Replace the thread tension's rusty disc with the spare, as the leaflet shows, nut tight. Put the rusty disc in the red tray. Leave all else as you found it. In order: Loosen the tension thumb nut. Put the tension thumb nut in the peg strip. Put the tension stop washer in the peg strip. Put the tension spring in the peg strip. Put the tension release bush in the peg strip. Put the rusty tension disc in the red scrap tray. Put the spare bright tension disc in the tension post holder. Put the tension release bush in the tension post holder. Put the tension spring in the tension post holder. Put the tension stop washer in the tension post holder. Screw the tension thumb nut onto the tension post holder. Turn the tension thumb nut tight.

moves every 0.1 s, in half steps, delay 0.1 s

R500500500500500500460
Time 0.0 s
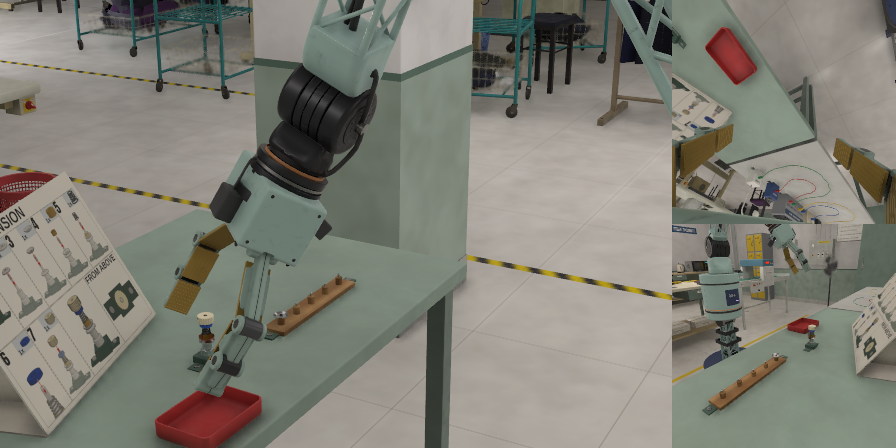C520 R452641539450586493532511406176e538466505

R499502508500502500460
R500504518498504500460
R497508540494508499460
R496512566488514501460
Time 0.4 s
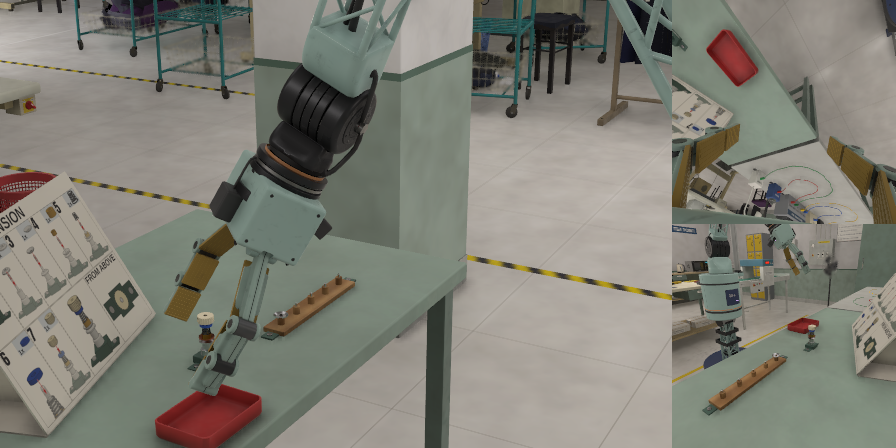C520 R451642543450586493529509405145e538468508

R496516588484518500460
R496518602480522498460
R493518610478524495460
R491520612477524493460
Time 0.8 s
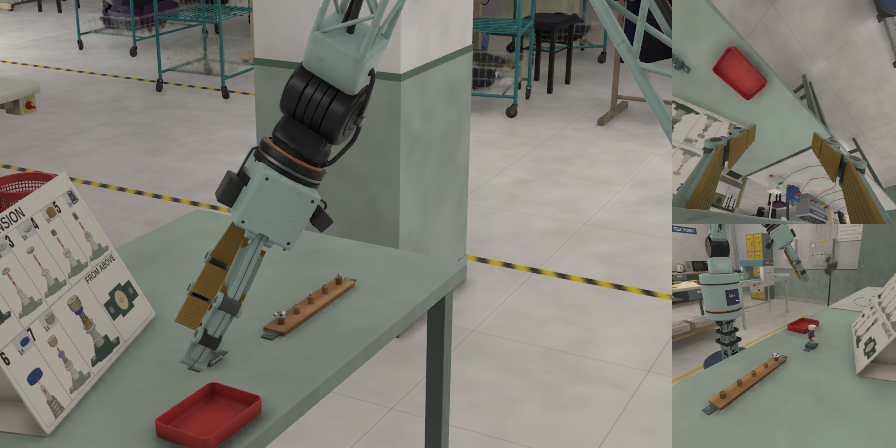C520 R451645563451586488515494401094e537476522

R491520612479524491460
R491518610481524488461
R489518609484524484500
R489518609486524480500
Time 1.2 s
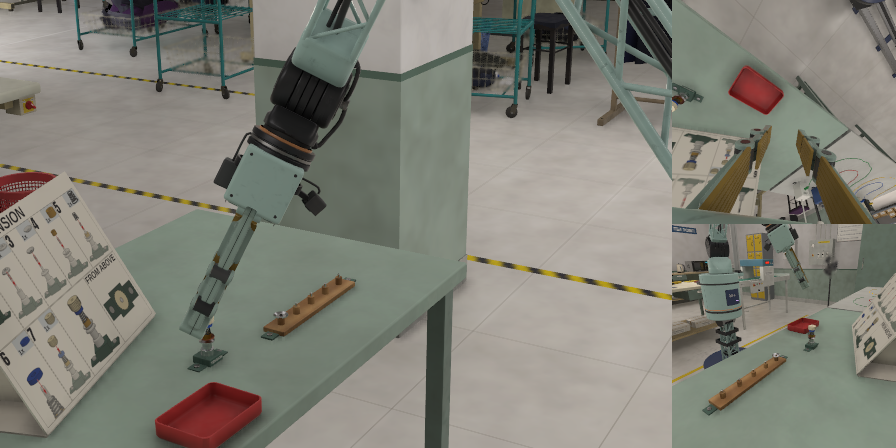C520 R449649586457588481497478403040e535489538

R487520607491526477500
R487518607495528475500
R485518607499528472500
R485518607504528470500
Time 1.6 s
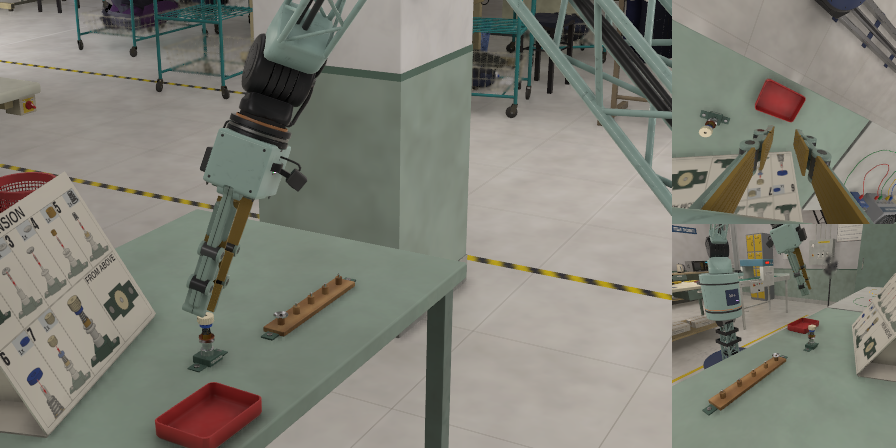C520 R448653609471593480475473407040e529504549

R483518605510530471500
R484520603513532471500
R484522601517532472500
R484528599519530476500
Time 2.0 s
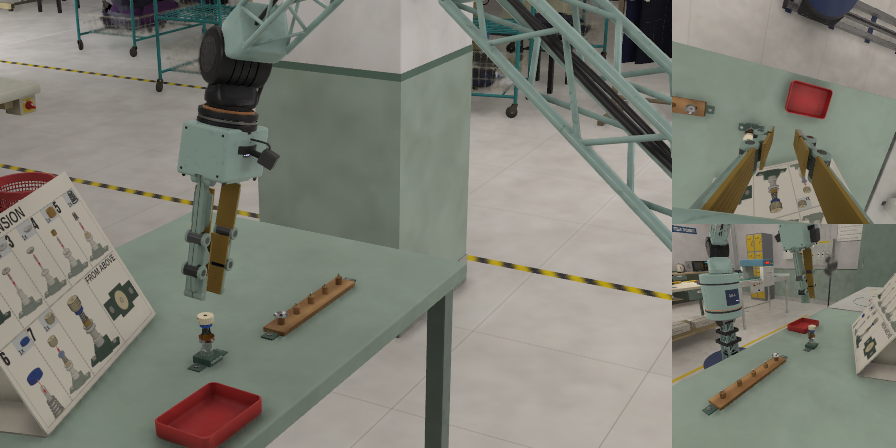C520 R445657631488599489451484414040e520521556

R486532583518526480500
R488538563516520484500
R490536537513512490500
R492526517511506495500
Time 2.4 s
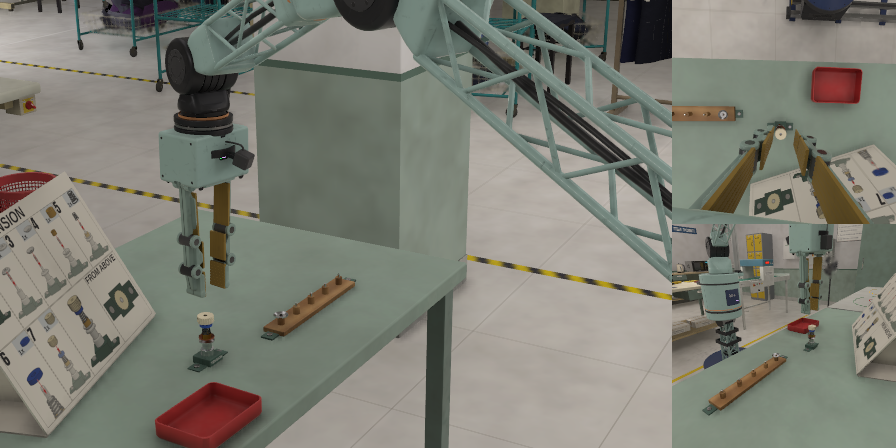C520 R444664645500600497438498422040e513536561

R496514503
R496508500
hold
hold
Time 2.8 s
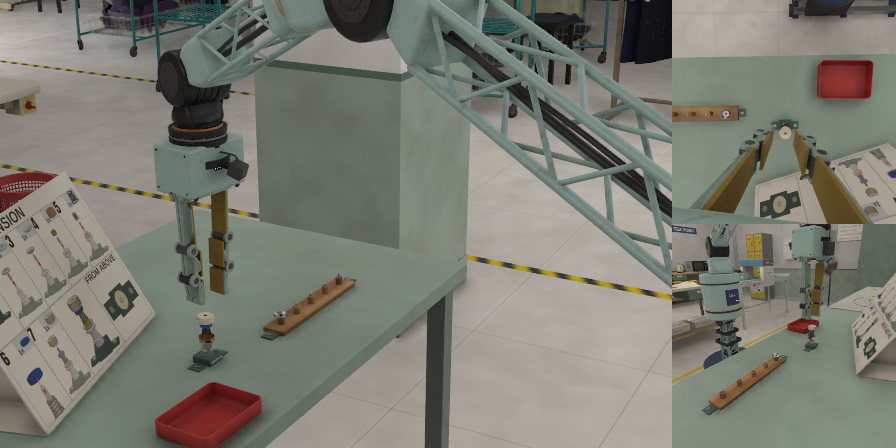C520 R443666646500600500437500422040e512537561

hold
hold
R496508500
R494516499
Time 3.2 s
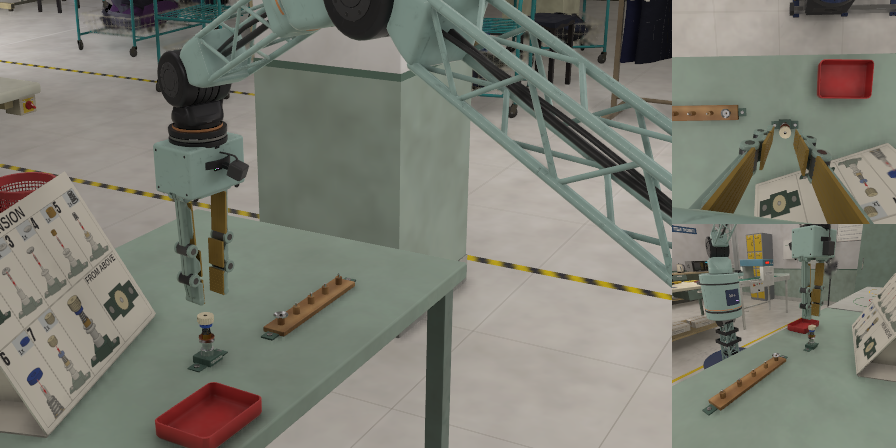C520 R443666645500600500437500422040e512537560

R494530499
R494538499
R496538500
R498534500
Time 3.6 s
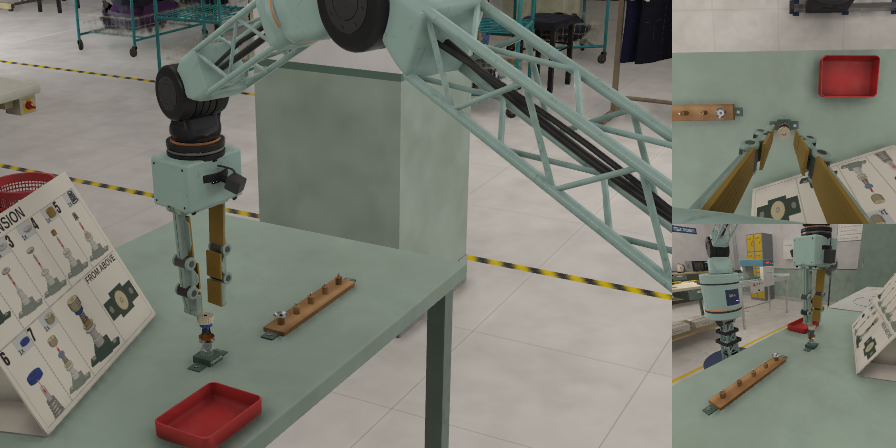C520 R442673645500600500437500422040e510541561

R500522500
R500514500
R500506500
hold
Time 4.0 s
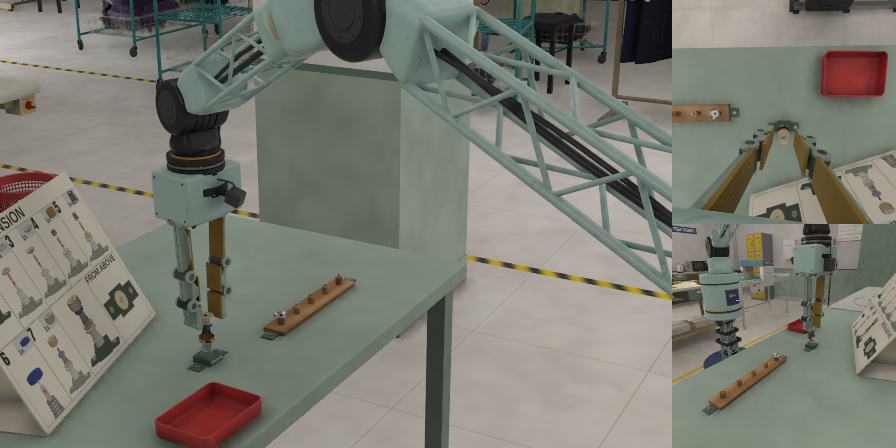C520 R442677645500600500437500422040e510543562

hold
R500500500500500500475
hold
hold
hold
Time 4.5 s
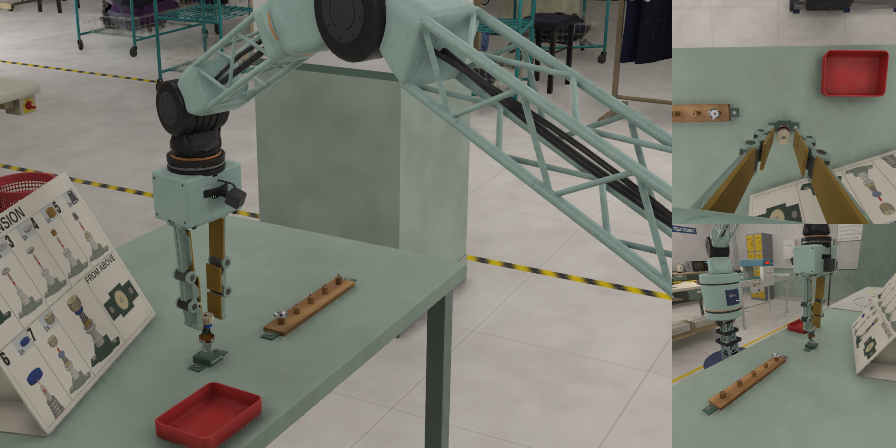C520 R442677645500600500437500422028e510543562

hold
hold
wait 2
R498498500500478500500
R498498500500454500500
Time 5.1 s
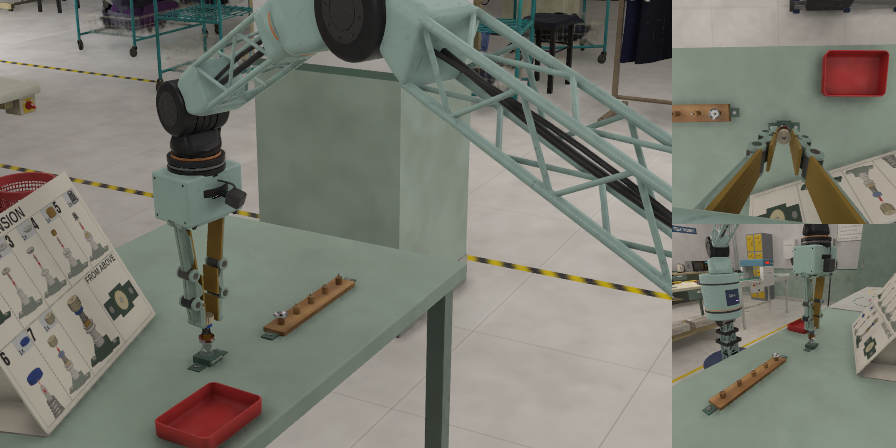C520 R442677645500600500438500422025e510543562

R498498500500434500500
R498498500500424500500
R498498500500416500500
R498498500500414500500
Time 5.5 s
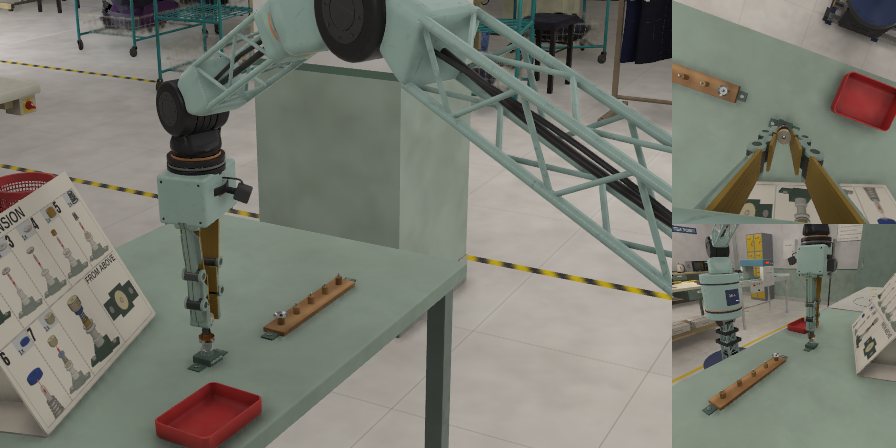C520 R442677646500600500482500402025e510543562

R498498500500414500500
R498498500500416500500
R498498498500416500500
R498498498500416500500
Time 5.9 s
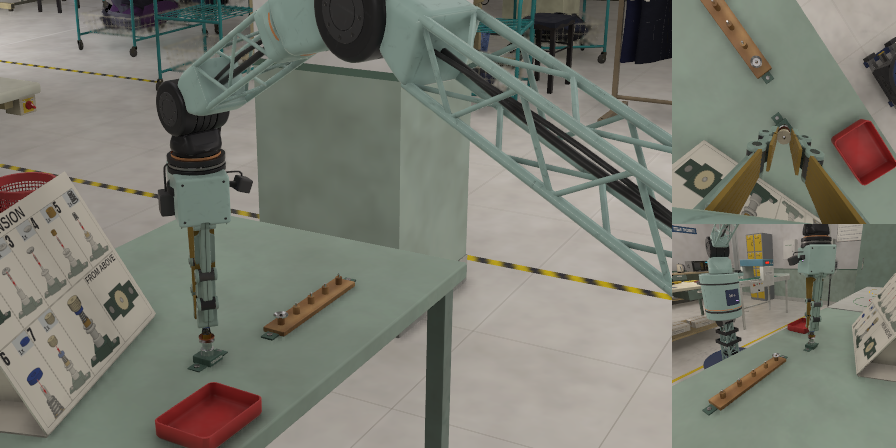C520 R442677646500600500542500409025e510543562

R498498498500416500500
R498498498500414500500
R498498498500414500500
R498498498498414500500
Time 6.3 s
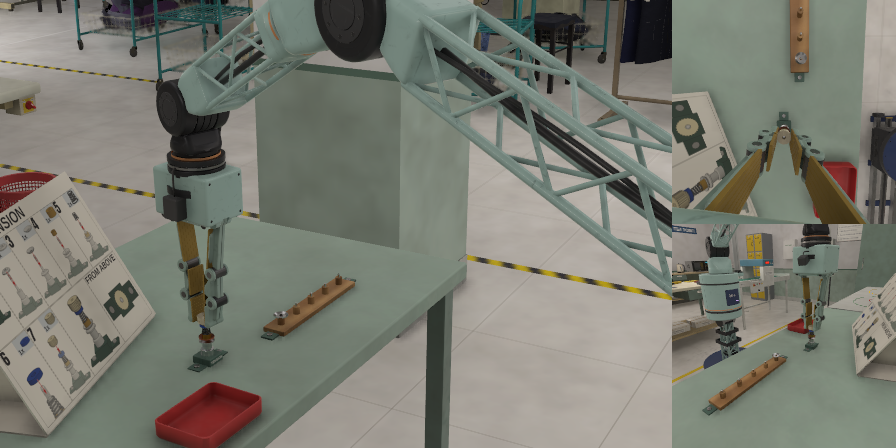C520 R442677646500600500587500450025e510543562

R498498498498416500500
R500498498500416500500
R500498498500420500500
R500498498500432500500
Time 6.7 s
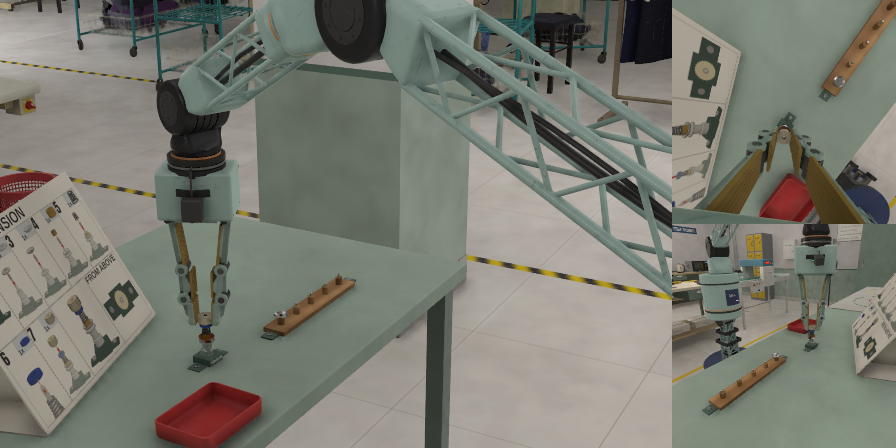C520 R442677646500600500600500509025e510543562

R498498498498450500500
R498498498500474500500
hold
hold
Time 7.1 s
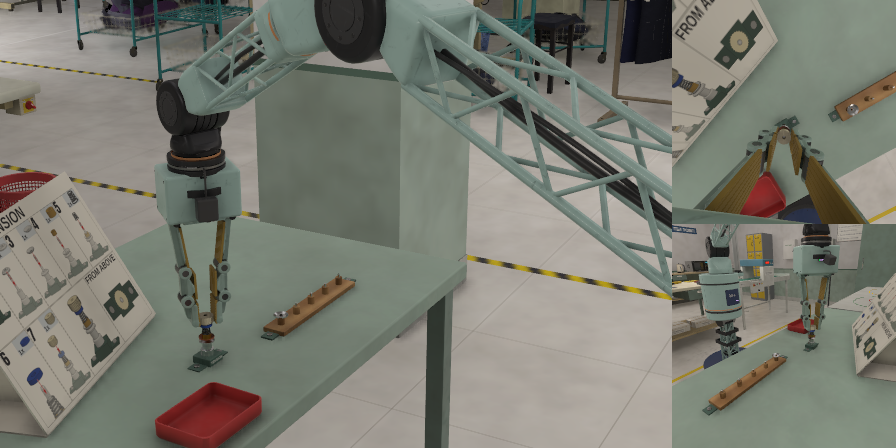C520 R442677646500600500593500537025e510543562

R500498498500500500510
R500498498500506500500
R500498498500526500500
R500498498500548500500
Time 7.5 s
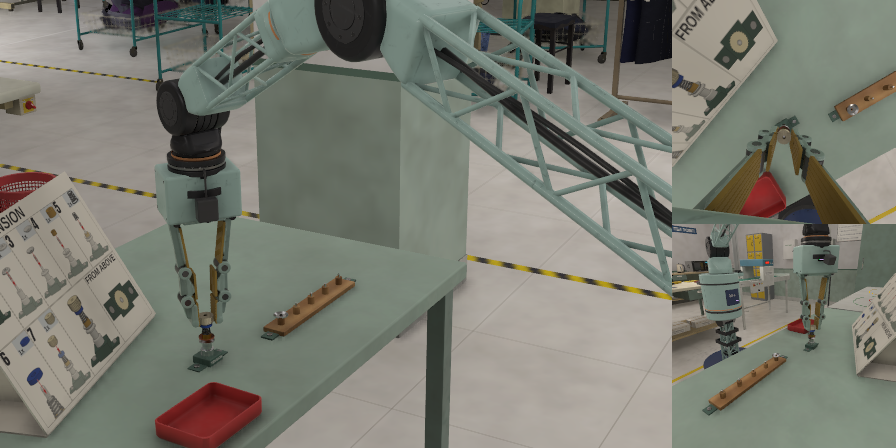C520 R442677645500600500595500530035e510543562

R500500500500568500500
R500502500498578500500
R500502500498582500500
R500500500500584500500
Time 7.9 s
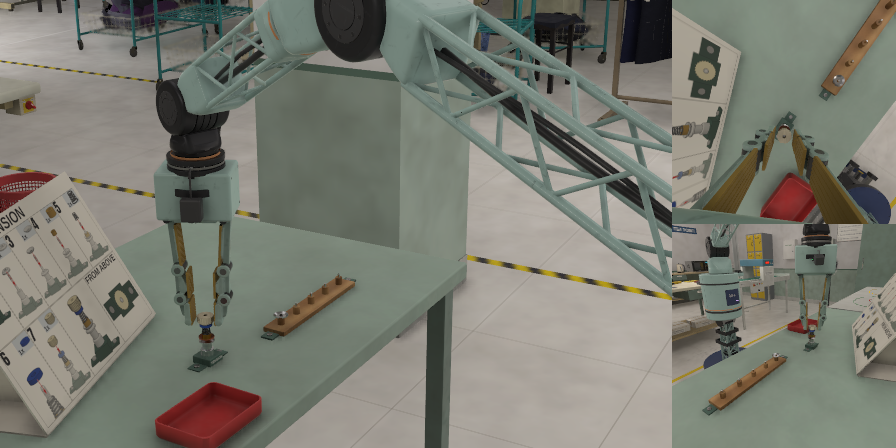C520 R442677645500600500597500478035e510543562

R500498500500584500500
R500498500500582500500
R500502502500582500500
R500500500500582500500
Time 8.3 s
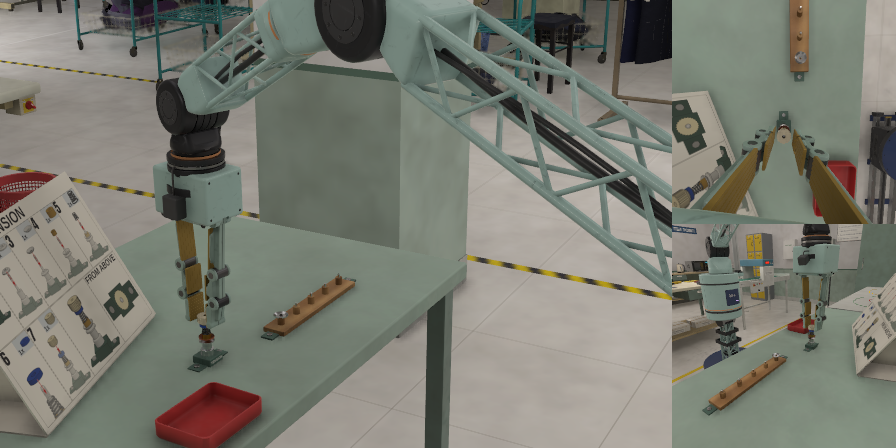C520 R442677645500600500567500426035e510543562

R500500500500582500500
R500500500500584500500
R500500500500584500500
R500500500500584500500
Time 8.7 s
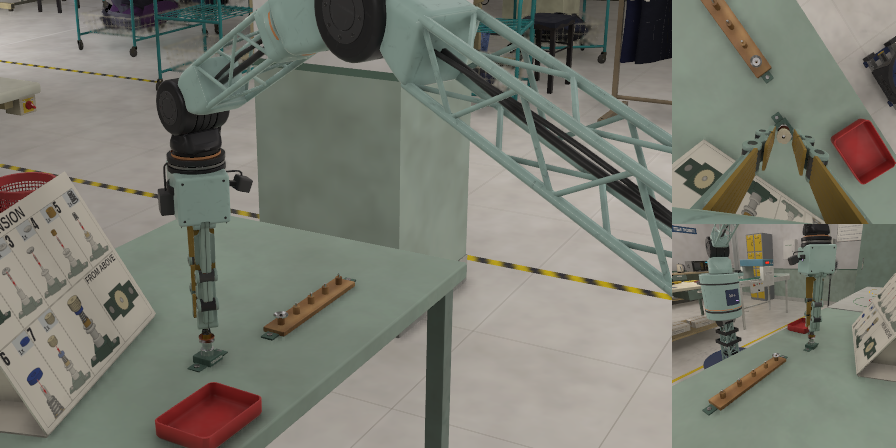C520 R442677645500600500513500401035e510543562

R500498500500582500500
R500500500500582500500
R500500500500576500500
R500500500500568500481
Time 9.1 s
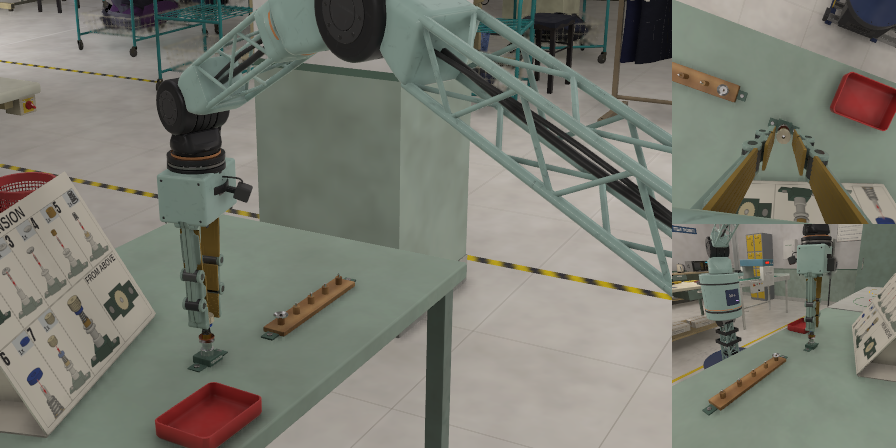C520 R442677645500600500455500411035e510543562

R500500500500546500500
R500500500500522500500
R500500500500490500500
R500500500500462500500
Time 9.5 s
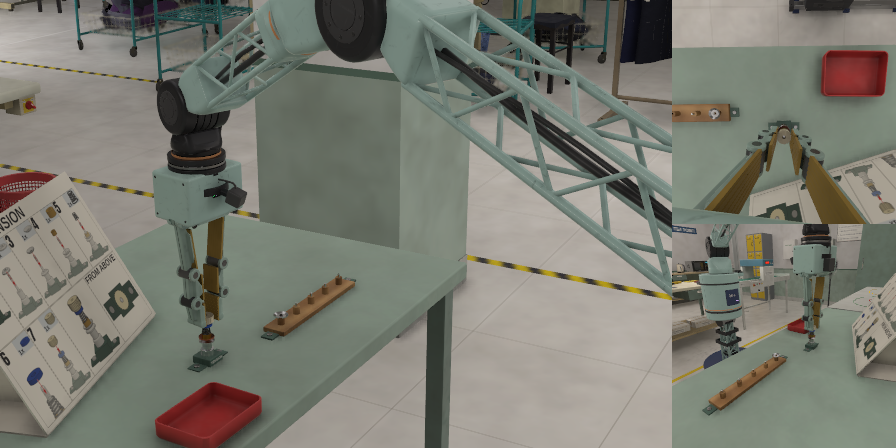C520 R442677646500600500440500420025e510543562

R500500500500438500500
R500500500500424500500
R500500500500418500500
R500500500500418500500
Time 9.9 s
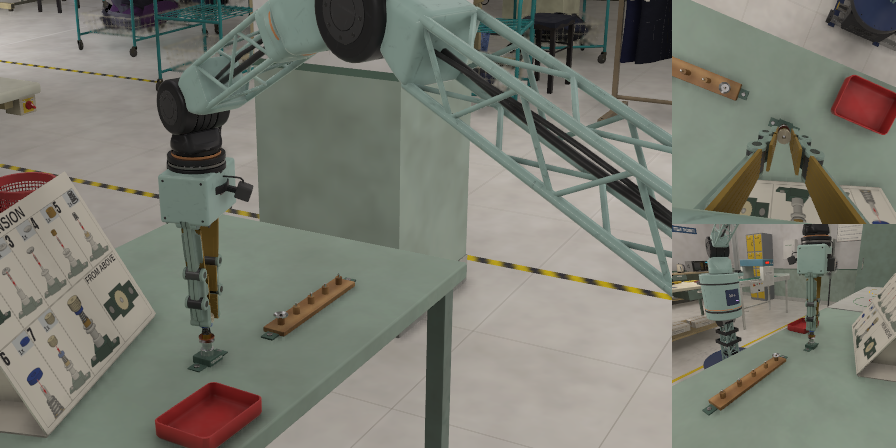C520 R442677646500600500487500401025e510543562

R500500500500418500500
R500498498500418500500
R500498498500418500500
R500498498500418500500
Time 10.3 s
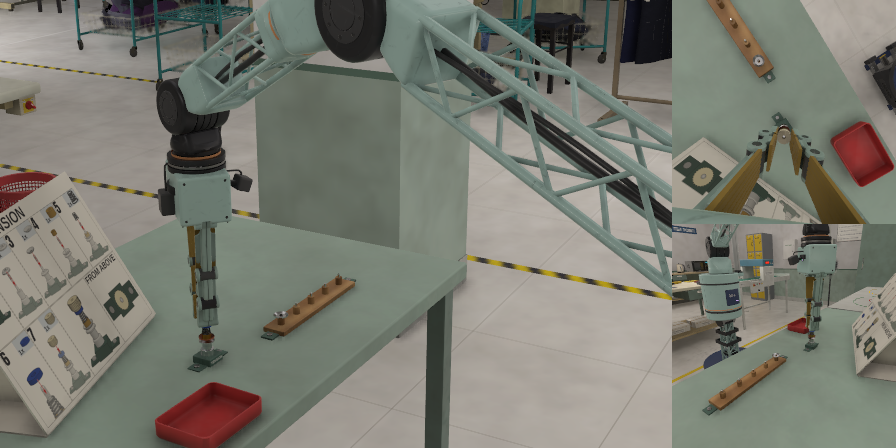C520 R442677646500600500538500408025e510543562

R500498500500418500500
R500498500500418500500
R500498498500418500500
R500498498500416500500
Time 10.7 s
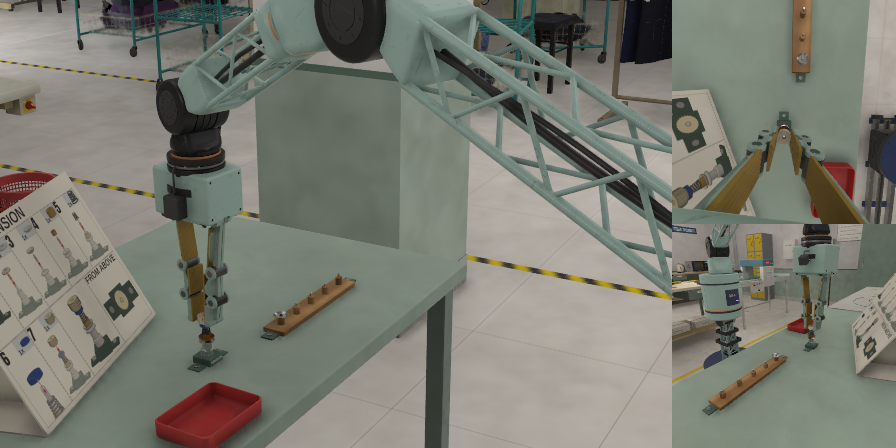C520 R442677646500600500588500452025e510543562

R500498498500418500500
R500498498500418500500
R500498498500418500500
R500498498500416500500
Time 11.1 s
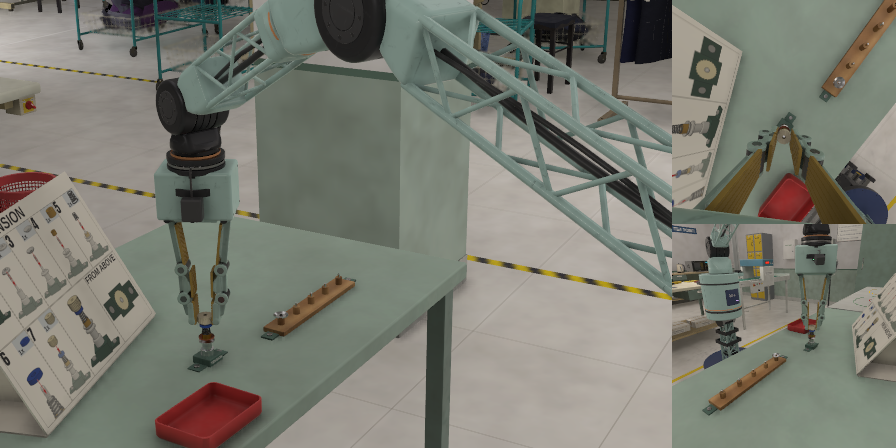C520 R442677646500600500600500510025e510543562

R500498498500418500500
R500498498500418500500
R500498498500418500500
R500496498500418500500
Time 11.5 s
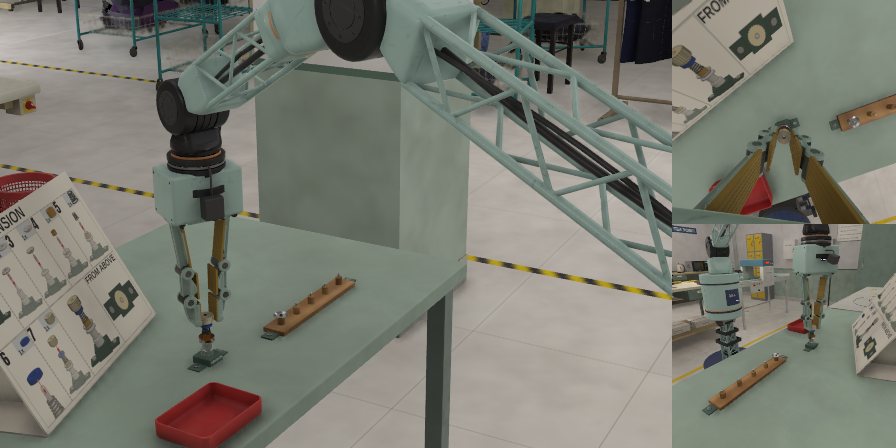C520 R442676646500600500577500564025e510543562

R500496498500416500500
R500496498500416500500
R500496500500418500500
R500496500500418500500
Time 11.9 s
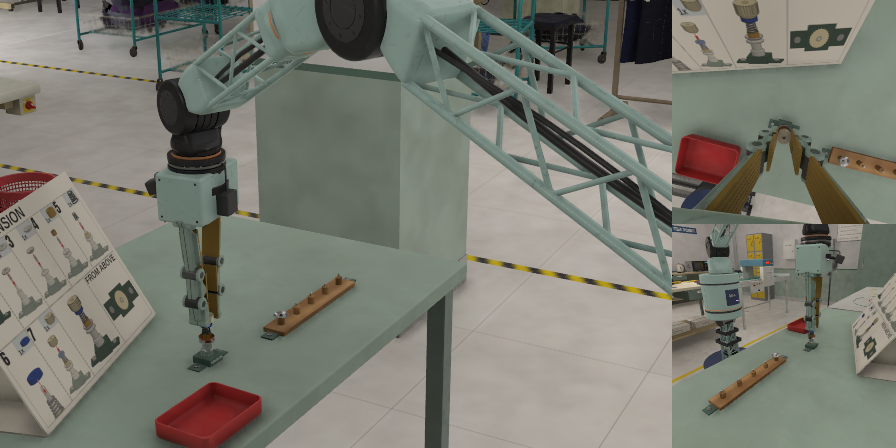C520 R442676646500600500526500597025e510543562

R500496500500418500500
R500496498500418500500
R500496498500418500500
R500496500500418500500
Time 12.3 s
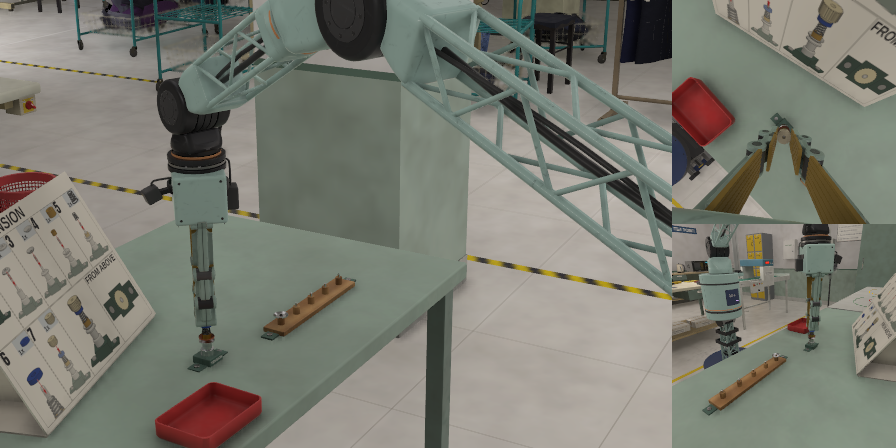C520 R442676646500600500474500597025e510543562

R500496500500418500500
R500496500500416500500
R500496500500416500500
R500496500500418500500
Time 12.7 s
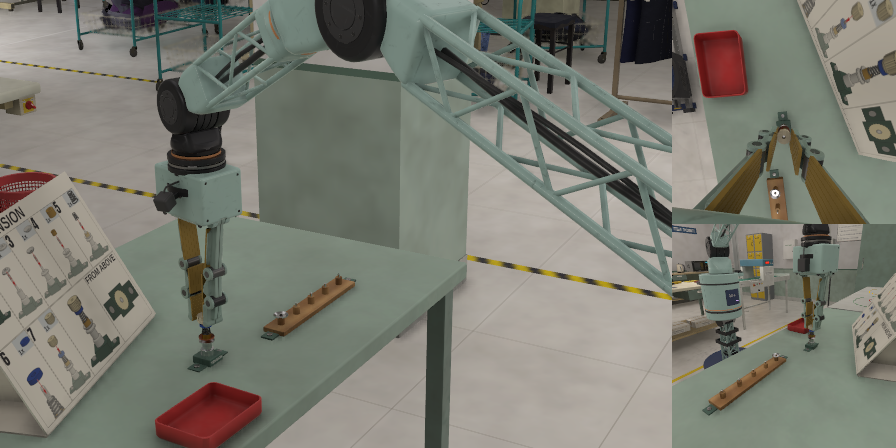C520 R442676646500600500419500558025e510543562

R500496500500418500500
R500494500500418500500
R500494500500418500500
R500494500500418500500
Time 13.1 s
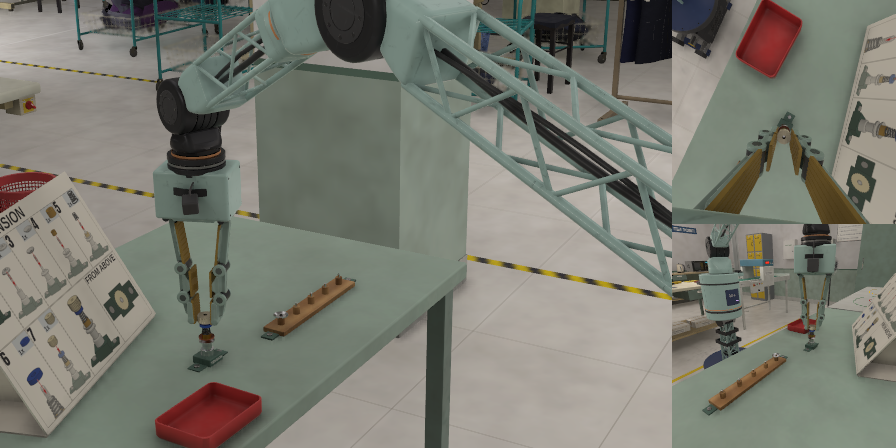C520 R442676646500600500400500510025e510543562

R500494500500424500500
R500494500500432500500
R500494500500454500500
R500494500500480500500
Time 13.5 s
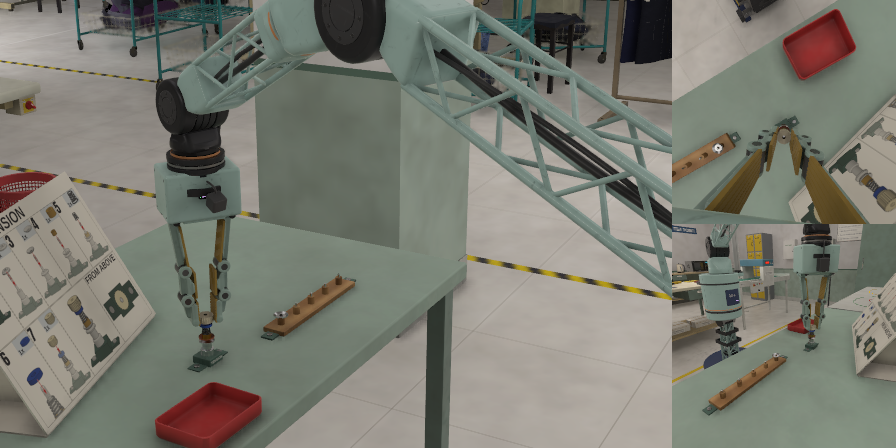C520 R442676646500600500410500456025e510543562

hold
hold
R500494500500500500510
R500494500502506500500
R500494500502526500500
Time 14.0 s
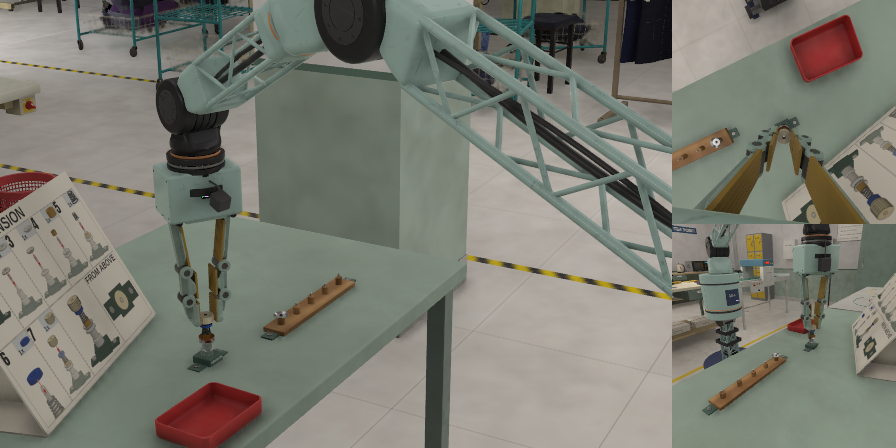C520 R442676646500600500411500455028e510543562

R500500498500548500500
R500504500498568500500
R500502500500580500500
R500502500500586500500
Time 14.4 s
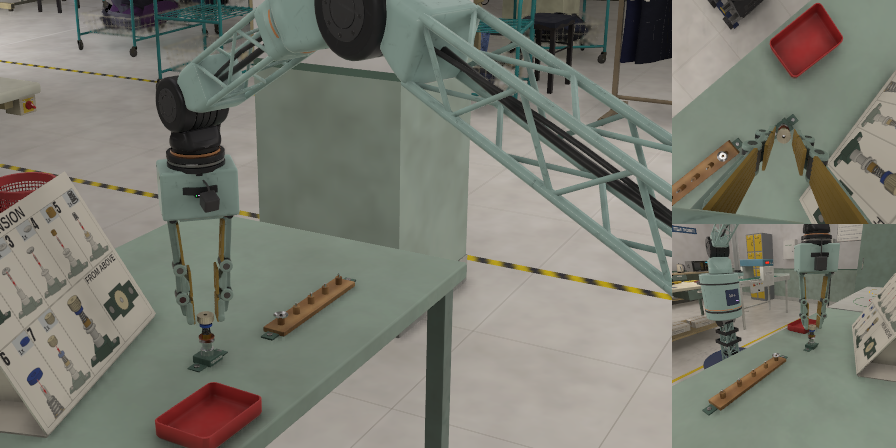C520 R442676646500600500400500492035e510543562

R500502498500586500500
R500500500500586500500
R500500500500586500500
R500500500500586500500
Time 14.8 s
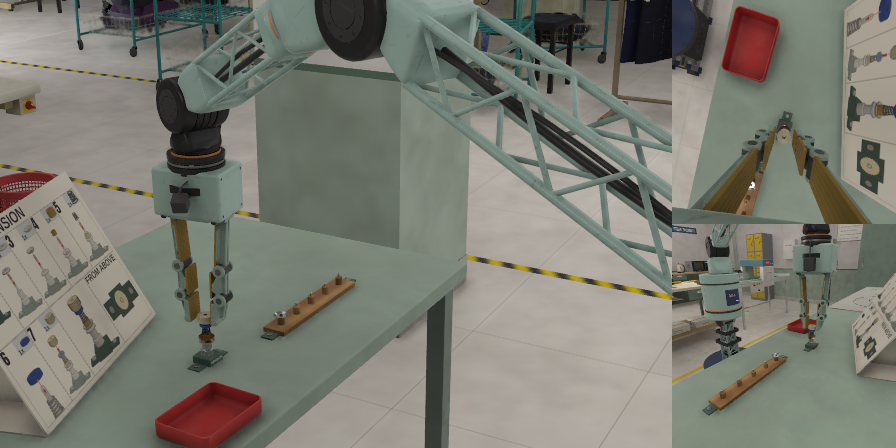C520 R442676645500600500414500551035e510543562

R500502500500588500500
R500500500500586500500
R500500500500586500500
R500500500500586500500
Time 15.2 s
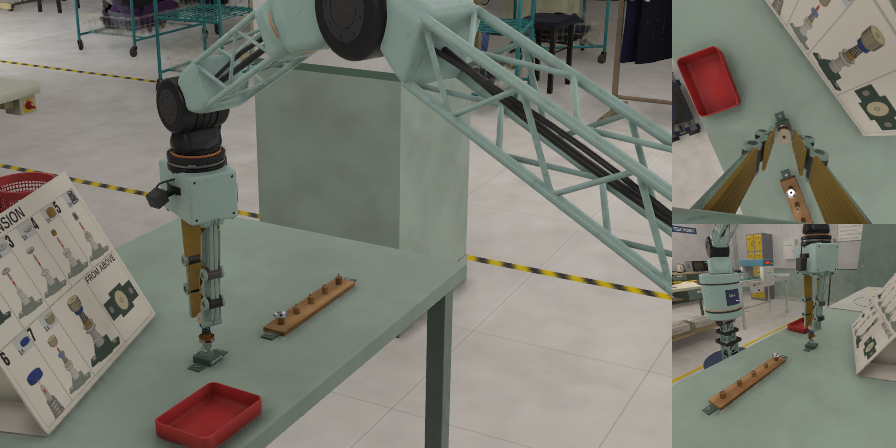C520 R442676645500600500461500592035e510543562

R500500500500586500500
R500500500500586500500
R500500500500586500500
R500500500500584500500
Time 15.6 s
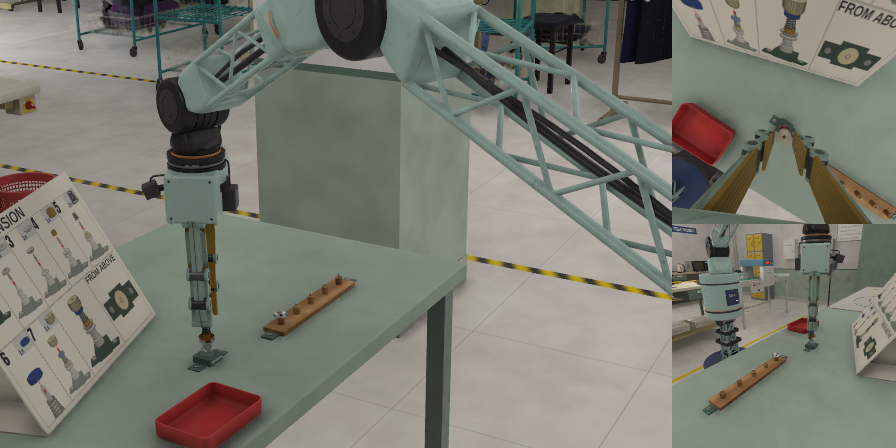C520 R442676645500600500516500599035e510542562

R500500500500582500500
R500500500500582500500
R500500500500584500500
R500500500500586500500
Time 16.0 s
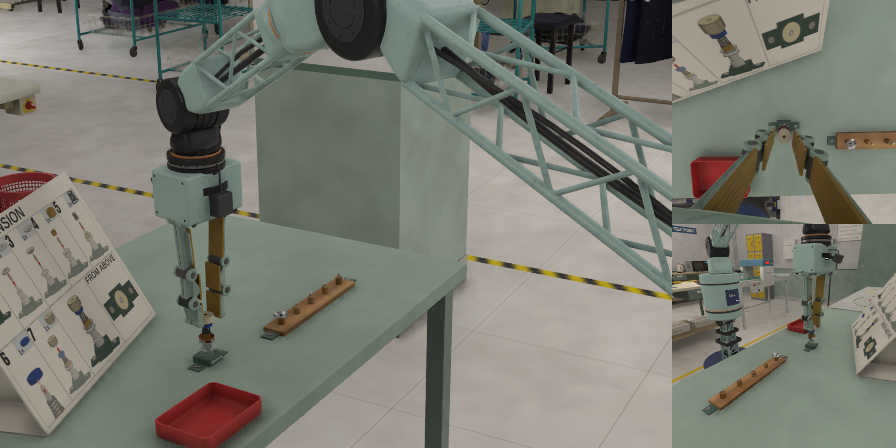C520 R442676645500600500574500567035e510542562

R500502500500586500500
R500500500500586500500
R500500500500586500500
R500500500500586500500
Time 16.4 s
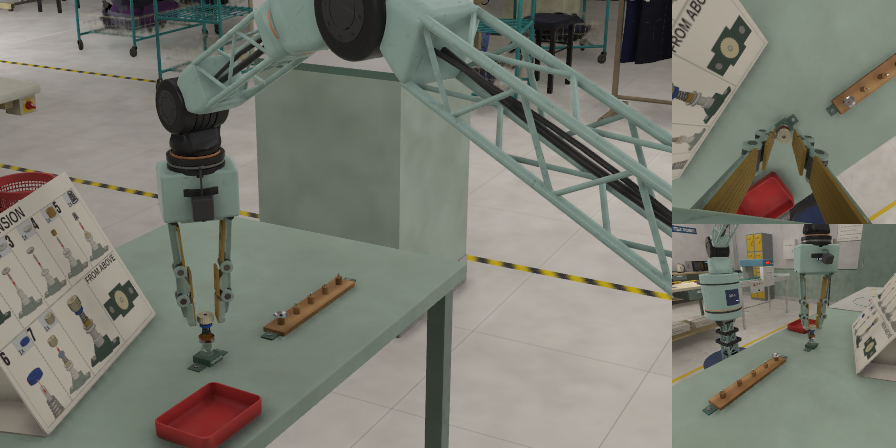C520 R442676645500600500600500510035e510543562

R500500500500586502500
R500500500500586502500
R500500500500586500500
R500502500500584500500
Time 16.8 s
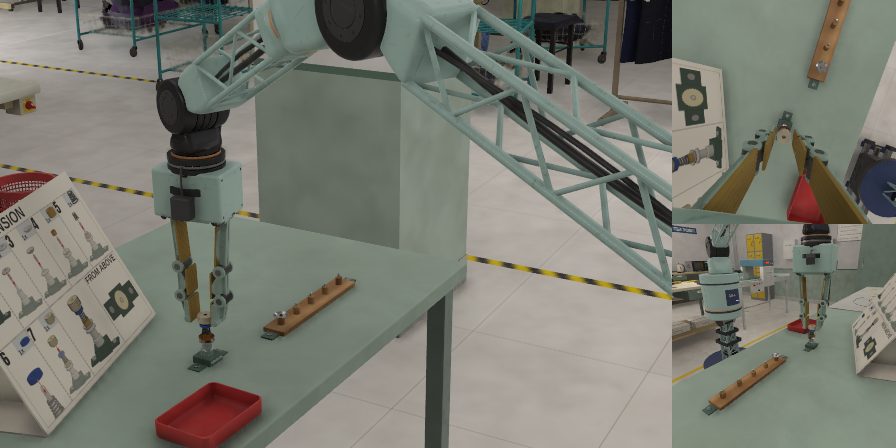C520 R442676645500600500586500449035e510542562

R500502500500586500500
R500498500500586500500
R500500500500586500500
R500502500500586500500
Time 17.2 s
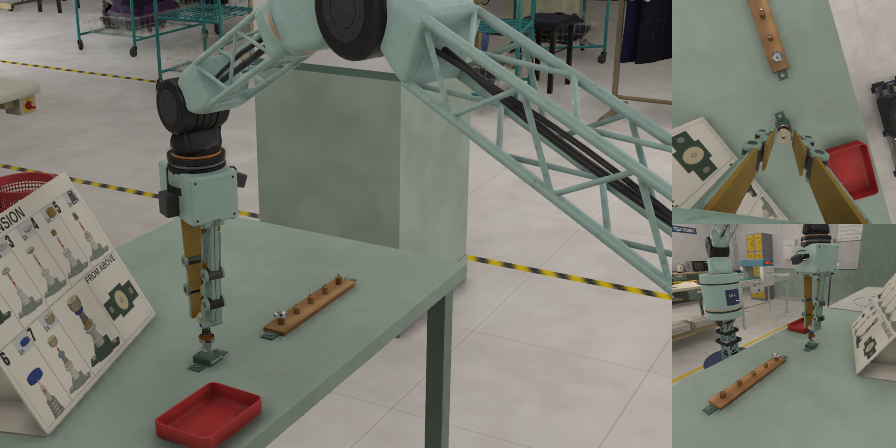C520 R442676645500600500540500408035e510543562

R500500500500586500500
R500500500500586500500
R500500500500586500500
R500500500500580500500
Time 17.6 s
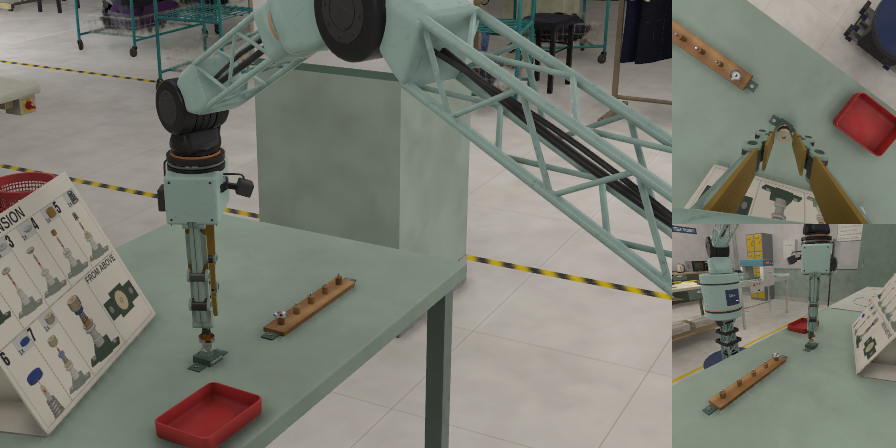C520 R442676645500600500479500402035e510543562

R500500500500570500500
R500500500500552500481
R500500500500528500500
R500500500500498500500
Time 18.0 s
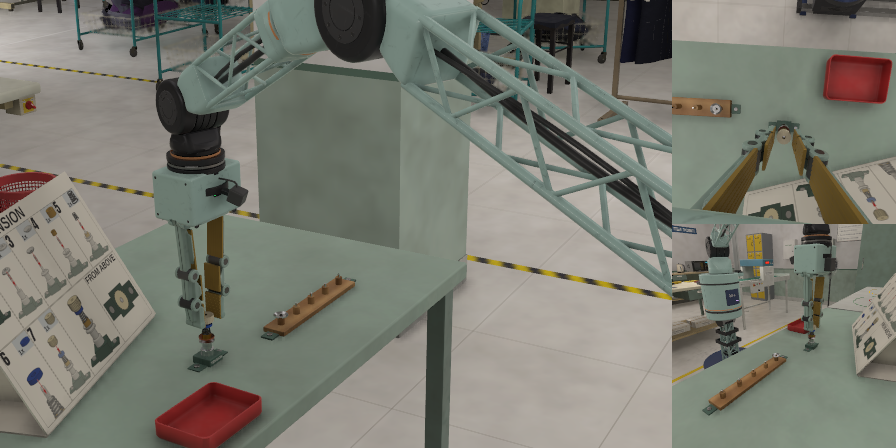C520 R442676645500600500438500422035e510543562

R500500500500466500500
R500500500500442500500
R500498500500428500500
R500498500500420500500
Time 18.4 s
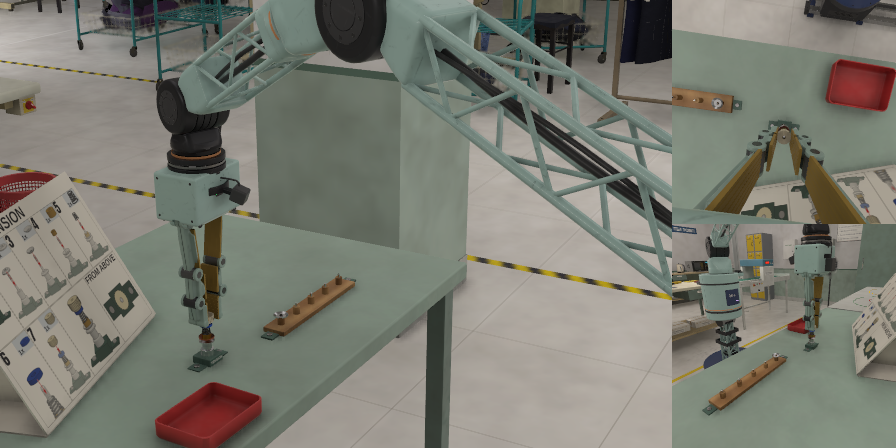C520 R442676646500600500462500408024e510543562

R500498500502418500500
R498498500500416500500
R498498500500416500500
R500498500500418500500
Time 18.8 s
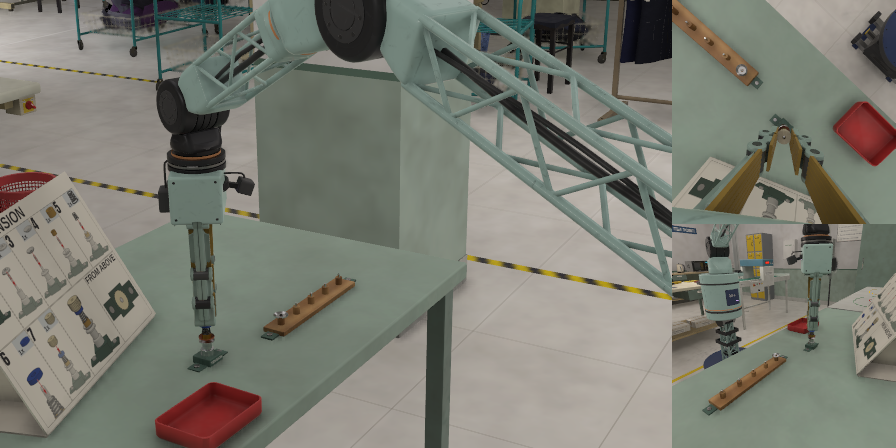C520 R442676646500600500521500402024e510543562

R500498500500418500500
R500498498500418500500
R498498498500418500500
R500498498500418500500
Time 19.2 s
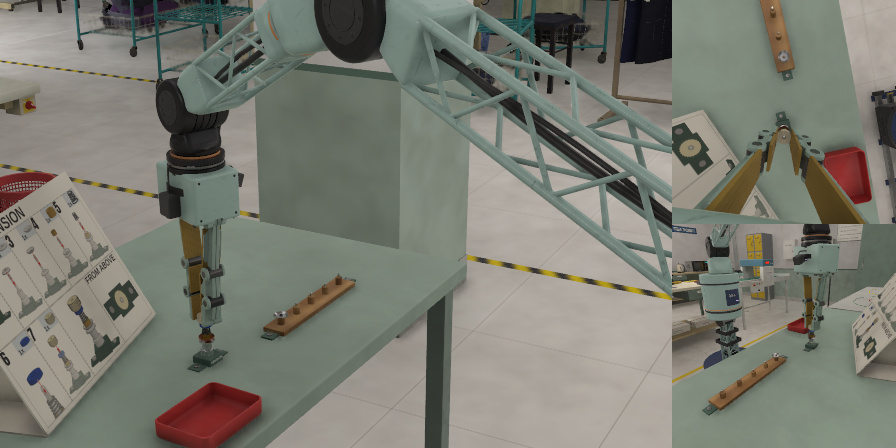C520 R442676646500600500572500431024e510543562

R500498498500418500500
R500498498500418500500
R500498498500416500500
R500498498500418500500
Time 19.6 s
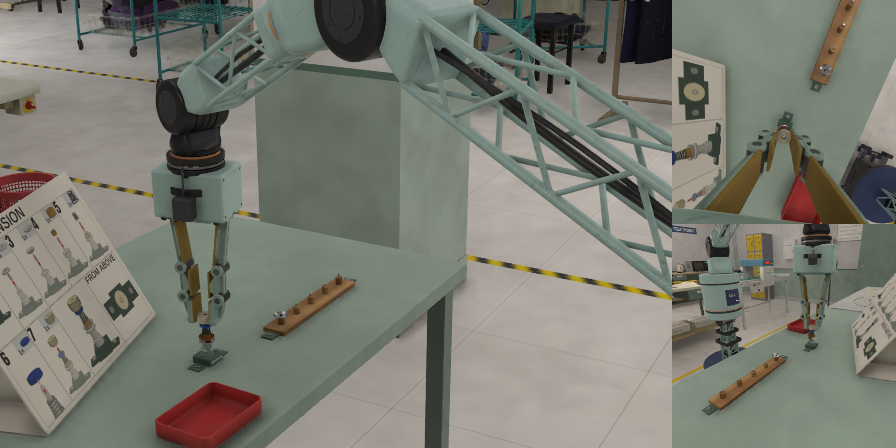C520 R442676646500600500599500484024e510543562

R500498498500418500500
R500496498498418500500
R500496498498418500500
R500496498500418500500
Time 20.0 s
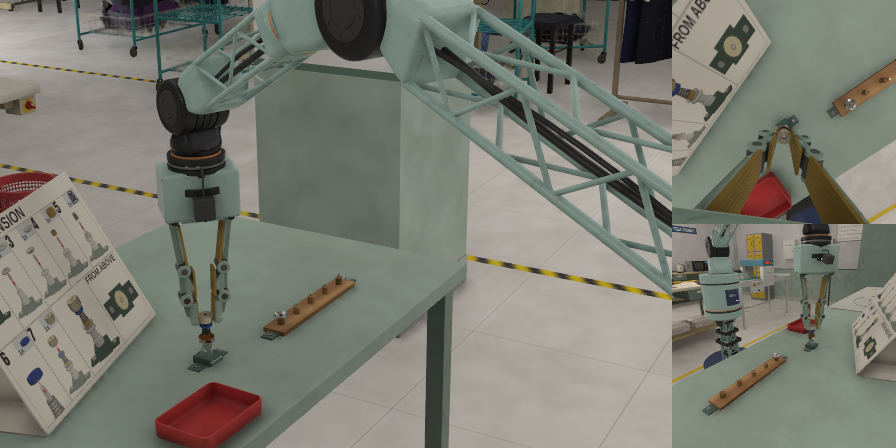C520 R442676646500600500590500543024e510543562

R500496498500416500500
R500496498500416500500
R500496498500416500500
R500496498500418500500
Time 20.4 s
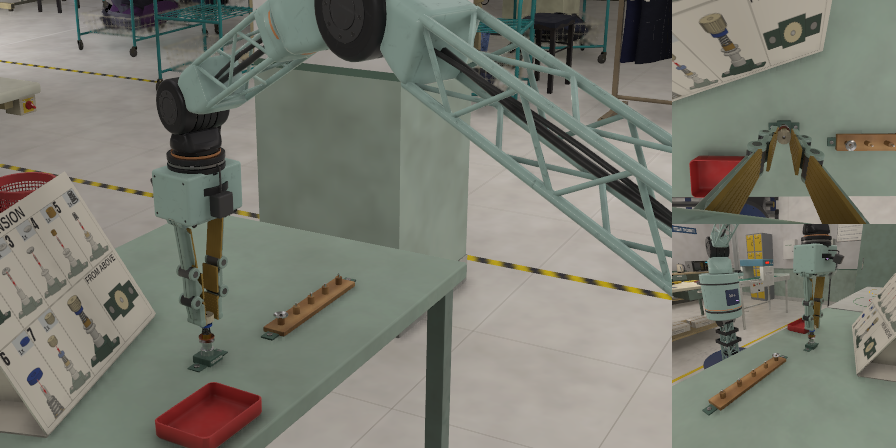C520 R442676646500600500556500583024e510543562

R500496498500418500500
R500496498500418500500
R500496500500418500500
R500496500500418500500
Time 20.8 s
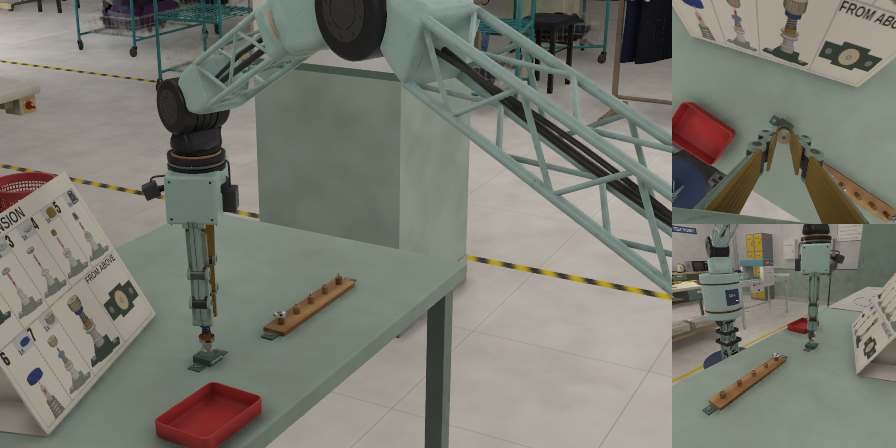C520 R442676646500600500492500600024e510543562

R500496500500418500500
R500496500500418500500
R500494500500418500500
R500494500500418500500
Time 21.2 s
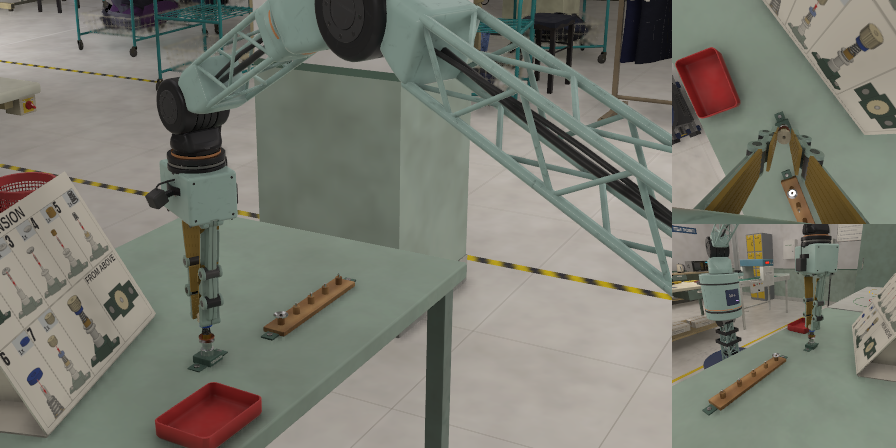C520 R442676645500600500437500577024e510543562

R500494500500418500500
R500494500500416500500
R500494500500416500500
R500494500500418500500
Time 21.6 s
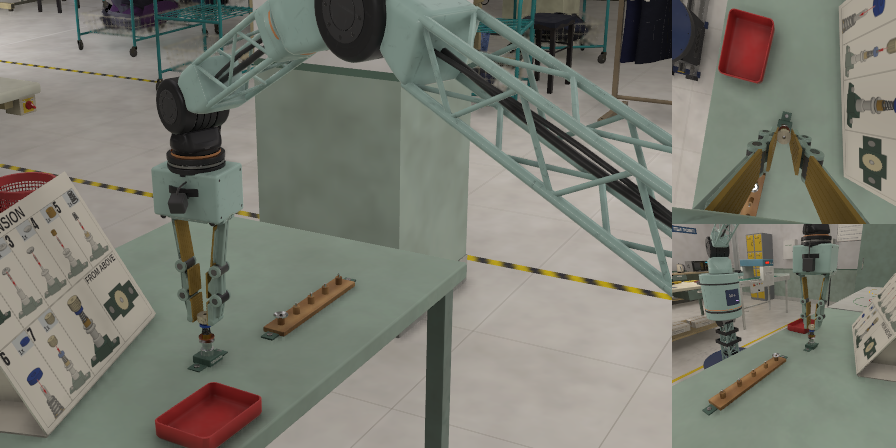C520 R442676645500600500404500528024e510543562

R500494500500418500500
R500494500500422500500
R500494500500430502500
R500494500500448502500
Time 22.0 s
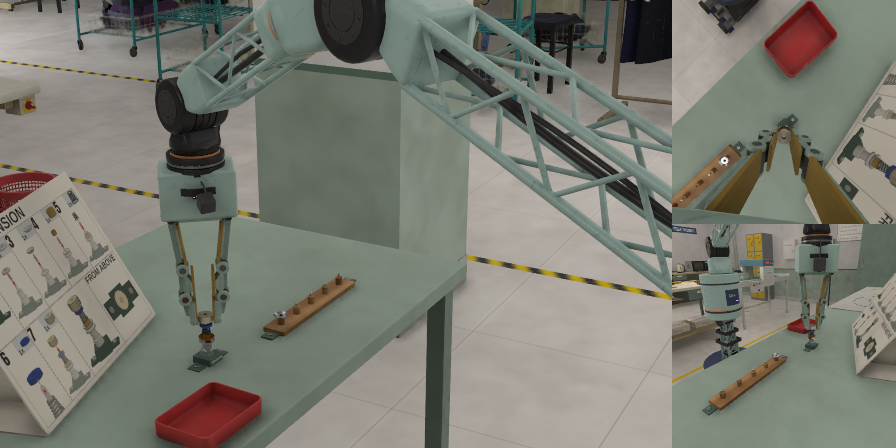C520 R442676645501600500403500477024e510543562

R500494500500474500500
hold
hold
R500494500502502500510
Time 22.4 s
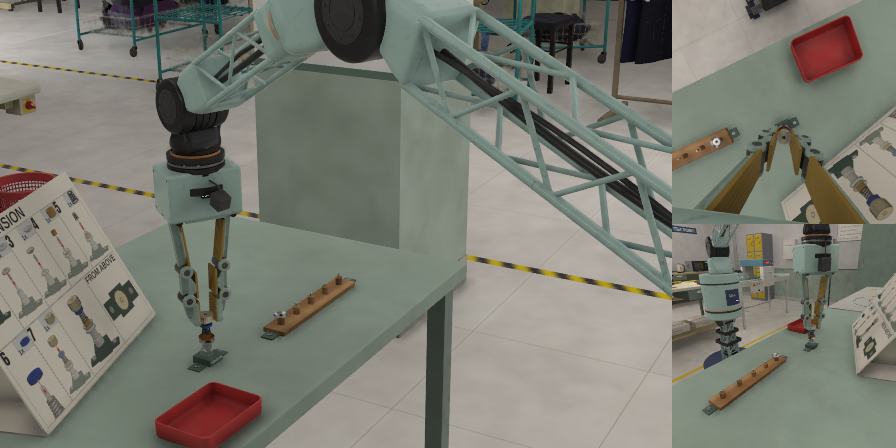C520 R442676645500600500411500454024e510543562

R500494500500506500500
R500494500500526500500
R500494500500548500500
R500500498500570500500
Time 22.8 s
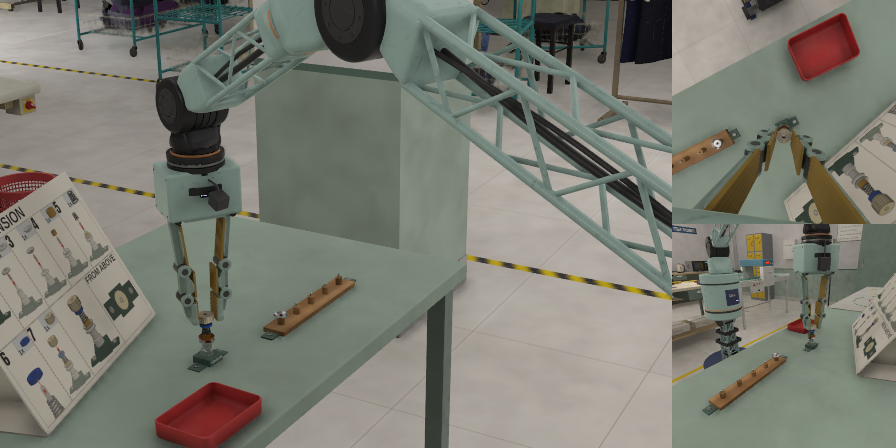C520 R442675646500600500406500466035e510542562

R500504500500580500500
R500502500500586500500
R500500500500586500500
R500502500500586500500
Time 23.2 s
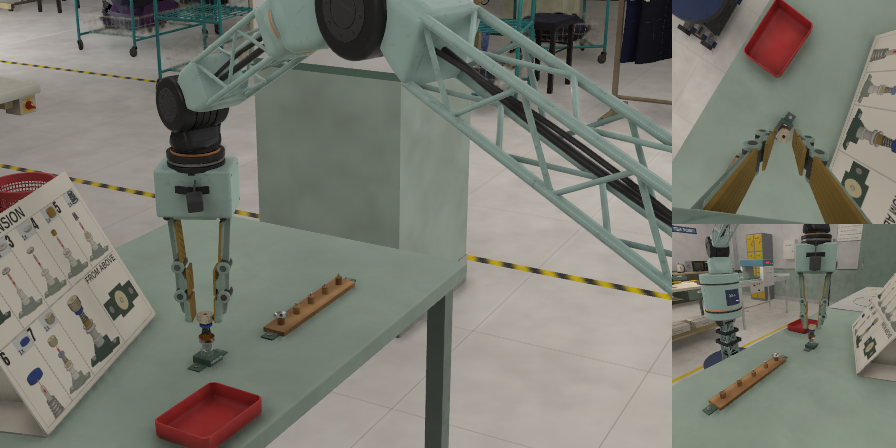C520 R442675646500600500403500523035e510542562

R500502500500586500500
R500502500500586500500
R500500500500586500500
R500500500500586500500
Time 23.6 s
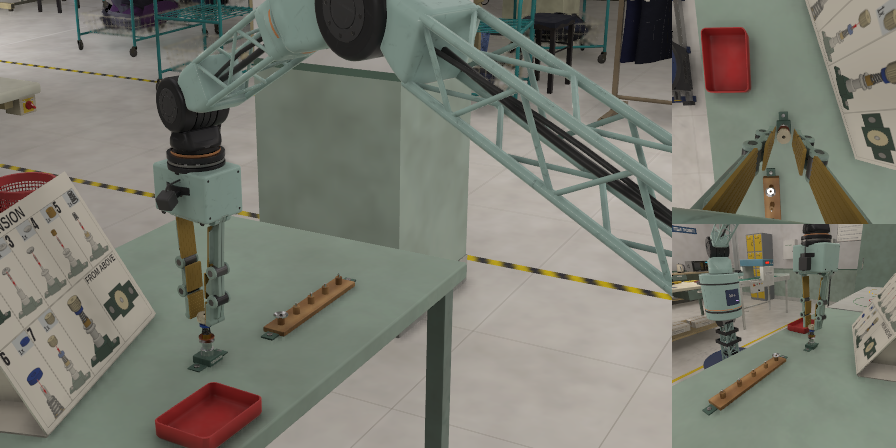C520 R442676646500600500435500576035e510543562

R500500500500584500500
R500500500500584500500
R500500500500586500500
R500500500500586500500
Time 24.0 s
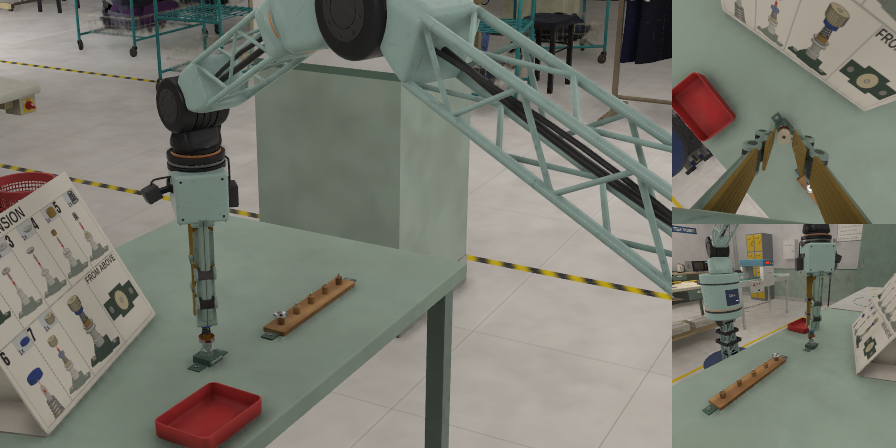C520 R442676646500600500484500599035e510542562

R500500500500586500500
R500500500500586500500
R500500500500586500500
R500500500500586500500
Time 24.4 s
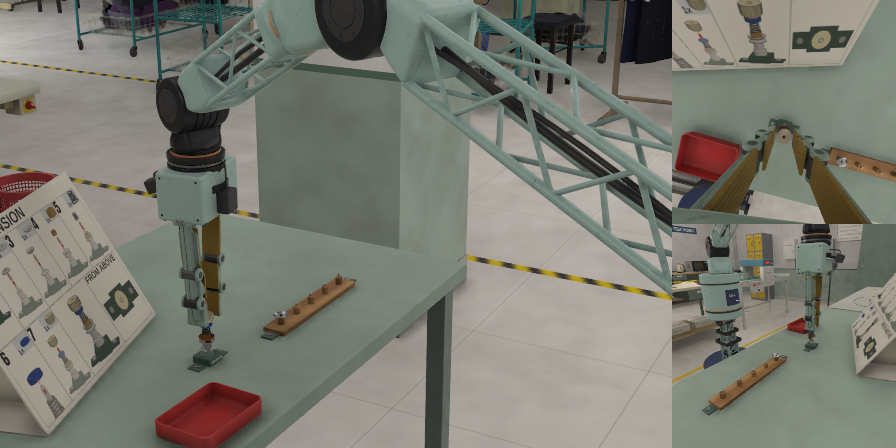C520 R442676646500600500552500585035e510542562

R500500500500586500500
R500500500500584500500
R500500500500582500500
R500500500500582500500
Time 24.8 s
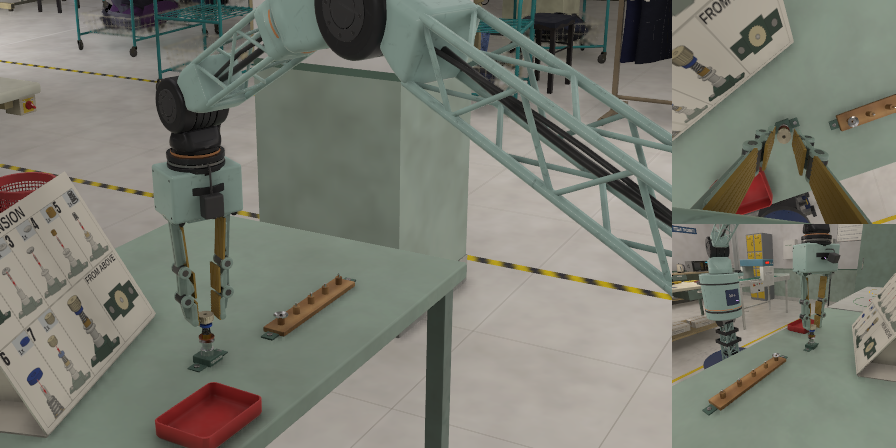C520 R442676646500600500592500539035e510543562

R500500500500584500500
R500502500500586500500
R500502500500586502500
R500500500500586502500
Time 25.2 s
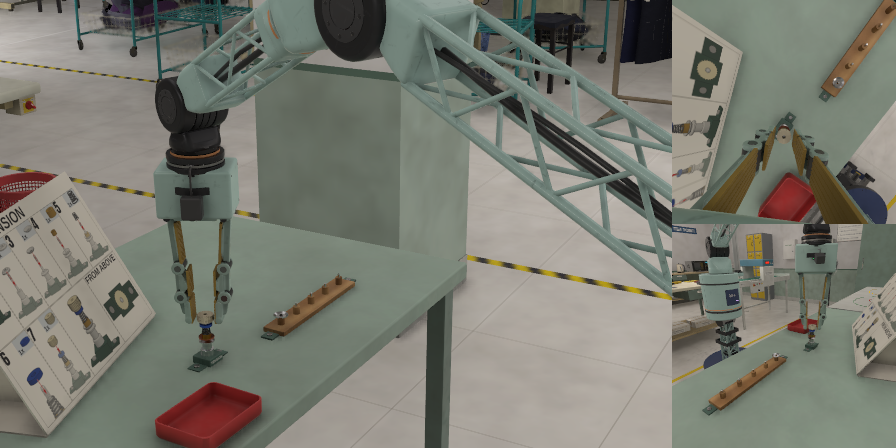C520 R442676646500600500598500479035e510543562

R500498500500586500500
R500500500500586500500
R500502500500586500500
R500500500500586500500
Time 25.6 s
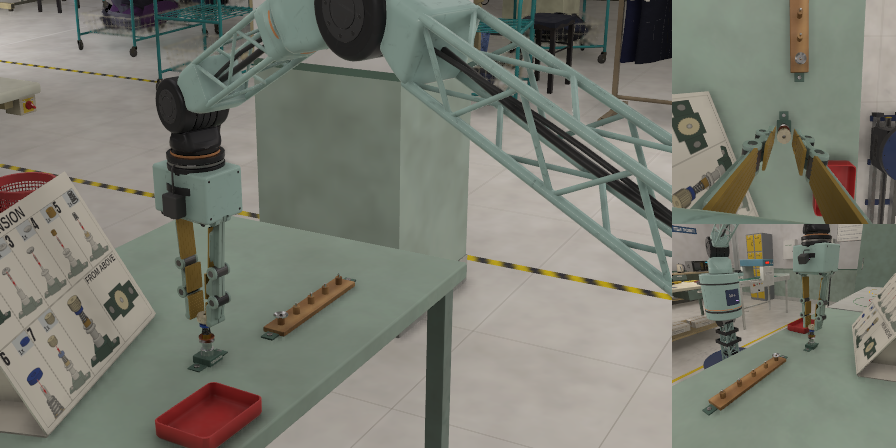C520 R442676645500600500567500425035e510543562

R500500500500586500500
R500500500500586500500
R500500500500586500500
R500502500500586500500
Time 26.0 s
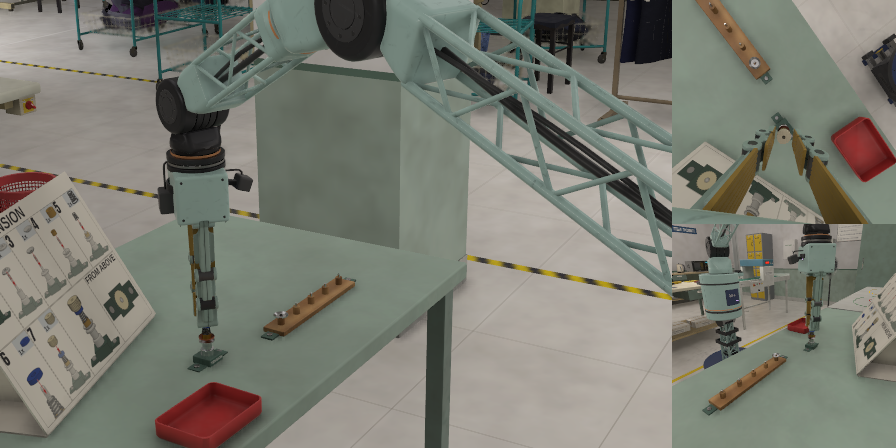C520 R442676646500600500510500400035e510543562

R500500500500584500500
R500500500500580500500
R500500500500570500500
R500500500500552500481
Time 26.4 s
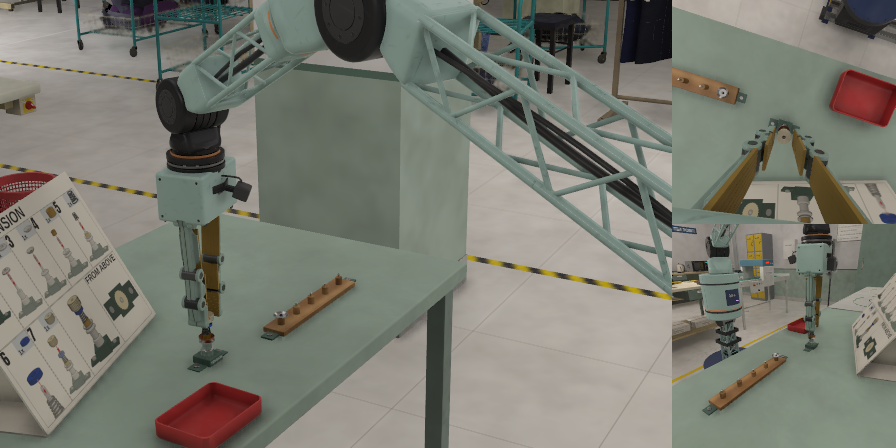C520 R442676646500600500452500412035e510543562

R500500500500528500500
R500500500500498500500
R500500500500466500500
R500500500500442500500
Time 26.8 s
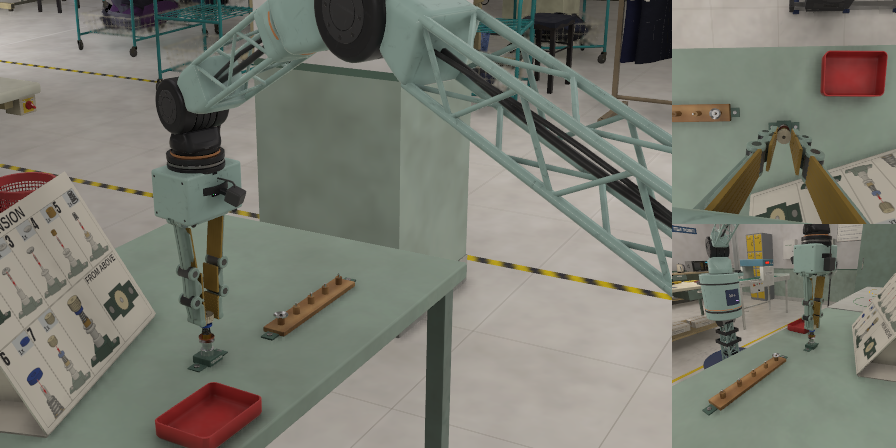C520 R442676646500600500441500419025e510543562

R500500500500426500500
R500500500500420500500
R500500500500418500500
R500498500500418500500
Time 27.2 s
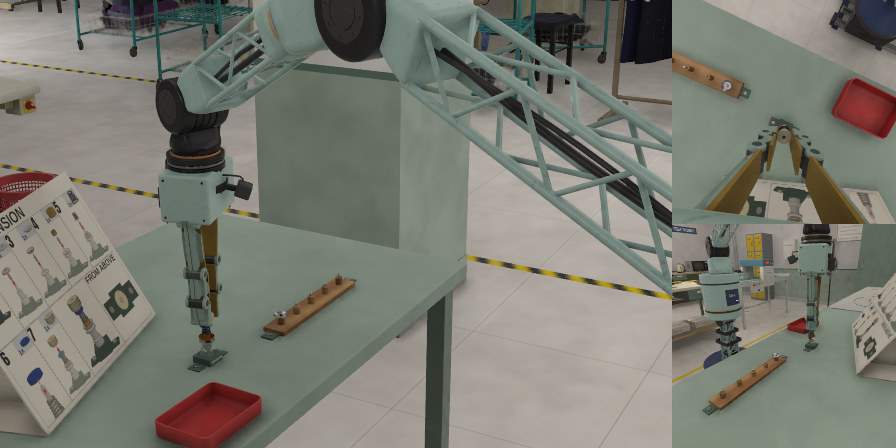C520 R442676646500600500490500400024e510543562

R500498500500416500500
R500498500500416500500
R500498500500418500500
R500498500500418500500
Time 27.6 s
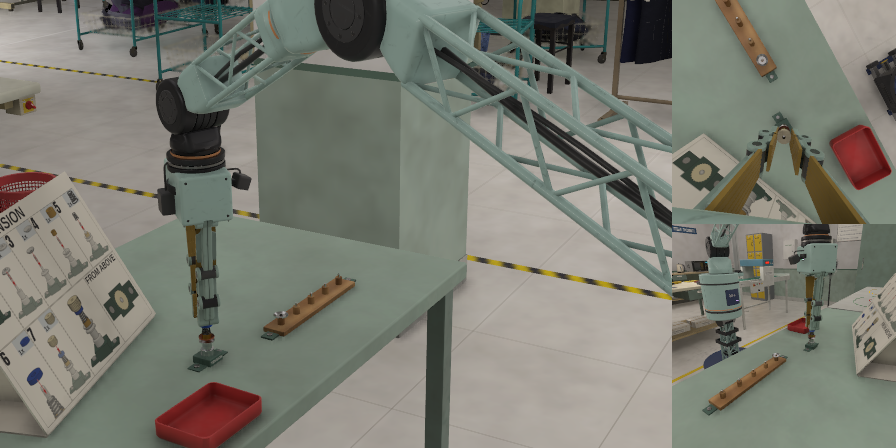C520 R442676646500600500549500413024e510543562

R500498500500418500500
R500498500500418500500
R500498500500418500500
R500498500500418500500
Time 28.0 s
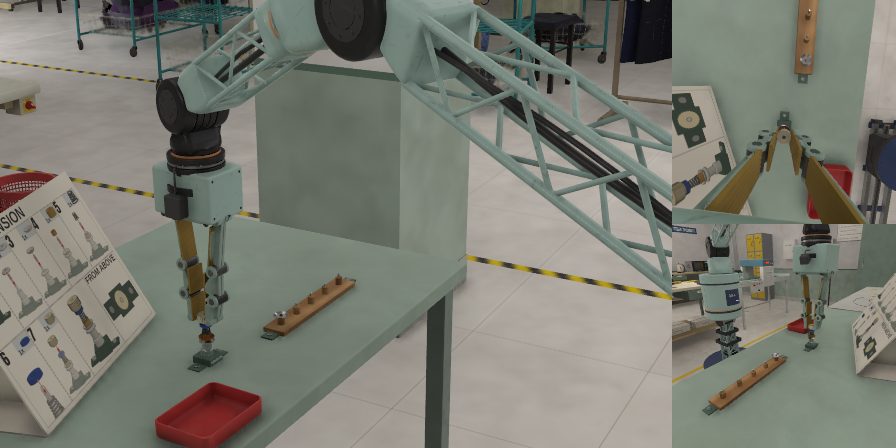C520 R442676646500600500590500455024e510543562

R500498500500416500500
R500498500500416500500
R500498500500418500500
R500498500500418500500
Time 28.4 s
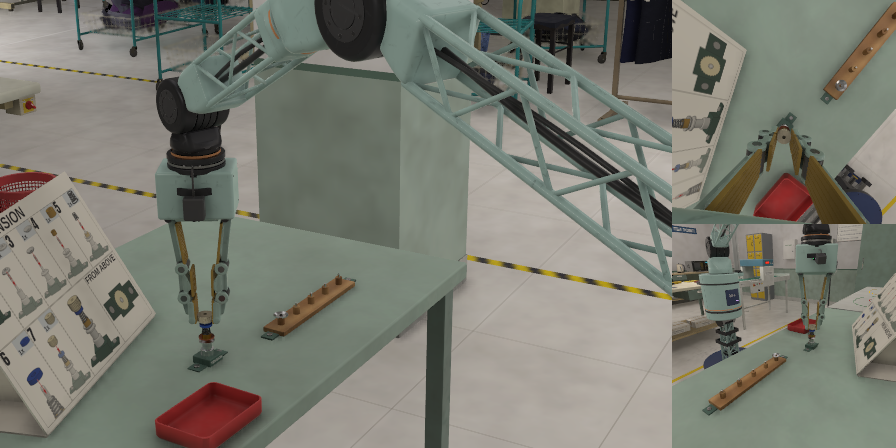C520 R442676646500600500599500515024e510543562

R500496498500418500500
R500496498500418500500
R500496500500418500500
R500496500500418500500
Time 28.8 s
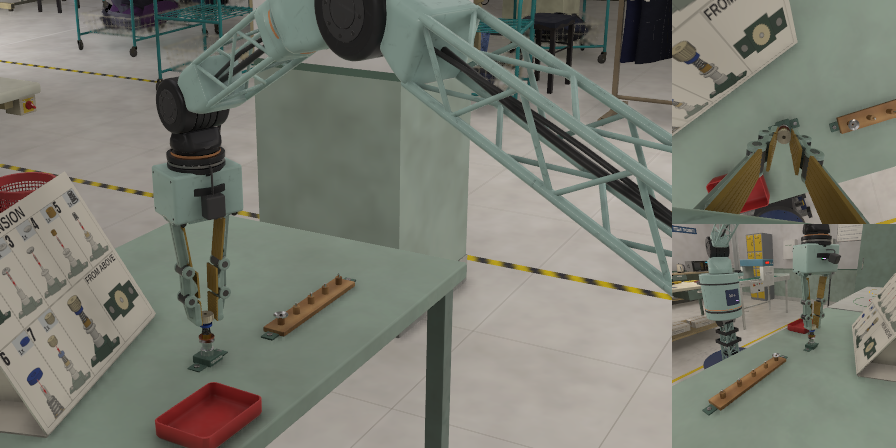C520 R442676646500600500574500568024e510543562

R500496500500416500500
R500496500500418500500
R500496500500418500500
R500496500500418500500
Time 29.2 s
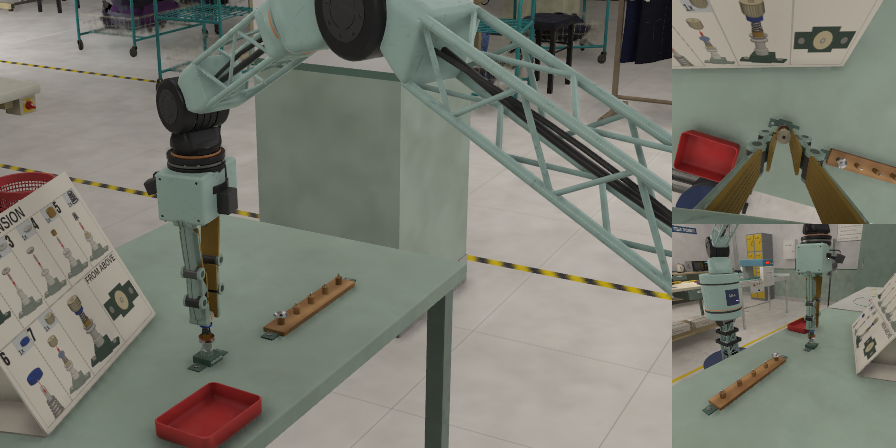C520 R442676646500600500522500598024e510543562

R500496500500416500500
R500496500500418500500
R500496500500418500500
R500496500500418500500
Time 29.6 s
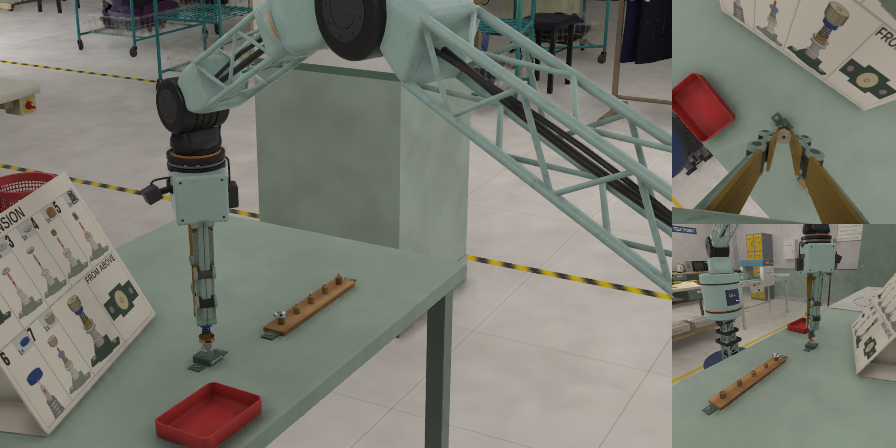C520 R442676646500600500463500593024e510542562

R500496500500418500500
R500496500500418500500
R500494500500416500500
R500494500500416500500
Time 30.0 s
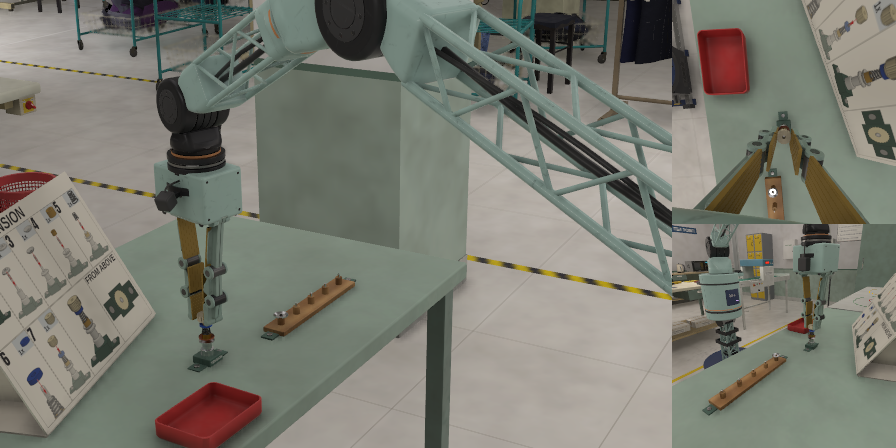C520 R442676646500600500417500555024e510543562

R500494500500418500500
R500494500500418500500
R500494500500418500500
R500494500500422500500
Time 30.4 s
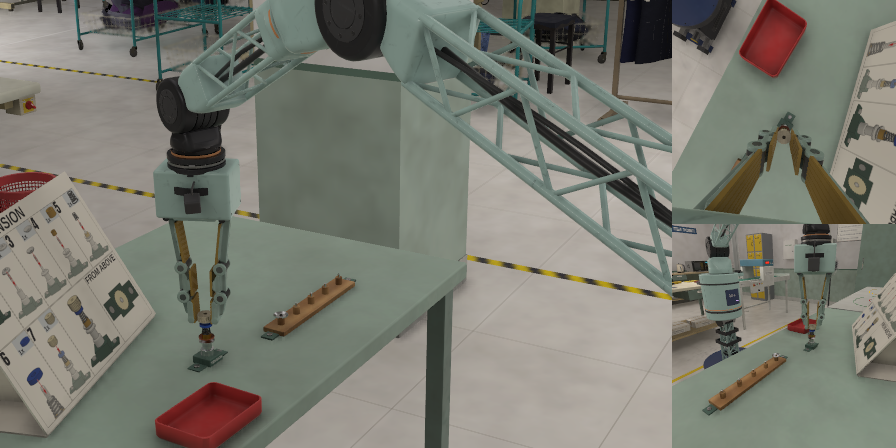C520 R442676646500600500400500498024e510543562

R500494500500430500500
R500494500500448500500
R500494500500474500500
hold
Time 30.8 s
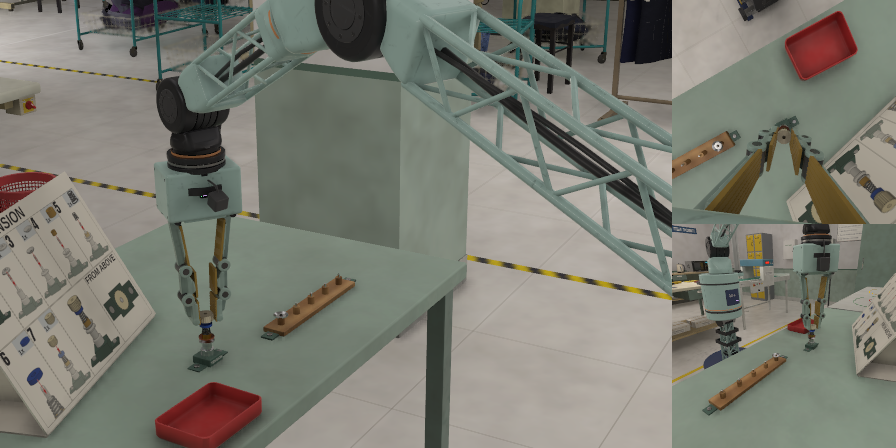C520 R442676646500600500411500455024e510543562

hold
R500494500500502500510
R500494500500506500500
R500494500500526500500
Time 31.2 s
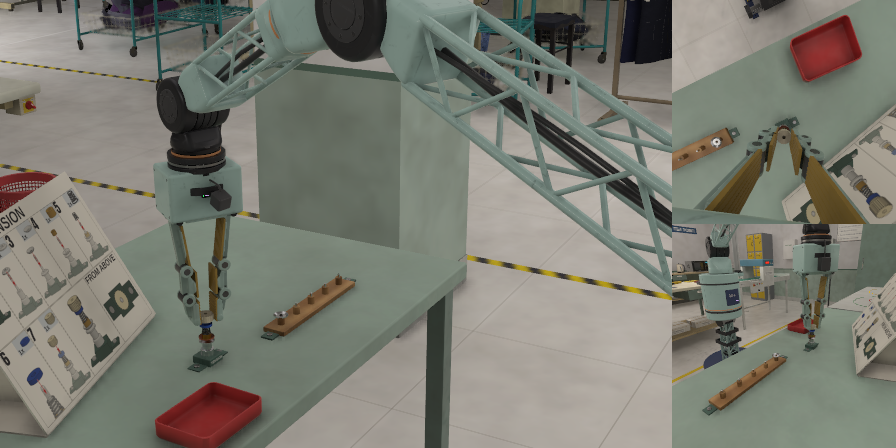C520 R442676646500600500410500456025e510543562

R500494500500548500500
R500502498500568500500
R500504498500582500500
R500502498500586500500
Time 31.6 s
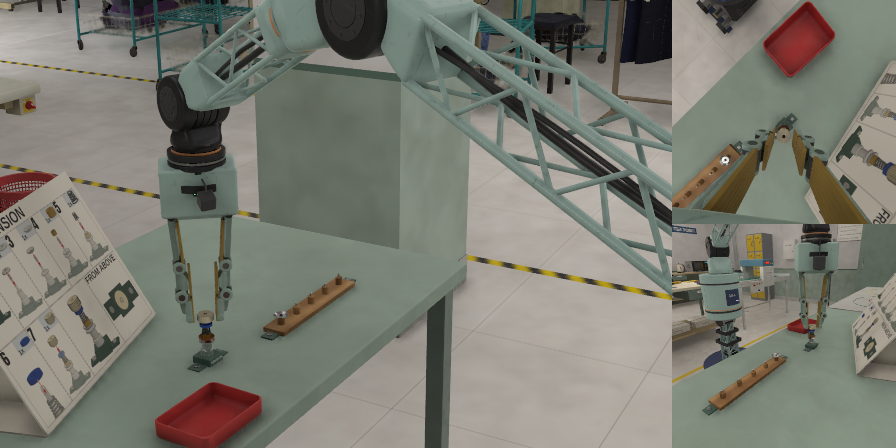C520 R442675645500600500400500500035e510542562

R500502500500586498500
R500502500500586498500
R500500500500586500500
R500500500500586500500
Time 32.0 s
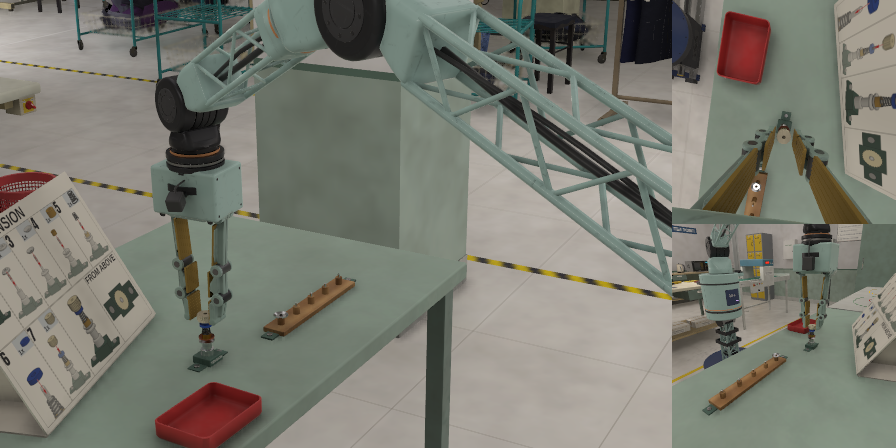C520 R442675645500600500419500559035e510542562

R500500500500586500500
R500502500500586500500
R500500500500586500500
R500500500500584500500
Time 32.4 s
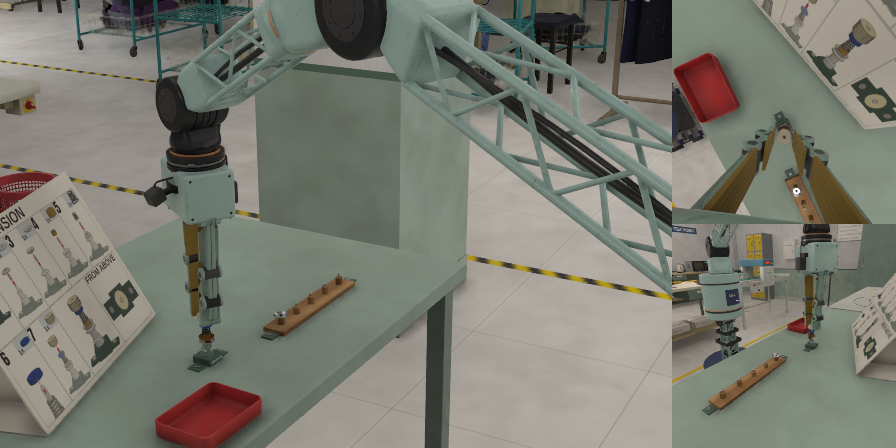C520 R442675645500600500469500595035e510542562

R500500500500584500500
R500500500500586500500
R500500500500586500500
R500502500500586500500
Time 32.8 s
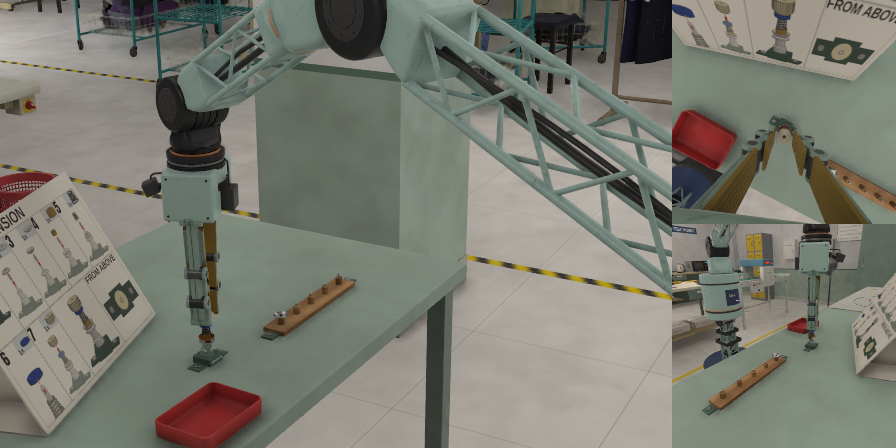C520 R442676645500600500530500595035e510543562

R500498500500586500500
R500500500500586500500
R500500500500586500500
R500500500500586500500
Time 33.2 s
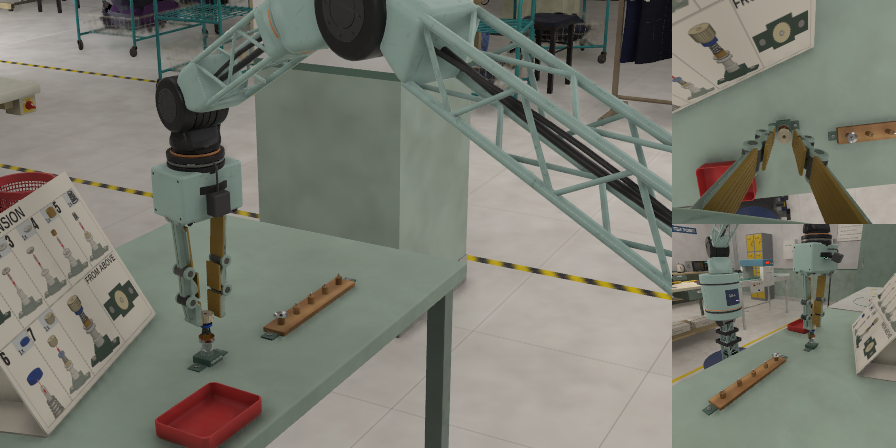C520 R442676645500600500581500559035e510542562

R500500500500586500500
R500500500500586500500
R500500500500586500500
R500500500500586500500
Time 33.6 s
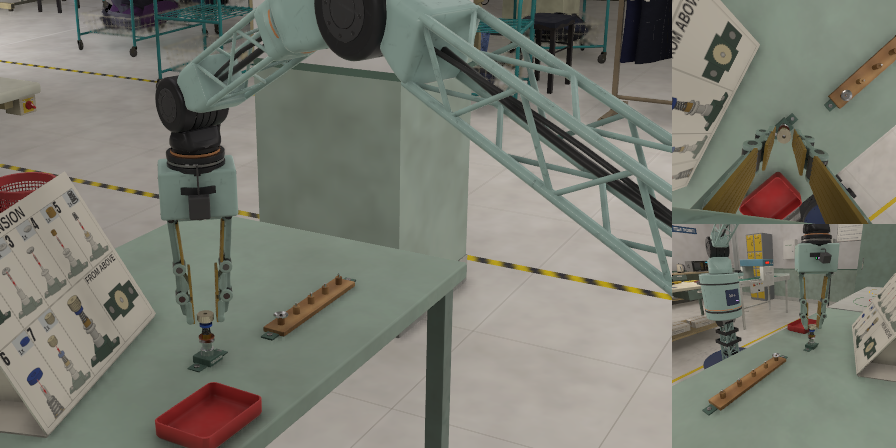C520 R442676645500600500600500500035e510543562

R500502500500586500500
R500502500500586500500
R500500500500586500500
R500500500500586500500
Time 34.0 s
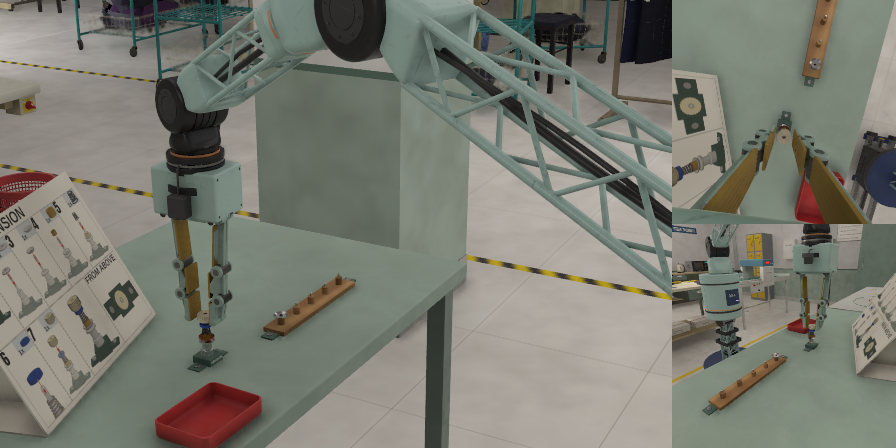C520 R442676645500600500581500441035e510543562

R500500500500584500500
R500500500500584500500
R500500500500586500500
R500500500500586500500
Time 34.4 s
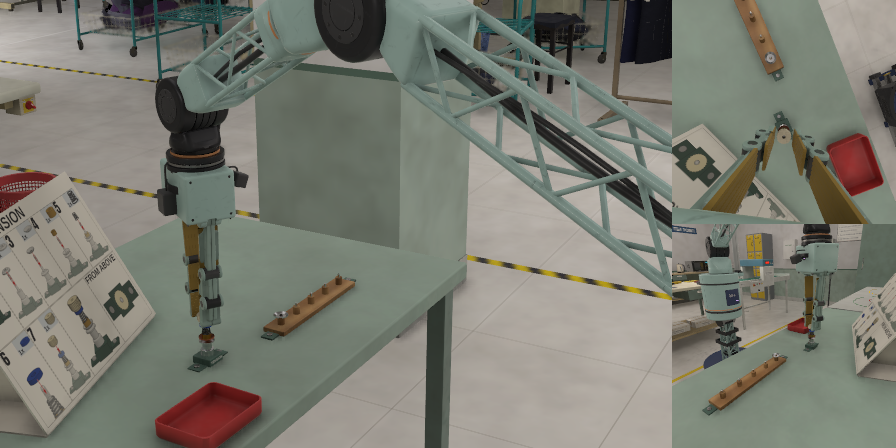C520 R442676646500600500532500405035e510543562

R500502500500586500500
R500500500500586500500
R500500500500586500500
R500500500500580500500
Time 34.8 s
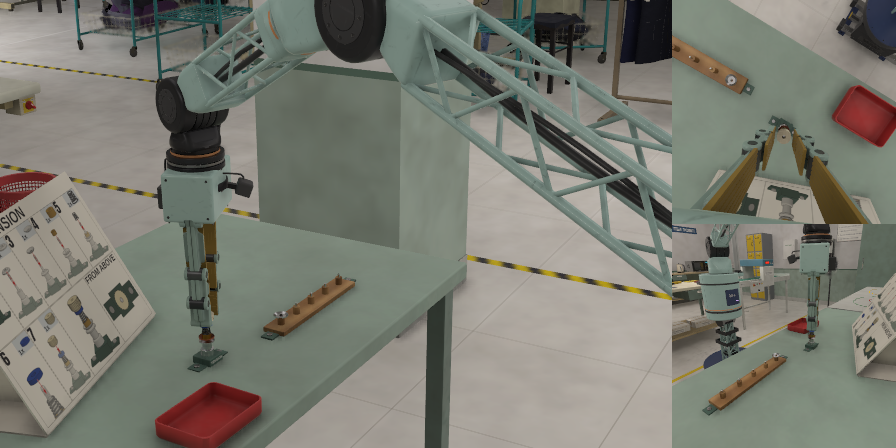C520 R442676646500600500470500405035e510543562

R500500500500570500500
R500500500500550500481
R500500500500524500500
R500500500500494500500
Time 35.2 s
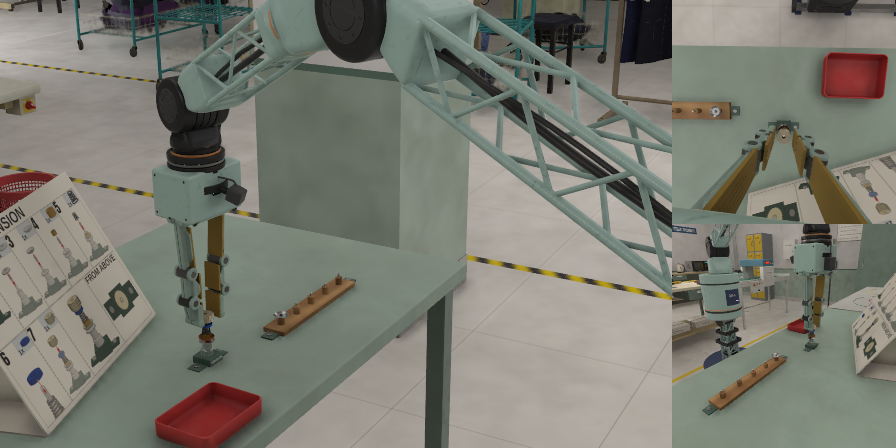C520 R442676646500600500437500422028e510543562

R500500500502464500500
R500500498502440500500
R500500500500426500500
R500500500500420500500
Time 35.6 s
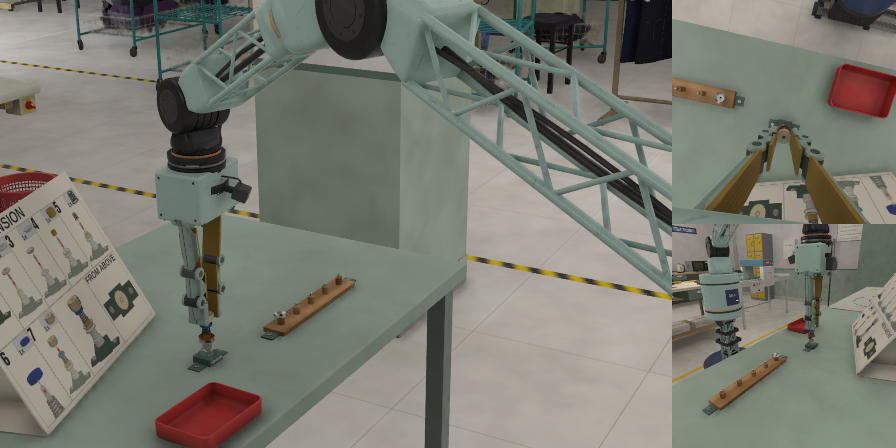C520 R442676646500600500469500405025e510542562

R500500500500416500500
R500498500500416500500
R500498500500418498500
R500498500500418500500
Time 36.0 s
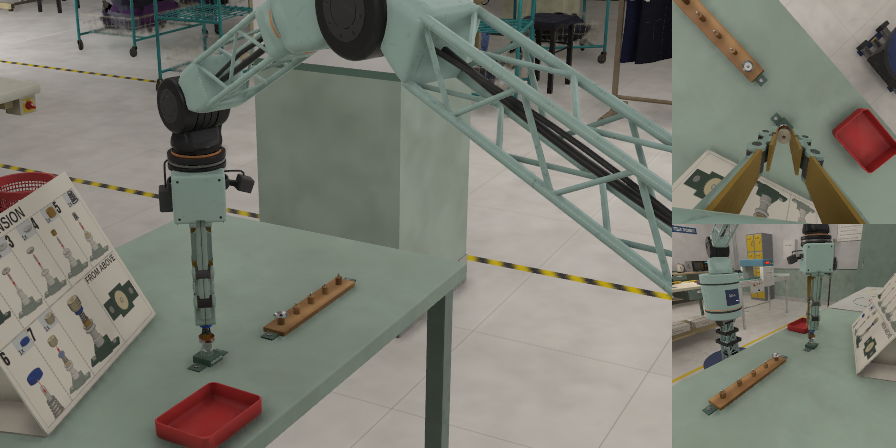C520 R442676646500600500529500404025e510543562

R500498500500418500500
R500498500500418500500
R500498500500418500500
R500498500500418500500
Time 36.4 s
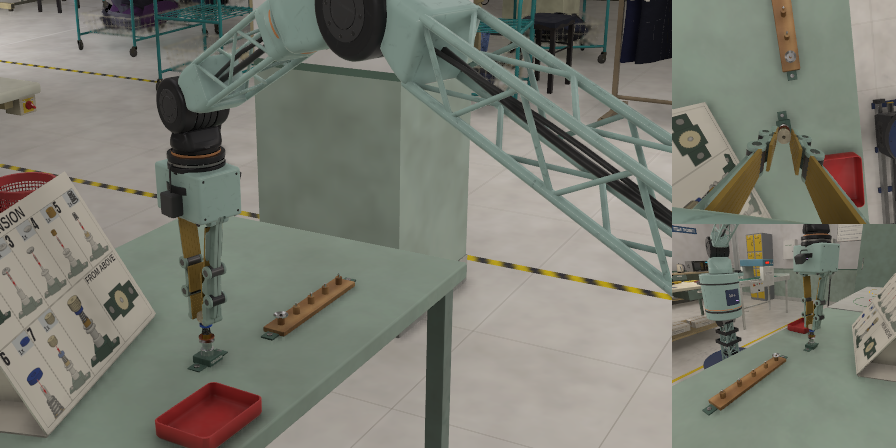C520 R442676646500600500578500437025e510543562

R500498500500416500500
R500498500500416500500
R500498500500418500500
R500498500500418500500
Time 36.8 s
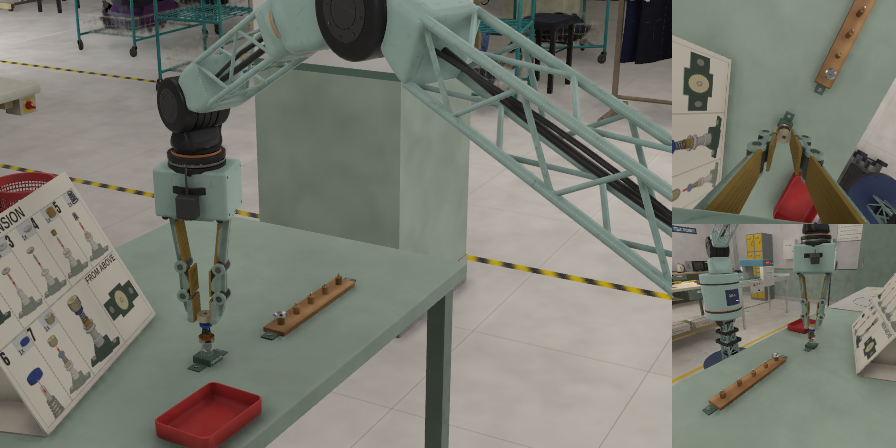C520 R442676646500600500600500493025e510543562

R500498500502418500500
R500498500502418500500
R500498500500418500500
R500496500498418500500
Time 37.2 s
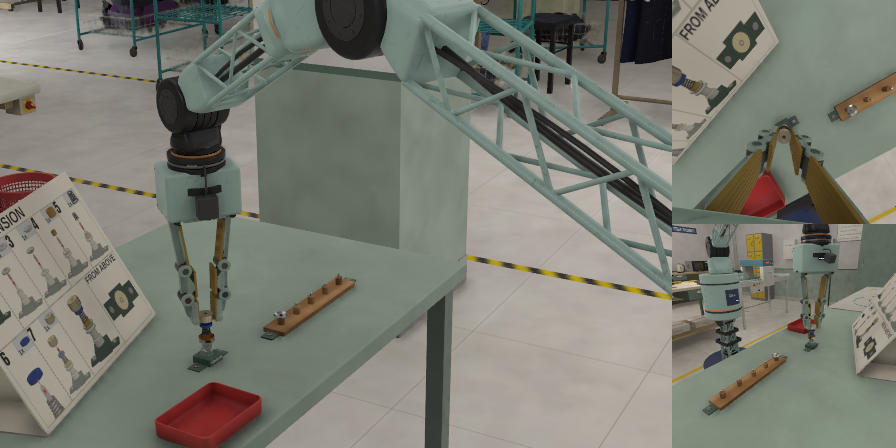C520 R442676646500600500586500551025e510542562

R500496500500416500500
R500496500502416500500
R500496500502418500500
R500496500500418500500
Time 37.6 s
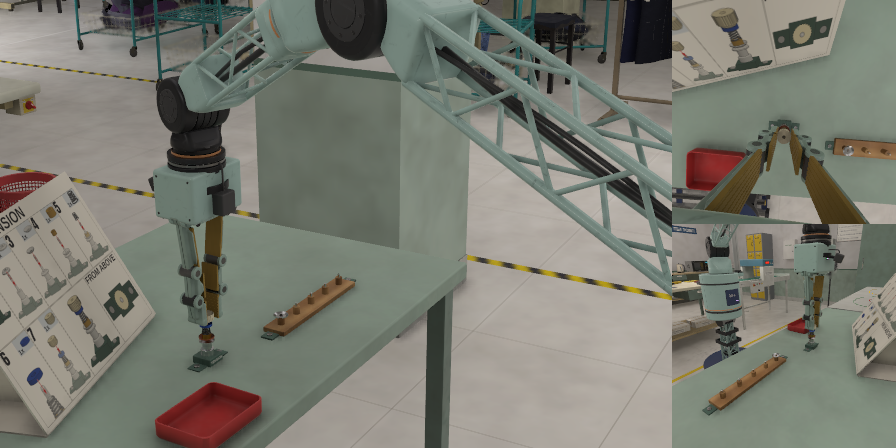C520 R442676646500600500542500591025e510542562

R500496500500418500500
R500496500500418500500
R500496500500418500500
R500496500500418500500
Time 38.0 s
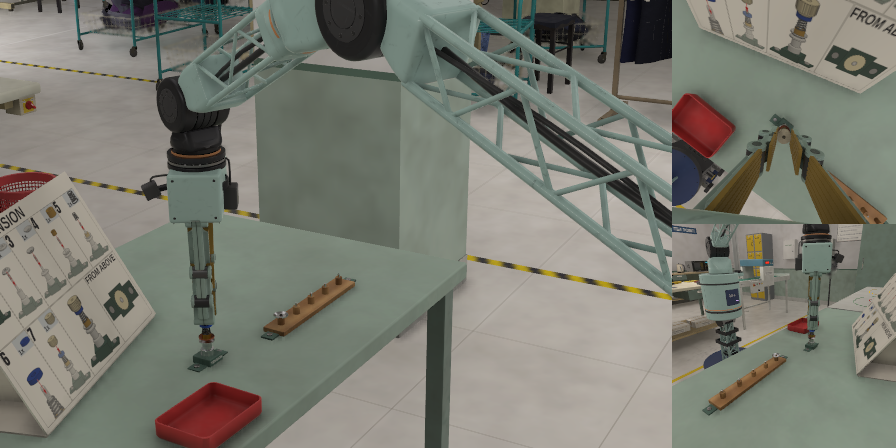C520 R442676646500600500483500599025e510543562

R500496500500418500500
R500496500500418500500
R500496500500416500500
R500496498500418500500
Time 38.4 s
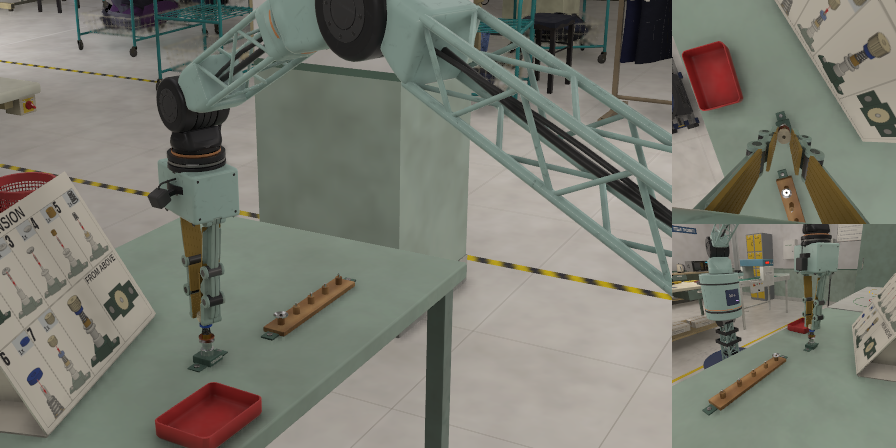C520 R442676646500600500430500572025e510543562

R500496498500418500500
R500494498500418500500
R500494500500416500500
R500494500500416500500
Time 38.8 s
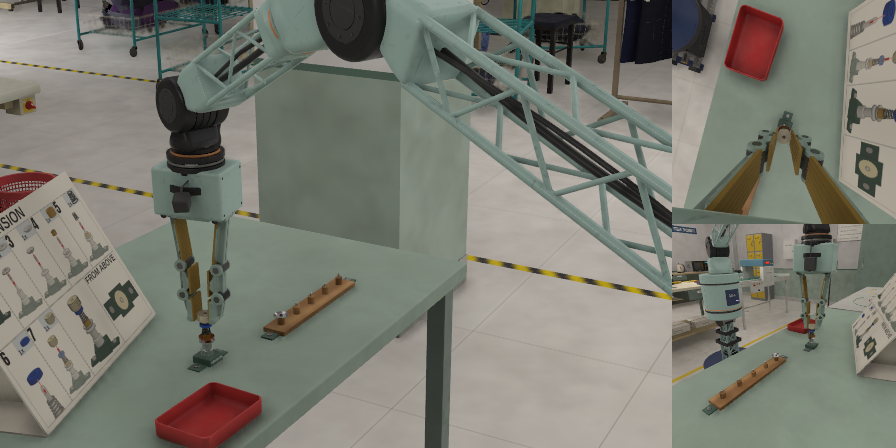C520 R442675646500600500402500519025e510543562

R500496498500418500500
R500504498500424500500
R500502500500432500500
R500500500500452500500
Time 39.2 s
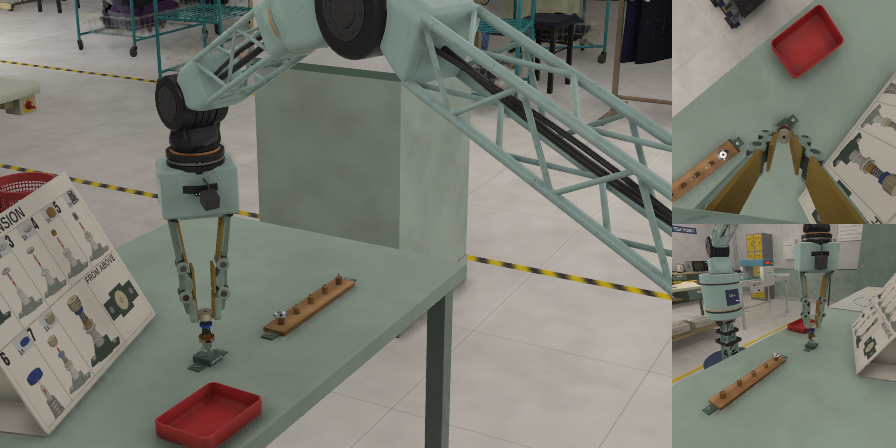C520 R442675645500600500407500464025e510542562

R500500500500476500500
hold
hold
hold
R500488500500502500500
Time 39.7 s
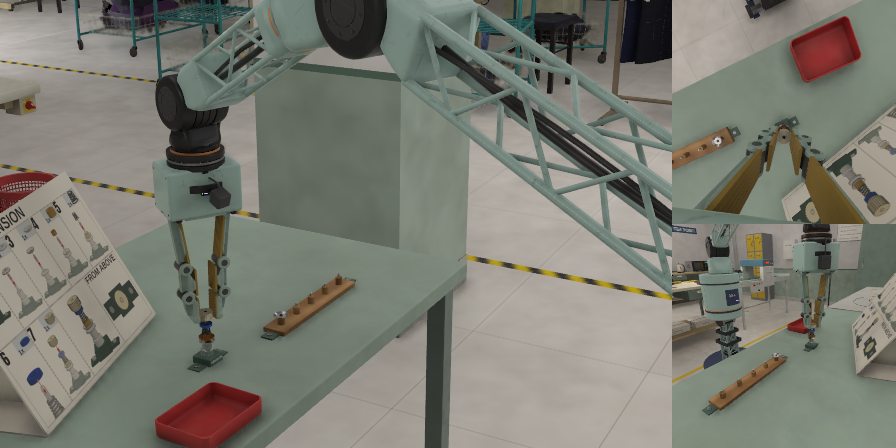C520 R442675645500600500411500455025e510542562

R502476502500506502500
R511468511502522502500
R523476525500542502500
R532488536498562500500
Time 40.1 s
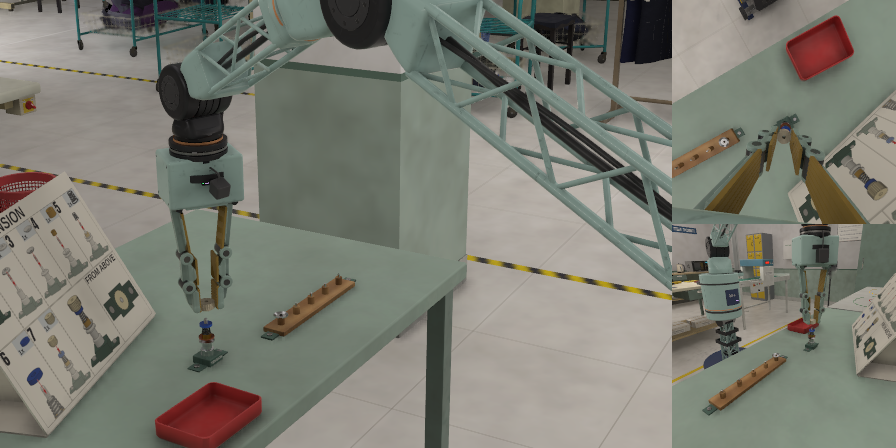C520 R444670648499600501405500469026e512539562

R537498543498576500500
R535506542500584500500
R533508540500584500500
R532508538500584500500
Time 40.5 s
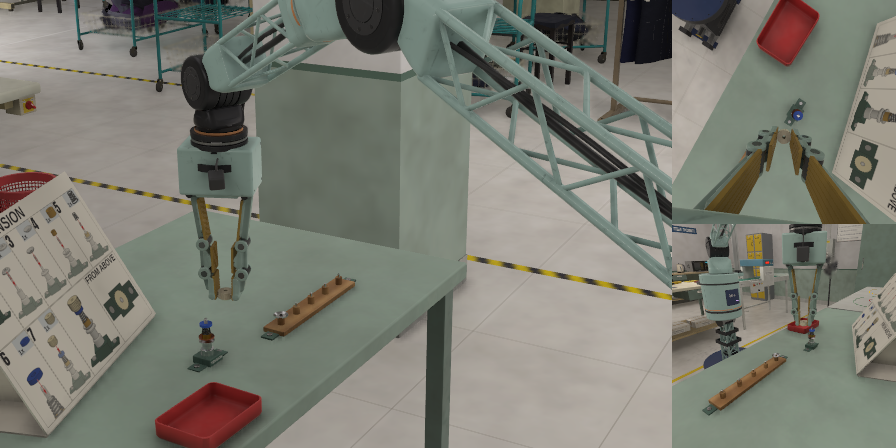C520 R451670656499600500404499527025e517543567

R530510536500584500500
R530510536500584498500
R530512536500584498500
R528510534500586500500
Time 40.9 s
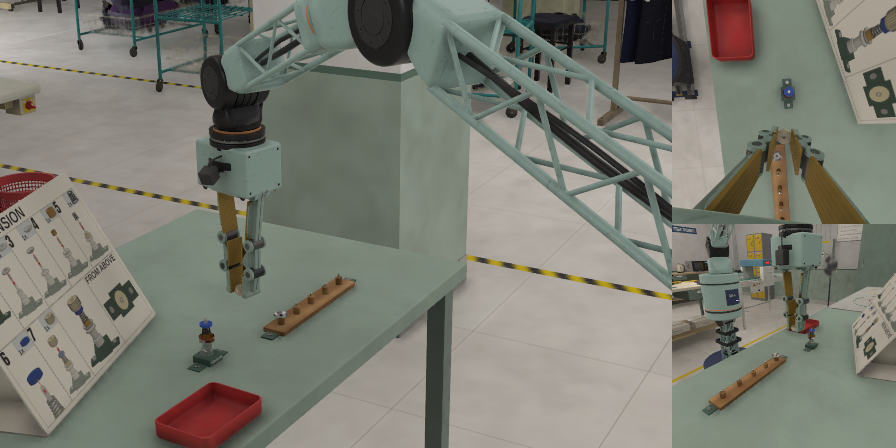C520 R458672664500600499437500578025e520548572

R528508534500586500500
R530508536502584500500
R530512536502584498500
R530512534500584498500
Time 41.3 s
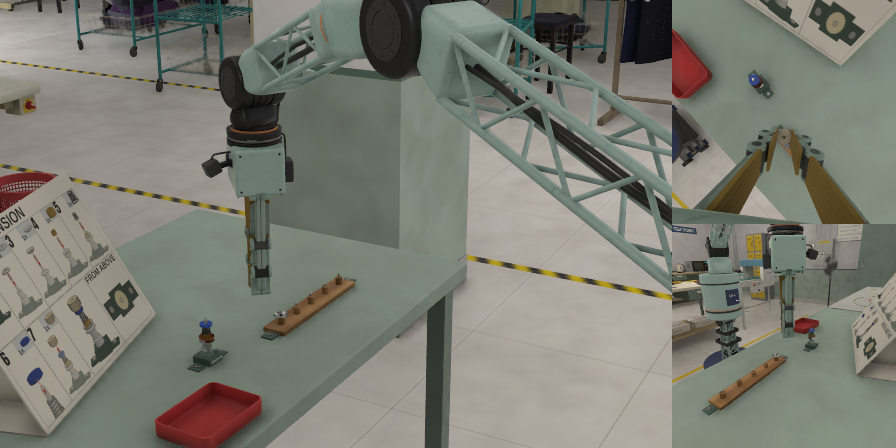C520 R464674671500600500494500600025e523552576

R530510536500584500500
R532514538502586500500
R532516538502584500500
R532518538502582500500
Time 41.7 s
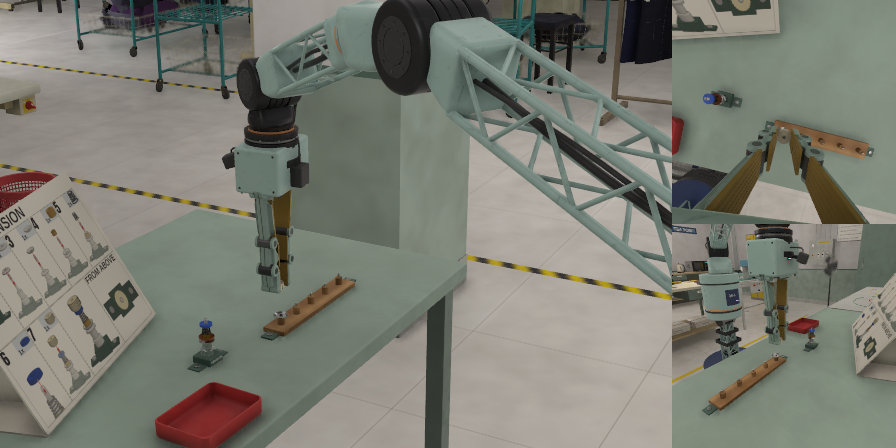C520 R470677678500600500553500585025e527559580

R534522538502578500500
R530530534502566500500
R521534527500550500500
R510532513500526500500
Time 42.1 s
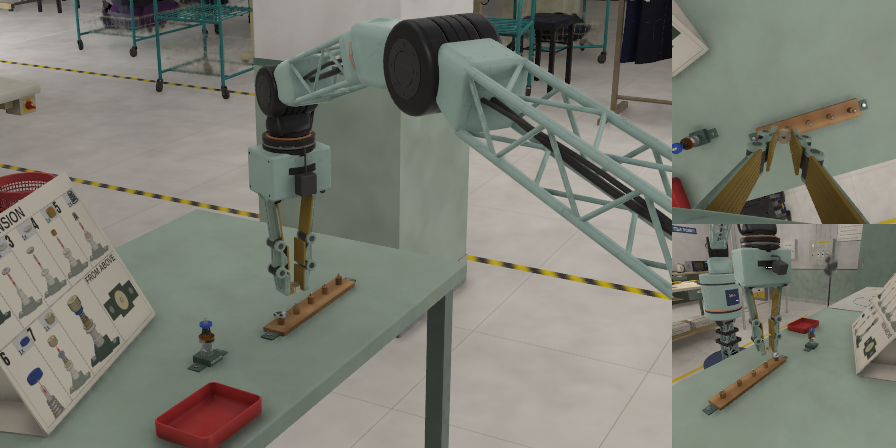C520 R477682685500600500587500550025e531568585

R503524504
R500512500
hold
R500500500
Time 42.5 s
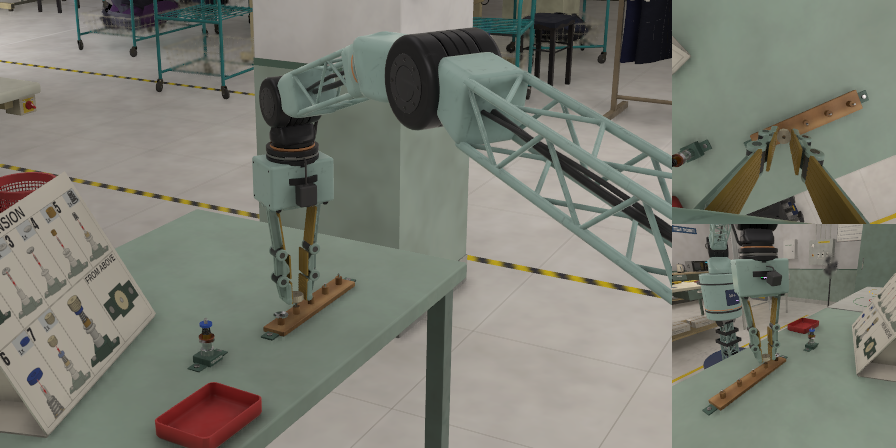C520 R477685686500600500588500547025e531570585

hold
hold
R500502502500502500500
hold
R500508502
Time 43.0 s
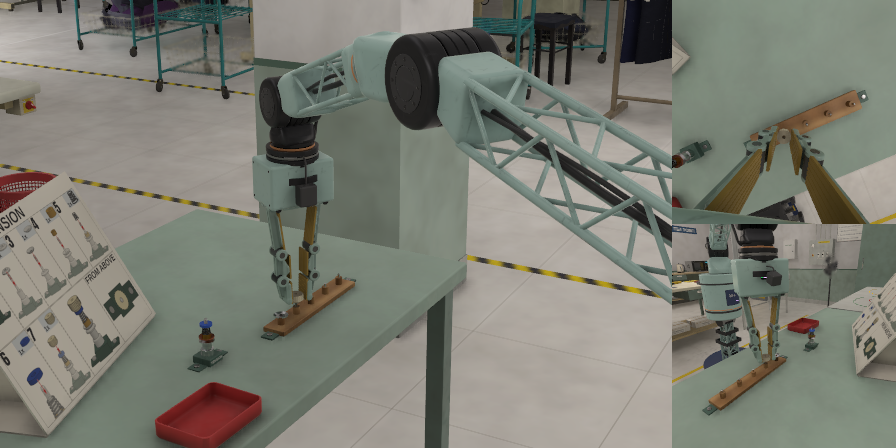C520 R477686686500600500589500546025e531570585

R500510500
R500512500
R500508500500500500510
R500504500
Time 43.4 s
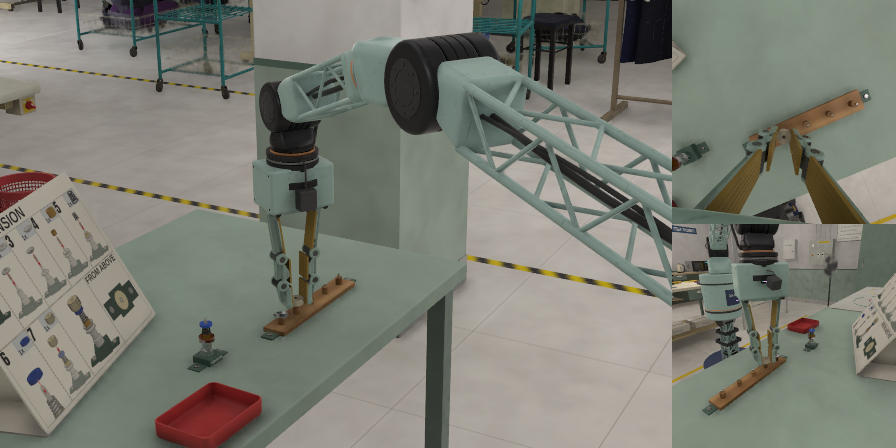C520 R477688686500600500589500546027e530572586

hold
hold
hold
hold
R500490500
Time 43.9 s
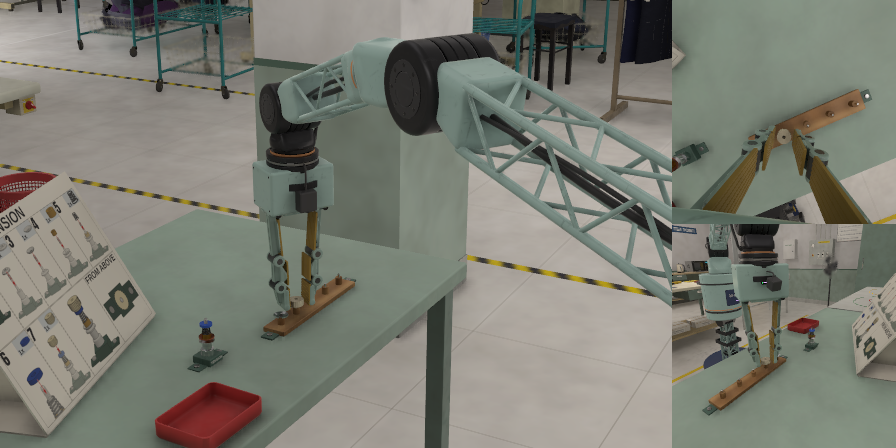C520 R477688686500600500589500546035e530572586

R498476500502500500495
R489458489506498503500
R479452475509496505500
R468456462515494508500
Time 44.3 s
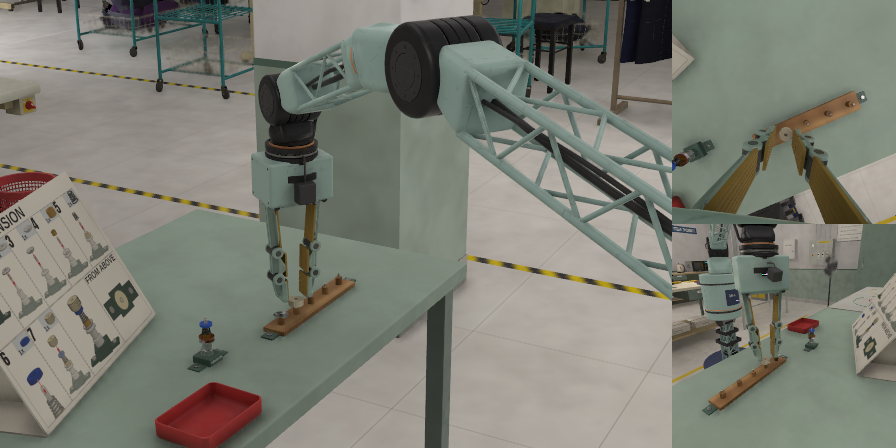C520 R475681684498600504588500548030e530560582

R463468455519494510500
R460476449521494513500
R460478449524494515500
R458478447528494517500
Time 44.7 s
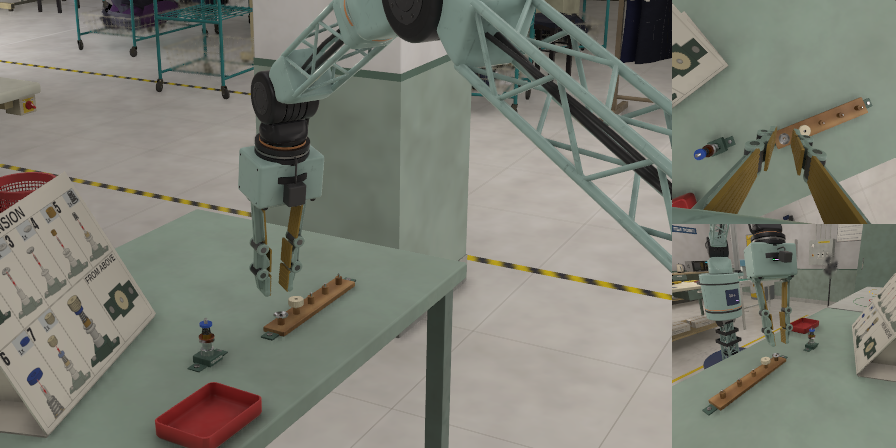C520 R467676674489598519586500551030e529534571

R457480442530494520500
R459482443530492520500
R459484443532492522500
R457486440532492522500
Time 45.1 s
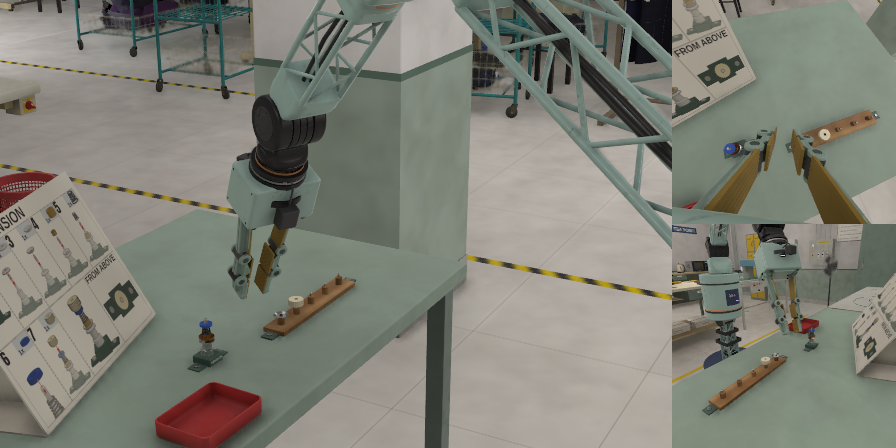C520 R458672663474588540583500556030e528516559

R455486438531492524500
R451490440530492522500
R451496440528494521500
R450506446522492519500
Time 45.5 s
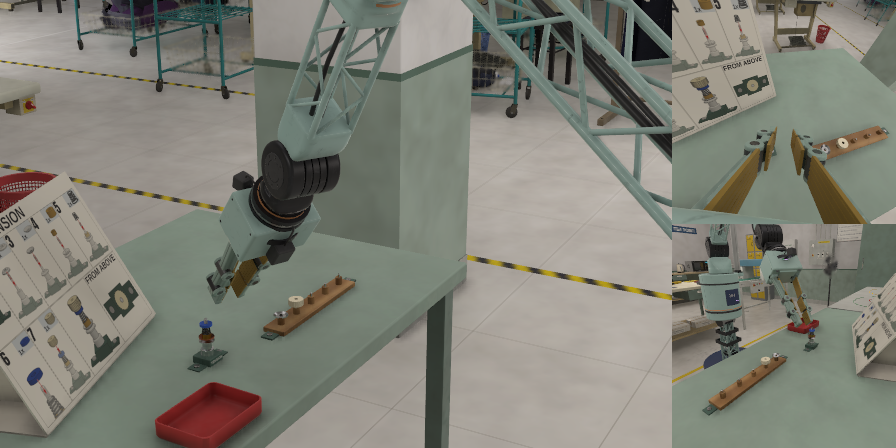C520 R448670650459572556580499560030e523511551

R465520460514492514500
R477532477507494507500
R489538493
R496532502
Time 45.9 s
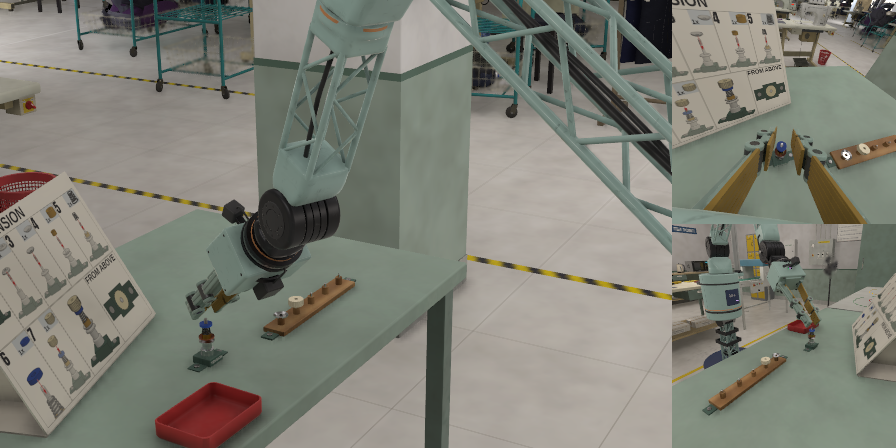C520 R443675644453565559578500563030e518516551

R500522502
R502512500498500500500
hold
R500502500
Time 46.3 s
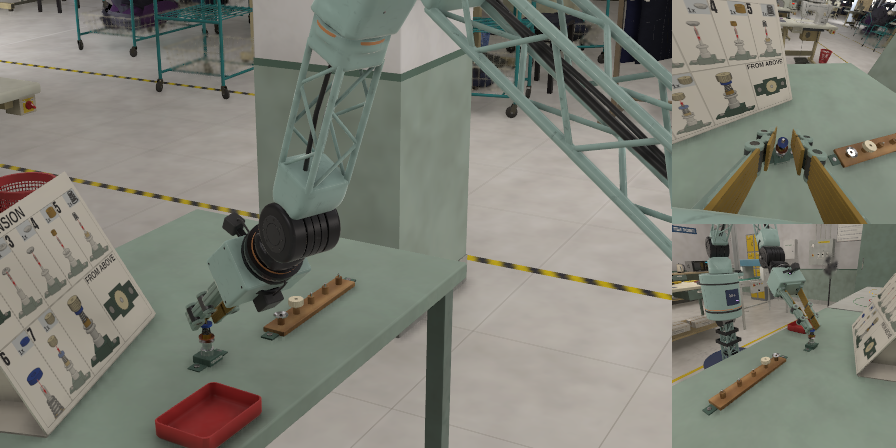C520 R443678644453565559578500563030e517518553

hold
R500500500500500500486
hold
hold
hold
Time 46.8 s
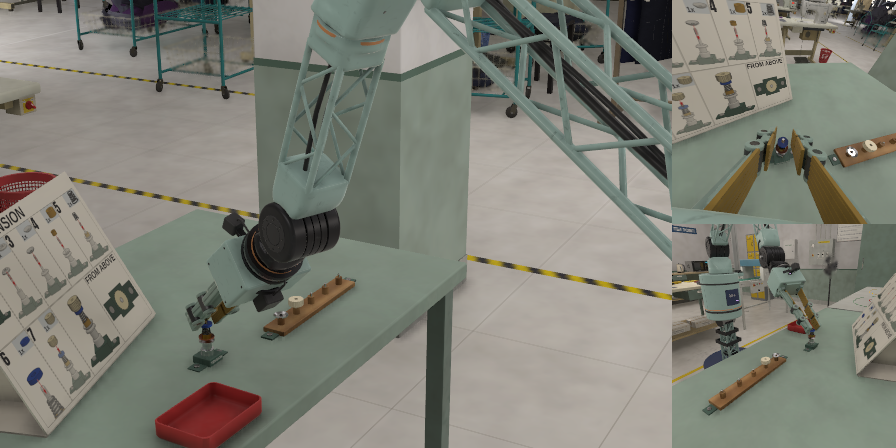C520 R443678644453566559578500563021e517518553

hold
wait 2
R500496500
R500490500
R500480500
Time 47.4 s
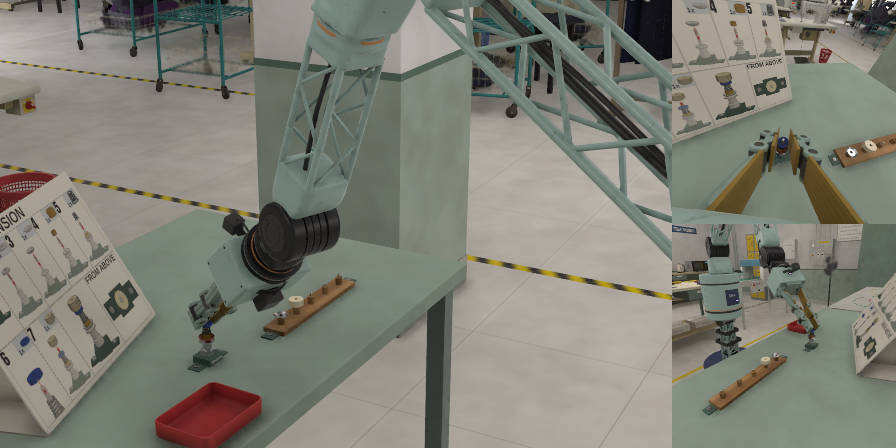C520 R443678644453565559578500563020e518517552

R500470500
R507464509
R517462526500502500500
R533474548498504500500
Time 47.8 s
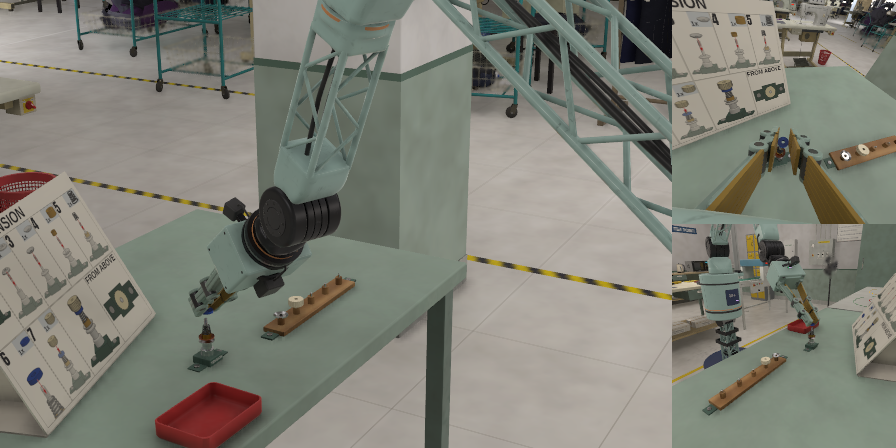C520 R445671646453565559578500562020e521513551

R548490566498506500500
R557502577500508500500
R560508584502510500500
R559512582502510500500
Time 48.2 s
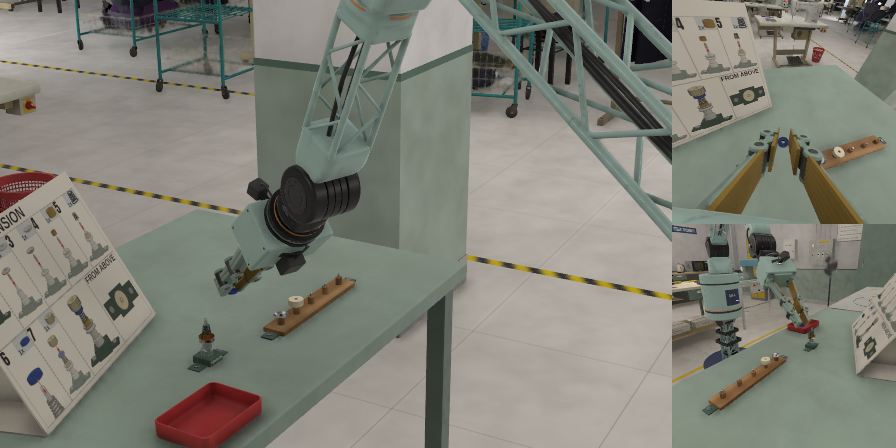C520 R456670661456566561581500558020e528514558

R559512582502510500500
R559510582504512500500
R559512582502512500500
R559512582502514500500
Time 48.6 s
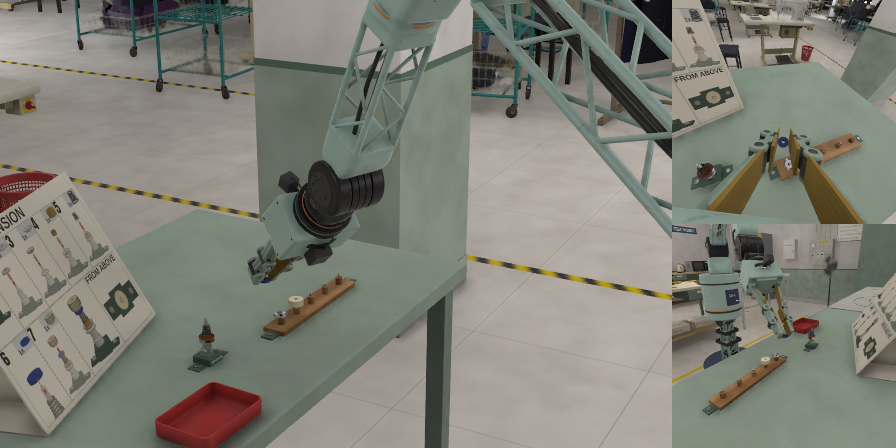C520 R468673678461566564585500552020e535520566

R561510582502514500500
R561510580502512500500
R561512582502512500500
R559512582502512500500
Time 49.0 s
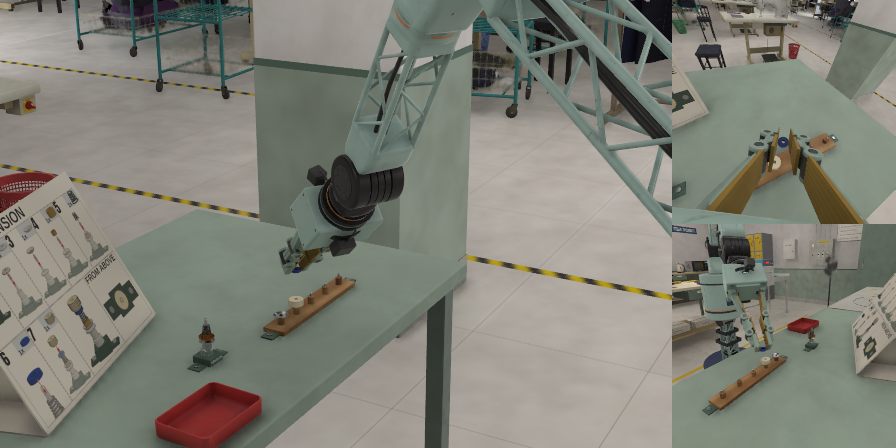C520 R481675695466566567589501545020e542526574

R559512582502512498500
R557514579504510498500
R553520575504508500500
R541530557502506500500
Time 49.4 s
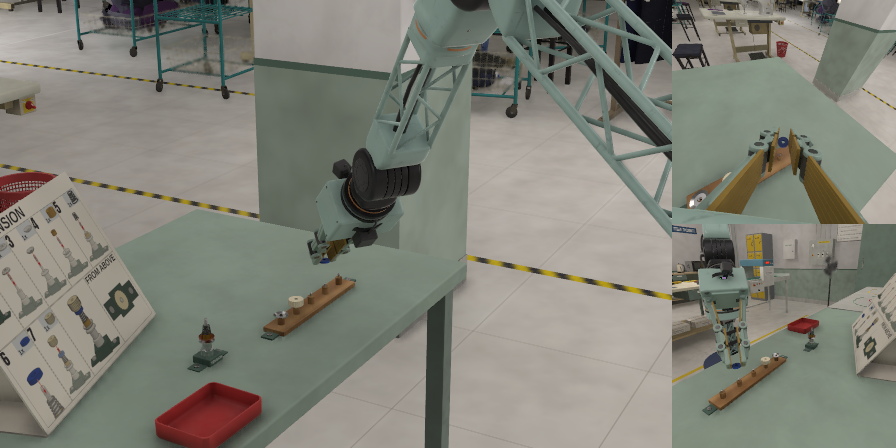C520 R493678712471566569592500539020e548534581

R526538537502504500500
R514538518
R505528505504502500500
R500516498
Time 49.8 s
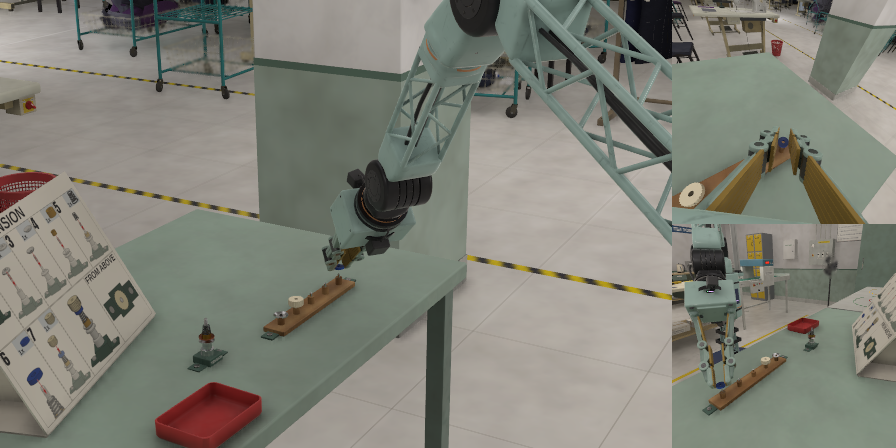C520 R497685717472566570593500537020e550542585

hold
hold
hold
hold
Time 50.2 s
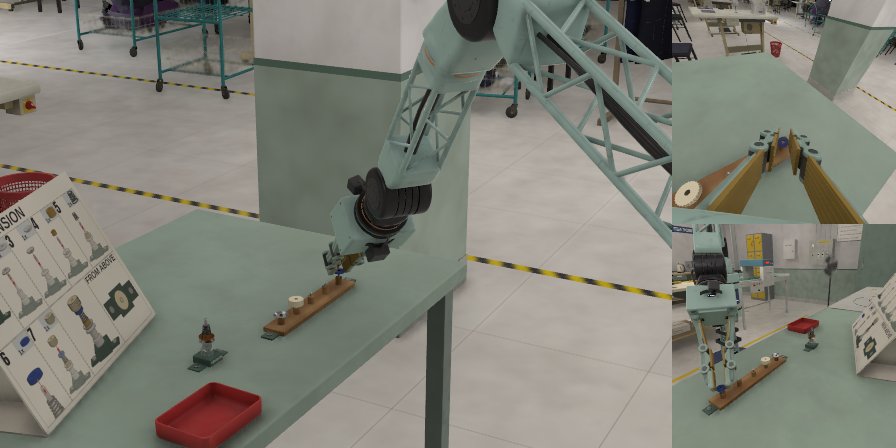C520 R497686717472565570593500537020e549542585

hold
R498502500
R498504500
R498506500
R500508500
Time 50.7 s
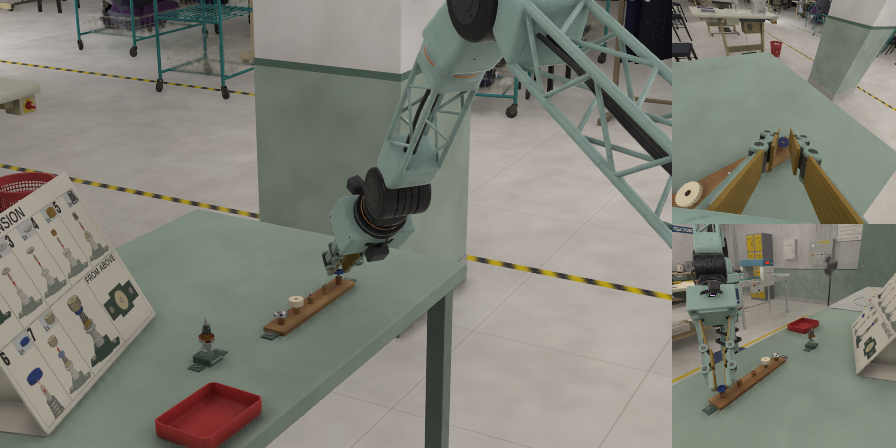C520 R496687717472565570593500537020e549543585

R500510500
R500510500500500500510
R500506500
hold
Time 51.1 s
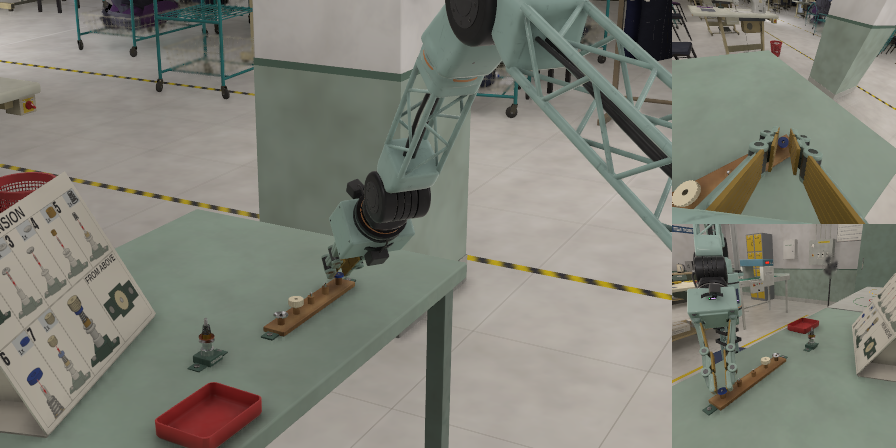C520 R496689717472565570593500537020e549544586

hold
hold
hold
R500490500
R498478500500500500493
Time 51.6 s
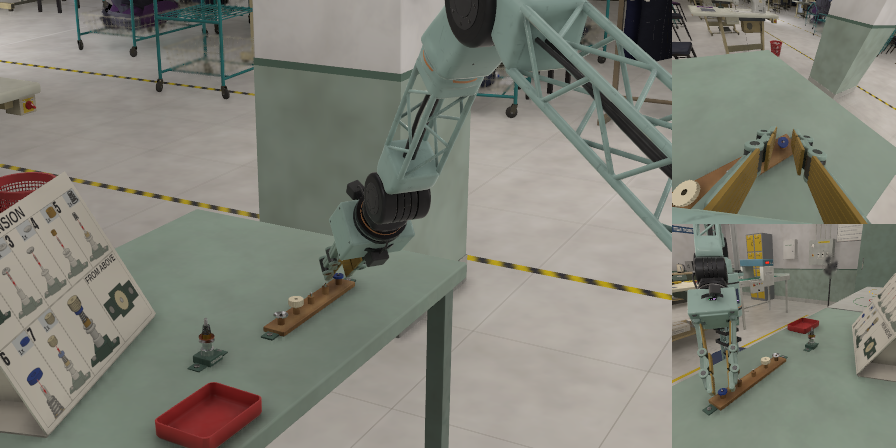C520 R496689717472565570593500537030e549544585

R495460493
R488452484
R472452460498496500500
R455464438498494500500
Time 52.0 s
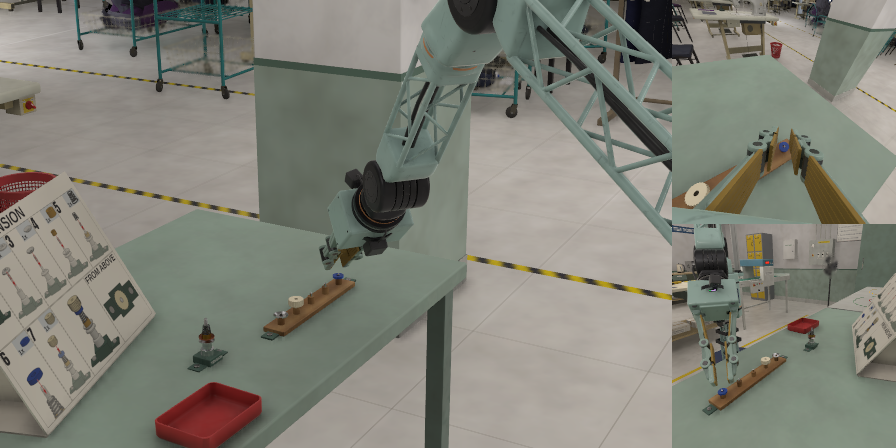C520 R494680714472565570593500537023e548536582

R445478423500492498500
R439486418500490498500
R440490416498490500500
R438488414498490500500
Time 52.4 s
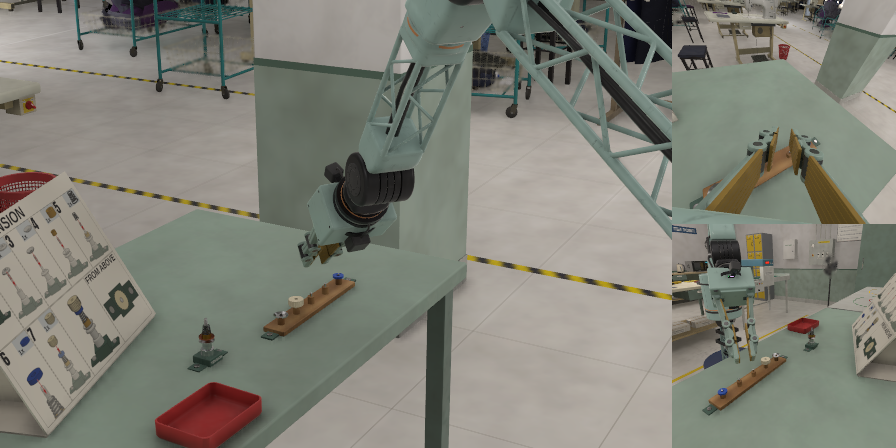C520 R483676699468565569590499543023e541527574

R438490414498488500500
R438492414498486500500
R440490416498486500500
R436490416496486500500
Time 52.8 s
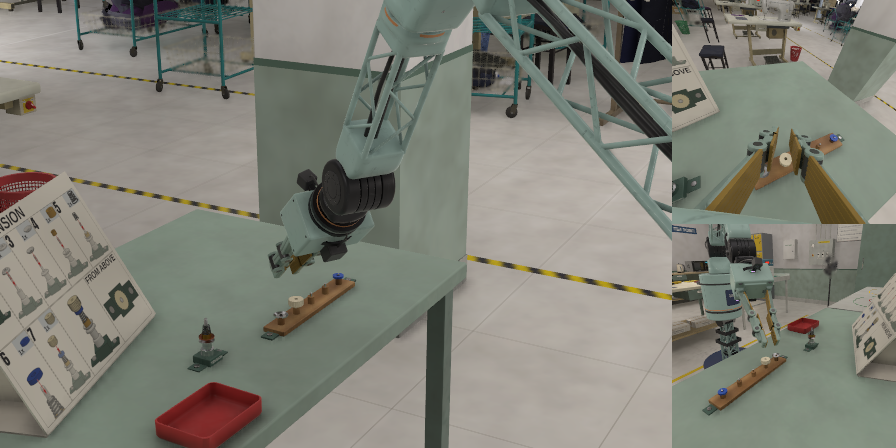C520 R471673681463565566587499550023e535520566

R436490416496488500500
R438488416498488502500
R438490414498488502500
R438490416498488500500
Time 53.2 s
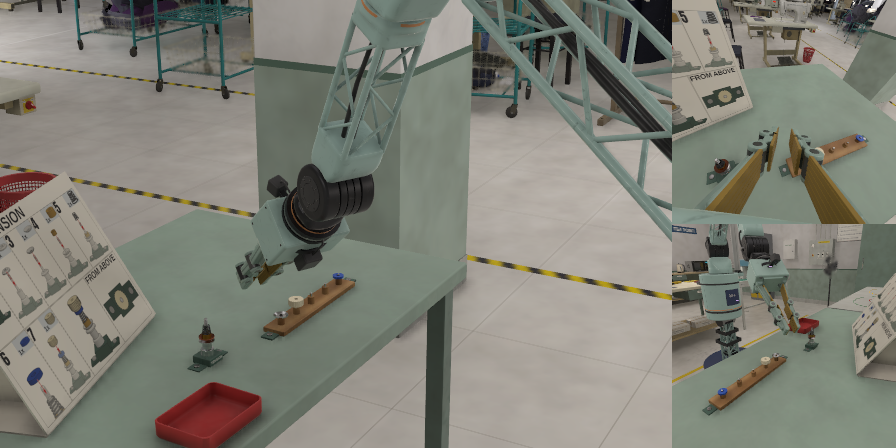C520 R458671664457565563583500556023e528515558

R439494418498490500500
R445502425498492500500
R457520442498494500500
R471532460498494500500
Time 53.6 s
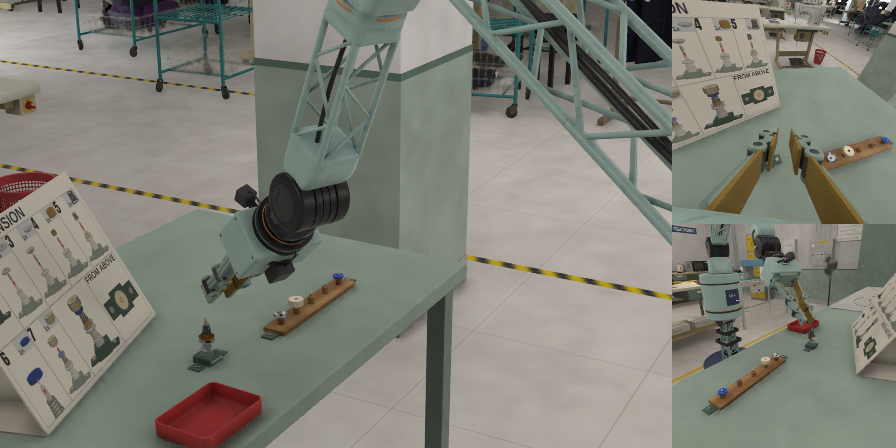C520 R446670648454566560579499561023e520513551

R486544482
R497546494
R500534500500498502500
R500522500
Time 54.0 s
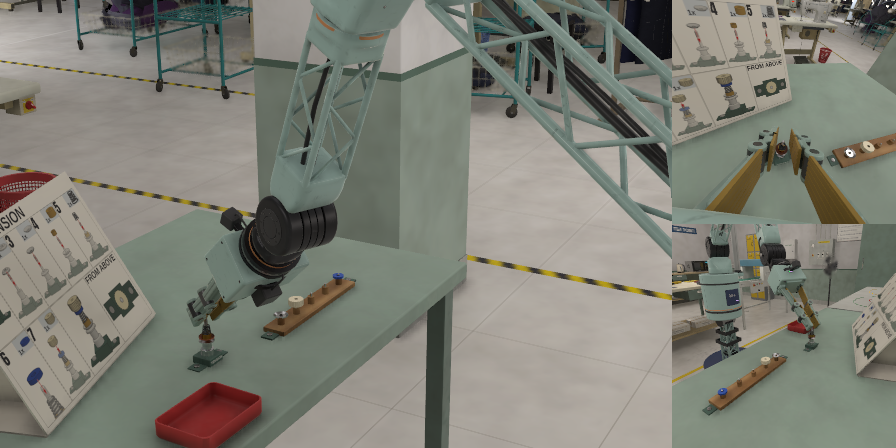C520 R443679644453566559578500562023e517519553

hold
R500504500
hold
hold
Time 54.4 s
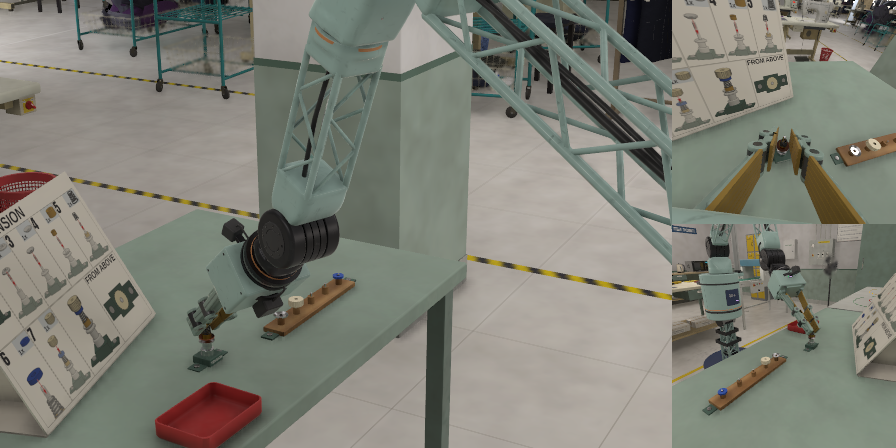C520 R443681644453566559578500563023e517520553

R500500500500500500486
hold
hold
hold
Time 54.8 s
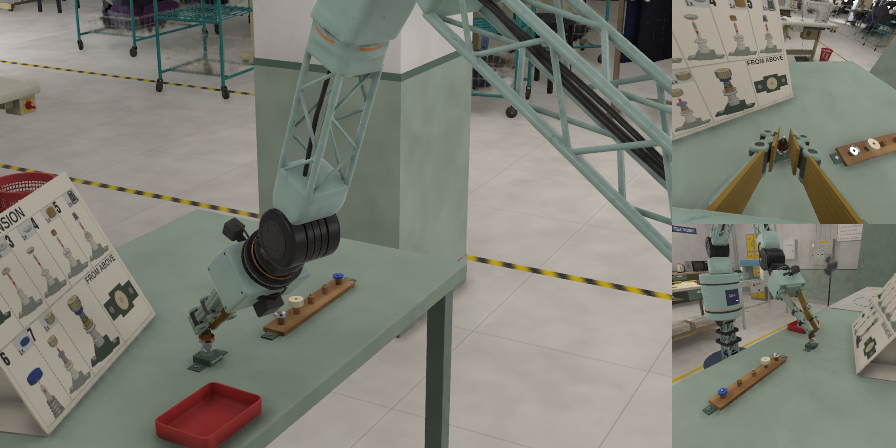C520 R443681644453566559578500563013e517520553

hold
R500494500
R500488500
R500476500
R500470500
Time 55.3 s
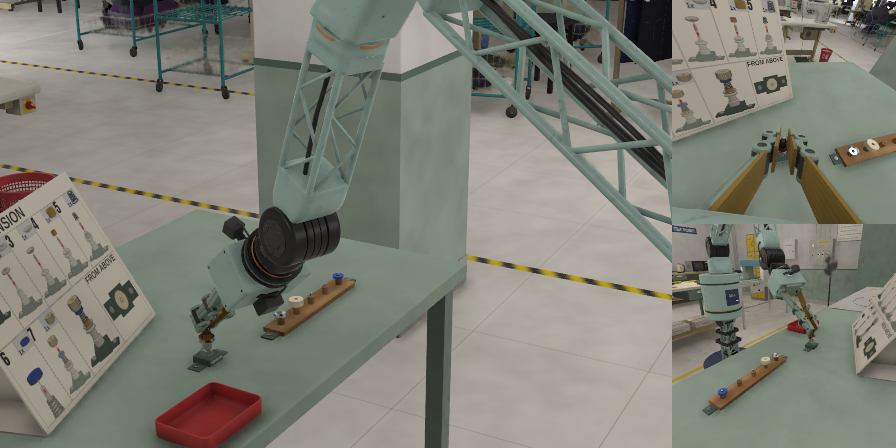C520 R443679644452566559578500563013e517518552

R500464500
R502462504
R514462520500502500500
R529470540500504500500
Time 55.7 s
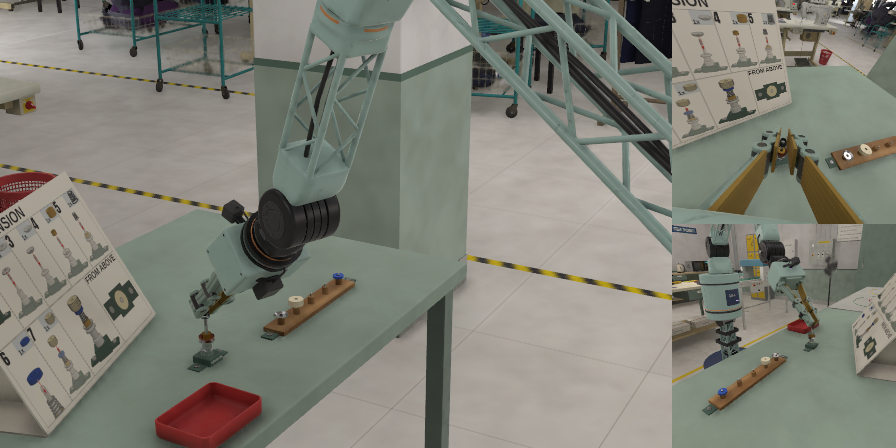C520 R443671645453566559578500563013e520512550

R547486562500506500500
R559500580500508500500
R566510586500510500500
R566514588500512500500
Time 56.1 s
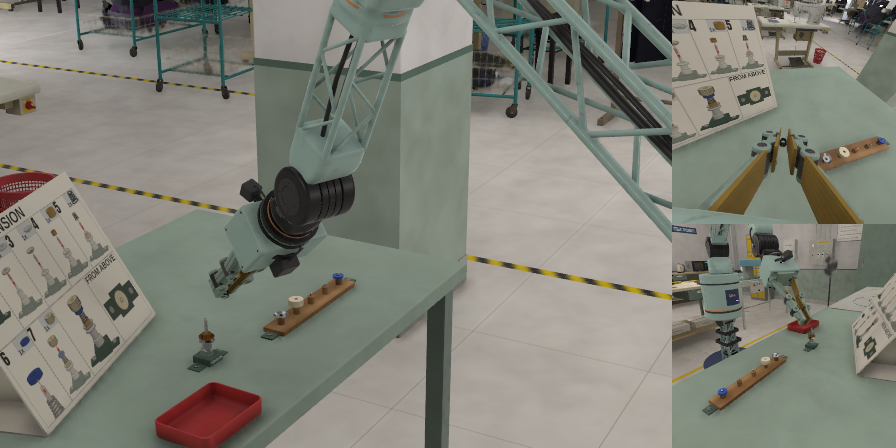C520 R454669658456566561581500559013e528513557

R566516586502512500500
R566516586502514500500
R566516586502514500500
R566516586502514500500
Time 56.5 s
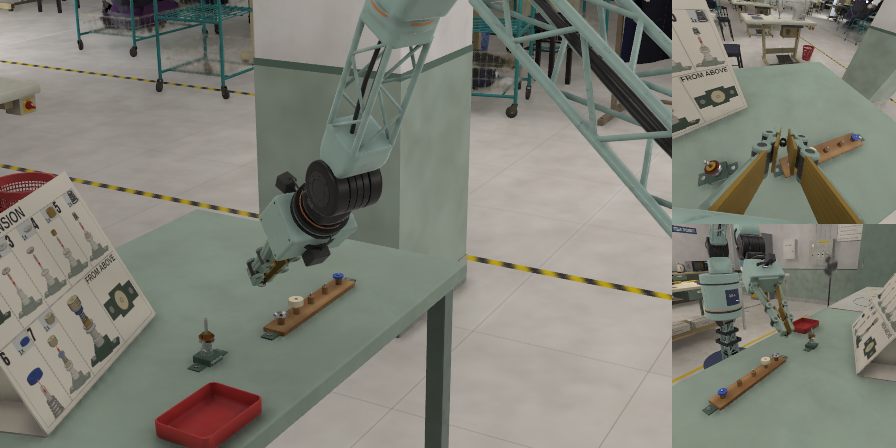C520 R467672676461566564585501552013e536519566

R564516588502514500500
R564516586502514500500
R564520584504512498500
R559524578504510500500
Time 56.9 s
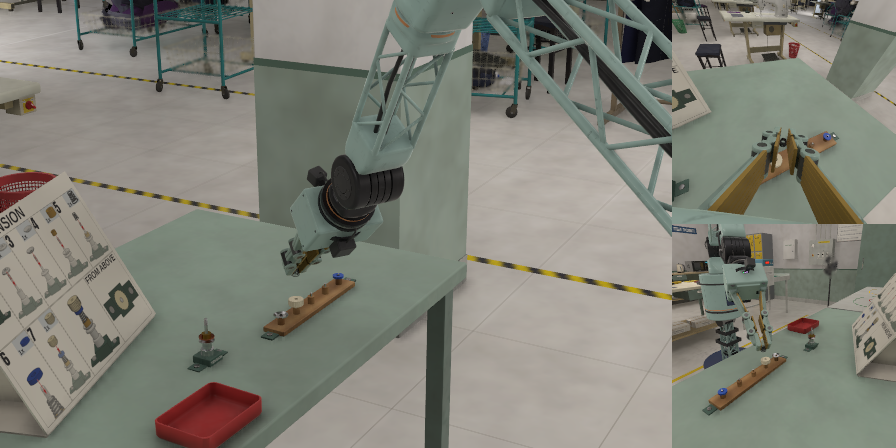C520 R481676694466567567590501545013e542527574

R547532562504508500500
R531538542502506500500
R516536520
R505526507
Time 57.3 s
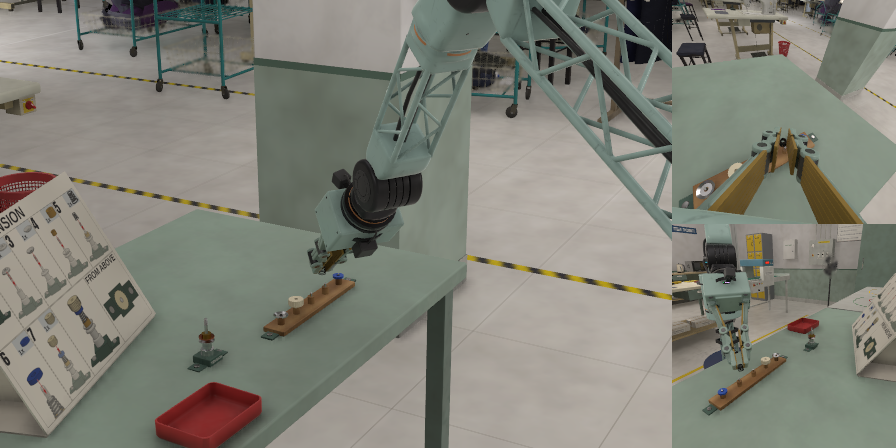C520 R490683706469566568591501541013e546535580

hold
R498506498
hold
hold
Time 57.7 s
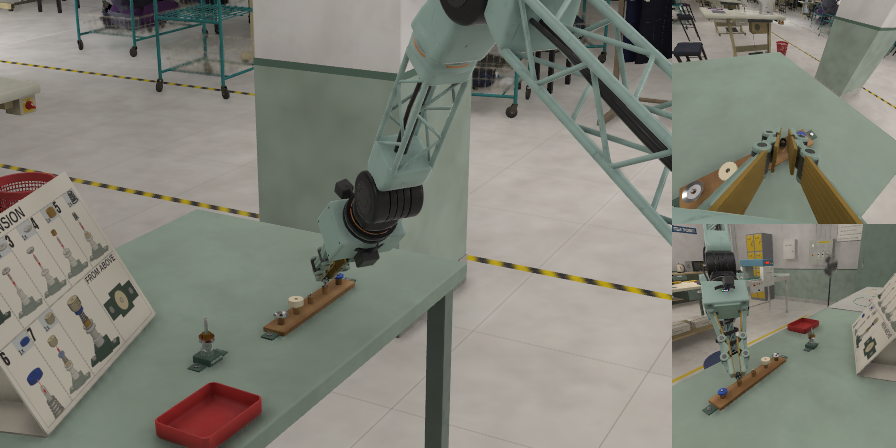C520 R490685706470566569592500540013e545537581

R500502502
R500502502
R500506500
R500508500
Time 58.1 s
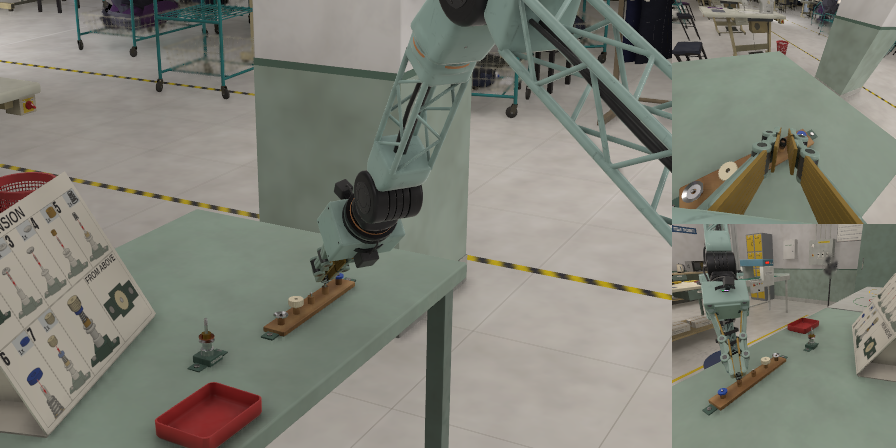C520 R490686706470566569592500540013e545537581

R498510500
R498510500500500500510
R500506500
hold
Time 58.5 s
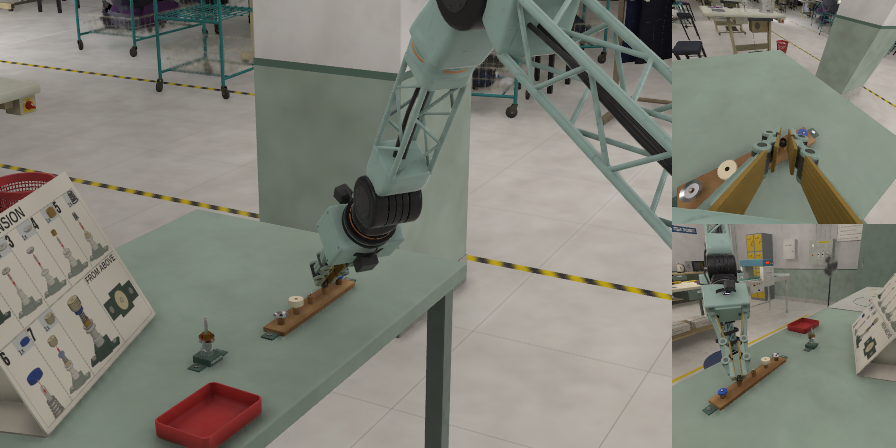C520 R490687706470566569592500540016e545538581

hold
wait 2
R500490500
R498478498
R491462489
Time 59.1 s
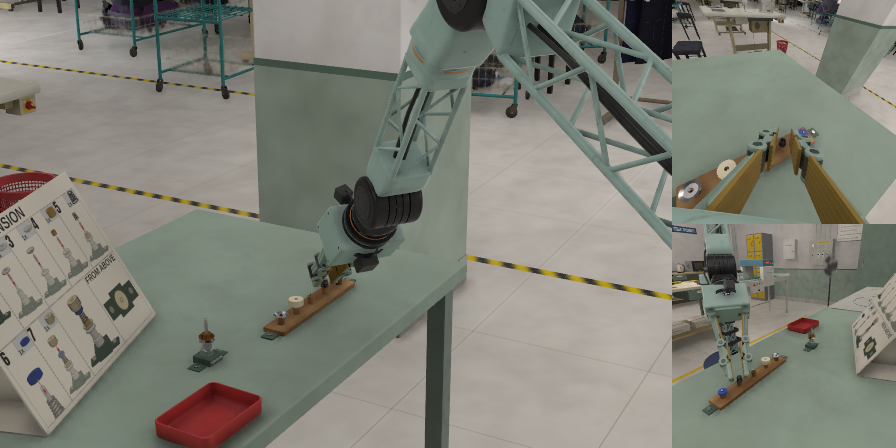C520 R490686706470566569592500540023e545537581

R483456476500498500500
R465458454500494500500
R451466436500492498500
R441480422498492498500
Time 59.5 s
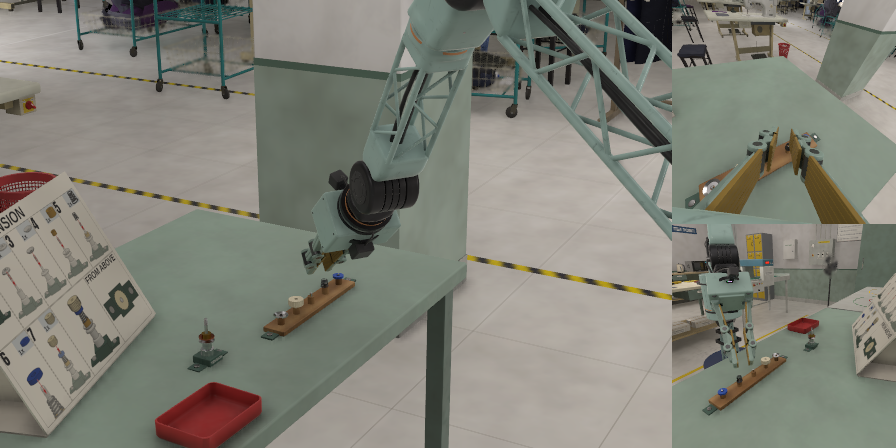C520 R485678699468565568590500543023e542528575

R437484420498490500500
R439488418498490500500
R437488418498488500500
R435488418498488500500
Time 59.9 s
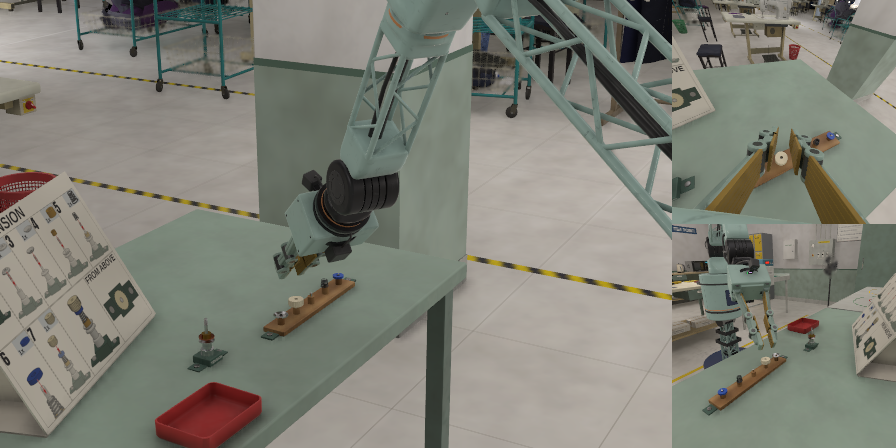C520 R473674683464566566588500548023e535521567

R437488418498486500500
R435488418498486500500
R435486418498488500500
R435490418498488500500
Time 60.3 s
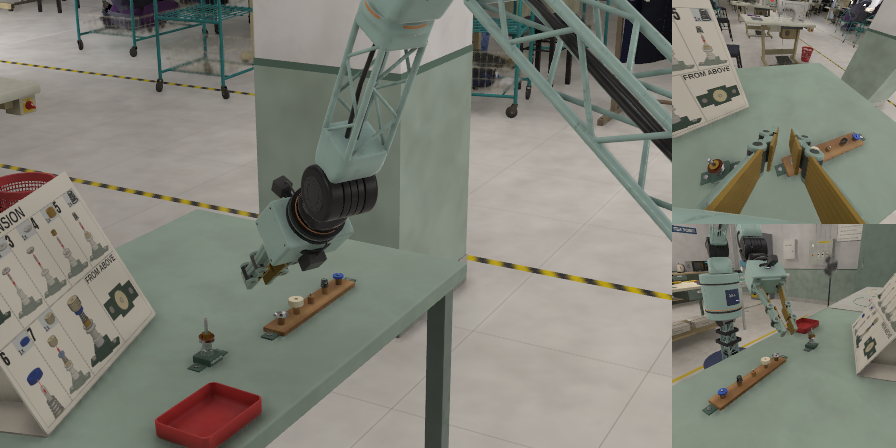C520 R460672666459566563583499556024e528515559

R437490418498488500500
R441496422498490502500
R448508431498492502500
R463526453498494500500
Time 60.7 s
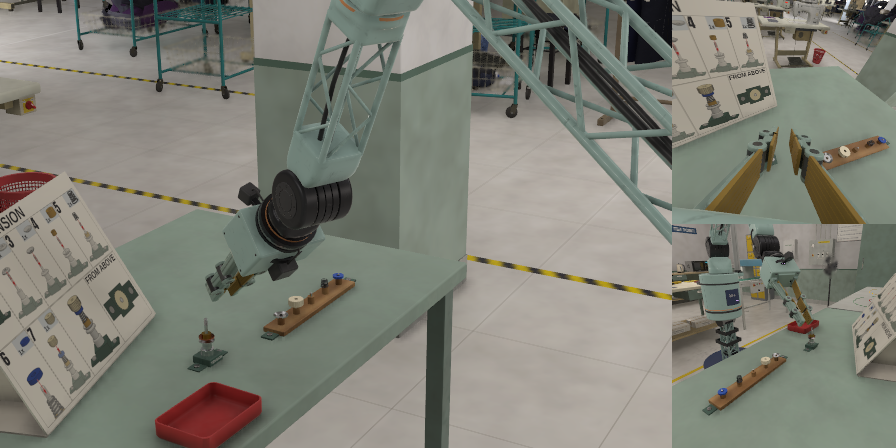C520 R447670649455566560579500561023e521512551

R479542473
R491550491
R498546496500498502500
R500532498
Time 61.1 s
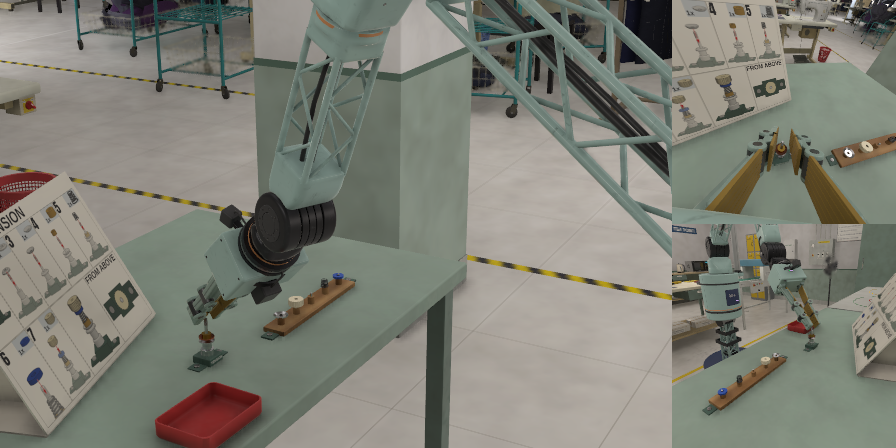C520 R443678644454566559578499562023e517518552

R500522500
R500510500
hold
hold
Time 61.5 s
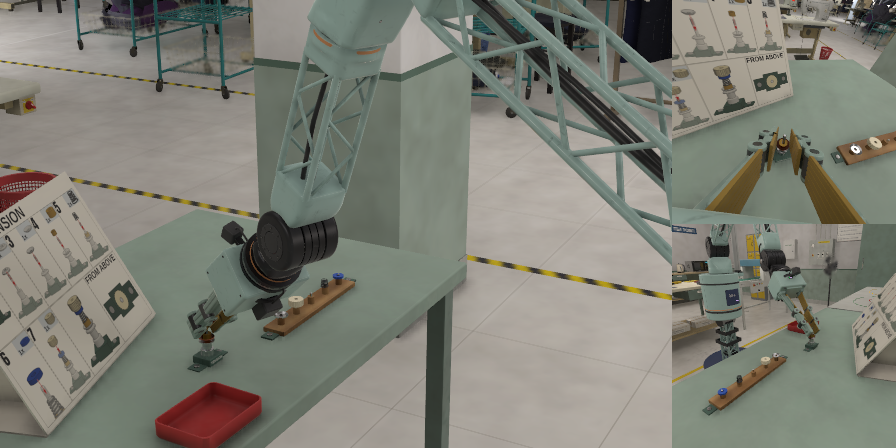C520 R443682644453566559578500563023e516521554

hold
hold
R500498500500500500487
hold
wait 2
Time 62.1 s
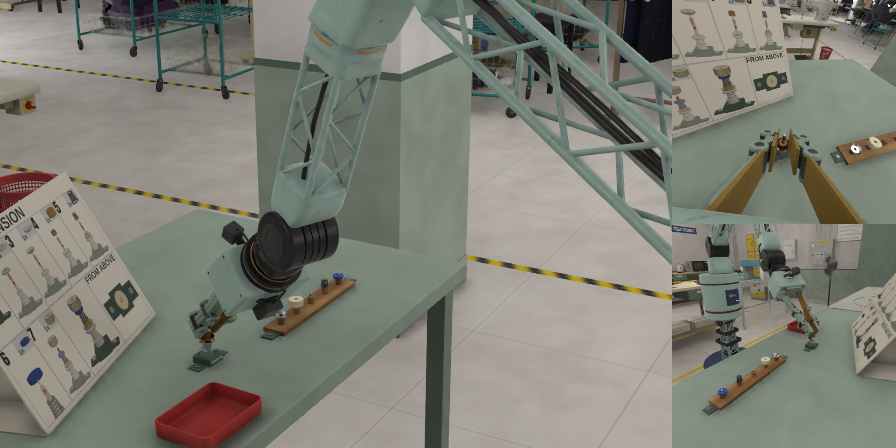C520 R443682644453566558578500563015e516521554

hold
R500492500
R500482500
R500470500
R500462500
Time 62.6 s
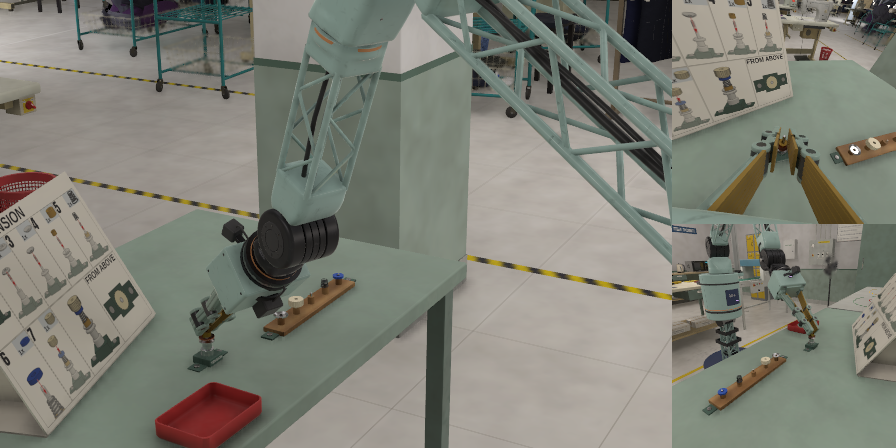C520 R443680644453566559578500563015e517518552

R500458500
R504456502
R514460520
R530470538498502500500
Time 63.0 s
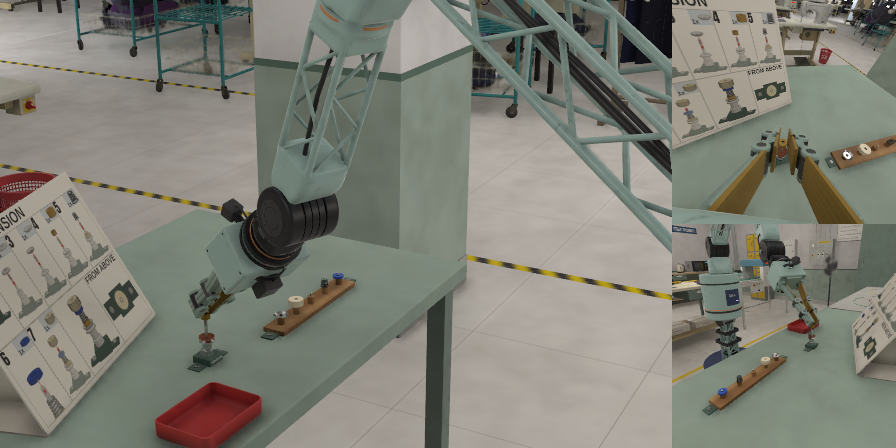C520 R444671644453566559578500563015e520512550

R547488562498506500500
R559502578500508500500
R566512586502512500500
R566518584502512502500
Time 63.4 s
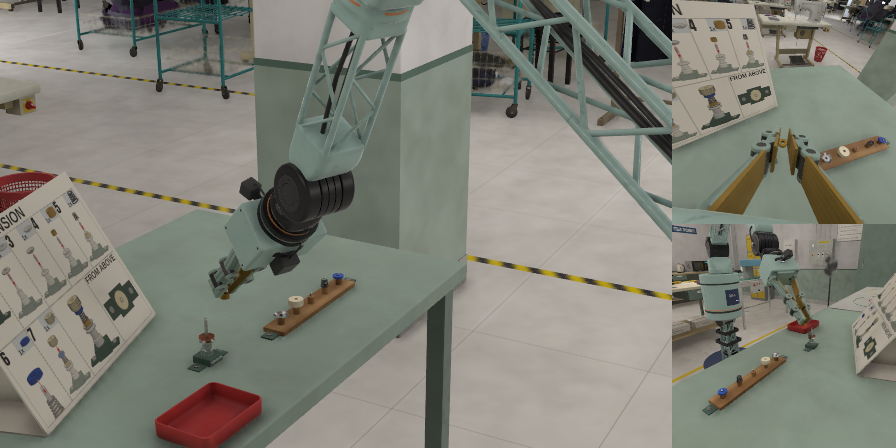C520 R454669658456567560581500559015e528513557

R567518582502514500500
R568520585502514500500
R566518584502514500500
R566518584502514500500
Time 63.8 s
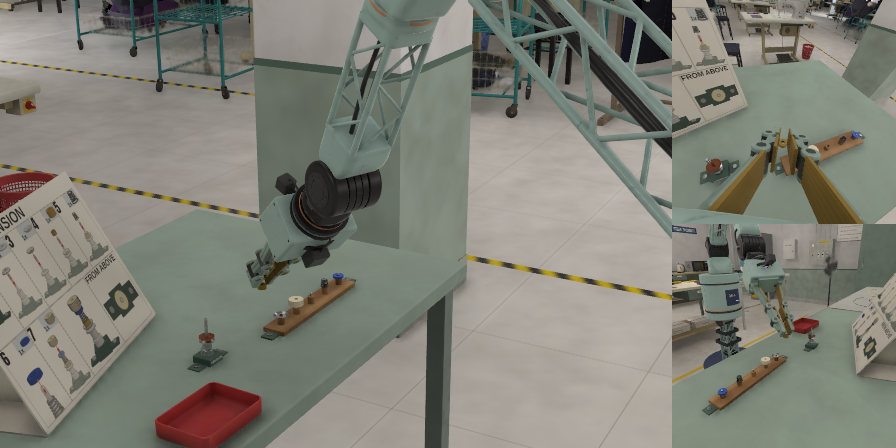C520 R468673675461567563585501552015e535519566

R563522582502512498500
R561526576502510498500
R547534560504508500500
R531540540504506500500
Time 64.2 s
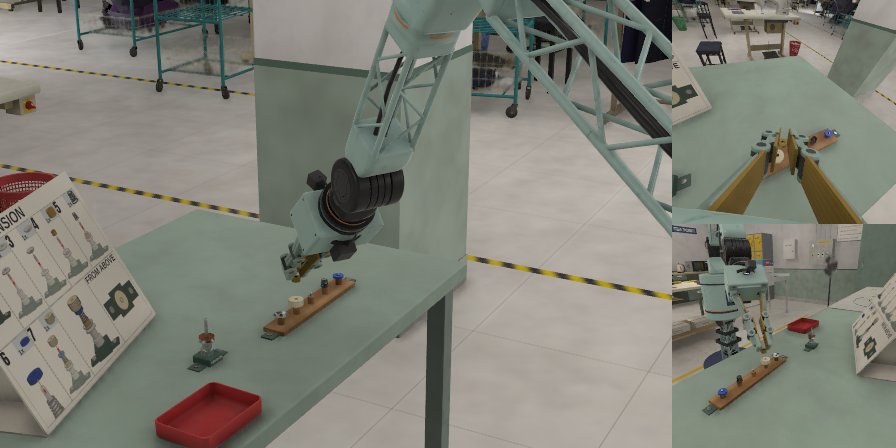C520 R481678691466567566589500546015e542527574

R516536518
R505524507
R500512500
R498506498500502500500
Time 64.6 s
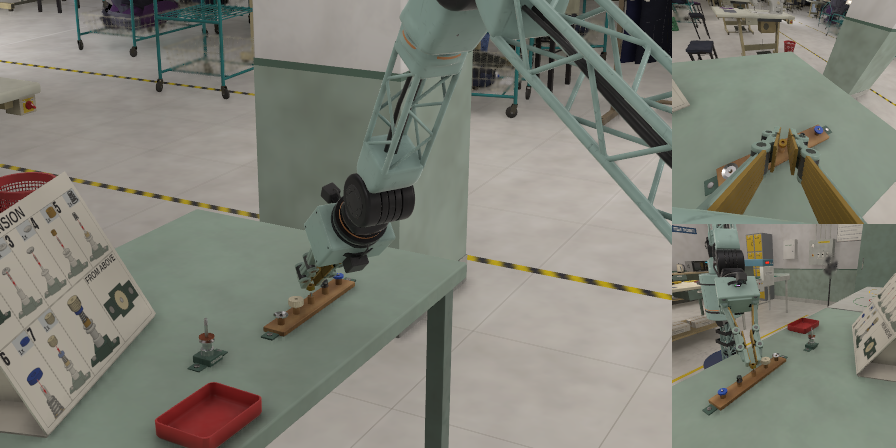C520 R484684695467566567590500544015e542532577

hold
R500498500
hold
hold
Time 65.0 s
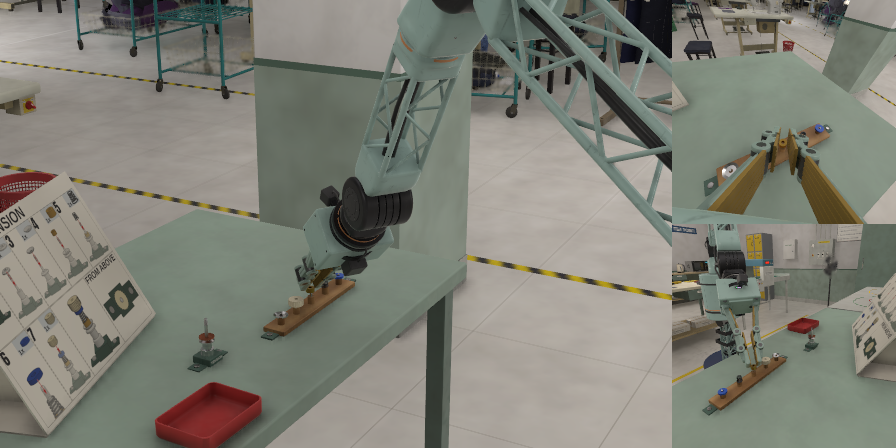C520 R484685695468566568590500543015e541532577

R502502500
hold
R502506500
R500508500
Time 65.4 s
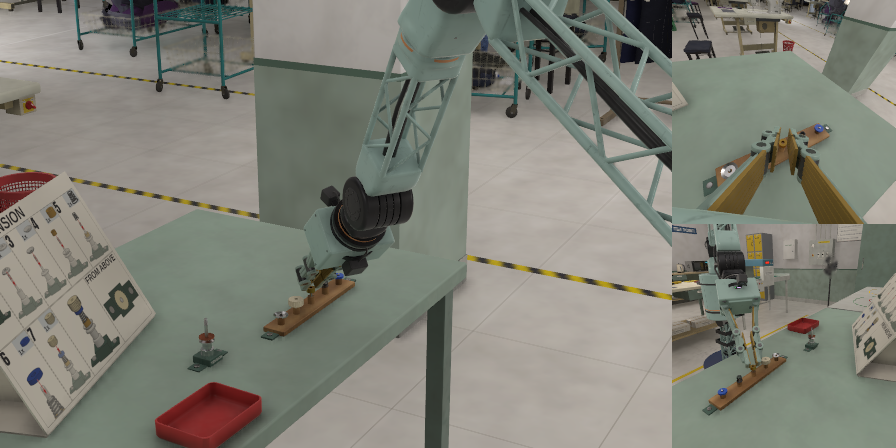C520 R484685695467566568590500543015e541533577

R500510500
R500510500500500500510
hold
hold
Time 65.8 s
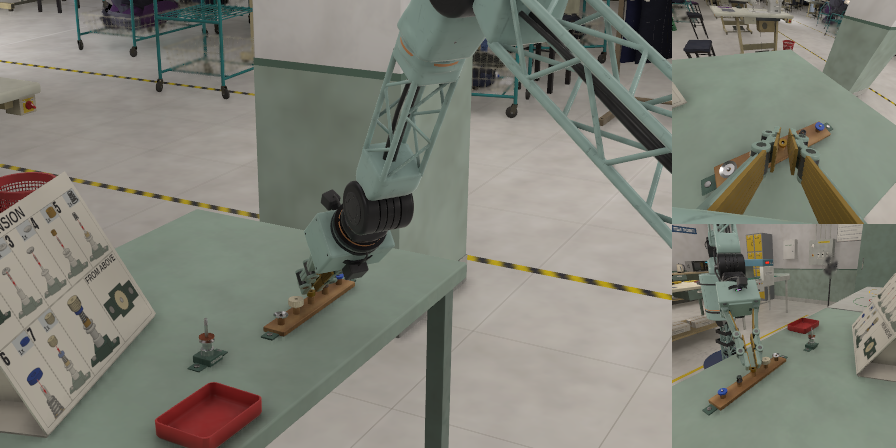C520 R484687695467566567590500543015e541534577

hold
hold
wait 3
R500490500
R498478498500500500510
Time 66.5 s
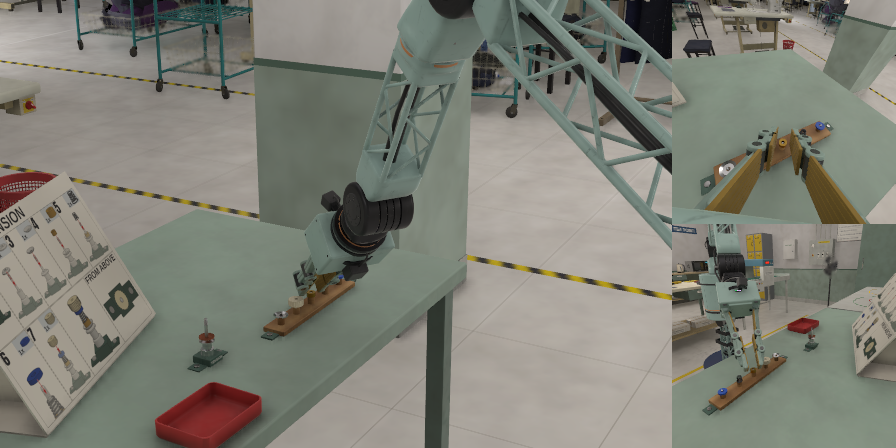C520 R484687695467566567590500543025e541534577

R489462489498498500500
R479456475498496502500
R463460453496494502500
R450468434494492503500
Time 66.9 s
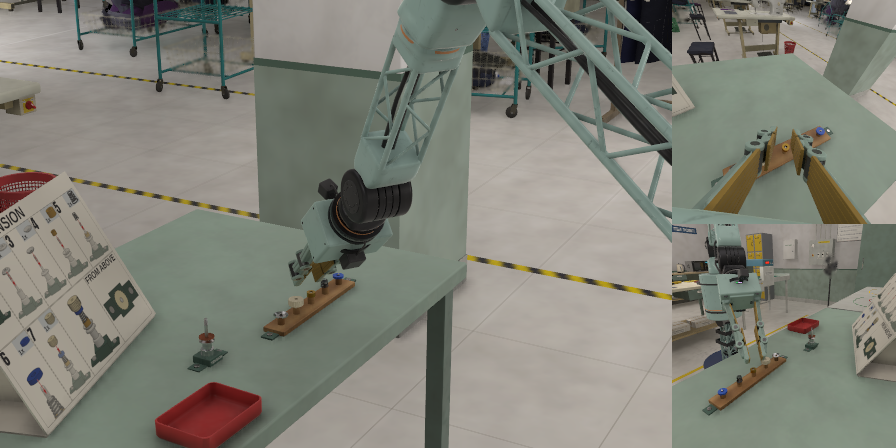C520 R481679692466566566589501545035e541526573

R437476422494490503500
R437482420491488505500
R437486422491488505500
R435486422489486507500
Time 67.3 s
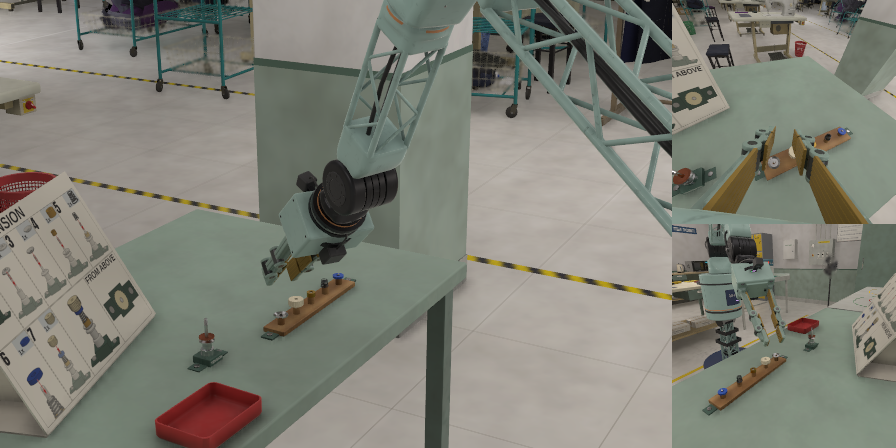C520 R469674676460568561586505551035e535519565

R435486420489486507500
R437486420489486507500
R435488420491486507500
R437490420491488505500
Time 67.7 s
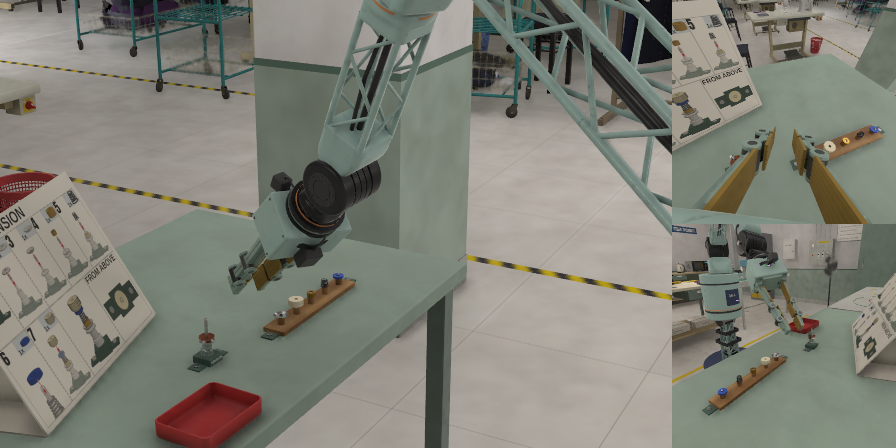C520 R456671660452569554581512557035e531513559

R442500427491490505500
R451510438494490503500
R468532462496492503500
R484552482
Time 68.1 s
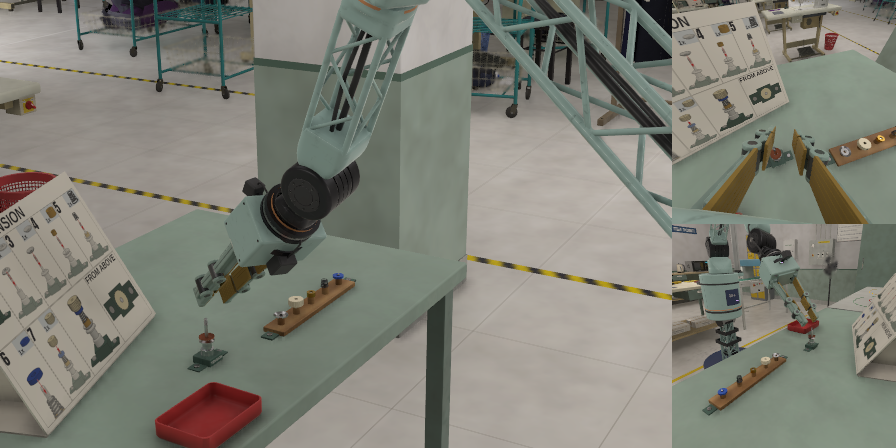C520 R445671647448570548578516561035e526513555

R497558494
R498548498
R500534500
R500524500
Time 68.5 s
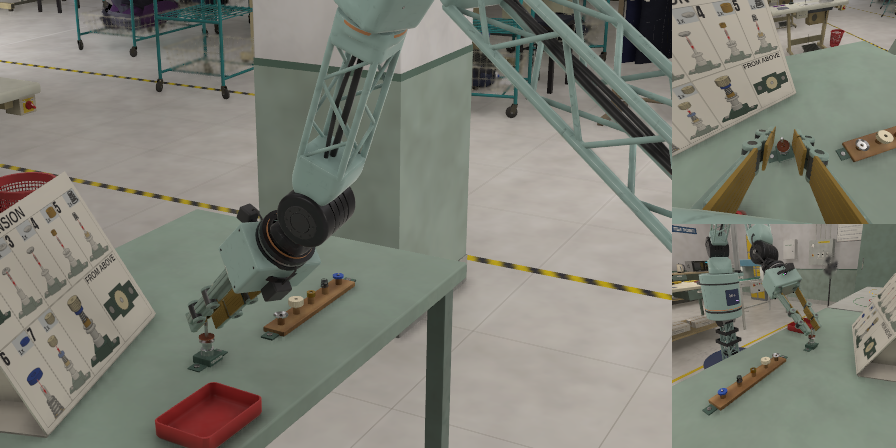C520 R444682645446570547577517562035e523520559

R500510500
hold
hold
R500500500500500500487
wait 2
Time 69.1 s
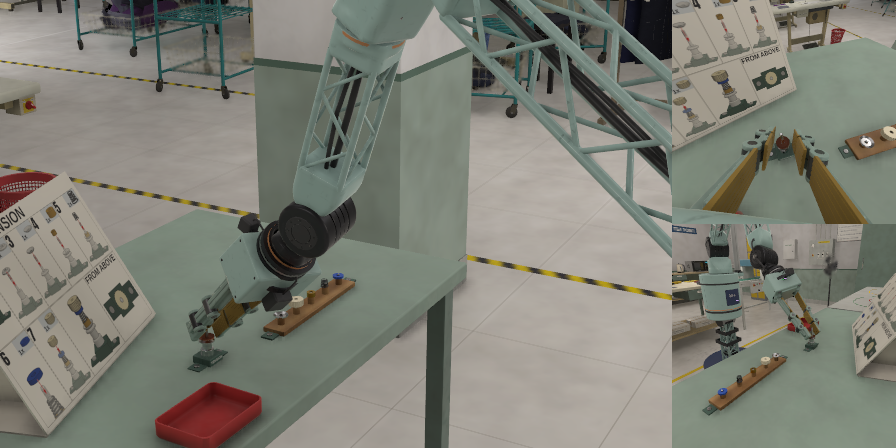C520 R444684645446570547577517562035e523521559

hold
hold
hold
R500494500
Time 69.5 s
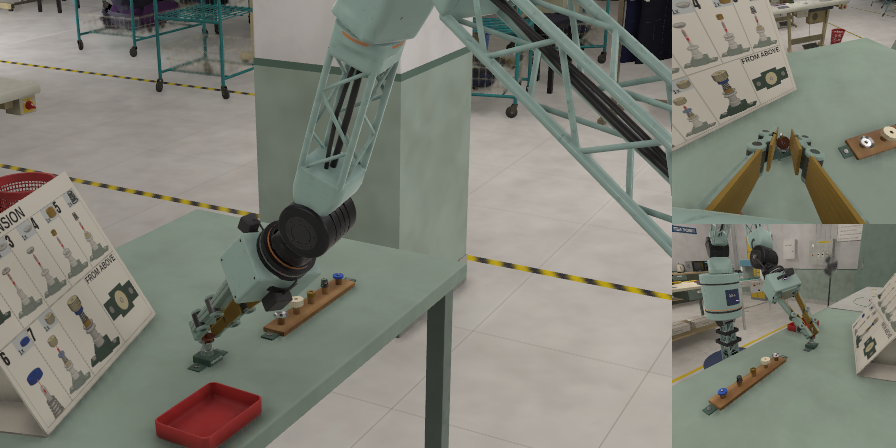C520 R444684645446570547577517562024e523521559

R500484500
R502474500
R500472500
R500480500
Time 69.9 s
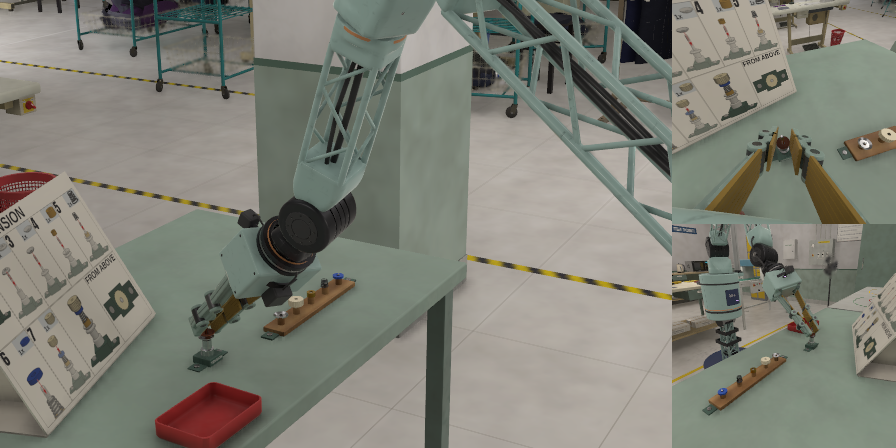C520 R444680645446570547577517562024e524518558

R500490500
hold
hold
R500494500
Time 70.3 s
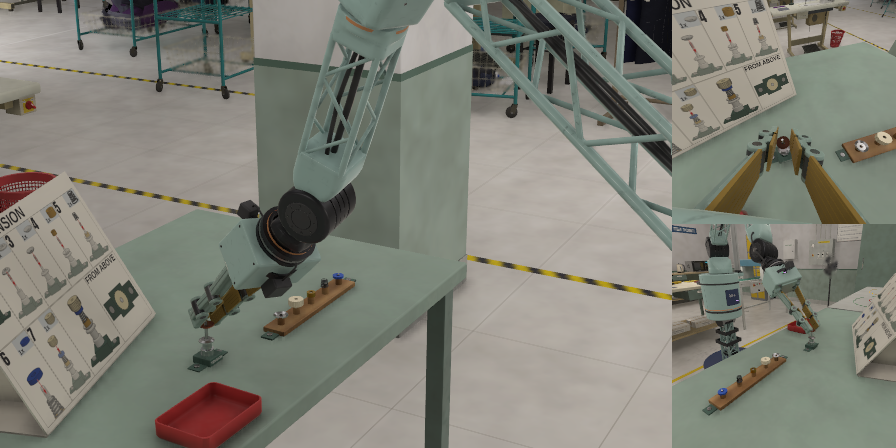C520 R444678645446570547577517562024e524517557

R500486500
R500470500
R500462496
R502462480500498498500
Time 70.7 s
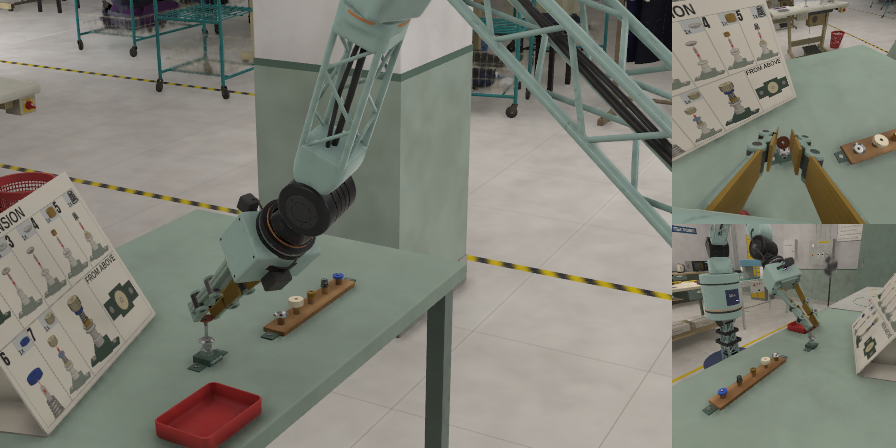C520 R444673645446570547577517562024e526513555

R505474460502498496500
R506492434505496495500
R506506414505494495500
R510520402505494493500
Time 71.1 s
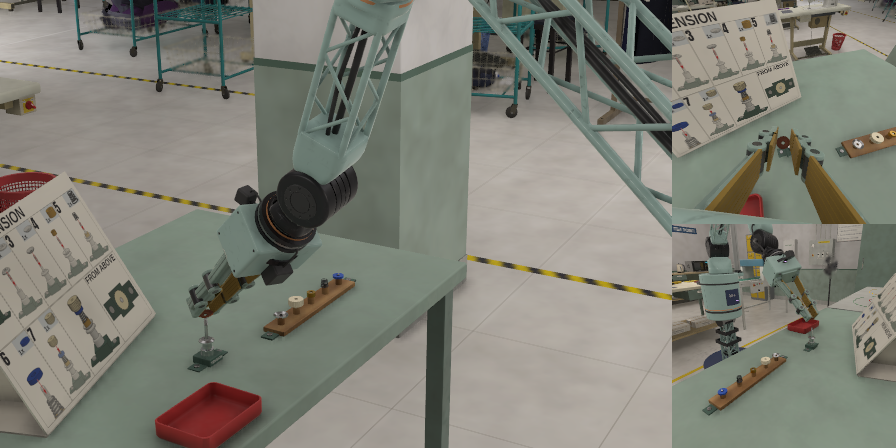C520 R445670633447570547575513565024e524507549

R508524400507492493500
R508528400507492491500
R510530400507492491500
R509532404505492491500
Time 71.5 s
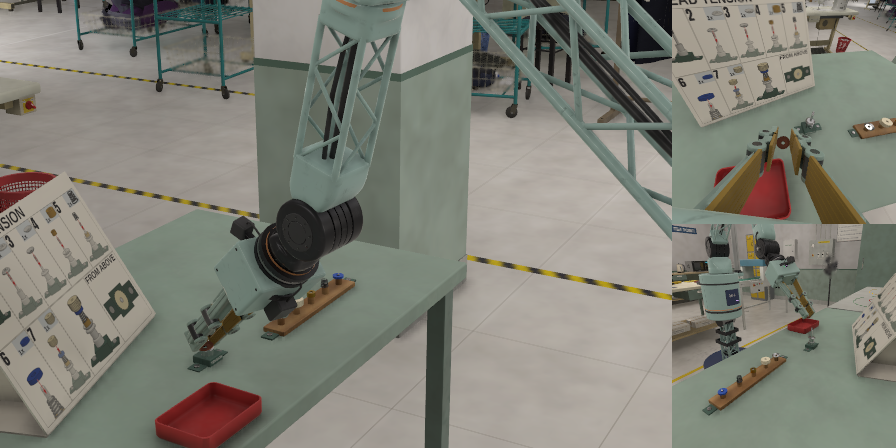C520 R447675615448570548573507568024e520505543

R508532412505494493500
R506534430503496494500
R504534450501496494500
R501530472
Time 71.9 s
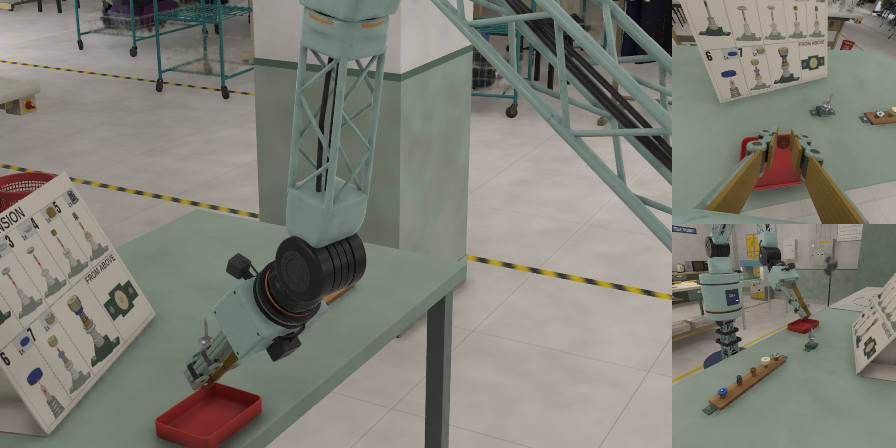C520 R448682597449571549570500572024e510507537

R499520488
R500512496
hold
hold
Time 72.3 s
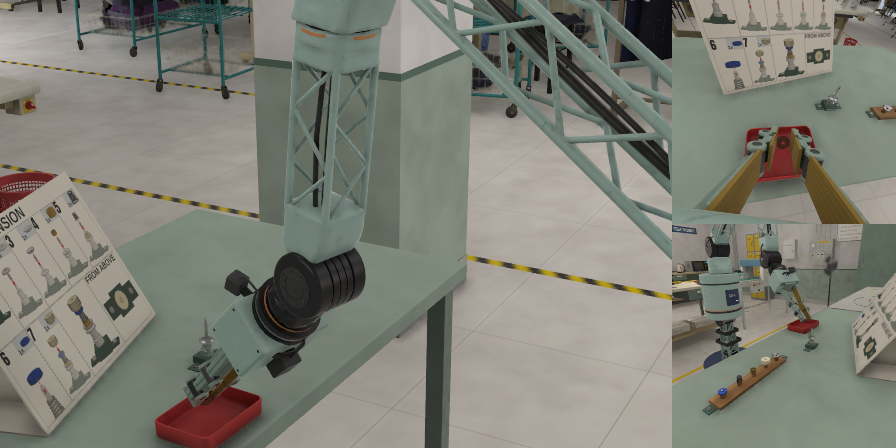C520 R448685595450571549570500572024e509509537

hold
R502508500
R502518498
R502530498
R500534498
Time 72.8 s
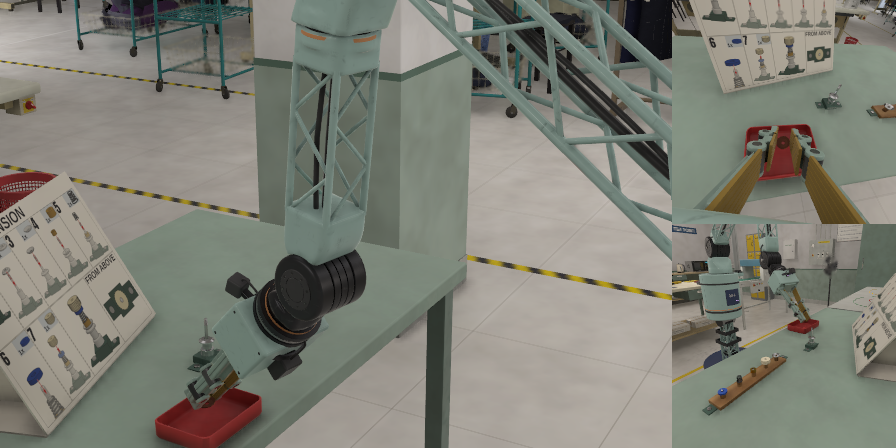C520 R449687595450572548569500572024e508512538

R500526500
R500516500502500500510
R502506498
hold
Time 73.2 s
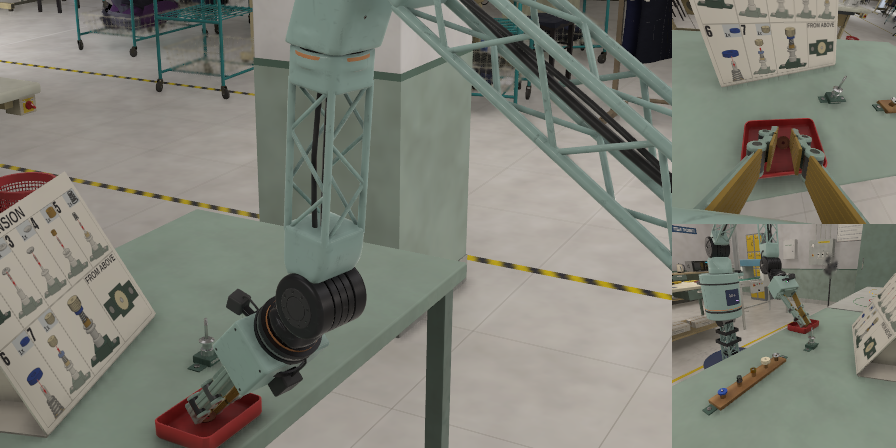C520 R449692595450571549569500572025e506516540

R500500500
hold
hold
hold
R500490500
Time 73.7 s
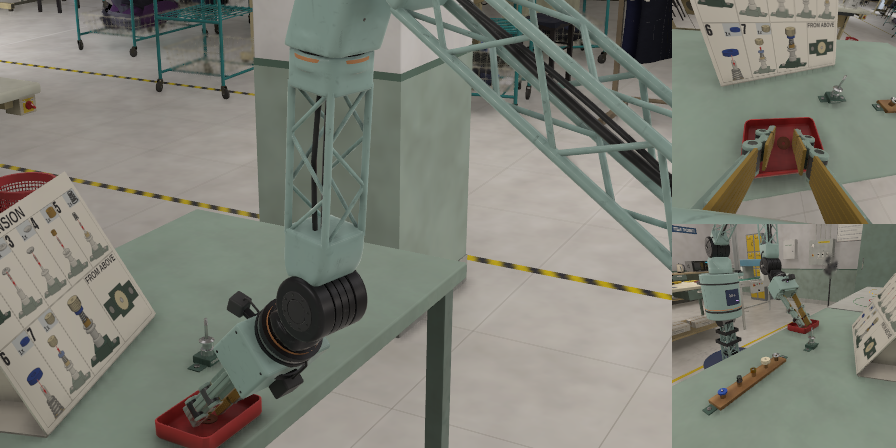C520 R449692595450571549569500572035e506516540

R500476500
R502454504
R503442512
R511438540500504500500
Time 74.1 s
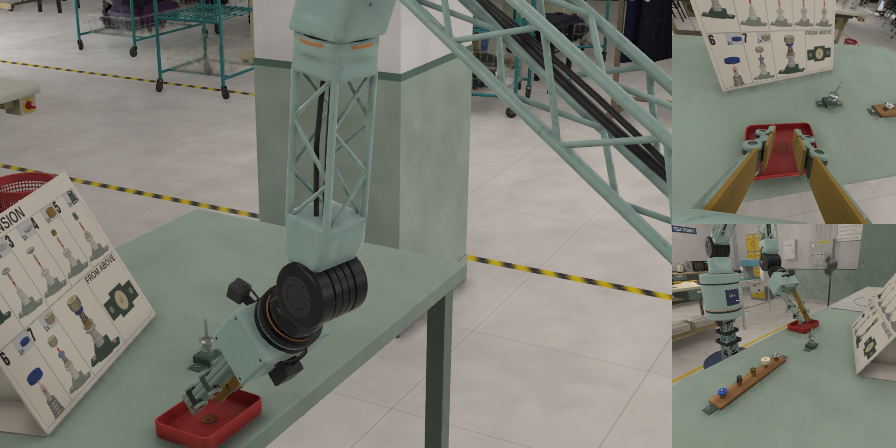C520 R449684596449571549569500572035e509509537

R520444567500506500500
R524454587500508502500
R527462594500508502500
R526470600502510500500
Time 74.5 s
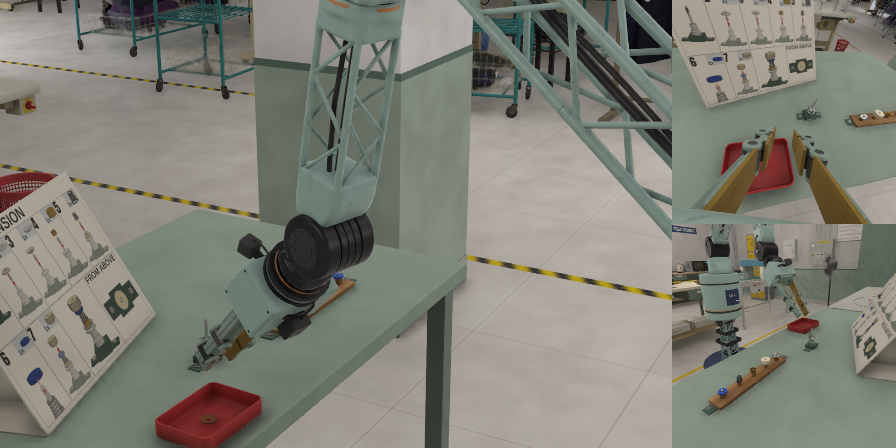C520 R454674612451571551573500568035e520502541

R528476600502510500500
R528482600504512502500
R530488600504512502500
R528494602504512500500
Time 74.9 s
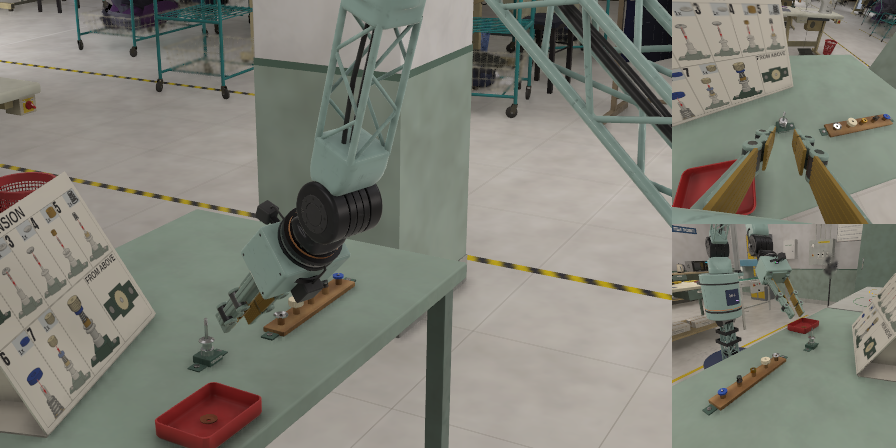C520 R460670633455570555578500563035e527503548

R528500602504512500500
R528506600504514502500
R528514602504512502500
R528522600506512501500
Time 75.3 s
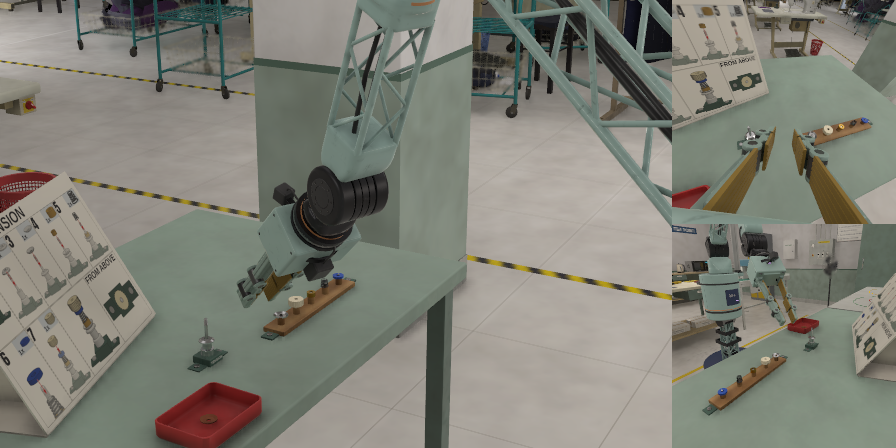C520 R466671654459569559582501557034e532509556

R527532596506510501500
R523544581504510502500
R518552567504508502500
R511554540
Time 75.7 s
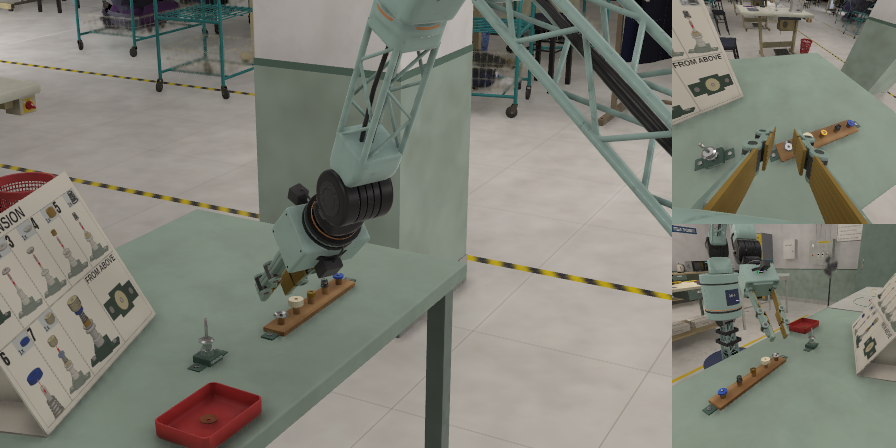C520 R471679672462569562586501551035e534521566

R504550515
R500538500
R498524498502502500500
R500512498
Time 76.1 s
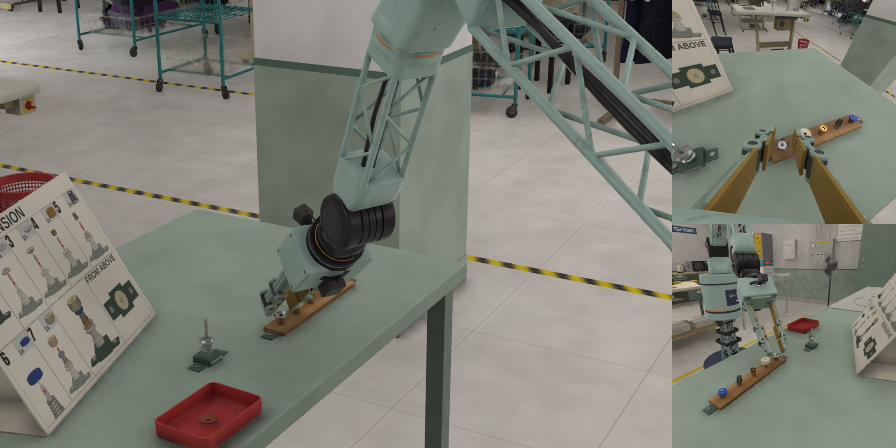C520 R472687674462568563586500551034e533528570

hold
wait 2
R498500500500500500487
hold
hold
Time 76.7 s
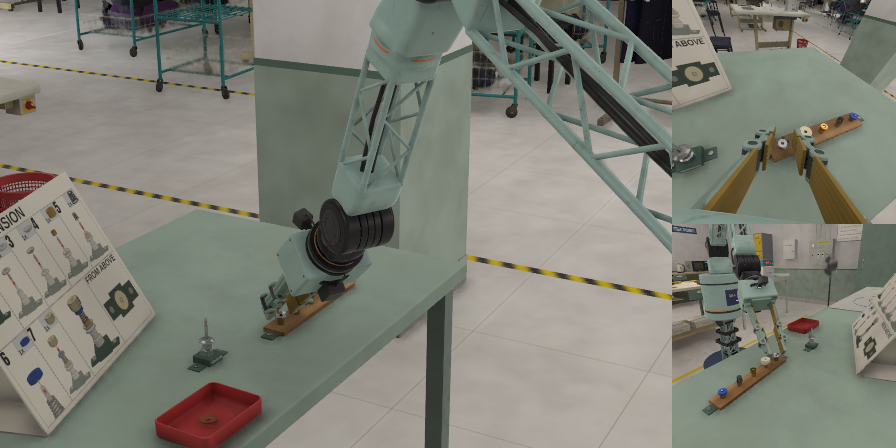C520 R471688674463567564586500550035e532528570

hold
hold
hold
R500498500
R500492500
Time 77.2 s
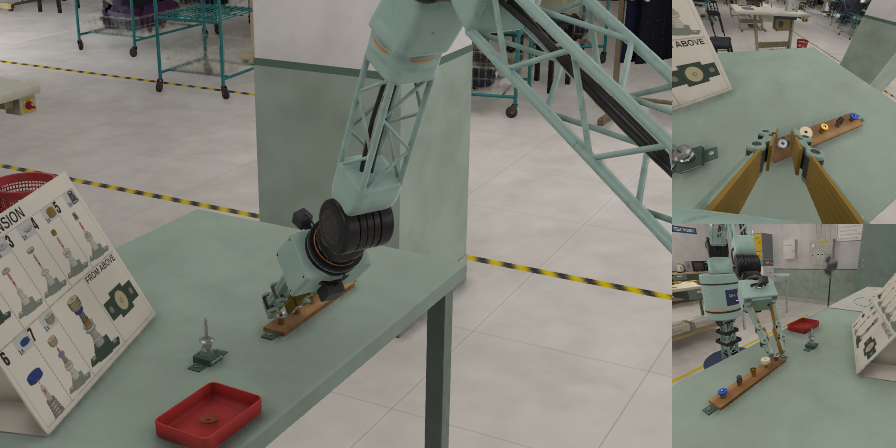C520 R471688674463567564586500550025e532528570

R500484500
R500474500
R493464491
R477454475500496500500
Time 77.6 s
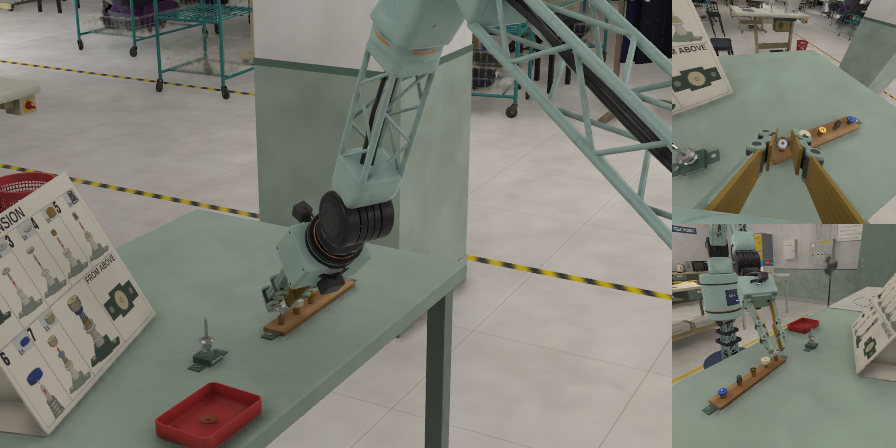C520 R471683673462567564586500551025e533524568

R459452457500494498500
R445460441498492498500
R435468434498490500500
R432474429500488500500
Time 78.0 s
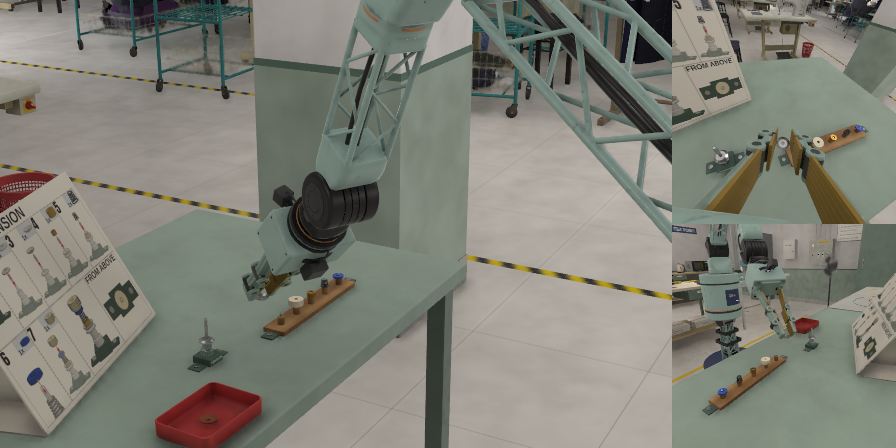C520 R461674662460568562584500555025e529516559

R432480431500488500500
R436484432500488500500
R443492441498490502500
R453504452498492502500
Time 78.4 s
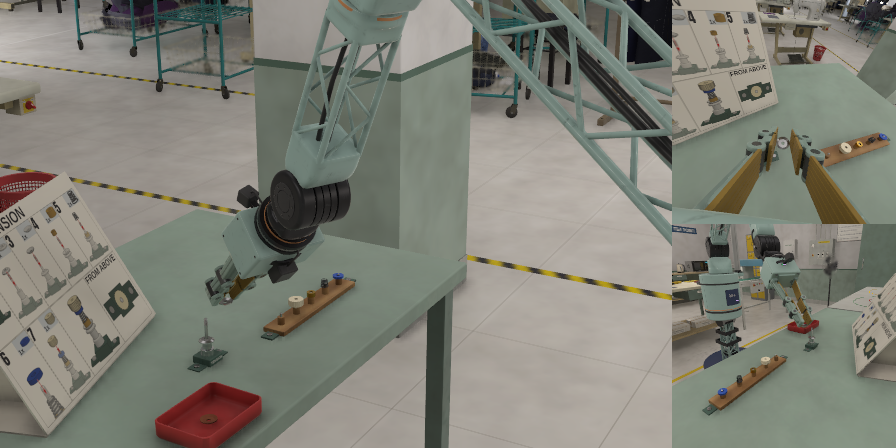C520 R447671648456567559579499561025e522512551

R468512468
R486516484500496500500
R497514496
hold
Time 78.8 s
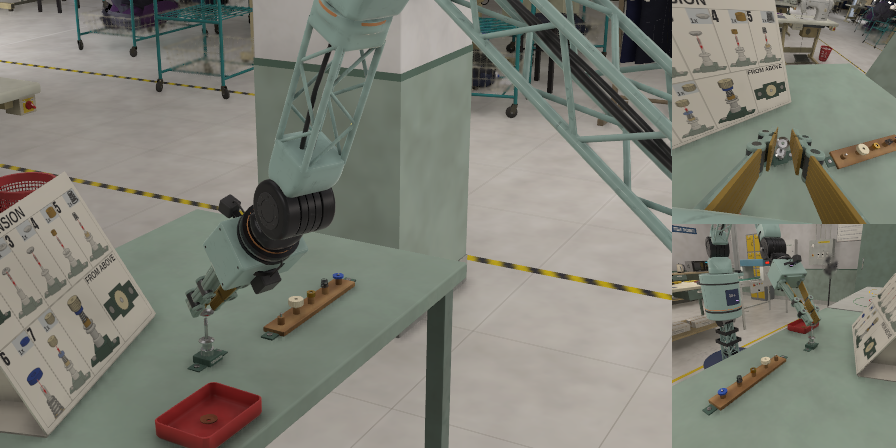C520 R443673644454568558578499563025e519513550

hold
hold
R500502500
R500504500
R500506500
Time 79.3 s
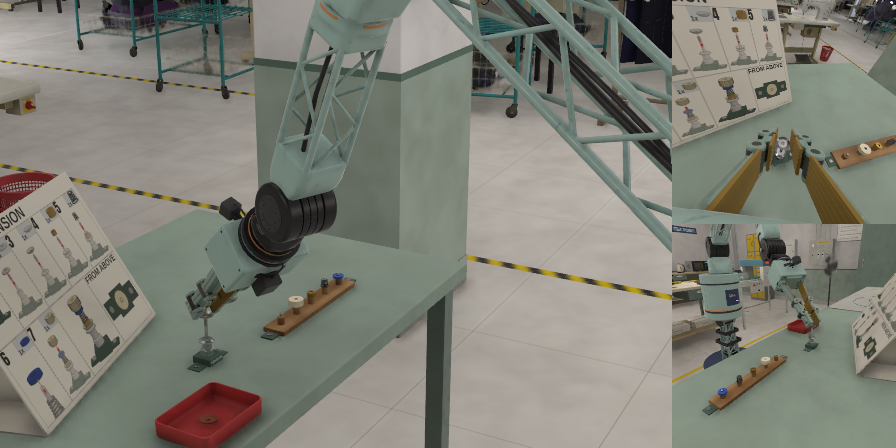C520 R443674644454568557578499563025e519514550

R500512500
R500520500
R500530500
R500534500
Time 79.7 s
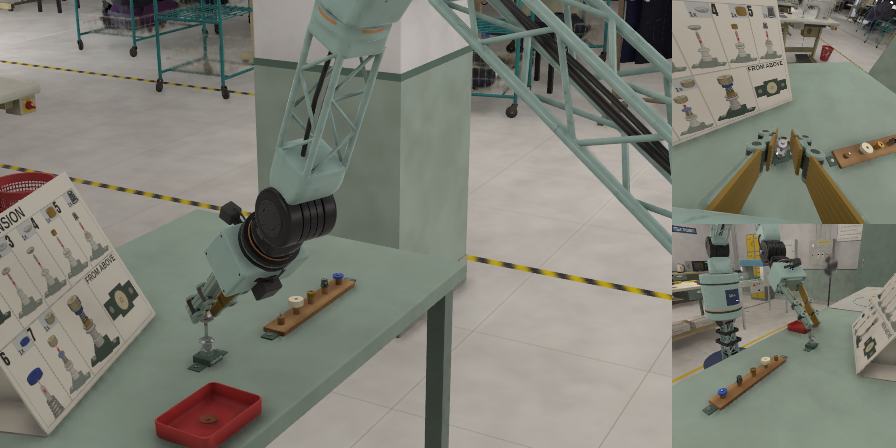C520 R443677644454568557578499563025e518517552

R500532500
R500526500
R500516498500500500510
R500506498500500500509
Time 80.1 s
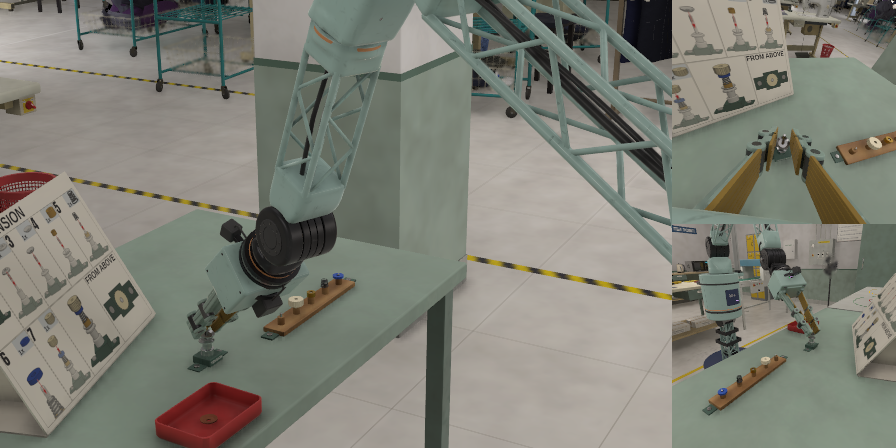C520 R443683644454568557578499563025e516521554

R500502500
hold
hold
hold
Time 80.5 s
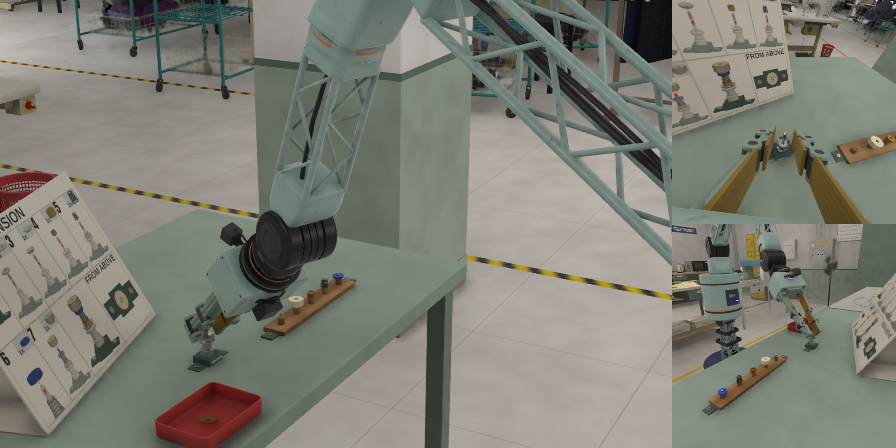C520 R443683644454568557578499563035e516521554

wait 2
R500490500
R500476500
R500456500
R502444502500500500490
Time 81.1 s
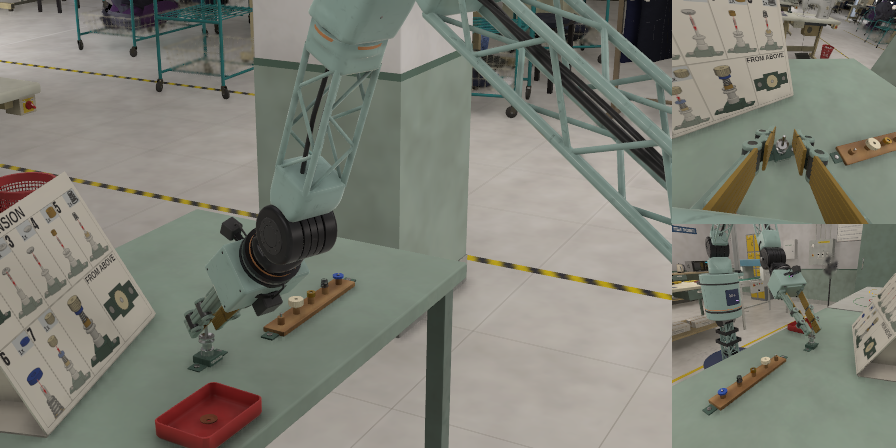C520 R443679644454567558578499563035e517518552

R510446513
R523458529500502500500
R540482551498506500500
R554496569500508502500
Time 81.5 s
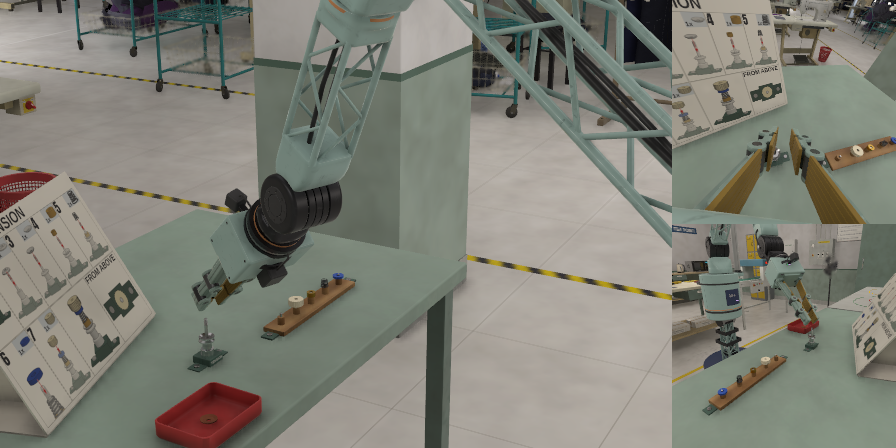C520 R448670650455568558579499561025e523512552

R561508580500510502500
R565514580502510500500
R563516580502512500500
R563516578502512500500
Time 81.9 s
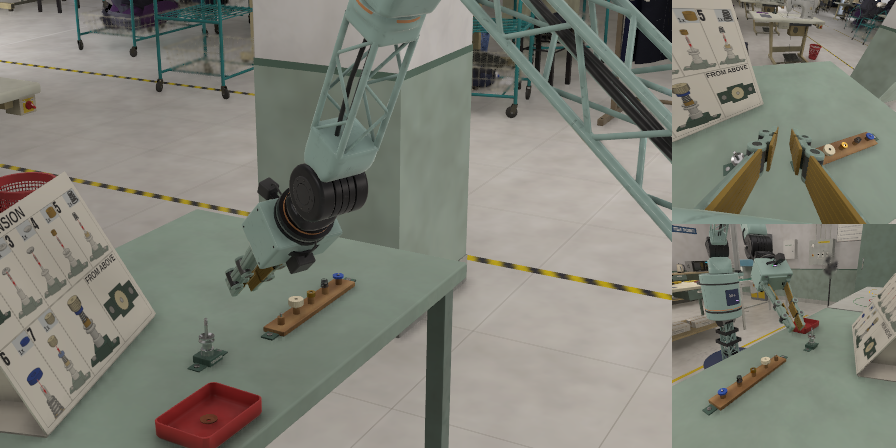C520 R460673666459567561583500556025e530516561

R563514580502514500500
R563516578502512500500
R563518580502512500500
R563518578502512500500
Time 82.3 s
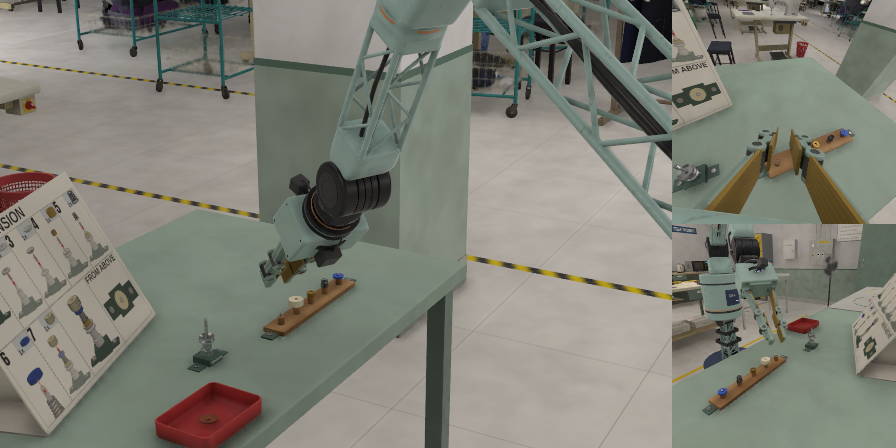C520 R474676683463567564587500549025e537522569

R556526569502510500500
R547532558504508500500
R530538538504506500500
R514540516
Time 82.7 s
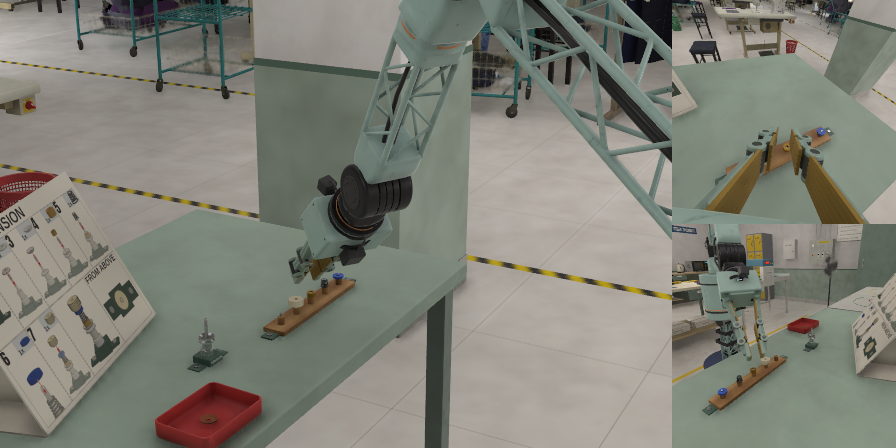C520 R484682695467567566590501544025e542530576

R503530504
R500522500
hold
hold
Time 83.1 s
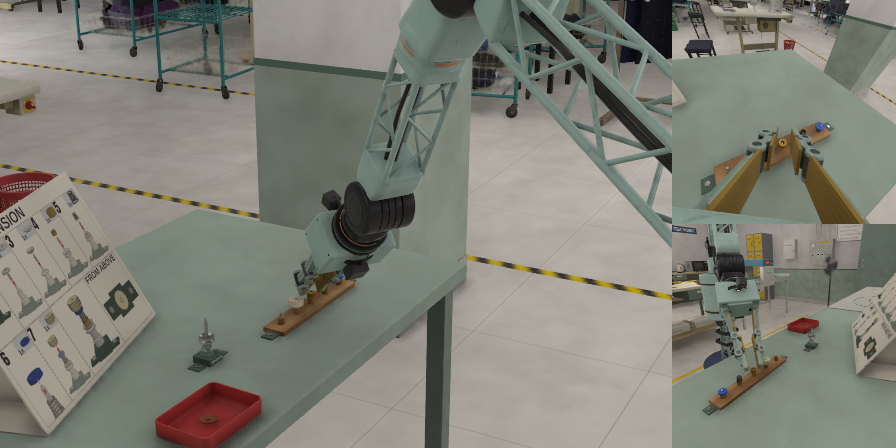C520 R484687695467566567590500544025e541534578

hold
R500500500
R500502500500500500486
hold
R500500500
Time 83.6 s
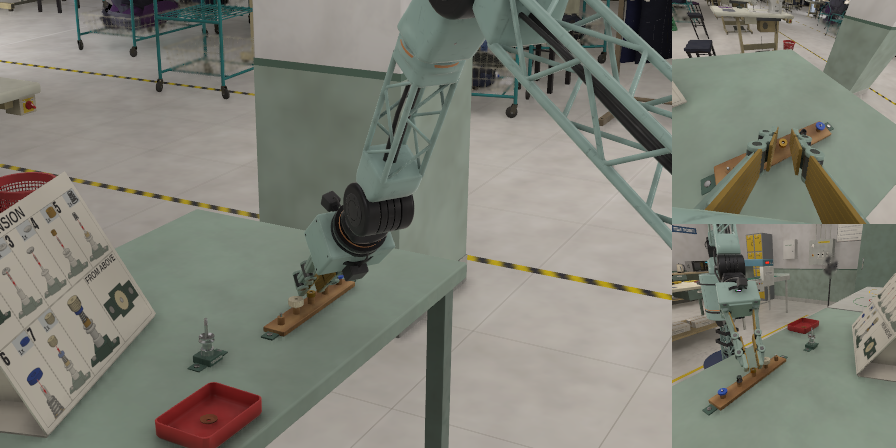C520 R484687695467566567590500544025e541534578

hold
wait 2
R500500500500500500495
R500496500
R500488500
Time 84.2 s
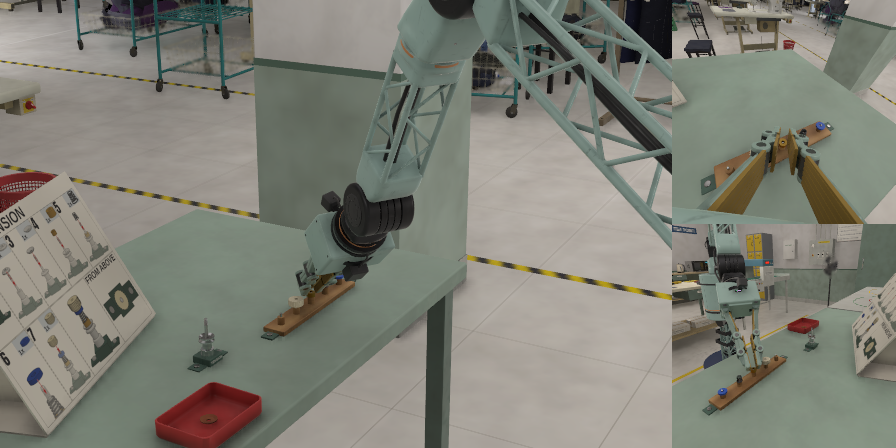C520 R484687695467566567590500544015e541534577

R500476500
R498468498
R486460482498498500500
R470458462498496498500
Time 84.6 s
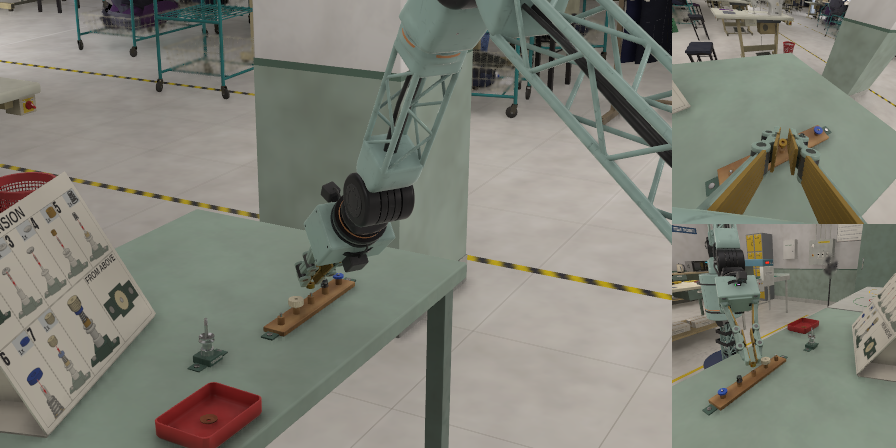C520 R483681694466566567590500544015e542529575

R453462440500494498500
R440472426500492500500
R435480420500490500500
R435482418498488500500
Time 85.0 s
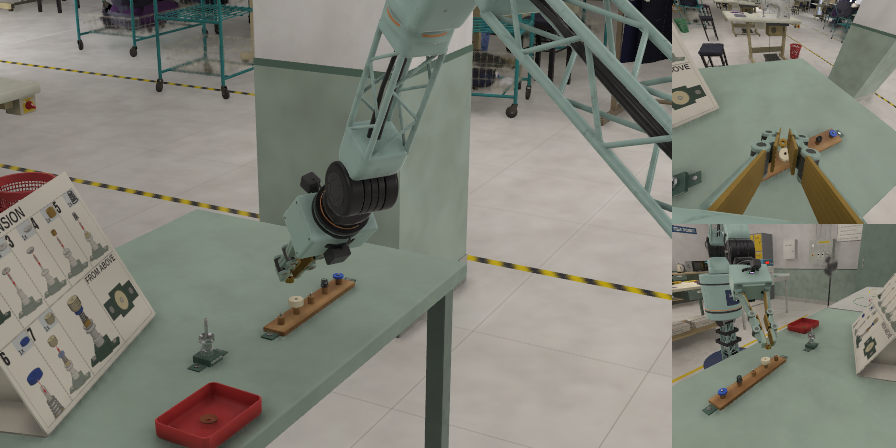C520 R472674680463566566587500549015e535521567

R435484418498486500500
R433486419498486500500
R433486418498486500500
R433486418498486500500
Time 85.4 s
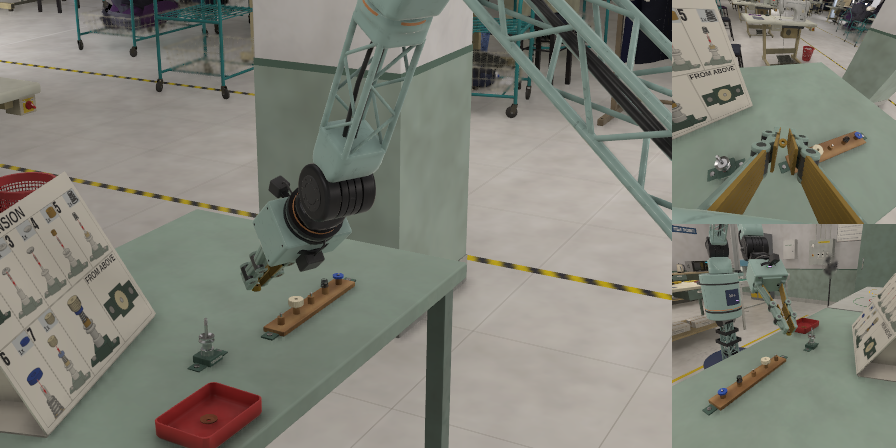C520 R458671663458566562583499556015e529515558

R435488420498488502500
R438494426498490502500
R449504438498492502500
R461510453498494500500
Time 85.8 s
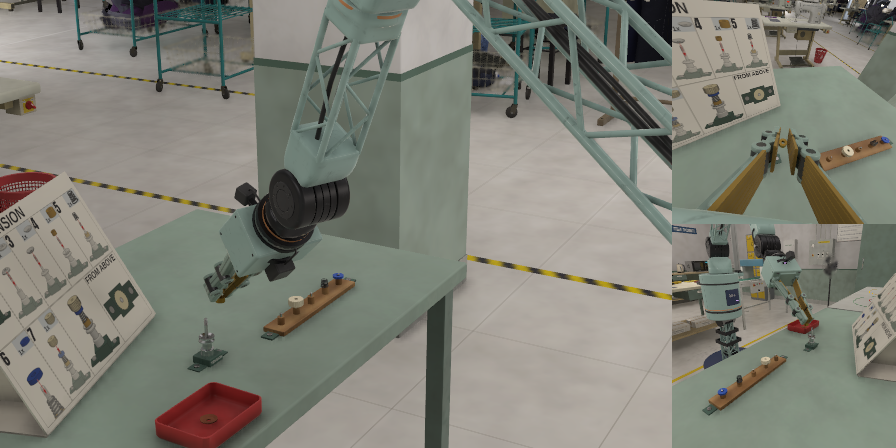C520 R446669648454566559579500561015e522511551

R477518473
R491520489
R498512496500498502500
hold
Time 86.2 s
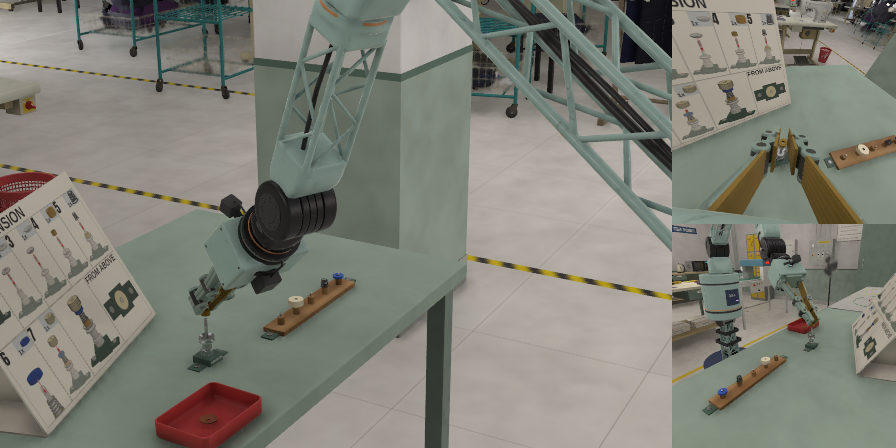C520 R443673644453567558578500563015e519513550

hold
hold
R500502502
R502502502
R502506502
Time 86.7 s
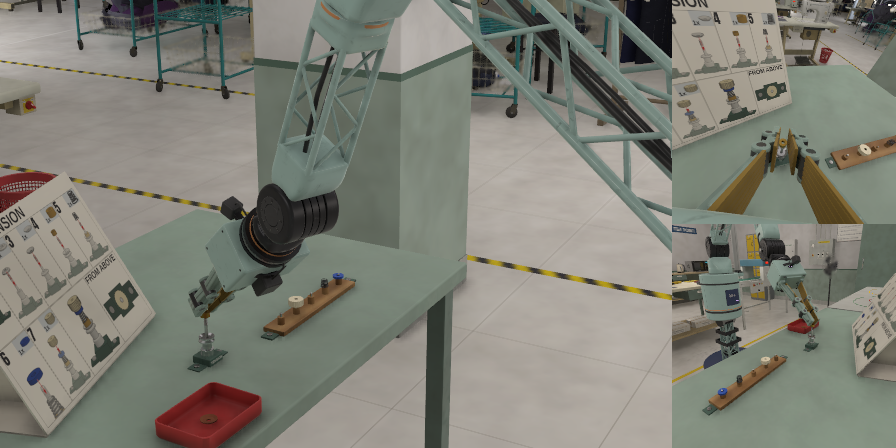C520 R443673644453567558578500563015e519514550

R500510500
R500520500
R500526500
R500530500
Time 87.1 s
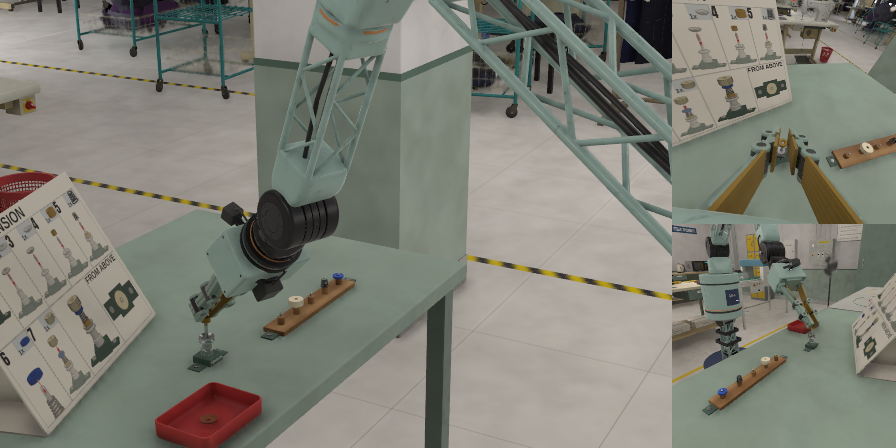C520 R443677644453567558578500563015e518516552

R500532500
R500526500
R500516500500500500510
R500506500
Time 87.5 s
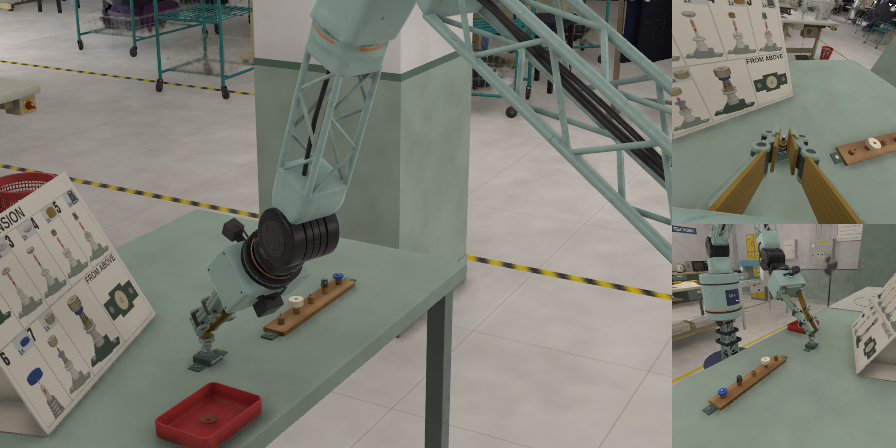C520 R443682644453566558578500563015e517520554

hold
hold
hold
hold
hold
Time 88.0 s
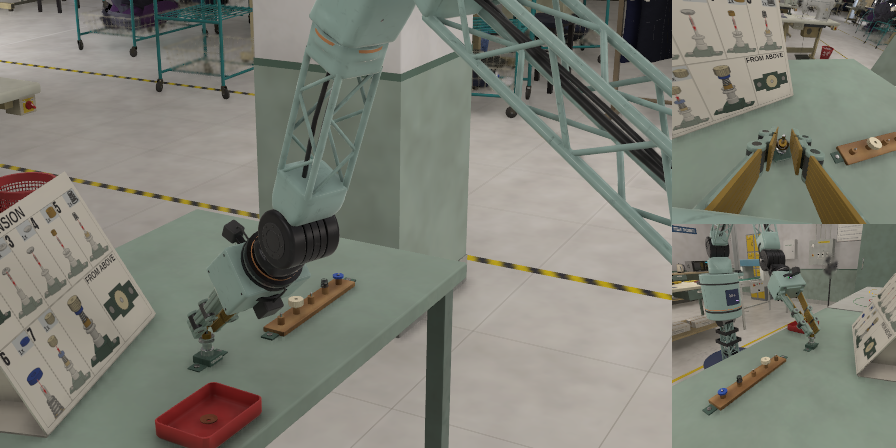C520 R443682644453567558578500563025e517521554

R500490500
R500476500
R500456500
R504446502
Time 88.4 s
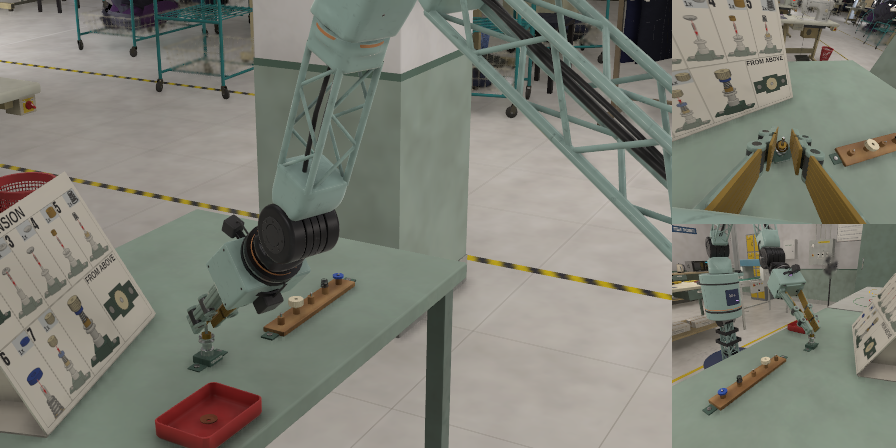C520 R443679644453566558578500563025e517519553

R514452518500502500500
R528466538500504500500
R543486562500506500500
R555500575500506500500
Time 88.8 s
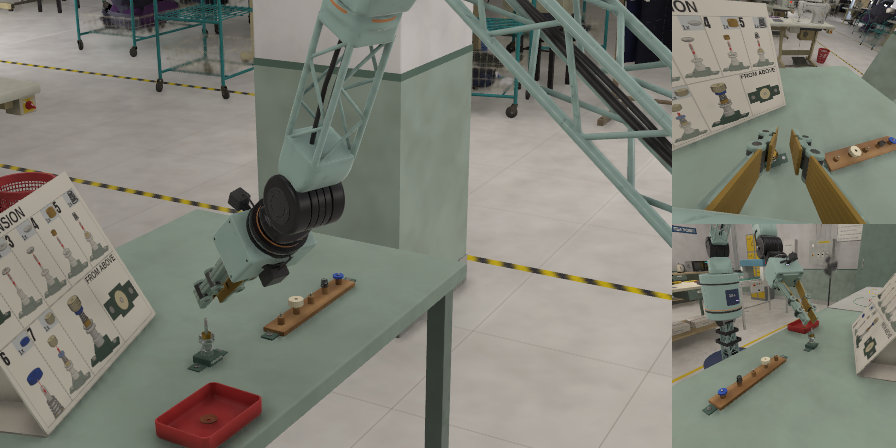C520 R448670651455566559579500561025e523512553

R561508582500508500500
R563512582500510500500
R561512580502512500500
R561512580502512500500
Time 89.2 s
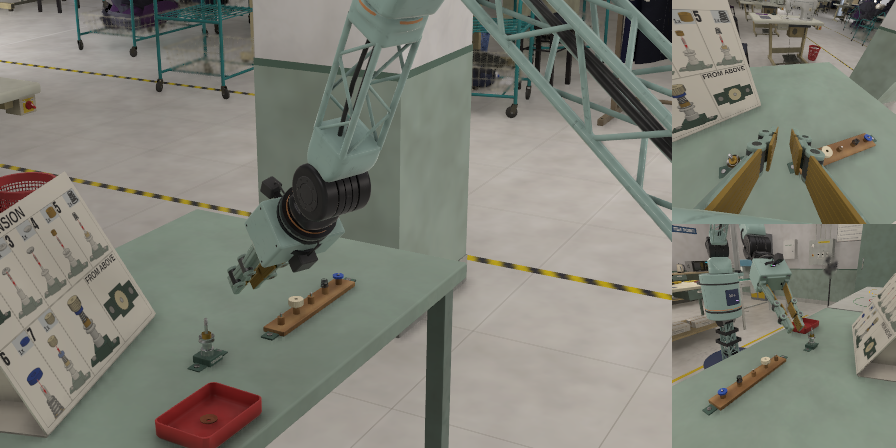C520 R461672668458567562583500556025e531517561

R561512582502514500500
R563514582502514500500
R561512580502512500500
R561512582502512500500
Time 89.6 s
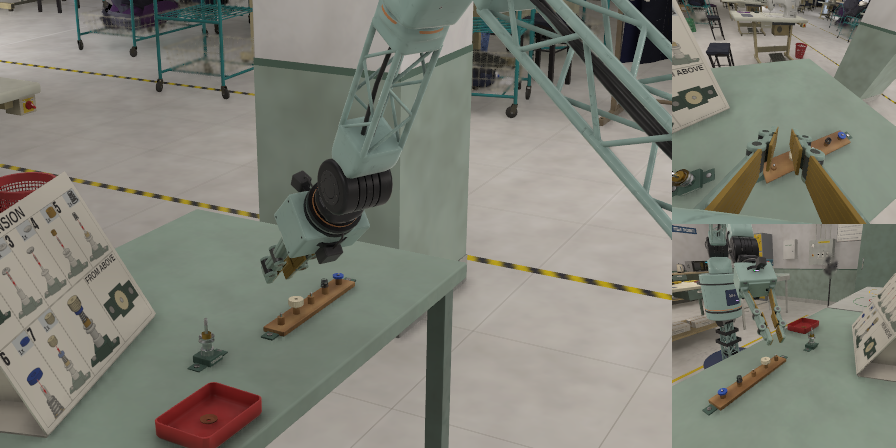C520 R474675685463567565587501549025e538523569

R559514580504512500500
R559518580504510500500
R554524571502510500500
R547532560502508500500
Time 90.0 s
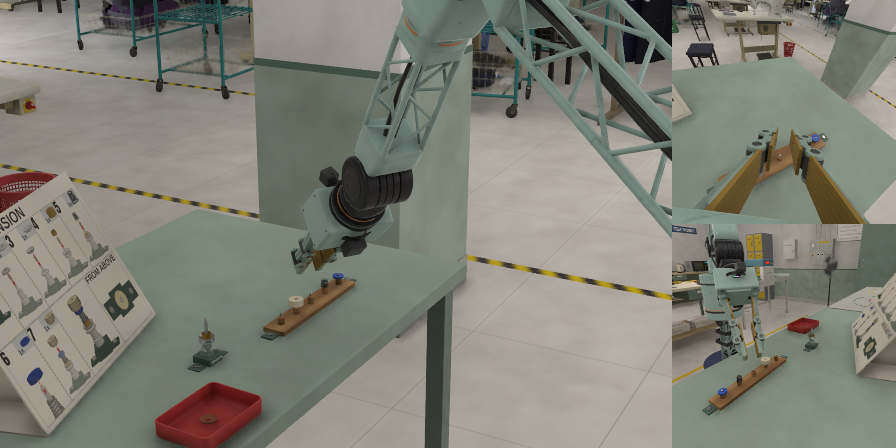C520 R486679701468567567591501542025e544530577

R526536535
R512540516
R502532502
R500524500
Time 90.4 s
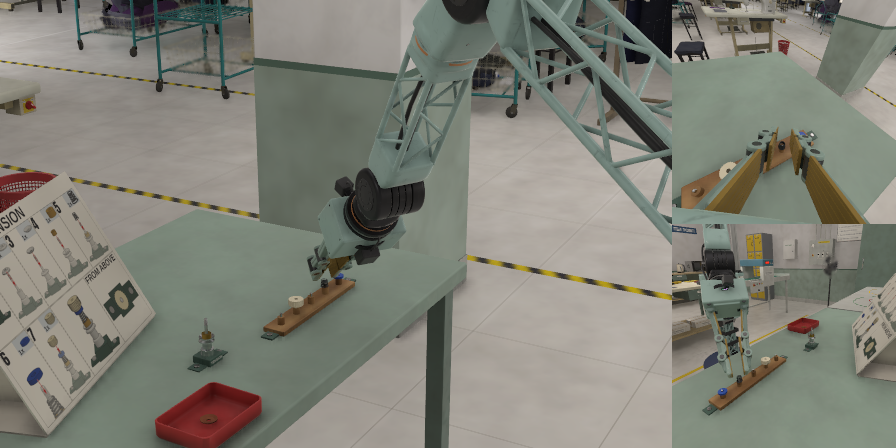C520 R490686706469566568591500541025e546537581

hold
hold
hold
hold
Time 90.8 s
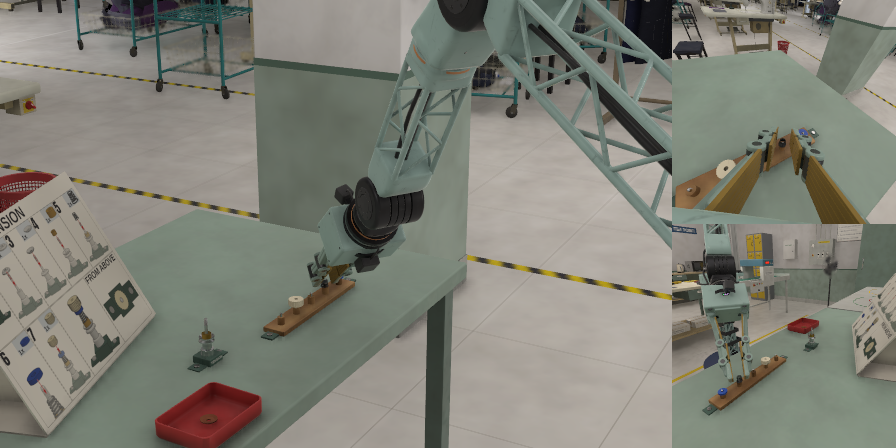C520 R490687706469566569591500541025e545539582

hold
R500500500500502500484
hold
hold
R500500500
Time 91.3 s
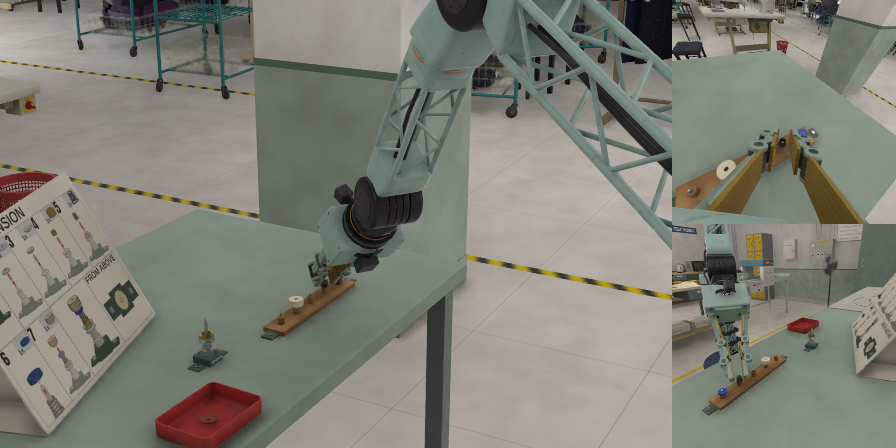C520 R490687706470566569592500540014e545539582

hold
hold
R500498500
R500492500
R500484500
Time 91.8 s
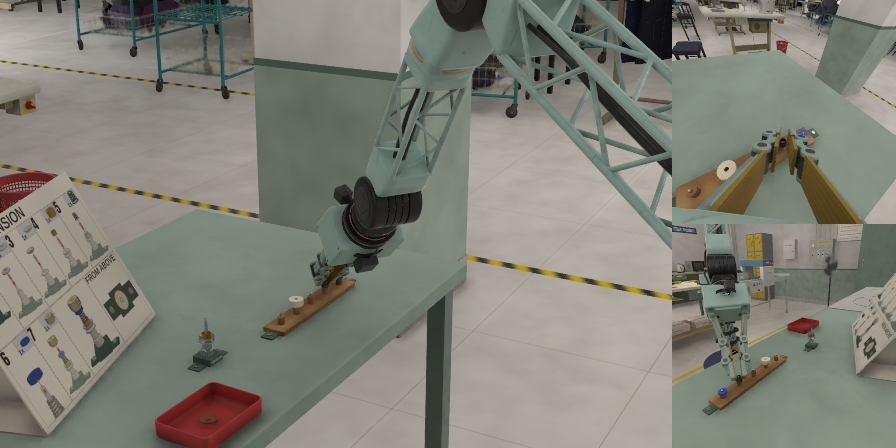C520 R490687706470566569592500540013e545538581

R500472500
R491464489500498500500
R479458469498496500500
R462460449498494498500
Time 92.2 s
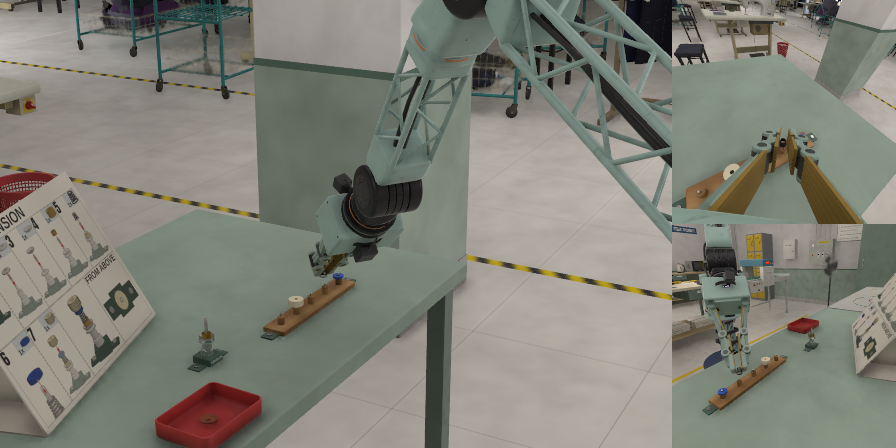C520 R488680703468565569591500541013e545532578

R448468431500494498500
R439478420500492500500
R436484416500490500500
R436488416498488500500
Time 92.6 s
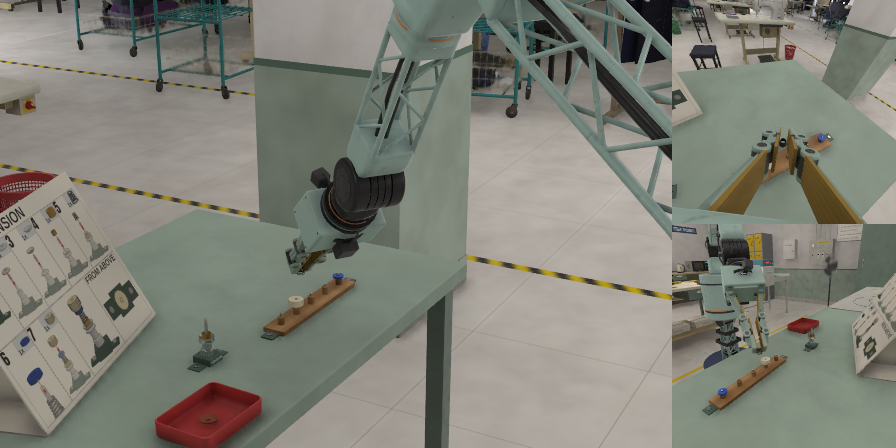C520 R476674688465565568589499546013e538524570

R434488416498486500500
R434488416496486500500
R436486416498486500500
R434486416498486500500
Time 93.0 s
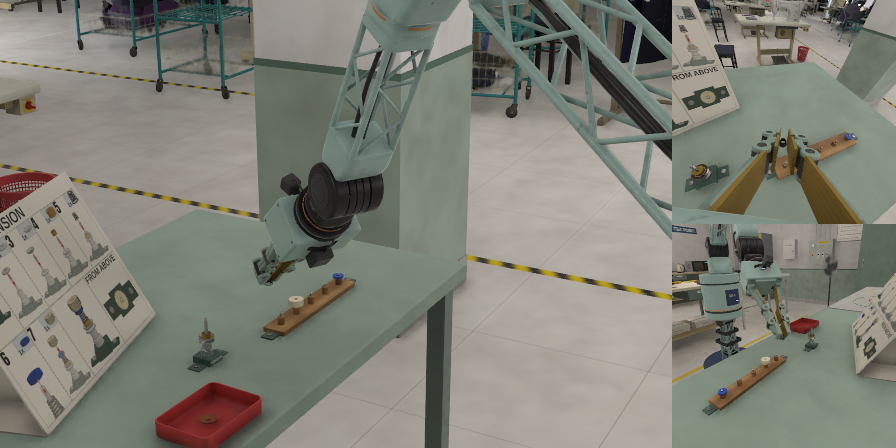C520 R463672671460566564584499554013e531517562

R434486414498488502500
R435490418498488502500
R437490418498488500500
R446500429498490500500
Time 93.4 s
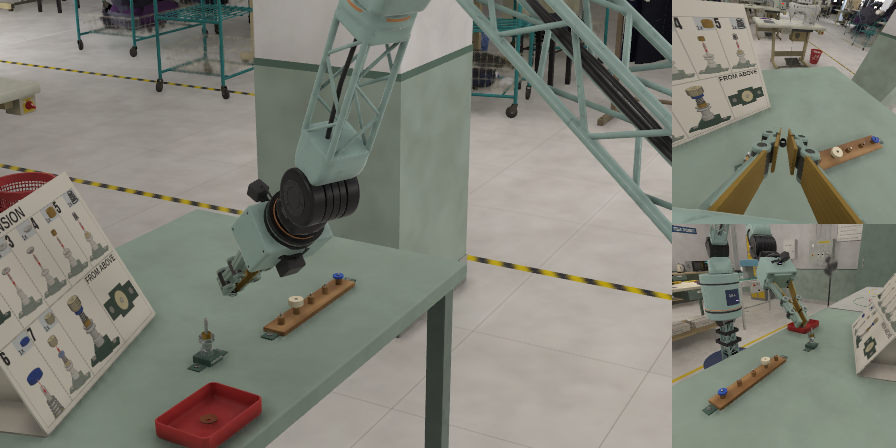C520 R450669653455566561580499560013e524512553

R455512442
R468518462500494502500
R484520480
R497514494
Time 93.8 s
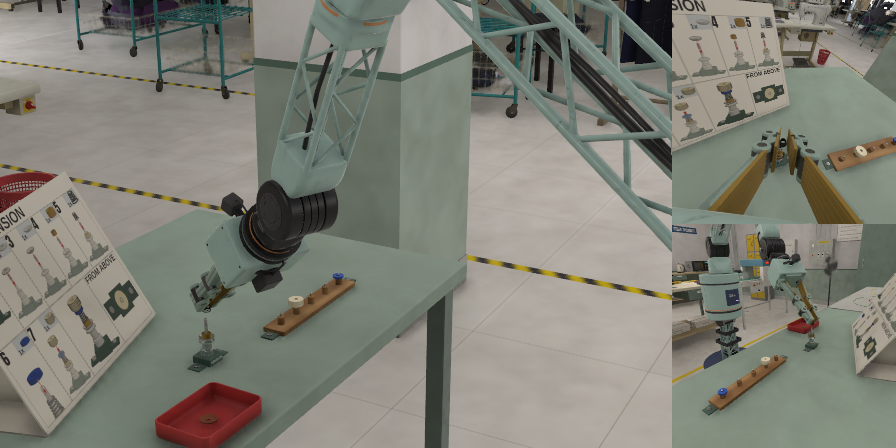C520 R443672644453565559578499563013e519513550

hold
R500504500
R500500500
hold
hold
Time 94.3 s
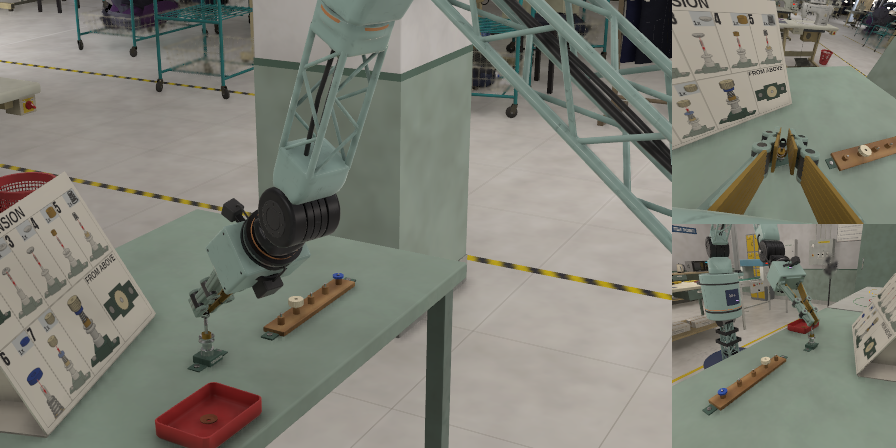C520 R443673644452566559578500563013e519514551

R500502500
R500506500
R500510500
R500518500
R500528500
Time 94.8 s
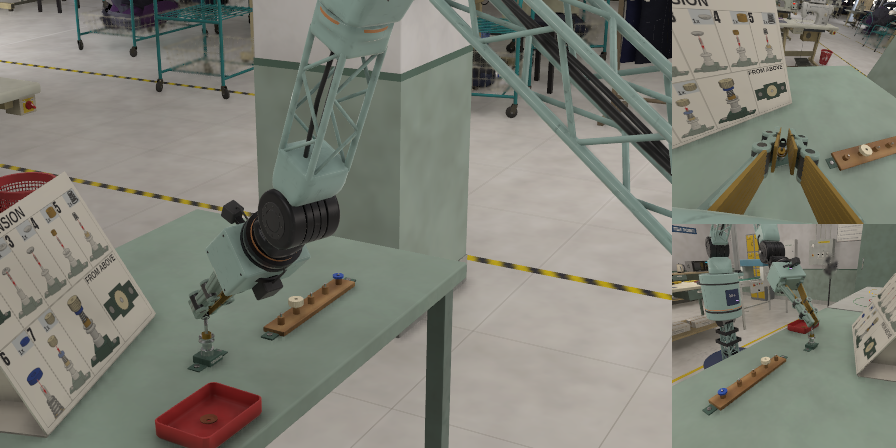C520 R443675644452566559578500563013e518516551

R500532500
R500526500
R502516500500500500510
hold
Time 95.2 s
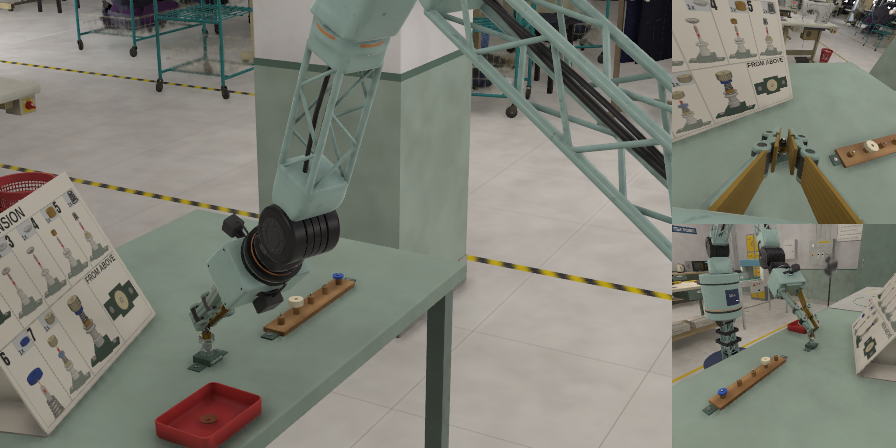C520 R443680644452566559578500563013e517520553

R500500500
hold
hold
hold
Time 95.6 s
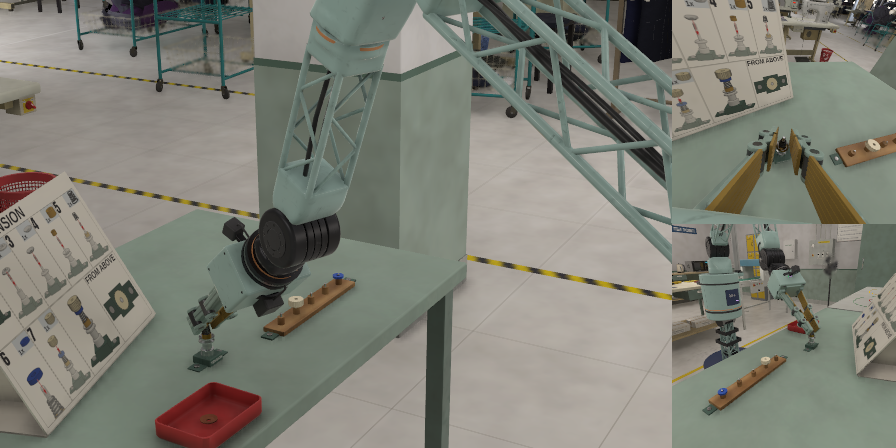C520 R443681644452566559578500563024e517520553

R500490500
R500476500500500500506
R502458502
R505450507
R521458529498502500500
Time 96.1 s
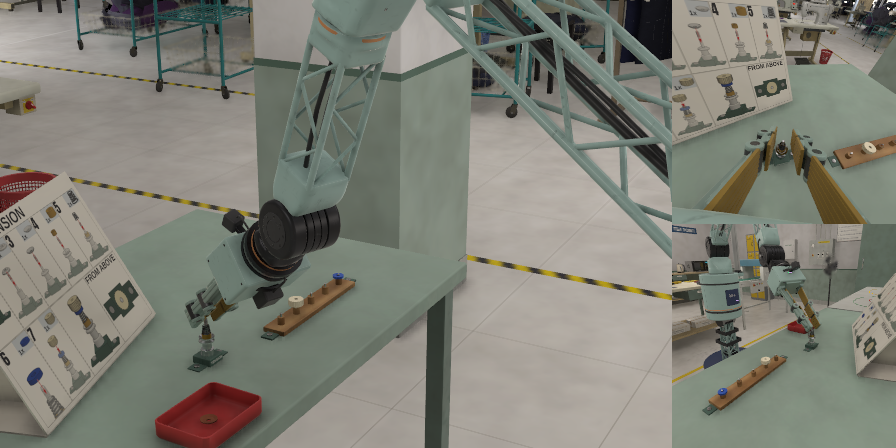C520 R443675645452565559578500563030e519514551

R536472551500506500500
R552494571500508500500
R557504579500508500500
R560508584500508500500
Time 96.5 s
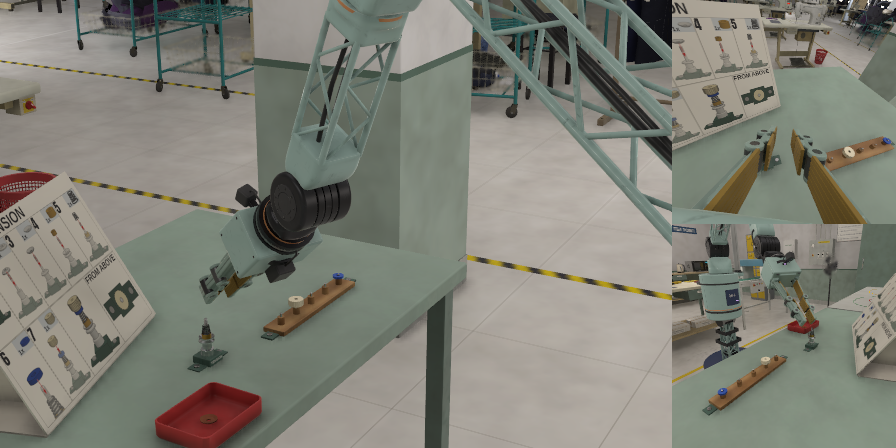C520 R451670655455566560580500560030e526514556

R560510584500510500500
R560510584502512500500
R562510586502512500500
R560514584502512500500
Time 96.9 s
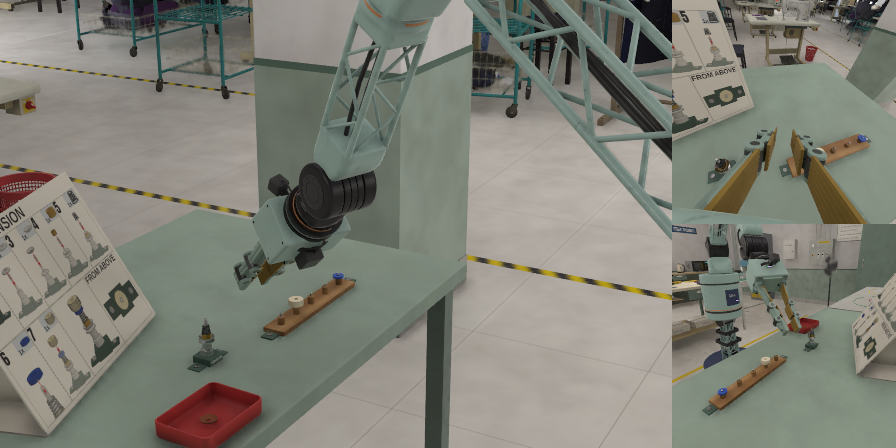C520 R464672673459566563584500554030e534519565

R561512582502514500500
R561510582502514500500
R561510582502512500500
R560510584502512498500
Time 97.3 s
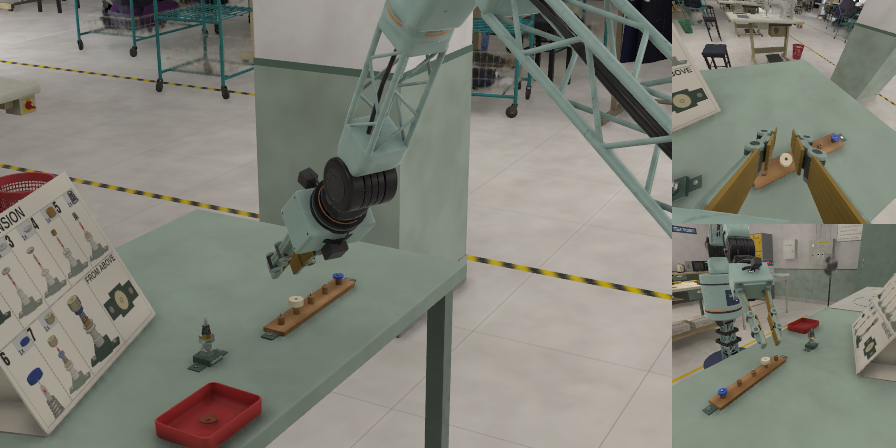C520 R477675690464566566588501547030e541525572

R560512584502512498500
R561514582502512500500
R559518580502510500500
R548526568502508500500
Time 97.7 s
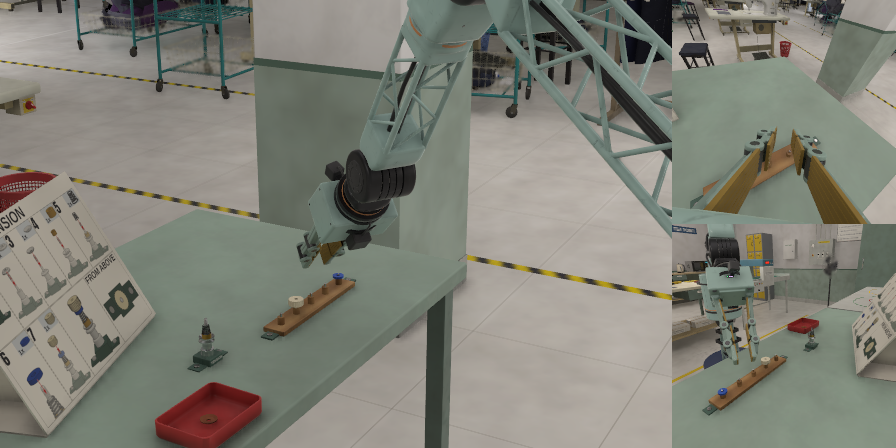C520 R489677708470567568591500540030e547533580

R536536553502506500500
R521542529
R509542511504502500500
R500534500
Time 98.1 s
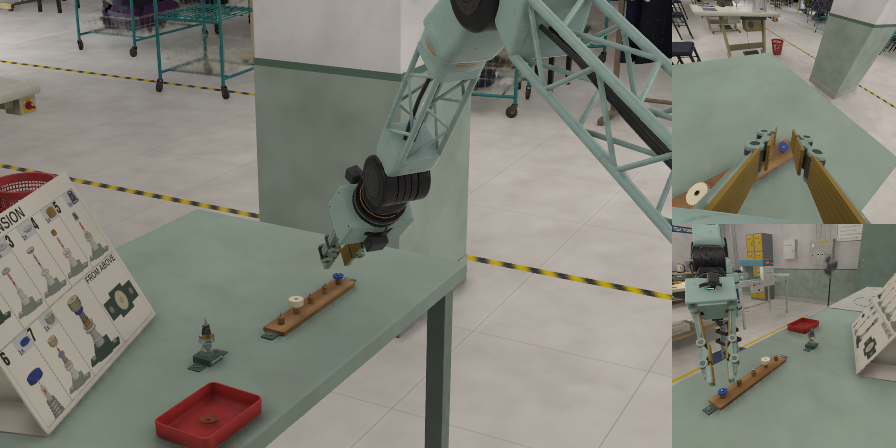C520 R496685717472567569593500538030e550542585

R498524498
R498510498
hold
R500502500
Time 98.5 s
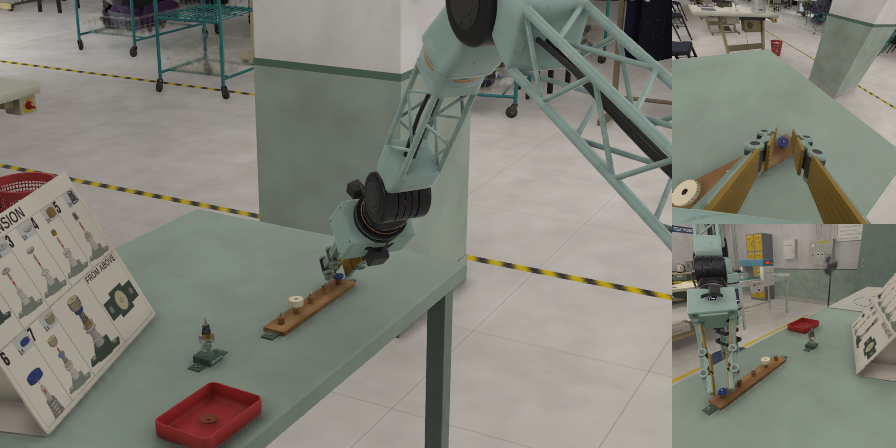C520 R496689717472566570593500537030e549544586

hold
R500500500500500500486
hold
R500500500
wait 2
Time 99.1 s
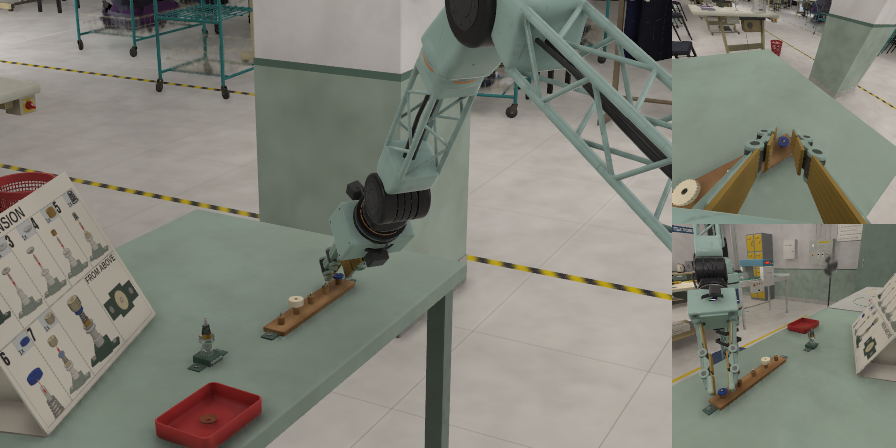C520 R496689717472566570593500537030e549544586

hold
hold
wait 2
R500494500
R500486500
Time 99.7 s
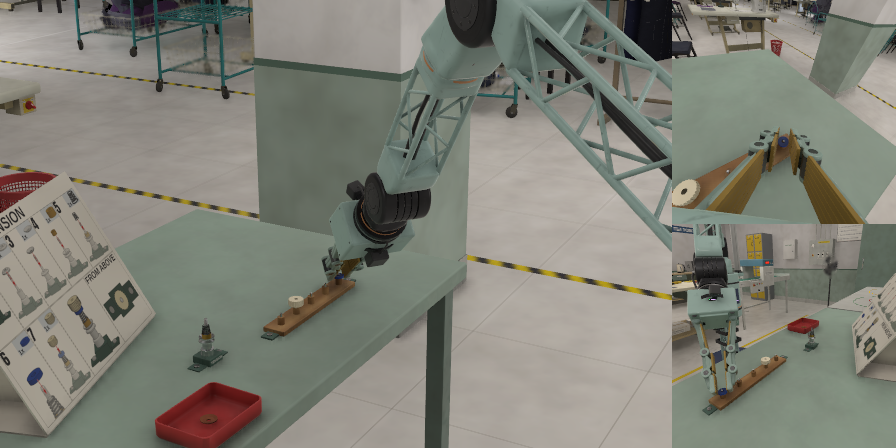C520 R496689717472566570593500537020e549544586

R500474500
R497466496
R486458480
R472456460498496498500
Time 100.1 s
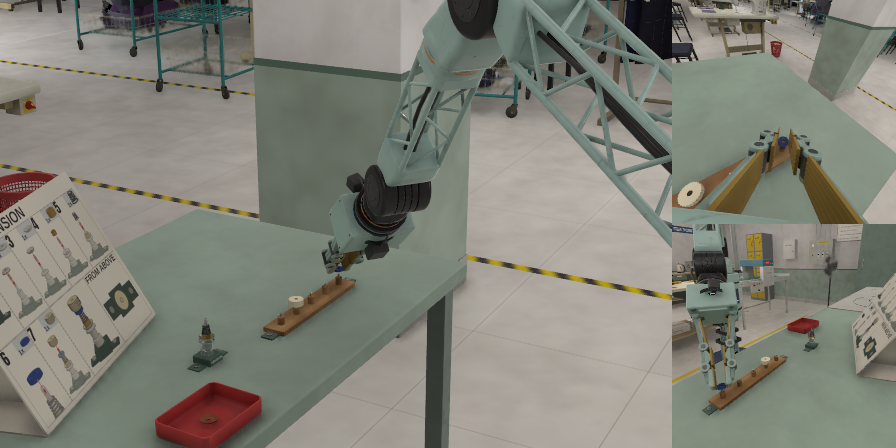C520 R496683716472565570593500537020e549539583

R455464438498494498500
R443474423498492500500
R436484414500490500500
R436488412498488500500
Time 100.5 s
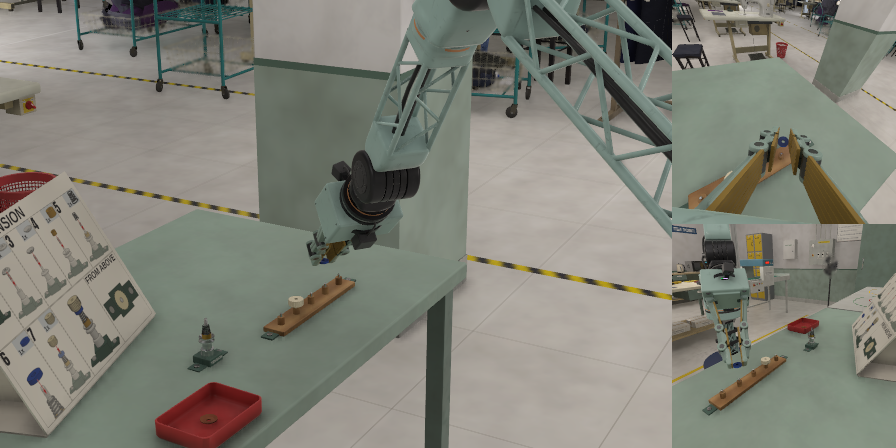C520 R486676703469565569591500541020e543529576

R434488412498488500500
R434488412498488500500
R434490412498486500500
R434490412498486500500
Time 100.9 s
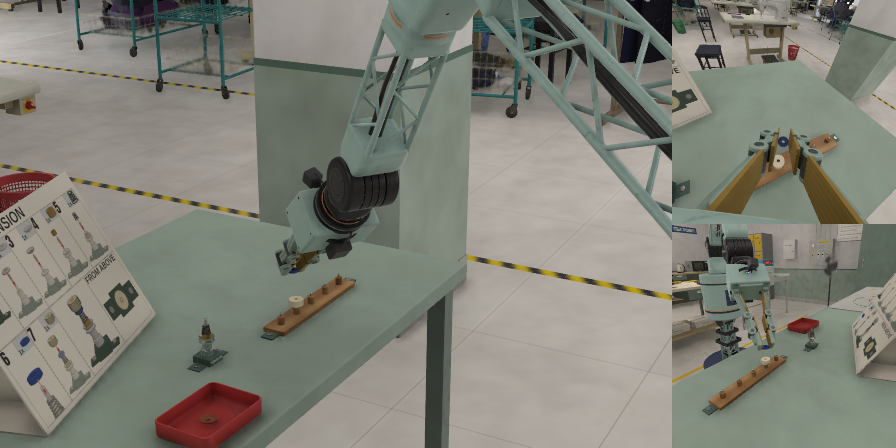C520 R473674684464565567588499548020e536521567

R436490412496486500500
R434488412498486502500
R434486412498488502500
R434492412498488500500
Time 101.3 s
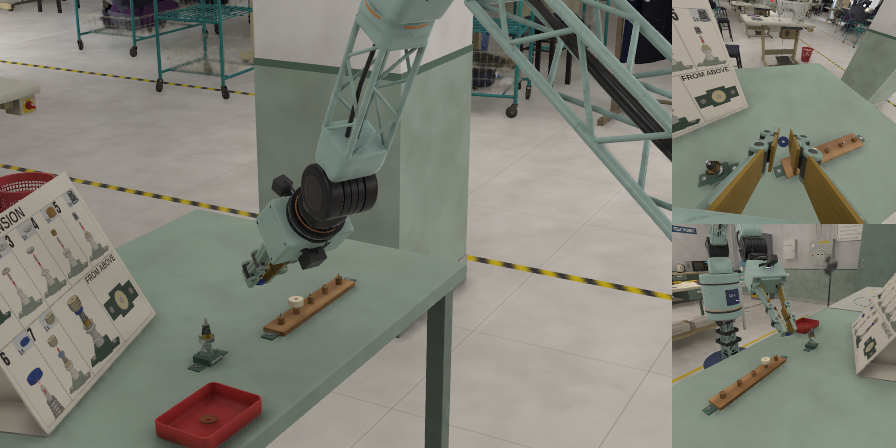C520 R460671666458565563583500556020e529516559

R436494414498488500500
R439496418498490500500
R450510432498492500500
R464522451498494500500
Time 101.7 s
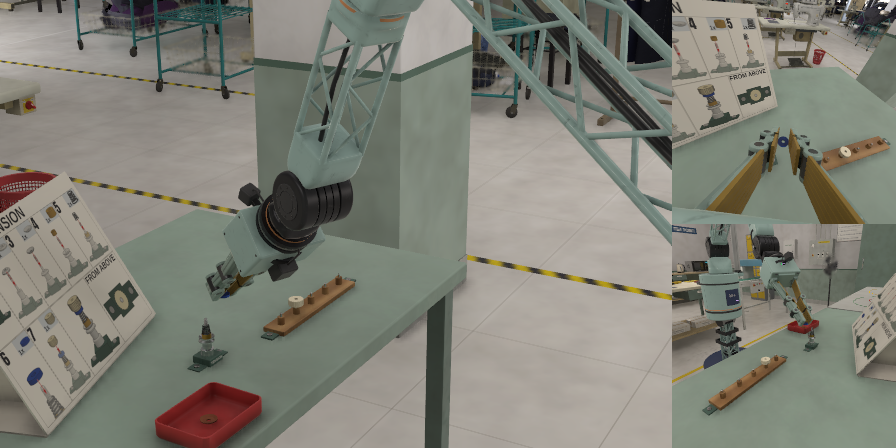C520 R448670651455566560579499561020e523512552

R481526474
R493524491
R498514498500498502500
hold
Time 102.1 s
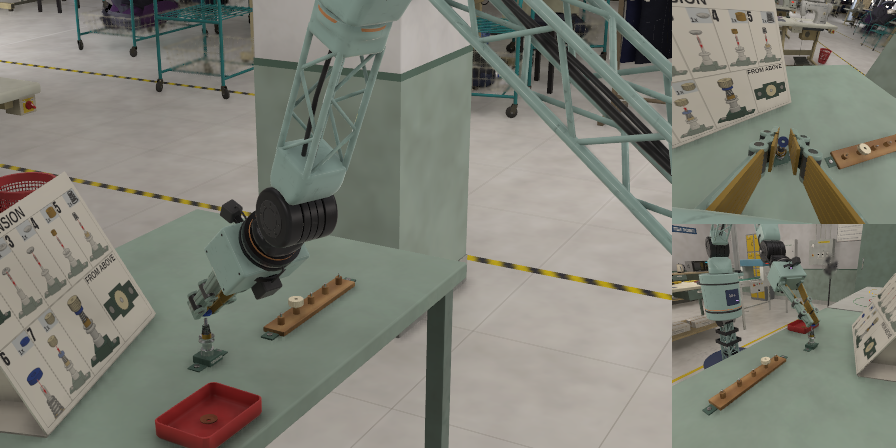C520 R443675644453566559578500563020e518515551

hold
hold
R500500502
R502502502
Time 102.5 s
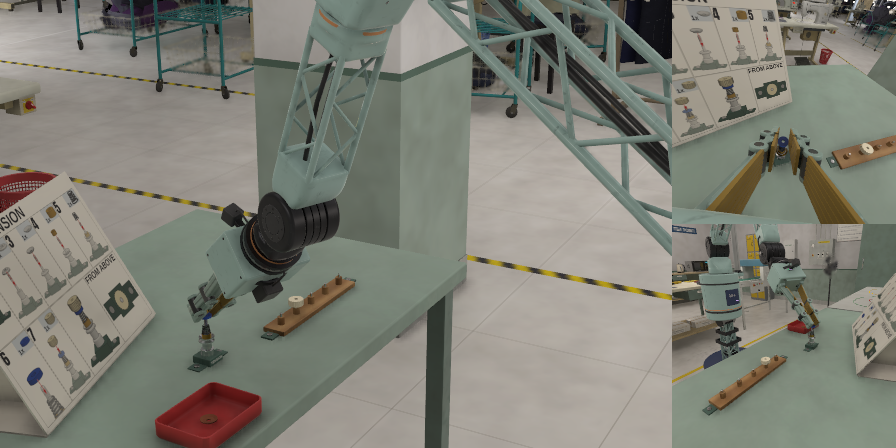C520 R443675644453566559578500563020e518515551

R502508500
R500514500
R500518500
R500518500500500500510
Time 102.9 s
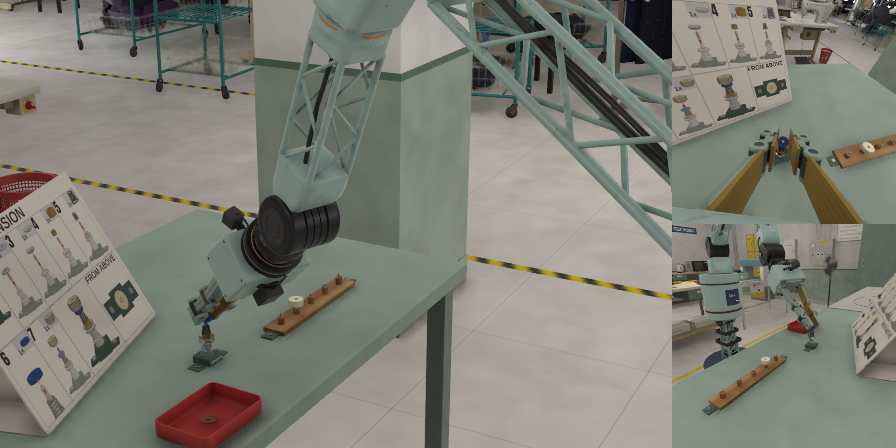C520 R443677644453566558578500563020e518517552

hold
R500504500
hold
hold
hold
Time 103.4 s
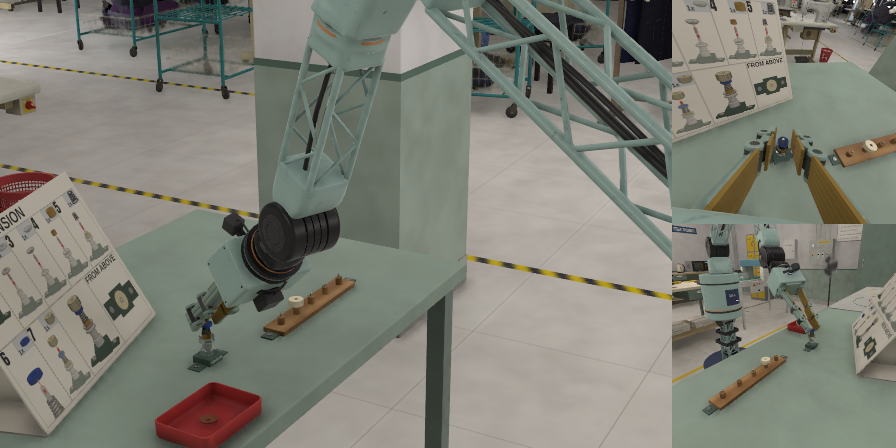C520 R443679644453566558578500563030e517518553

hold
R500488500502500500505
R502474500
R505460505498502500500
R514456518494502497500
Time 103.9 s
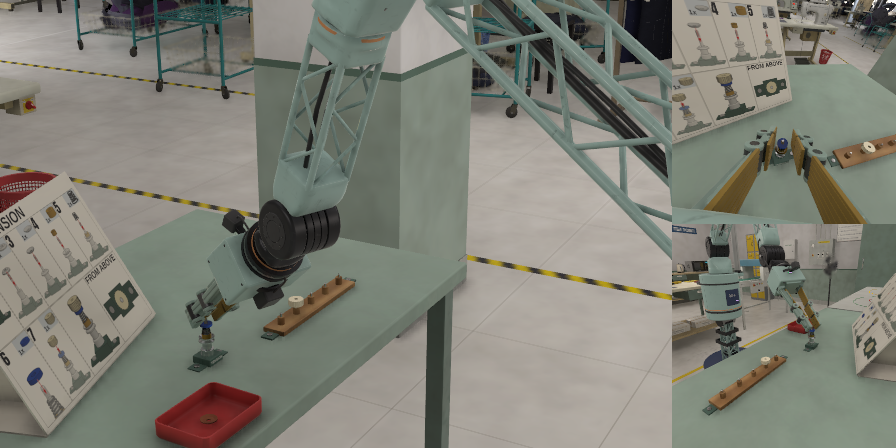C520 R444675644453565559578500563035e519515551

R531466542485506488500
R551486561474508479500
R552500567467508476500
R551504564465508476500
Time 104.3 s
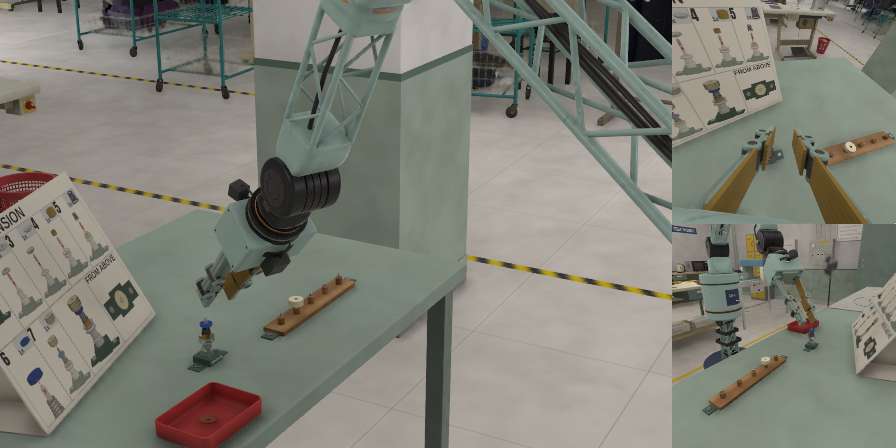C520 R451670653462576552580500559035e526511554

R547506560467508476500
R547510560467508476500
R547512560468508478500
R543512560468508478500
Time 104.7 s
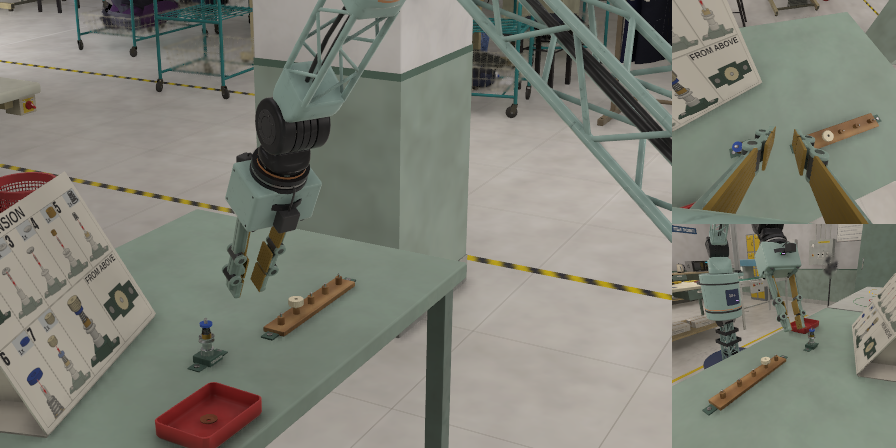C520 R461671666478592532584500555035e529521563

R543514558470508480500
R540518553476508483500
R538522549480506485500
R537524547481506488500
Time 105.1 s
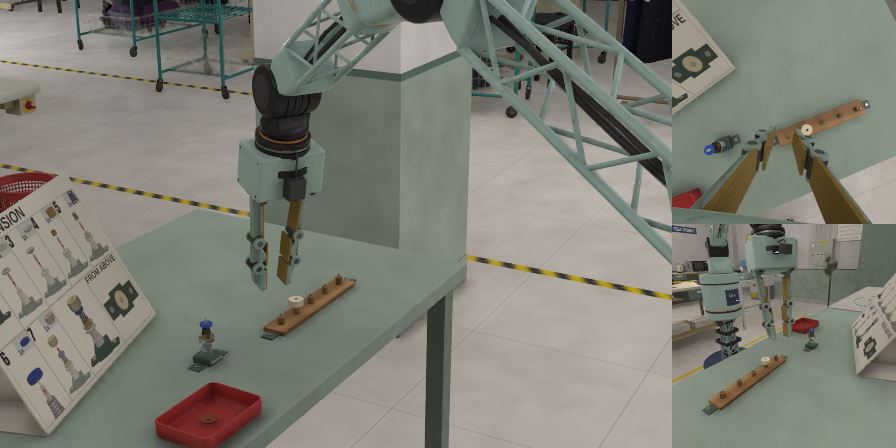C520 R470674677492599513586500550035e530542576

R533536544483506490500
R528548538487506492500
R514556522493502495500
R505552509
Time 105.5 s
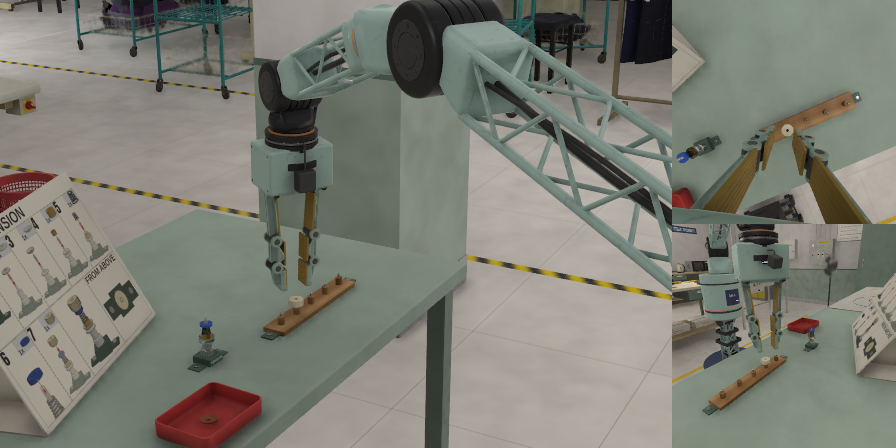C520 R476679685499600501588500547035e531562584

R498538502500500498500
R498526500
R498516500
hold
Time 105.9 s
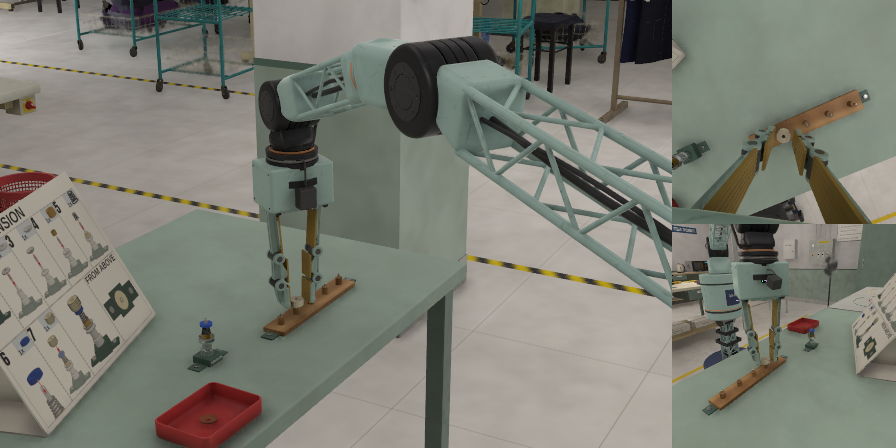C520 R477688686501600499588500547035e530573586

hold
hold
R500498500500500500480
hold
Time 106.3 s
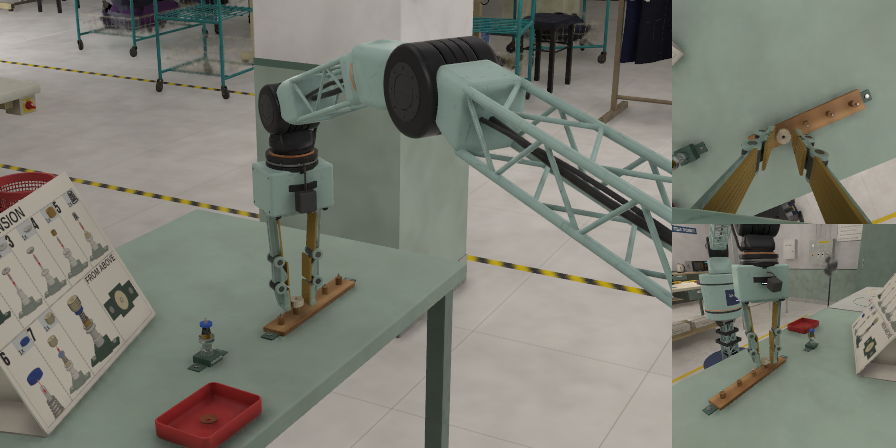C520 R477688686501600500588500547035e530573586

hold
hold
hold
hold
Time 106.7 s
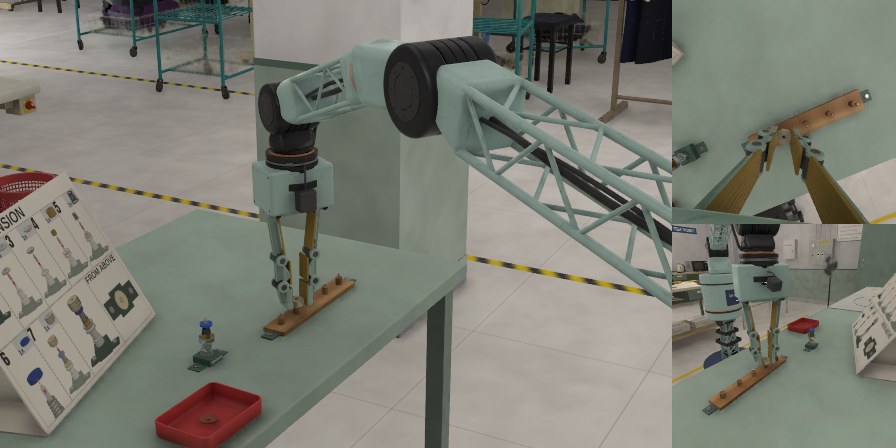C520 R477688686501600500588500547025e530573586

hold
R498496500
R498492500
R500482500502500502500
R500472498502498502500
R493462491502480500500
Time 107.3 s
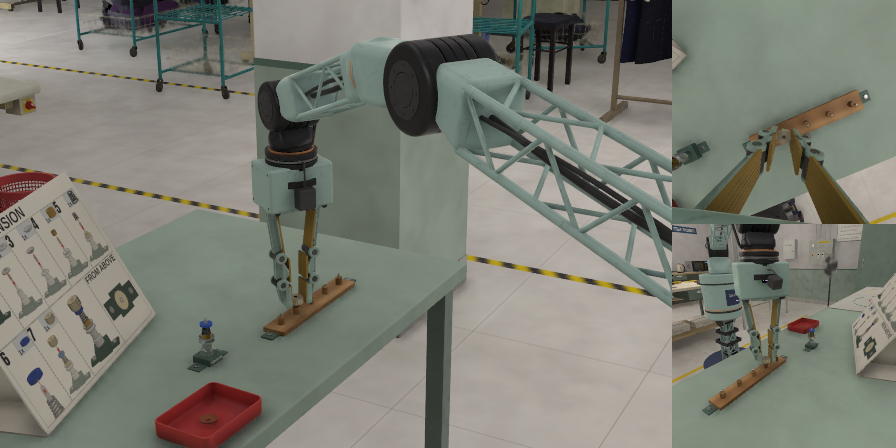C520 R477686686500600500588500547025e531568585

R482460480500458500500
R472464468498438498500
R467472460498426498500
R465484460498420498500
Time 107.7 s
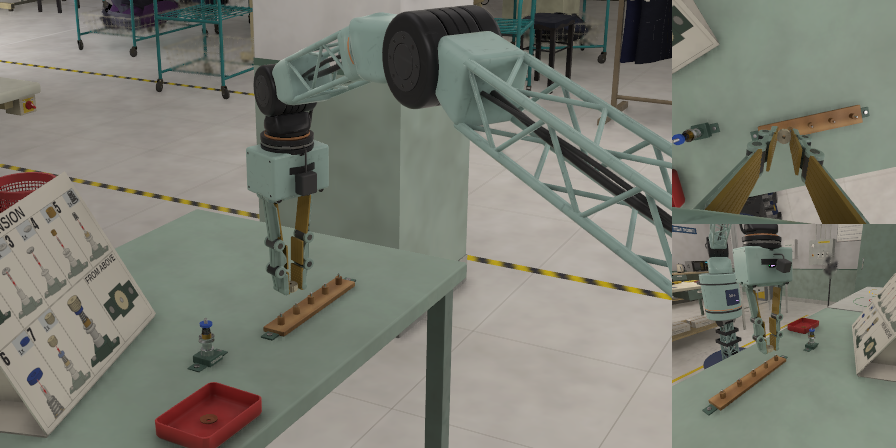C520 R473678681499600501568500574025e528559581

R469486460498418500500
R470488464498416500500
R470488464498416500500
R470492466500418500500
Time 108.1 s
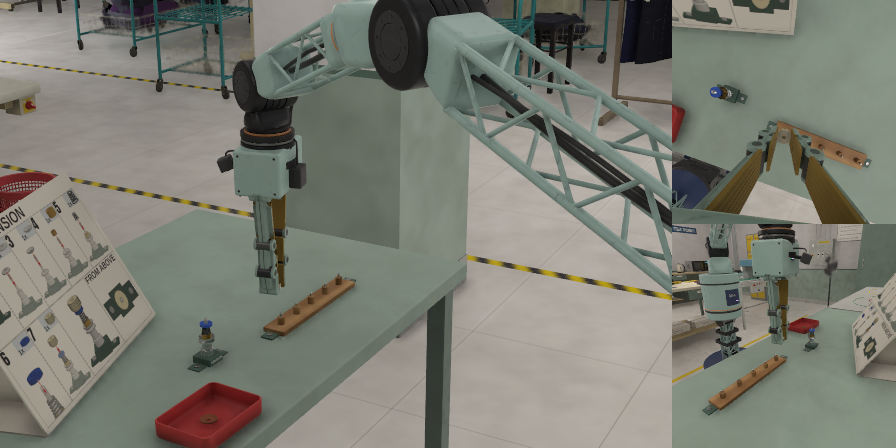C520 R466675673500600500514500599025e524553577

R472492466500418500500
R472490466500418500500
R470490466498416500500
R472492466498418500500
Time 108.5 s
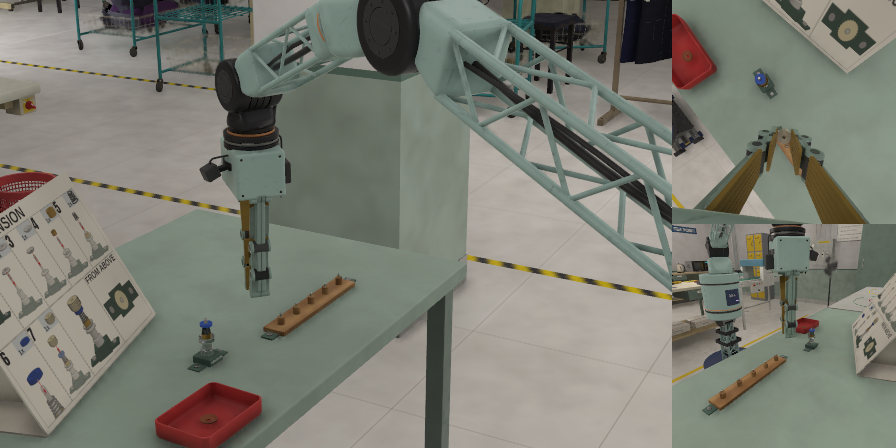C520 R460673666500600501455499589025e520548572

R472492466498418500500
R470490464500416500500
R468490464500416500500
R470492464500418500500
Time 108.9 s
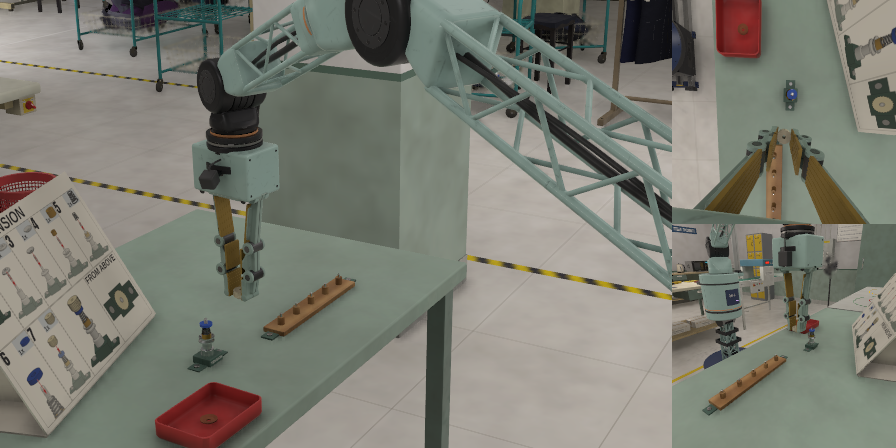C520 R454672659500600501412500547025e517544568

R470494464500418500500
R467494460498418500500
R465496460498422500500
R468504464498434500500
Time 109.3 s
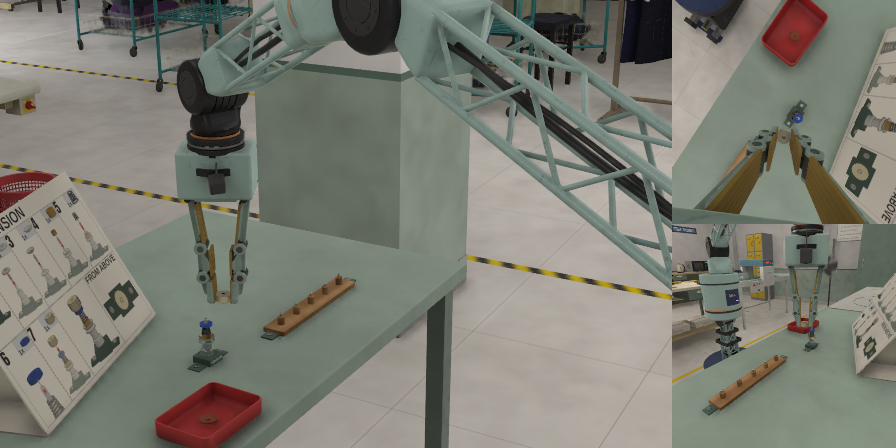C520 R447670651500600501401500490025e513541564

R472512468498446500500
R483516478498464502500
R491518489498480502500
R498512498
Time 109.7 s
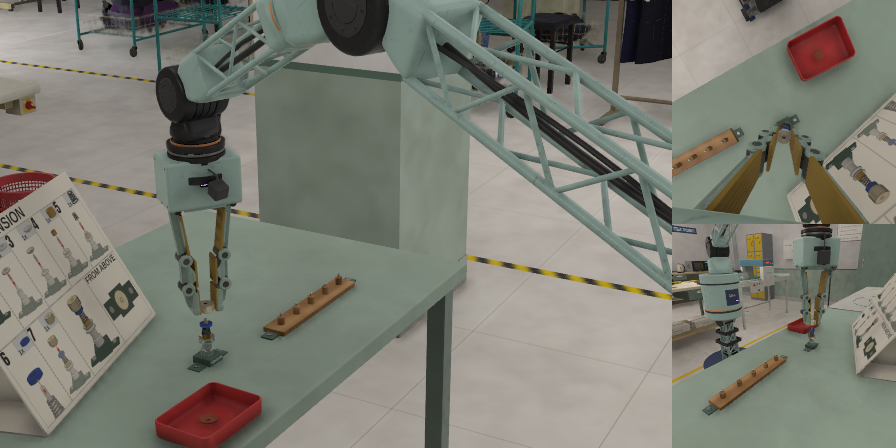C520 R442673646500600500410500456025e510542562

hold
R502500500500500500500
hold
R500500500
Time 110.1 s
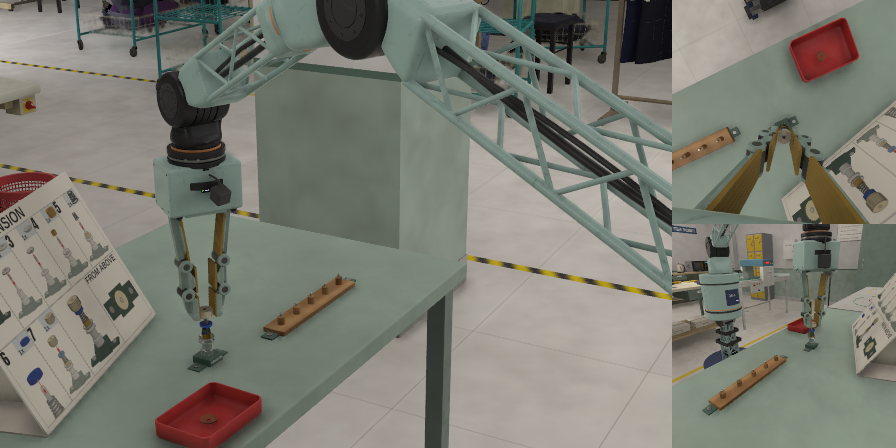C520 R442674646500600499411499455025e510542562

R500500500
R500502500
R500506500
R500510500
R500512500
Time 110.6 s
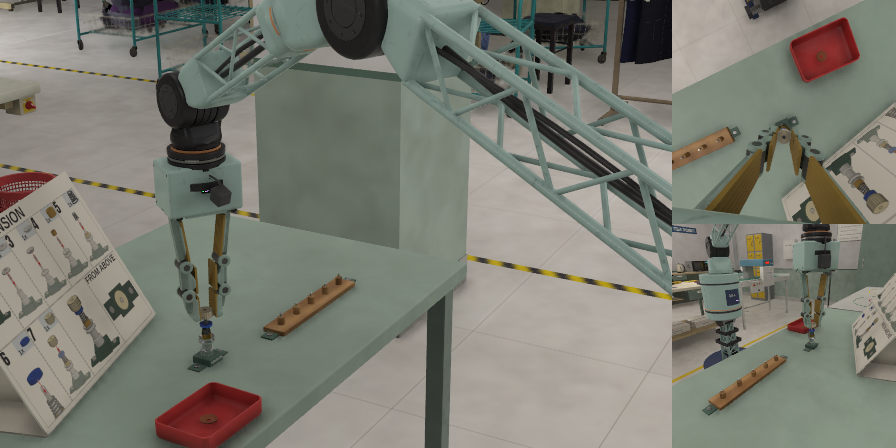C520 R442675646500600499411500455025e510543562

R500510500
R500506500
hold
hold
R500506500502524500500
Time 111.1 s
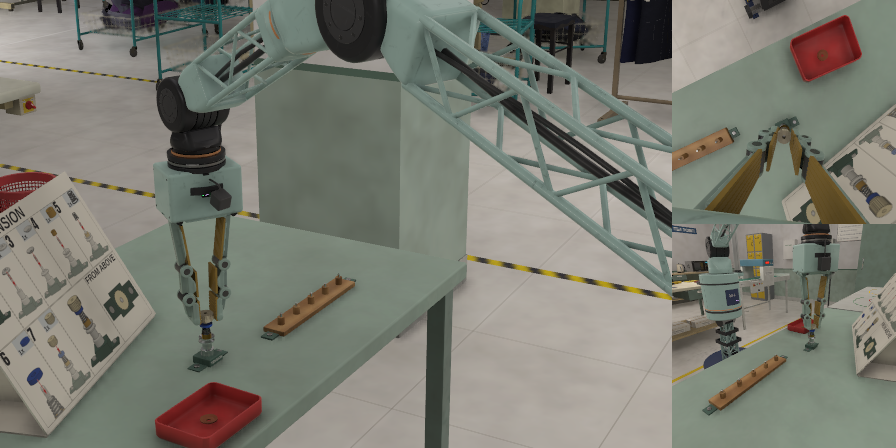C520 R442676646500600500411500455025e510543562

R500506500502550500500
R500506500500568500500
R500506500498578500500
R500506500500582500500
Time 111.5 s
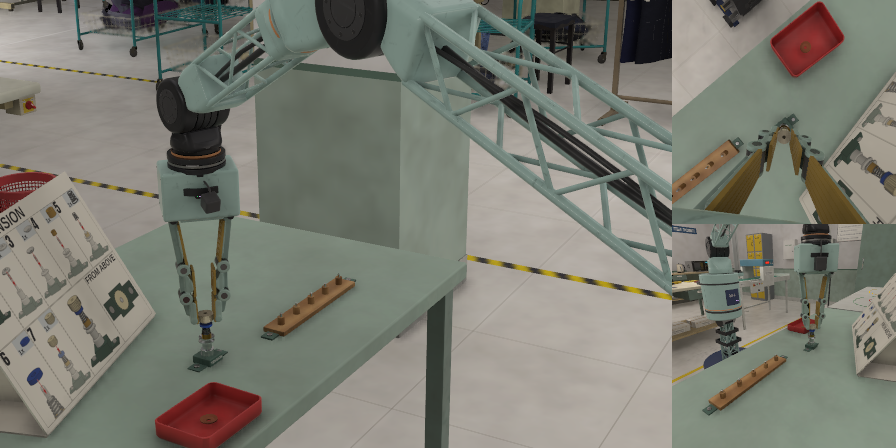C520 R442676646500600500401500490025e510543562

R500506500500584500500
R500506500500584500500
R500506500500584500500
R500506500500584500500
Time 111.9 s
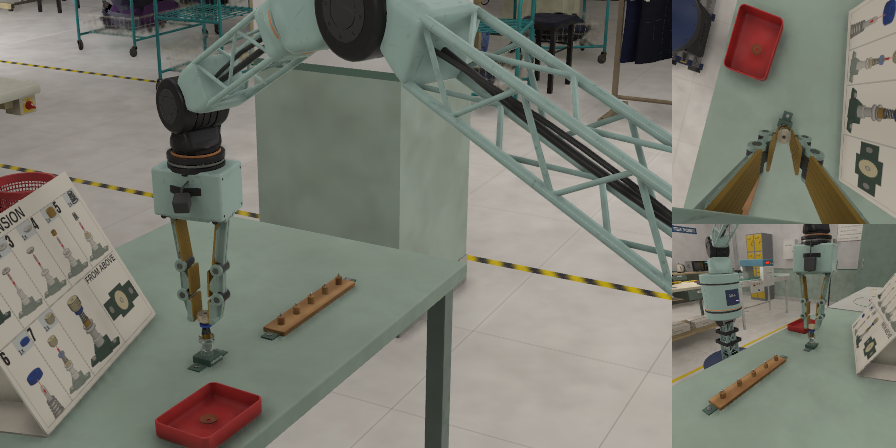C520 R442676646500600500412500548025e510543562

R500506500500584500500
R500506500500584500500
R500506500500584500500
R500506500500584500500
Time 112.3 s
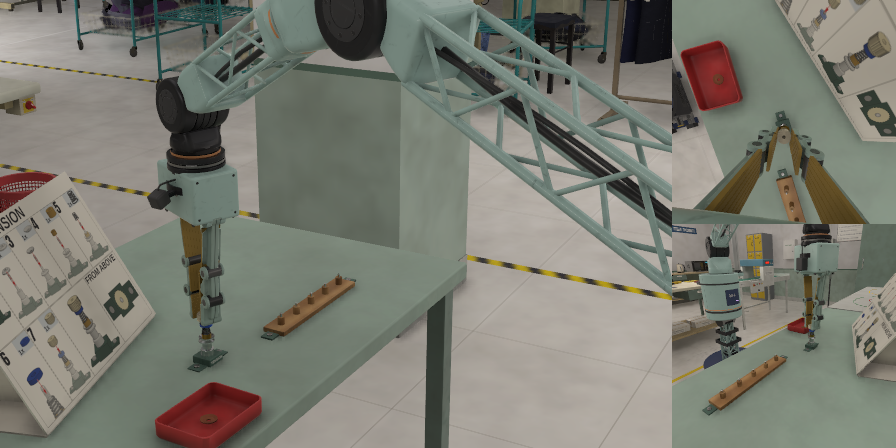C520 R442676646500600500455500589025e510543562

R500506500500584500500
R500506500500584500500
R500506500500584500500
R500506500500584500500
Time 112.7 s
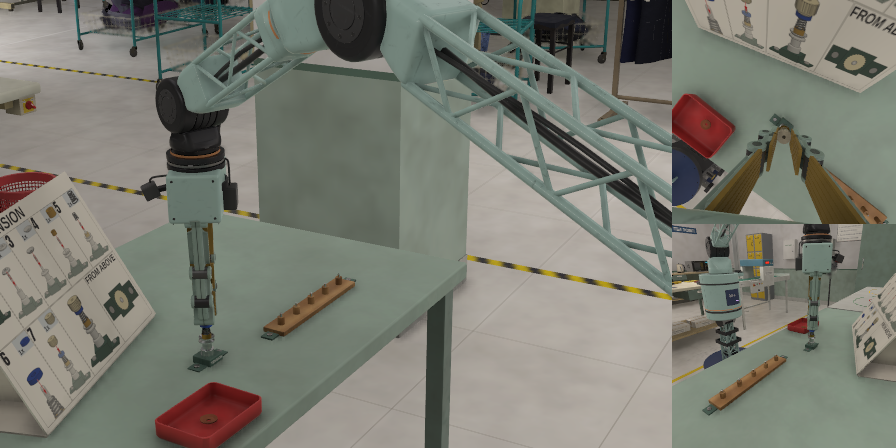C520 R442676646500600500514500599024e510543562

R500506500500584500500
R500506500500584500500
R500506500500584500500
R500506500500584500500
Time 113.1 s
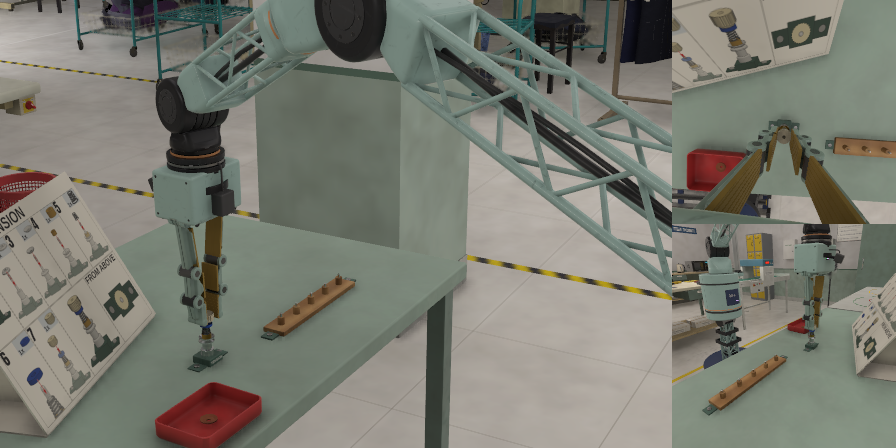C520 R442676646500600500568500574024e510543562

R500506500500582500500
R500506500500582500500
R500506500500584500500
R500506500500584500500
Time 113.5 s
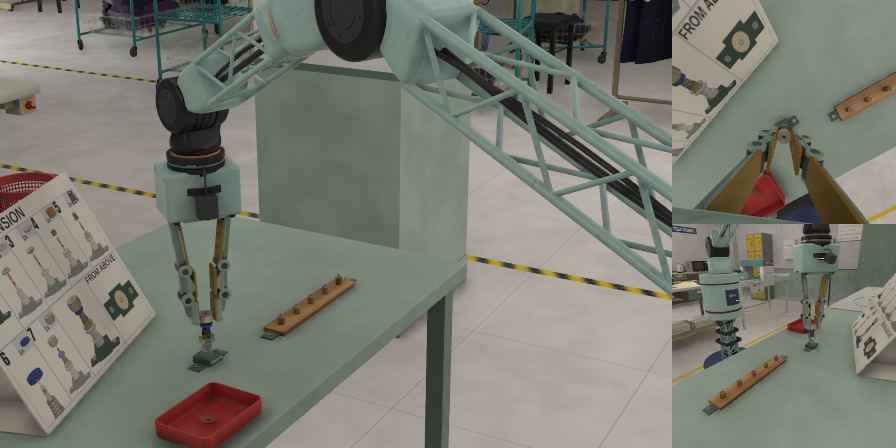C520 R442676645500600500597500523024e510543562

R500506500500584500500
R500506500500584500500
R500506500500584500500
R500506500500584500500
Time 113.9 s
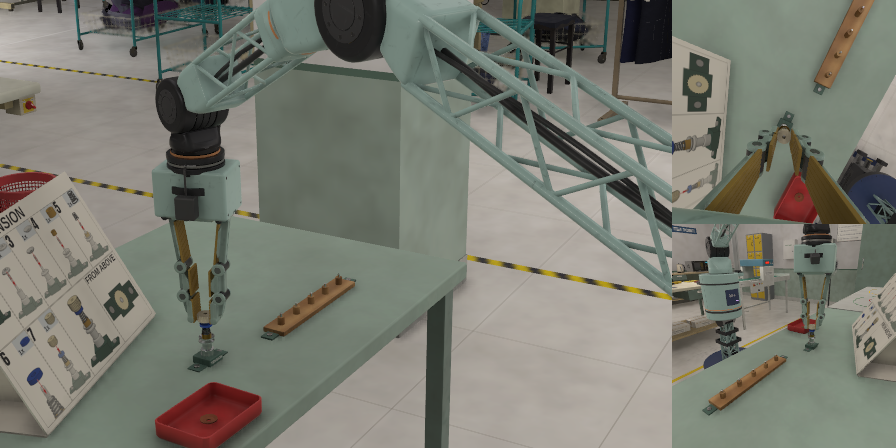C520 R442676645500600500593500463024e510543562

R500506500500584500500
R500506500500584500500
R500506500500584500500
R500506500500584500500
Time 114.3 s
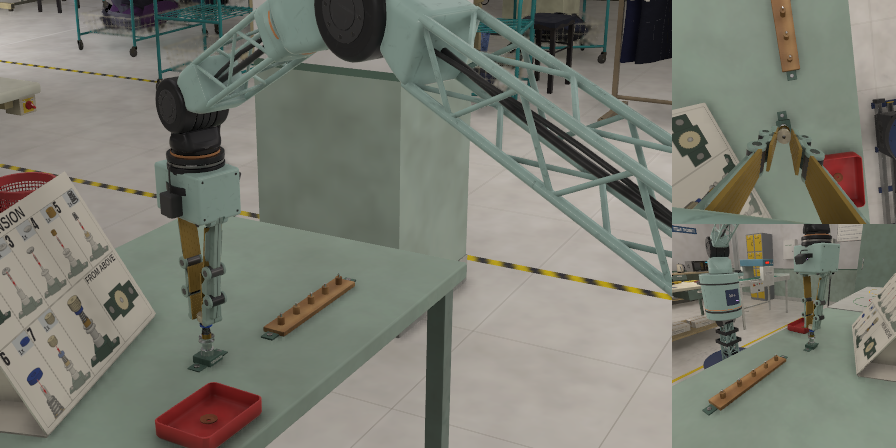C520 R442676646500600500556500417024e510543562

R500506500500584500500
R500506500500584500500
R500506500500584500500
R500506500500584500500
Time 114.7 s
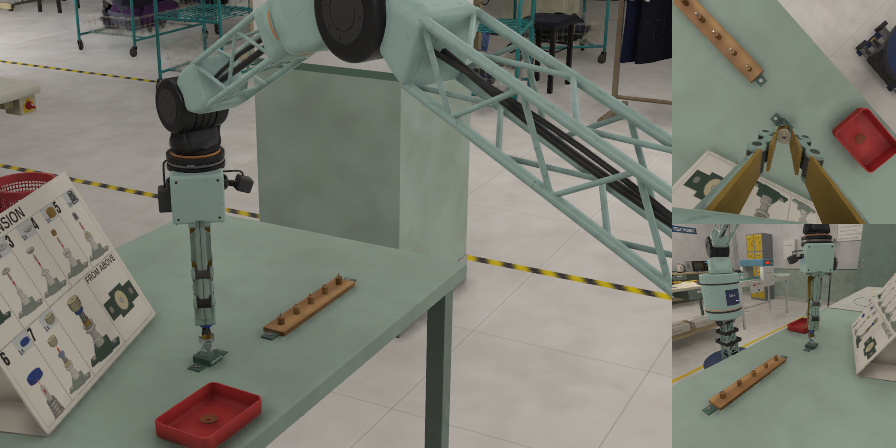C520 R442676646500600500499500400024e510543562

R500506500500582500500
R500506500500574500500
R500506500500562500500
R500506500500538500500
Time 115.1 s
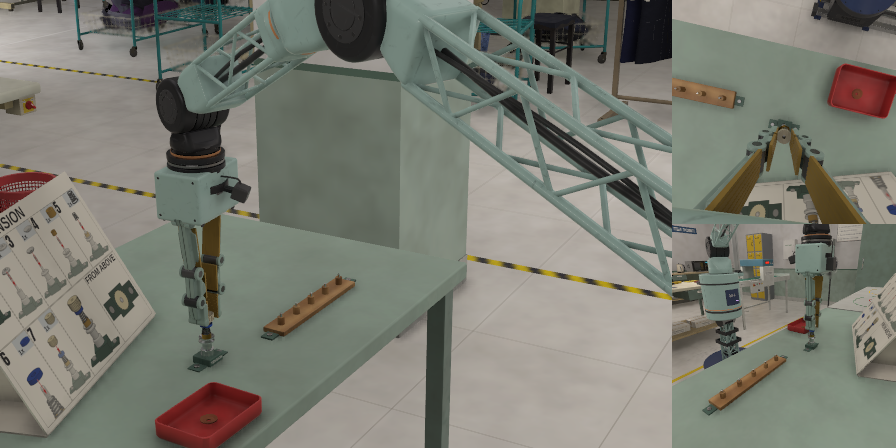C520 R442676646500600500446500416024e510543562

hold
hold
hold
R500506500500500500510
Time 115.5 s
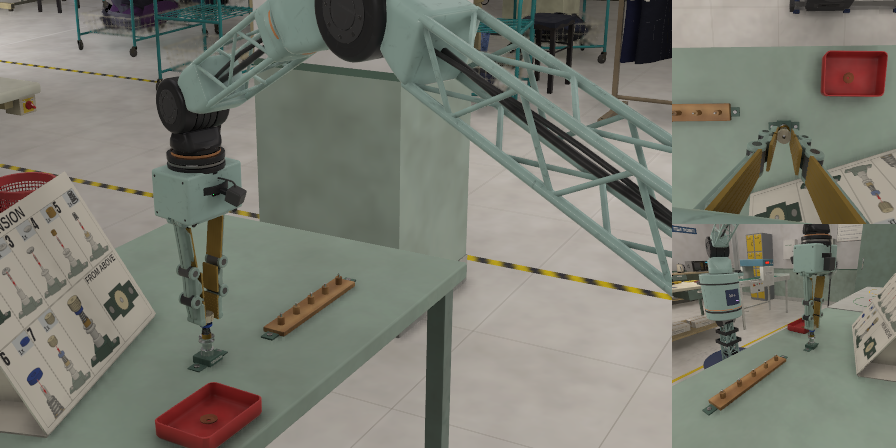C520 R442676646500600500437500422024e510543562

R500506500500494500500
R500504500500474500500
R500498500500452500500
R500498500500432500500
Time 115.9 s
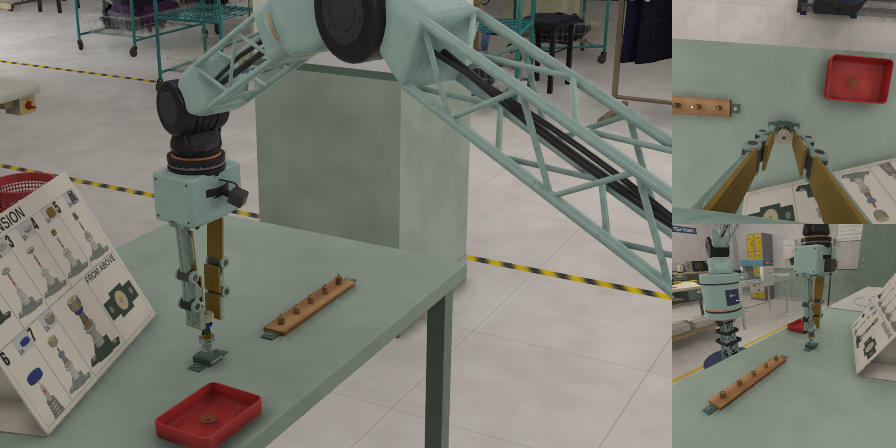C520 R442677646500600500452500412035e510543562

R500500500500420500500
R500500500500414500500
R500500500500414500500
R500500500500414500500
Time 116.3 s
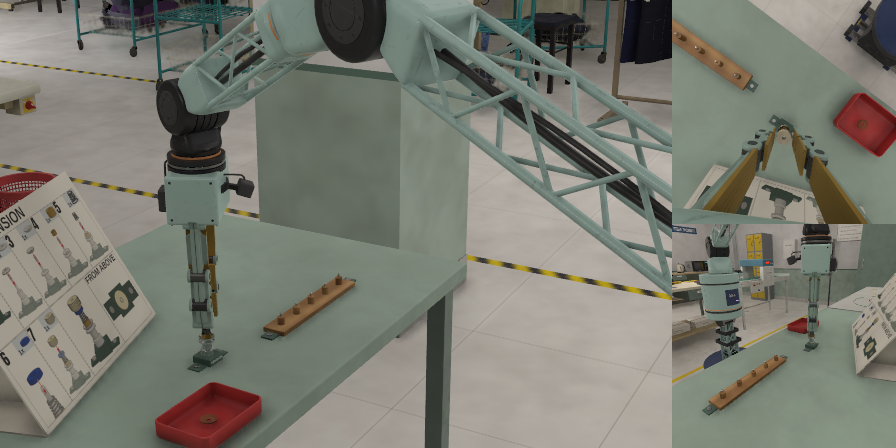C520 R442677646500600500510500401035e510543562

R500500500500414500500
R500498500500414500500
R500500500500414500500
R500500500500414500500
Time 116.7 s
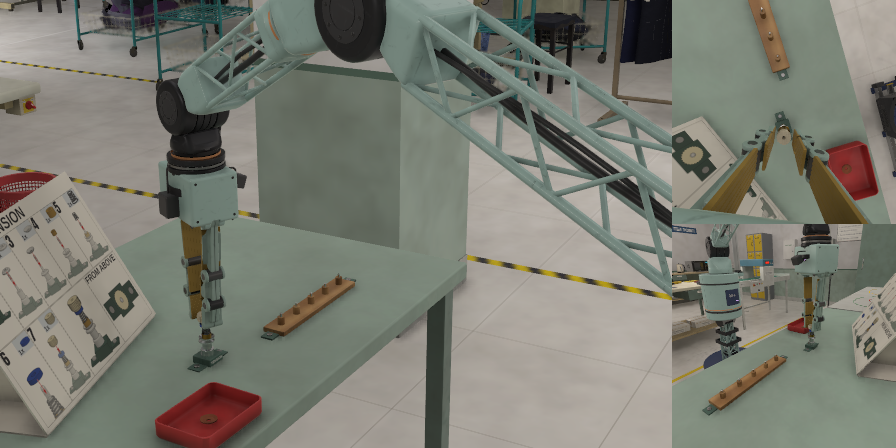C520 R442677645500600500567500426035e510543562

R500500500500414500500
R500500500500416500500
R500500500500414500500
R500500500500414500500
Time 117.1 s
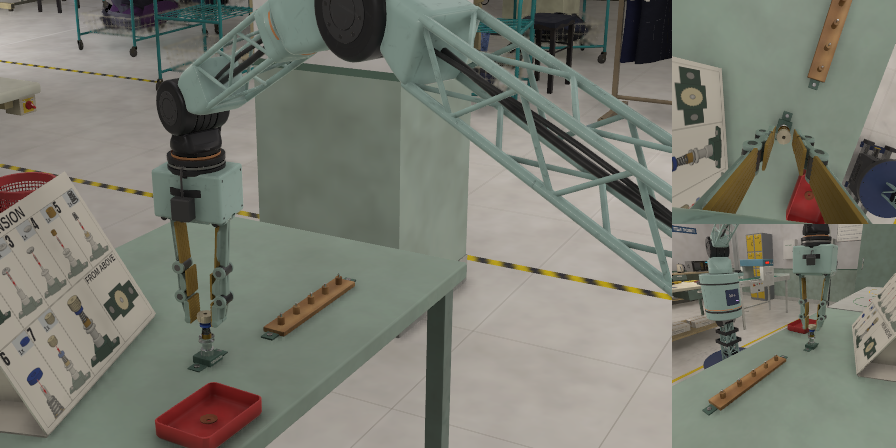C520 R442677645500600500598500479035e510543562

R500500500500414500500
R500500500500416500500
R500498500500416500500
R500500500500414500500
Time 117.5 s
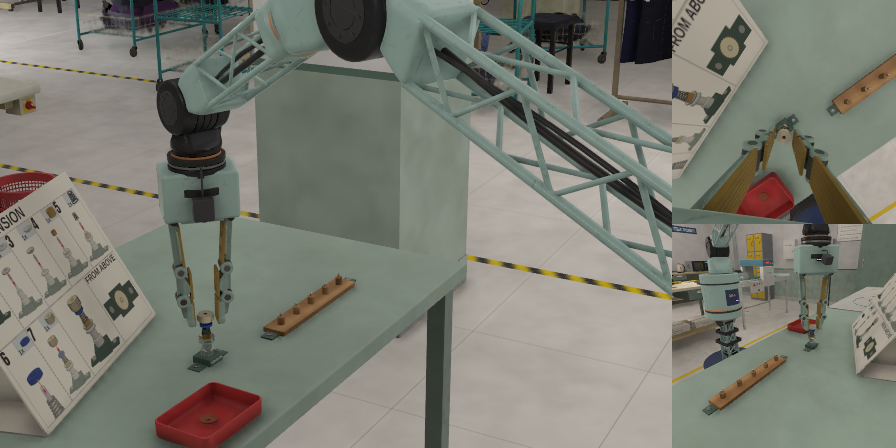C520 R442677645500600500592500540035e510543562

R500500500500414500500
R500500500500414500500
R500498500500414500500
R500498502500414500500
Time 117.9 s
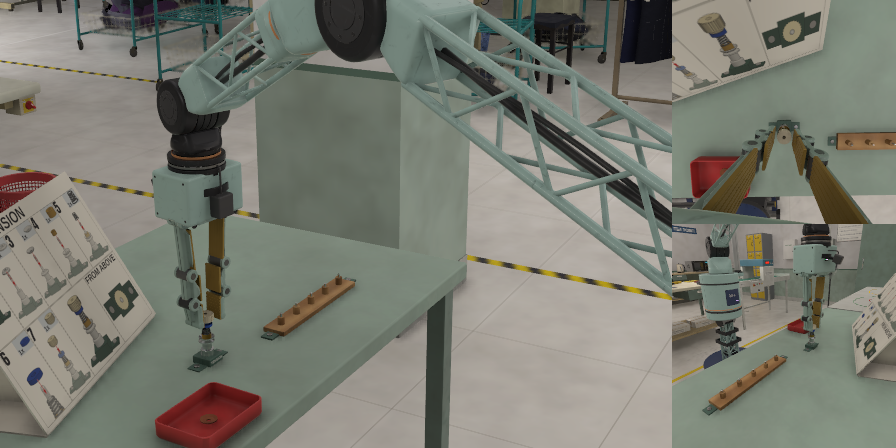C520 R442676645500600500550500586035e510543562

R500500502500414500500
R500502500500416500500
R500500498502416500500
R500500500502414500500
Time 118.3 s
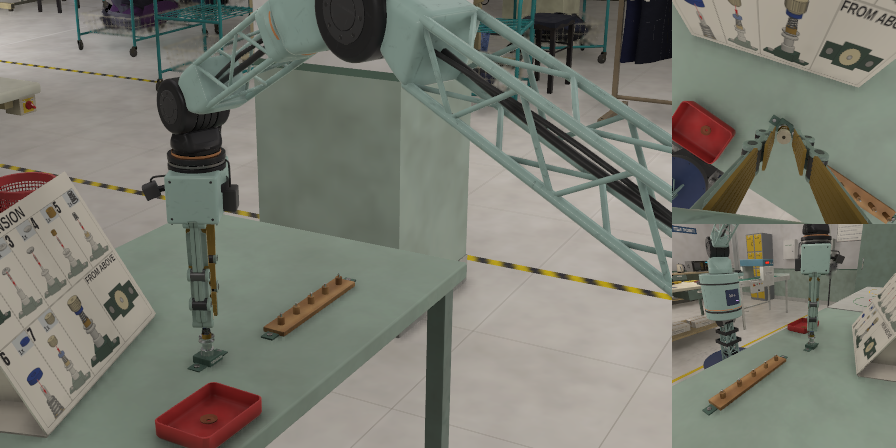C520 R442676646500600500490500600035e510543562

R500498500500414500500
R500500500500414498500
R500500500500414500500
R498500500500414500500
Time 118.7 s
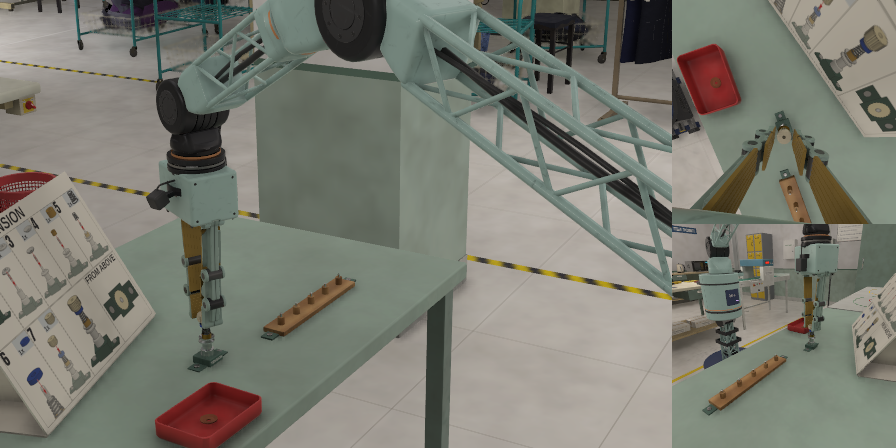C520 R442676645500600500433500575035e510543562

R500500500500414500500
R500500500500414500500
R500498500500414500500
R500500500500414500500
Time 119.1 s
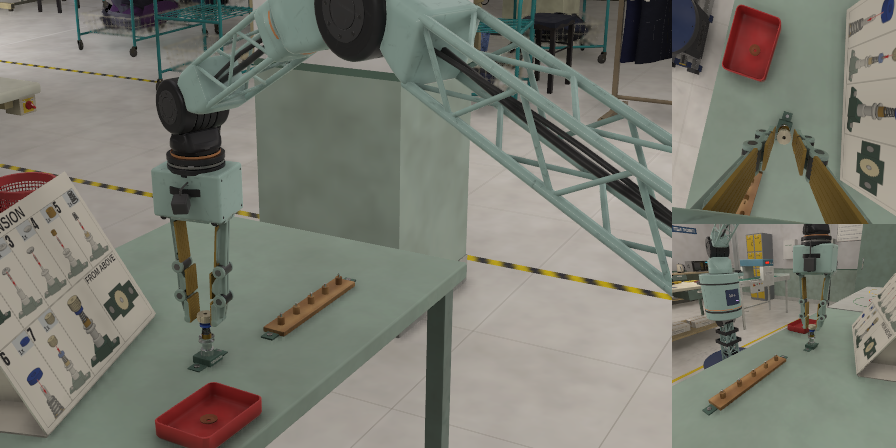C520 R442676646500600500402500521035e510543562

R500500500500414500500
R500500500500420500500
R500500500500432500500
R500500500500452500481
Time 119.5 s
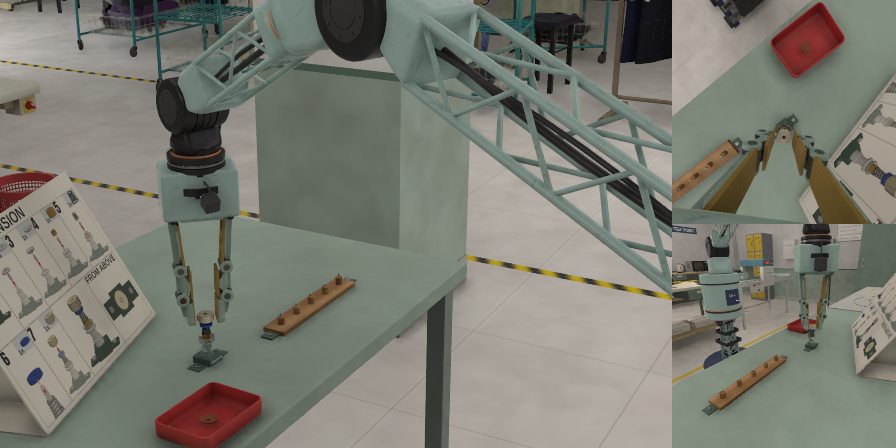C520 R442676646500600500405500470035e510543562

R500498500500476500500
R500500500500506500500
R500500500500536500500
R500500500500558500500
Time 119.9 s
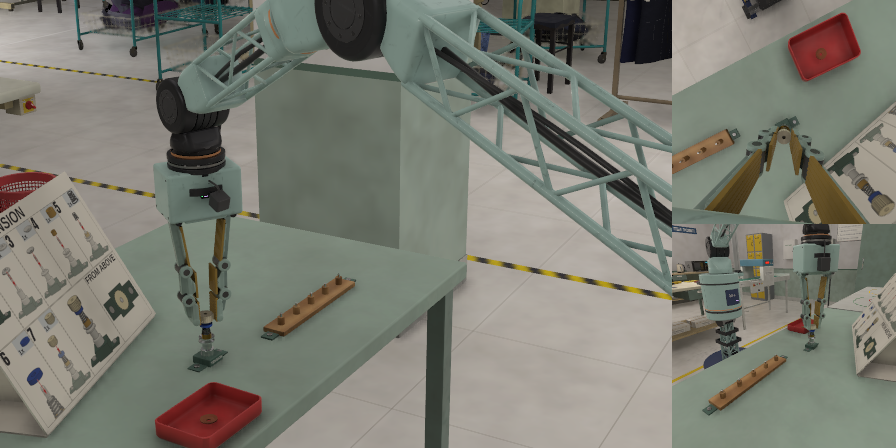C520 R442676646500600500406500465024e510543562

R500500500500574500500
R500500500500582500500
R500502500500584500500
R500502500500582500500
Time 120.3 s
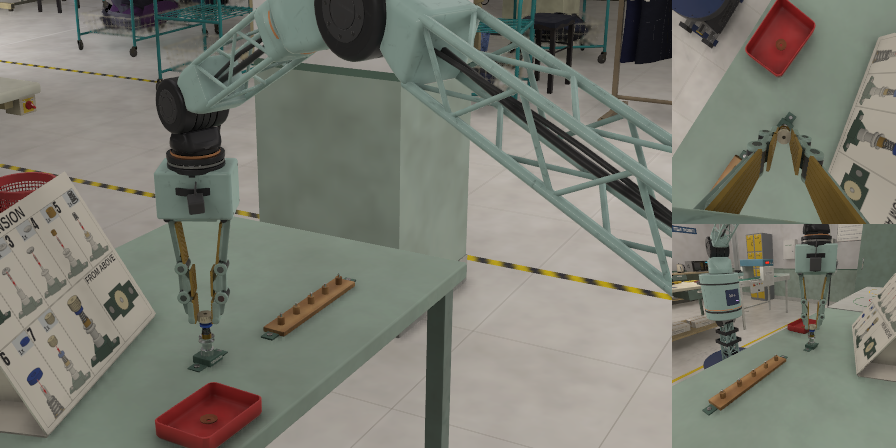C520 R442676646500600500402500520024e510543562

R500502500500582500500
R500500500500582500500
R500500500500584500500
R500500500500584500500
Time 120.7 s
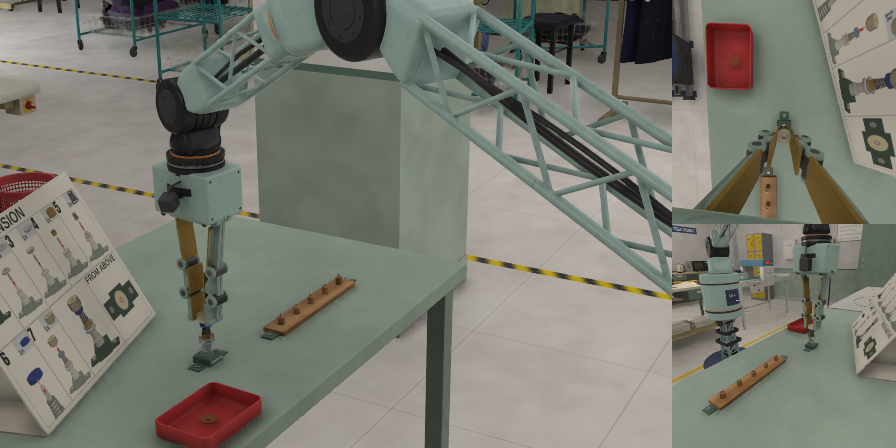C520 R442676646500600500426500567024e510543562

R500500500500582500500
R500500500500582500500
R500500500500582500500
R500500500500582500500
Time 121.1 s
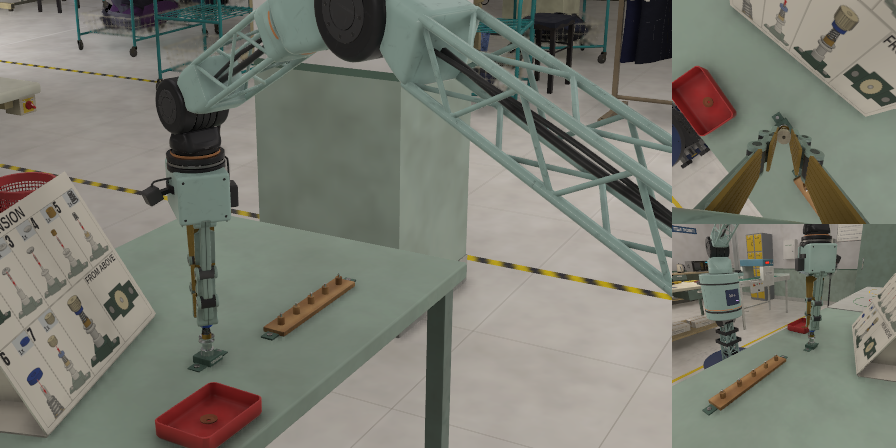C520 R442676646500600500484500599024e510543562

R500500500500582500500
R500500500500582500500
R500500500500582500500
R500500500500584500500
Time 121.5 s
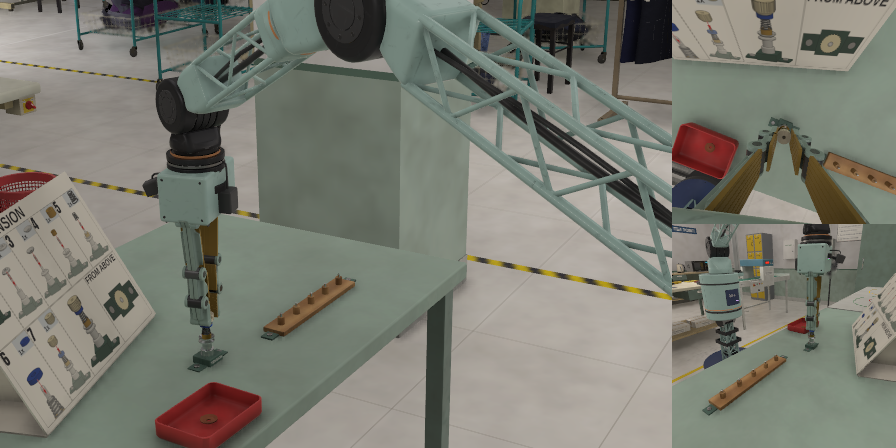C520 R442676646500600500542500591024e510543562

R500500500500584500500
R500500500500582500500
R500500500500582500500
R500502500500582500500
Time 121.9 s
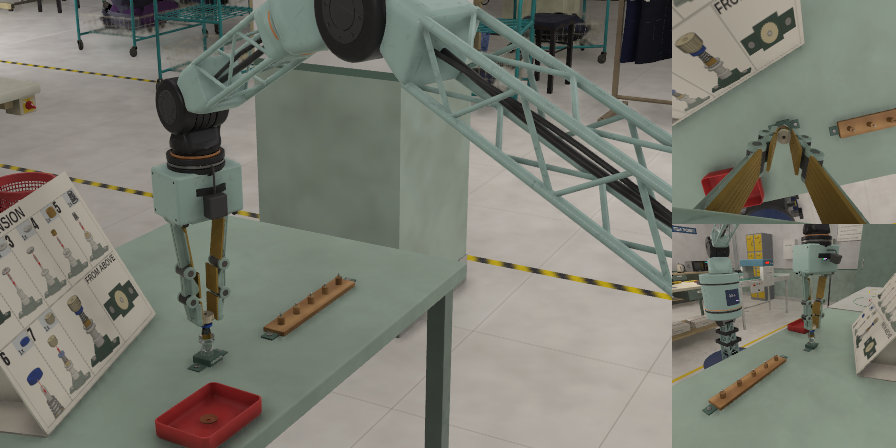C520 R442676646500600500587500550024e510543562

R500502500500582500500
R500500500500582500500
R500500500500582500500
R500500500500582500500
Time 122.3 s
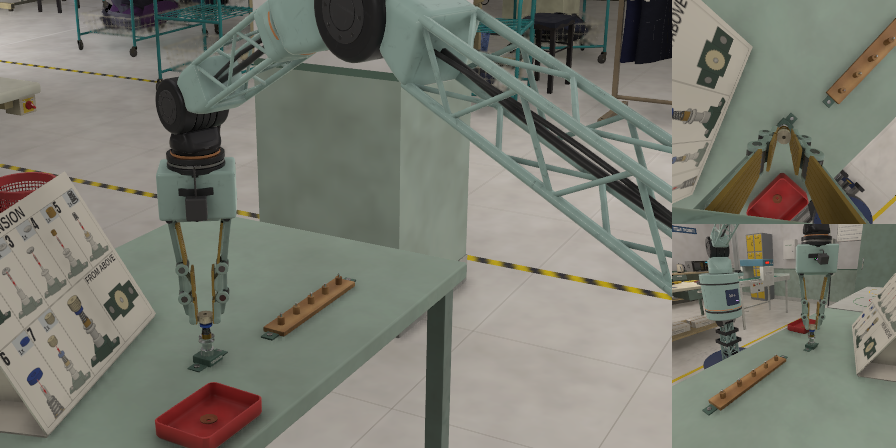C520 R442676646500600500600500492024e510543562

R500500500500582500500
R500500500500582500500
R500500500500584500500
R500500500500584500500
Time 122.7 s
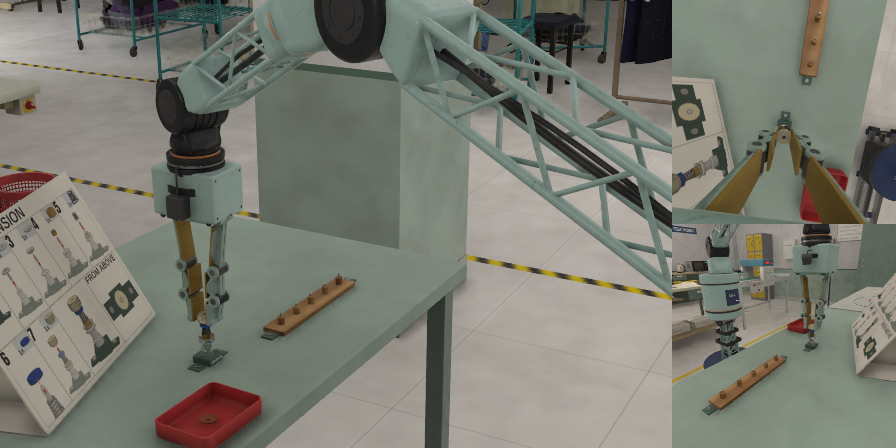C520 R442676646500600500578500437024e510543562

R500500500500582500500
R500500500500582500500
R500500500500582500500
R500502500500582500500
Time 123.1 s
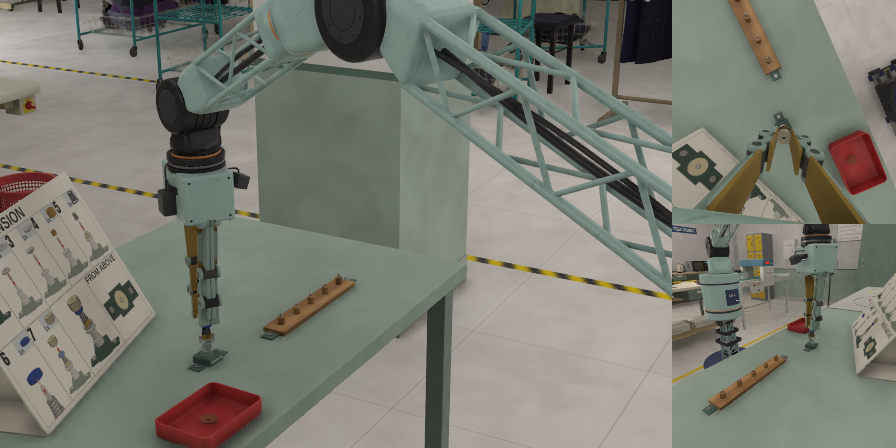C520 R442676646500600500528500404024e510543562

R500502500500584500500
R500502500500584500500
R500500500500582500500
R500500500502576500500
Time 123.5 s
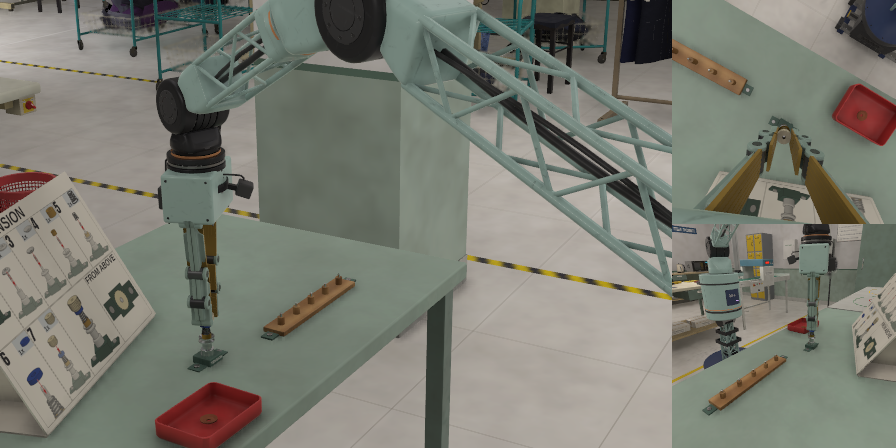C520 R442676646500600500469500405024e510543562

R500500500502568500500
R500500500500550500500
R500500500500524500500
hold
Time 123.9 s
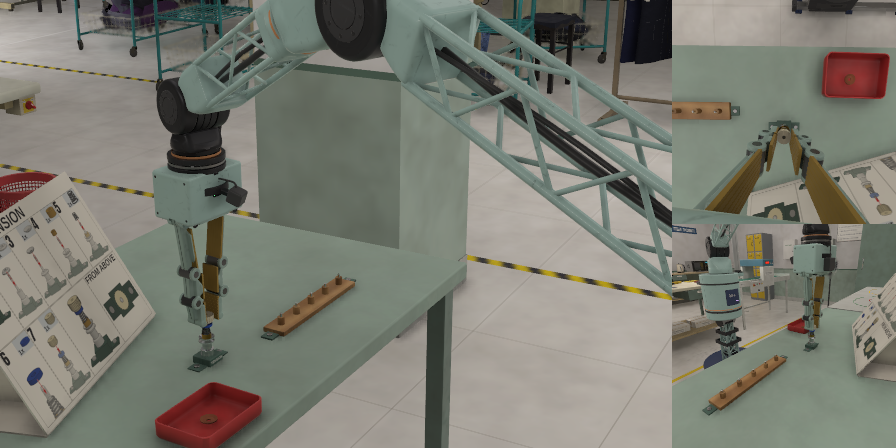C520 R442676646500600500437500422024e510543562

hold
R500500500500498500510
R500500500500494500500
R500500500500474500500
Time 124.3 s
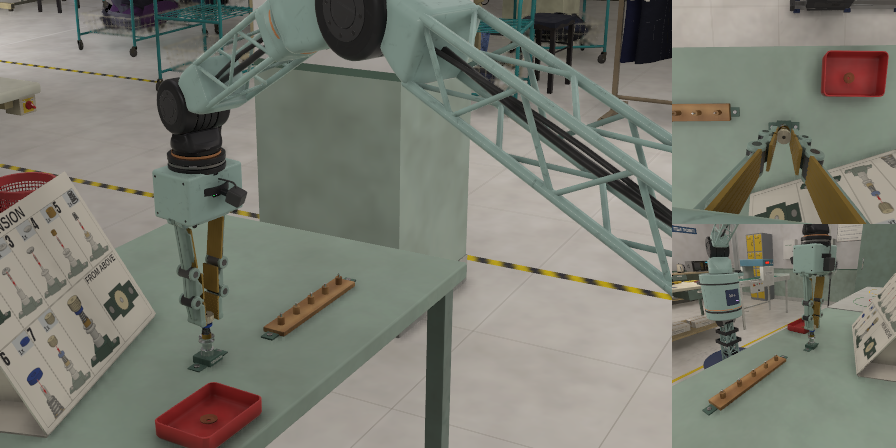C520 R442676646500600500439500421035e510543562

R500500500500452500500
R500500500500432500500
R500500500500420500500
R500500500500414500500
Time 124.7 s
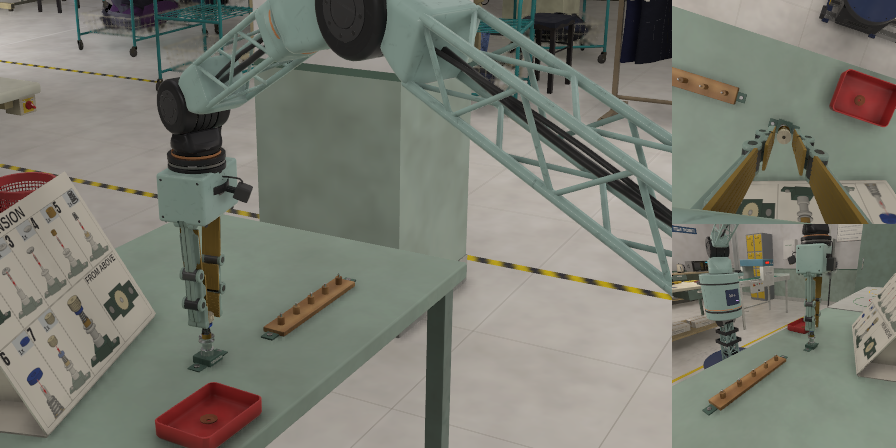C520 R442676645500600500479500402035e510543562

R500500500500414500500
R500500500500414500500
R500500500500414500500
R500500500500414500500
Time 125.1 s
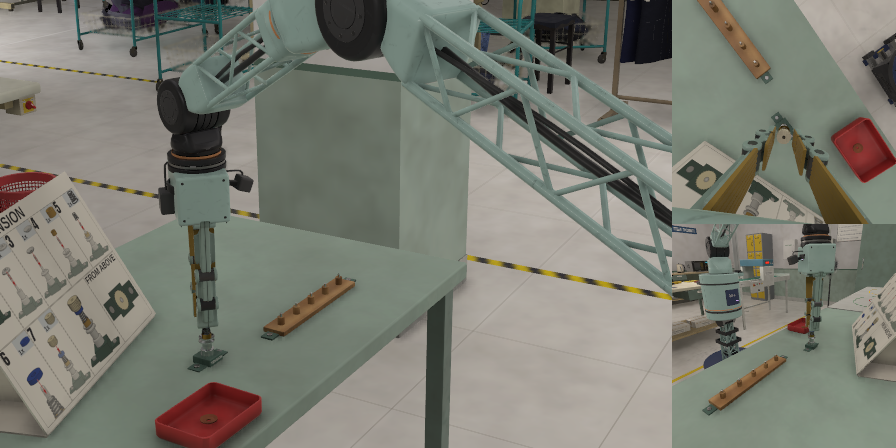C520 R442676645500600500541500409035e510543562

R500500500500414498500
R500500500500414500500
R498500500500416500500
R500500502500414500500
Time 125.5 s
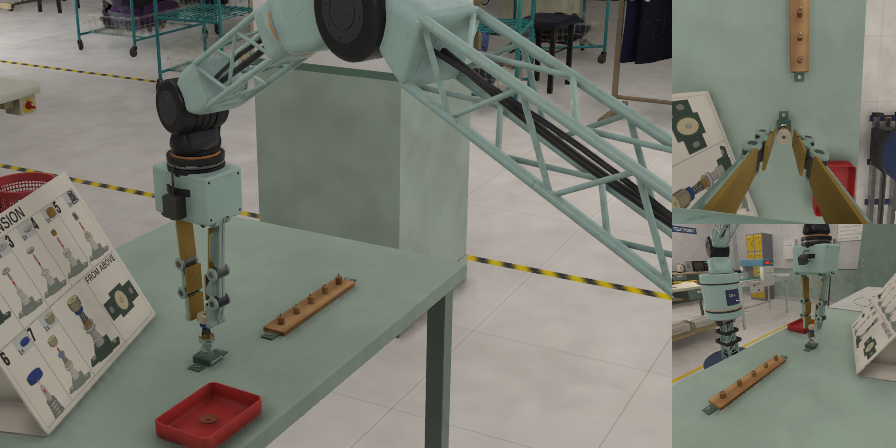C520 R442676645500600500586500450035e510543562

R500500500500414500500
R500502500500414500500
R500500500500414500500
R500500500500414500500
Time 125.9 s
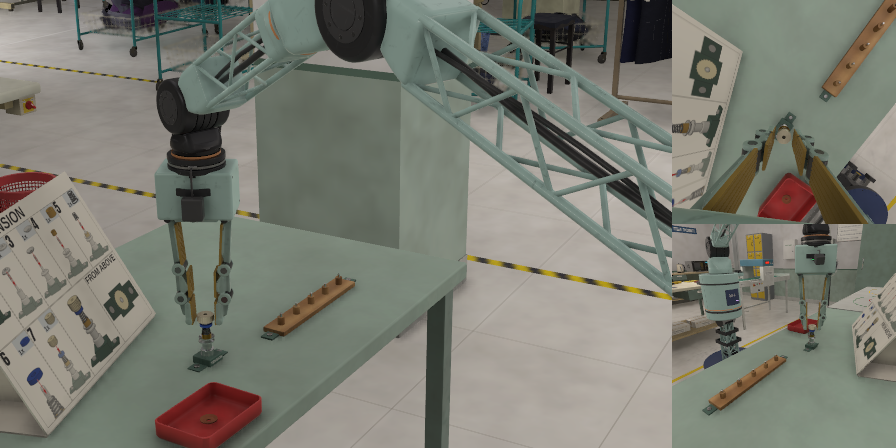C520 R442676646500600500599500511035e510543562

R500500500500416500500
R500498500500416500500
R500500500500414500500
R500500500500414500500
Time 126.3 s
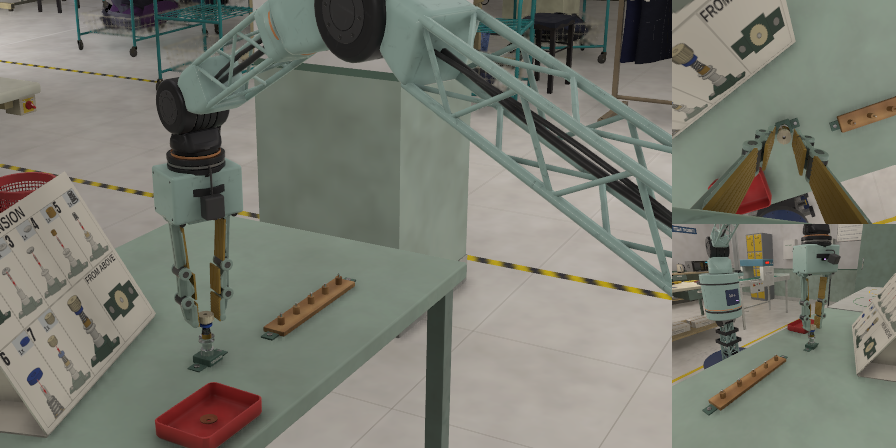C520 R442676646500600500575500567035e510543562

R500500500500414500500
R500500500500414500500
R500500500500414500500
R500500500500414500500
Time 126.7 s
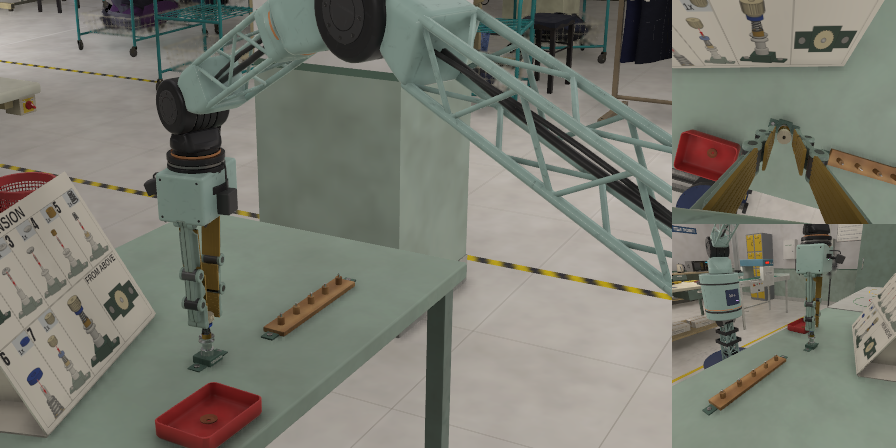C520 R442676646500600500521500598035e510543562

R500500500500414500500
R500500500500414500500
R500500500500416500500
R500502500500414500500
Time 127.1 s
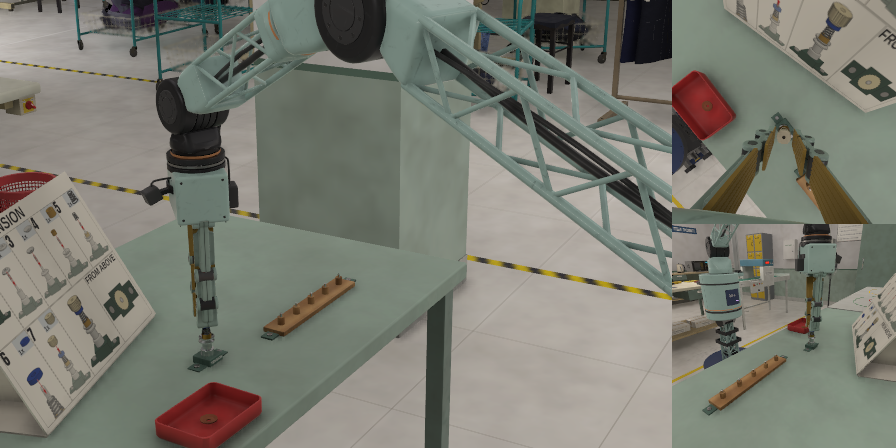C520 R442676646500600500460500592035e510543562

R500500500500414500500
R500500500500414500500
R500500500500414500500
R500500500500414500500
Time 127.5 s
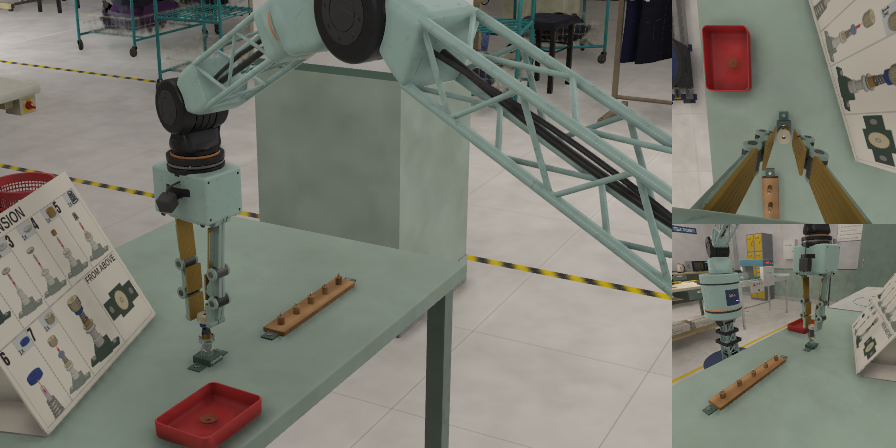C520 R442676646500600500414500550035e510543562

R500500500500414500500
R500500500500414500500
R500500500500414500500
R500500500500420500500
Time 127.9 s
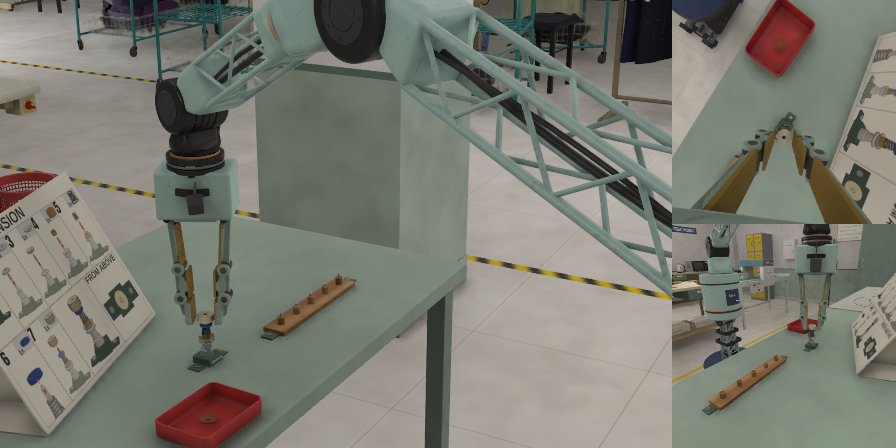C520 R442676646500600500401500490035e510543562

R500500500500432500500
R500500500500452500481
R500500500500476500500
R500500500500506502500
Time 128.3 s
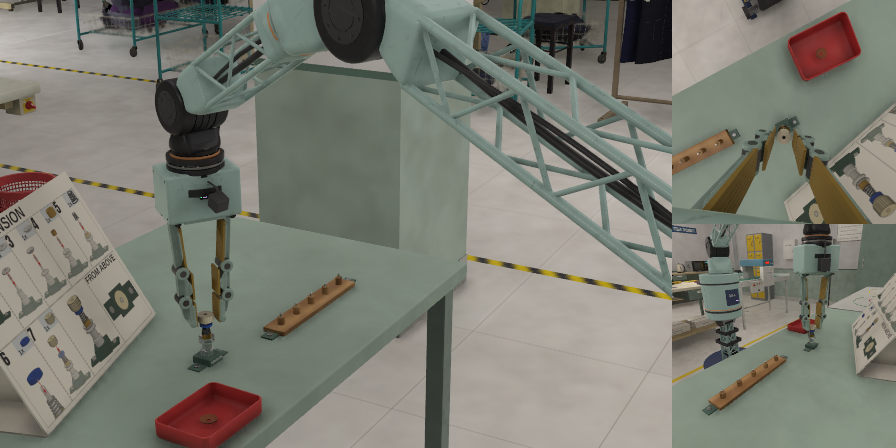C520 R442676646501600500411501455029e509543562

R500500500500536502500
R500500500500558500500
R500500500500574500500
R500500500500582500500
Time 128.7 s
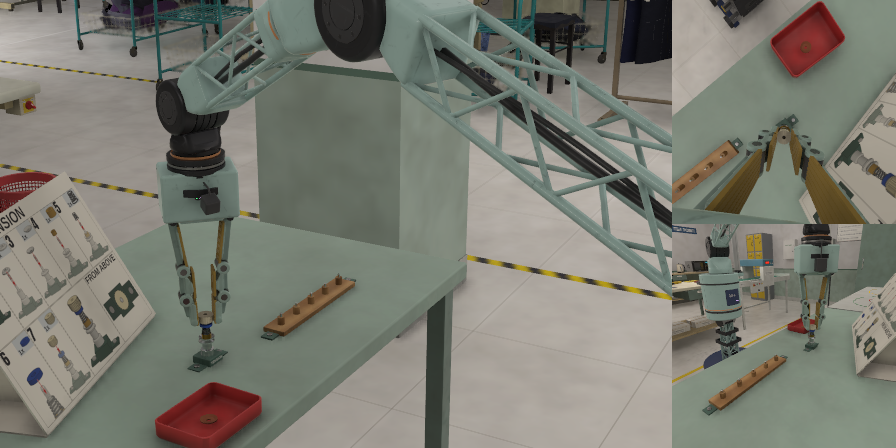C520 R442677646500600500401500490024e510543562

R500500500500584500500
R500500500500582500500
R500500500500582500500
R500500500500582500500
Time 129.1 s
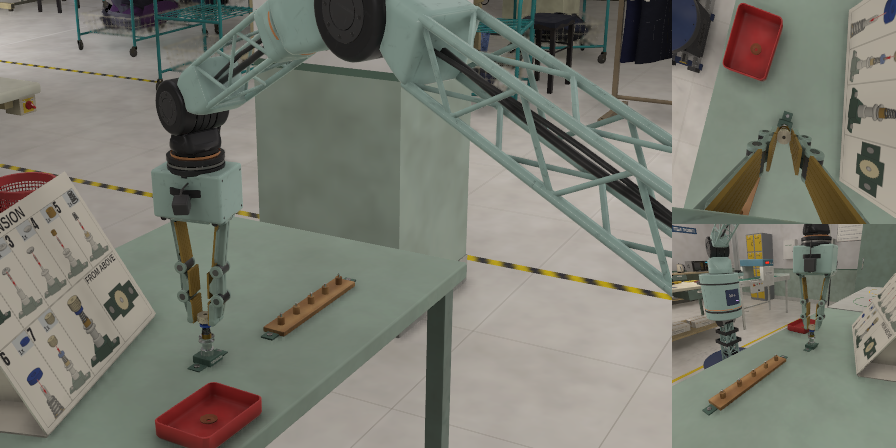C520 R442677646500600500412500548024e510543562

R500500500500582500500
R500500500500582500500
R500500500500584500500
R500500500500582500500
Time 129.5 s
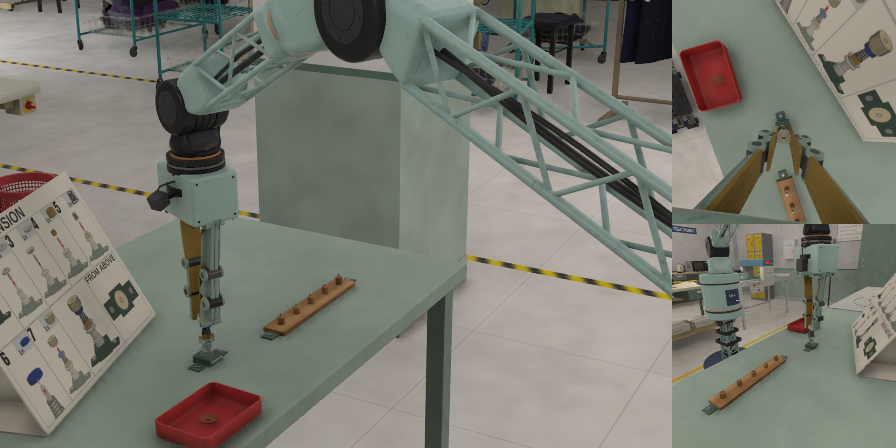C520 R442677646500600500455500590024e510543562

R500500500500582500500
R500500500500582500500
R500500500500582500500
R500500500500584500500
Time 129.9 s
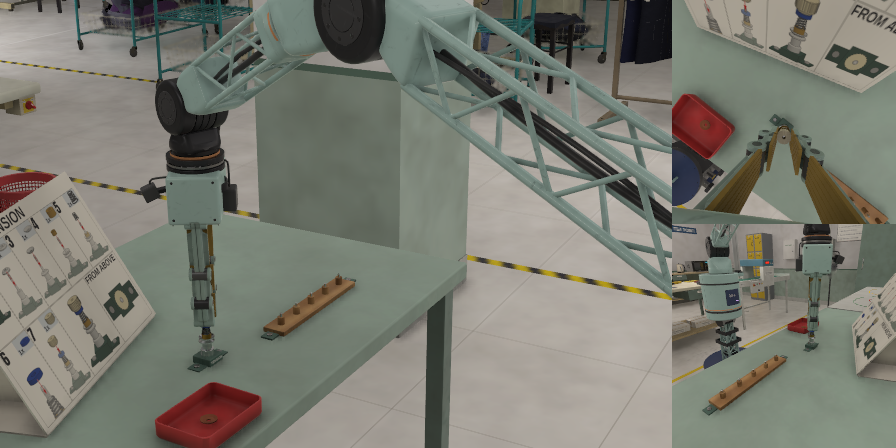C520 R442677646500600500514500599024e510544562

R500500500502584500500
R500500500502582500500
R500500500502582500500
R500500500500582500500
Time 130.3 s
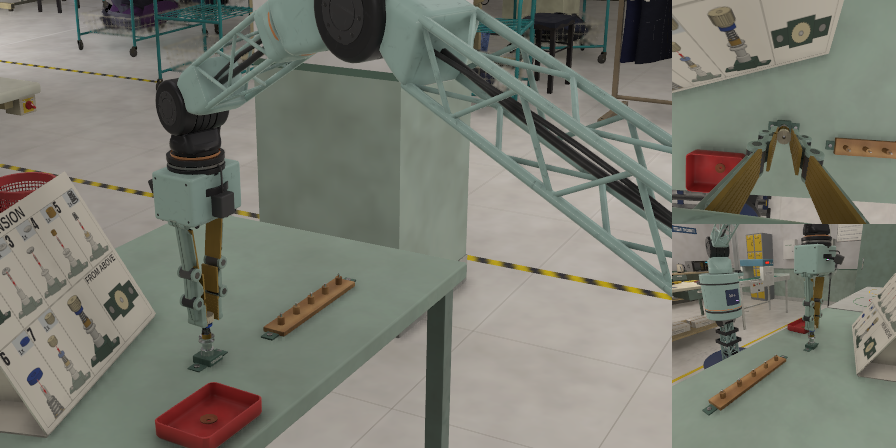C520 R442677646500600500568500574025e510543562

R500500500500584500500
R500500500500582500500
R500500500500582500500
R500500500500582500500
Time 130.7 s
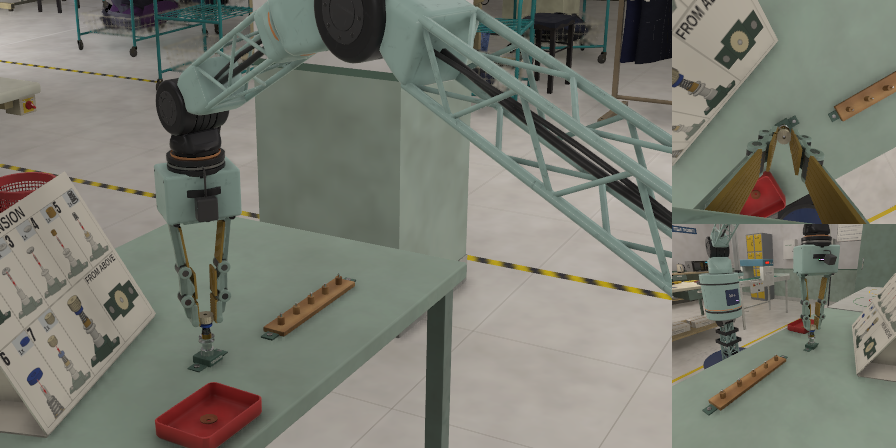C520 R442677646500600500597500522025e510543562

R500500500500584500500
R500500500500582500500
R500500500500582500500
R500500500500582500500
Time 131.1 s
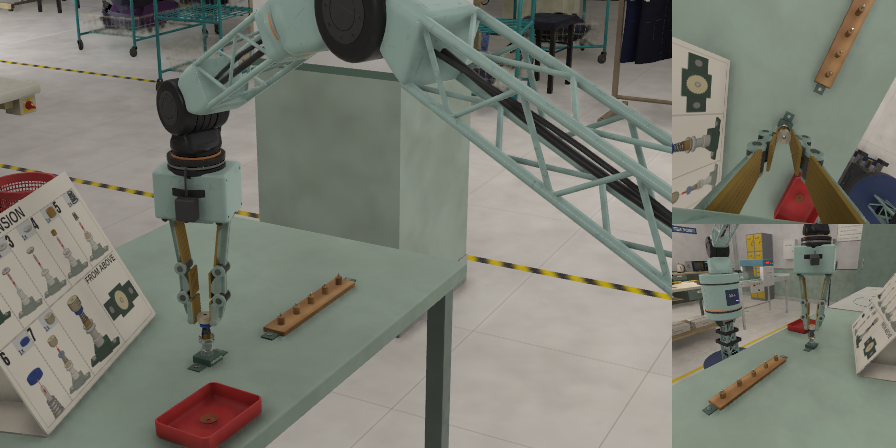C520 R442677646500600500593500463025e510543562

R500500500500582500500
R500500500500582500500
R500500500500582500500
R500500500500582500500
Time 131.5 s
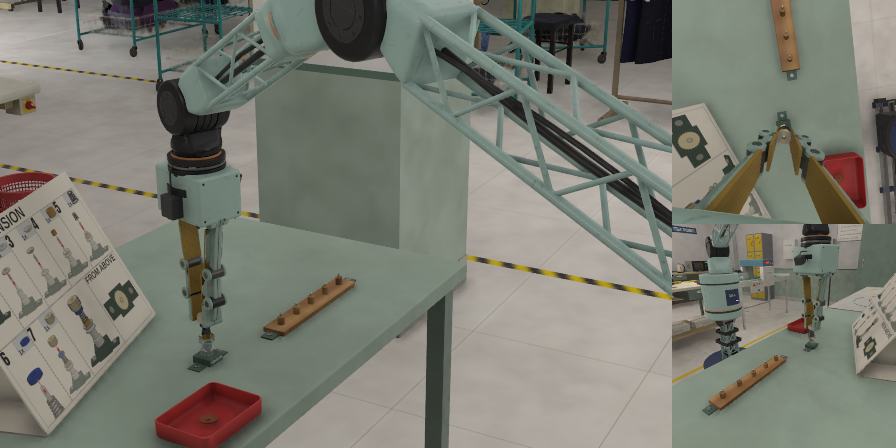C520 R442677646500600500556500417025e510543562

R500500500500582500500
R500500500500582500500
R500500500500584500500
R500500500498584500500
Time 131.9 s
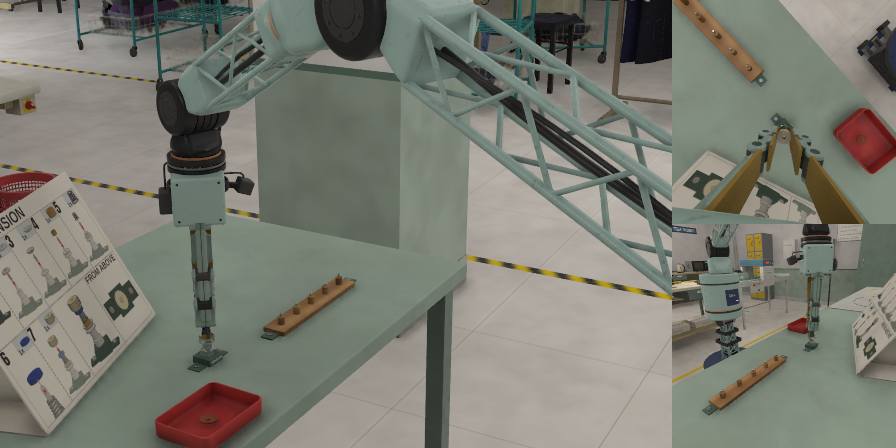C520 R442677646500600501498501400025e510543562

R500500500498582500500
R500500500500578500500
R500500500500568500500
R500500500500548500500
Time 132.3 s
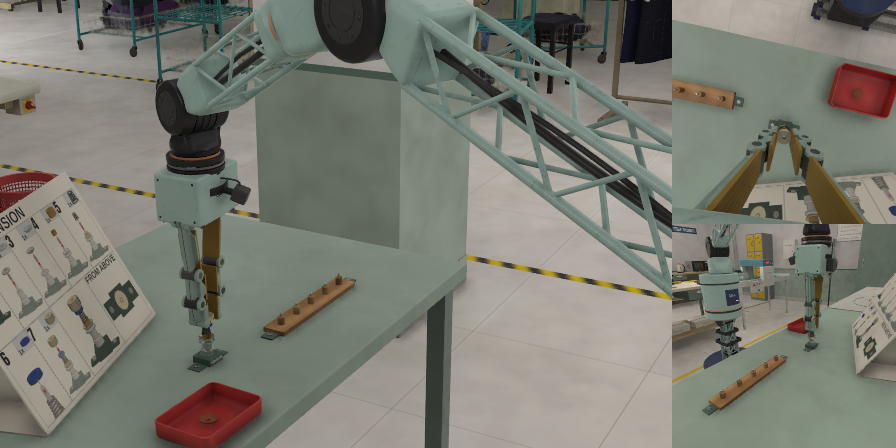C520 R442677646500600500446500416024e510543562

R500500500500524500500
hold
hold
R500500500500498500510
R500500500500494500500
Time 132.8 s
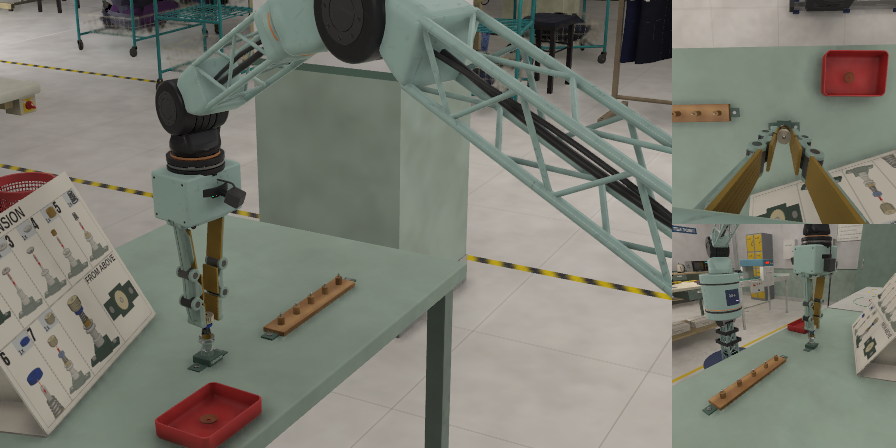C520 R442677646500600500437500422024e510543562

R500500500500474500500
R500500500500450500500
R500500500500430500500
R500500500500420500500
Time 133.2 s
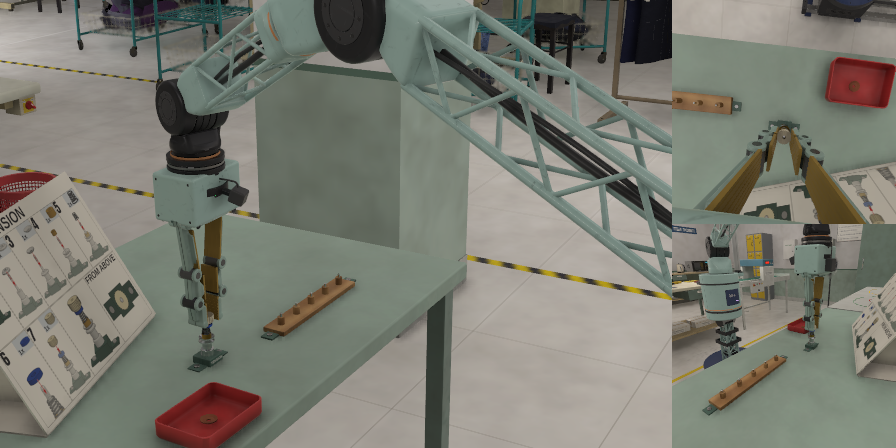C520 R442677646500600500458500409026e510543562

R500500500500416500500
R500498500500414500500
R500498500500414500500
R500500500500414500500
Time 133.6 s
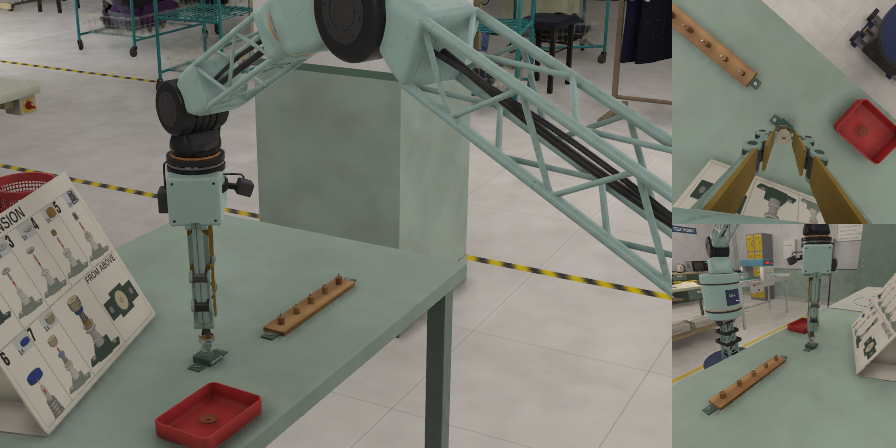C520 R442677646500600500518500402035e510543562

R500502500500414500500
R500500500500414500500
R500498500500414500500
R500500500500414500500
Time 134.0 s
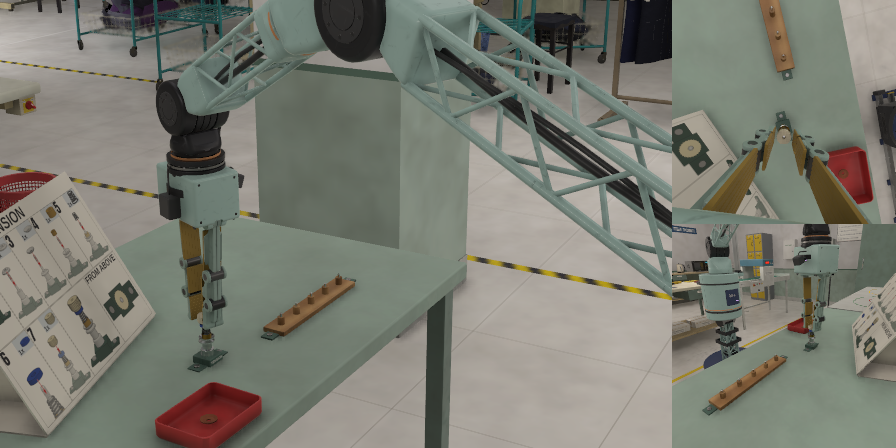C520 R442677646500600500573500431035e510543562

R500500500500414500500
R500500500500416500500
R500500500500416500500
R500500500500414500500
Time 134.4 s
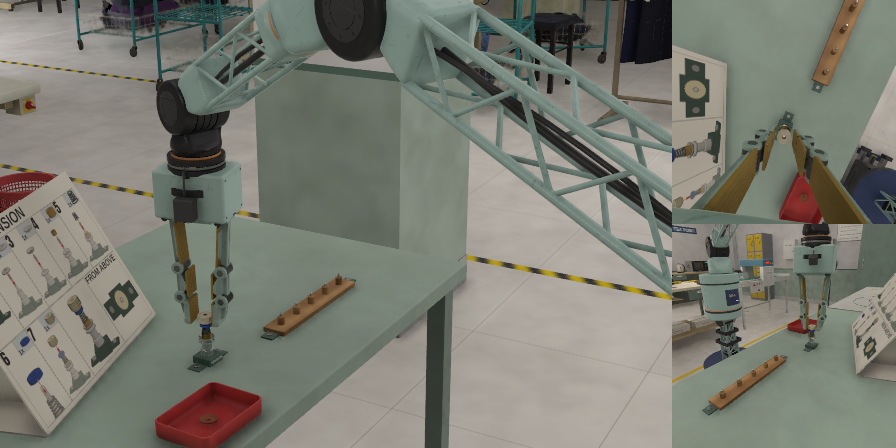C520 R442676645500600500599500486035e510543562

R500500500500414498500
R500500500500414498500
R500500500500414500500
R500500500500414500500
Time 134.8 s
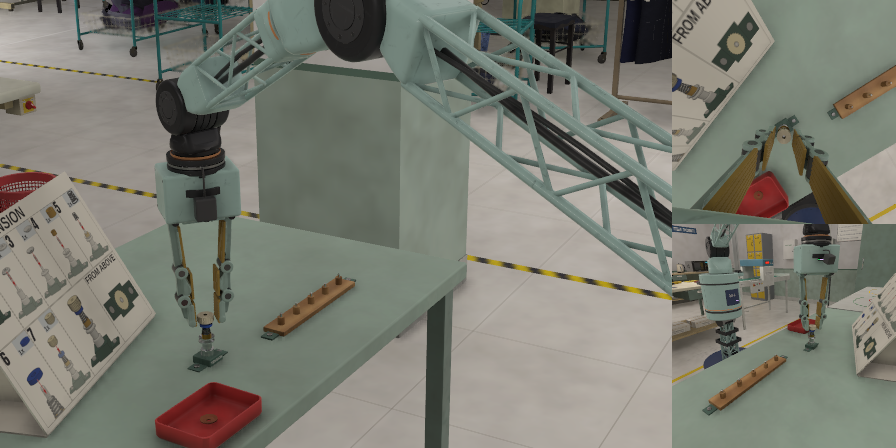C520 R442677645500600500588500547035e510543562

R500498500500414500500
R498502500500414500500
R500502500500414500500
R500500500500414500500
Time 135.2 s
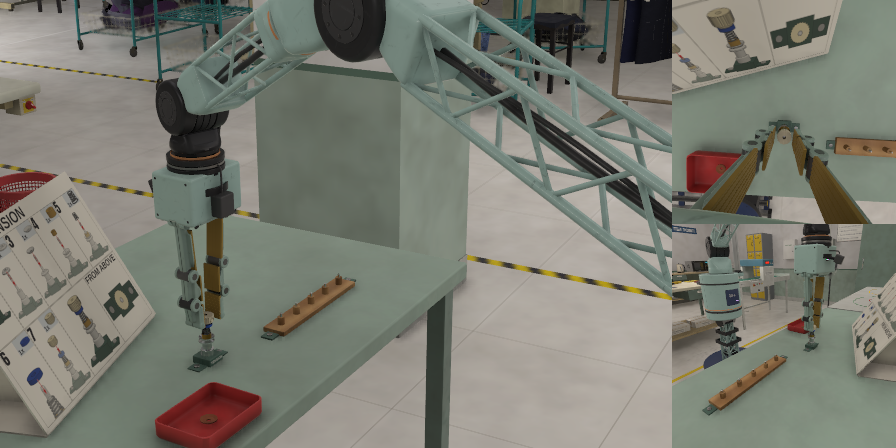C520 R442677645500600500543500590035e510543562

R500498500500414500500
R500500500500414500500
R500500500500416500500
R500500500500414500500
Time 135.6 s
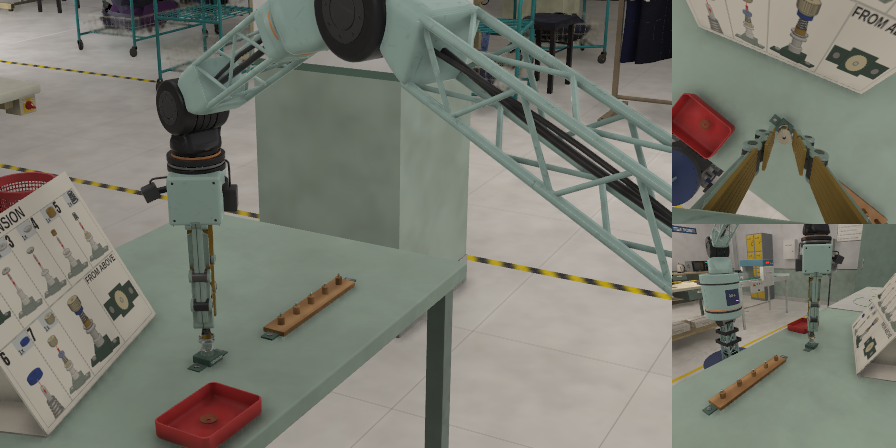C520 R442677645500600500482500598035e510543562

R500500500500414500500
R500500500500414500500
R500500500500414500500
R500500500500414500500
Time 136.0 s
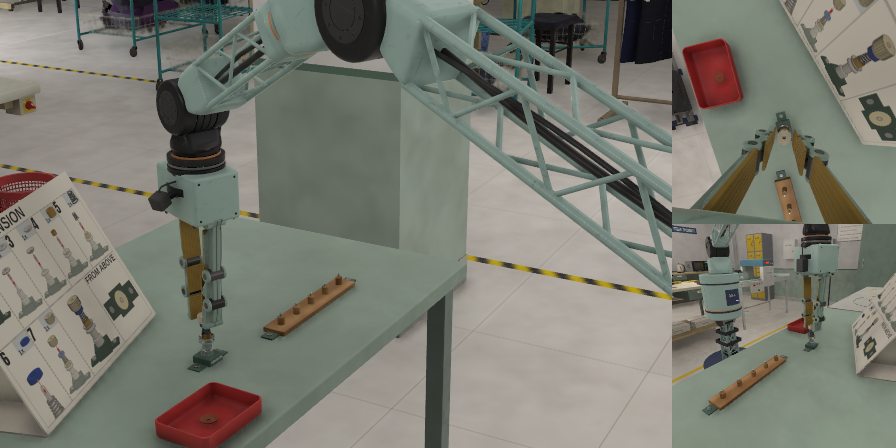C520 R442677645500600500428500569035e510543562

R500500500500414500500
R500500500500416500500
R500500500500416500500
R500500500500414500500
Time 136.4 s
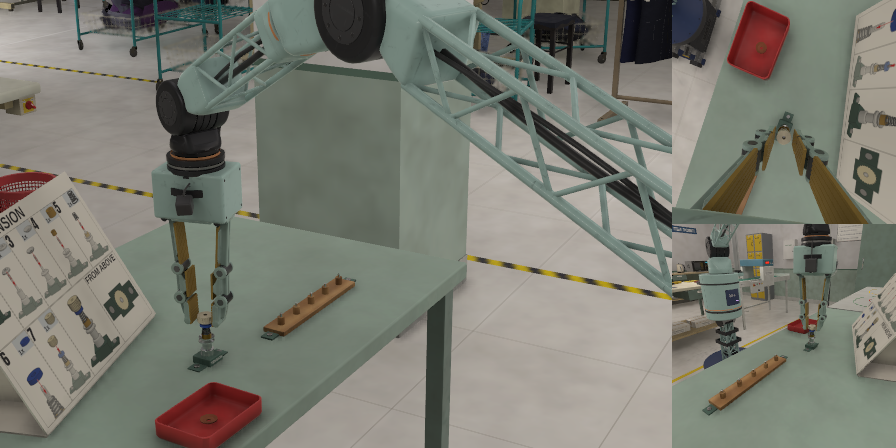C520 R442677645500600500401500514035e510543562

R500500500500420500500
R500500500500430500500
R500500500500450500481
R500500500500476500500
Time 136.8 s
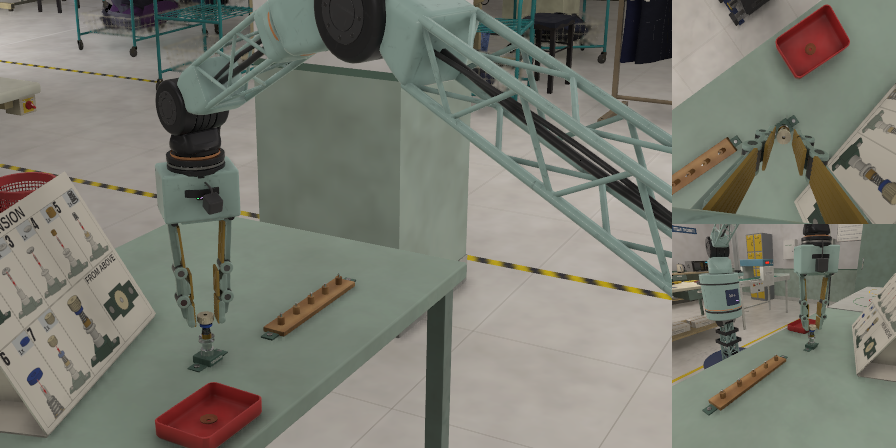C520 R442677645500600500408500460035e510543562

R500500500500506500500
R500500500500536500500
R500500500500560500500
R500500500500574500500
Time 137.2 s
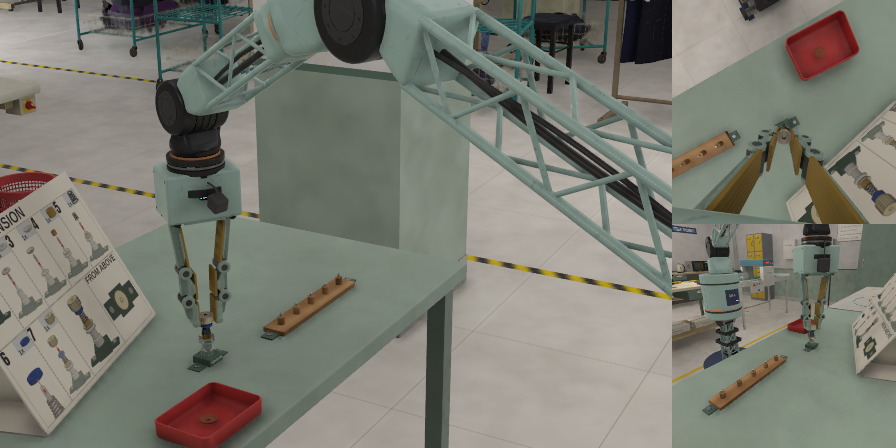C520 R442677645500600500405500470024e510543562

R500500500500582500500
R500500500500582500500
R500500500502582500500
R500500500502582500500
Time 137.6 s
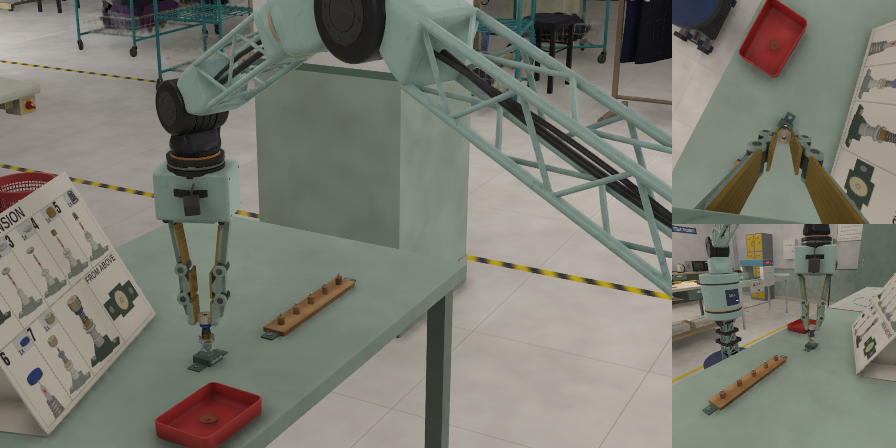C520 R442677645500600500404500527024e510543562

R500500500500582500500
R500500500500582502500
R500500500500582502500
R500500500500582500500
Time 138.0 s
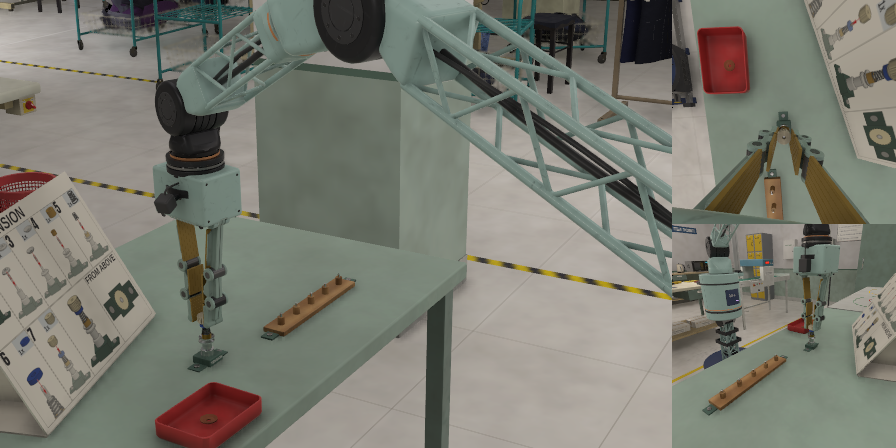C520 R442677645500600500436500577024e510543562

R500500500500584500500
R500500500500584500500
R500500500500582500500
R500500500500582500500
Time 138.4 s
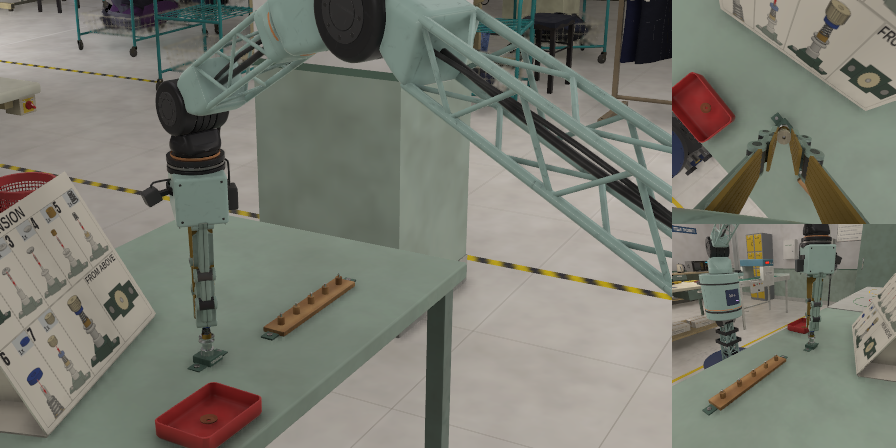C520 R442677646500600500492500600024e510543562

R500500500500582500500
R500500500500582500500
R500500500500582500500
R500500500500584500500
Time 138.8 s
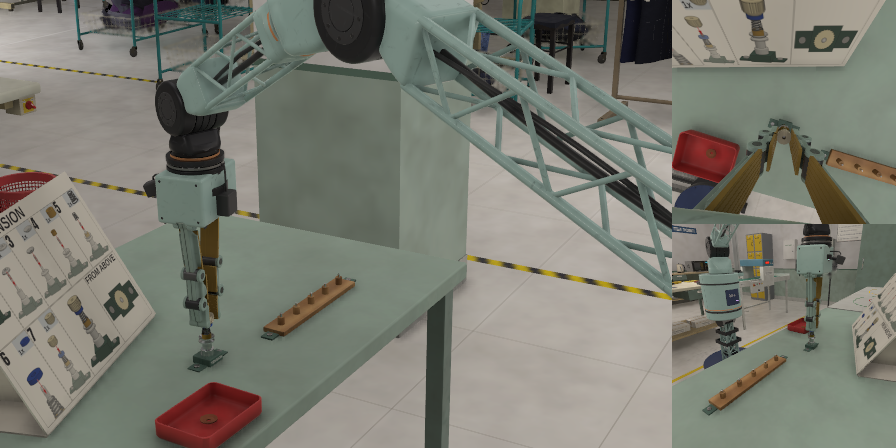C520 R442677646500600500549500587024e509543562

R500500500500582500500
R500500500500582500500
R500500500500584500500
R500500500500584500500
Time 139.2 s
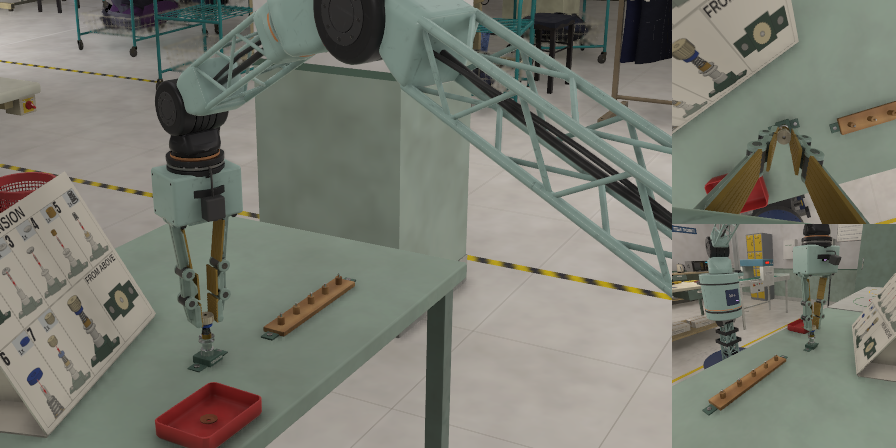C520 R442677646500600500590500544024e509544562

R500500500500582500500
R500500500500582500500
R500500500502582500500
R500500498502582500500
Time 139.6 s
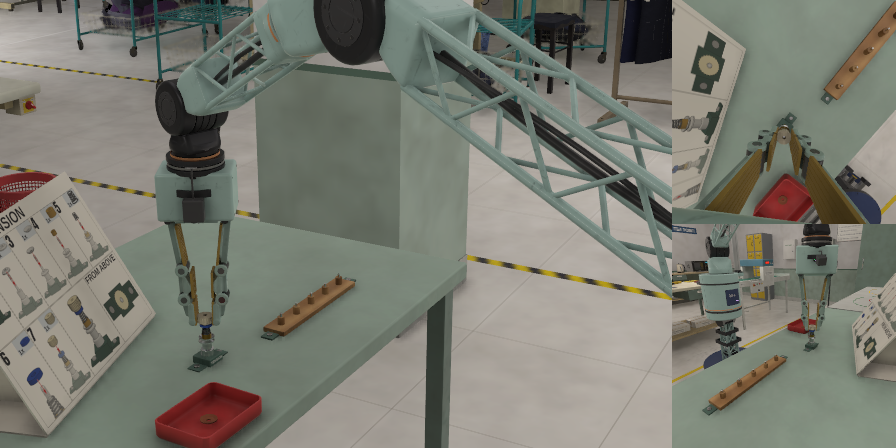C520 R442677646501600500599499485024e509544562

R500500500500582502500
R500500500500582502500
R500500500500582502500
R500500500500584500500
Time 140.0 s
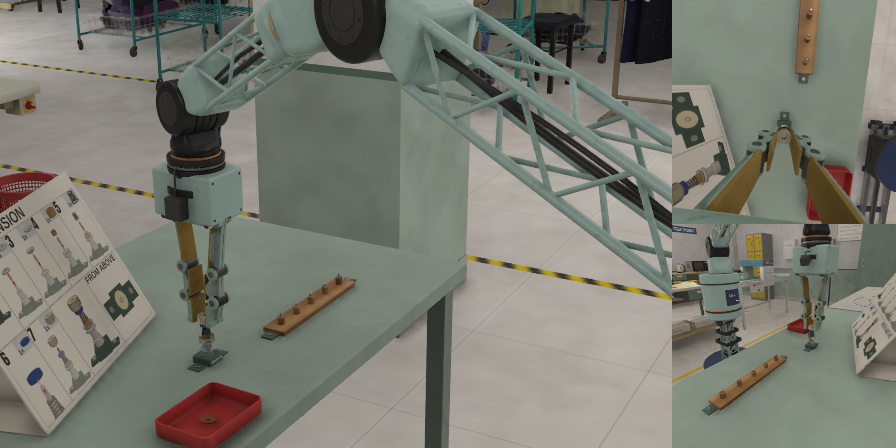C520 R442677646500600500573500432024e510543562

R500500500500582500500
R498500500500582500500
R498500500500582500500
R500500500500582500500
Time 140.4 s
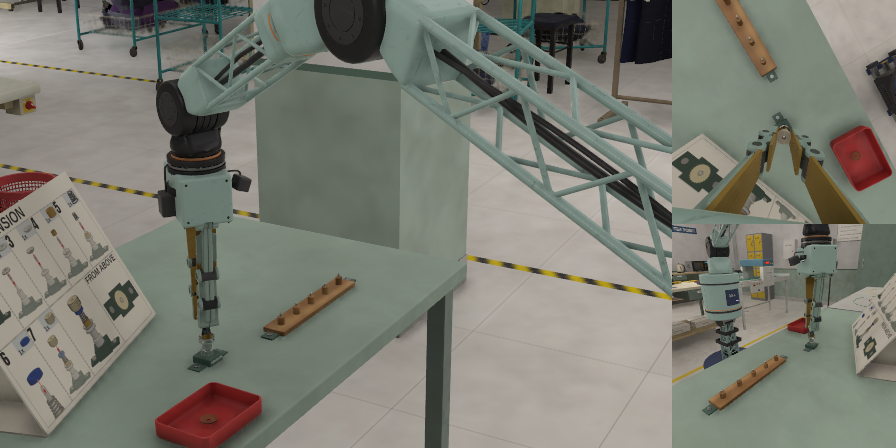C520 R442677646500600500521500402024e510543562

R500500500500582500500
R500500500500582500500
R498500500502578500500
R498500500502570500500
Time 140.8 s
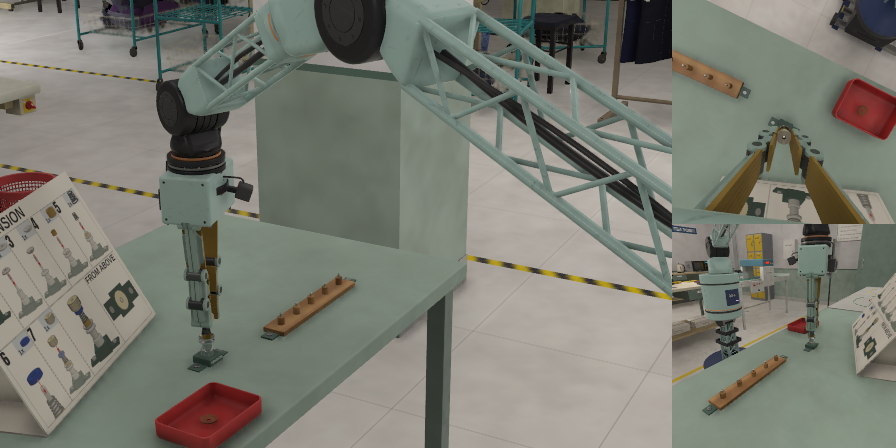C520 R442677646500600500462500407024e510543562

R500500500500548500500
R500498500500522500500
hold
hold
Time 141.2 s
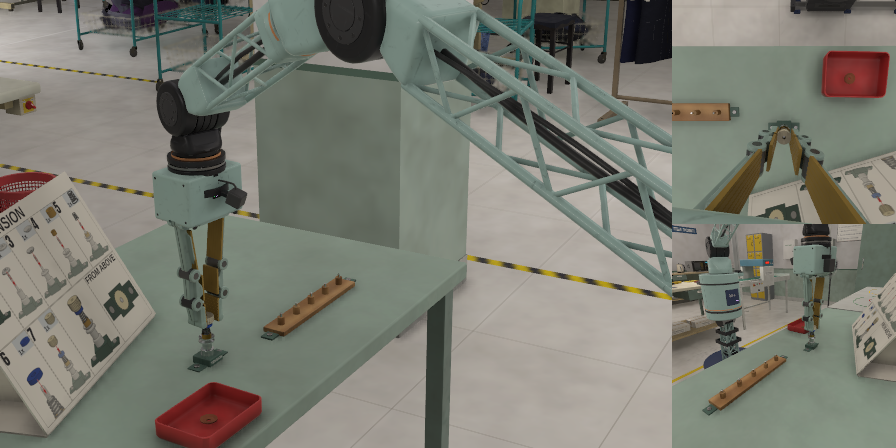C520 R442677645500600500437500422024e510543562

R500498500500500500500
hold
R500498500500500500510
hold
R500498500500486500500
R500500500500464500500
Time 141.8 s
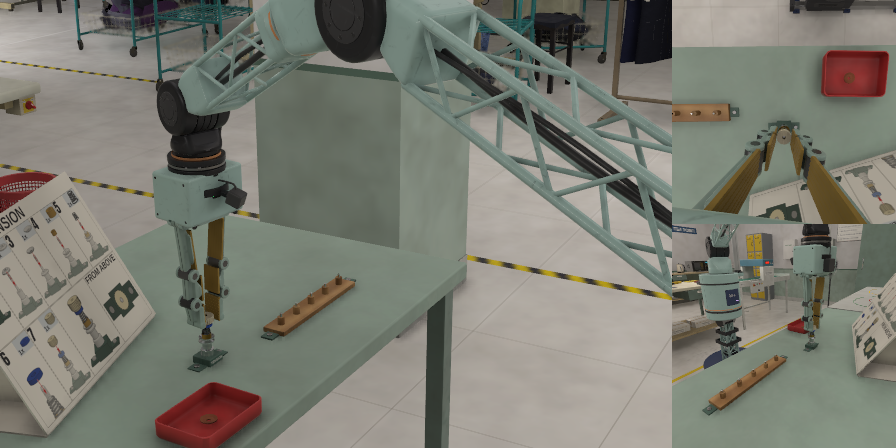C520 R442677645500600500440500420035e510543562

R500502500500442500500
R500502500500426500500
R500500500500418500500
R500500500500416500500
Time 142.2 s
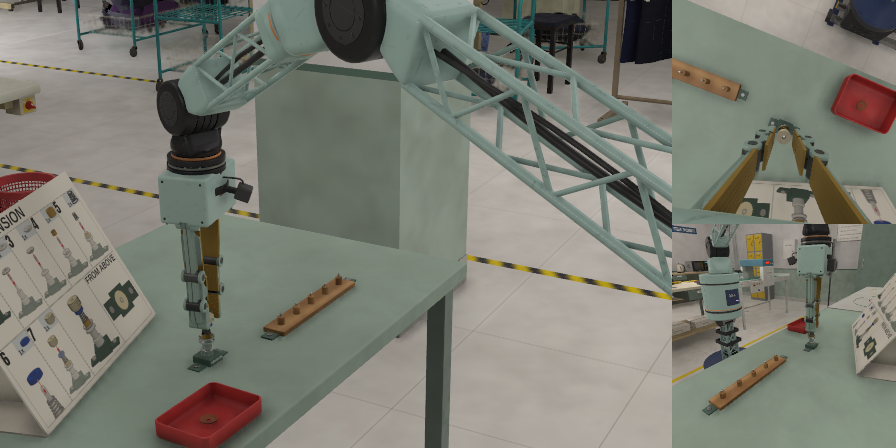C520 R442677645500600500485500401035e510543562

R500500500500416500500
R500500500500418500500
R500500500500418500500
R500500500500416500500
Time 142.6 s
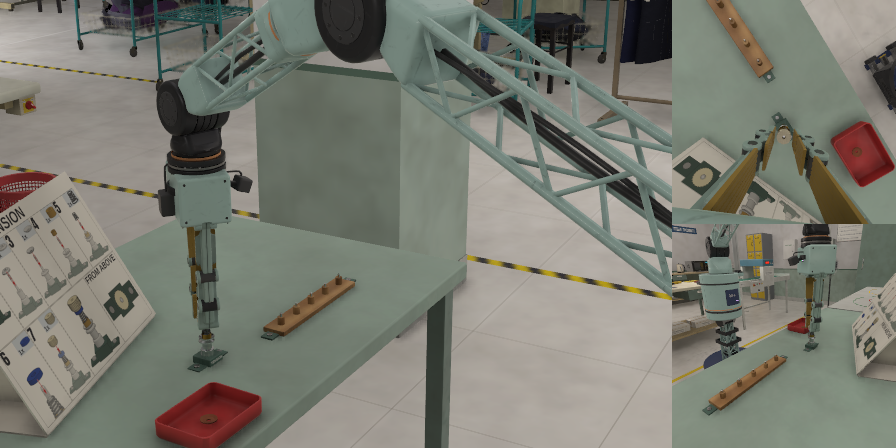C520 R442677646500600500544500410035e510543562

R500500500500416500500
R500500500500416500500
R500500500500416500500
R500500500500416500500
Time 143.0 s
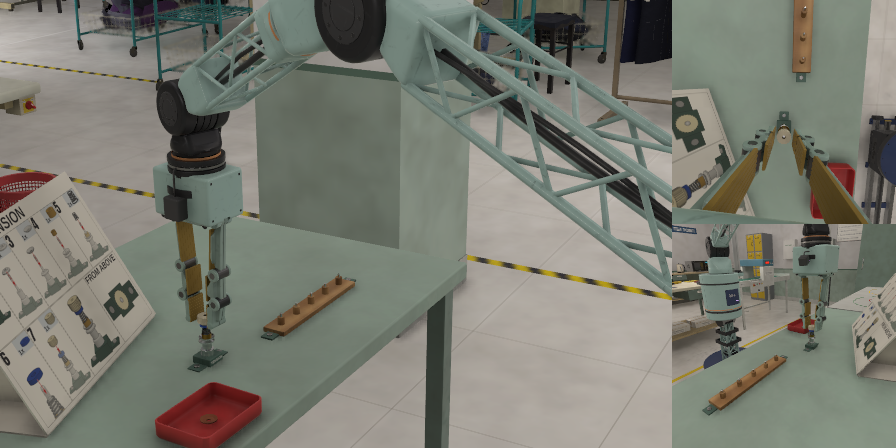C520 R442677645500600500588500453035e510543562

R500500500500418500500
R500500500500418500500
R500500500500416500500
R500500500500416500500
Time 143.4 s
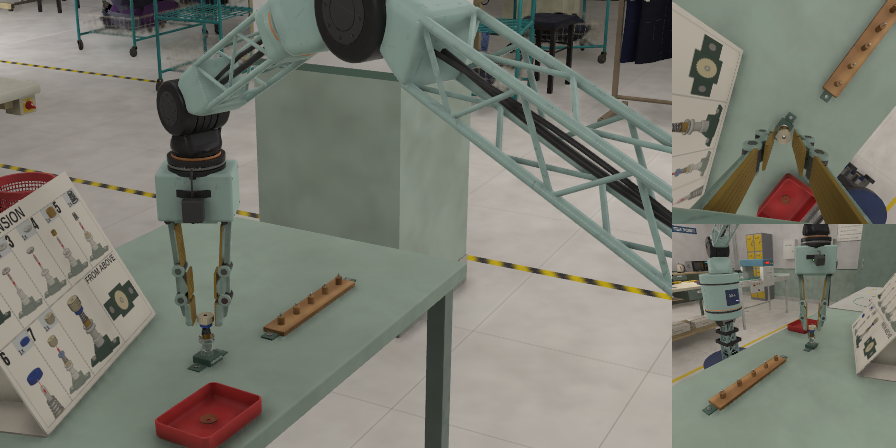C520 R442677645500600500599500512035e510543562

R500500500500418500500
R500500500500418500500
R500500500500416500500
R500500500500416500500
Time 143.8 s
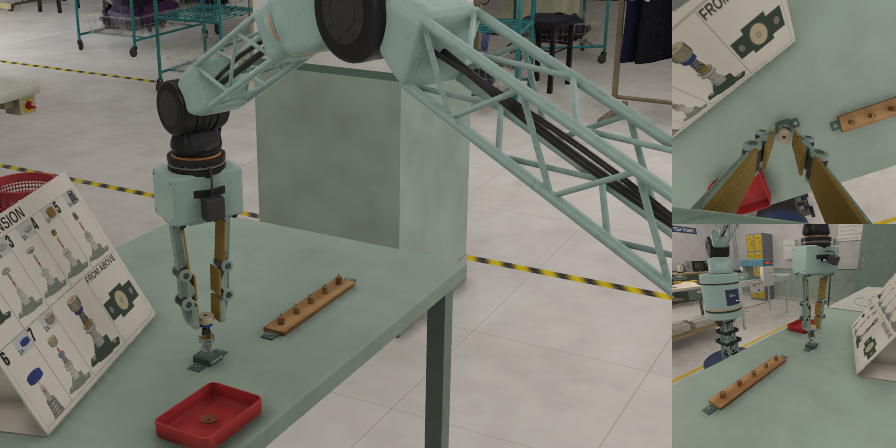C520 R442677645500600500575500566035e510543562

R500500500500418500500
R500500500500426500500
R500500500502436500481
R500500500502458500500
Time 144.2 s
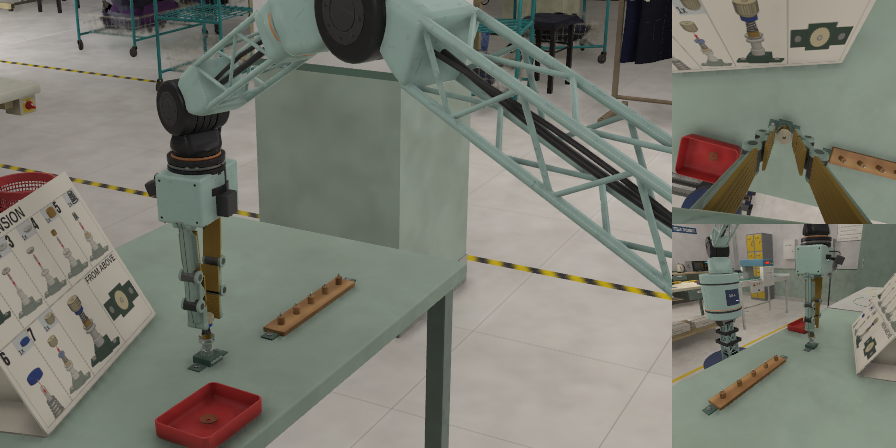C520 R442677646500600500530500596034e510543562

R500498500500484500500
R500500500500516500500
R500500500500544500500
R500500500500564500500
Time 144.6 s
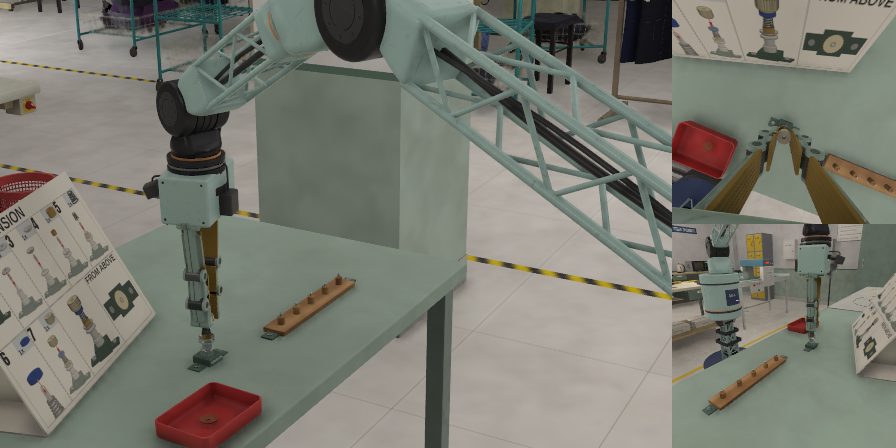C520 R442677646500600501530499595025e510543562

R500500500500578500500
R500500500500584500500
R500500500500584500500
R500500500500584500500
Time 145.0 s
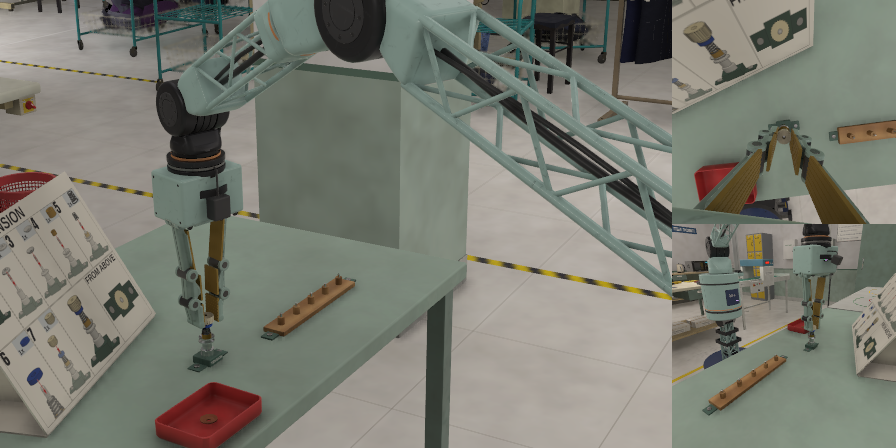C520 R442677646500600500581500558025e510543562

R500500500500582500500
R500500500500582500500
R500500500500584500500
R500500500500584500500
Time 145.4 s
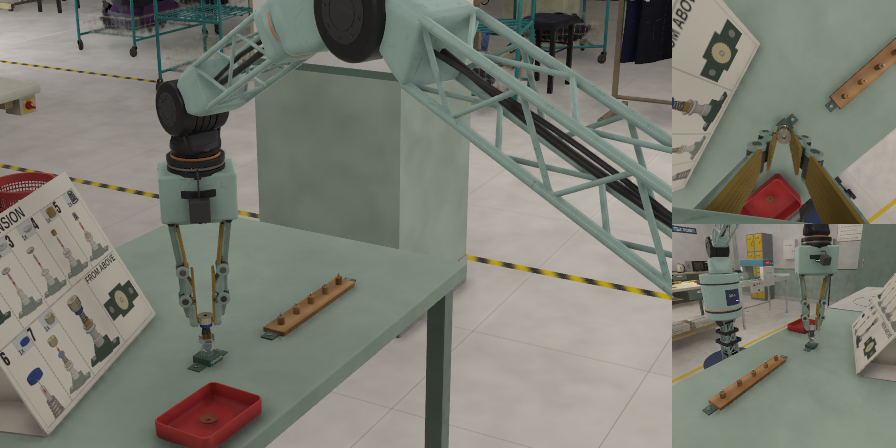C520 R442677646500600500600500501025e510543562

R500500500500584500500
R500500500500584500500
R500500500500584500500
R500500500500584500500
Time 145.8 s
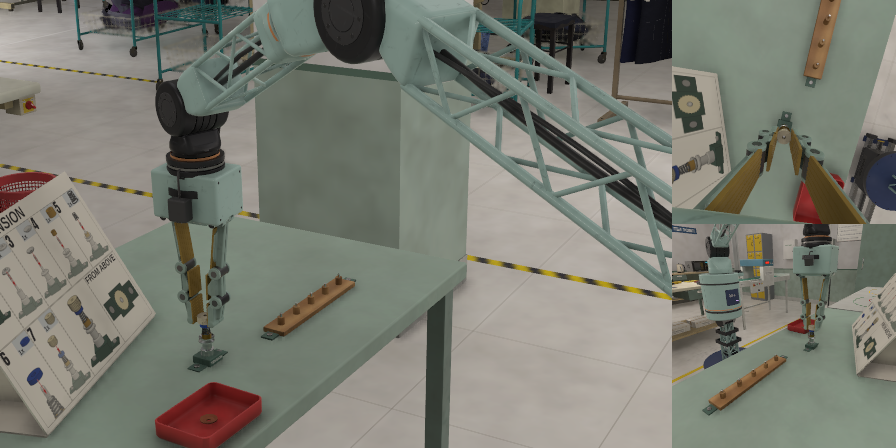C520 R442677646500600500583500444025e509543562

R500500500500584500500
R500500500500584500500
R500500500500586500500
R500500500500586500500
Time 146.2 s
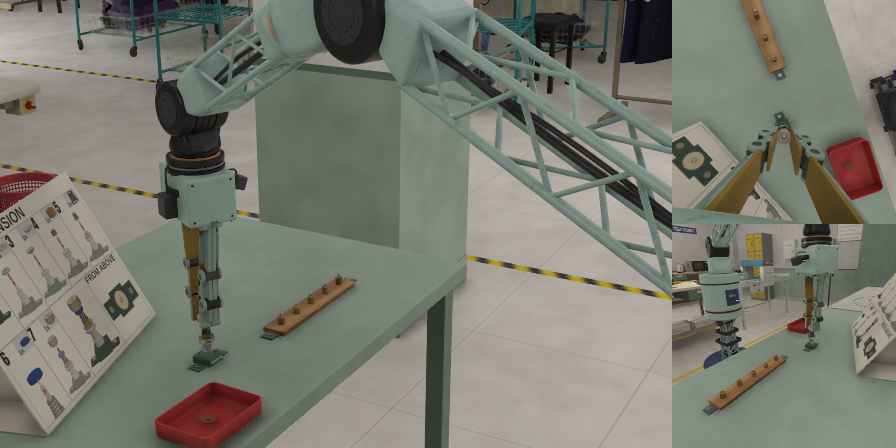C520 R442677646500600500536500407025e509544562

R500500500500588500500
R500500500500586500500
R500500500502586500500
R500500500502584500500
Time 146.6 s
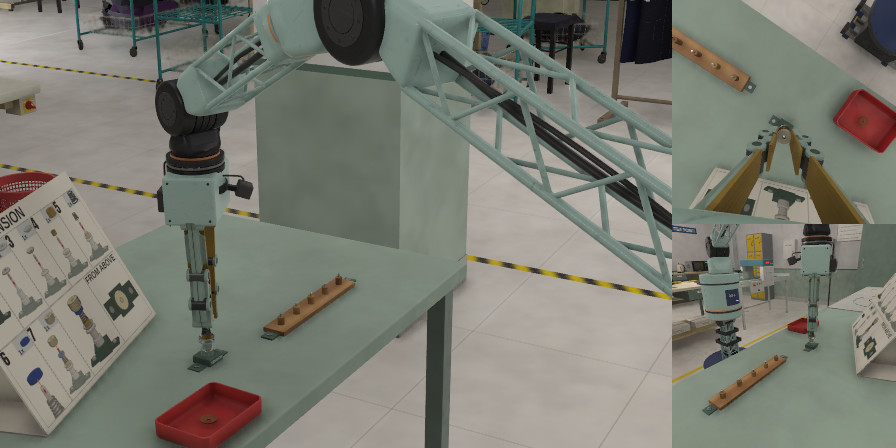C520 R442677646500600500476500403025e509544562

R500500500500574500500
R500500500498560500500
R500500500500536500500
hold
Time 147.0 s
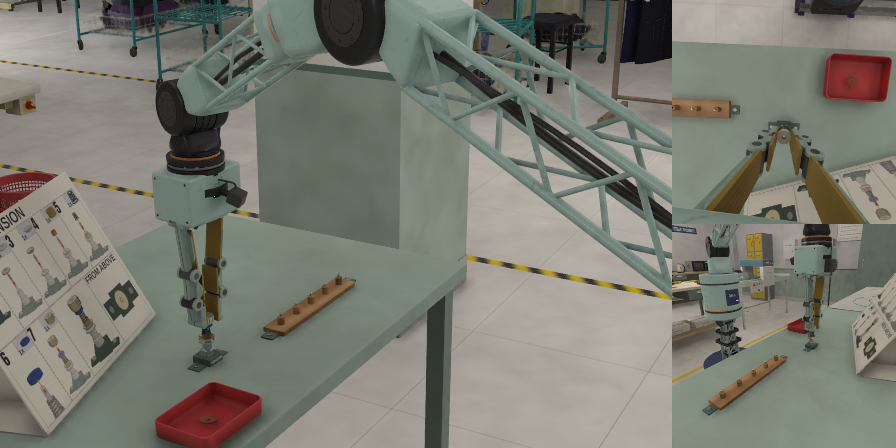C520 R442677646500600499439500421025e510544562

hold
R500500500500500500511
hold
hold
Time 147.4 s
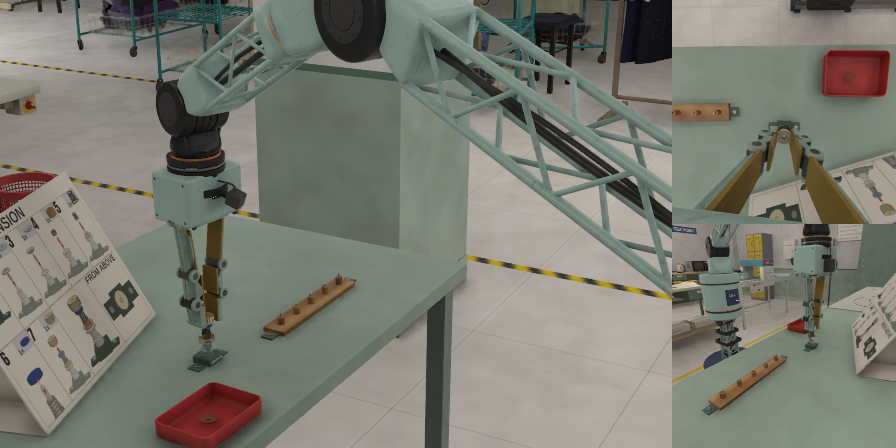C520 R442677646500600500438500422031e510543562

hold
hold
R500492498
R502482498504500502540
R505468493509500509540
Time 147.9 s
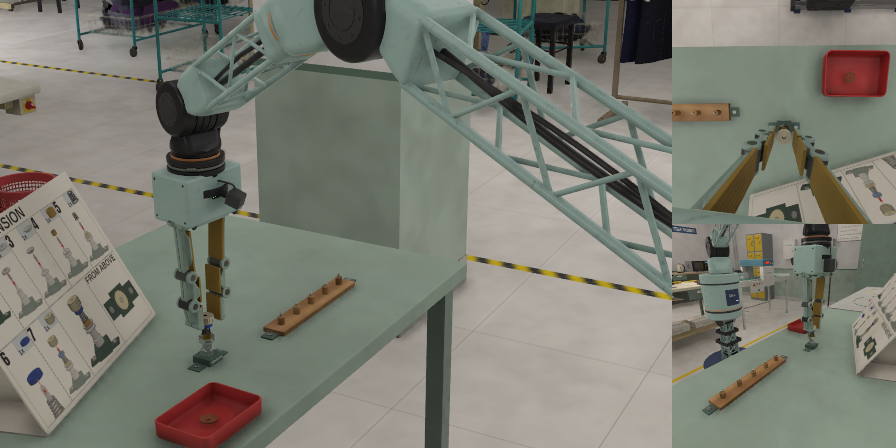C520 R442676645500600501438500422039e510541561

R512458485516500514536
R517452480522500519500
R521454474526500521500
R526458471527500523500
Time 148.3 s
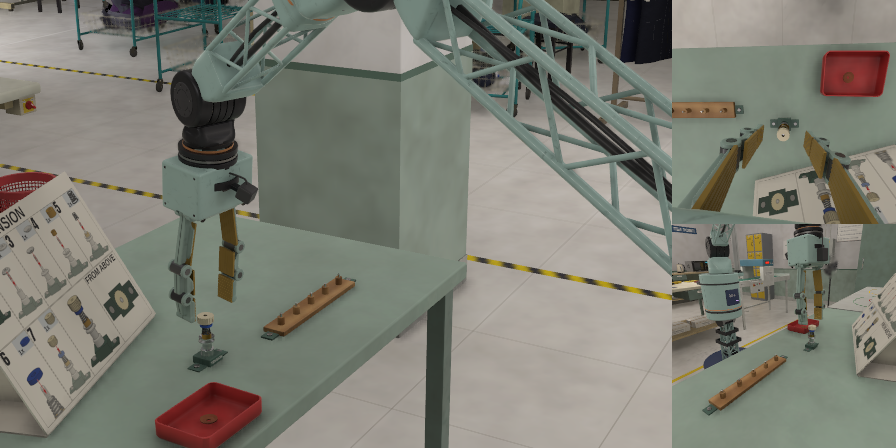C520 R444668642489598513437504422081e517518553

R528464467529500524500
R531464463529500524500
R531470461529500524500
R533472460529500526500
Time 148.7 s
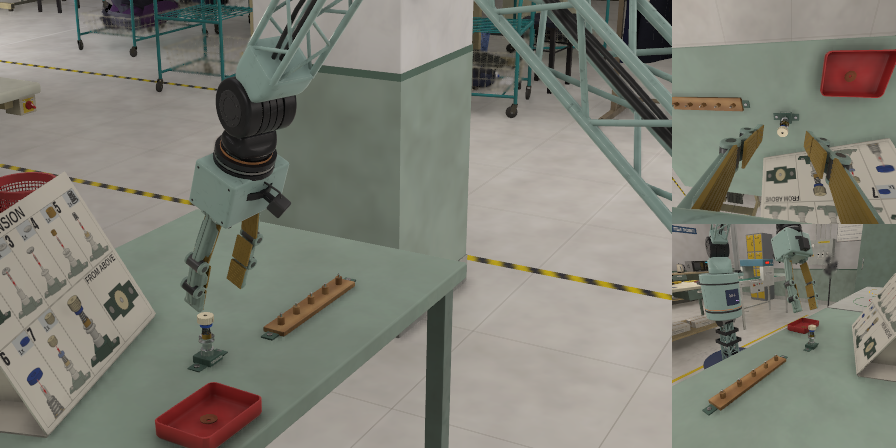C520 R450661635472590535436510424081e526498542

R533474460525500523500
R531476463520500517500
R522482470515500512500
R516488482509500507500
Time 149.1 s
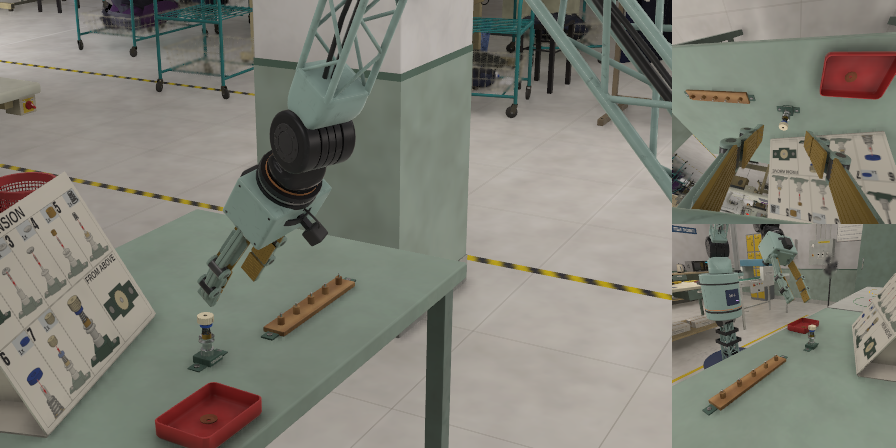C520 R457655627459576550434514426081e531490536

R509494491
R502496496
hold
hold
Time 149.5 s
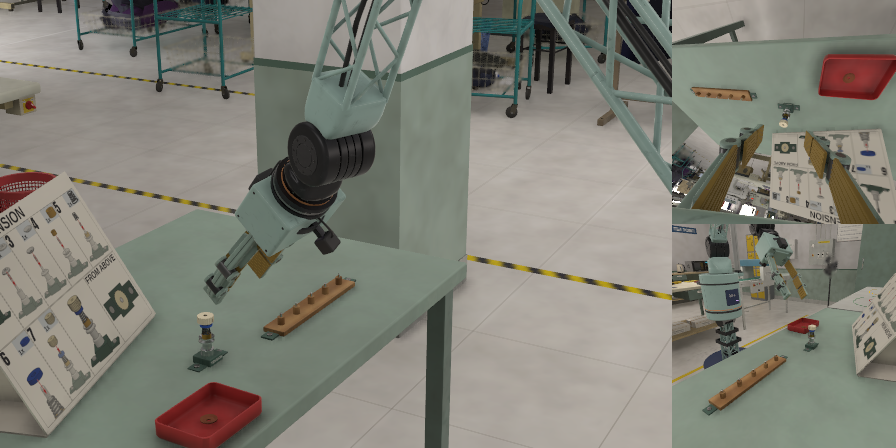C520 R459654625458574552434514426081e532489535

hold
hold
hold
hold
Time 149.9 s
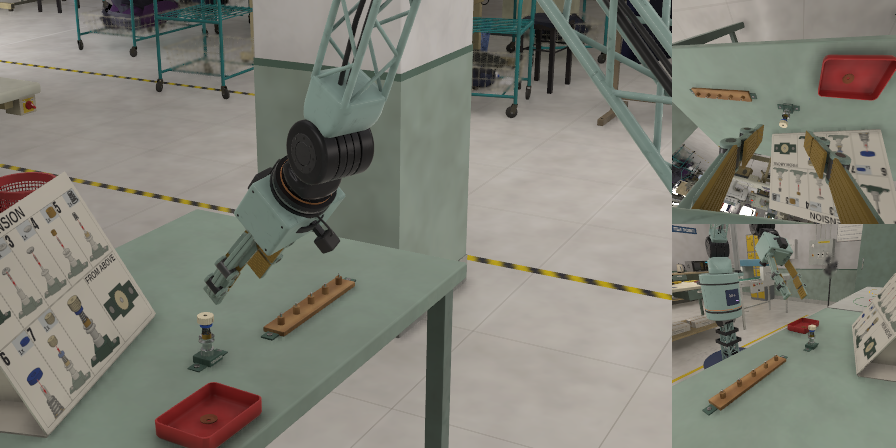C520 R459654625458574552434514426081e532489535

hold
hold
hold
hold
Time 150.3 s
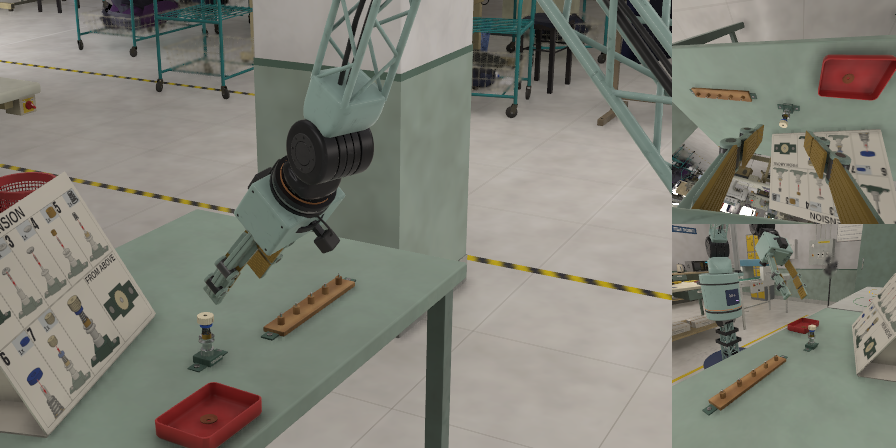C520 R459654625458574552434514426081e532489535

hold
hold
hold
hold
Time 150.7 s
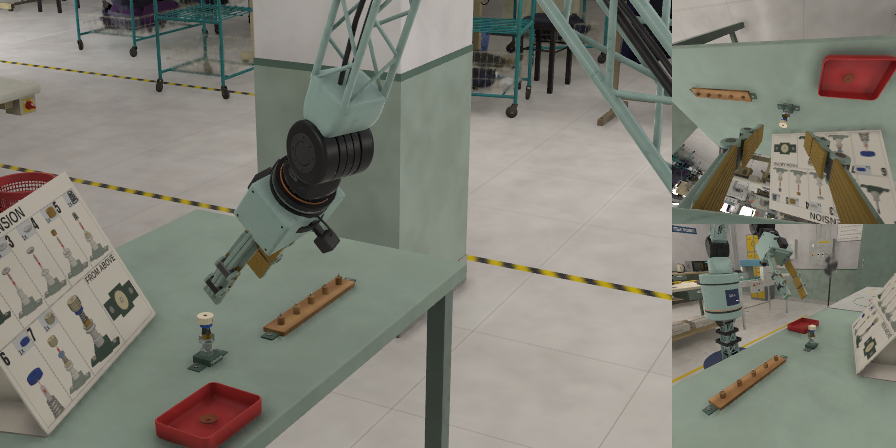C520 R459654625458574552434514426081e532489535

done
